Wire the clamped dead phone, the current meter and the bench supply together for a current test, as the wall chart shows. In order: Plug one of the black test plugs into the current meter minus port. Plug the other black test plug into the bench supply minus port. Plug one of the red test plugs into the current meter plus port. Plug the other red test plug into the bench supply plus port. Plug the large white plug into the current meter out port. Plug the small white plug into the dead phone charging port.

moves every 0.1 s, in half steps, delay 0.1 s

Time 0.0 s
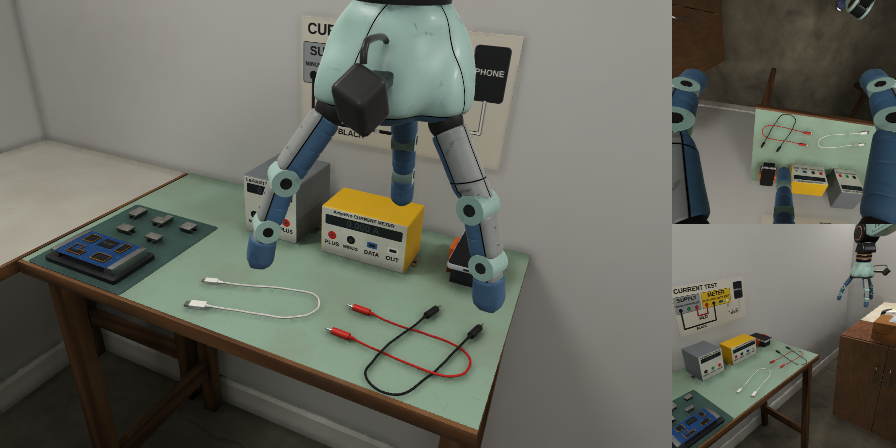C528 R507544327500600500431500573142t500418647i571541647m429541647e429468291

hold
B503501502
B511505508
B522510516
B533516524
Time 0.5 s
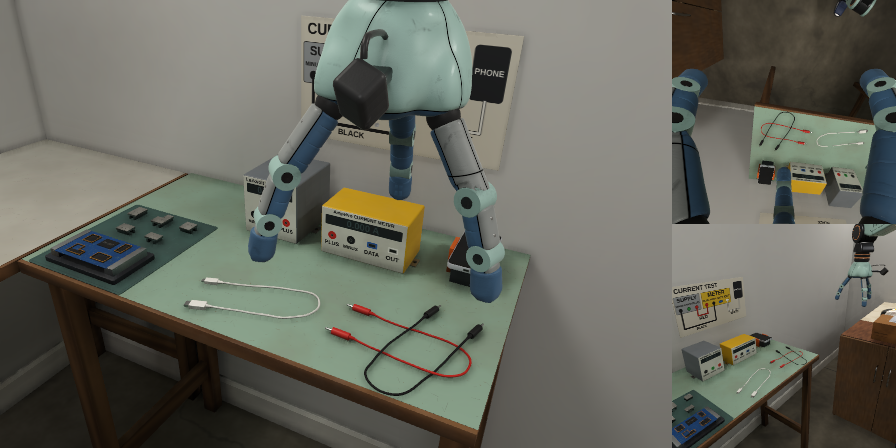C528 R507543330500600500430500572142t500418647i571541647m429541647e429468293

B542520531
B548523536
B553526540
B556529543
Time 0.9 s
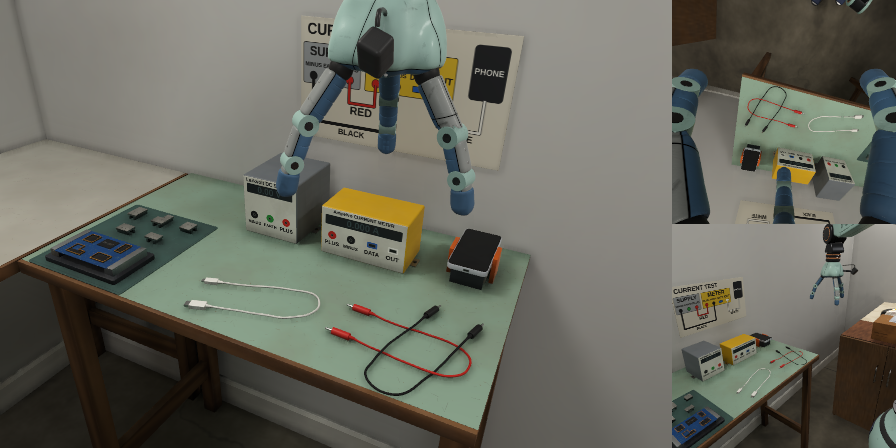C528 R509544361500600500424500564142t500418647i571541647m429541647e434468313

B558529543
B557528543
B553526540
B548524536
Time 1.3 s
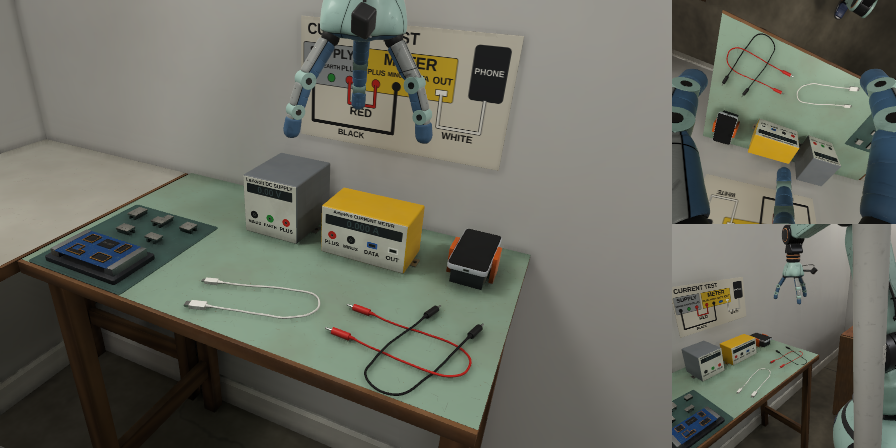C528 R505544406500600499415500552142t500418647i571541647m429541647e439468351

B541520531
B533516525
B523511518
B513506510
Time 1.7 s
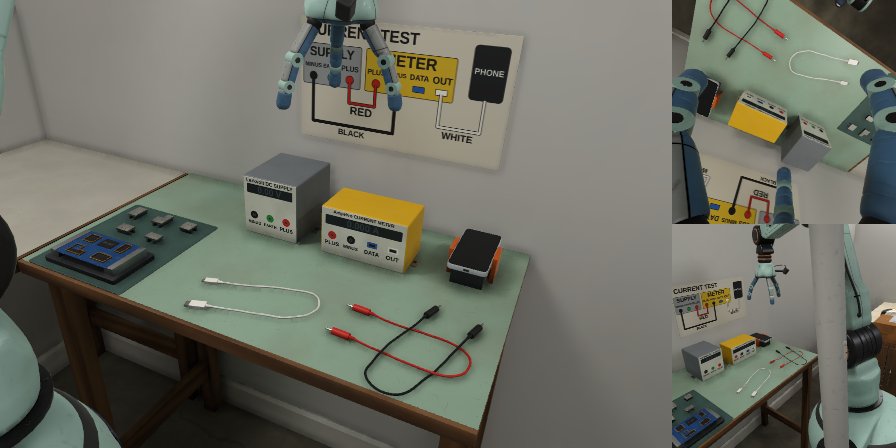C528 R500544428500600499411500546142t500418647i571541647m429541647e439468366

hold
hold
hold
hold
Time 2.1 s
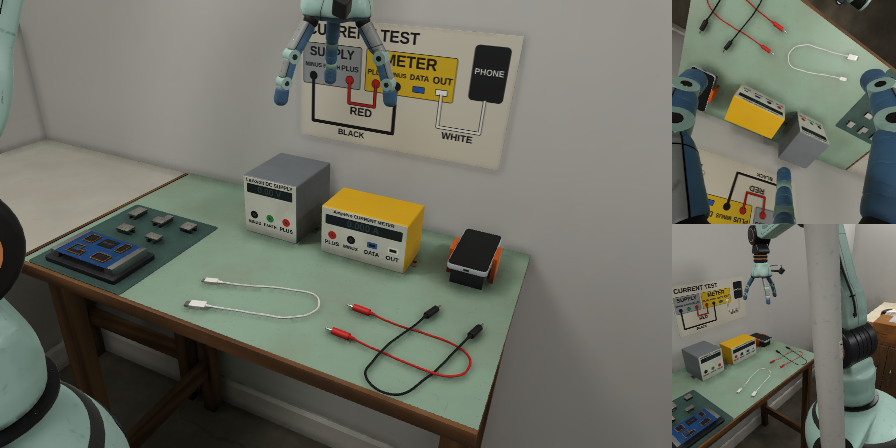C528 R500544430500600500411500545142t500418647i571541647m429541647e438468370

hold
hold
hold
hold
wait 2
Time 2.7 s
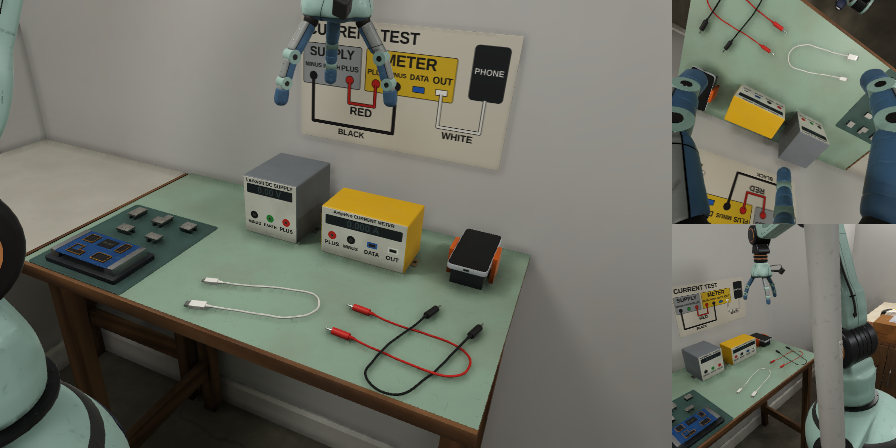C528 R500544430500600500411500545142t500418647i571541647m429541647e438468370

hold
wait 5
R510520497497502504500t500504500i496498500m504498500
R521546493493502504500t500511500i491495500m509495500
R536574490487494493500t500512500i490494500m510494500
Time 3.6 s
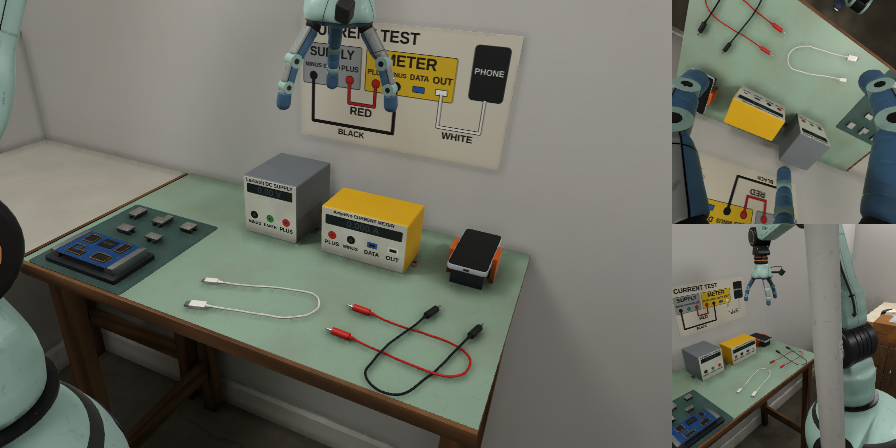C528 R501547430499600498411500546141t500421647i568539647m432539647e440468371

R544592488483482482500t500510499i491495499m509495499
R544602485484468470500t500506500i491495500m509495500
R543606484485454463500t500505500i490494500m510494500
R542606482485446463500t500505500i490494500m510494500
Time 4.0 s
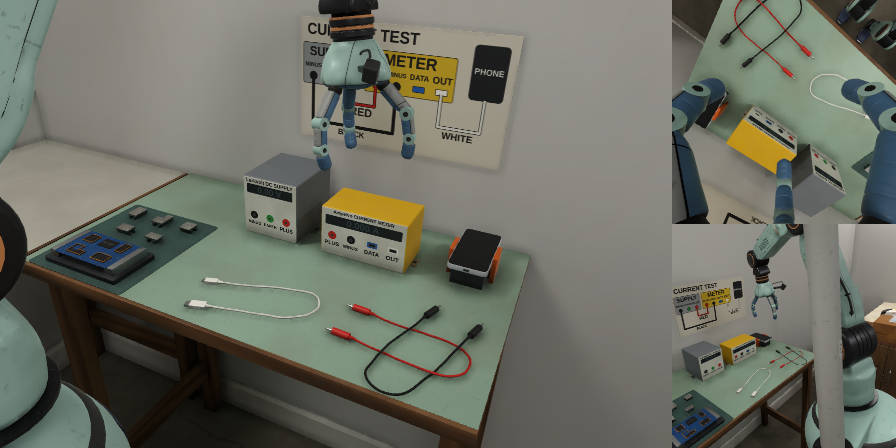C528 R512570426519597487405522524110t500435647i554531647m446531647e445472378

R545606483488444468500t500506500i490494500m510494500
R546604485491442475500t500508500i490494500m510494500
R547606482494442480500t500508500i490494499m510494499
R549606481500440487500t500509500i490494495m510494495
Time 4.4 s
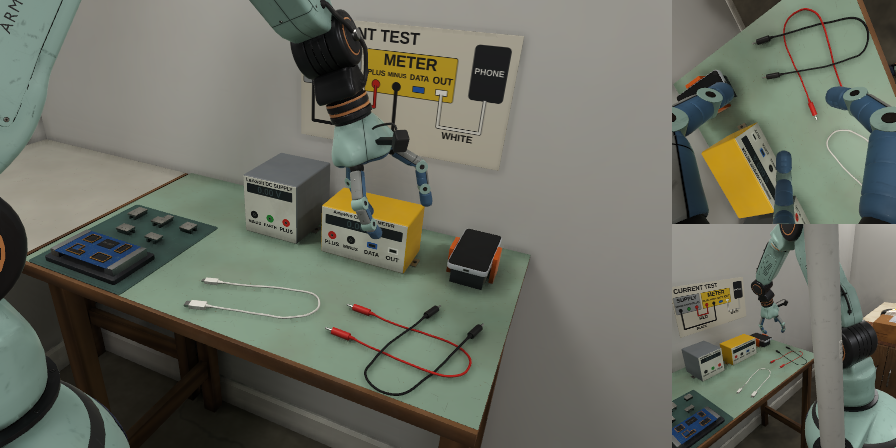C528 R522590423540591492409539486088t500443647i543525647m457525647e449475382

R549604481505438493500t500509500i489494490m511494490
R547604482512434498500t500509500i489494488m511494488
R545598487518434504500t500511494i490495491m510495491
R536578492519448506500t500512490i491495495m509495495
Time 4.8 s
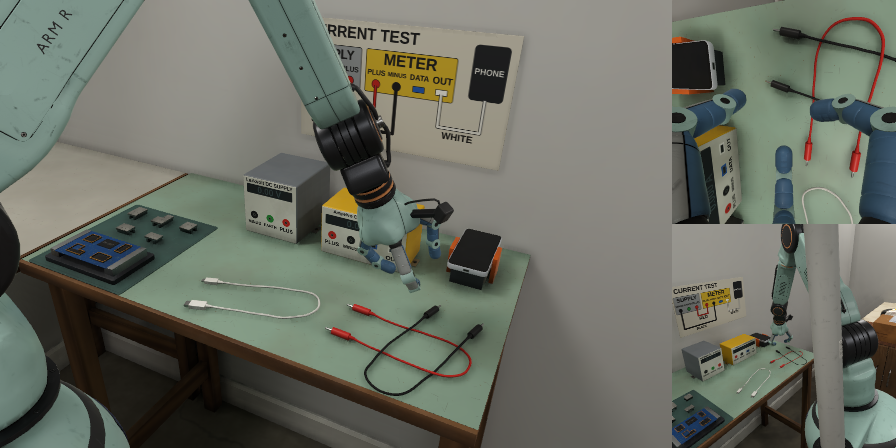C528 R533613420542589516426544449058t500454646i528516635m472516635e462484384

R529556496514464506500t500512488i492495499m508495499
R518534500509480504500t500512492i495497500m505497500
R508516502t500509496i495497500m504497500
Rt500506498m504498499
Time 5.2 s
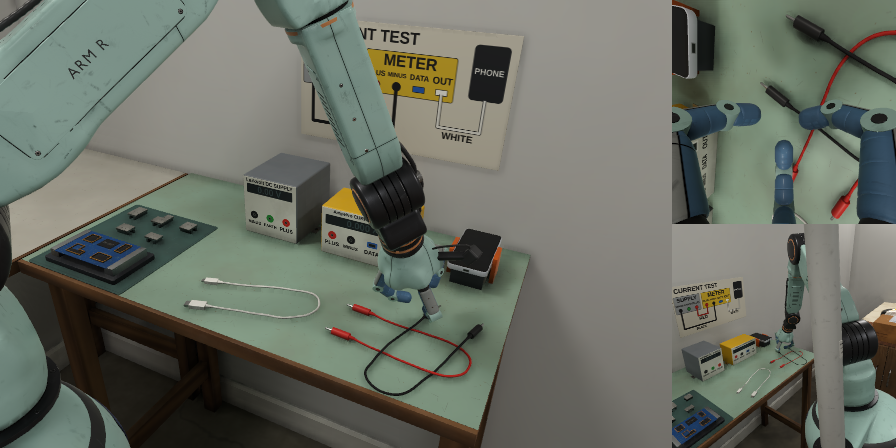C528 R537625420533589533438546437034t500471634i520511633m480511633e476494382

Rt500505499
R500500500t500504500m502499500
Rt500503500m500499500
Rt500505498i494497496m505497497
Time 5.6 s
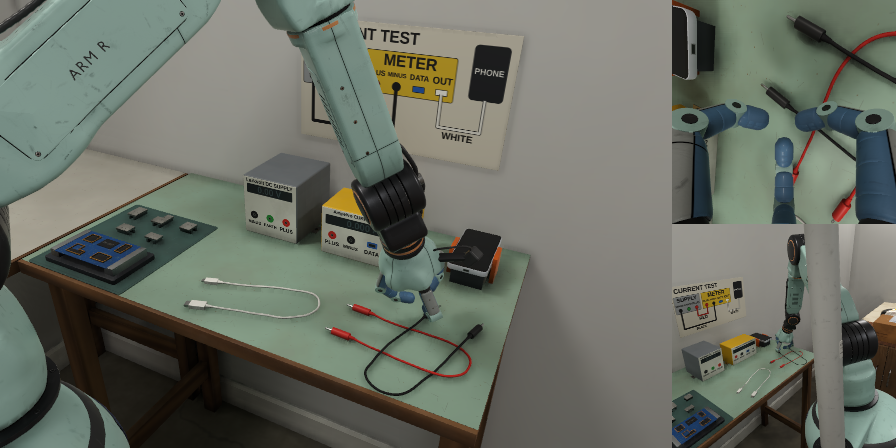C528 R538625420533589533438547437025t500477633i517510633m483510632e476494382

R501502502t500504500i499500500m501500500
R506514506t500504498i494497497m506497497
R511530512t500501501i502501502m498501502
R514542513500502500500
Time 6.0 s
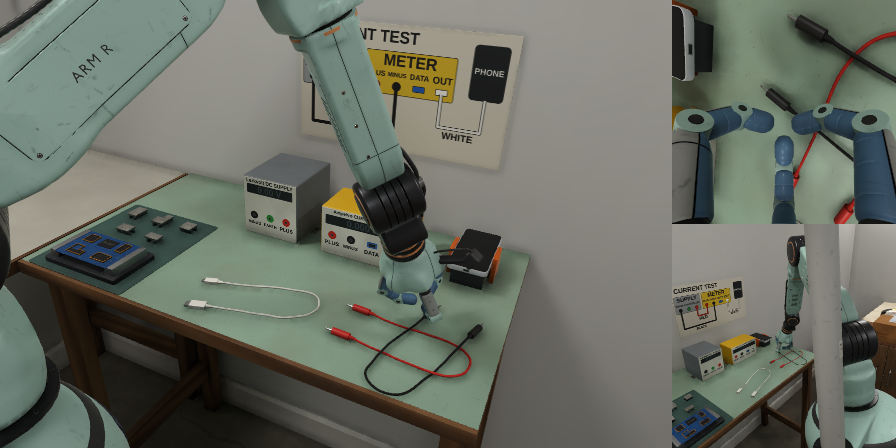C528 R538627421533589533438546437016t500482631i513508631m487508631e477495383

R511544512500504500500
R506536508
R504524503
R502512499
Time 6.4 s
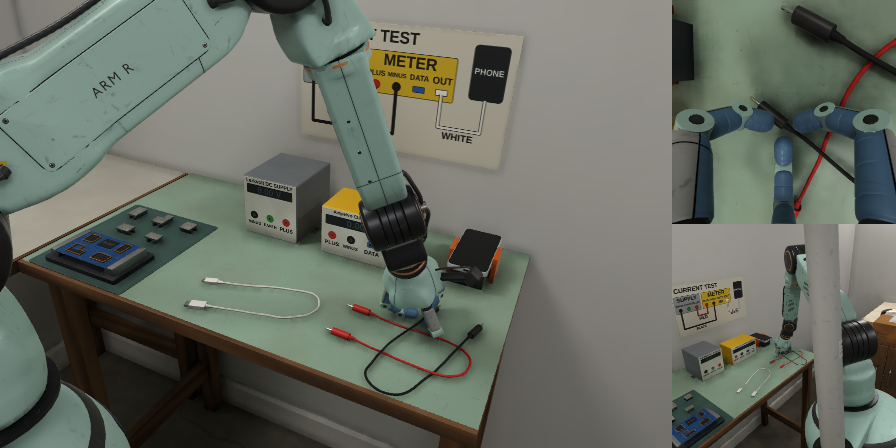C528 R540635423533588532437547438020t500481632i515508632m484508632e482503386

Rt500505500i497498501m504499501
Rt500505500
Ri496499501m504499501
Ri496498500m504498500
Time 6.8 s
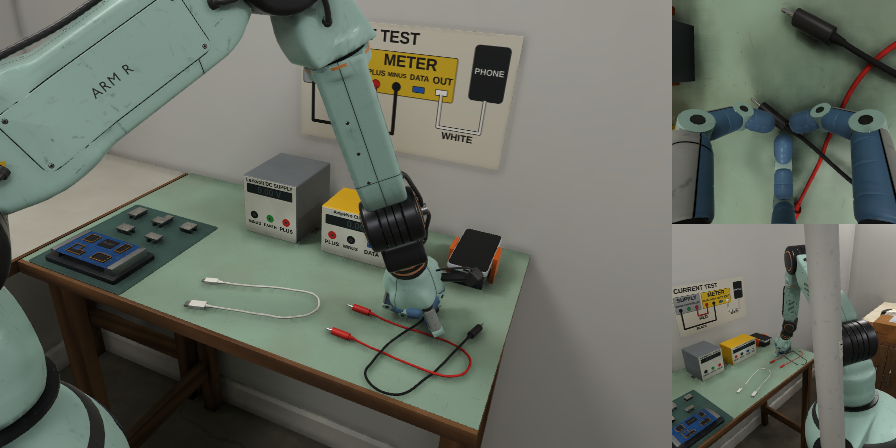C528 R541635423534588533437547438014t500483632i512506632m488506632e482503386

R497512499t500504501i496498500m504498500
Rt500499501i496498500m505498500
Ri500501500m504498500
Ri498500499m501500499
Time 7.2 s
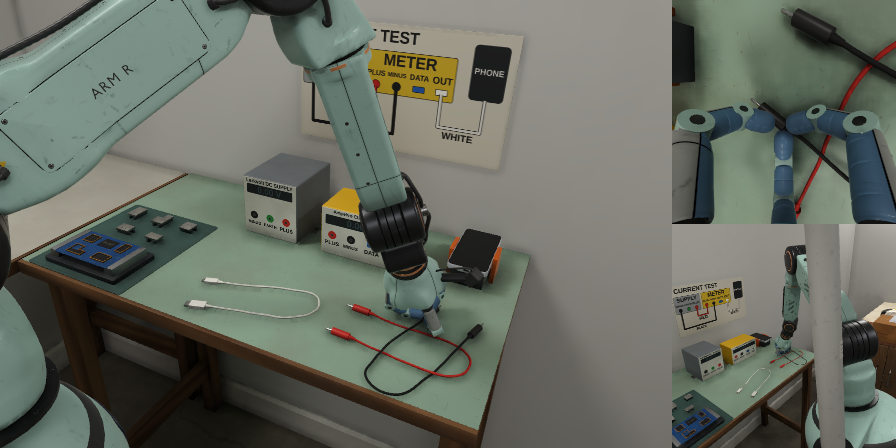C528 R541635423534588533437547438010t500482632i510505633m491504633e482503386

Rt500503499i496499497m503499497
Rt500506498i493497495m506497495
R498508501i492497495m507497495
R498506501
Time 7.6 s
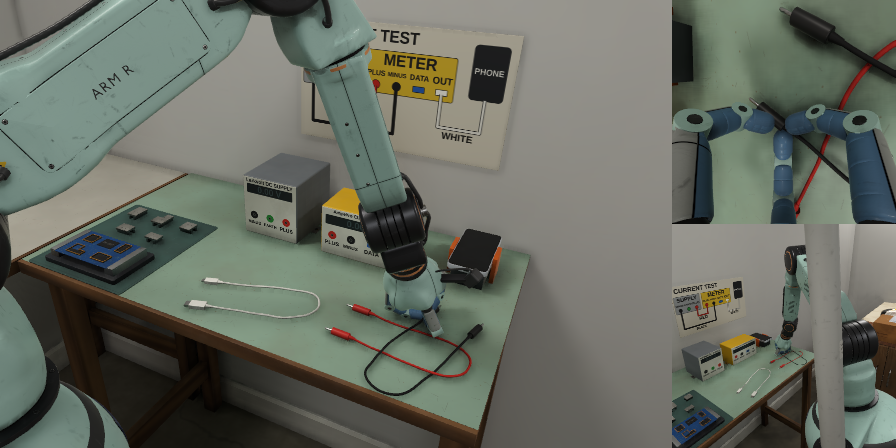C528 R541635423534588532437547438009t500483630i510504632m492504632e482503386

R499502503
R498500501
R500496500
R500490500
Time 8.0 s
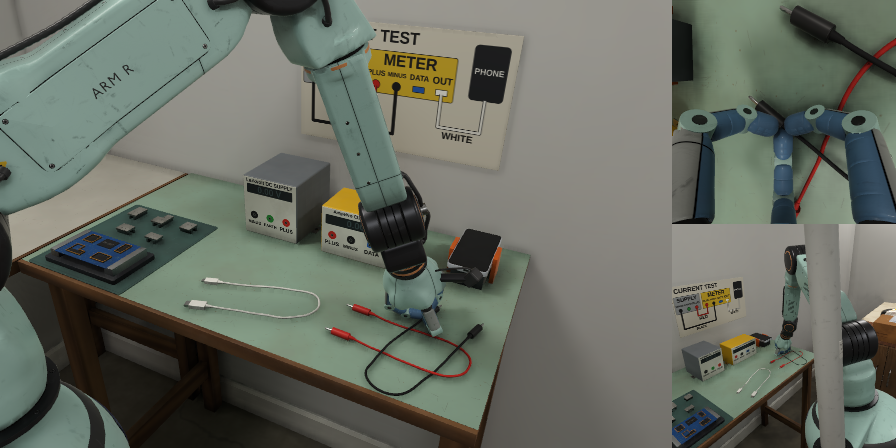C528 R540635423533589532437546438006t500486630i509504632m492503632e482503386

R501484502t500502500i493497496m507497496
R500476500
R500472500t500502500i492497496
R500470500
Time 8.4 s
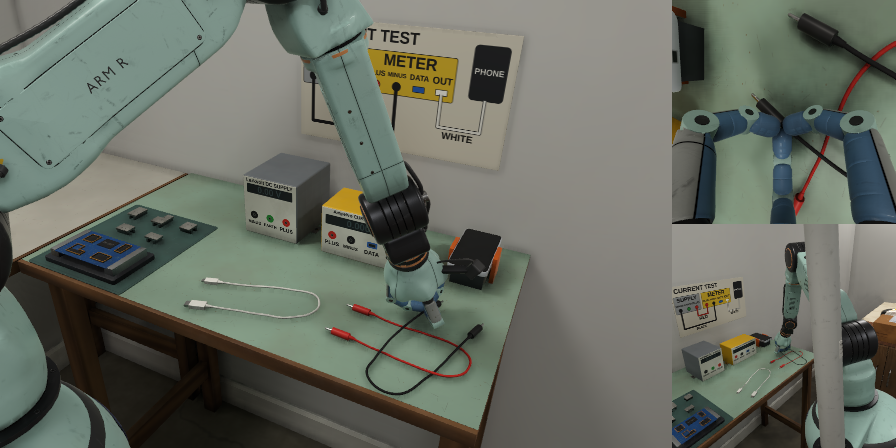C528 R541630423533589532437547438004t500488630i509503632m492502632e480500385

R500478500t500502500m508497495
R500490500i492498495
Rm509498495
Ri491498495
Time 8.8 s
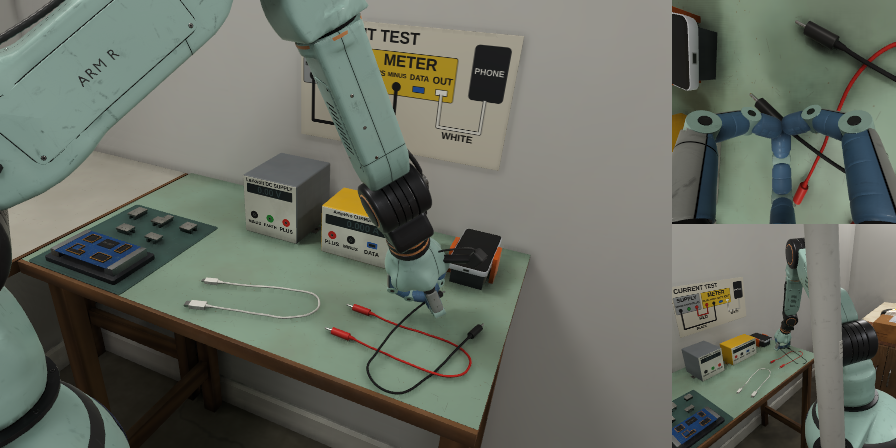C528 R541627423533589532437546438002t500489629i508502632m492501633e478497384

Rt500501501
R489494506500498500500t500501500
R473482517503494501500t500502500m509498494
R448476530508488502500
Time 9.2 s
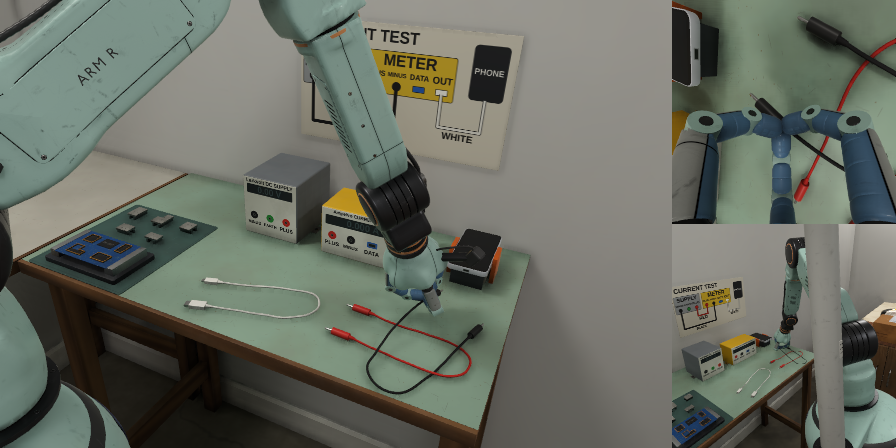C528 R538625425533588534438547437002t500490630i508502633m492501633e476496385

R421478542511482503500
R407484552512480505500m510497494
R401494557511478508500i490497494
R406504561510478506500
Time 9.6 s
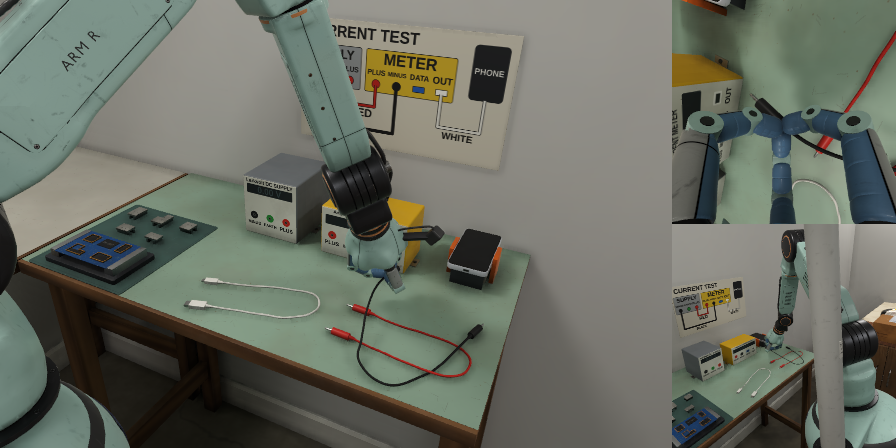C528 R519622436524586545446550433001t500490630i508502633m493501633e469491387

R411510570512476505500
R432514572513478502500t500502499
R463520563509484500500
R488518545506492499500
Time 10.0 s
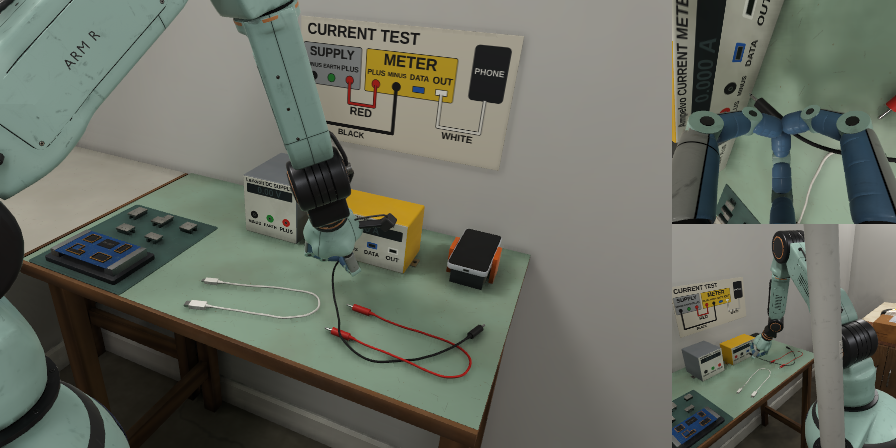C528 R504624449516583553455554429001t500490630i508502633m492501634e466492393

R501510527504496500500
R503506510
hold
R500500500
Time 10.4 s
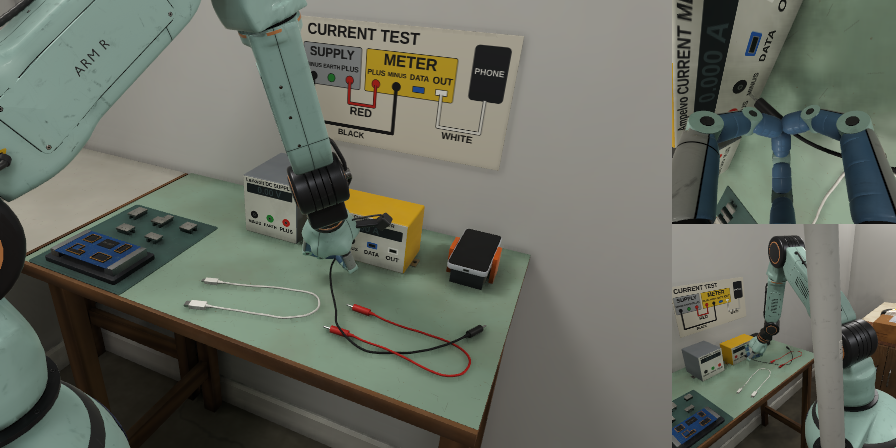C528 R504626454515582556457556429001t500490630i508502633m492501634e467496396

hold
hold
R501500502
R504498507
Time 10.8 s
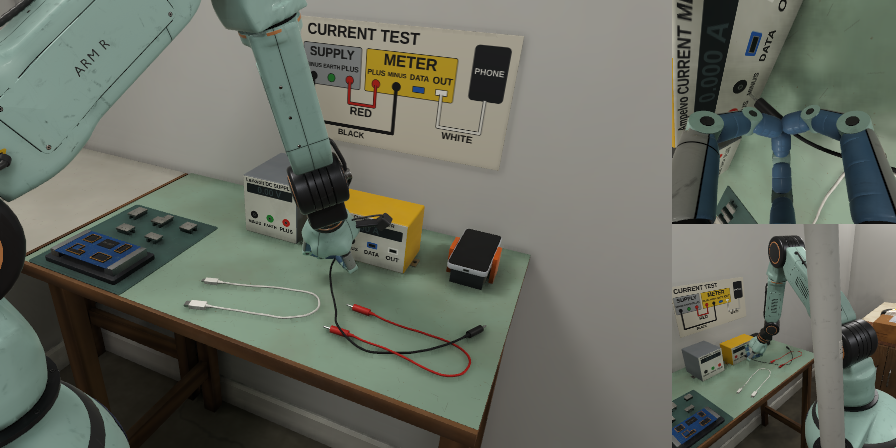C528 R504626455515582556457556429001t500490630i508502633m492501634e467496396

R505496509
R505498509
R505498509
R506500511
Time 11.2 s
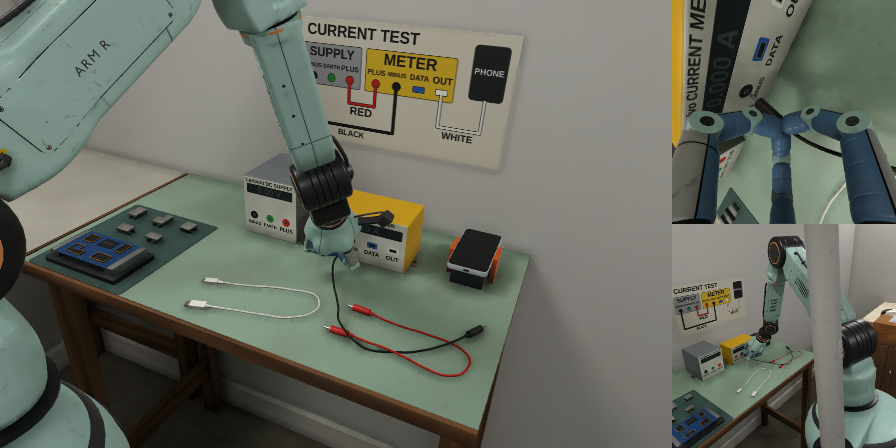C528 R505626457515582556457556429001t500490630i508502633m492501634e467496397

R506500511502500499500
R505500509
R505498509502502499500
R504498512
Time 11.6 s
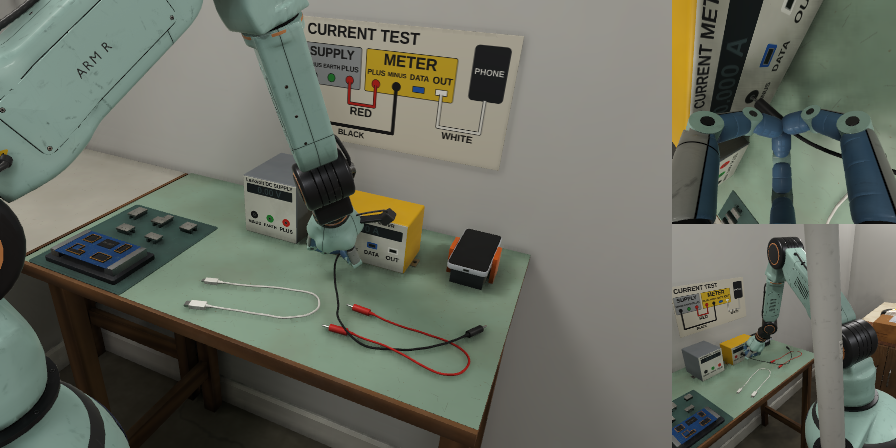C528 R506625458515581556457557430001t500490630i508502633m493502634e467497397

R505498513
R508496514
R508496516
R508498516
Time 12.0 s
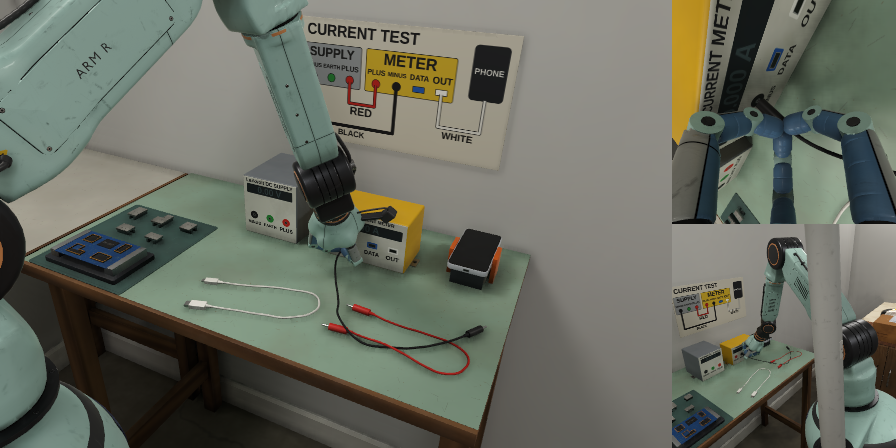C528 R507625460515581556457557430001t500491630i508503634m493503634e467497398

R509498518m510495493
R499500498500500500500
hold
hold
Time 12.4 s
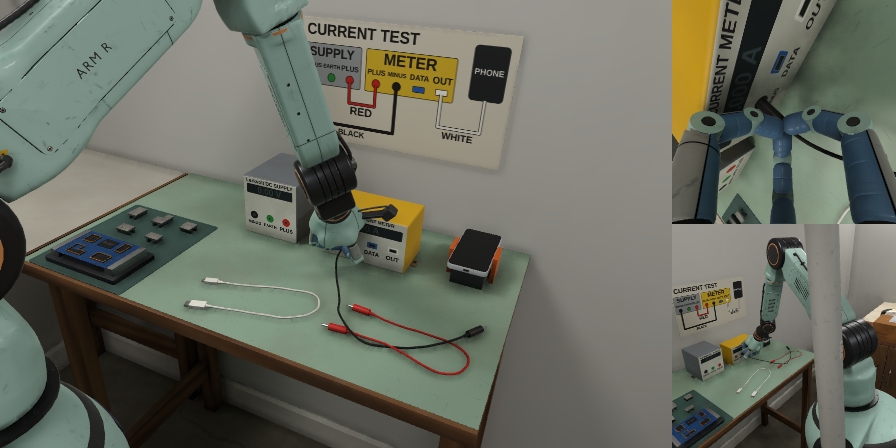C528 R507625460515581556456557430001t500491630i508502634m493502634e467497398

R500500500
hold
R501500502
R503500505
R506498508
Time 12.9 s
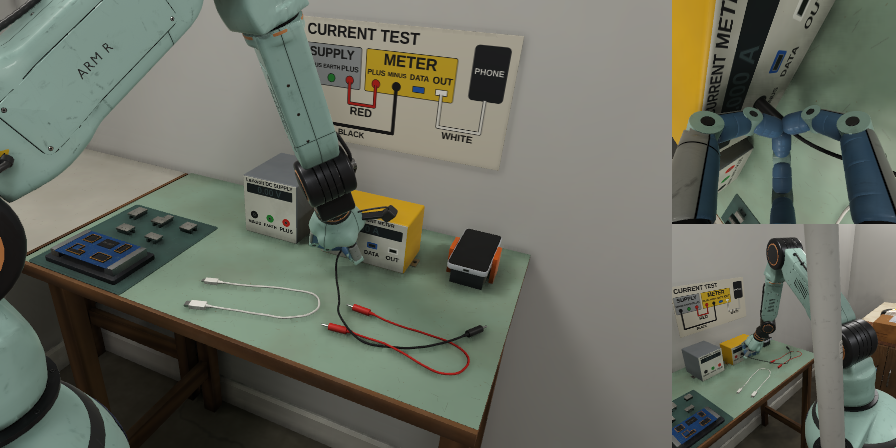C528 R507625460515581556456557430001t500490630i508502634m493502634e467497398

R509498513
R508498516502500499500
R500502500500500500500i490495493m511495493
R500502500500500500500t500501500
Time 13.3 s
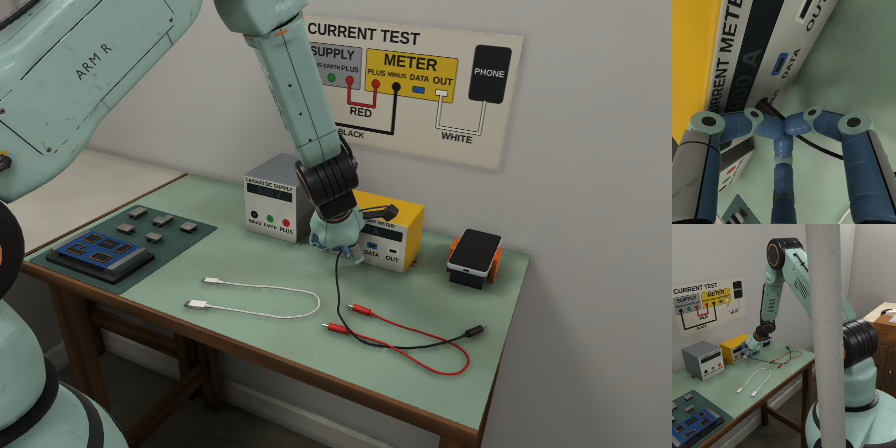C528 R507625461515581556456557430002t500491630i508504634m492504634e467498398

hold
hold
hold
hold
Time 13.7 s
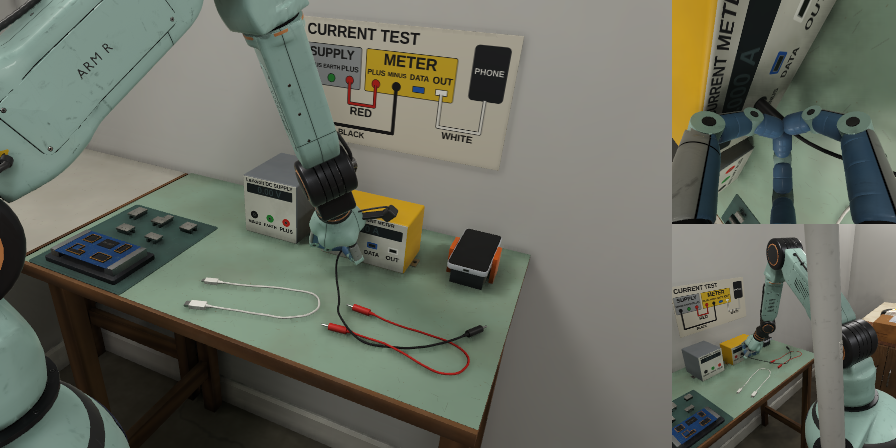C528 R507625460515581556456556430001t500491630i508503634m492503634e467498398

R499500498502500499500
R497500495
R497500490
R495498487
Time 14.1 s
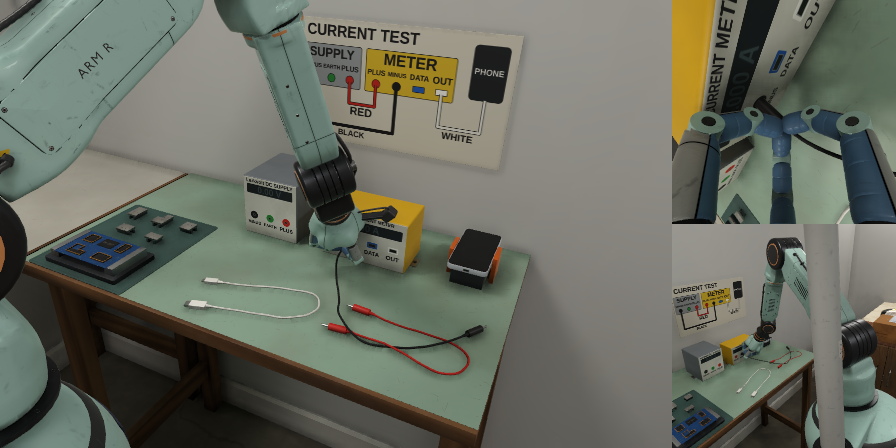C528 R507625460516581557457557430001t500490631i508502634m493501634e467497398

R494498489m511497493
Ri490497493
hold
Rt500503498
R498500496
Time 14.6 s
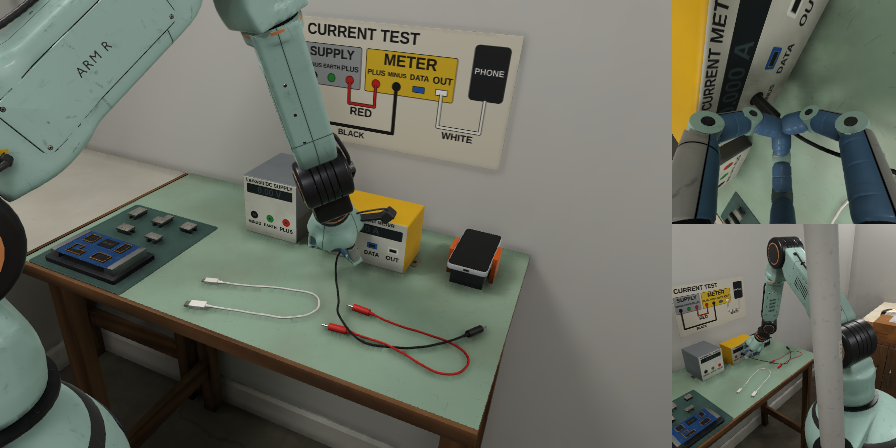C528 R506625459516581557457557431000t500490631i507501634m493501634e466497397

R497500495t500501499i494499495m507499494
R495500491t500498500i500503497m500503497
R493498488t500492502i509508499m491508499
R493494488t500491502i510508500m490508500
R494488489
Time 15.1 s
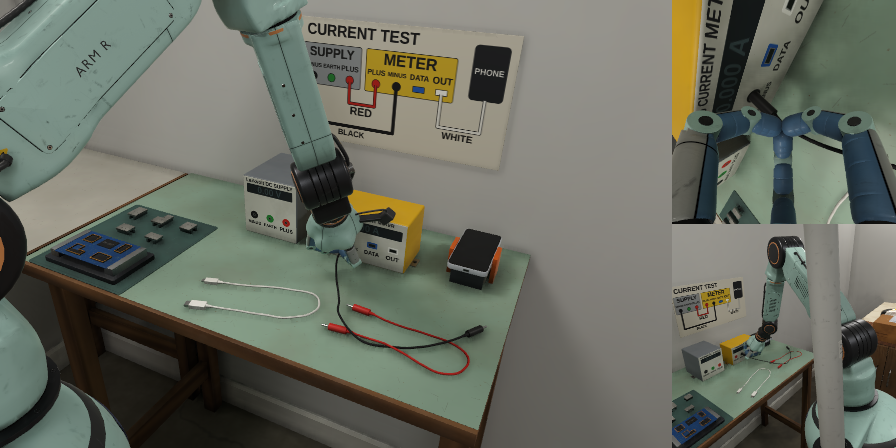C528 R505625457516581557457557430010t500485632i511506632m490506632e466496396

R497480486500502500500
R508468468498506501500i501501500
R525460448496512500500
R547466427493520499500
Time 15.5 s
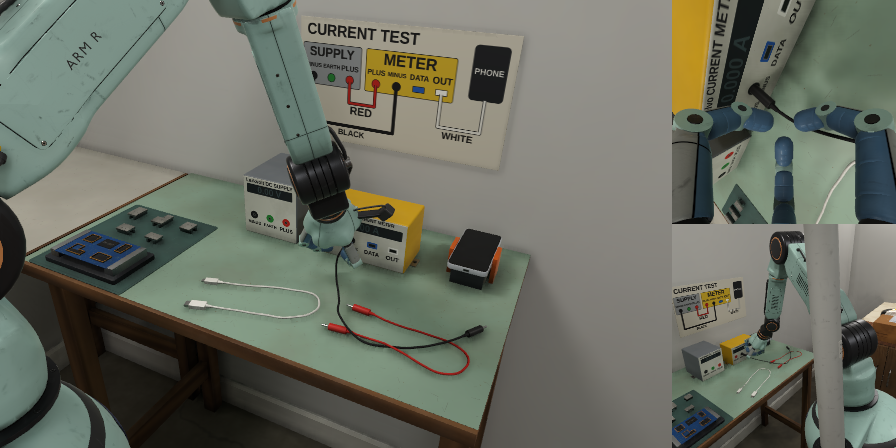C528 R506619452517581556454557431022t500481633i517509633m484509633e464489391

R567480417489526501500
R579494415488528502500
R585502416489528501500
R587510417488530499500
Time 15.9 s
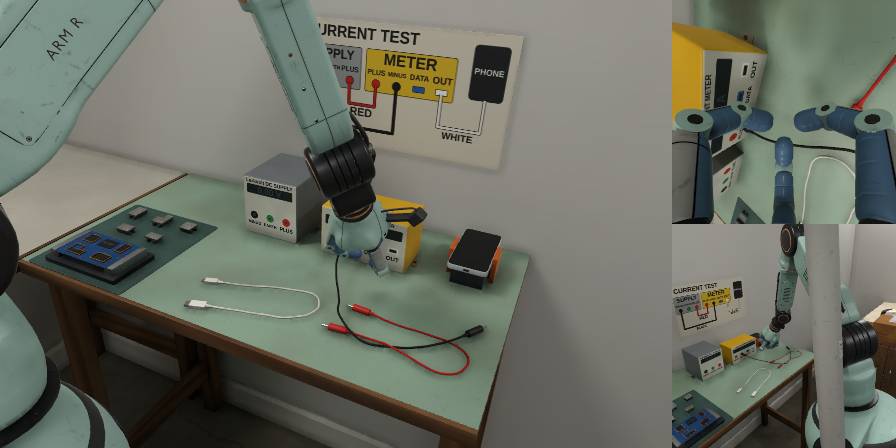C528 R522615433526585545441551438022t500481633i517509633m484510633e468487383

R589514421488530499500
R589522425489528497500
R585526430489526497500
R573530445489522497500
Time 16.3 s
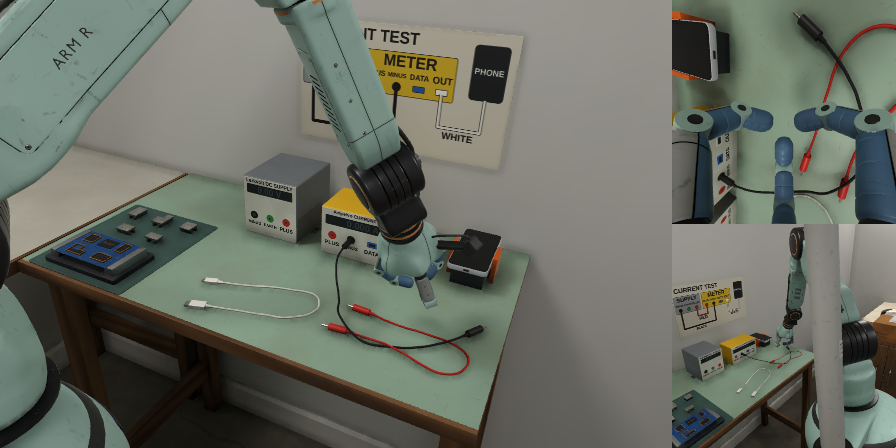C528 R539619418534588534430548447022t500481633i516509633m484510633e474490380

R555528466492516498500
R533520485
R516512496
hold
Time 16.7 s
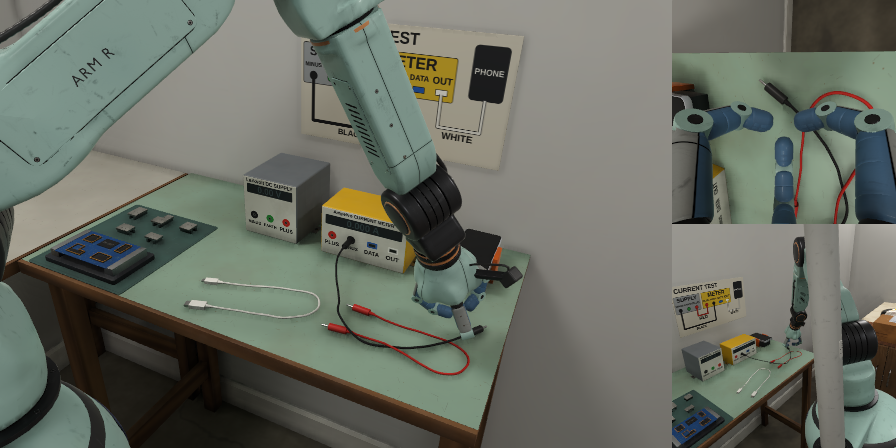C528 R551625408539589525425546453022t500481633i516509633m484510633e481497378

hold
hold
R508516507500502500500
R514532513500504500500
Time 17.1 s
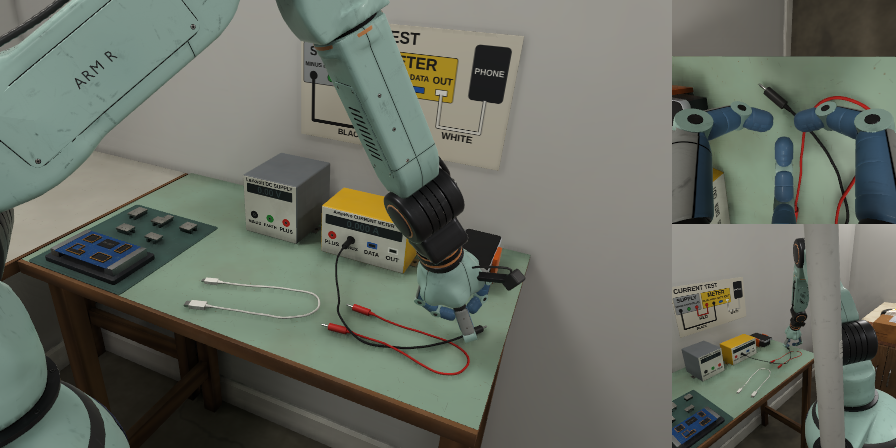C528 R552625408539589525425546453022t500481633i516509633m484510633e481497378

R514542513500504500500
R513544511499504498500
R508536507
R504522503
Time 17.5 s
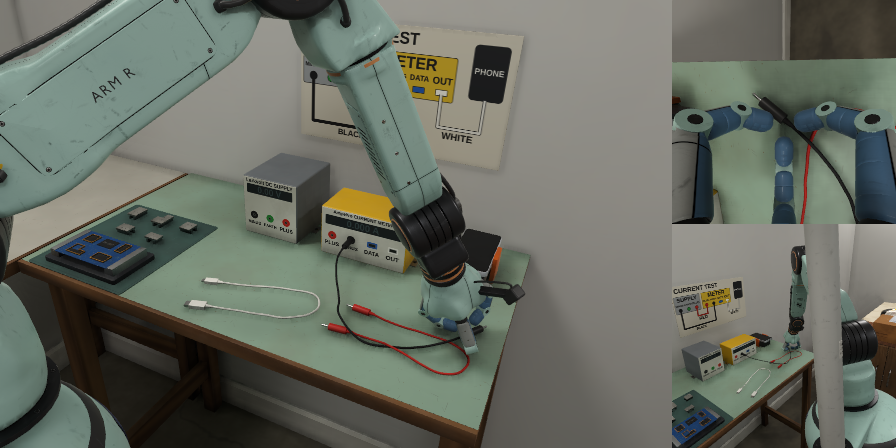C528 R555635411540589523423546455022t500481633i516509633m484509633e486506382

R503514501t500505500i496499501m504498501
Rm504499501
Ri496499501
Ri496499501m504499501
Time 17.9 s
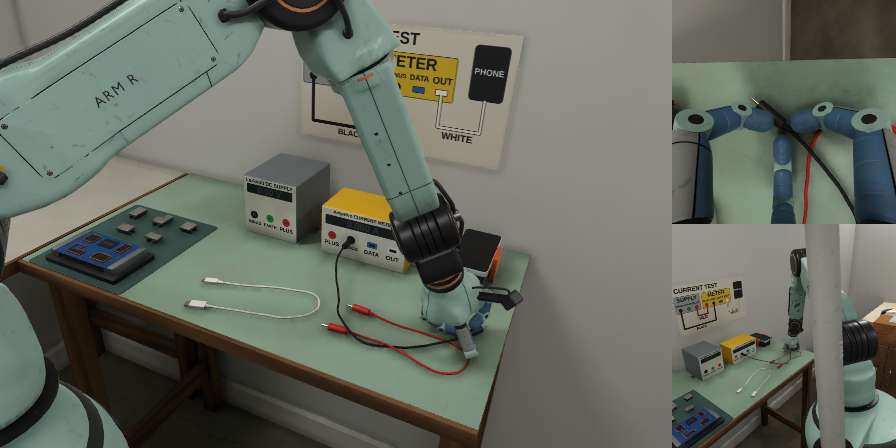C528 R555635411541588523424547455017t500481632i514507632m487507632e486506382

Ri496498501m504498501
Ri496498500m504498500
Rt500499501i495498500m505498500
Ri499500500m505498500
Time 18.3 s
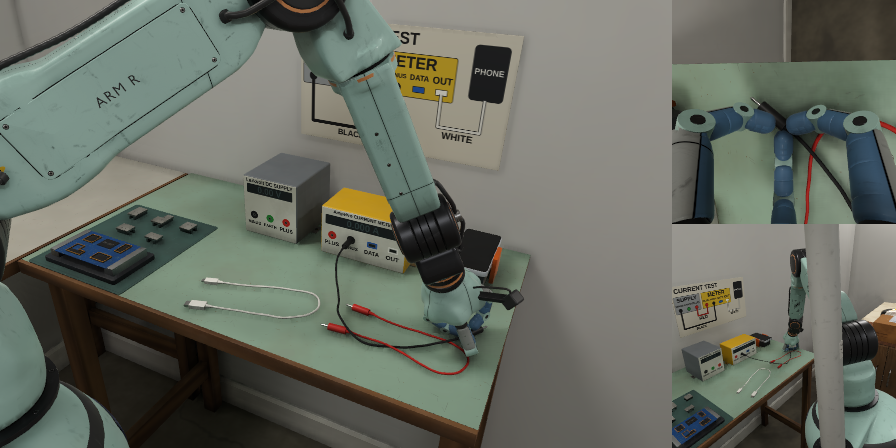C528 R555635411541588523424547455010t500483632i510505633m491505633e486506382

Rt500501500i497499498m502499498
R502512499t500504499i494499496m505499496
Rt500506498i492497495m507497494
hold
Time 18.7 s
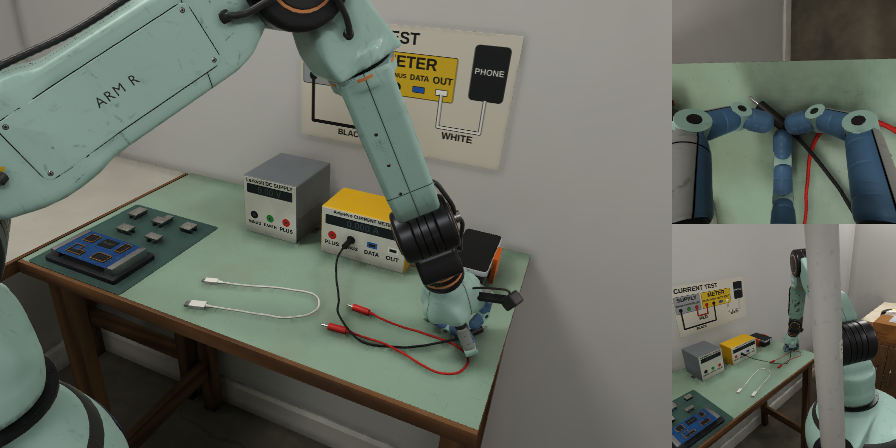C528 R555635411541588523424547455010t500481631i510504632m492503633e487506382

hold
R500508500
R501504502
R501502502
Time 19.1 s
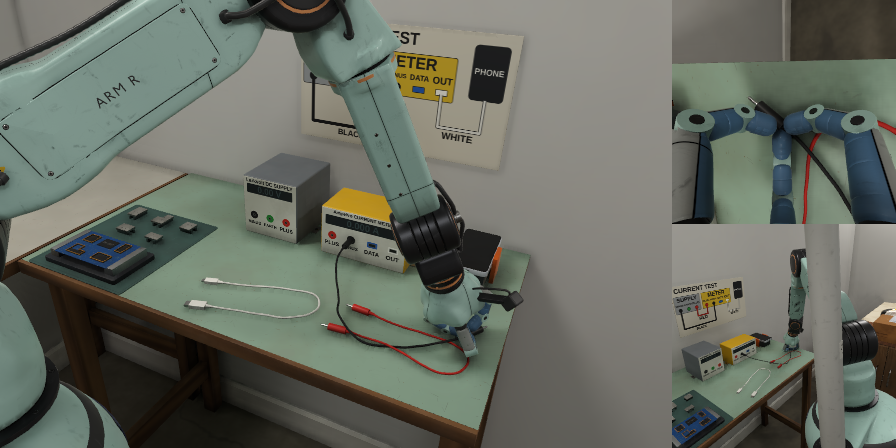C528 R555636411541588523424547455007t500484629i510503632m491503632e487506382

R501498502
R502492499
R502486499t500502501m507498496
R500480500t500501501
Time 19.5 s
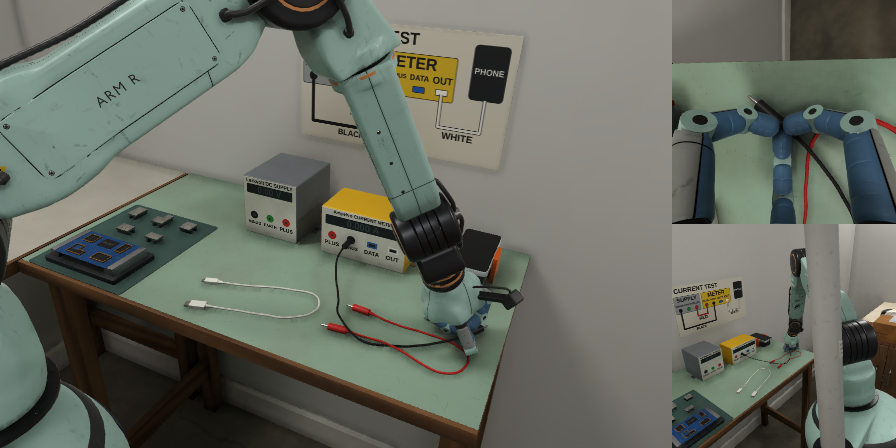C528 R555634411540589523424546455005t500486629i509503632m492502632e486505382

R500476500i494499497m506499497
R500472500
R500472500m506498497
R499482498
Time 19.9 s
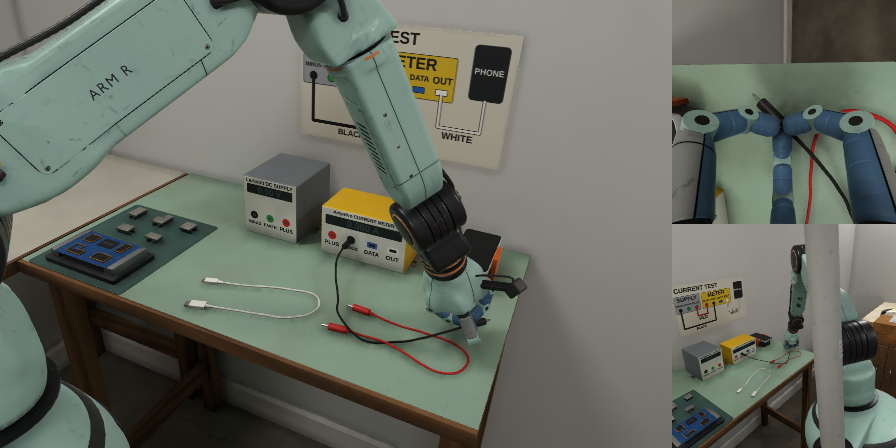C528 R555629411541588523424547455004t500487630i509503633m492502632e483501381

hold
Rt500501500i493498496
Rm506498496
R497500504
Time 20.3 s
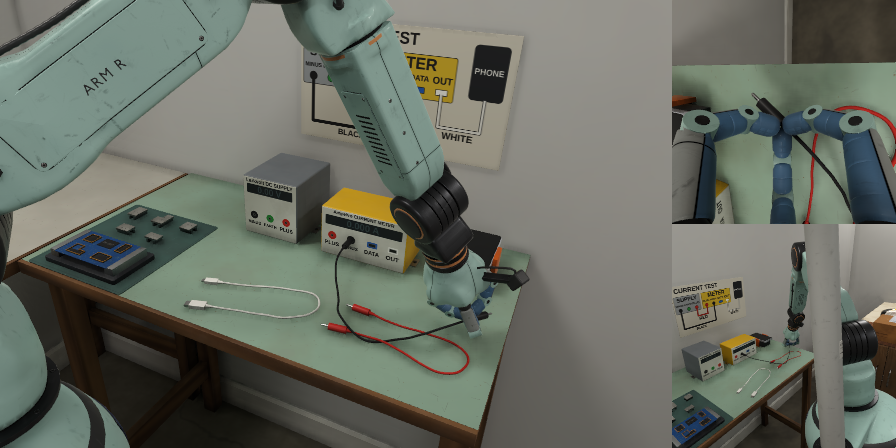C528 R555627411540589523424546455004t500487630i509503633m493502633e483500380

R480494513502498504500m507498496
R455488526503494505500
R427484541506490508500
R406484553510488510500
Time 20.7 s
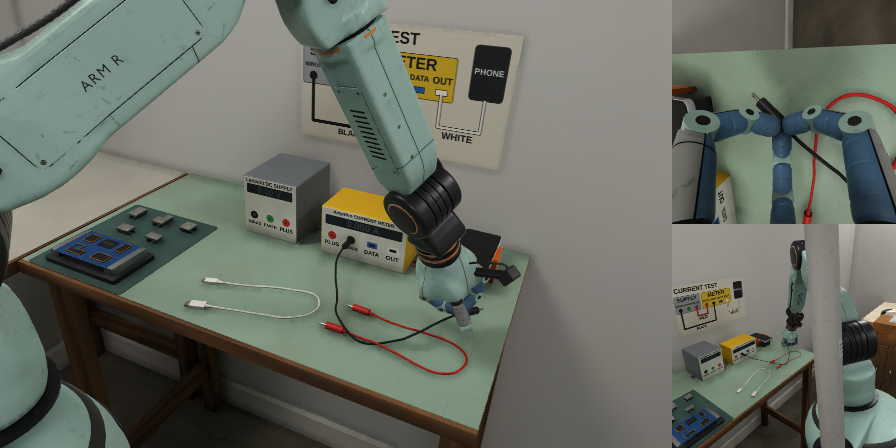C528 R548625415537589526424545453004t500487630i509502633m493502633e479496382

R397488557510488510500t500501500
R393492559509488509500t500502500i492498495m508498495
R391494560509486509500i491497494m509497494
R391496560509484509500t500502499
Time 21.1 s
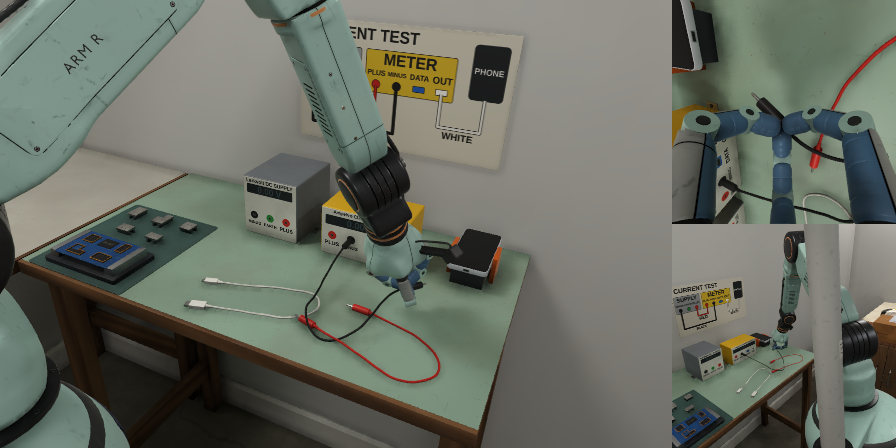C528 R526622429529589535425544450002t500489630i509502633m493502633e469490387

R393498559509482509500
R393498559508482507500i490498494
R396500560507482505500
R394502561509482504500
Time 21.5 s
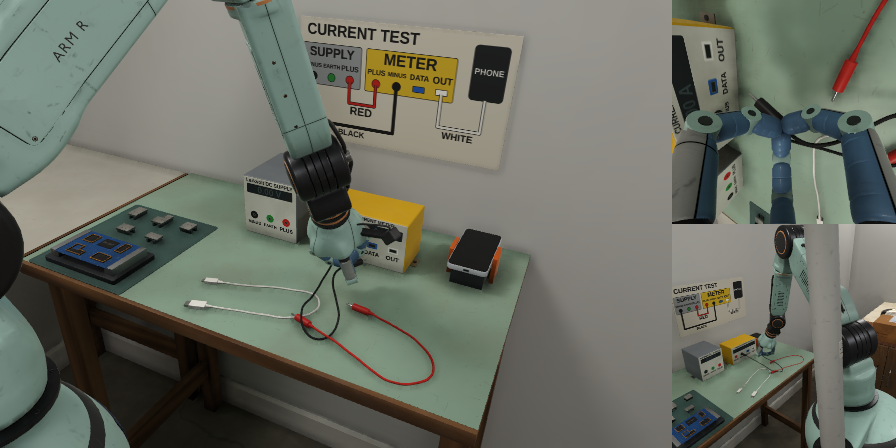C528 R502621442519588543430543443002t500489630i508501633m493501633e460488392

R394504561509480504500
R395504563511480503500
R398504563510480502500
R399506565511482499500
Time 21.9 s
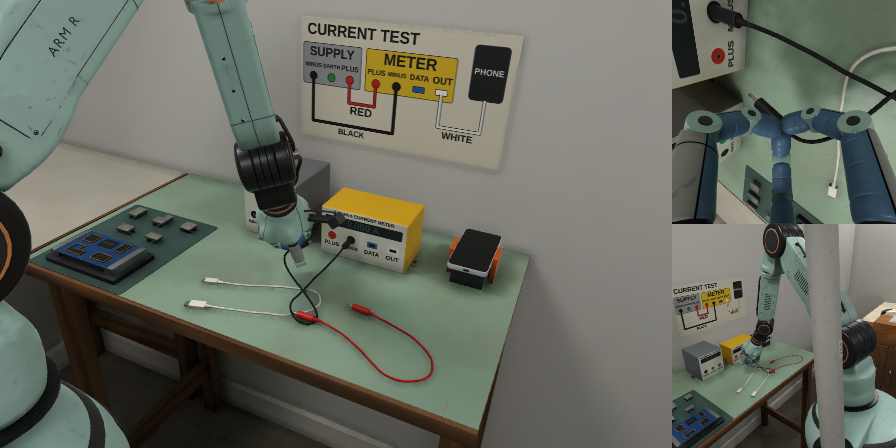C528 R478622456511585551438546437002t500489630i508501633m493501633e451488399

R403510570512482496500
R410512573513484495500
R433514570512486496500
R462514556508490498500
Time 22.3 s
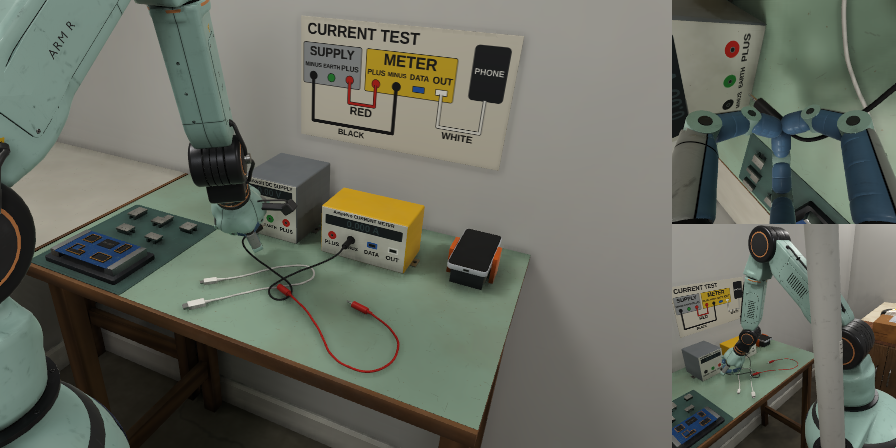C528 R460624470507581558447553434002t500489630i508501633m493501633e444491406

R483510536
R496506518503498501500
R501504506
hold
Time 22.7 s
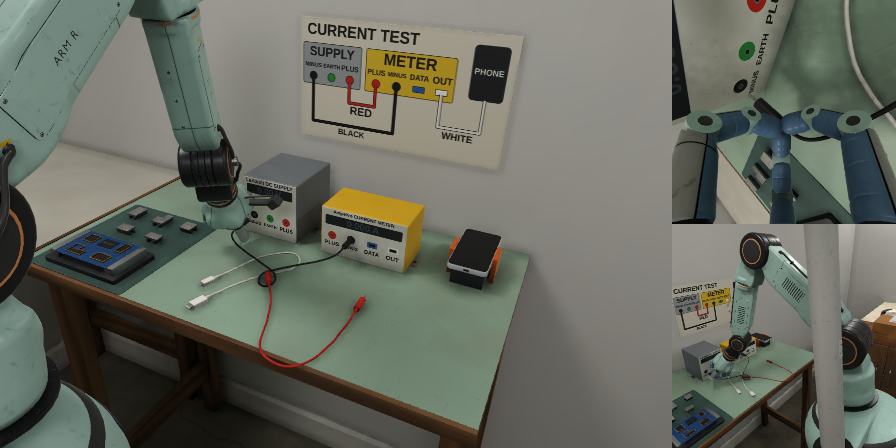C528 R455626479505579562450555433002t500489630i508501633m493501633e442495411

hold
hold
R502498504
R504498507
R505498509
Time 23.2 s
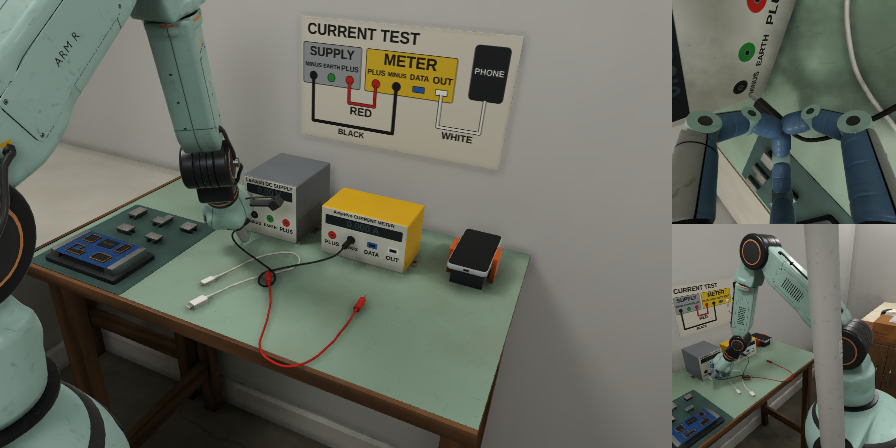C528 R455626479505578562450556433002t500489630i508501633m493501633e442496411

R506500511
R504500512
R503500510
R505498509500502500500
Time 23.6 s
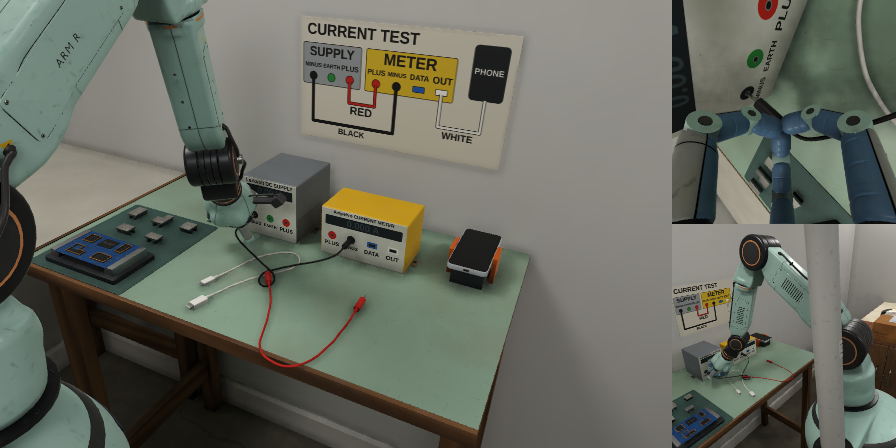C528 R456626482505579562450556433002t500489630i508501633m493501633e443496412

R506496511
R504496512500502500500
R505496513t500501500
R507498512500502500500
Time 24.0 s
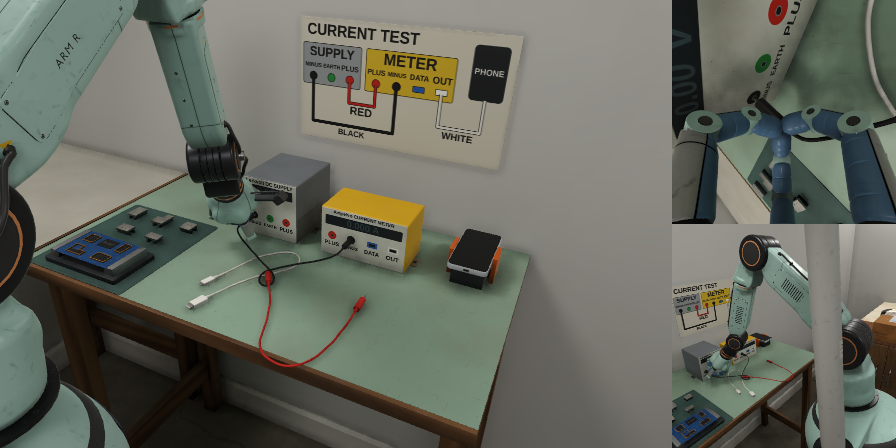C528 R457625483505579562450555434002t500489630i508502633m493501633e443496412

R499500498500500500500t500501500m510497494
R498502496t500501500
Ri490497494
hold
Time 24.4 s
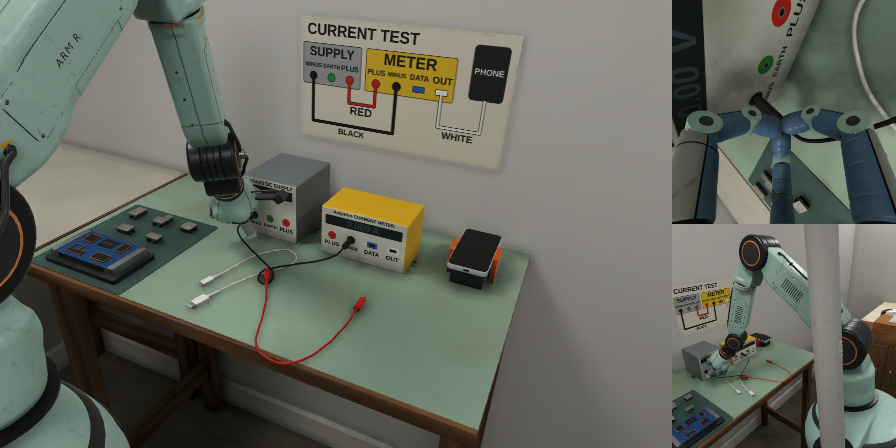C528 R457625484505579561450555434001t500490630i508502633m493501633e443496412

hold
Rt500502499
R499498503m510497493
R500498504
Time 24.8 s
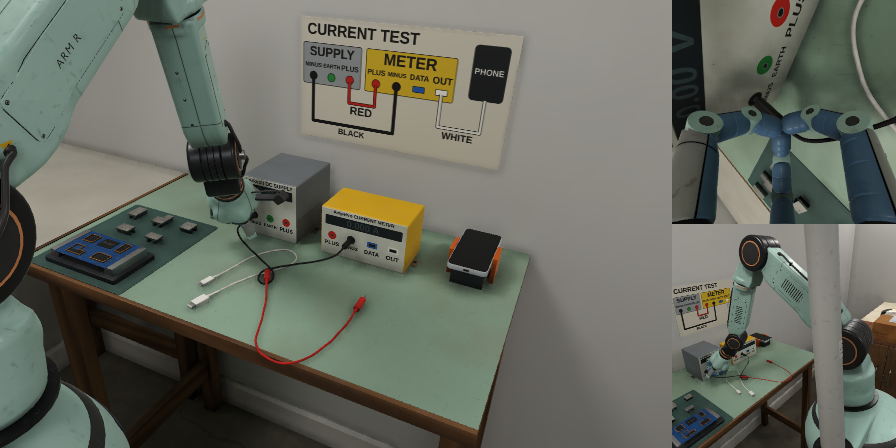C528 R457625484505579561450555434001t500490630i508501633m493501634e443496412

R505496509
R507496512
R508496514
R508498516
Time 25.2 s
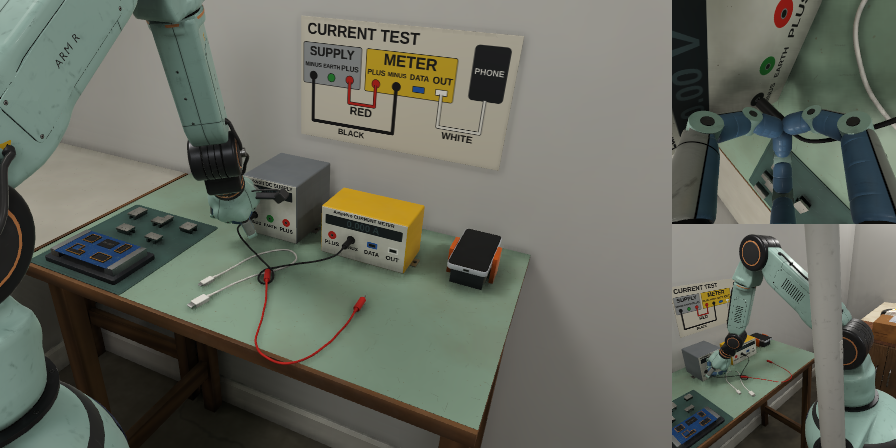C528 R457625484505579561450555433001t500490630i508503634m493503634e443496412

R501502502500500500500
hold
hold
hold
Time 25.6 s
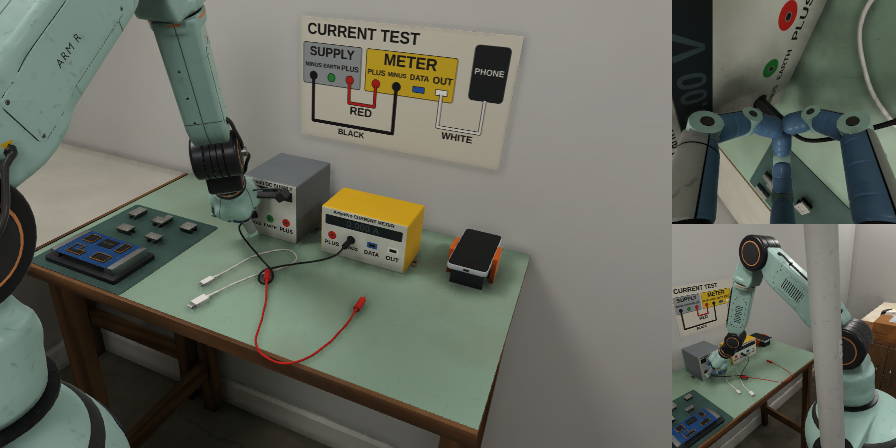C528 R458625485505579561450555433001t500490630i508502634m493502634e443496412

hold
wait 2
R501498502500502500500
R502498504
R504498507502500499500
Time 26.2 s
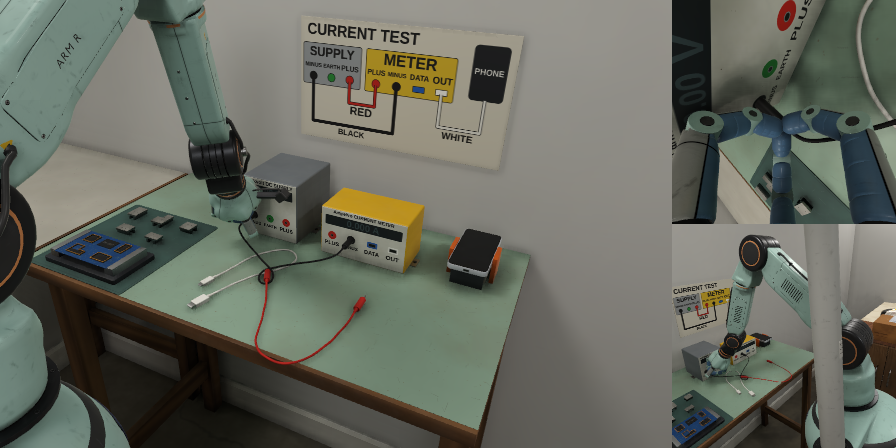C528 R458625485506579561449555434001t500490630i508502634m493502634e443496412

R507498512
R508498516
R501502502500500500500
R500500500t500501500i490495493
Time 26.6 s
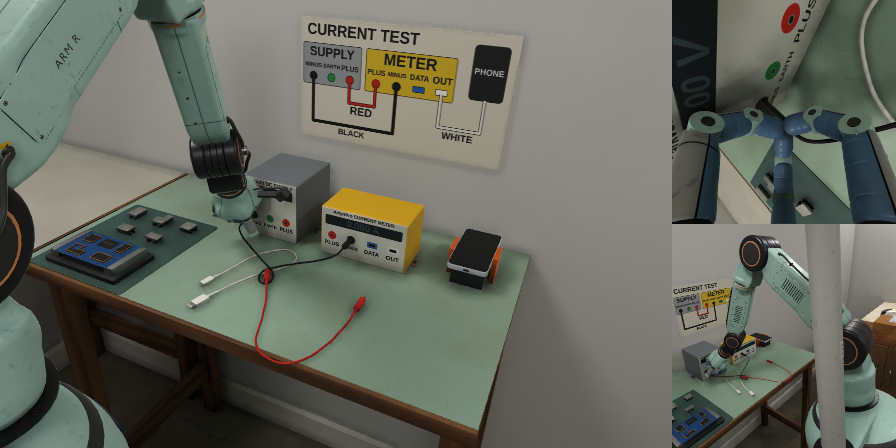C528 R458625485506579561449555434001t500491630i508504634m493504634e443497412

hold
hold
hold
hold
R499498498
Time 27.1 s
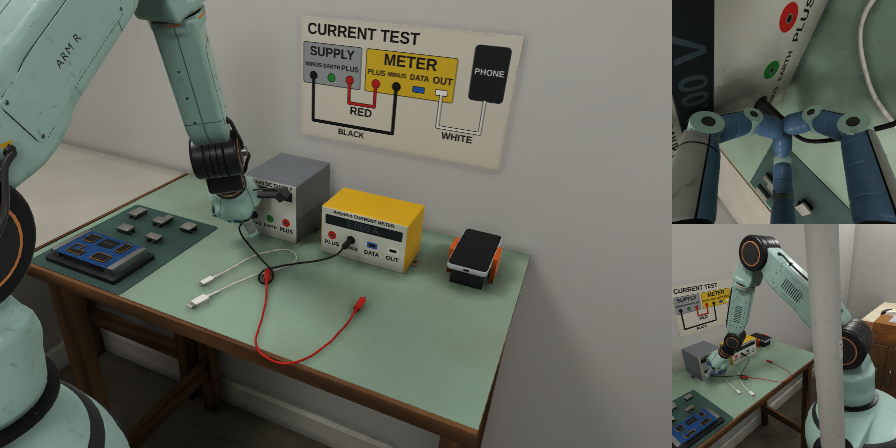C528 R458625485506579561449555434001t500491630i508503634m493502634e443497412

R494498494
R494500489m511496493
R494500489t500502499i489497493
R495498491
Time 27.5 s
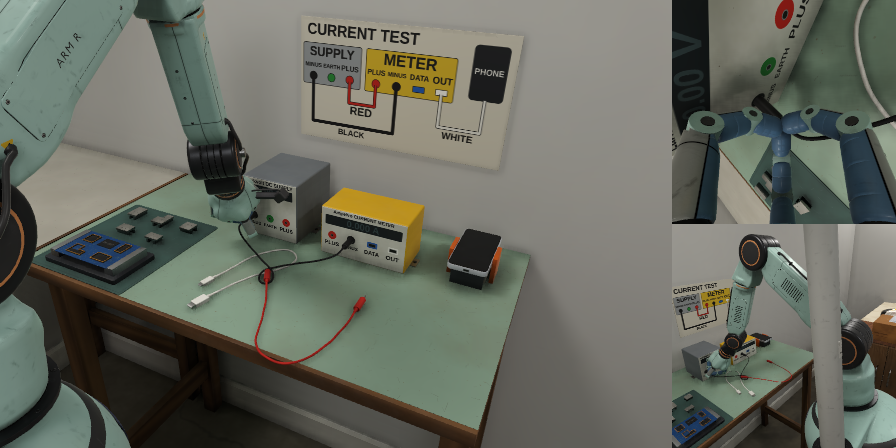C528 R457625484506579561449555434000t500490631i508501634m493501634e442496412

hold
Rm511497493
Rt500503498
hold
R497500495t500502499i493499494m507499494
R495498491t500499500i500503497m500503497
R493496488t500492501i508508498m491509498
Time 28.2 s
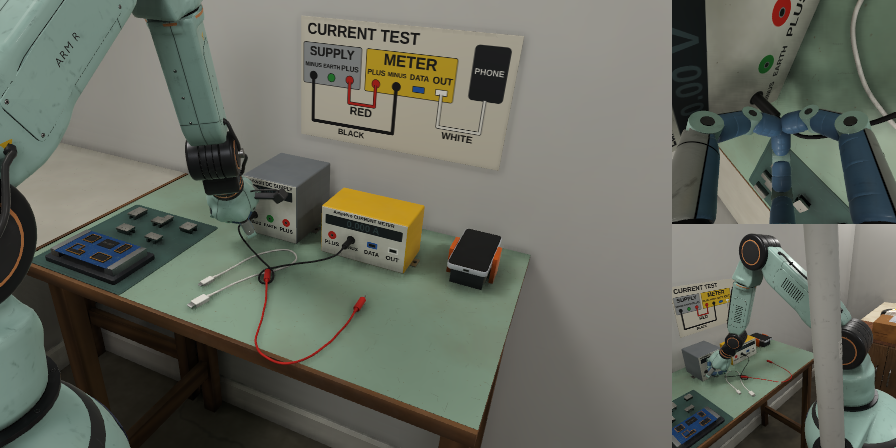C528 R457625483506579561449555434000t500490631i508501634m494500634e442496412

R493492488t500491502i510508500m489509500
R494488489i508506501m491506501
R494482485
R498468471501496497500
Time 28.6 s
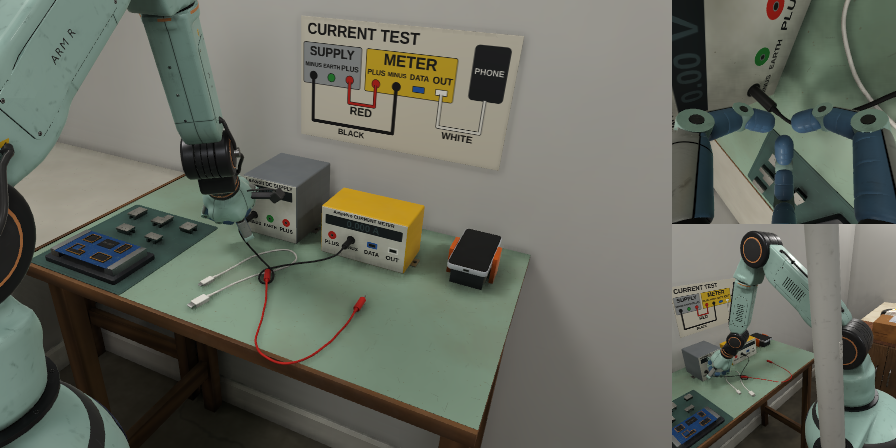C528 R456623481506579561449555434020t500481633i515508633m485509633e441494410

R505458454499490494500
R519466433493480488500
R533480417491468482500
R542496409488466482500
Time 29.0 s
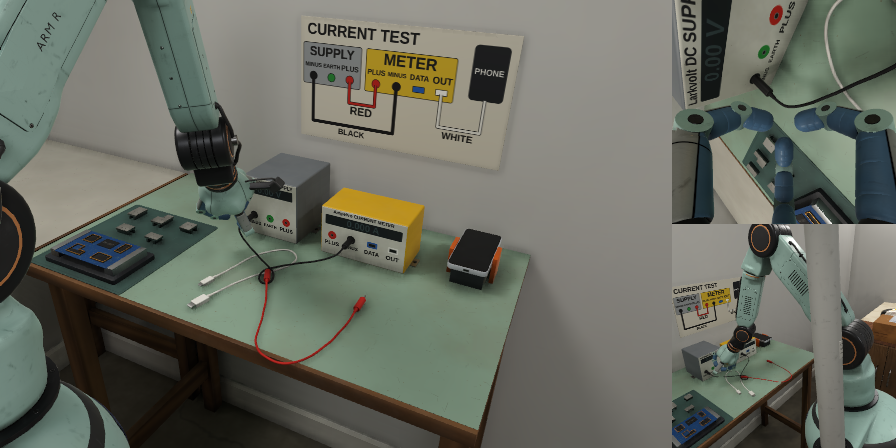C528 R458615469505580560461557427023t500481633i517510633m483510633e443484399

R549508408486468482500
R551520412485466485500
R547532418484464486500
R539536441486466487500
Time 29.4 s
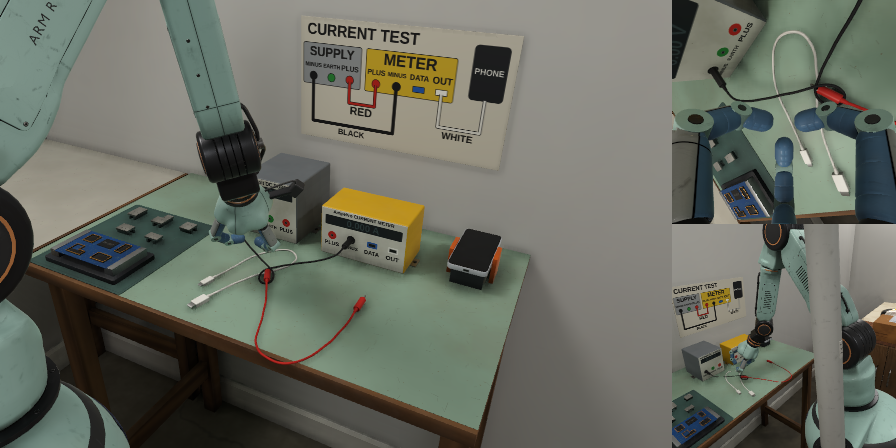C528 R468618449500585552489552415023t500481633i517510633m483510633e451483393

R527534465491472491500
R513526486494484497500
R504516500
hold
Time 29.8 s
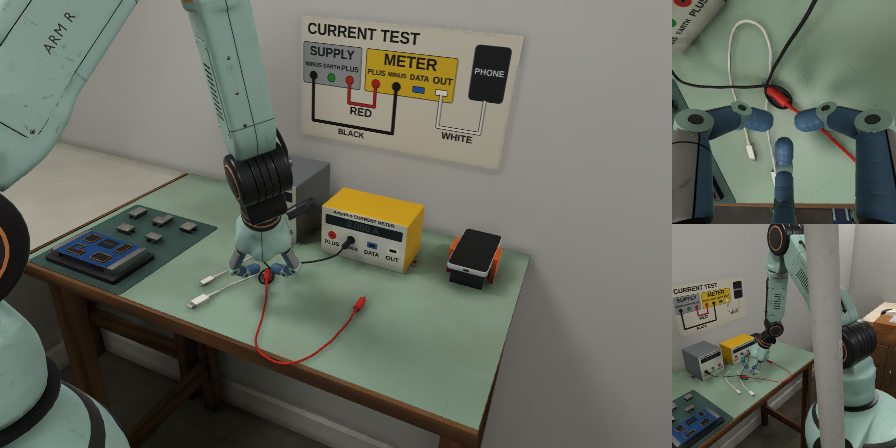C528 R473624442496588547507547412023t500481633i517510633m483510633e456487394

hold
hold
R498516501500504500500
R495532503500506500500
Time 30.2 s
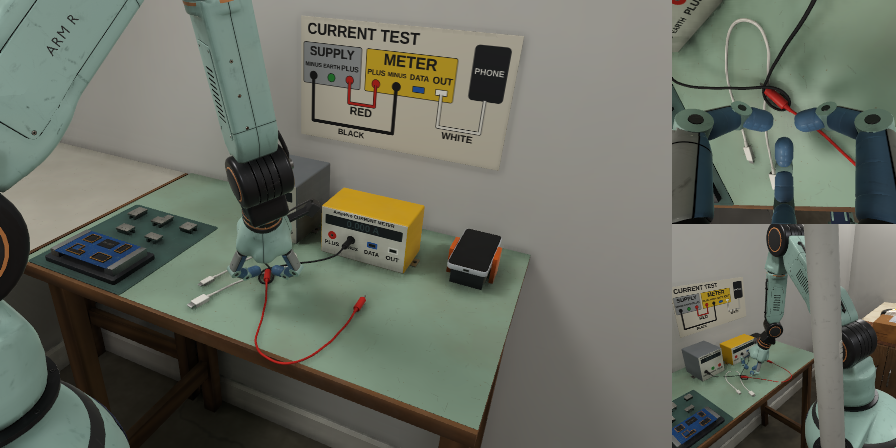C528 R473625442497588547506547412023t500481633i517510633m483510633e457488395

R495542503500508500500
R496544502499508498500
R498536501499506498500
R498522501
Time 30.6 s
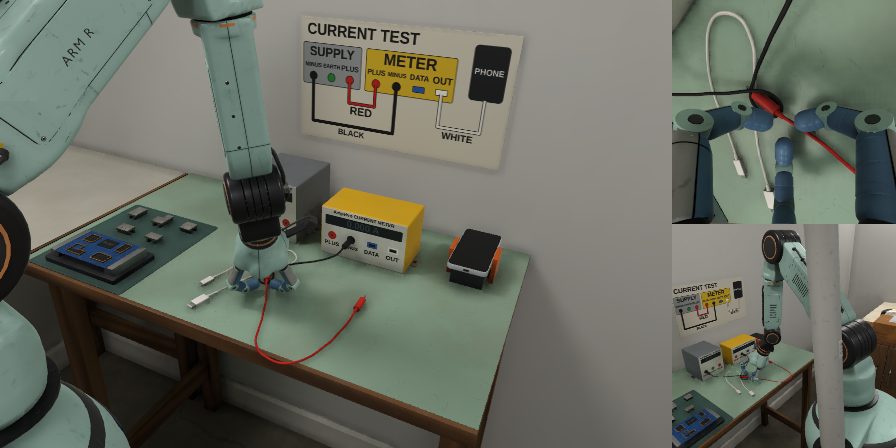C528 R472634443499589546502546411023t500481633i517510633m483510633e459494401

R498512501
Rt500506499i496499501m503499501
Rt500506500i497500502
Rt500505500i496500502m503500502
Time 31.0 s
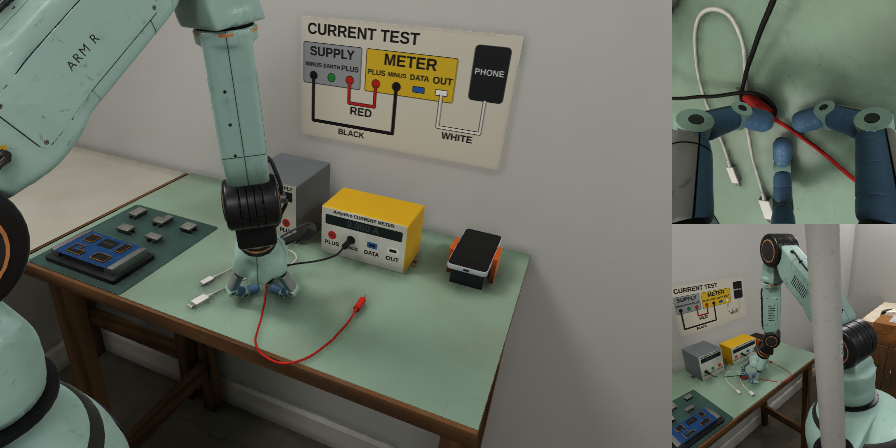C528 R472635442500589546501546411019t500482633i516507631m484507631e459495401

Rt500504500i496500501m503500501
Rt500504500i496500501m504500501
Rt500504500i496500501m504500501
Rt500504500i496500501m504500501
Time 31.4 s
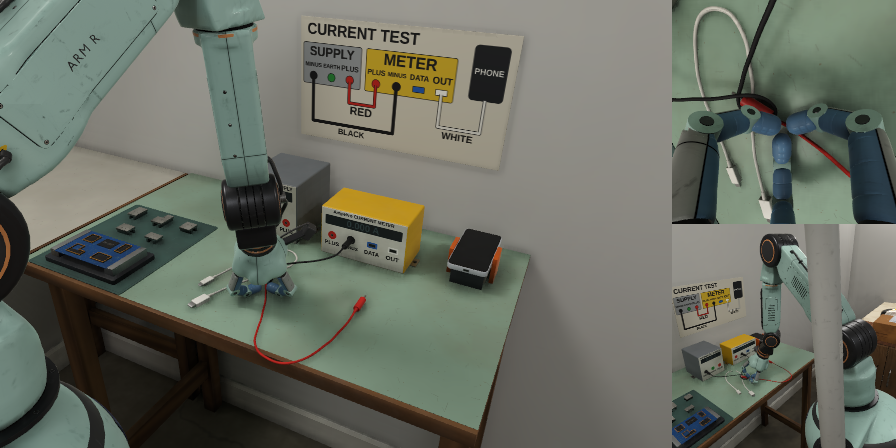C528 R472636443500589546501546411007t500490632i511504632m488504631e459495401

R501506502t500504501i496500501m504500501
Rt500504501i496499501m504500501
Ri496499501m504500501
Rt500505500i495499500m505499500
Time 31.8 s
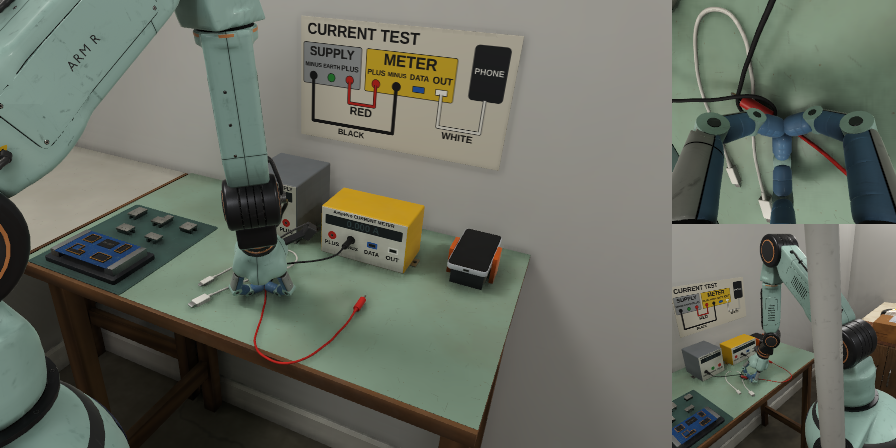C528 R472636443500589546501546411001t500493633i508503632m491503632e459495401

R498504501t500506500i495498500m505499500
R498502501t500506499i494498499m506498499
R498500501t500506498i494497499m506497499
R501498502i493496498m507497498
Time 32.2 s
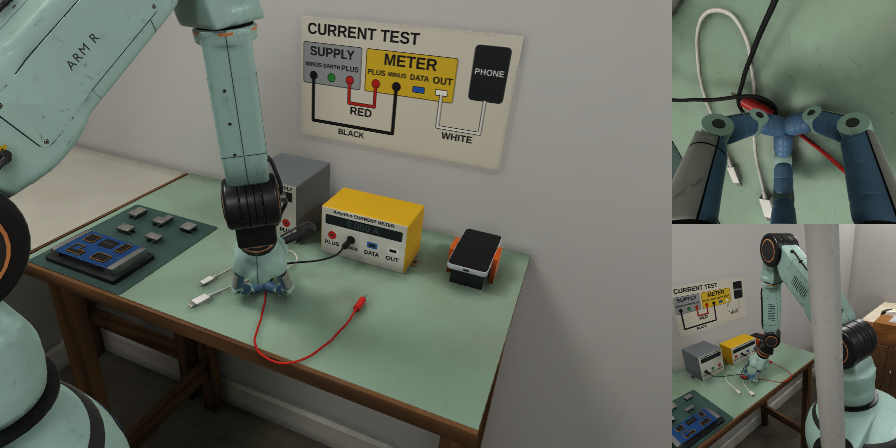C528 R472635442500589546501546411000t500495635i507504635m493504635e459494401

R501494502t500505496i495498496m505498496
R500488500t500508494i492496493m508496493
R498482501t500510492i489494491m511494491
R500484500t500510493
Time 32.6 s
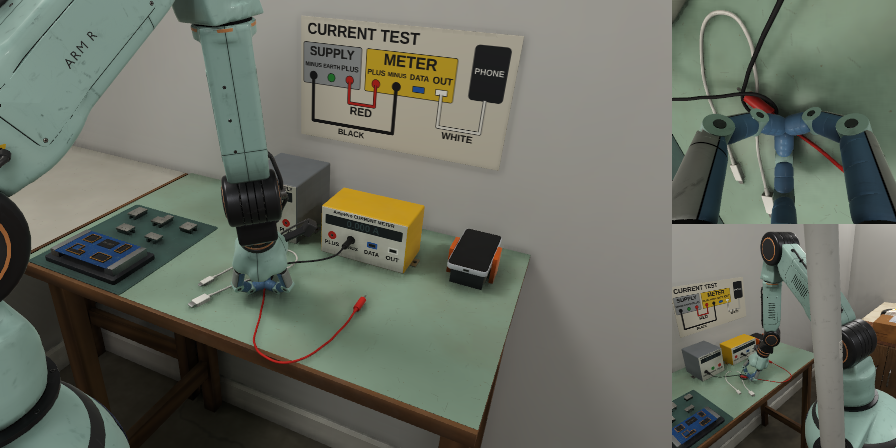C528 R472633443500589546501546411000t500495635i506504635m493504635e458492399

hold
hold
Rt500501498i497497498m504498498
hold
Rt500502497i496497497m504497497
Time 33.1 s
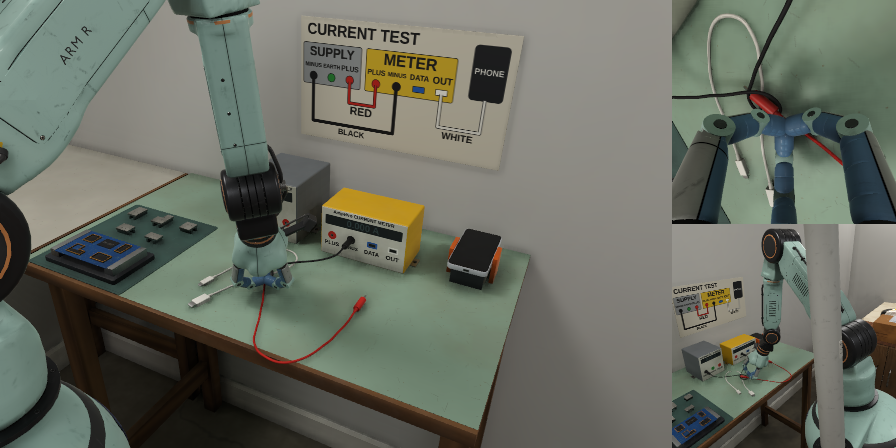C528 R472631443500589546501546411000t500493635i507504635m493504635e458491399

Rt500504496i494497496m506497496
Rt500505495i494496495m507496495
Ri493496495
Rt500506495i492496494m508496494
Rt500507495i491495494m509496494
hold
hold
hold
Rm509496494
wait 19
R499498507501502502500
R497496515501504502500t500504496i495497495m506498495
R496500518500506500500t500495497i502502497m498502497
R497506515500506500500t500489499i509505498m492506498
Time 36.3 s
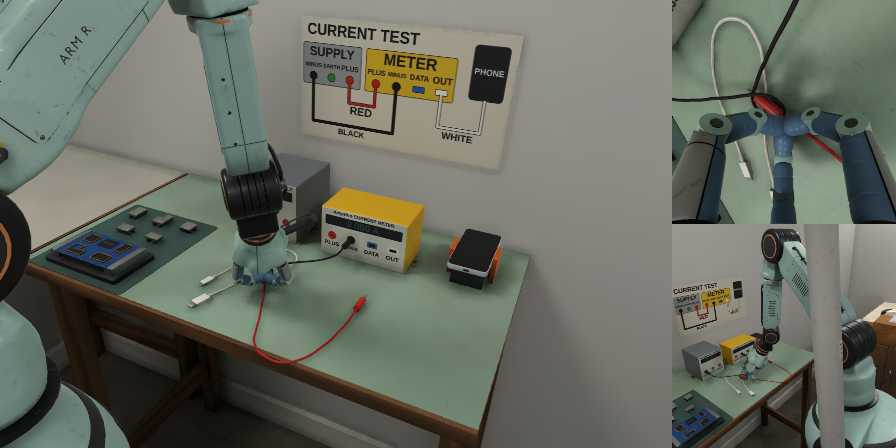C528 R472631444500588547499547412000t500493634i506503634m493503634e457491399

R498514510t500489501i510506500m491506500
R499518503t500493500
R500516500
R500510500i501501500
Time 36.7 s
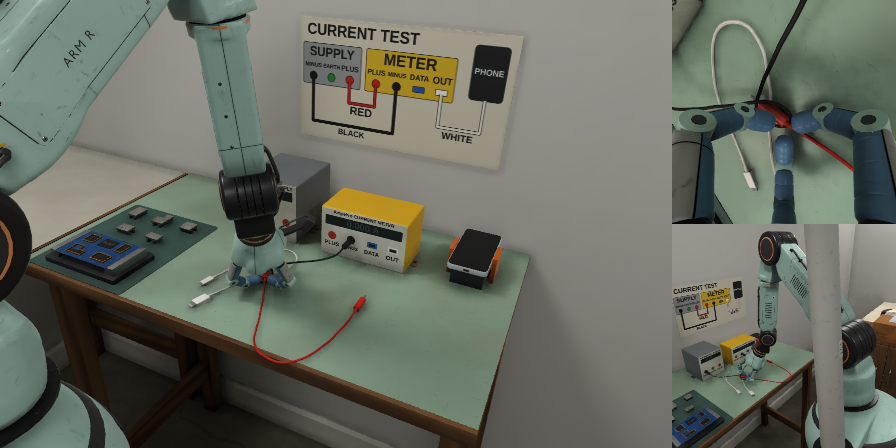C528 R471634446501589546497546411019t500482634i515509633m485509633e457494402

R500506500
hold
hold
Rt500505501i496498500m504498500
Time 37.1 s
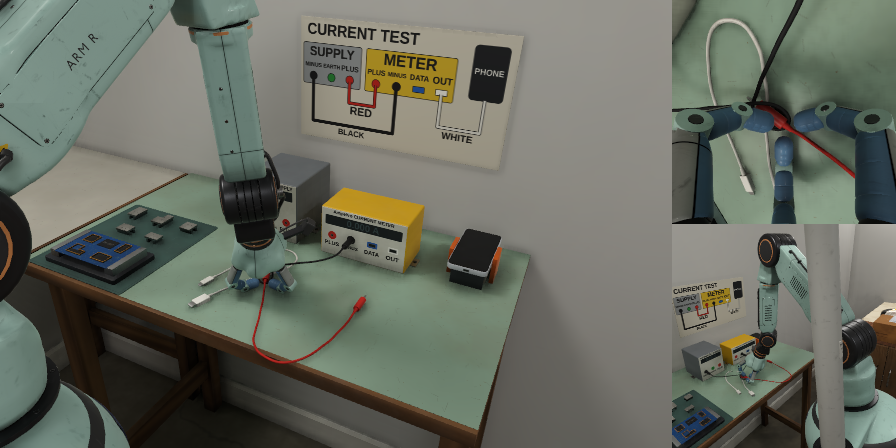C528 R471635446501588547497547412021t500481632i516509632m484509633e458495402

hold
Ri496498500m505497500
Rt500504501i496498500m505497500
Ri496498500m505497500
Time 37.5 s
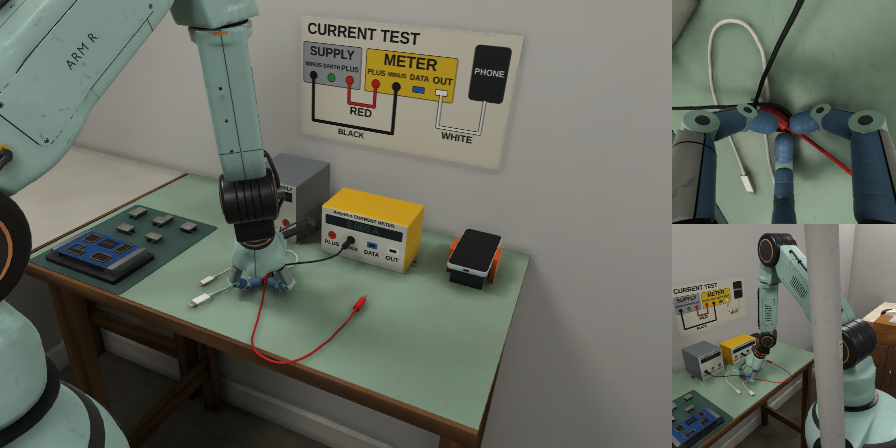C528 R472634447501588547497547412012t500485632i512507633m489507633e458495402

Rt500504501i496497500m505497500
Rt500504500i500500499m501500499
Rt500504500i500500499
Rt500504501
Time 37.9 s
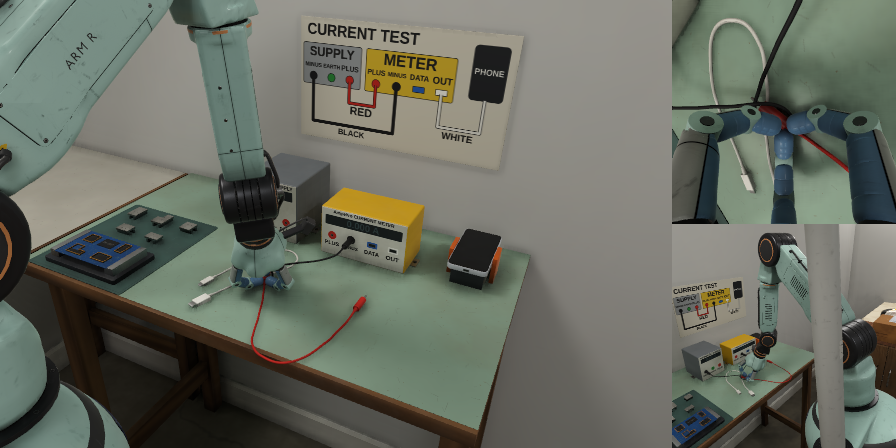C528 R471634446501588547497547412006t500489632i511506633m491505633e457494402

R500504500
R499504498497500499500t500503501
R499502498494500501500t500504501
R500498500489500501500t500504501
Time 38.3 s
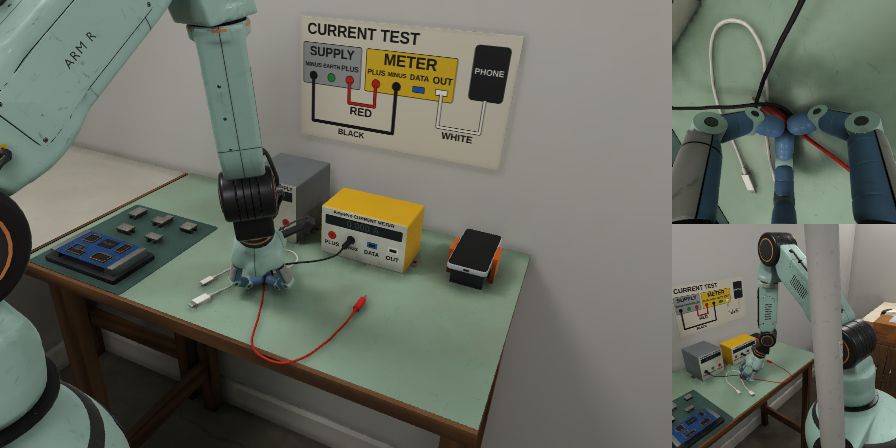C528 R471634446502589546497546411005t500492632i511506633m491505632e457494402

R500494500487500500500t500500501i499500500
R500492500488500499500t500501499i496498498m504497498
Rt500503497i493496496m507495496
Rt500505496i493496495m507495495
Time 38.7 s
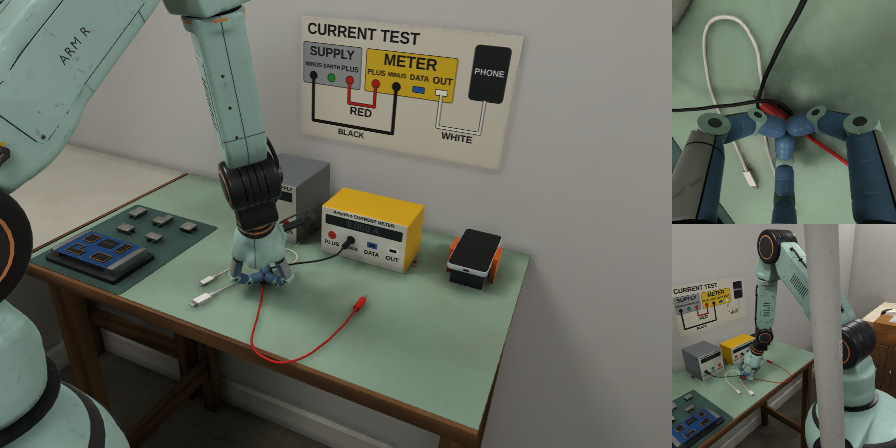C528 R471633446501592539497539408001t500494632i509505632m493505632e455492401

Rm506496496
Ri495497497
R500496500498502501500t500506496i493496495m508495494
R499482498500508500500t500512491i485491488m515491487
R499468494499516498500t500514489i483490484m518489483
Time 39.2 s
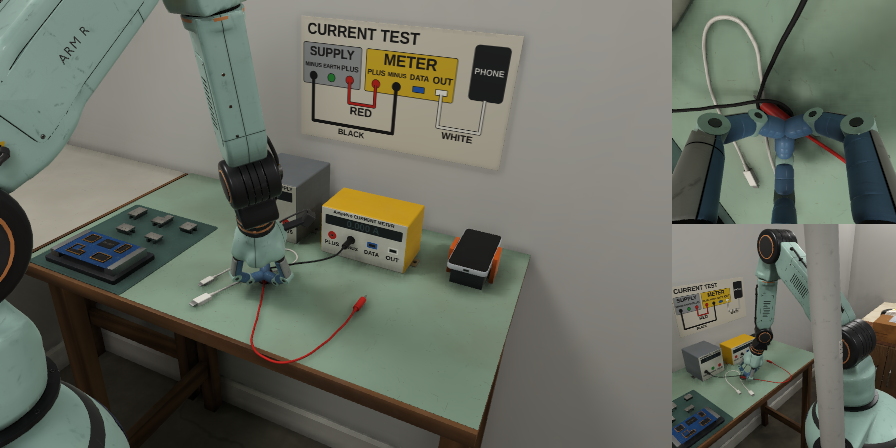C528 R472632446502592538496538408000t500494632i507504631m494504631e454490400

R498468492494538501500t500516486i480488480m521487479
R498476492487560505500t500517485i479488478m521487477
R500480491486570508500t500511490i484490485m516490484
R500482491487572509500t500500497i496497495m504497495
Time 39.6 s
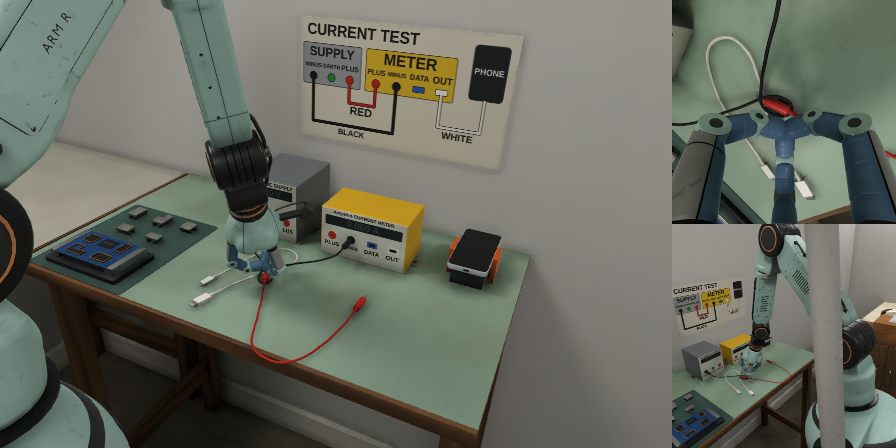C528 R471626445510594532470534411000t500495631i506504631m495504631e449486398

R499486489488570511500t500489501i507504501m492503501
R497488490489570513500t500492502i506503502m493503502
R500492491491570516500t500489503i510506503m490506503
R501494493491570516500t500494501i506504502m494504501
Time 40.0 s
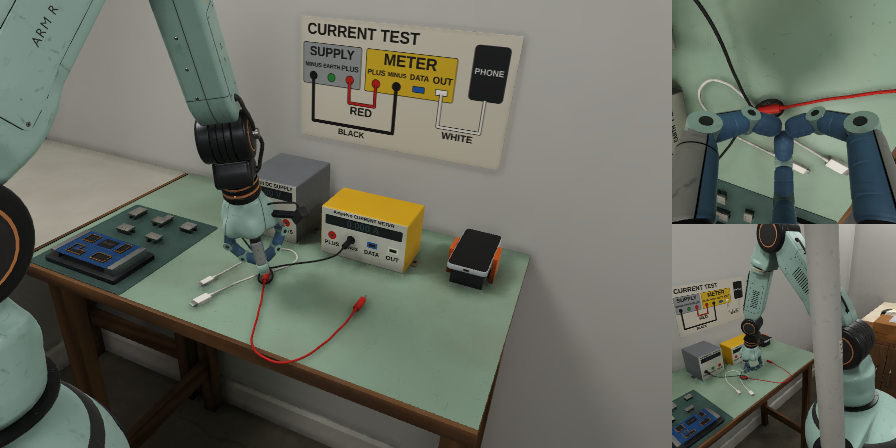C528 R471623442516597516425523438008t500487632i510506631m490505631e444484398

R501496493490568519500t500492500i507504501m493505500
R502496495491566521500t500496499i504502500m496503500
R503498496493554517500t500495500i505503500m494503500
R503498496495540512500t500496500i504502500
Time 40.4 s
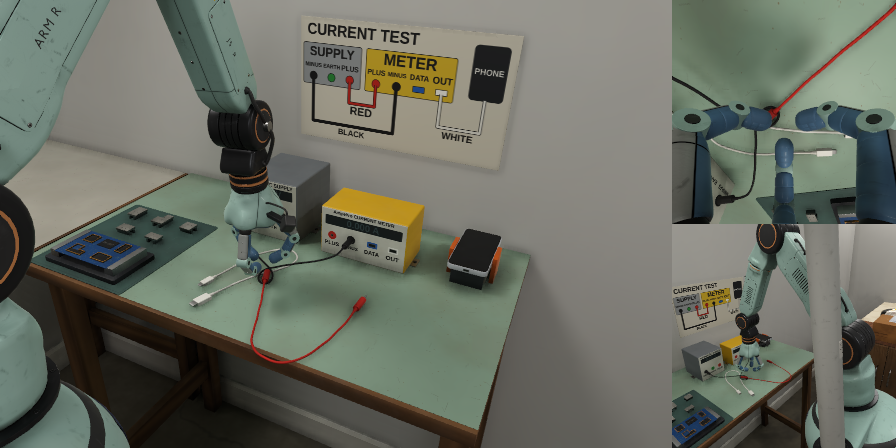C528 R471622440507600503402507483026t500478633i518510633m482511632e446485398

R501500497498524508500i503502500
R499502498498512505500
hold
hold
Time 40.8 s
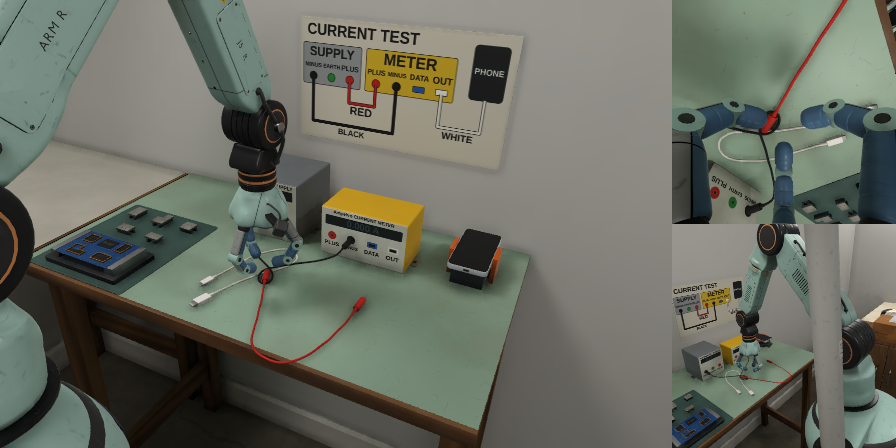C528 R471622439500600500400500505035t500474633i522513633m478513632e447486399

hold
Rt500497502i502501502m498502502
Rt500486510i512507510m488507510
Rt500471515i530517516m470517516
Rt500453511i539523511m461523512
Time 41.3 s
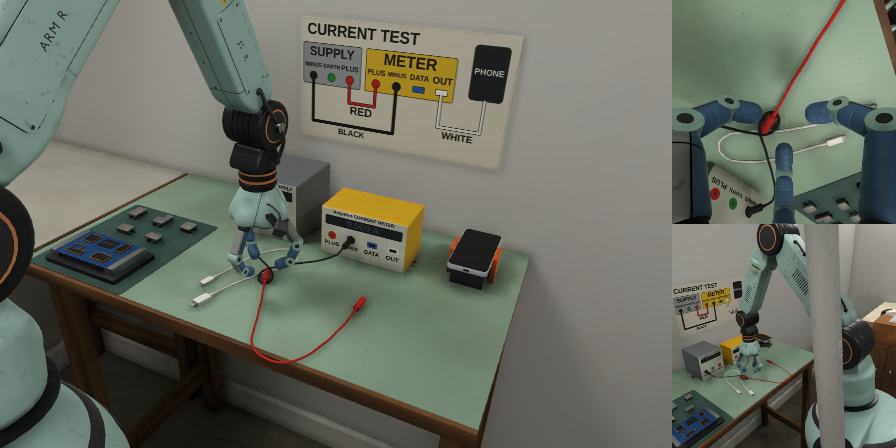C528 R471622439500600500400500505066t500459644i536521644m464521644e448486399

Ri534520503m466520503
Rt500476498i521512498m479512498
Rt500490498
hold
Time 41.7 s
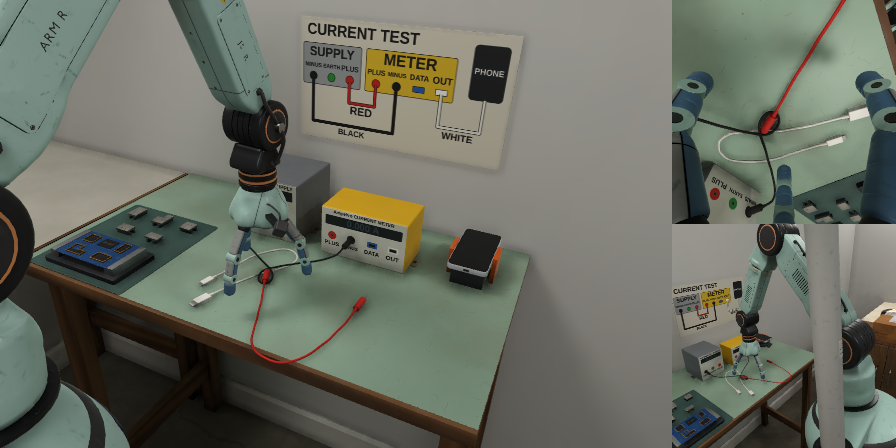C528 R471622439500600500400500505142t500421647i569540647m431540647e448486399

hold
R500502500t500513500i490494500m510494500
R498506501t500513500
R498508501t500510499i491495499m509495499
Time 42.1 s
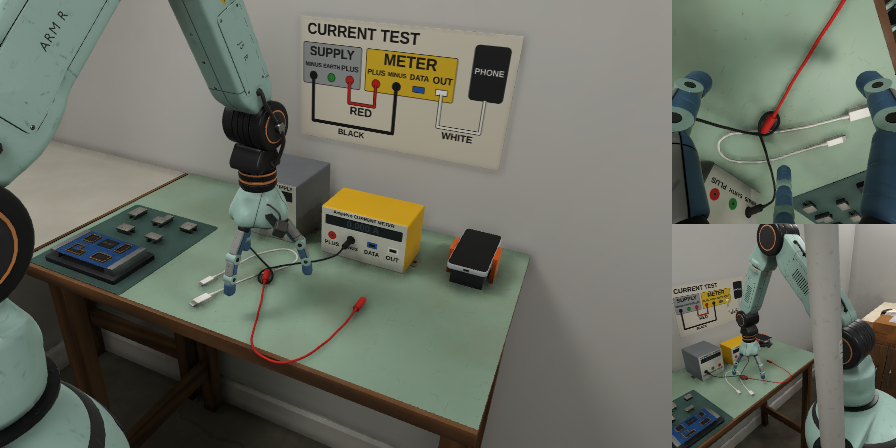C528 R471622439500600500400500505128t500429647i562536648m437536648e448486399

R498510501t500506499i492495499m508495499
R498512501t500505500i491495500m509495500
R498514501t500505500i490494500m510494500
R499516503t500506500i490494500m510494500
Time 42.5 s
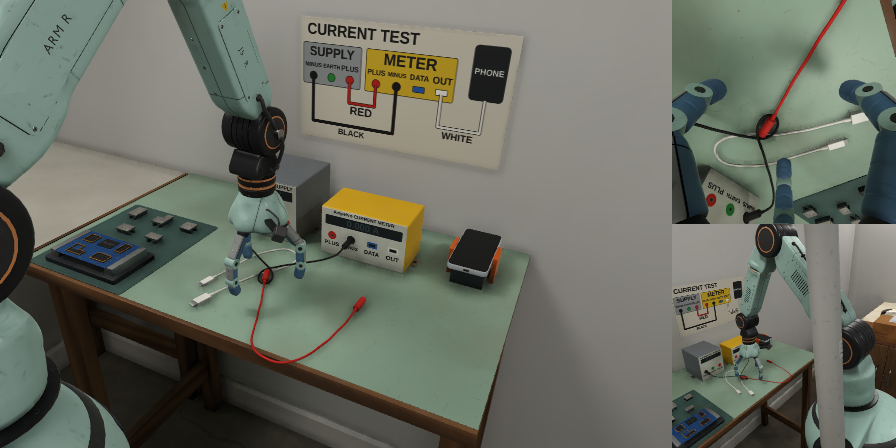C528 R470625439500600500400500505110t500435647i554531647m446531647e448487400

R501516502t500507500i490494500m510494500
R500520500t500508500i490494500m510494500
R500522500t500508500i490494500m510494500
R500522500t500508500i490494500m510494500
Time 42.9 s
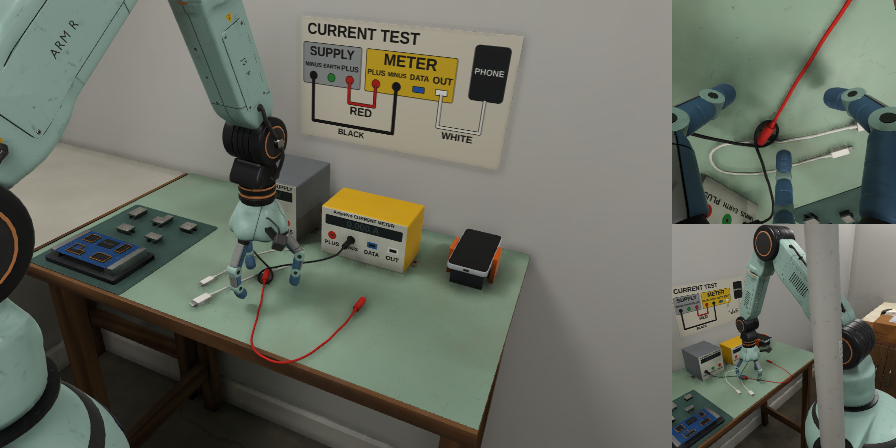C528 R470629440500600500400500505082t500446647i540523647m460523647e450491403

R500522500t500508500i489494500m511494500
R500516500t500510500i489494500m511494500
R500510500t500512500i489494500m511494500
Rt500512500i489494500m511494500
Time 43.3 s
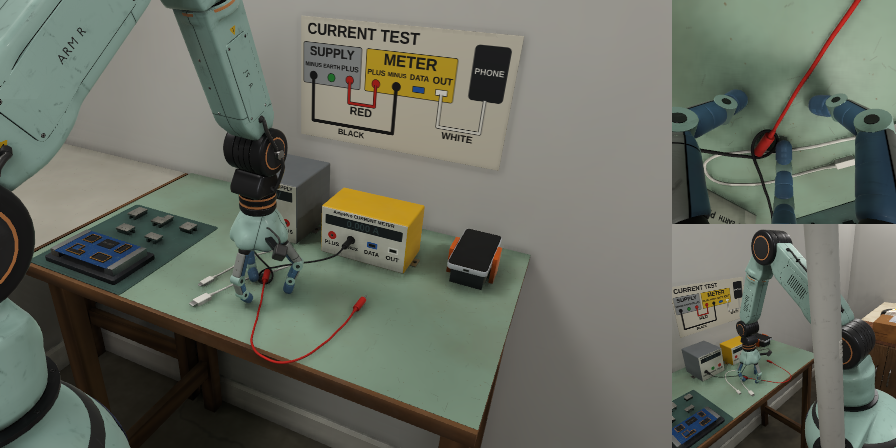C528 R470632440500600500400500505055t500458647i528516647m473516647e451493405

Rt500505500i495497500m505497500
Rt500505500i495497500m505497500
Rt500505500i495497500m505497500
Rt500505500
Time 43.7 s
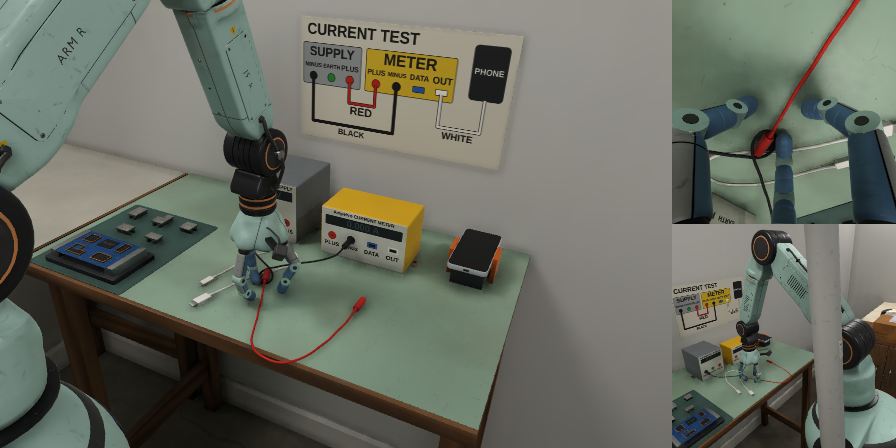C528 R470632440500600500400500505041t500465647i523513647m479512647e451493405

Rt500505500i495497500m505497500
Rt500505500i495497500m505497500
Rt500505500i495497500m505497500
Rt500505500i495497500m505497500
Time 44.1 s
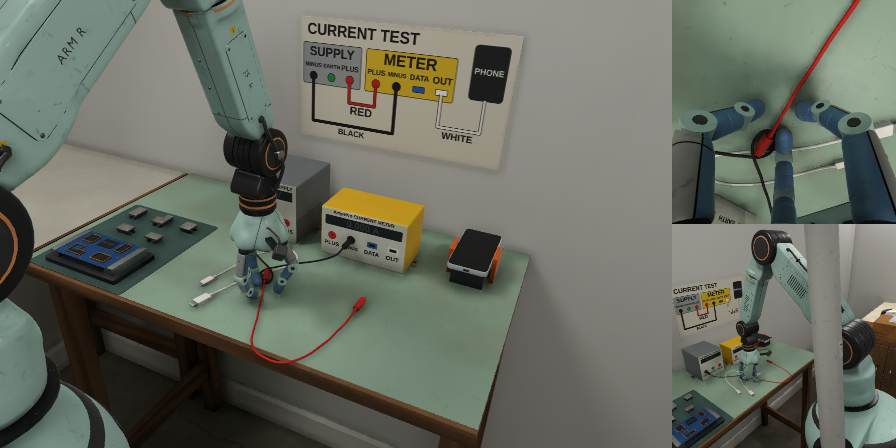C528 R470632440500600500400500505028t500472647i518510647m484509647e451493405

Rt500506500i495497500m505497500
Rt500506500i495497500m505497500
Rt500506500i495497500m505497500
Rt500506500i495497500m505497500
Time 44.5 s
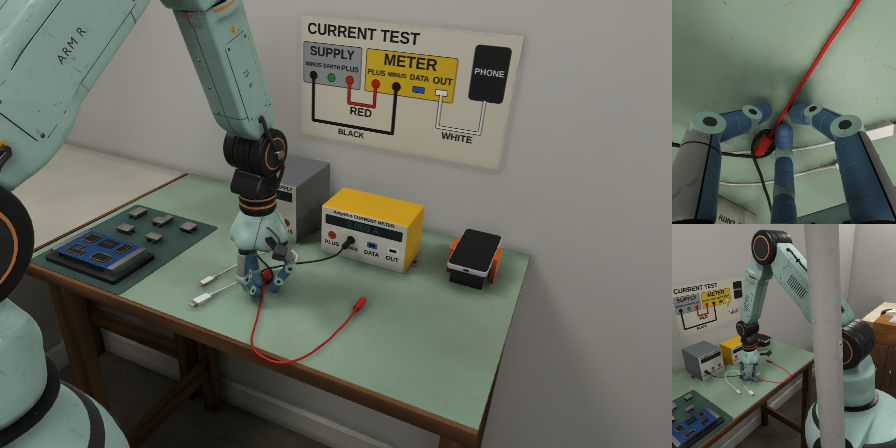C528 R470632440500600500400500505013t500480647i512506647m491505647e451493405

R499500498t500506500i495497500m505497500
R499496498t500506500i495497500m505497500
R500490500t500506500i495497500m506497500
R500484500t500506500i494497499m506497499
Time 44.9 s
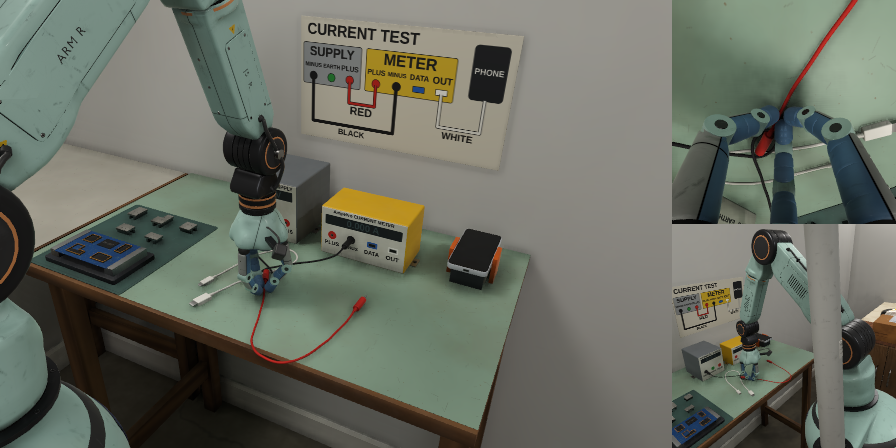C528 R470632440500600500400500505003t500487647i508504648m494503648e450492405

R500480500t500506500i493497499
R500480500t500506499i492497498
R500484500t500507499
Rt500503499i496499497m503499497
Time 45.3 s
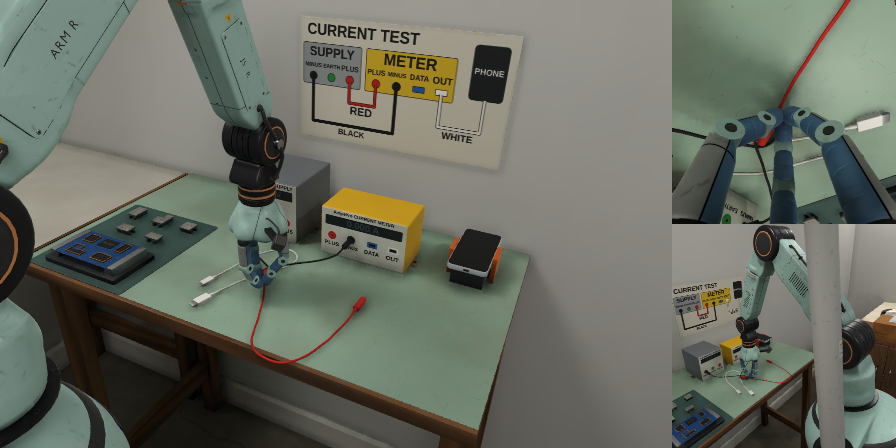C528 R470627440500600500400500505000t500491648i507503650m494503650e449489402

Ri497499497m502499497
Rt500503498
Rt500510495i488493492m512493492
Rt500514492i483490488m517490488
Rt500514492i481489487m518489487
Rt500514492
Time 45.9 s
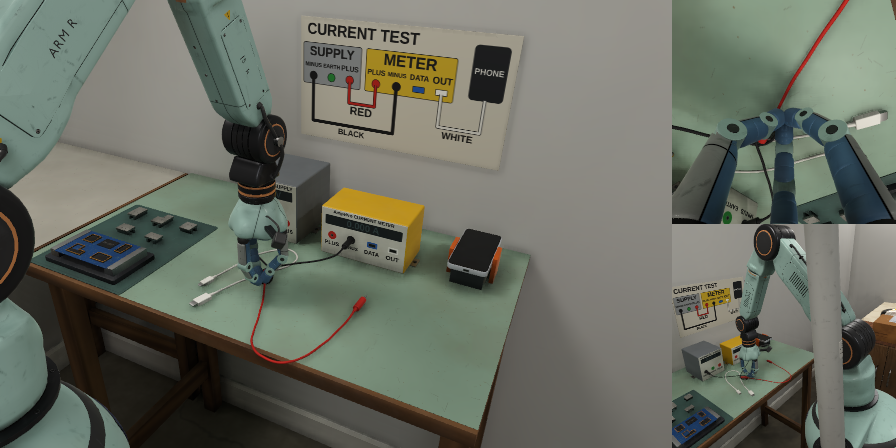C528 R470627440500600500400500505000t500494647i506504648m495504647e449489402

Rt500508496i486492491m514492491
Rt500486504i507504502m493504502
Rt500454508i535520507m465520507
Rt500434502i552530504m450529504
Rt500445496i551529498m448530498
Rt500469493i532518494m467519494
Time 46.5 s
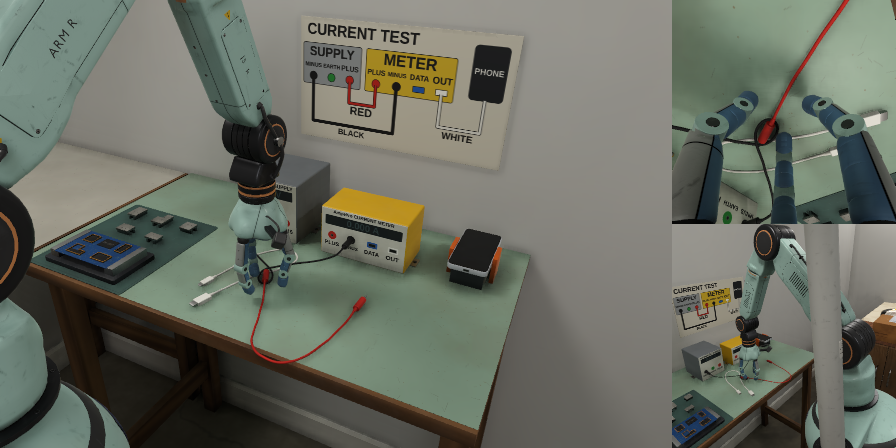C528 R470627440500600500400500505071t500450655i535520655m466520655e449489402

Rt500487495i519511493m480512493
Rt500494497
Rt500498498i504503497m496502497
R512494493501502497500t500514500i492496499m508495499
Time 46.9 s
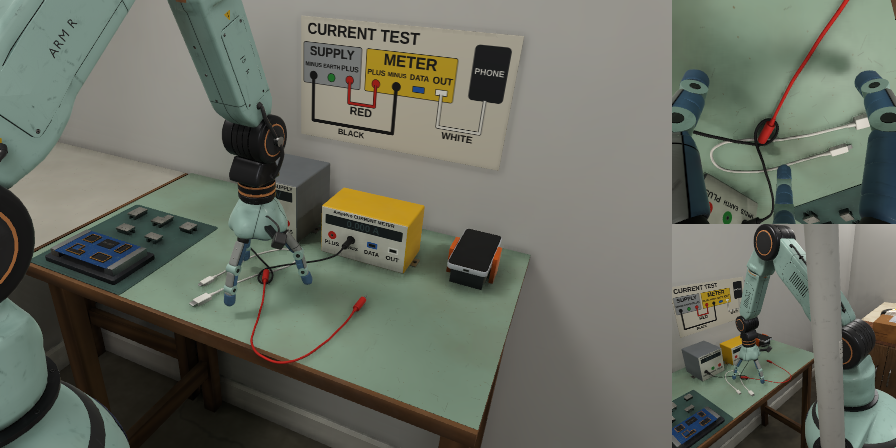C528 R470627440500600500400500505142t500418647i570540647m430541647e449489402

R530484484502502495500t500517500i491495499m510494499
R548480475505484488500i491495500m510494500
R562480467508458477500t500506500i491495500m510494500
R569482463511442469500t500503500i490494500m511494500
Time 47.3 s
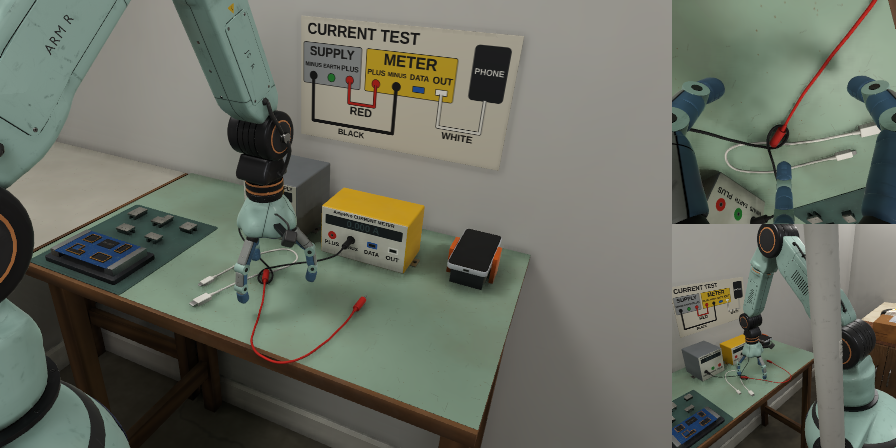C528 R477624437504600502400504500120t500434647i560535647m441534647e450487399

R572484461510436468500t500503500i491494500m510494500
R574488461509432470500t500505500i491494500m510494500
R575494462508432473500t500507500i490494500m510494500
R573498466510432476500t500508500i490495500m510494498
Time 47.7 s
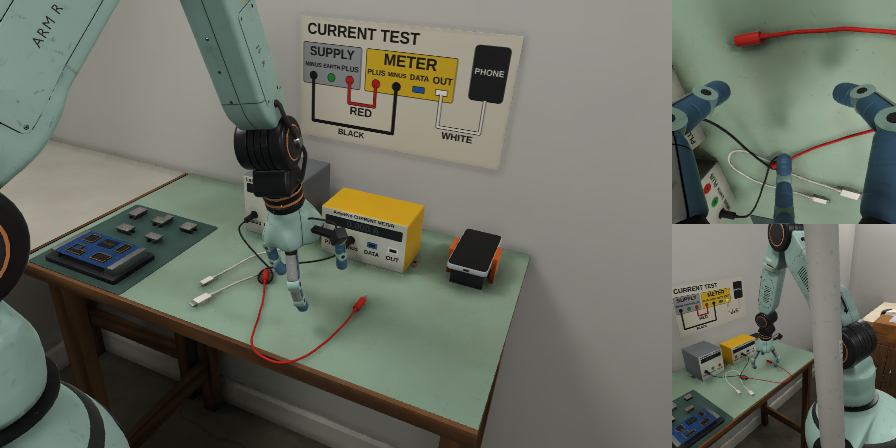C528 R493621429522596517414527456099t500439647i549528647m453527647e453483391

R568502471512432480500t500509500i490495497m510494494
R554508478512438484500t500509500i490494492m510494490
R538516487510452488500t500508500i489494488m511494489
R523516497506470494500t500511494i490494489m510494492
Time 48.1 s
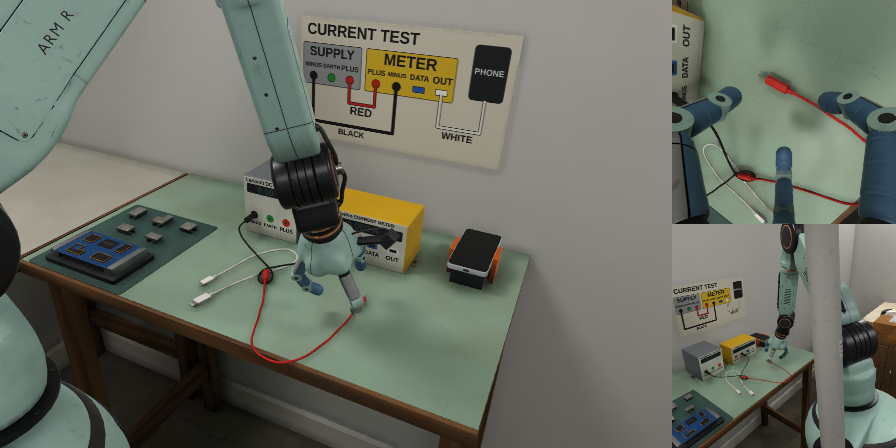C528 R507622423523590536450543425071t500450647i536521643m467519641e464485384

R513514502504488498500t500512490i490494494m509495496
R506508503t500512488i491495497m508495498
R503502501500500500500t500512491i495497499m505497499
R500500500i495497500m505497500
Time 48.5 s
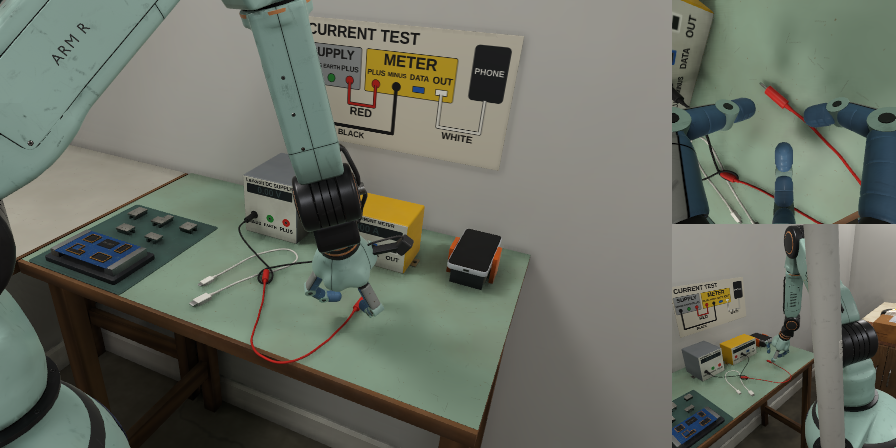C528 R510625423520589542462547420039t500467635i522513633m479512633e469488384

Rt500506498i496497500
Rt500504500i496498500
Rt500505500
Rt500507500
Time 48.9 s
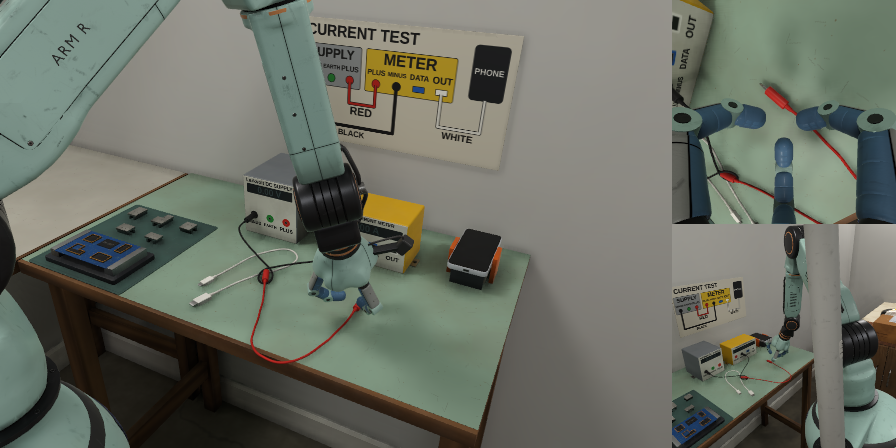C528 R510625423519589542462546420028t500474632i518510633m483510633e469488384

R501504502t500504499i497498498m504498498
R503516510500502500500t500503500i500499500m501500500
R507530517500504500500t500501499i497498498m503498498
R508542519499506498500t500501501i501501501m498501501
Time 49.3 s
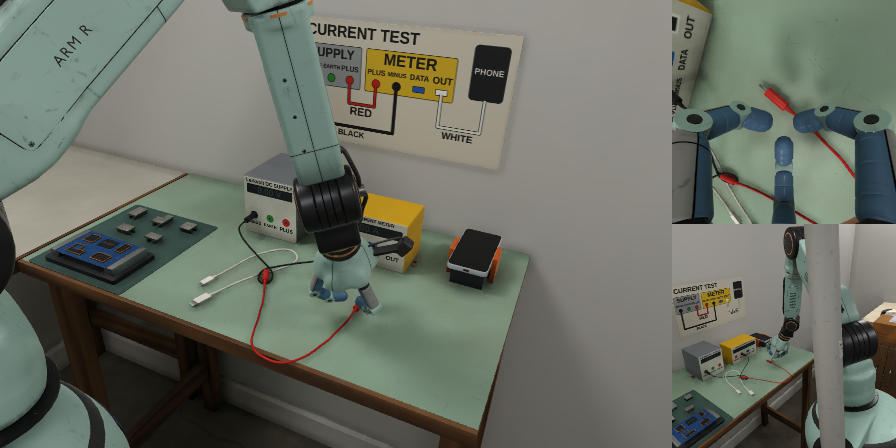C528 R510626424520589542462546420021t500480632i516509632m485509632e470490385

R506544515499506498500
R502534508m498501501
R499522503
Rt500501500i499500501m501500501
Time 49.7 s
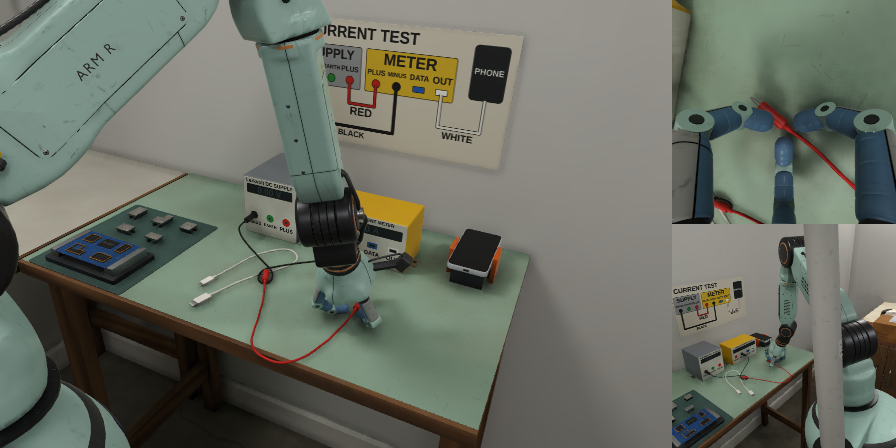C528 R512635427522589541459546421021t500481633i516509632m484509632e474497390

R500512500t500505500i496499501m504499501
hold
Ri496499501m504499501
Ri496498501m504498501
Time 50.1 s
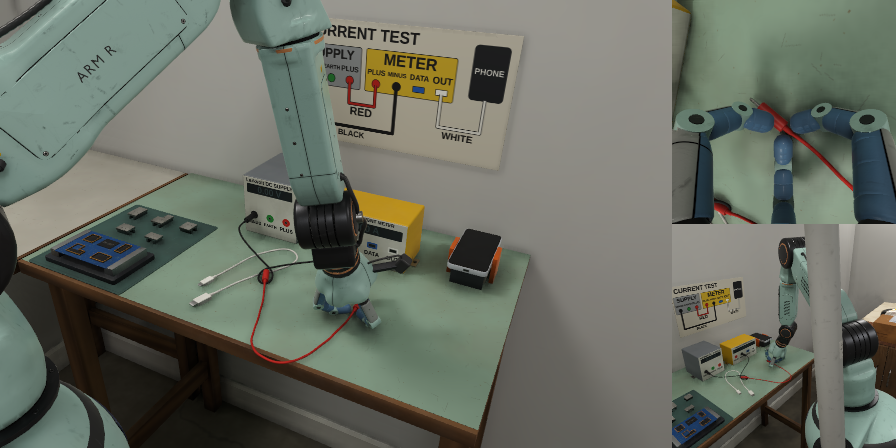C528 R512635427522588541459547422016t500482632i513507632m487507632e474497390

Ri496498500m504498500
Rt500499501i496498500m504498500
Ri495498500m501500500
Rt500501500i499500499m502500499
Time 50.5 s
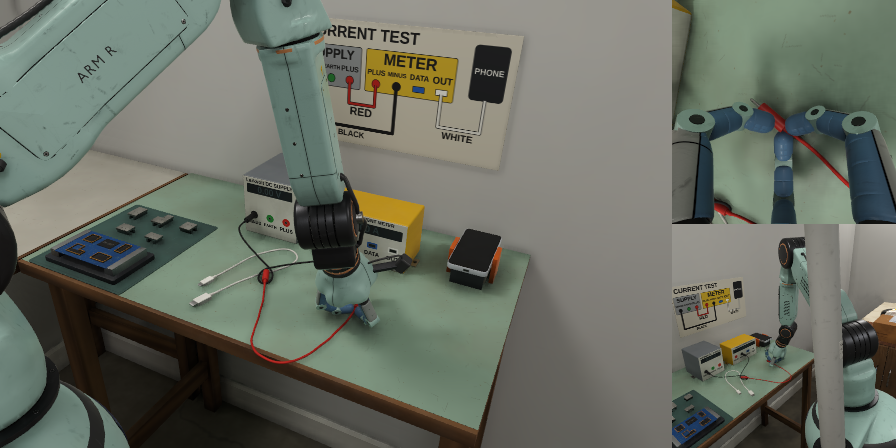C528 R512635427522588541459547422011t500482632i509505633m490505633e474497390

Rt500504499i496499497m505499497
R498510501t500506498i494498495m507498495
R498508501i493497495
R498504501
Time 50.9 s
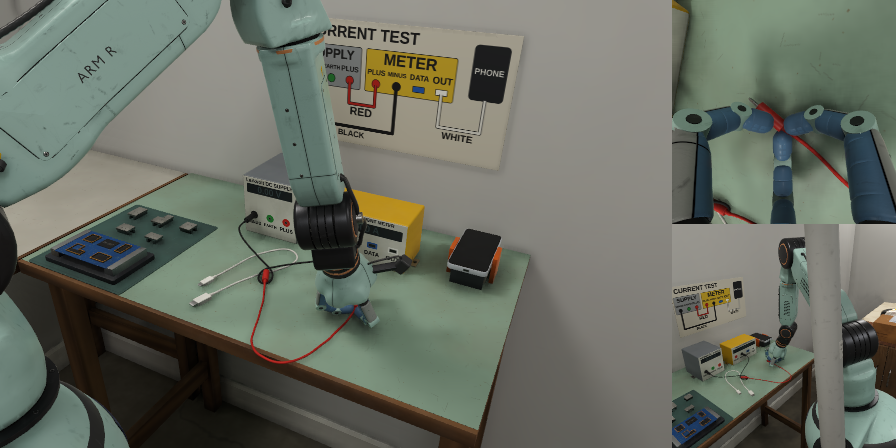C528 R512635427522588541459547422010t500481631i509504632m490504632e474497390

R498502501
R500500500m507497496
R500494500
R500488500i492497495
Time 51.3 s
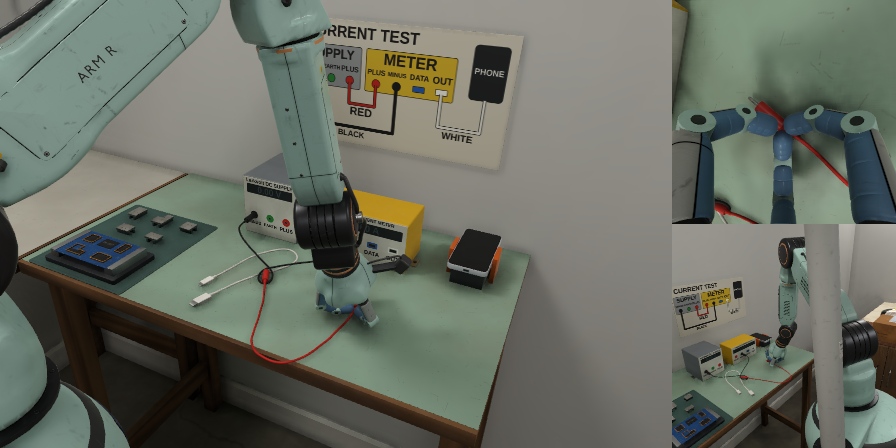C528 R512635427522589541459546421006t500485629i508503632m492503632e474497390

R500482500t500502500m507498496
R500476500
R500472500t500502500m508498496
R500472500i492498495
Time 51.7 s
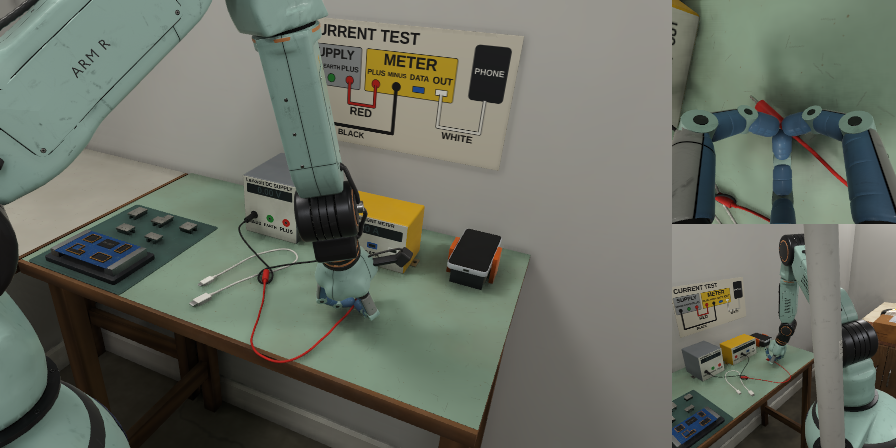C528 R512631427522589541459546421004t500487630i508503632m492503632e472494388

R500480500
Rt500502500i492497495m508497495
hold
R501500502i491497495
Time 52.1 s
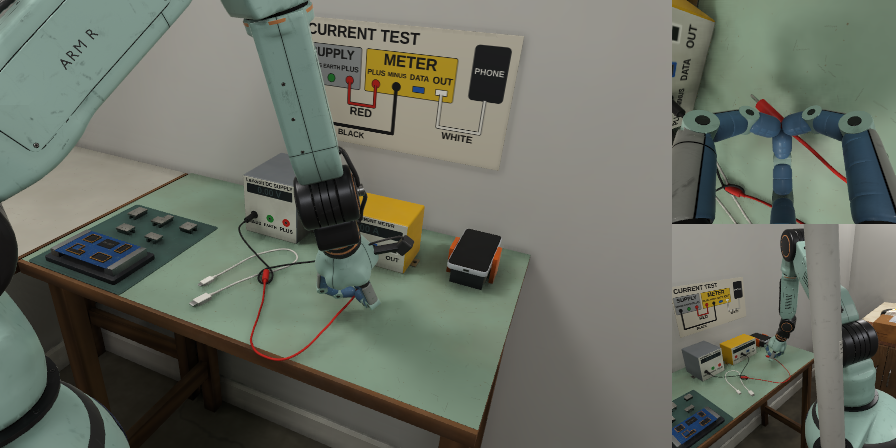C528 R512627427522589541459546421002t500489629i508502632m492502632e470491387

Rm509498495
Rt500501501
Ri491498494
R497484499499502498500i490498494m509498494
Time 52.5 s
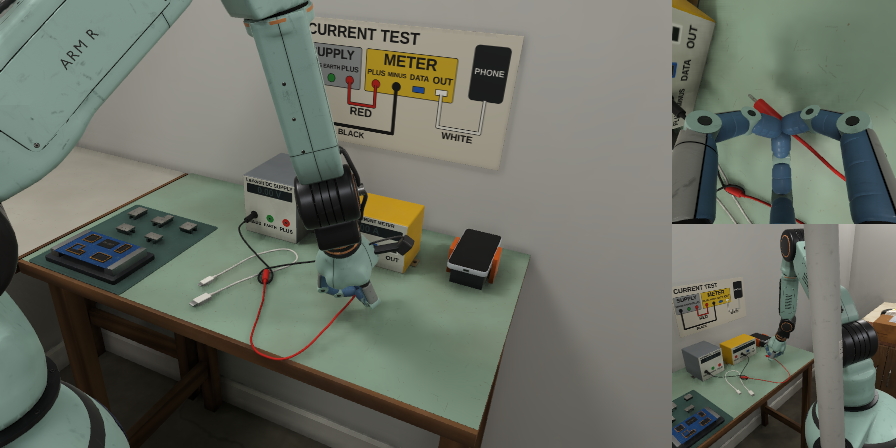C528 R512627427522589541459546421002t500489630i508501633m492501633e470491387

R493460499495506496500t500501500
R482428496494510492500i490497494
R468402490490514490500
R455392488490516490500t500502500m510498494
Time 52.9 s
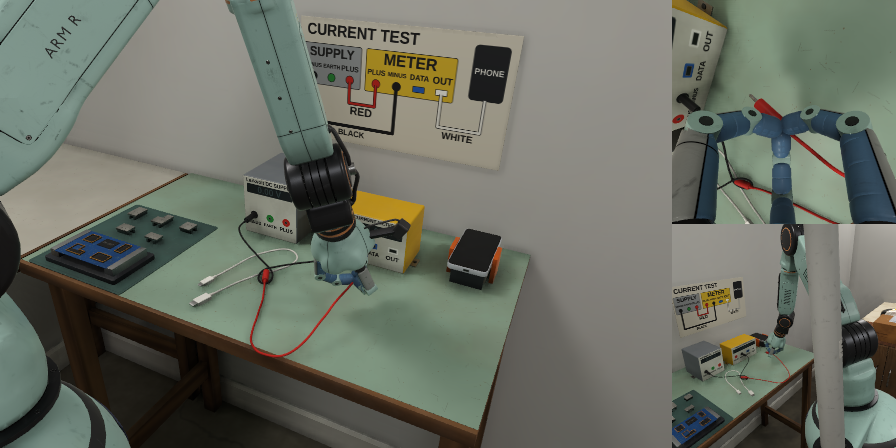C528 R510619426526589537457546422002t500489630i508501633m492501633e462484384

R446392488493514490500
R444396489495512491500m510497494
R442402488498512492500t500502499i490497493
R438404490502510495500
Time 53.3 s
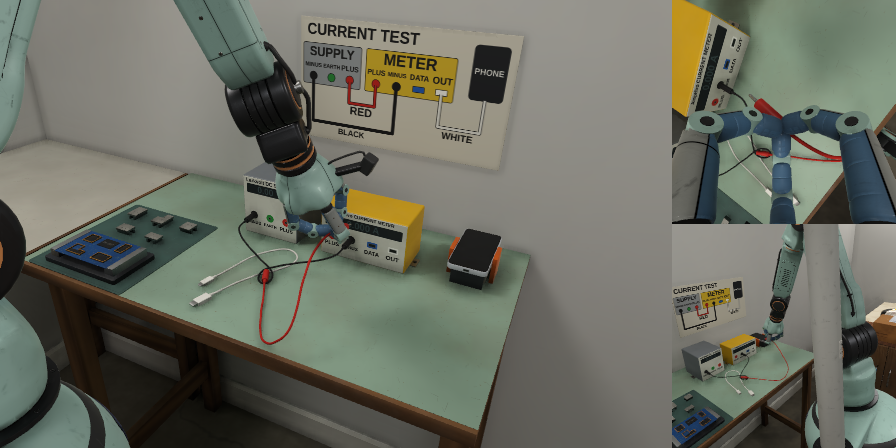C528 R500594424537588530453545424001t500490630i507501634m492502634e439468371

R435402494504508495500i489497493m510497493
R433400497505508497500
R435400501509508500500
R441402504512508501500
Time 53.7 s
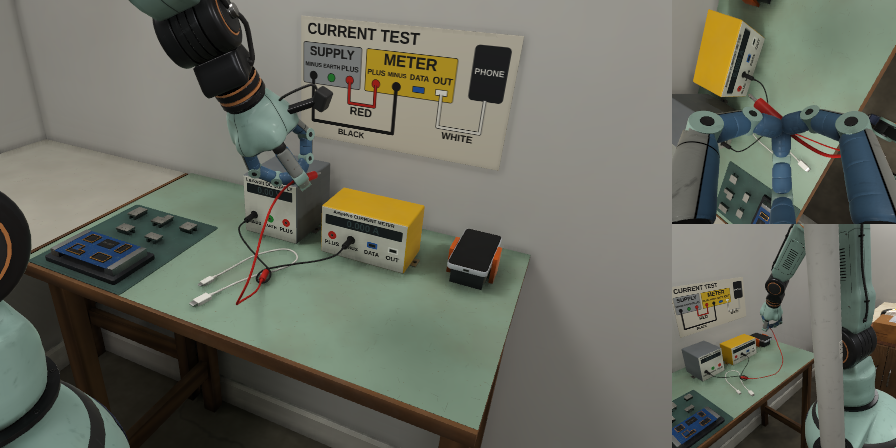C528 R486572422543585529450550429001t500490630i507501634m492501634e420461352

R450412504513506502500
R458424506511504503500
R467436506509504504500
R472444508507504505500
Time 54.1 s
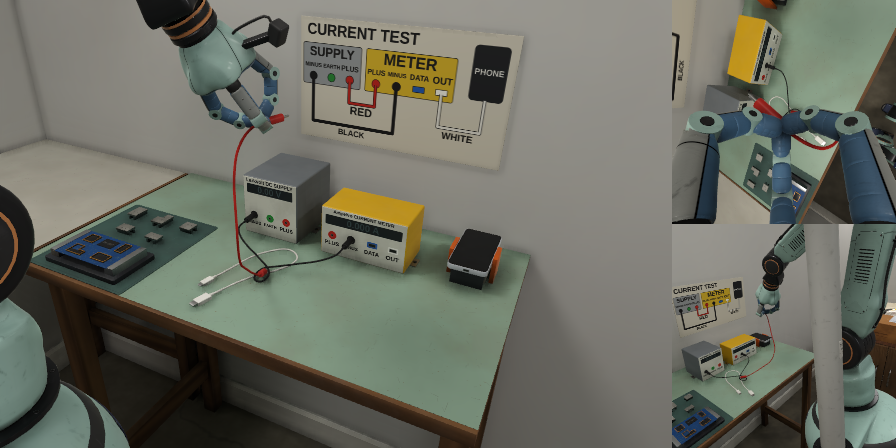C528 R474551423544582535446556437001t500490630i507501634m492501634e409462330

R476446506507504505500
R480450504507504505500
R486462503507504505500
R492474502
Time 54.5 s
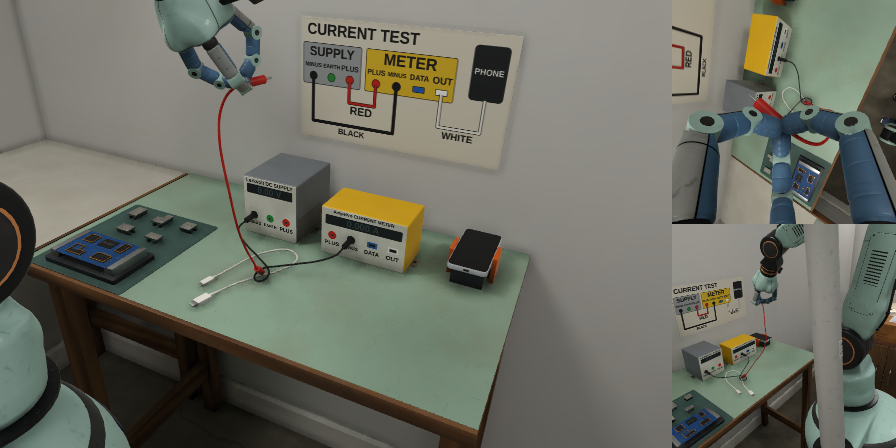C528 R469540424543582539442558443001t500490630i507501634m492501634e408463323

R496486502501502502500
R499492503
hold
R500500500
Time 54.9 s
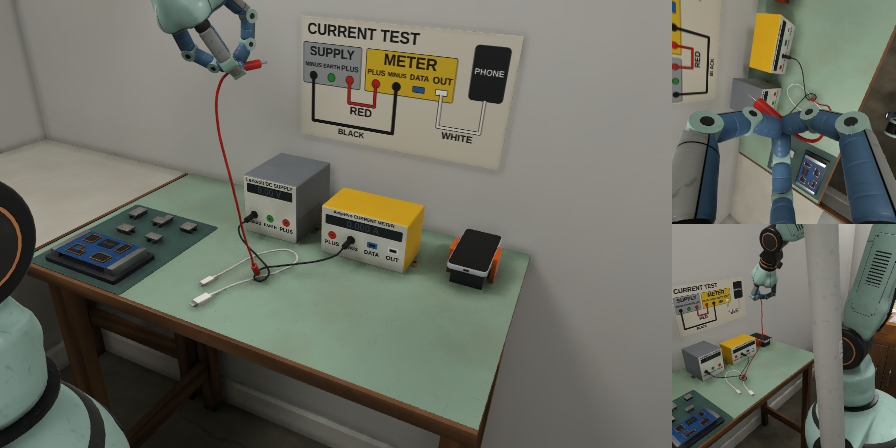C528 R468537424542582539440557444001t500490630i507501634m492501634e408463323

hold
hold
hold
hold
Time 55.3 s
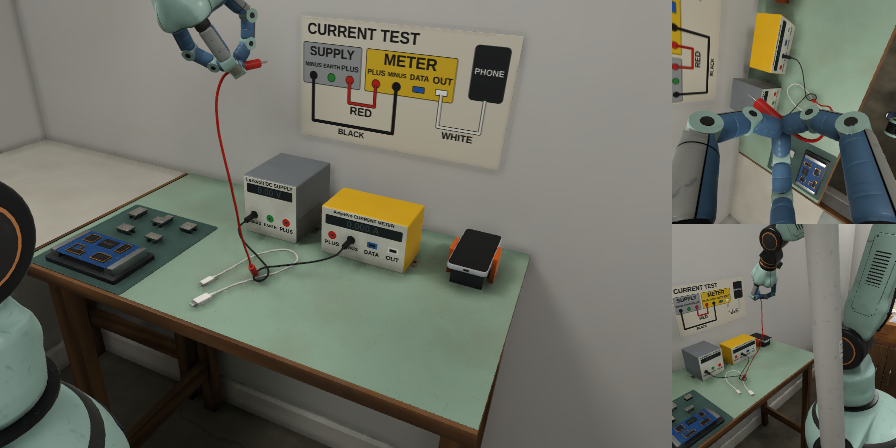C528 R468537424542582539440557444001t500490630i507501634m492501634e408463323

R496496484502500499500
R491494466504502498500
R491496453505504497500
R492504447504506498500
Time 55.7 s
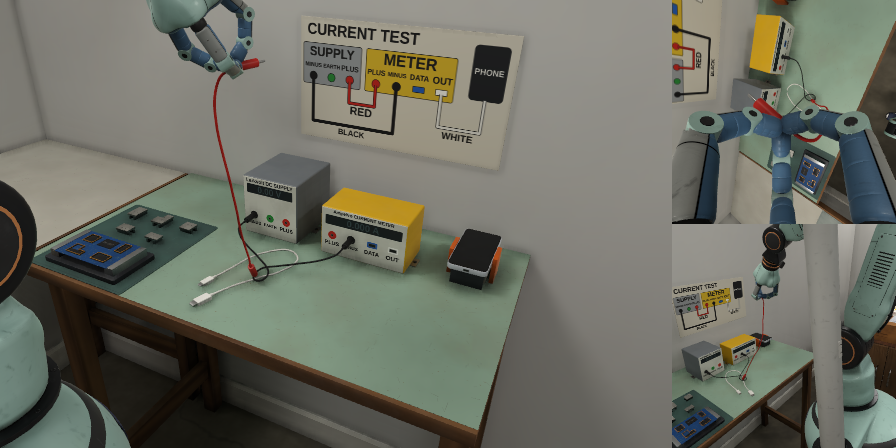C528 R467536421543581540441559445001t500490630i507501634m492501634e406465319

R501518454499506498500
R509532466496506500500
R517544482493504499500
R522548495492502498500
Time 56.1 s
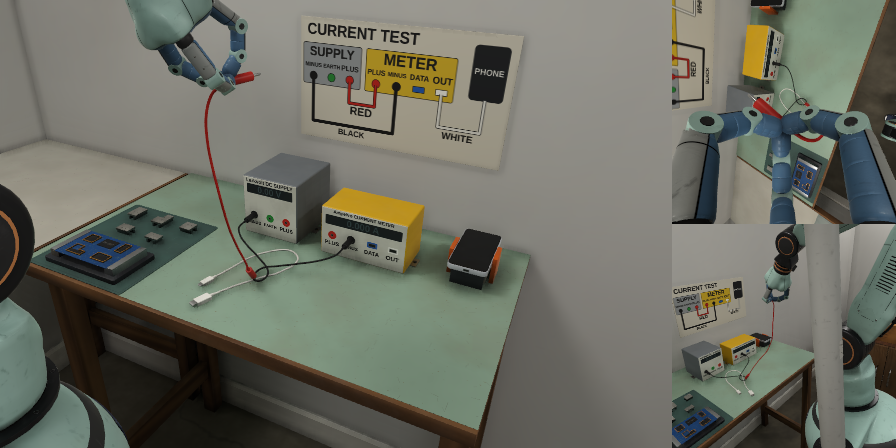C528 R467540411546580539439560448001t500490630i507501634m492501634e400468312

R523550501493500499500
R524552503493500499500
R530566505491498500500
R536582508489496501500
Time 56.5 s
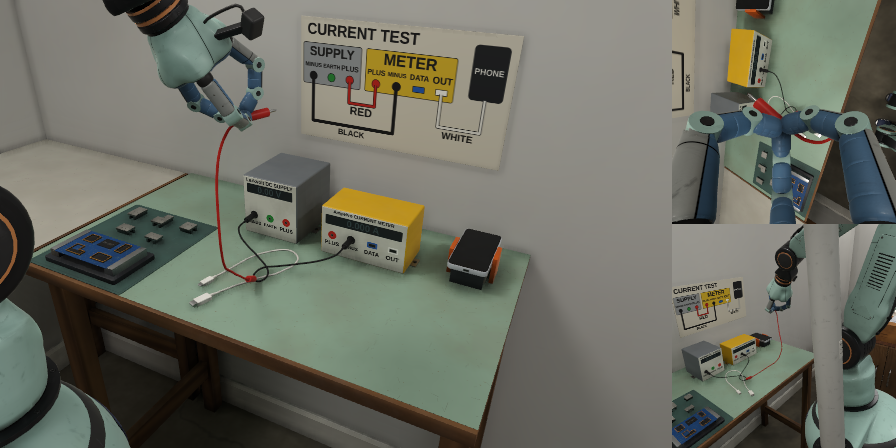C528 R473553411546582533439557445001t500490630i507501634m492501634e403463325

R541598512488496504500
R542608516490494507500
R540612520491492509500
R537614523494490510500
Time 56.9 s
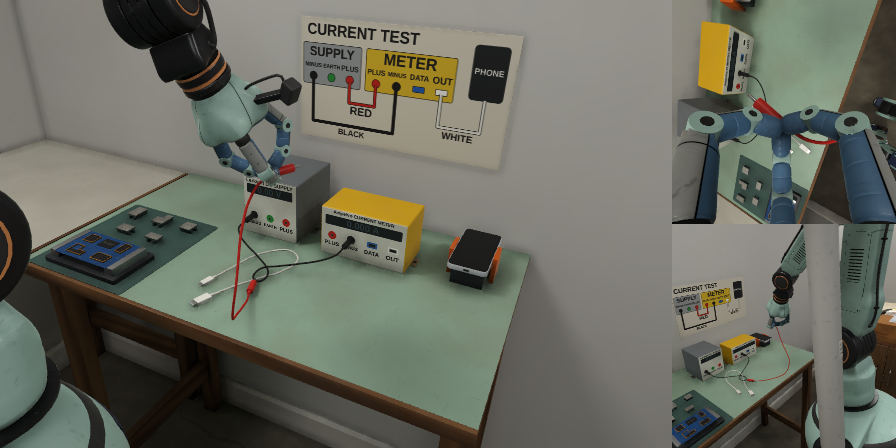C528 R481572413542586528439550438001t500490630i507501634m492501634e414461344

R532614530499488512500
R525610539503486514500
R520606550508484514500
R516598564511484512500
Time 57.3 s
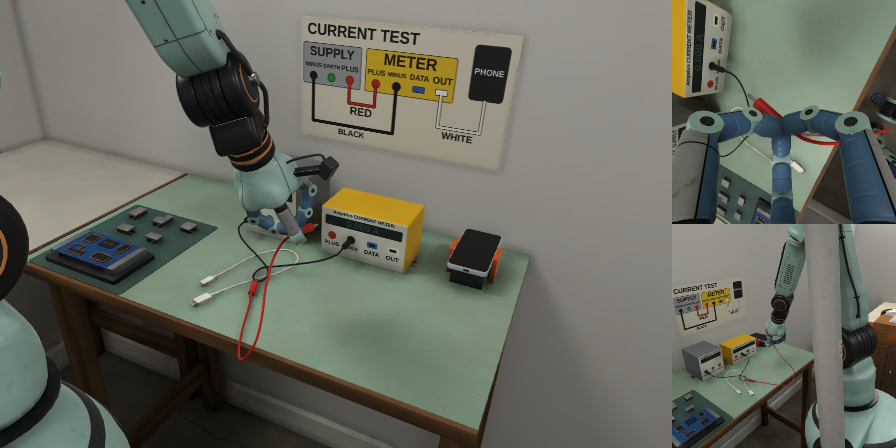C528 R488600421530590531441542431001t500490630i507501634m492501634e441470375

R511586580513482511500
R510576595515480508500
R513562606517480502500
R517548609518482500500
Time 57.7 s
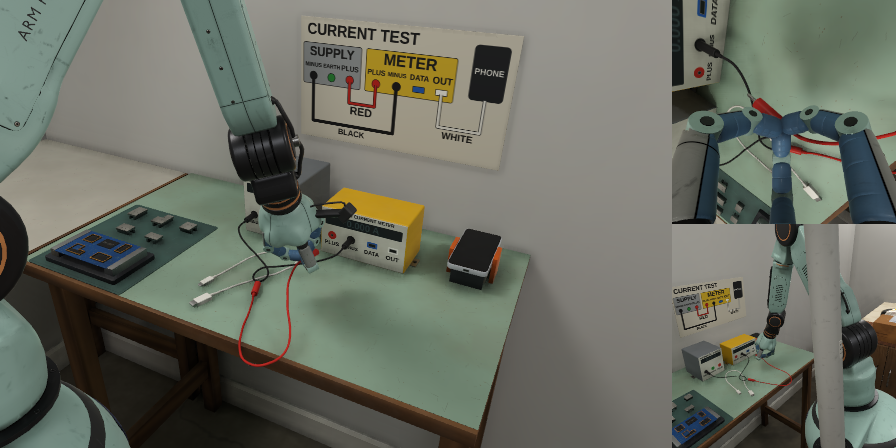C528 R490617436519590540446544428001t500490630i507501634m492501634e453481388

R519534592515486499500
R521522568512492498500
R516512543508496498500
R510504522506498499500
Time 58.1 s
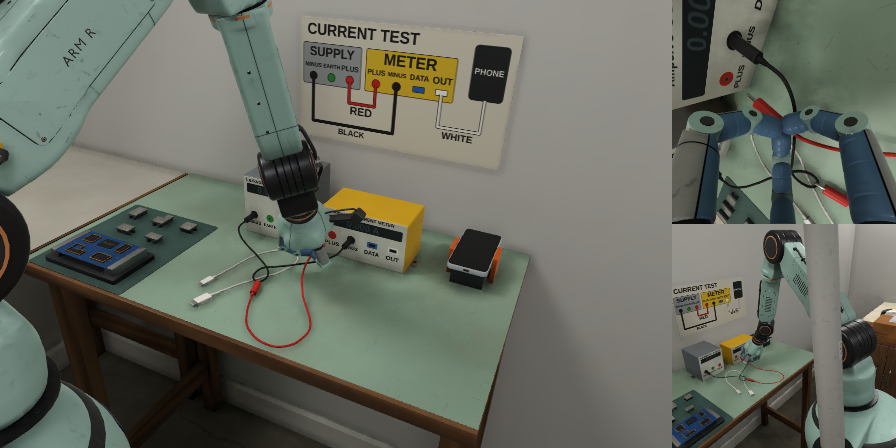C528 R494626457514585551454552428001t500490630i507501634m492501634e461494400

hold
R501500502
hold
hold
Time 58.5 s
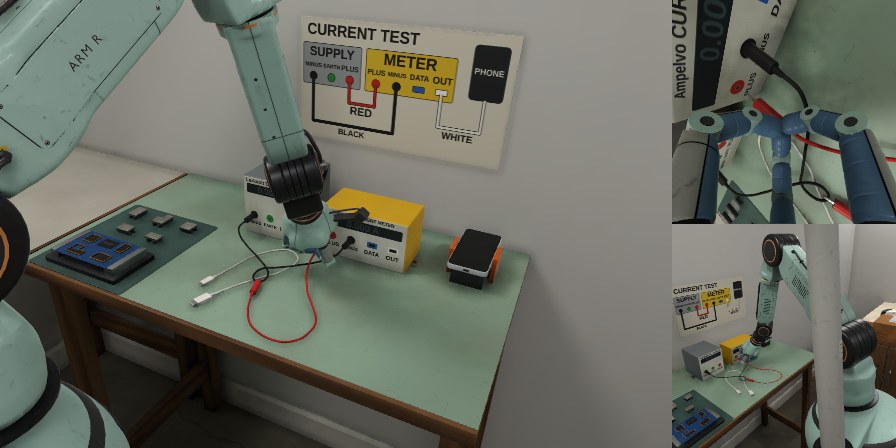C528 R495626459514584553455553429001t500490630i507501634m492501634e461495400

hold
R502498504
R505496509
R504496512
R503498510
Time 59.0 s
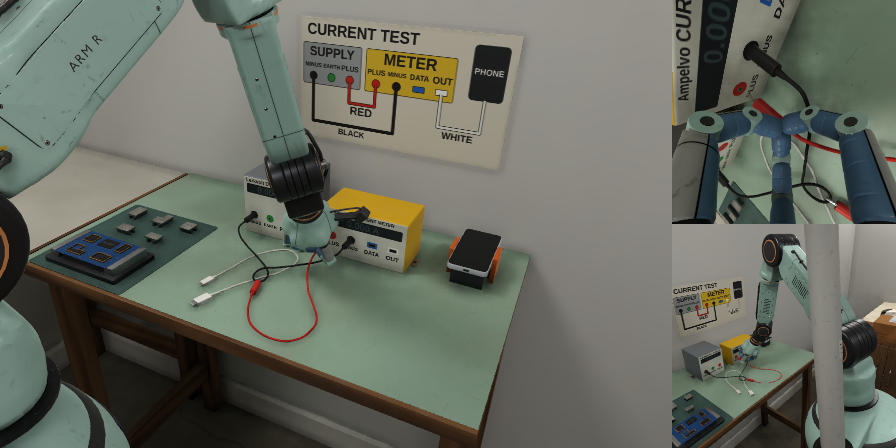C528 R495626460514583553454553429001t500490630i507501634m492501634e461495400

R505498509
R506500511502500499500
R506500511504500498500
R505498509505500497500
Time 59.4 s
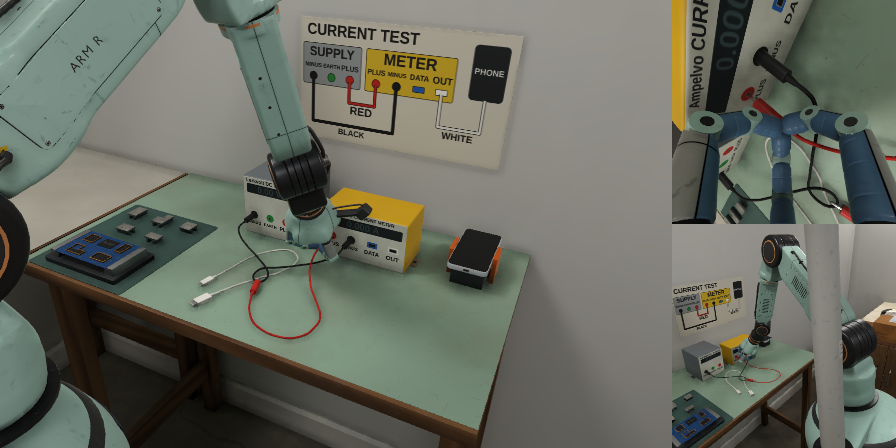C528 R496626462515583554455554429001t500490630i507501634m492501634e461496401

R506498511505500497500
R507498512504500498500
R507496512
R508494514
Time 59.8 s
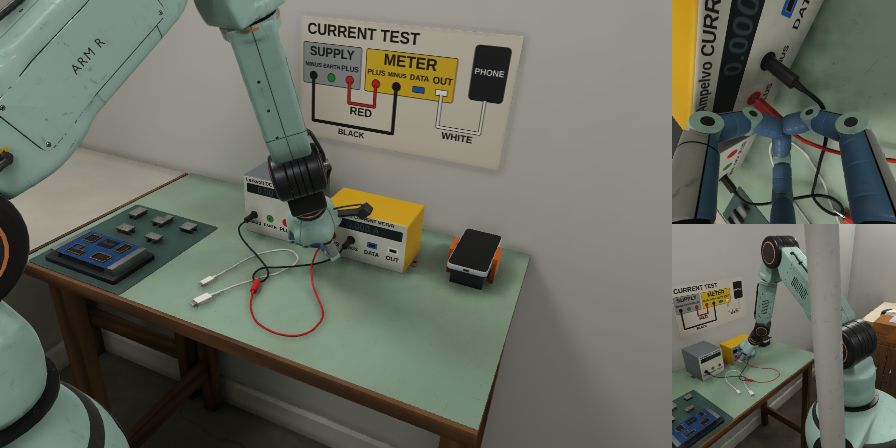C528 R497625464516581556455556430001t500490630i507502634m492502634e462496401

R508496516
R509498518
R509500520m511495493
R499500498500500500500
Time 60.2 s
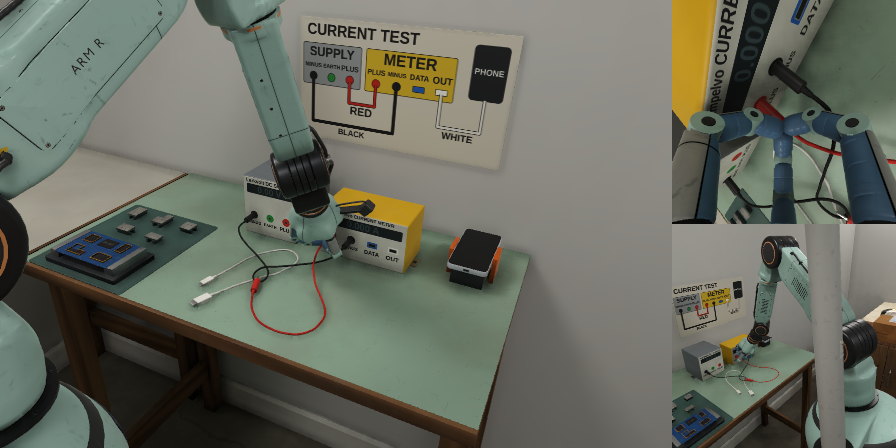C528 R498625465516581556455556430001t500491630i507504634m492504634e462496401

hold
hold
hold
R501500502
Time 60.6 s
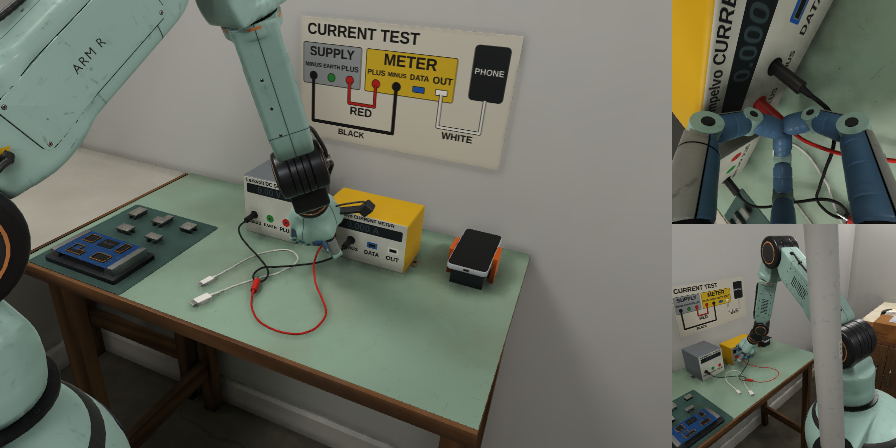C528 R498625465516582556455556430001t500491630i507503634m493502634e462496401

hold
R503500505
R505498509502500499500
R505498513
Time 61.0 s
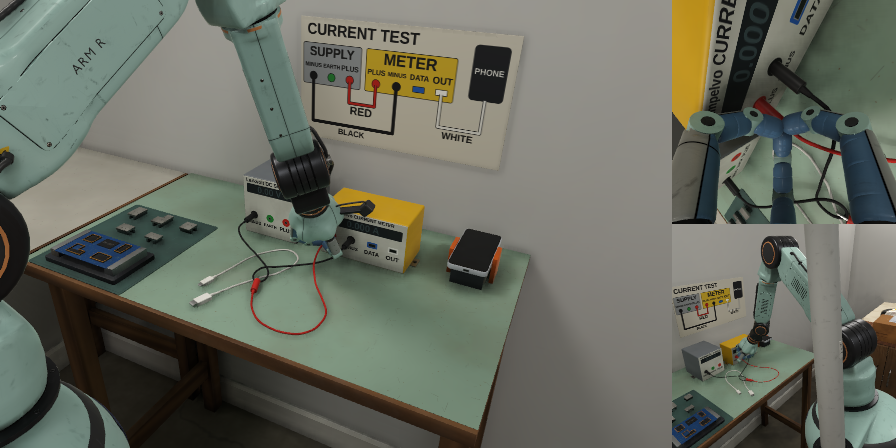C528 R498625465516582556455556430001t500491630i507503634m493503634e462496401

R507500517
R501502502500500500500i489494492
R500502500t500501500
hold
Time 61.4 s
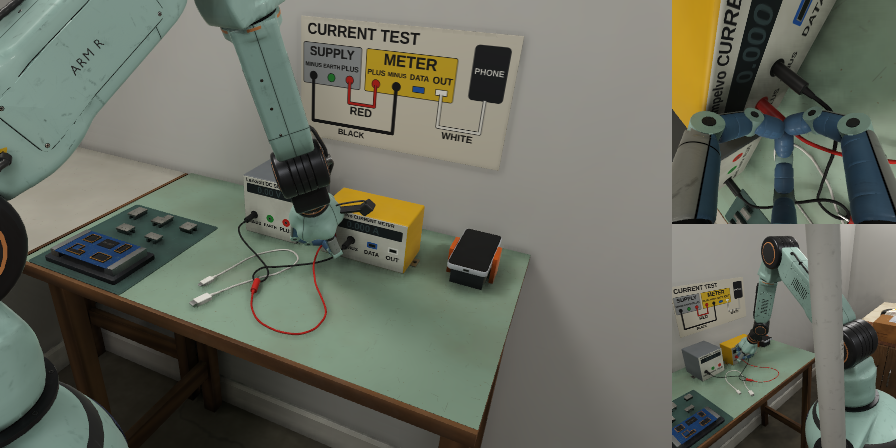C528 R498625465516581556456556430001t500491630i507503634m493503634e462496401

hold
hold
hold
R499498498502500499500
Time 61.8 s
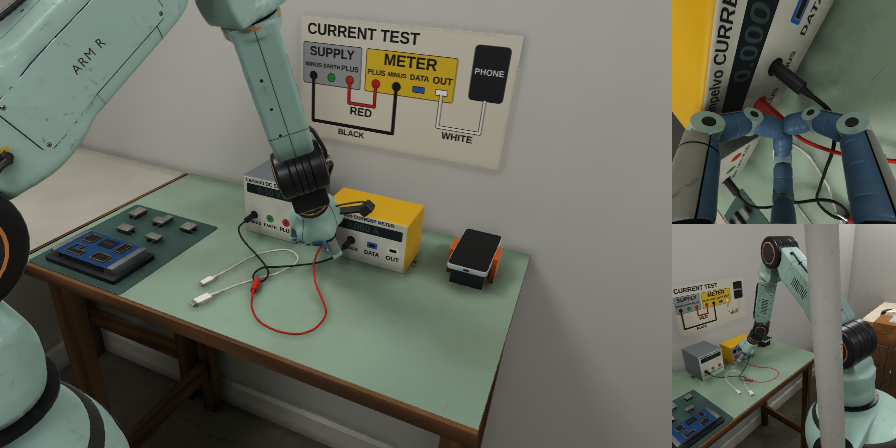C528 R498625465516582556456556430000t500491630i507503634m493503634e462496401

R497498495
R497500490
R496500488t500502499
hold
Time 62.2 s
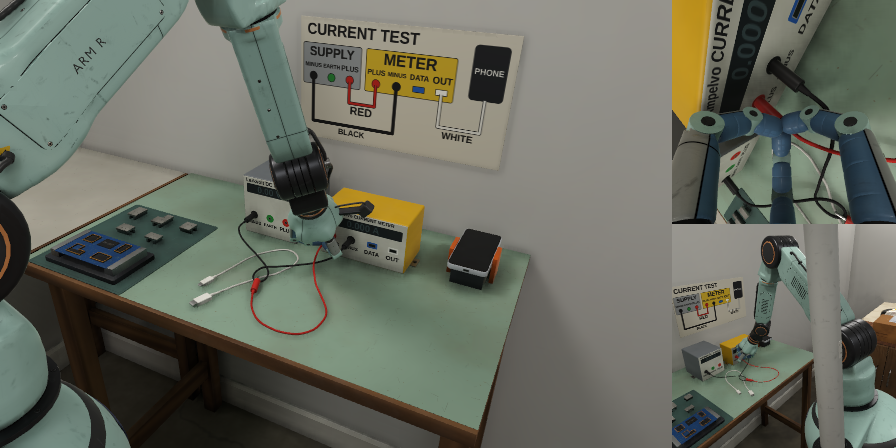C528 R498625464516581556456557431000t500490631i507501634m493501634e462496401

R496498493
hold
Rt500503498
hold
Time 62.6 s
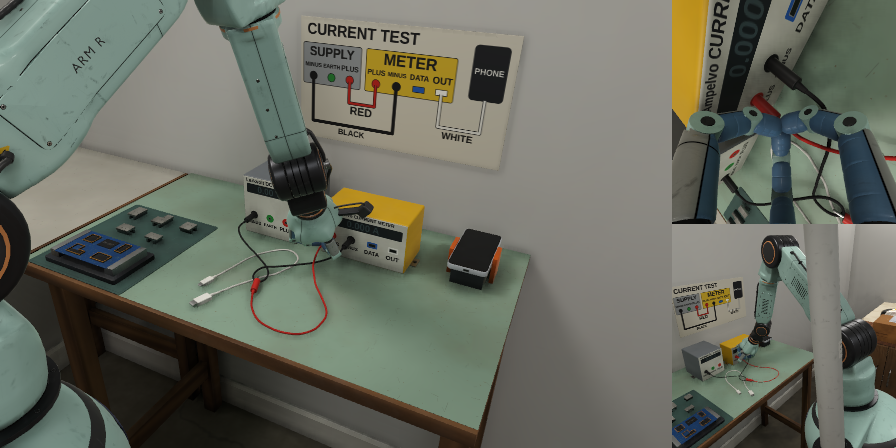C528 R497625463516581556456557431000t500490631i507501634m493501634e461496401

R496500493t500502499i493499494m507499494
R497500490t500499501i500503497m500503497
R495496487t500492501i509508498m491508498
R492492486t500491501i510509499m490509499
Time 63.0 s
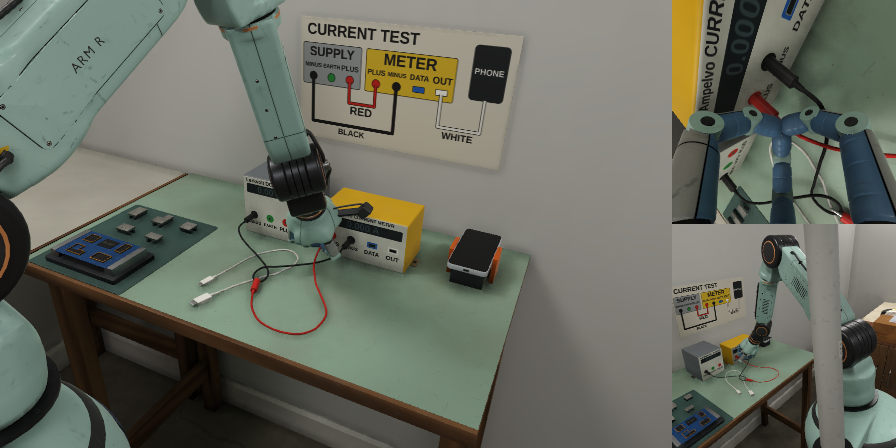C528 R497625462516581556456557431001t500489631i507502632m493503632e461496400

R494486489t500493501i508506501
R492480486500498500500m496503501
R480466472499492498500
R466456453495486496500
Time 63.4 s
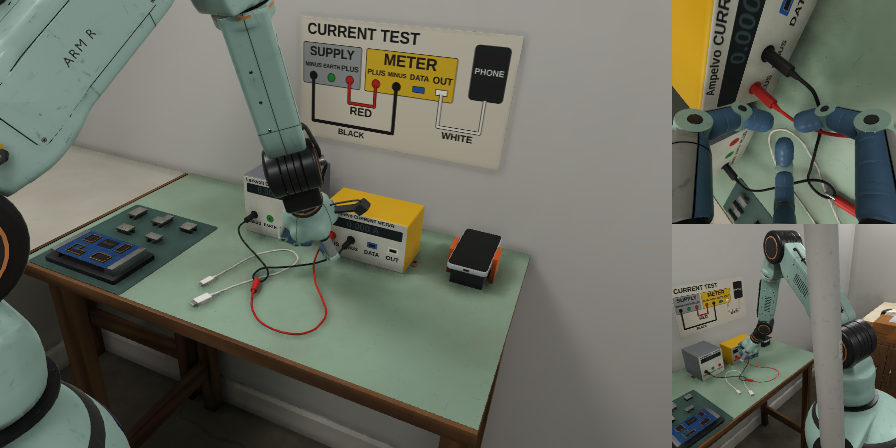C528 R494620458515581557458557430022t500481633i516509633m484510632e459490396

R445466432492470493500
R427488419486454491500
R420512418485446492500
R422528426485446497500
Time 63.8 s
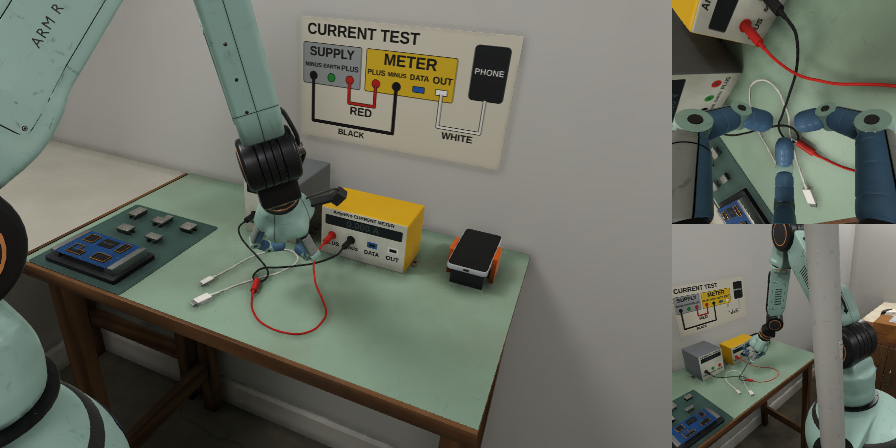C528 R482615444507584554480554418022t500480633i516509633m484510633e455483389

R436538448487450500500
R455540472491460500500
R474532489494476501500
R488518499496490502500
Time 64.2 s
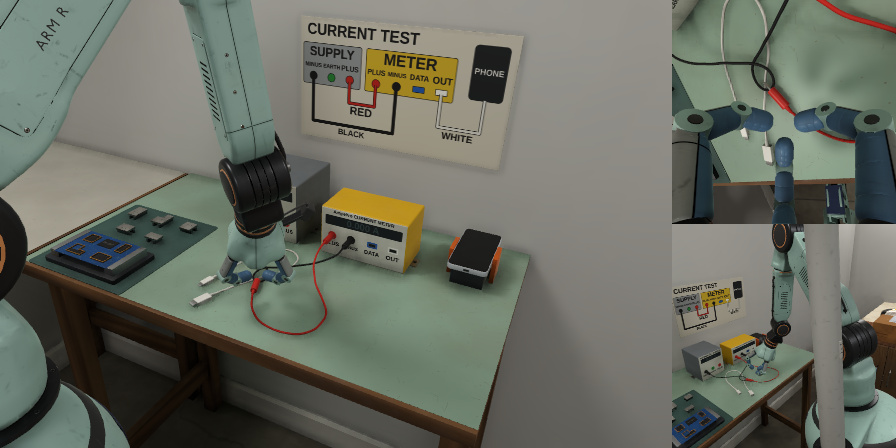C528 R469624434491588546510547412022t500480633i516509633m483510633e457484391

R496508500
hold
hold
hold
R498504510500510500500
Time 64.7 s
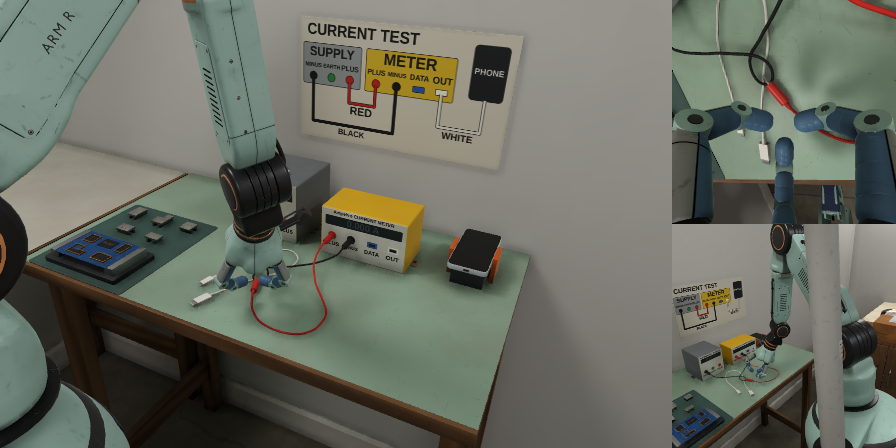C528 R468625434490589545511546412022t500480633i516509633m483510633e457485391

R495508521500522500500
R493518522500528500500
R494526514500528500500
R498538508500520500500
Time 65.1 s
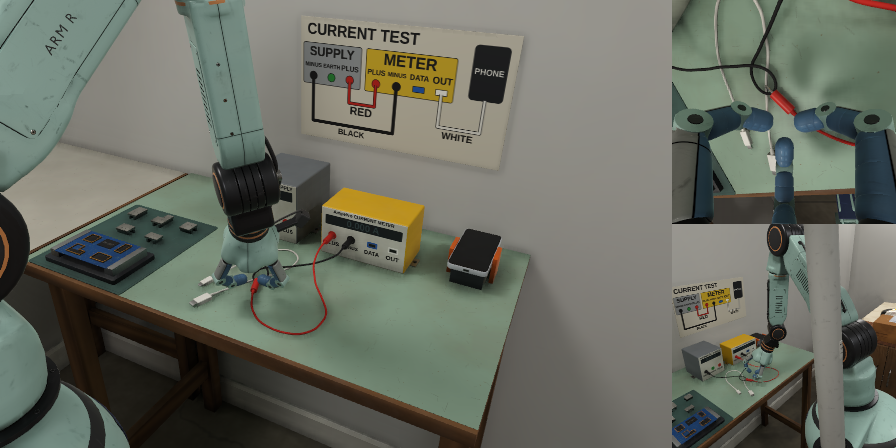C528 R468627437496589546499546411022t500480633i516509633m483510633e456487395

R499544503
R499536503
R499524503
R498514501t500506500i497499501m504497500
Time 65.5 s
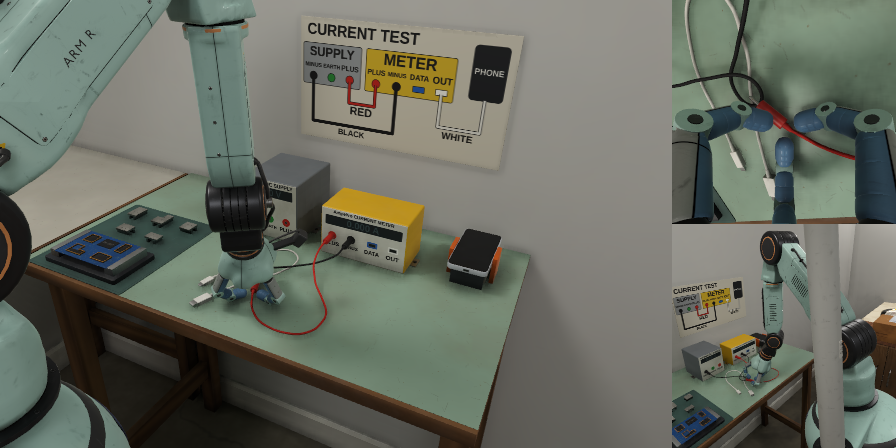C528 R467635438500589546491546412021t500480633i515508632m484510632e458493401

Rt500505500m504498501
hold
Rt500504500i496499501m504498500
Ri496499501m505498500
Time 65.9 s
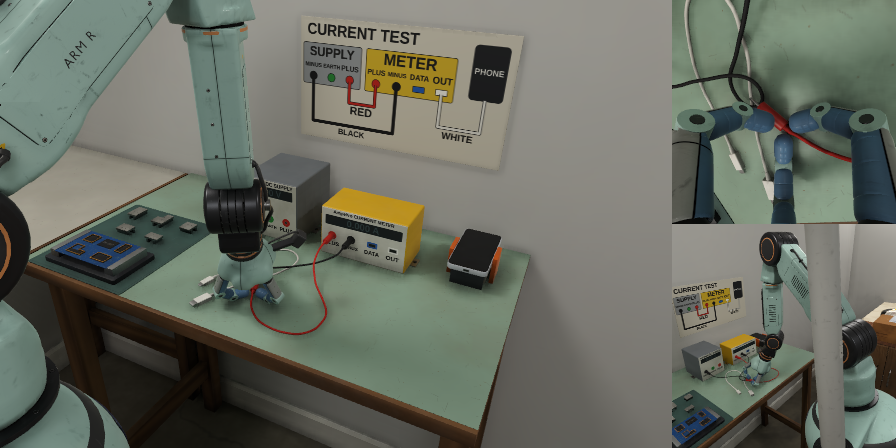C528 R467635439501588547491547412016t500482632i513506632m487507633e458494401

Ri495499501m505498500
Rt500499501i495499500m505498500
Ri495499500m502499500
Rt500501500i497501498m503499498
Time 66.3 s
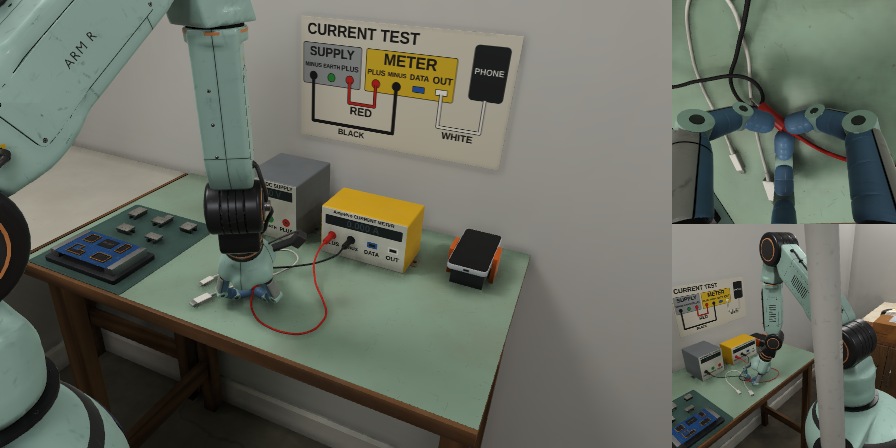C528 R467635439501588547491547412010t500482632i510503633m491505633e458494401

Rt500505499i494500496m506498496
Rt500507498i492499494m508497494
R500508500
R500504500t500505499
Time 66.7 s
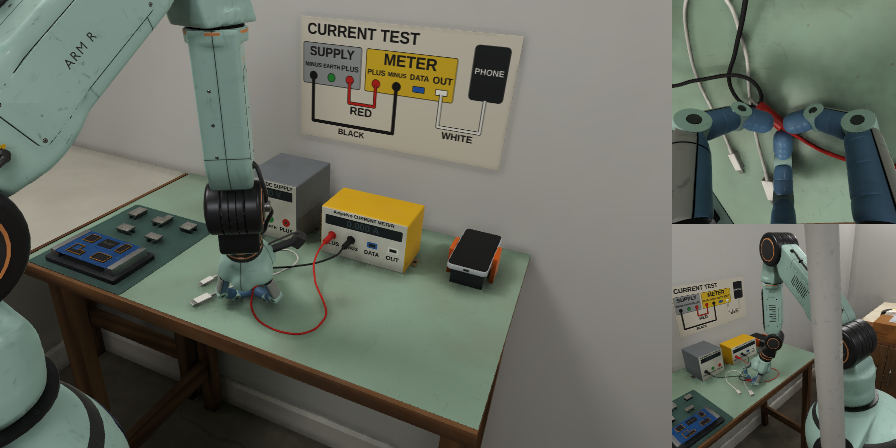C528 R467635439500588547491547412010t500482631i510502633m491504633e458494401

R500502500
R500498500
R500492500
R501486502t500502500i492498496
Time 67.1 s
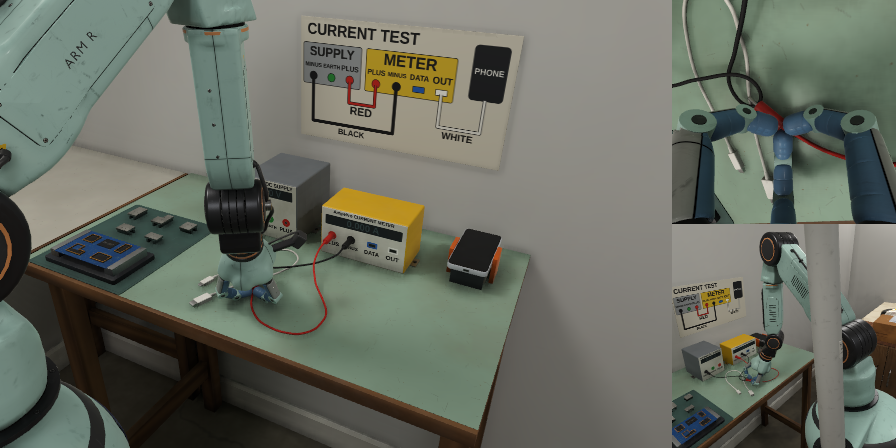C528 R467635438500589546491546412006t500486630i509503632m492503632e458493400

R500480500
R500476500t500502500m508497496
R500472500i492497495m508497495
R500474500
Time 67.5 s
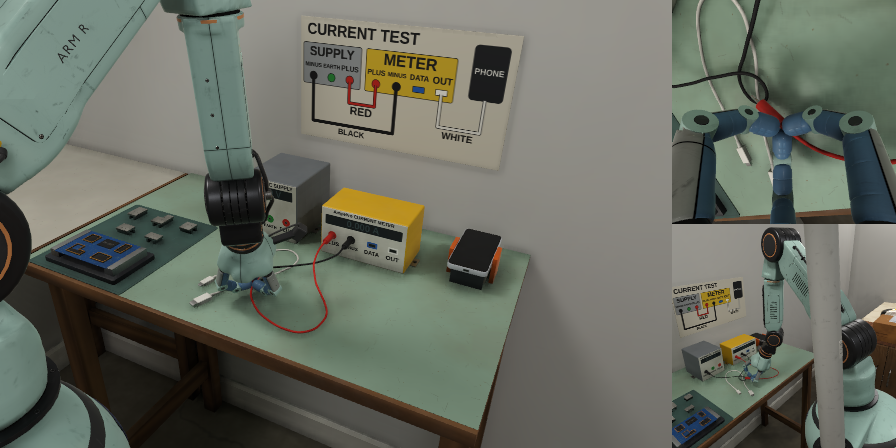C528 R467631439500589547491546412004t500487630i508503632m492503632e456490398

R500484500t500502500m509497495
R500494500
Ri491497495
Rt500501500
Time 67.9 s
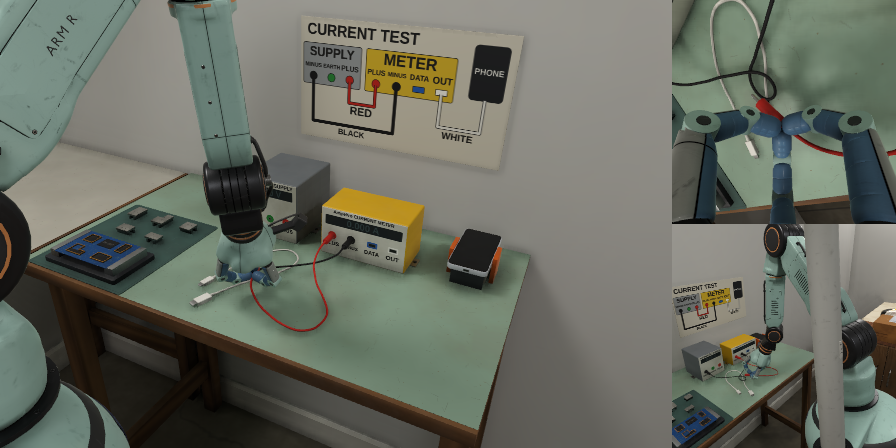C528 R467627439500589546491546412002t500489630i509502632m493501633e454487396

R499498503t500501500
R499486514504508503500i490498494m510498494
R499476532510518506500
R500478559514530513500m510497494
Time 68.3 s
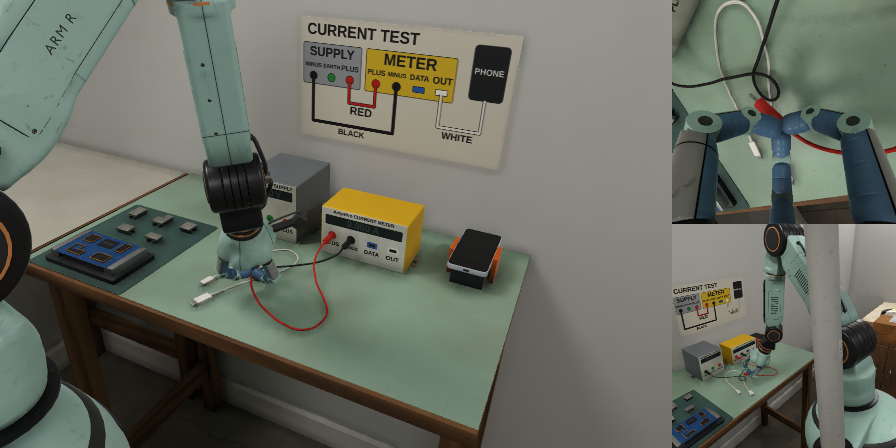C528 R467626440500588547488547413002t500489630i508501633m493501633e453486395

R502484585517540518500t500502500
R509498597518542522500
R514512594518536520500
R518518576513524511500
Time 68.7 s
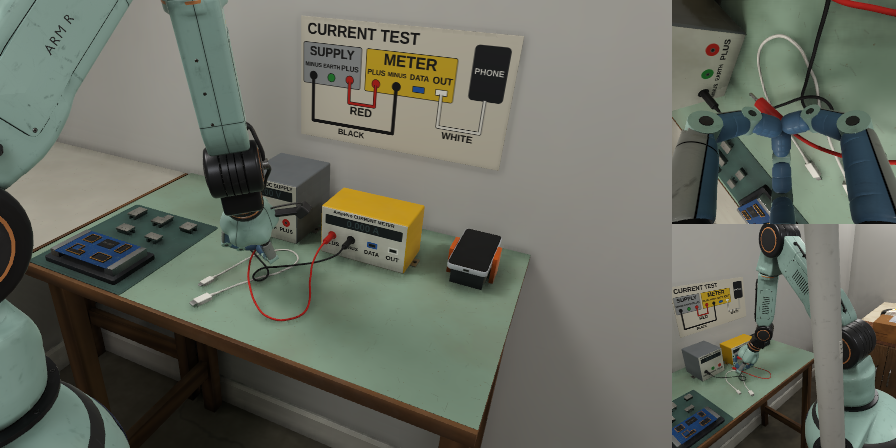C528 R468623457504582557460553425001t500490630i508501633m493501634e451488400

R517516554509510504500m510497493
R512510532
R506506515
R503502505502500499500
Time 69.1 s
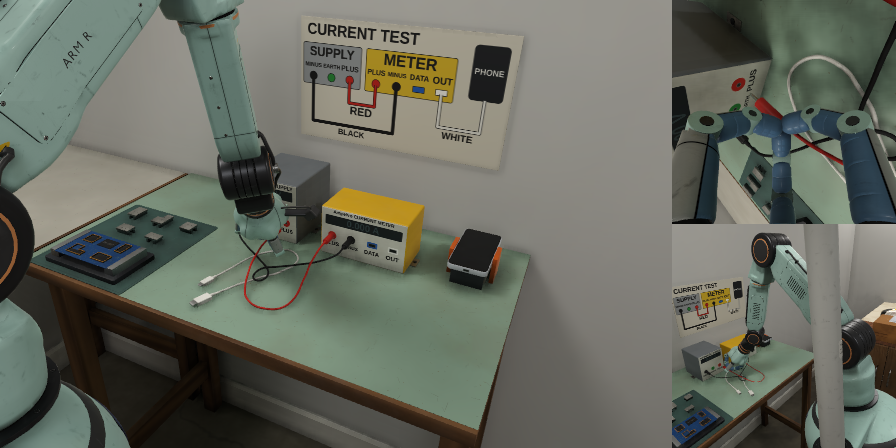C528 R472626470505579562449555434001t500490630i508501633m493501634e452495406

hold
hold
hold
R499500503
R501500506
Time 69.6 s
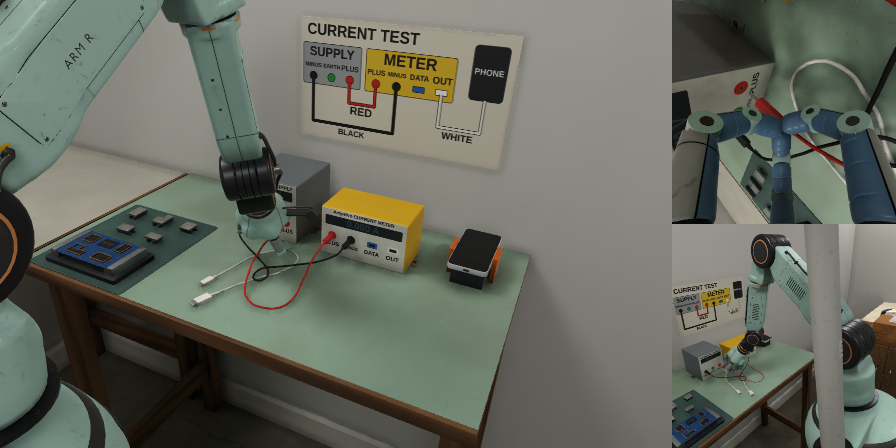C528 R472626471506578562449556434001t500490630i508501633m493501634e453495406

R502498508
R503498510
R504498512
R504500512
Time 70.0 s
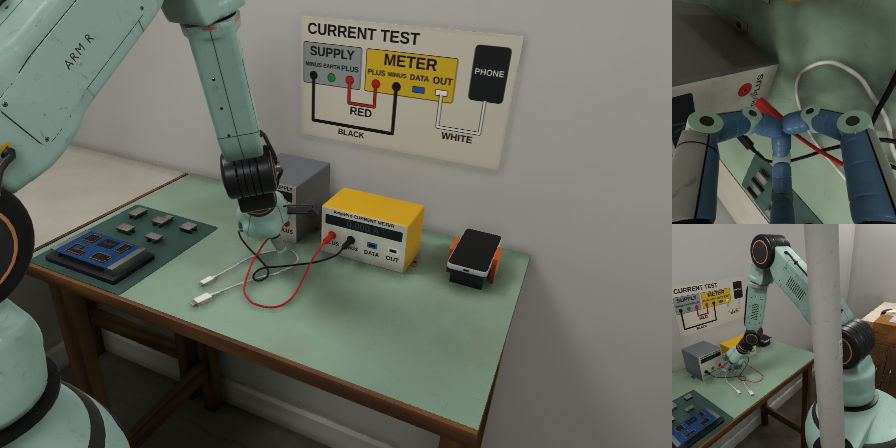C528 R472626472506578562449556434001t500490630i508501633m493501634e453496407

R505498509
R505498509
R506498511
R507498512
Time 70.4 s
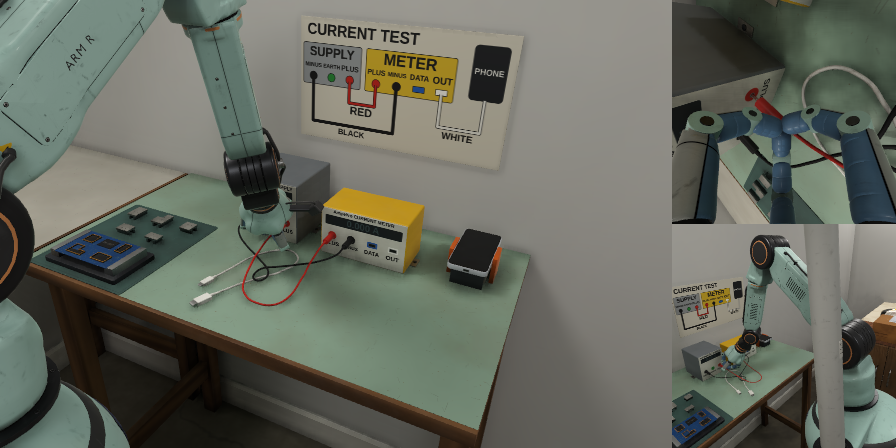C528 R473625474506578562449556434001t500490630i508502633m493501634e453496407

R508496511i489497493
R508496511500500500500
R508496514
R508498516500500500500t500501499
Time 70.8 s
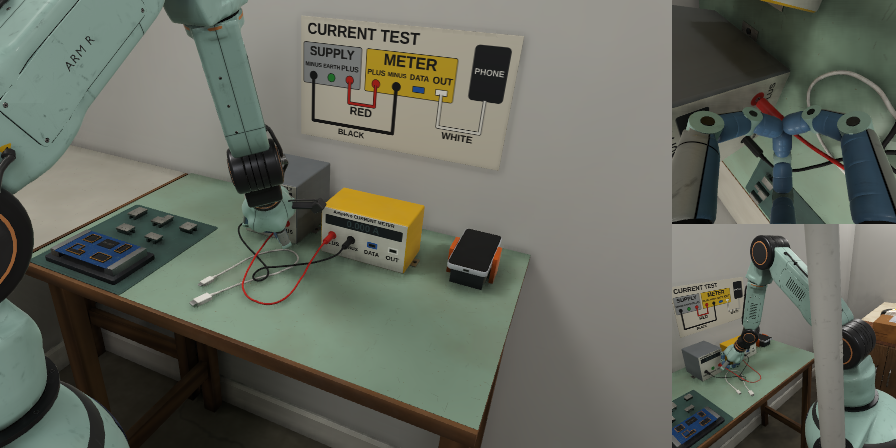C528 R474625476505579562449555434001t500490630i508503634m493503634e453496407

R508500519m511495493
R499502498
hold
Ri489496493
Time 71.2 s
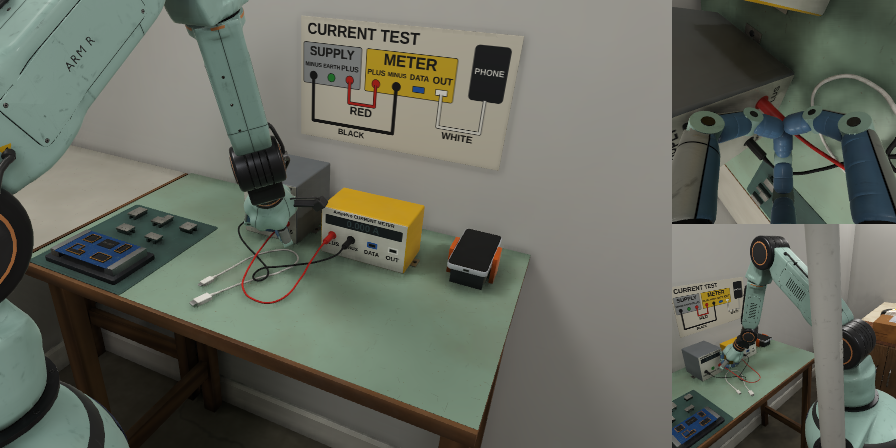C528 R475625476505578562449555434001t500490630i508502634m493502634e453496407

Rt500502499
hold
hold
R499498503
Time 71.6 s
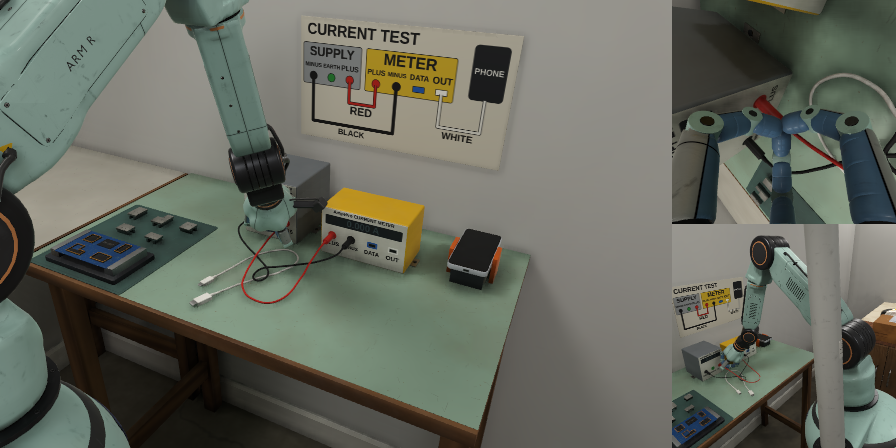C528 R475625476505579562449555434001t500490630i508501634m493501634e453496407

R500498504499500498500
R504498507
R507498512500500500500
R508498514
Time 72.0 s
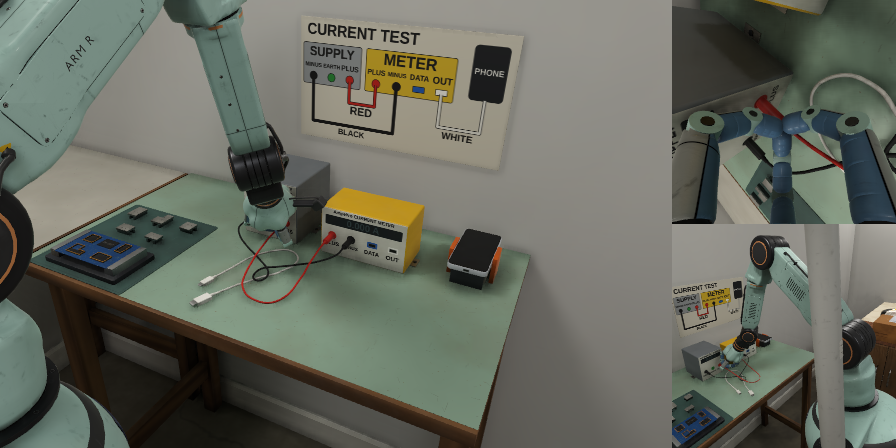C528 R475625476506579561450555434001t500490630i508503634m493502634e452496407

R501502502500500500500
R500500500
hold
hold
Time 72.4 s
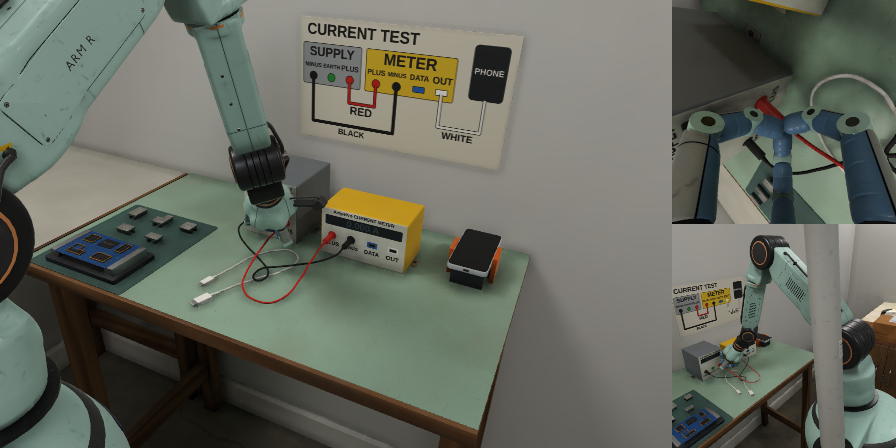C528 R475625476506579561449555433001t500491630i508503634m493503635e452496407

hold
hold
R499498498
R496498493
R494498489
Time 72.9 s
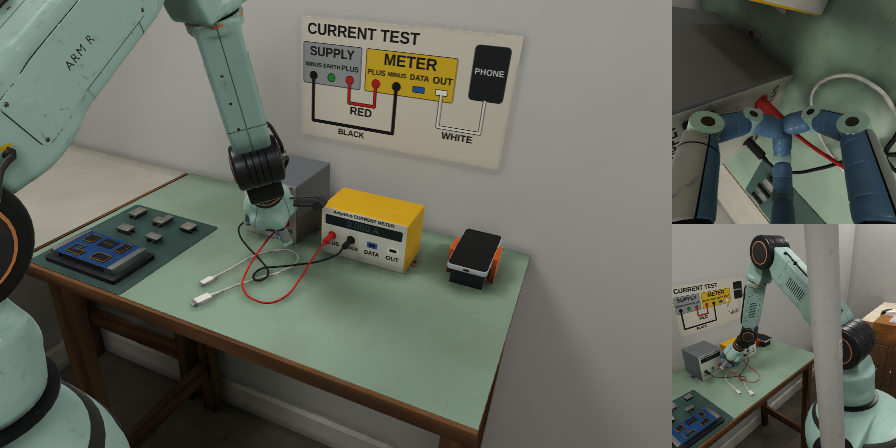C528 R474625476506579561449555433001t500490630i508501634m493501634e452496407

R493498488t500502499
hold
hold
R498500496t500503499
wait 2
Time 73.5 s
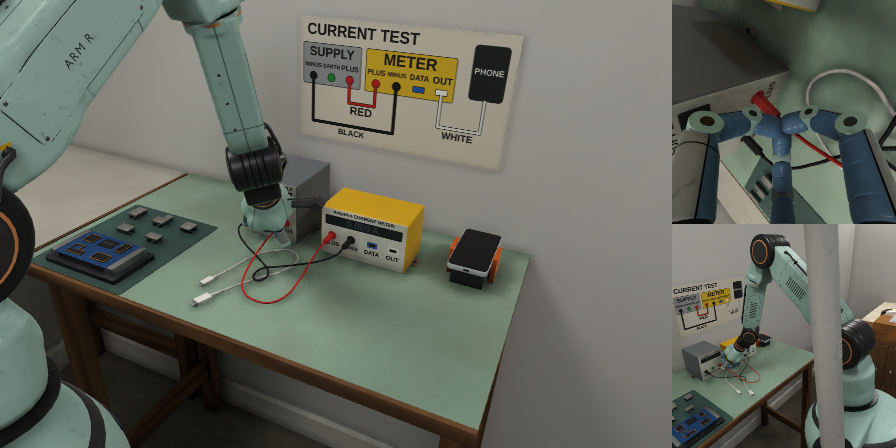C528 R474624475506579561449555434000t500490631i507501634m494501634e452495406

R496500493t500501499i493499494m506499494
R495500491t500498501i500503497m500503497
R493496488t500492502i509508499m490508499
R495492487t500491502i509508500
R496488488t500494501
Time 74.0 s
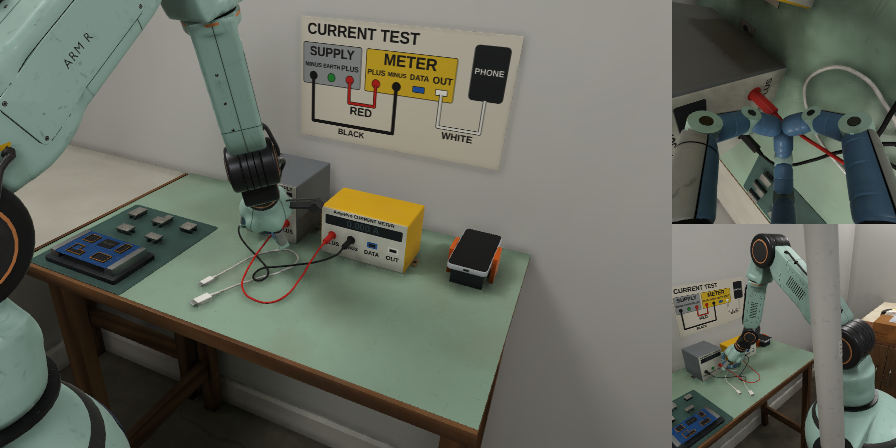C528 R473624473506579561449555434010t500485632i511506632m489506632e452494405

R493482488
R491474482499504503500
R488470477499512507500m499501500
R485472476495530516500
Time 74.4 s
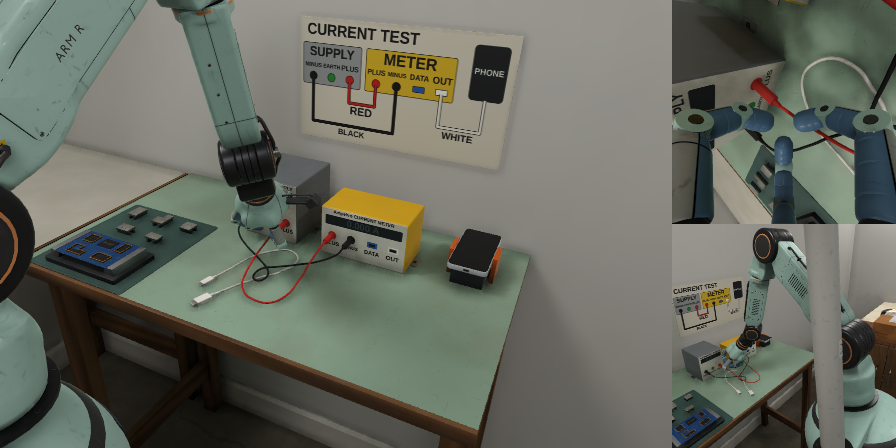C528 R471619470506579561447554435021t500481633i516509633m484509633e449489401

R485478476491548525500
R486486478489556531500
R484492479489558531500
R486494478490560528500
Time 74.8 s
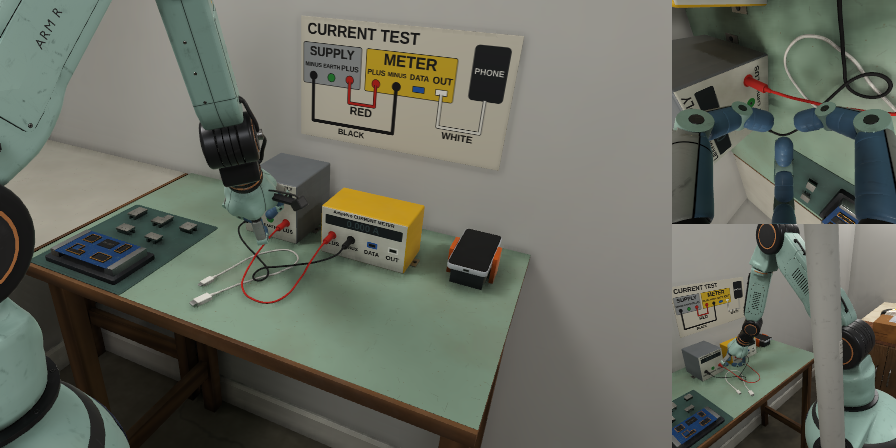C528 R468615465510584554422540453022t500481633i516509633m483510633e445484398

R486494478492560527500
R486496478491560525500
R486500478489560526500
R486500478491560525500
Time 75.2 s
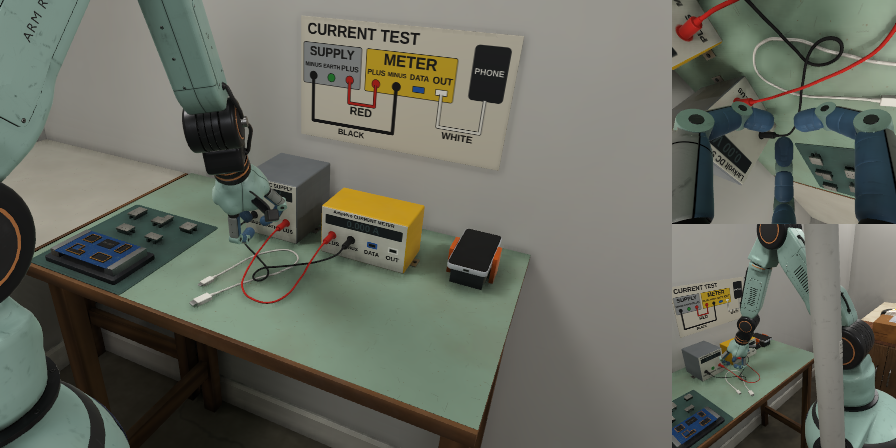C528 R466614460515589542402519493022t500481633i516509633m483510633e441481396

R486502478491560525500
R484502479492560523500
R484502479491562521500
R486504478490562519500
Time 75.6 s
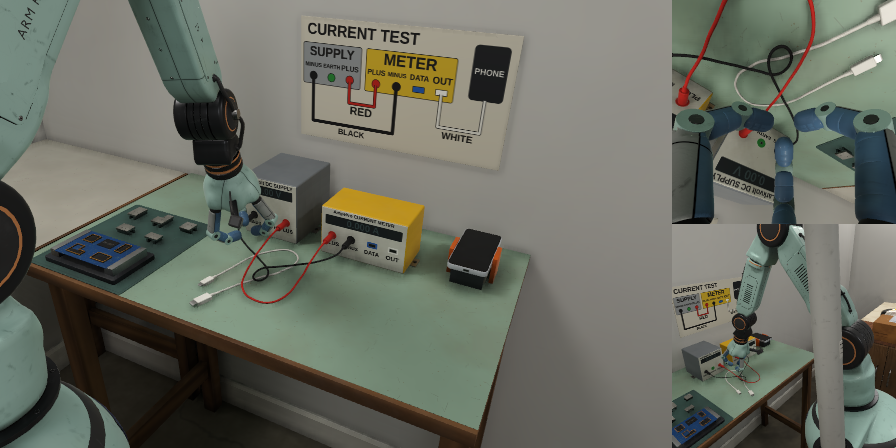C528 R462615454514595528409500542022t500481633i516509633m483510633e438480395

R486506478490562519500
R486506478487564518500
R486506478487564518500
R487508480488564516500
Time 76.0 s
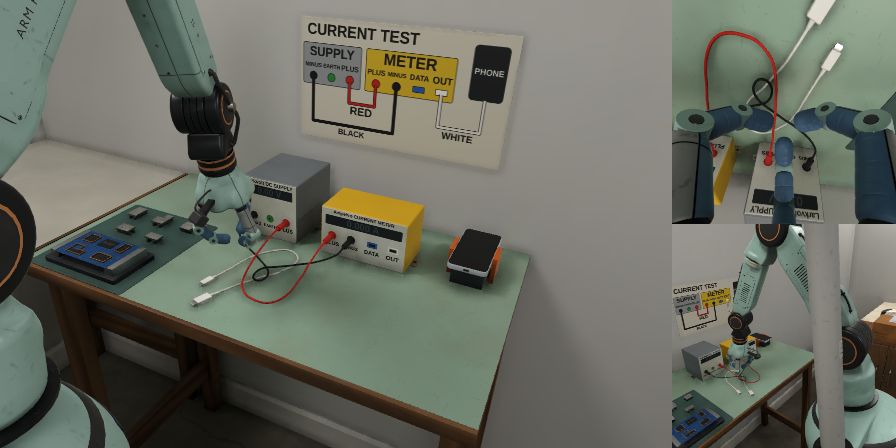C528 R459616448510598514440495580022t500481633i516509633m483510633e437480396

R488510482488562516500
R491510482487562514500
R491508482484564513500
R491510482484562513500
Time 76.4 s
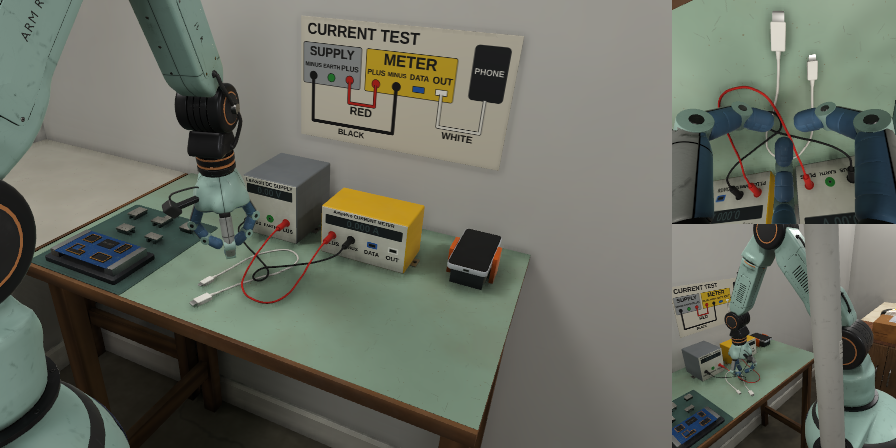C528 R456618444503600501485499599022t500481633i516509633m483510633e438482399

R492510484483562511500
R492510486482562509500
R492512486482562509500
R493512488481562510500
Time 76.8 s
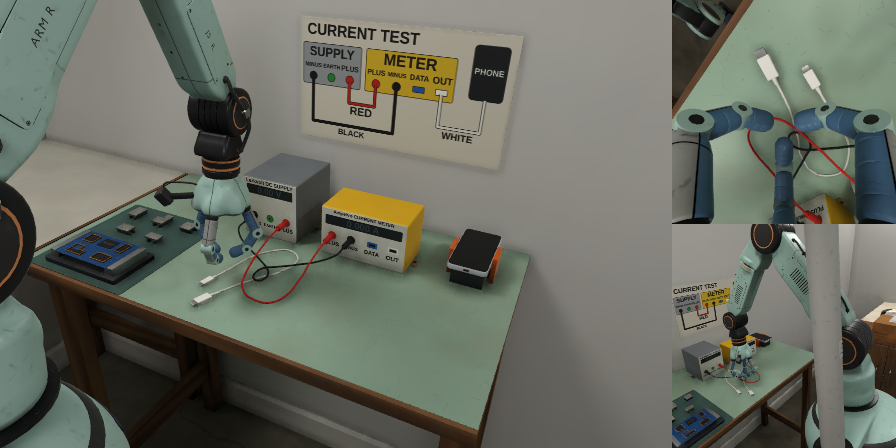C528 R454620440494599491527511596022t500481633i516509633m483510633e440485401

R493512488478560510500
R493514490481548508500
R493516490485536506500
R495514491490520503500
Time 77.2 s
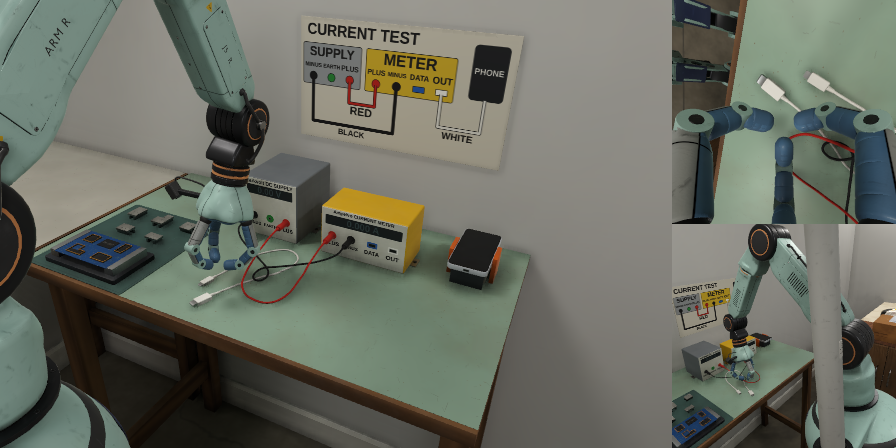C528 R452623437480596481565528570022t500481633i516509633m483510633e445491406

R496512493
R499506498498500501500
hold
hold
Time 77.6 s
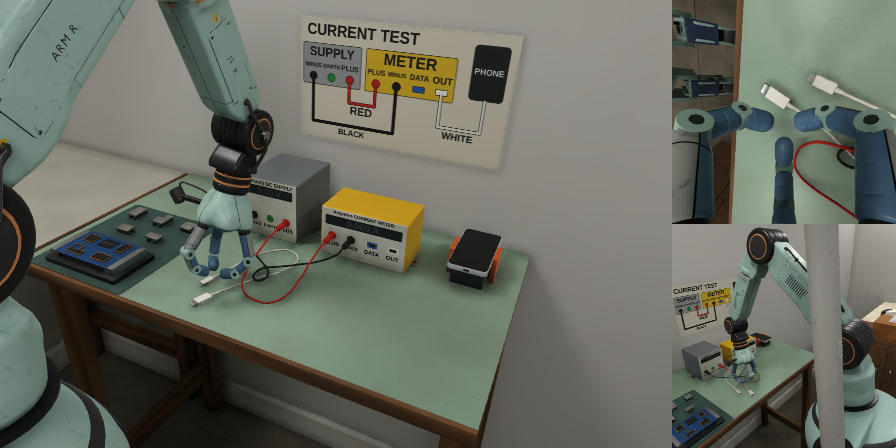C528 R451625436478595478569531566022t500481633i516509633m483510633e446492407

hold
R496518497
R493536495
R491546496
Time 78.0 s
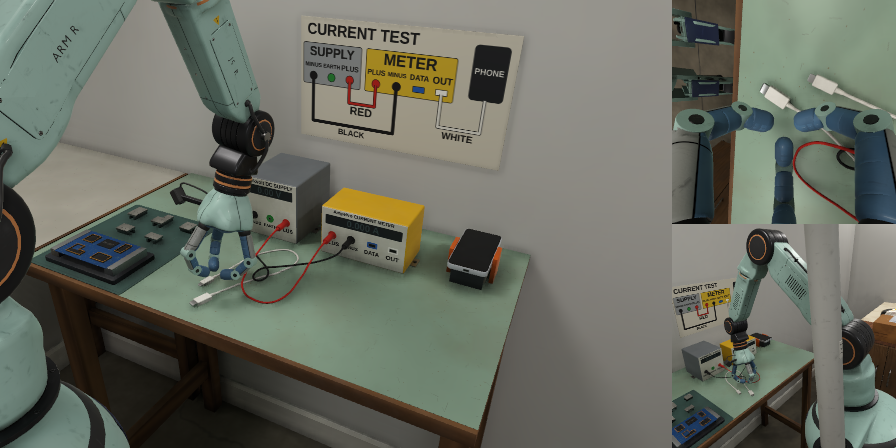C528 R451627436478595478569531566022t500481633i516509633m483510633e446494409

R494548497
R496538497
R499524498
R496518497t500505500i498499502m505497500
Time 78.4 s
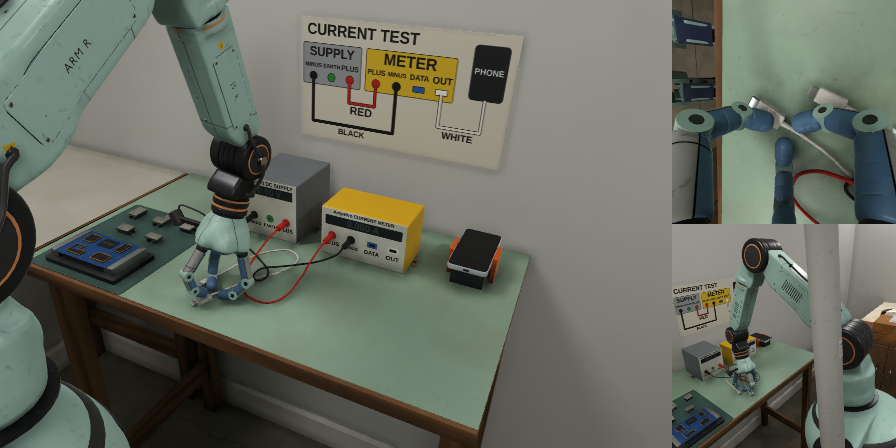C528 R450635435477595478569531566020t500481633i513508631m483510633e447499412

R497514499t500504501i497498501m503499501
Ri497498501m503499501
Ri497498501m503498501
Ri497498501m503498501
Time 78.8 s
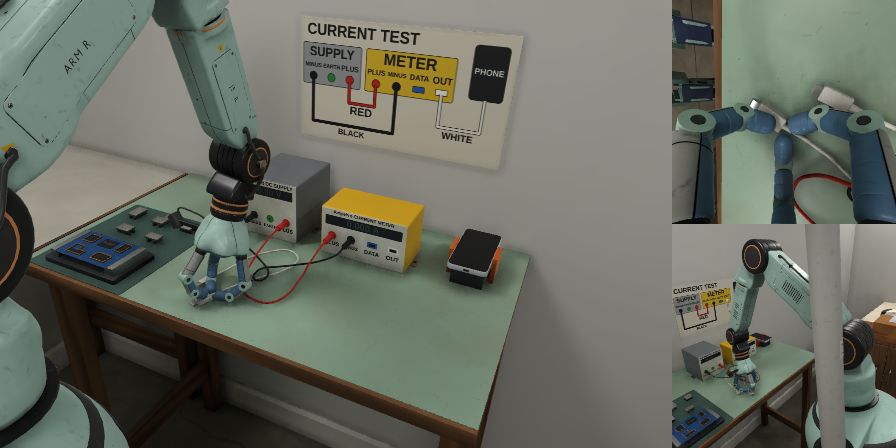C528 R449636435478595478569531566013t500483631i511506632m488507631e447499412

Ri497498501m504499501
Rt500498502i496498501m504499501
R500510500m500501501
R499508498i500501500m501501500
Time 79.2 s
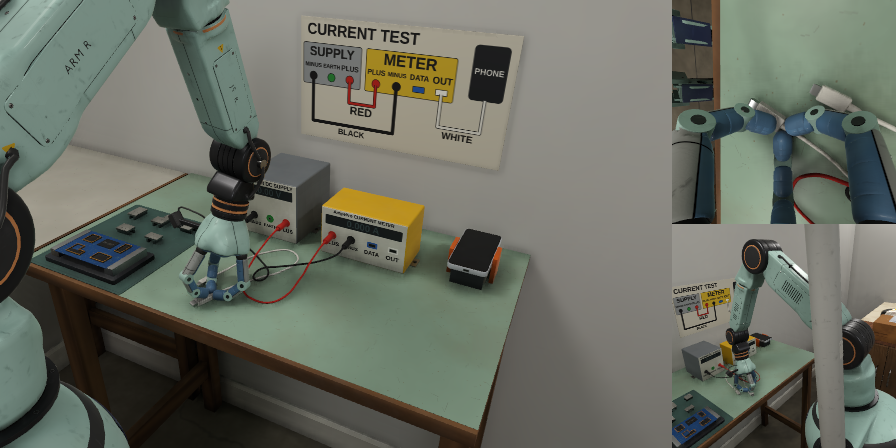C528 R449636435478595478569531566009t500483631i509504632m490504632e447499412

R499504498t500502501i497500498m504500498
R499500498t500504499i494498496m507498496
R499494498t500504499i493497495m508497495
R500488500
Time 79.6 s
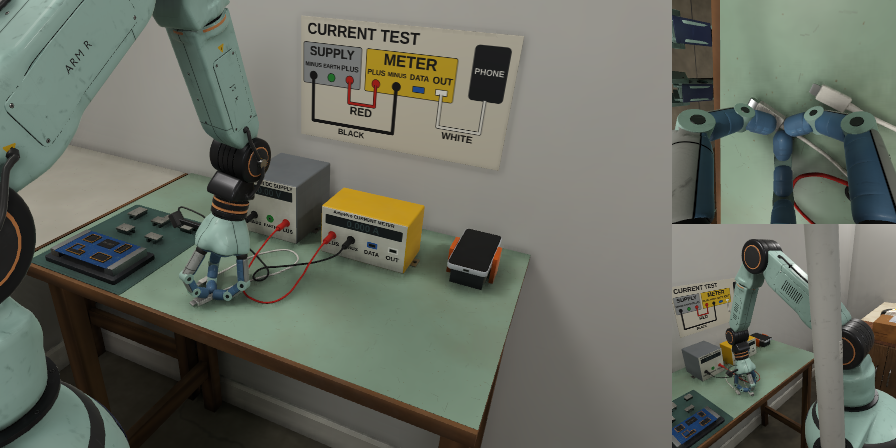C528 R449636435478595478569531566006t500485630i508504632m492504632e447499412

R500478500t500502500i493497496
R500472500t500502500m507498496
R500470500
R500472500i492497496m508498496
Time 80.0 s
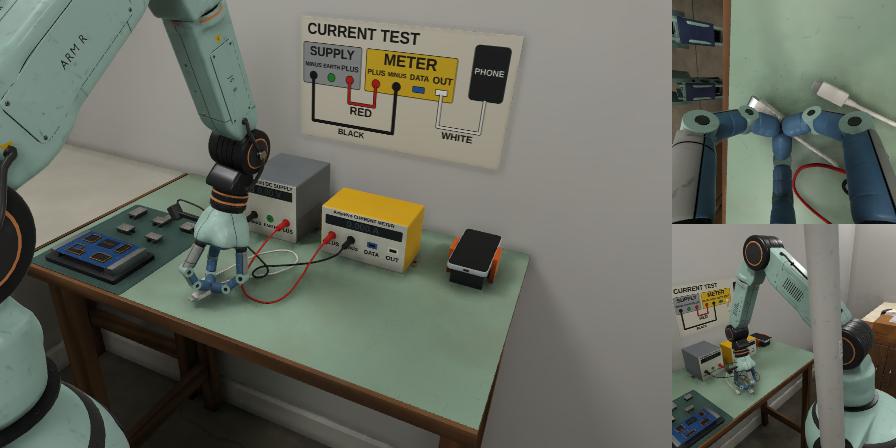C528 R449632435478595478569531566004t500487630i507503632m492503632e446496410

R499484498t500501500i492497495
Rt500502500m508498495
Rm509498495
Ri492498495
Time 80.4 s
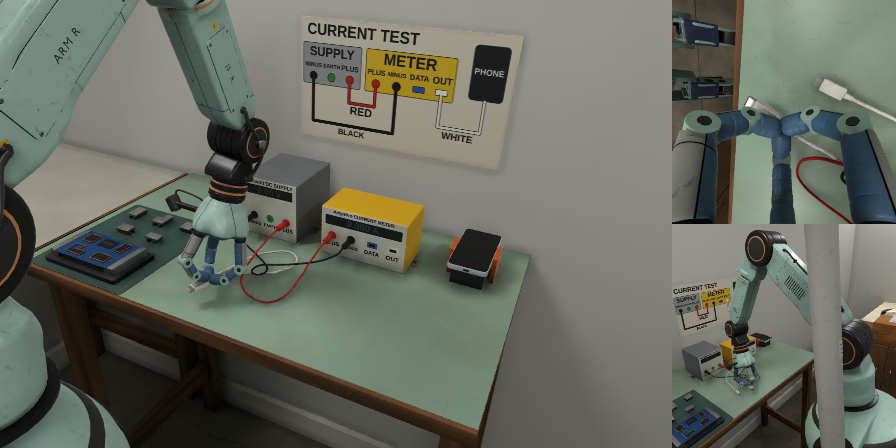C528 R449628435478595478569531566002t500489630i507502632m492502632e445493408

R500498496i491497495
R496496475496508500500t500501500m509498495
R493494454493520499500
R505492436489544497500
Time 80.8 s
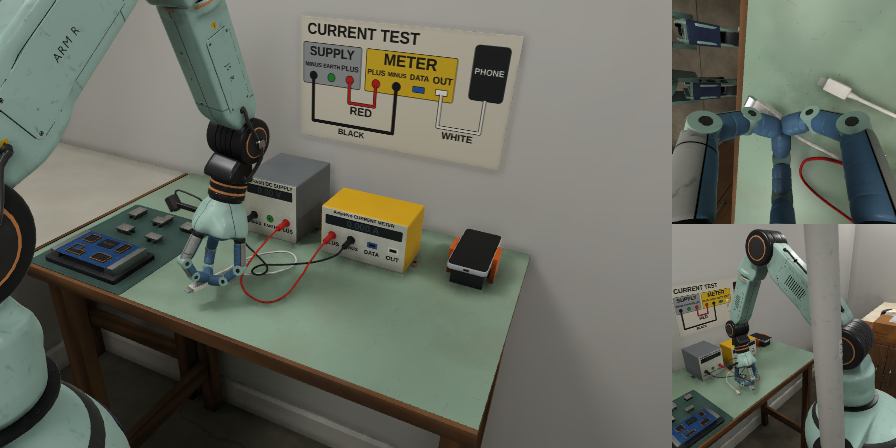C528 R449627431477595477571532562001t500489630i507501633m492501633e446491406

R517492430487564493500t500502499
R527494436486572491500
R536494445488576490500
R544494451490576490500i490497494m510498494
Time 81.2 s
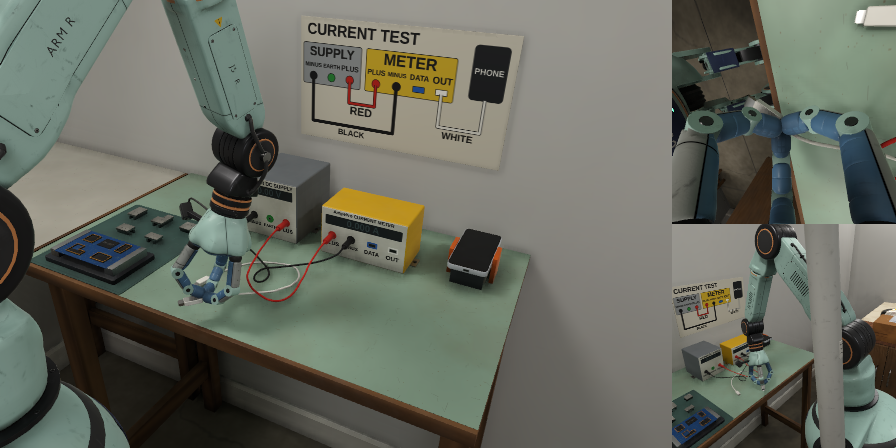C528 R453626417472594482593532518001t500490630i507501633m492501633e451487398

R548494459492574489500
R553494463492572489500
R558494469491574487500
R563494478493574488500
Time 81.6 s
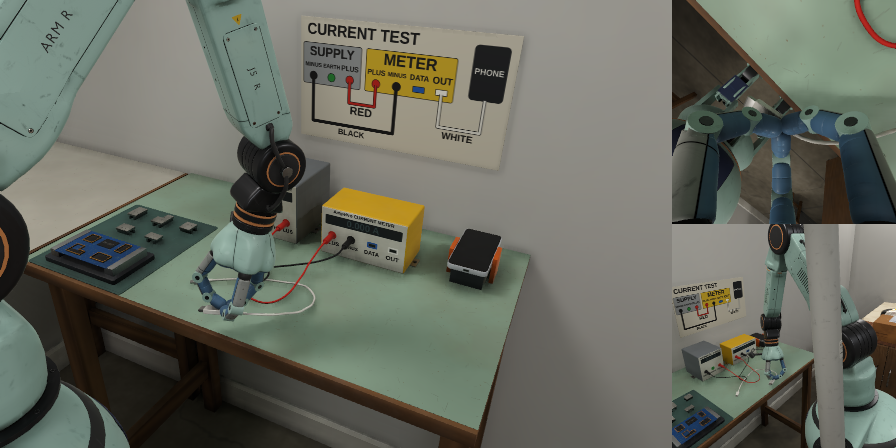C528 R464624409472596492590523462001t500490630i507501633m492501633e457484390

R567494485497574486500t500502499
R570494495499574485500
R574494503499572485500
R581494516501574486500
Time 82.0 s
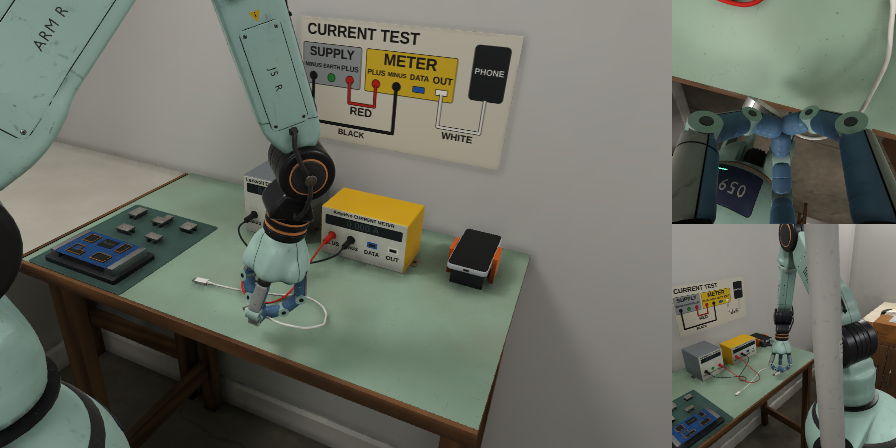C528 R480623406481598504556515418001t500490630i507501634m492501633e461483384

R585496527504574486500
R588498542509574486500
R587500558511574487500
R585500575514574488500
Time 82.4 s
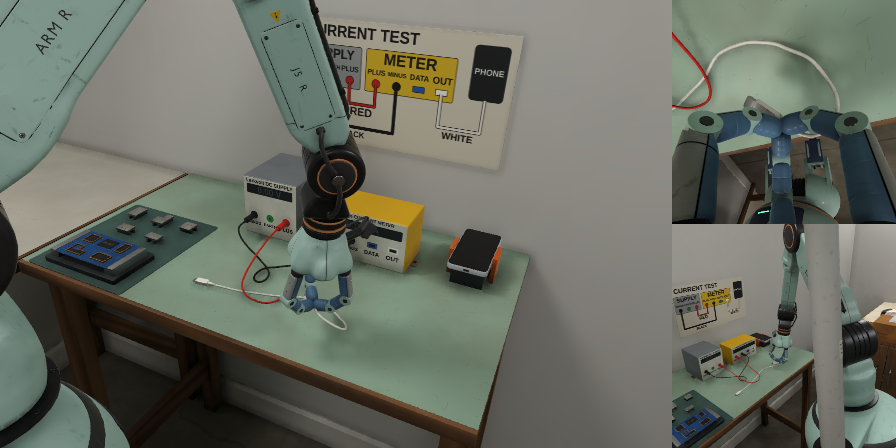C528 R496622412493599514512515402001t500490630i507501634m492501633e464484383

R580502587516570492500
R574506597519556492500
R569510599519538492500
R552512585514518492500
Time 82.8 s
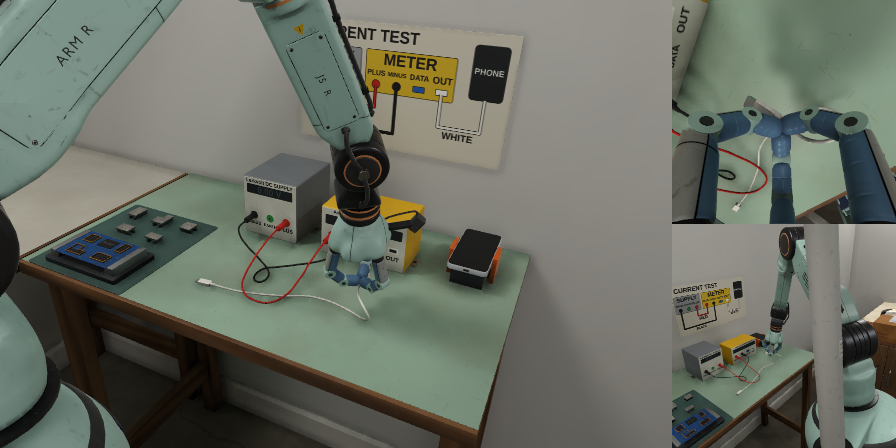C528 R515623430509597524463526411001t500490630i507501634m492501633e468491388

R536512567510502493500
R518508542
R507506521503498496500
hold
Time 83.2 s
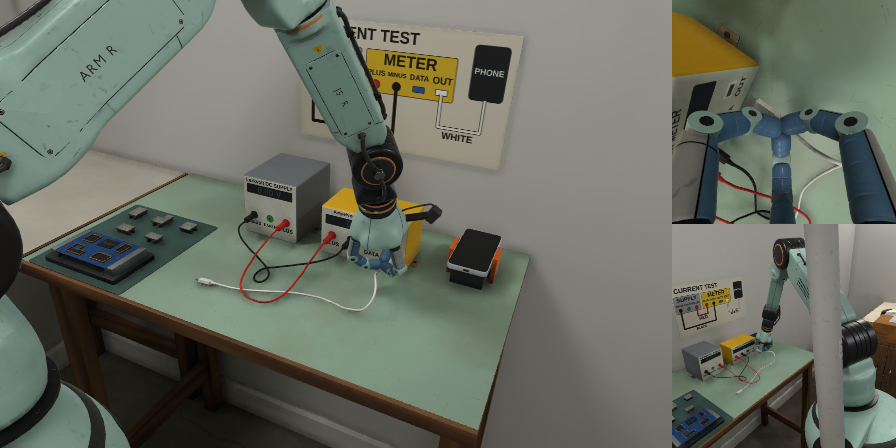C528 R524625445515594530458534416001t500490630i507501634m492501633e471498394

hold
R500500500
hold
hold
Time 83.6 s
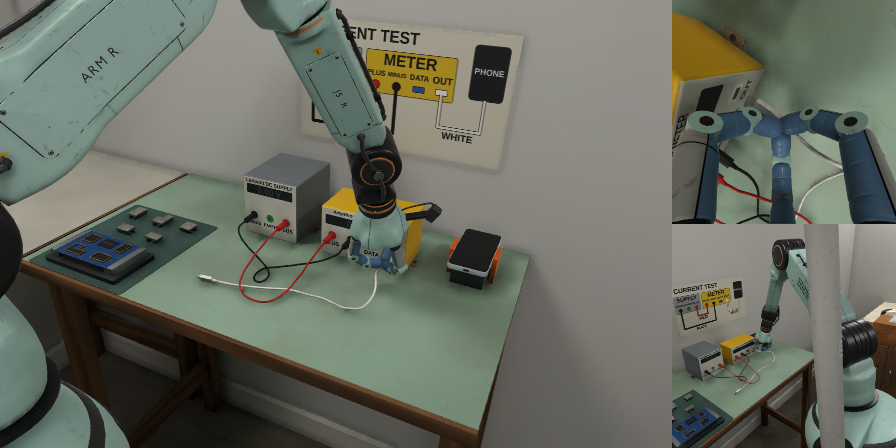C528 R524625446516594531459534416001t500490630i507501634m492501633e471498394

hold
hold
R501500502
R503500505499500498500
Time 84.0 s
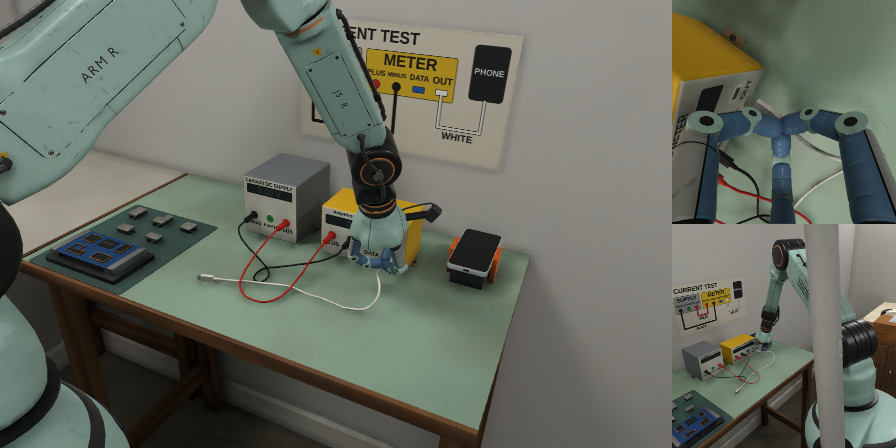C528 R524626446516594531459535416001t500490630i507501634m492501633e471498394

R503500510498500496500
R504500512
R504500512501500497500
R503500510
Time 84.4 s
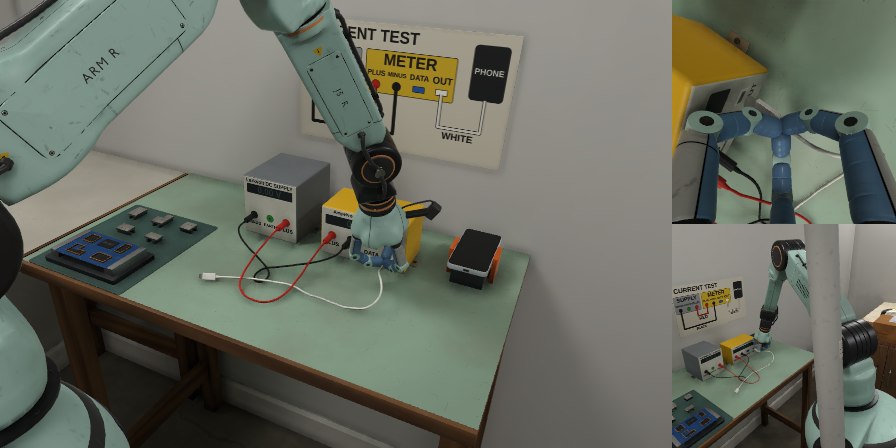C528 R525626448518594530459535416001t500490630i507501634m492501633e471499395

R503500510507500496500t500502499m510497493
R501500511514500492500t500502499
R500500509516500492500
R502500504514500492500i489496493m511496493
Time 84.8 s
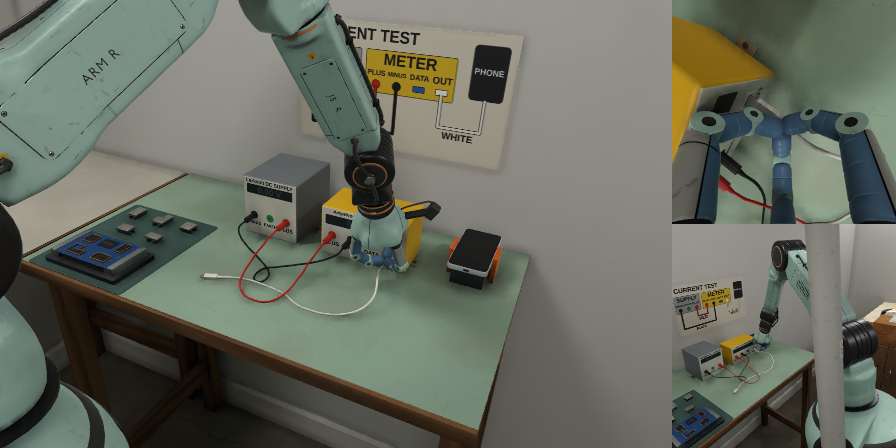C528 R525626449521591536460541418000t500491631i507502634m492502634e471499395

R501502502514500492500t500502499
R500500500500500500500
hold
hold
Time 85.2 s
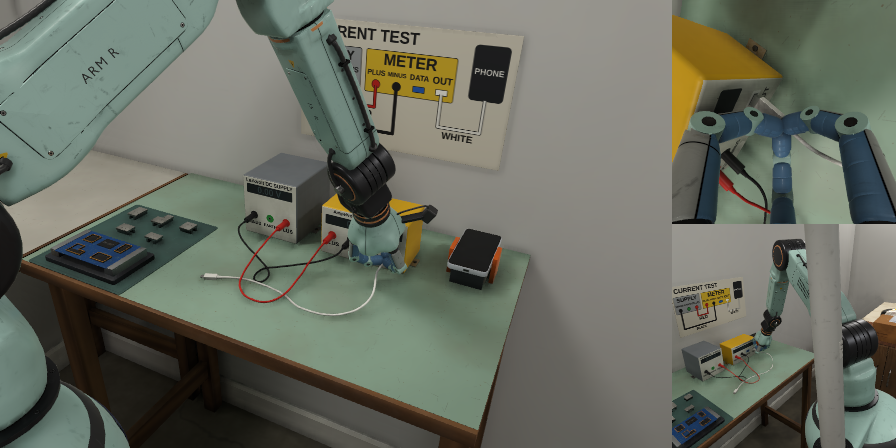C528 R525625450523588541461547421000t500491631i507502634m492502634e471499395

Rt500503498
hold
hold
R499502503504500498500
R503502505511500494500
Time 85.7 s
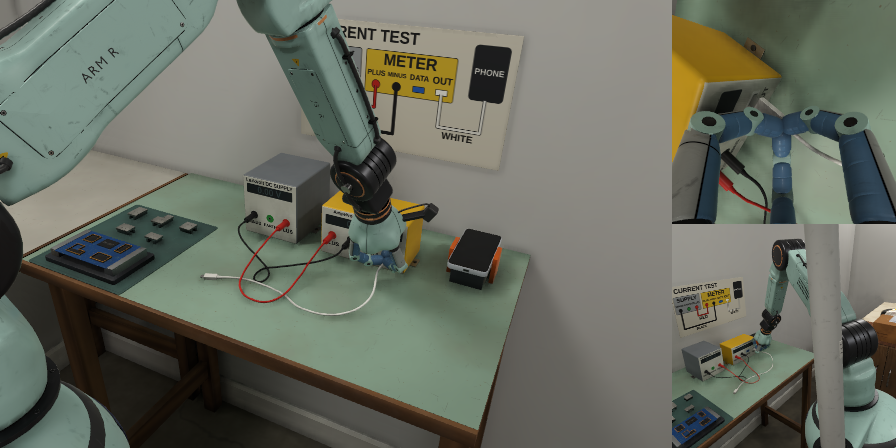C528 R525625450523588541461547421000t500491631i507502634m492502634e471499395

R506500506516500492500
R506498508519500490500
R508496511518502491500i489495492
R510496515
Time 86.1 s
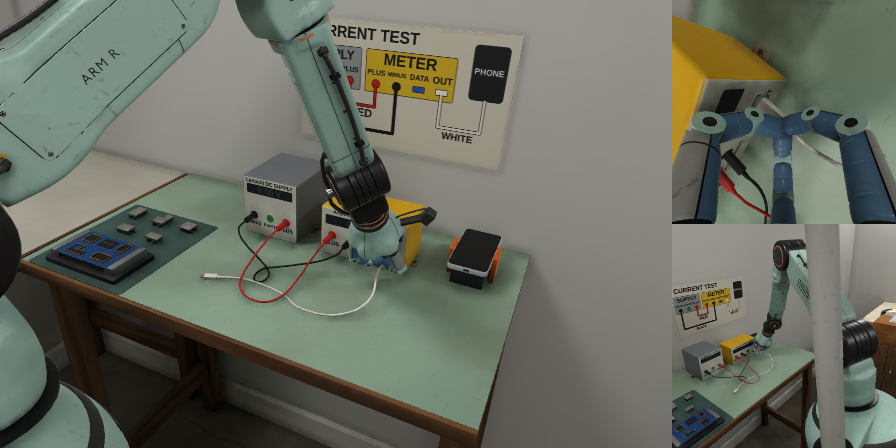C528 R526626450528583549464556426000t500491631i507503635m492503634e472499394

R509496518
R509498518
R510498519
R510498524
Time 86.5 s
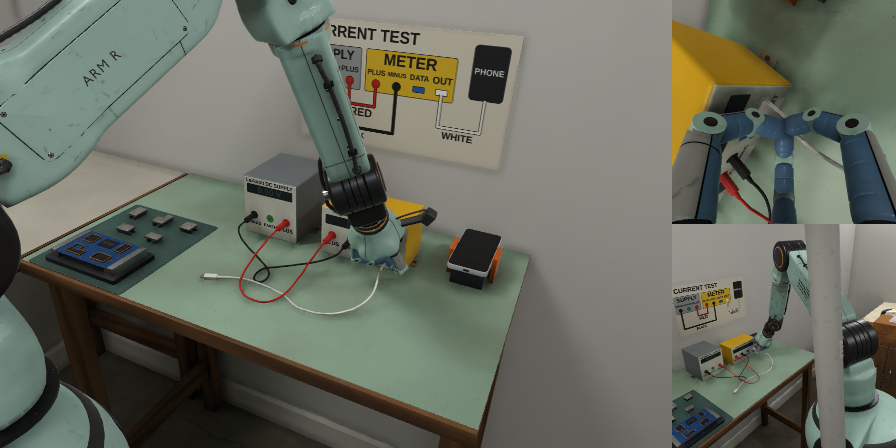C528 R527625451530580552464559428001t500492630i507505635m492505635e473500394

R512498527
R501502502500500500500
R500502500
R503504505502500499500
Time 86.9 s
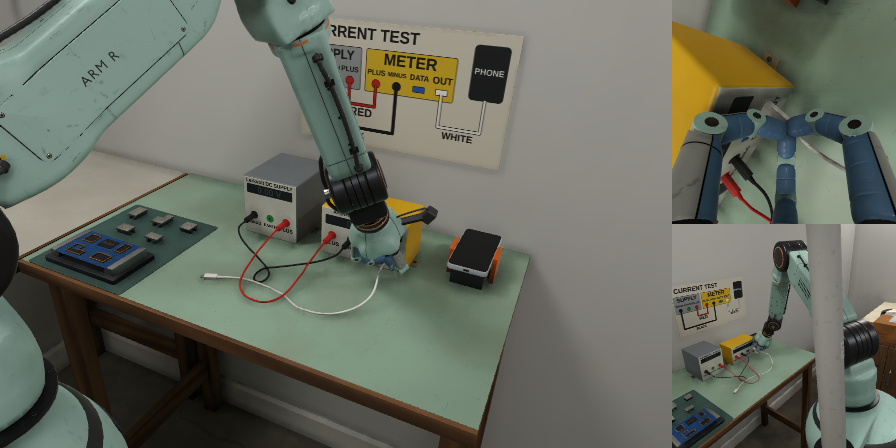C528 R527625451529581551464559428000t500493630i507505635m492505634e472499394

hold
hold
hold
R501498502
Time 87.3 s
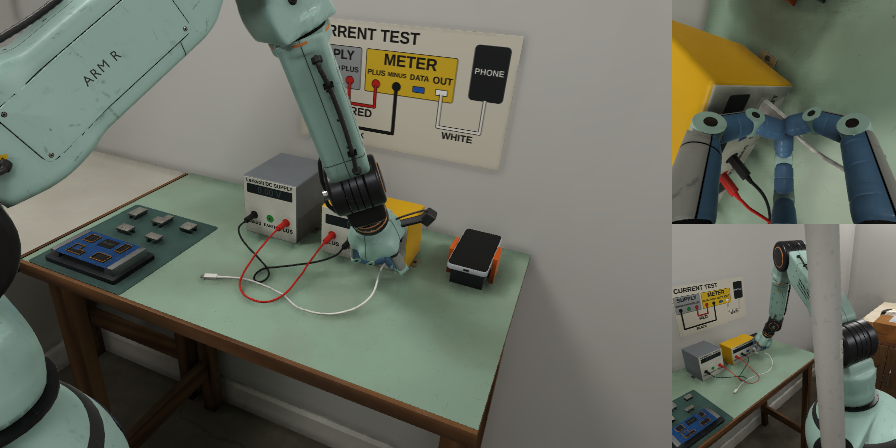C528 R527625451530580552464560428000t500492630i507504635m492504634e473500394

R499496498
R497498495
R495500491
Rt500502499
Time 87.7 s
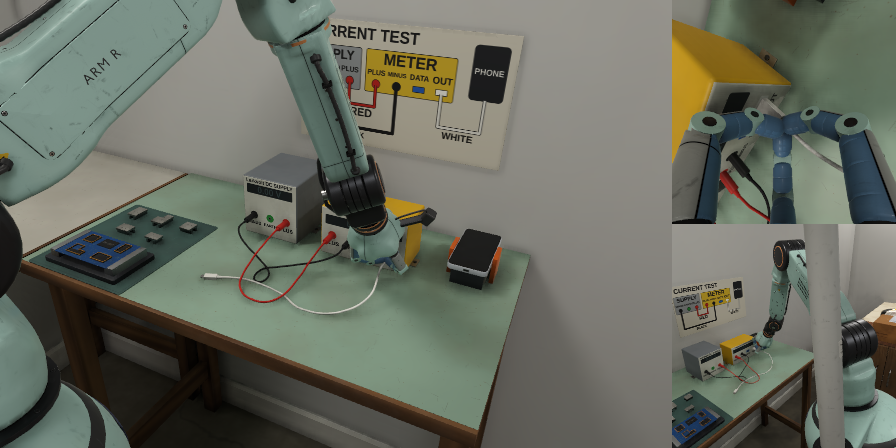C528 R526625451530580552464560428000t500491631i507502635m492502635e472499394

hold
hold
R497500495t500502499i491497493m510497493
R495500491t500499500i496500495m504501495
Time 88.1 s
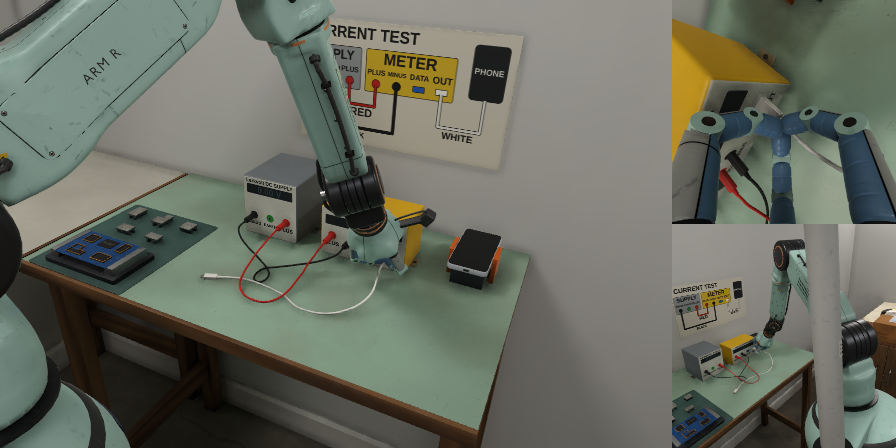C528 R526625450530580552464560428000t500490631i507501634m492501634e472499394

R494496489t500492502i507506498m494506498
R492494486t500491502i510508499m491508499
R492486486i510507500m490507500
R489480488500498500500m495504500
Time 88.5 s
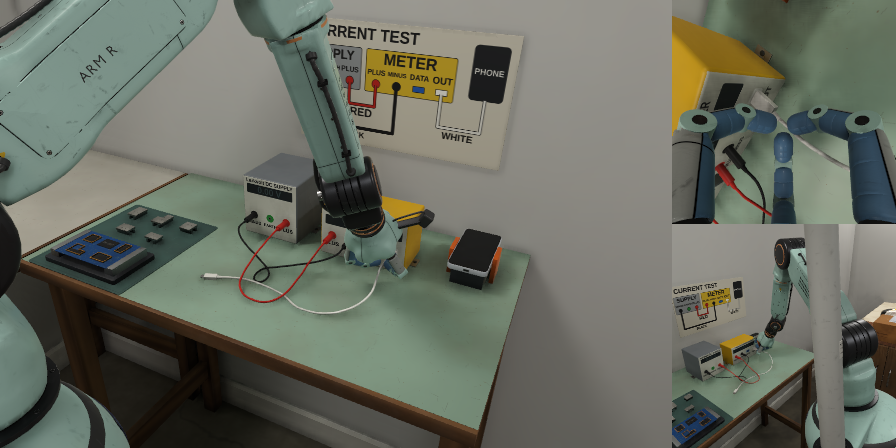C528 R525624448530580552464560428015t500483633i513507632m487507632e472498393

R470468486499488498500
R447458485495474496500
R425464490492452493500
R410478496488434495500
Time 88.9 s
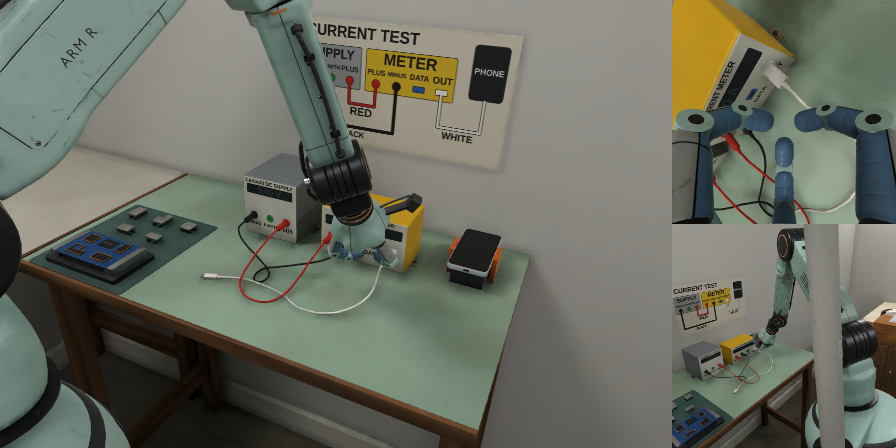C528 R516616445524580554477559423022t500481633i517510632m484510632e467491389

R401492501486426496500
R395498504486424496500
R395504506485424497500
R396508508485424497500
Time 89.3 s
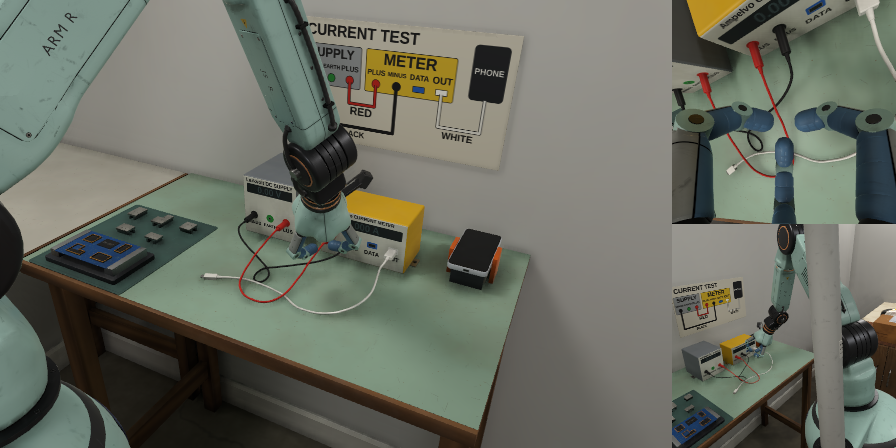C528 R491615445495586551530550419022t500481633i517510632m484510632e460485388

R400510512486424496500
R405514512486424494500
R411516511485424492500
R420516511485424492500
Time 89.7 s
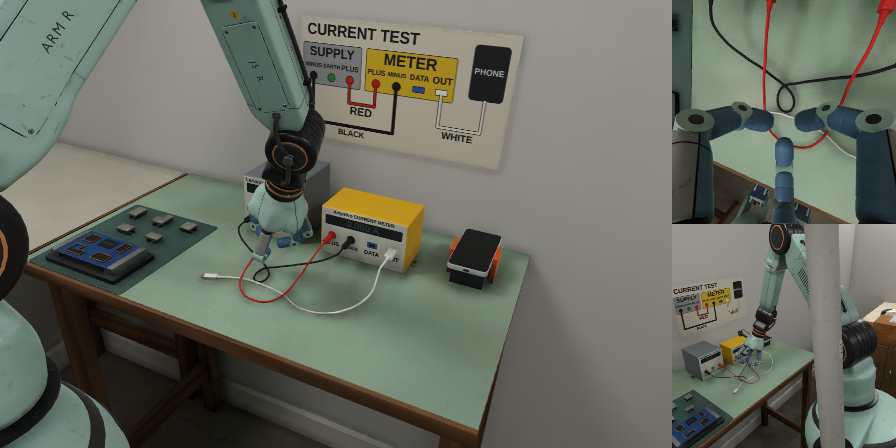C528 R472617447478591535569540439022t500481633i517510632m484510632e456485392

R429518511484426491500
R437520509484428488500
R447520508488442490500
R458520506490456494500
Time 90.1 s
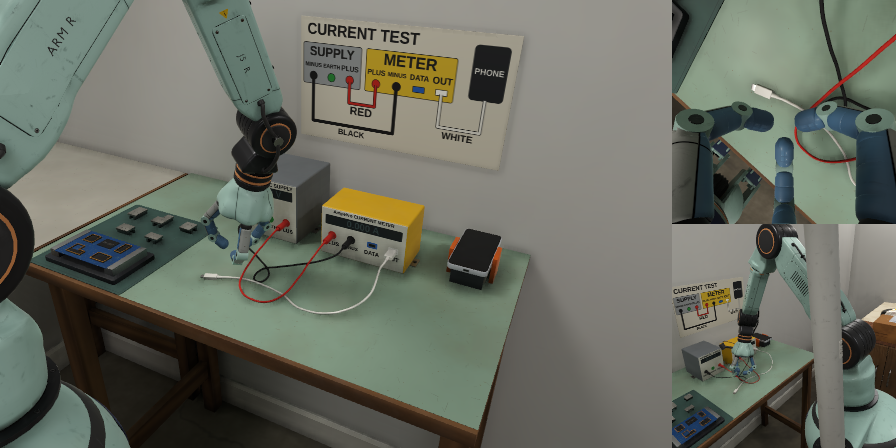C528 R456621449473596510594529481022t500481633i517510632m484510632e450488400

R475518504494476497500
R490512503497492499500
R497506499
hold
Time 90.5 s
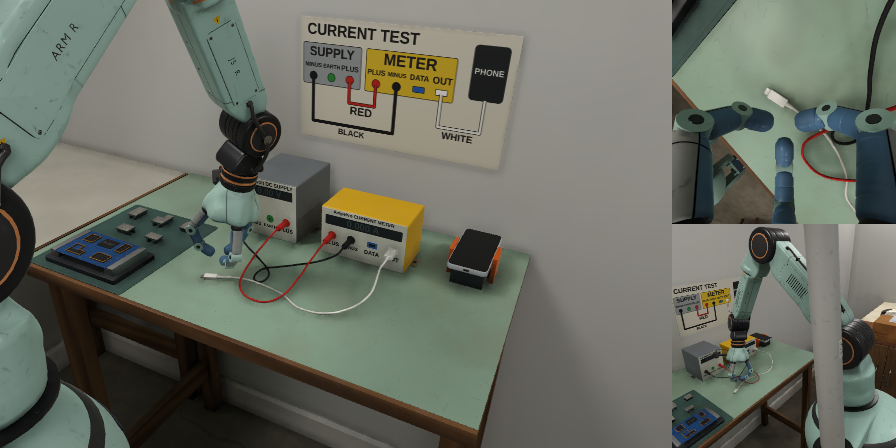C528 R452625449474597502596526495022t500481633i517510632m484510632e447491405

R500500500
hold
R500502500
R497512499
R494524501
R492532502
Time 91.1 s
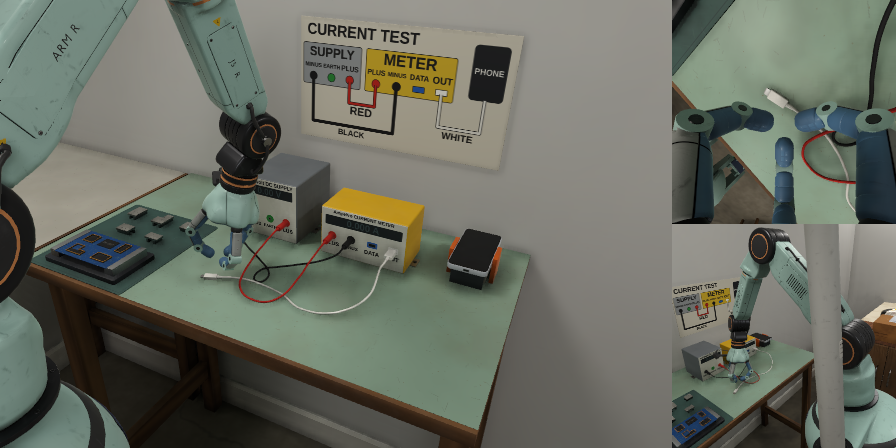C528 R451626449474596502596526495022t500481633i517510632m484510632e447492406

R492538502
R494538501
R496534500
R498526501
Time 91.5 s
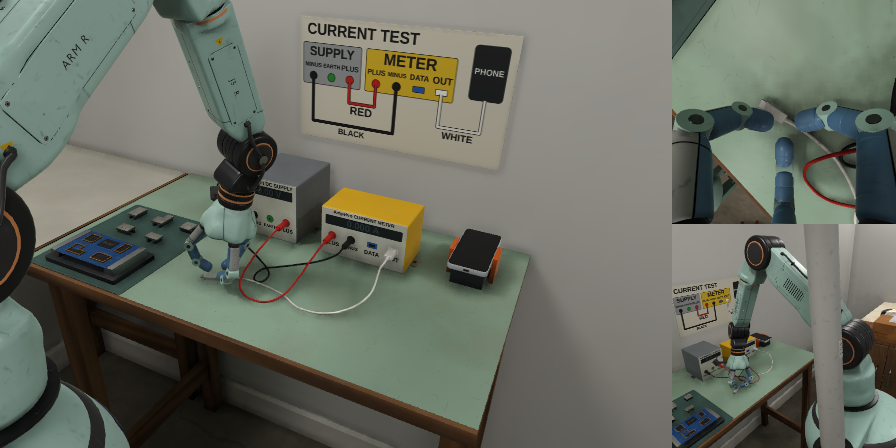C528 R450634449474596502596526495022t500481633i517510632m484510632e448497410

R500518500
R500516500t500504501i497498501m503498501
R500516500i497499502
hold
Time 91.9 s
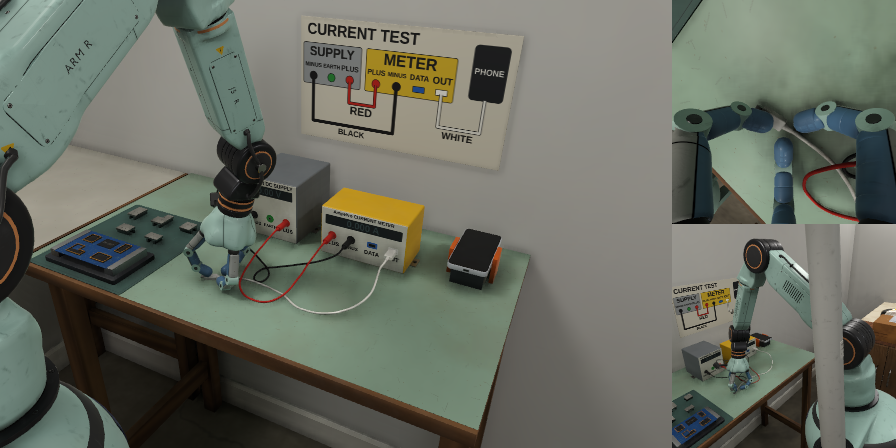C528 R450636449474596502596526495018t500482631i515508631m486508631e449499411

Ri497499501m503499501
Ri497499501m503499501
Rt500497502i497499501m503499501
Rt500496503i497499502m503499502
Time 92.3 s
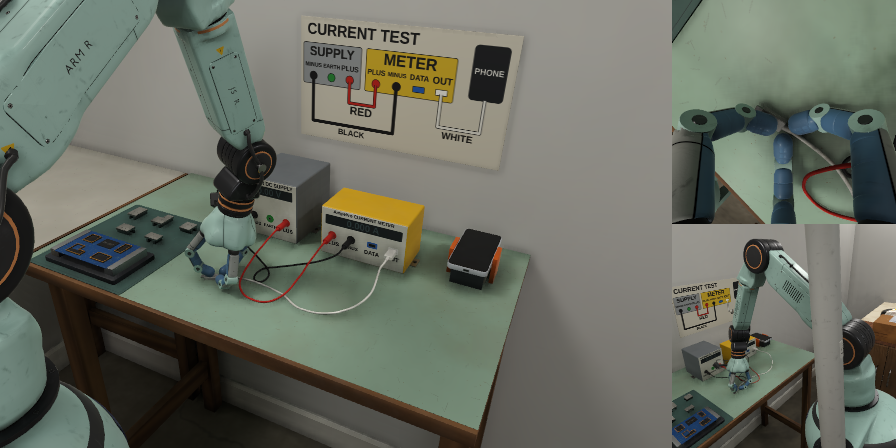C528 R450636450474597502596526495011t500485630i511505631m489505631e449499411

Ri497499502m503499502
Ri497500502m503500502
Ri499502500m500502500
Rt500500501i497501498m503501498
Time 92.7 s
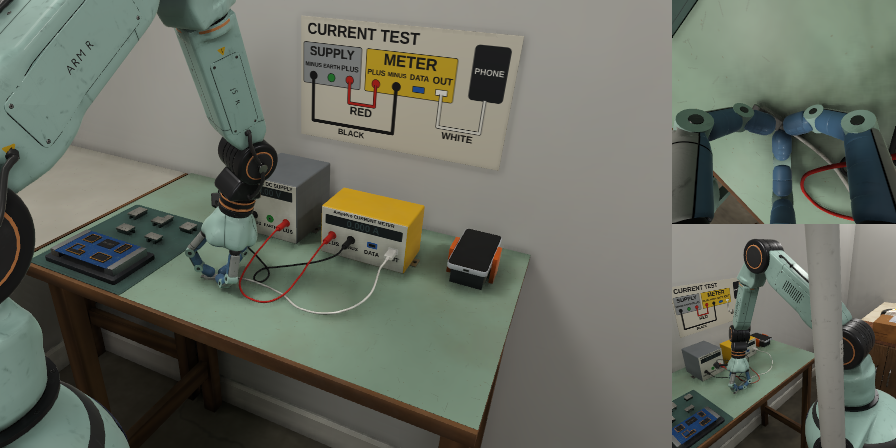C528 R450636450474597503596526495008t500483630i509503632m491503631e449499411

Rt500502500i494499496m506499496
R497512499
R497508499
R496504500
R496502500
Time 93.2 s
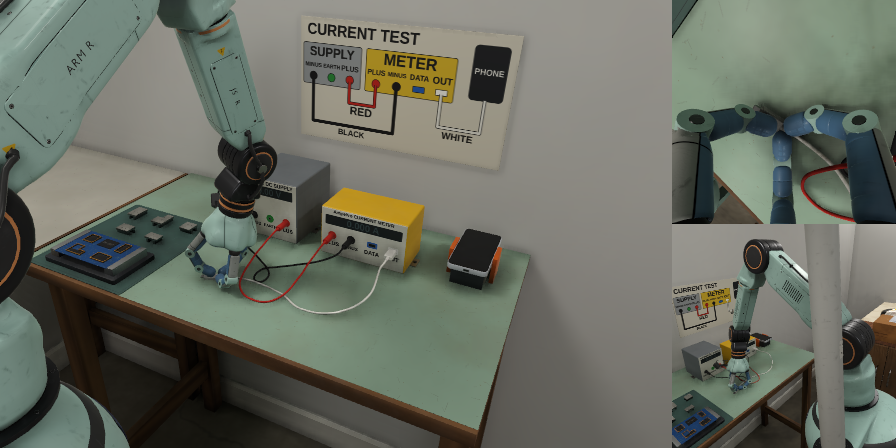C528 R450636450474597502596526495007t500485629i509503631m491503630e449499411

R497500499
hold
R499494498t500501501i494498497m506498497
R499488498
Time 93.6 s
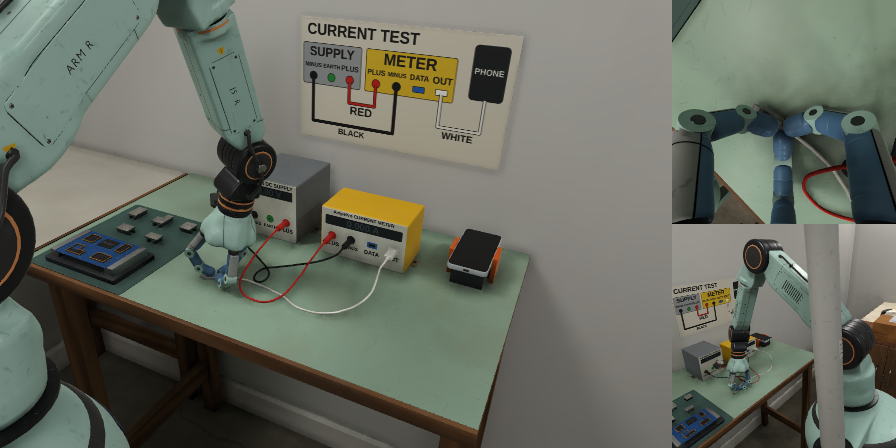C528 R450636450474596502596526495006t500485629i508504631m492503631e449499411

R500482500t500502501i494498497m506498497
R500476500
R500472500t500502500i493498496m507498496
R500470500
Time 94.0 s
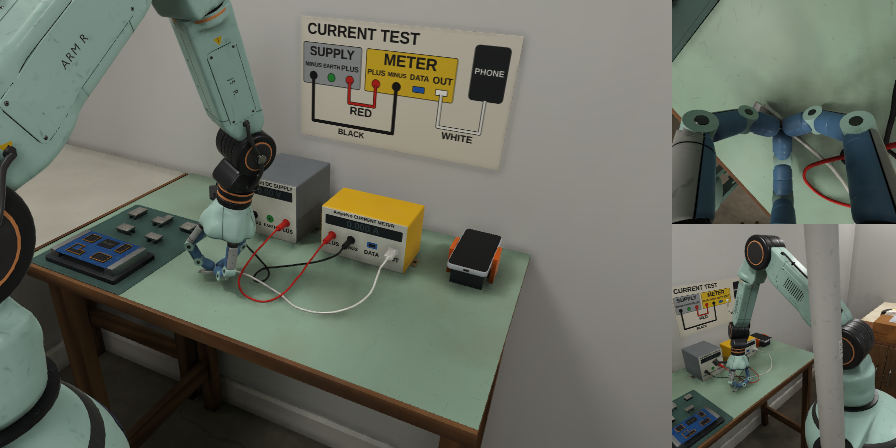C528 R450632449474597502596526495004t500487630i508503632m492503632e448496409

R499476498
R499488498t500501500i492497496m508497496
hold
Rt500501500
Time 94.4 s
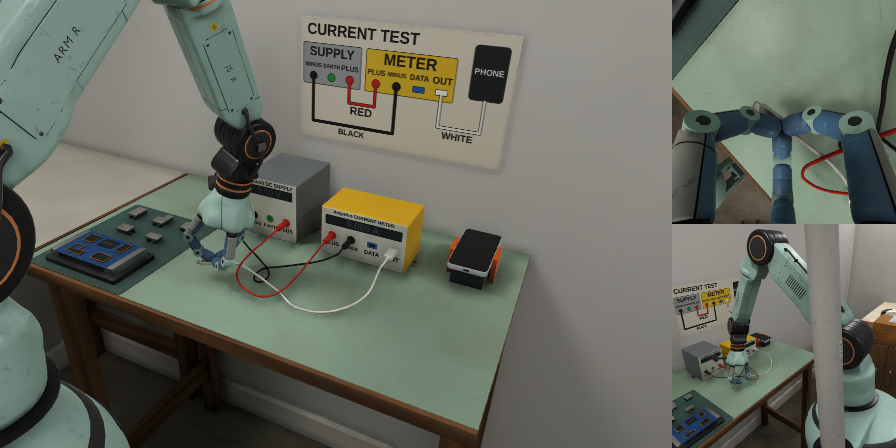C528 R449627449474597502596526495003t500488629i508502632m492502632e447493407

Rt500502500i492498495m508498495
R496500488496500502500
R488498465493504504500i491498495m509498495
R494494433488516504500
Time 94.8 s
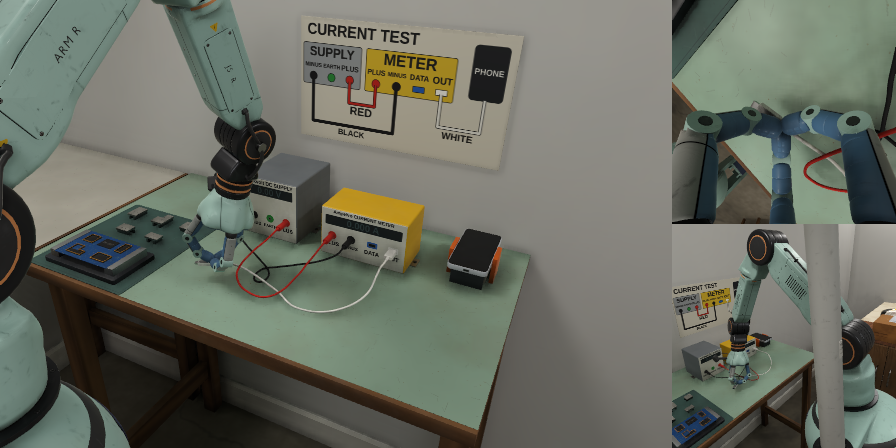C528 R449627447473596501596527494002t500489630i508502632m492501633e447493407

R508492400482532505500
R528492387480548504500t500502500
R551492391478562501500
R571492399479570500500
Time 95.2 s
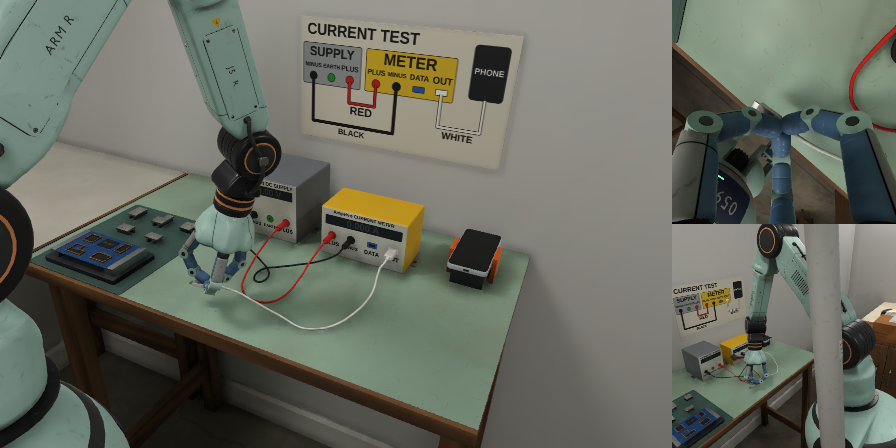C528 R452626426470595497589527463001t500490630i508502633m493501633e450488400

R585494409483574498500i490497494m510497494
R595496420486574494500t500502499
R604494431489572492500
R609492442491568491500
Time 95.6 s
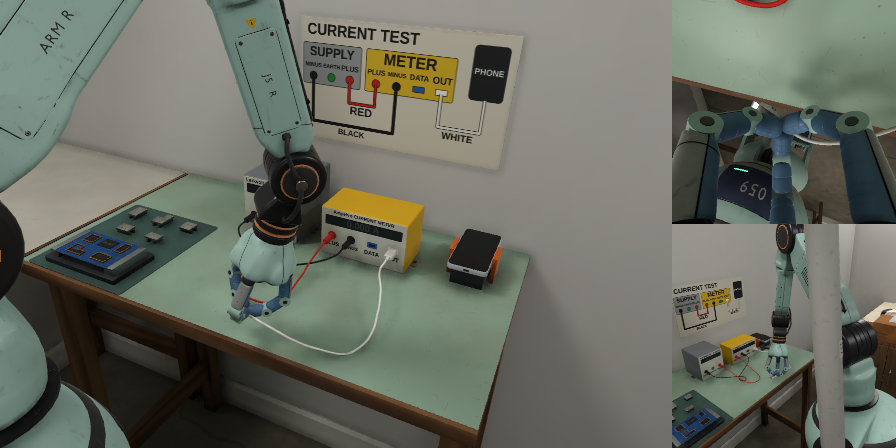C528 R474624405472596504550519415001t500490631i508501634m493501634e462484385

R615494452494564489500
R620496466496562488500
R621496481497558486500
R622496496500552484500
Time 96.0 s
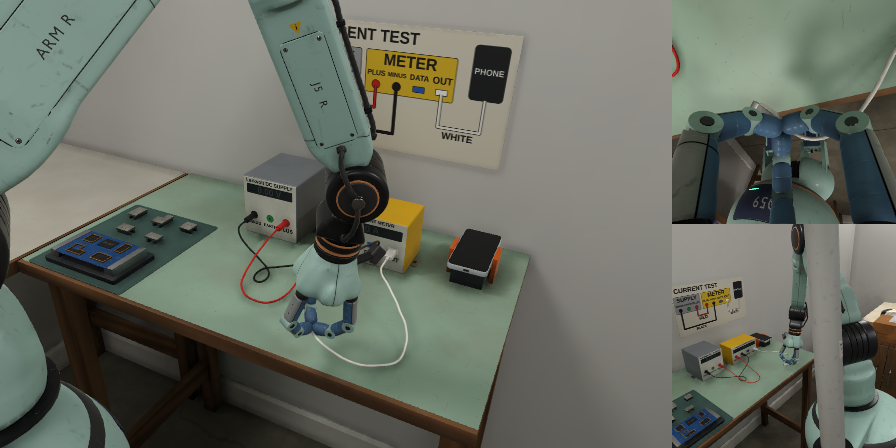C528 R497623398481597512512514402001t500490631i508501634m493501634e469485378

R625496508503548485500
R623498523506546486500
R621498540508544485500
R613498555509540486500
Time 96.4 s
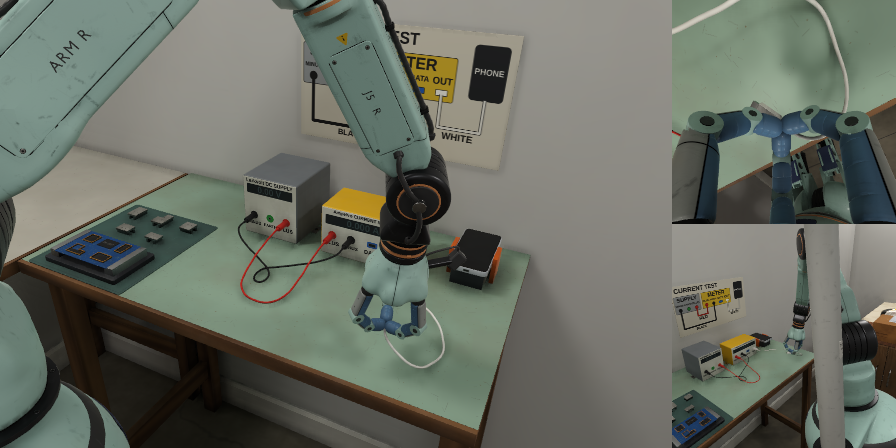C528 R524622401496598519478517404001t500490631i508501634m493501634e476489375

R605498569510536488500
R593500582512528489500
R584506594514520488500
R569510592511510487500
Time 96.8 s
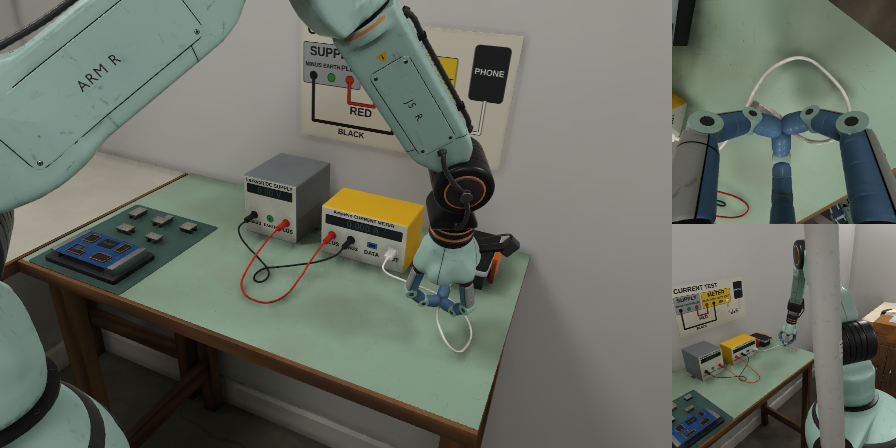C528 R545622416509596525457526414001t500490631i508501634m493501634e482498379

R549512578508500489500
R530510556507496492500
R515508533504496495500
R508504514503498496500
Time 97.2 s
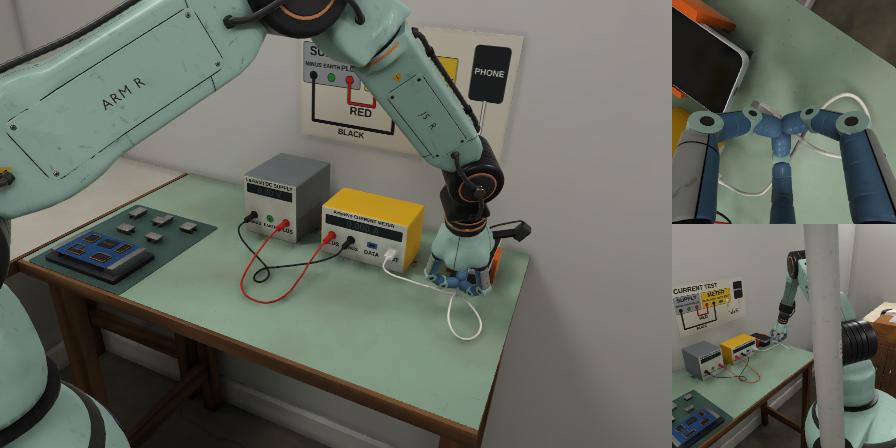C528 R555625431515594530458533415001t500490631i508501634m493501634e486509385

hold
hold
hold
R502500504
R502500508499500498500
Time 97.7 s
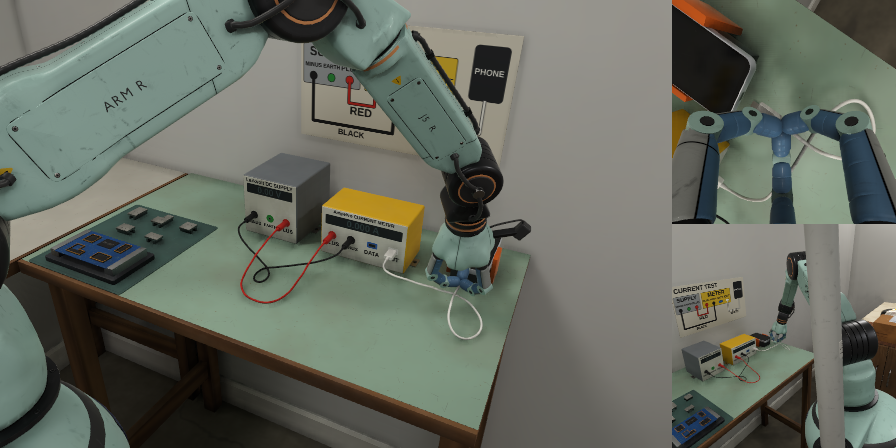C528 R555625432516594531459534416001t500490631i508501634m493501634e486509385

R501502511498500496500
R504502512
R504502512499500498500
R503502510
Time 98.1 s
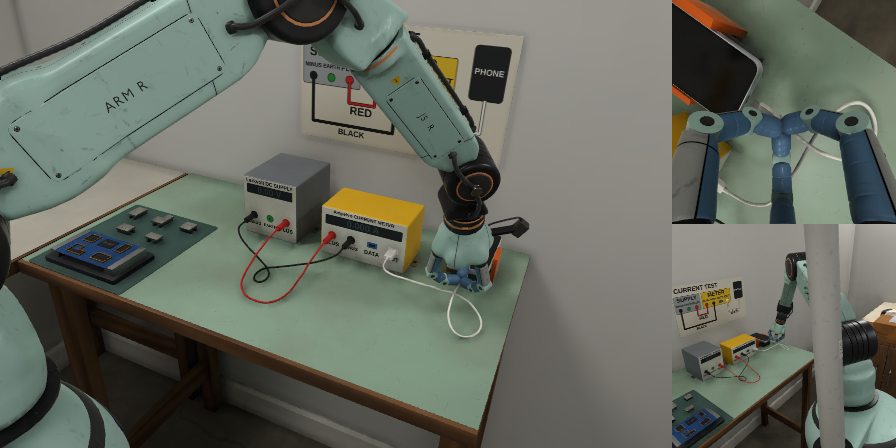C528 R556625434517594530459534415001t500490631i508501634m493501634e486510387

R503500510
R505498509502502499500
R506498511502504499500
R505498513t500502499
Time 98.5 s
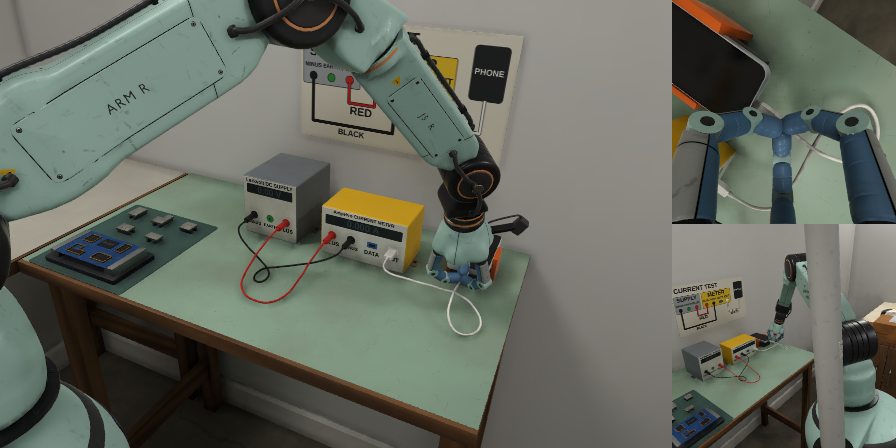C528 R557625435518594530459534416001t500490630i507502634m493502634e486510387

R500502500500500500500t500502499
hold
Ri490496493
hold
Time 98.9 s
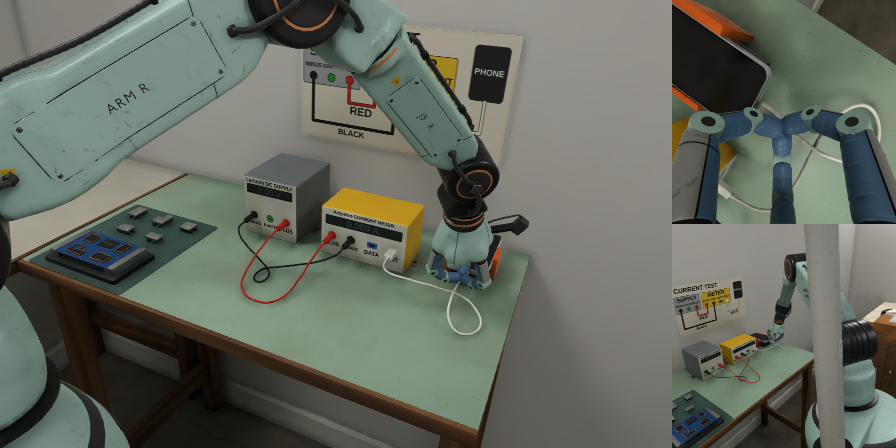C528 R557625436518594530458535416000t500491631i507502634m493502634e486510387

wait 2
R501498502
R503496505
R505496509
R504496512
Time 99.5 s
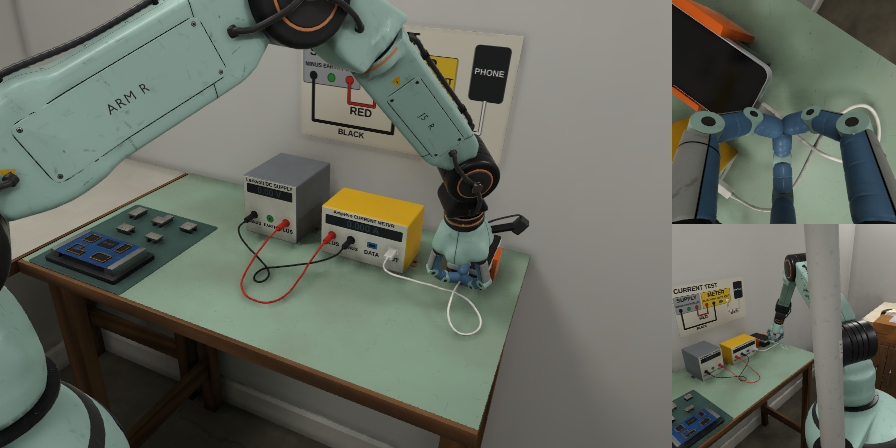C528 R557625436518594530458534416001t500491630i507503634m493502634e486510387

R506496515m511495493
R508498516
R509500518
R508500519
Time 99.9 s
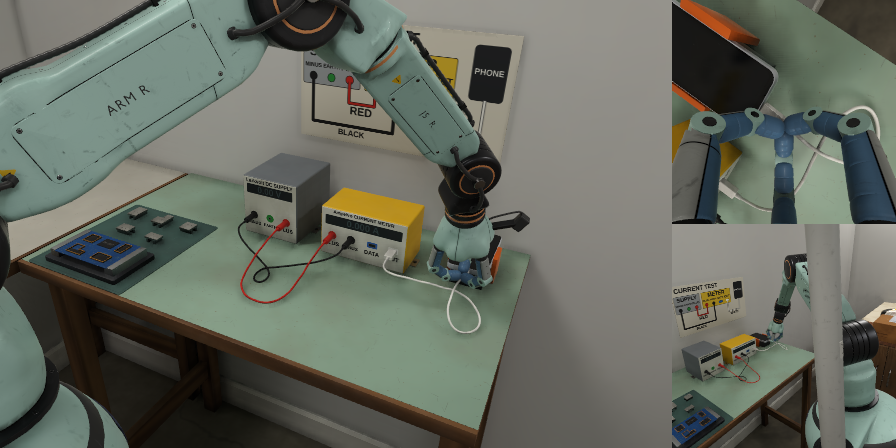C528 R557625437517594529458534416001t500492630i508505635m493505635e486512388

R509500520
R510500524
R511500526i489490491m510490491
R501502502500500500500m510489491
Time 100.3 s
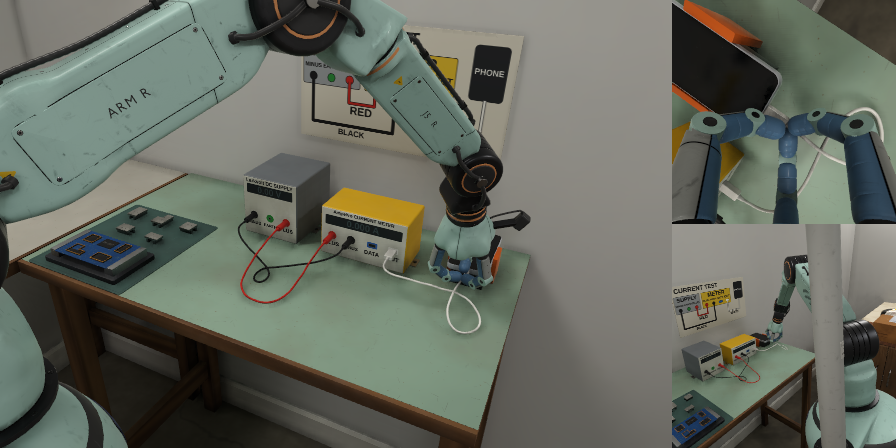C528 R558624438517594529458534416005t500492630i508509636m494509636e487512389

hold
hold
R502498508501500497500i489492492
hold
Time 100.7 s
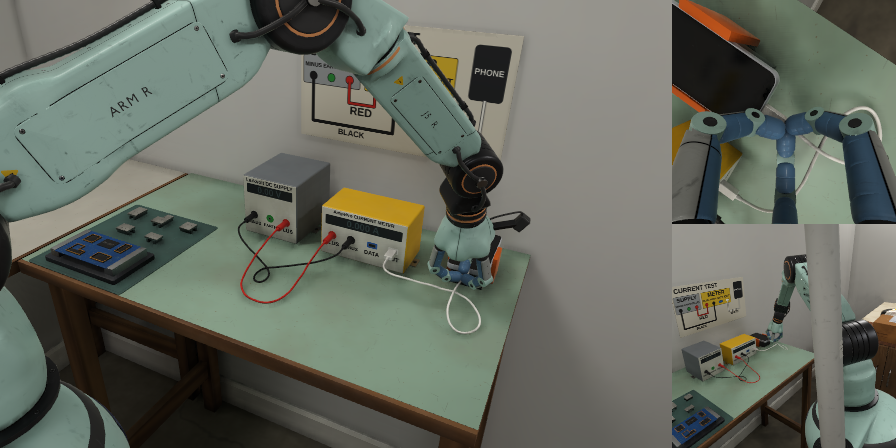C528 R558625437517594529458534416002t500492629i508506635m493506635e486512388

R503500510
R502498508502500499500
R500498504
R500498500
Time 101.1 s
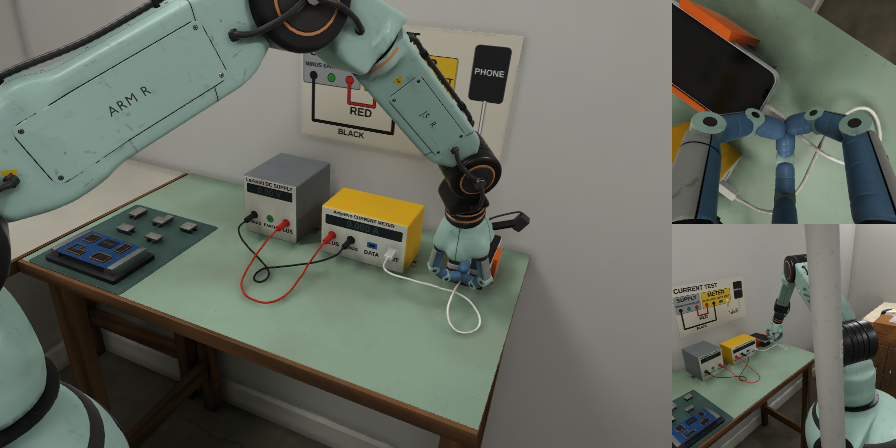C528 R557625437518594529458534416001t500492629i508505635m493505635e486511388

R498498496
R497498495t500501500
hold
hold
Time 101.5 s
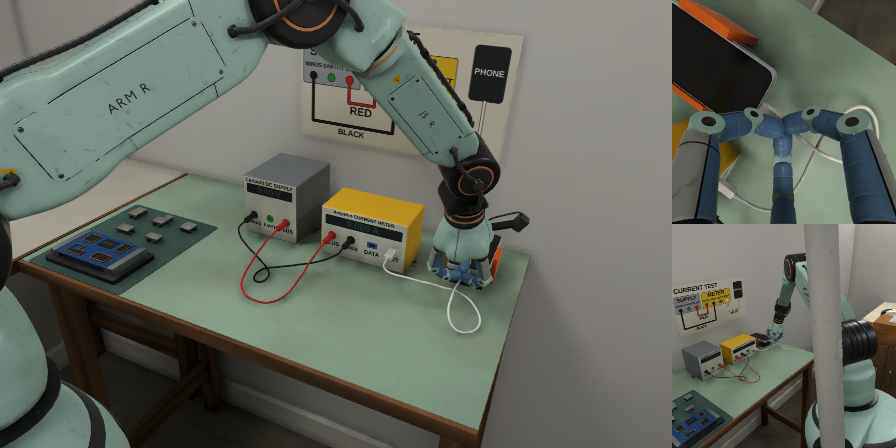C528 R557625436518594530458535416000t500491631i508502634m493502634e486510388

R496498497
R494498494t500501499i491498493m508497493
R494496489t500496500i500503496m500503496
R493492488t500492502i507507498m492507498
R492484486t500491502i509508499m490508499
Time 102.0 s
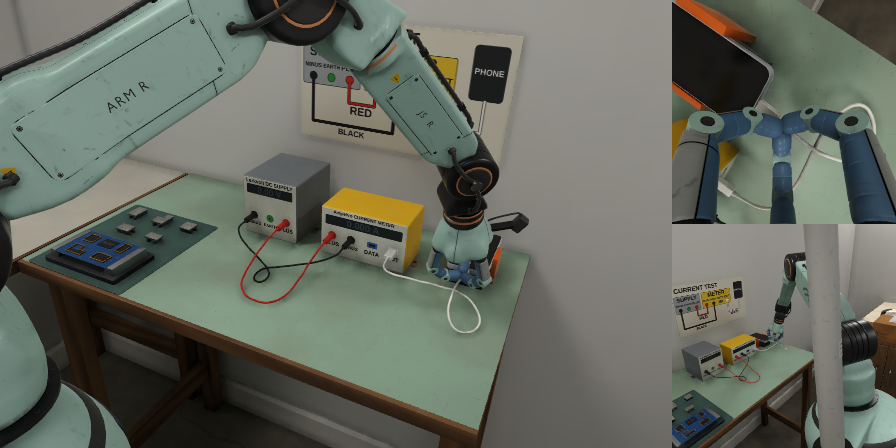C528 R556624436518594530458535416001t500490630i508502633m493502633e486509387

R492474484m491505501
R489460479i504503501
R488440473t500496501i505503501m495503501
R483418464t500491500i509505500m492505500
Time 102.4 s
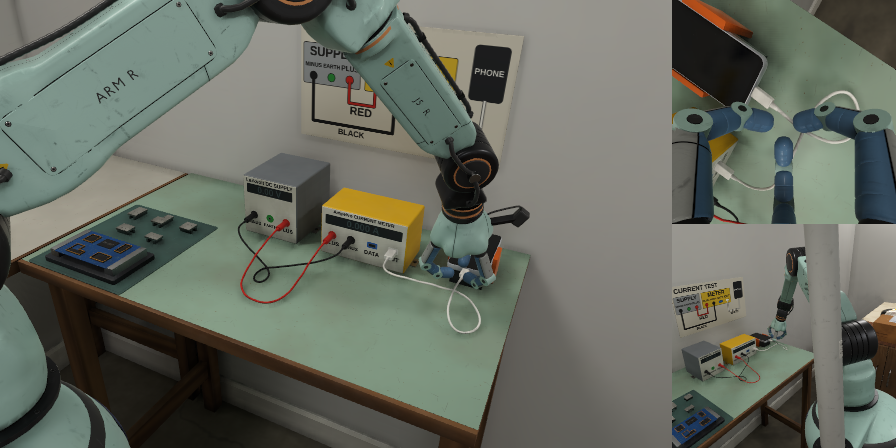C528 R555618432518594530458535416021t500481632i516509632m484509632e483503385

R478404455t500495500i504503500m496503500
R478412459t500490502i512507505m488507505
R482428466t500496502i504502500m496502500
R490452476t500492504i509505506m491505506
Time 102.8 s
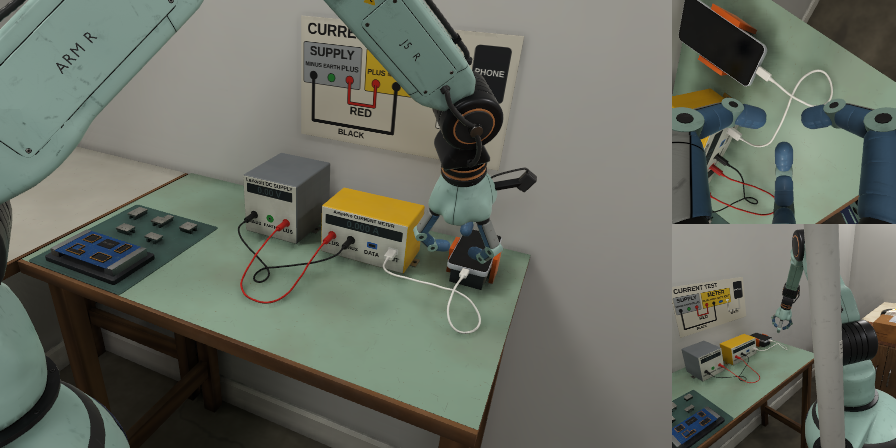C528 R550600423519594530459535416039t500473633i524514634m476514634e474489377

R494470485t500493505
R497486495i505503504
R499496498
hold
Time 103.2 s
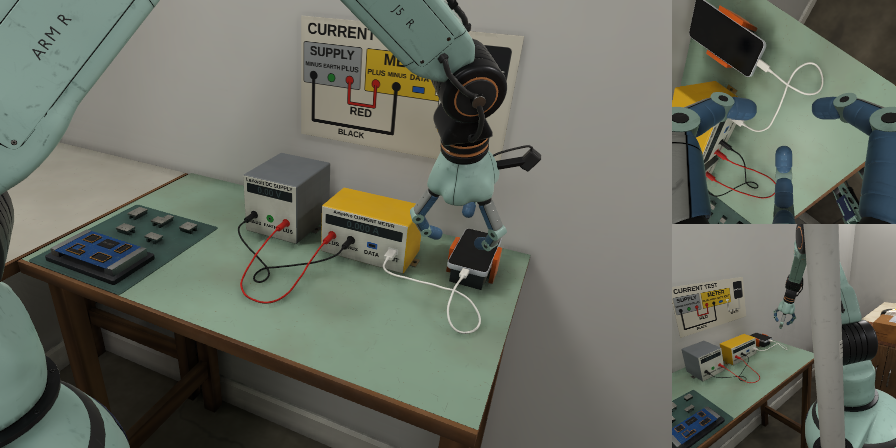C528 R548592419518594530458535416058t500463639i532518640m468518640e470484374

hold
hold
Rt500499500
hold
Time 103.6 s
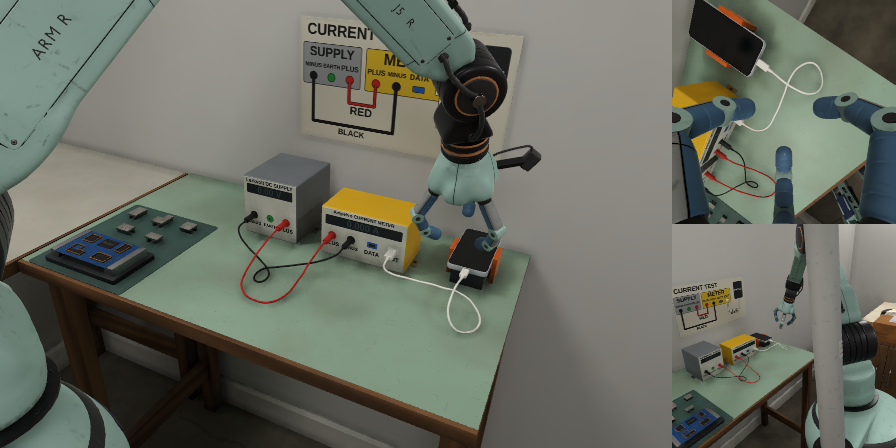C528 R548592419518594530458535416059t500463639i533519640m468519640e470485374

hold
hold
hold
hold
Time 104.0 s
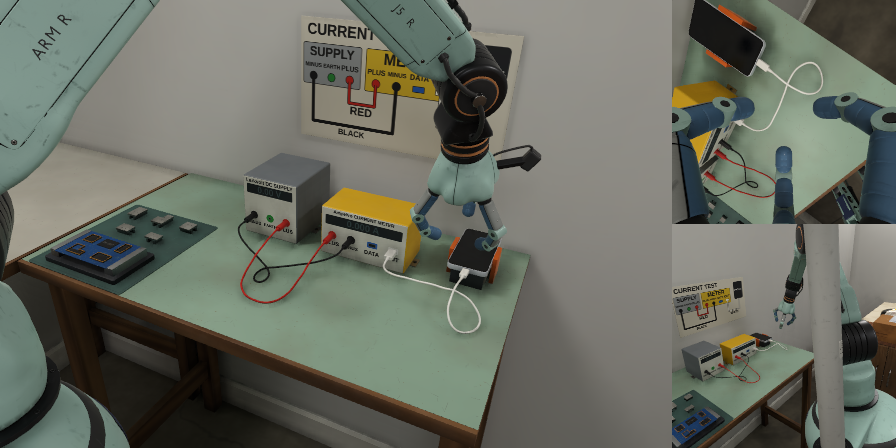C528 R548592419518594530458535416059t500462639i533519640m468519640e470485374

hold
hold
hold
hold
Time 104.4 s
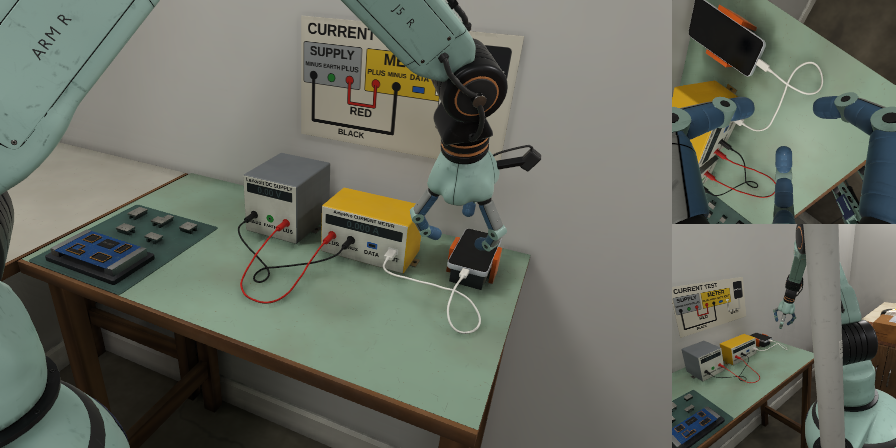C528 R548592419518594530458535416059t500462639i533519640m468519640e470485374

done
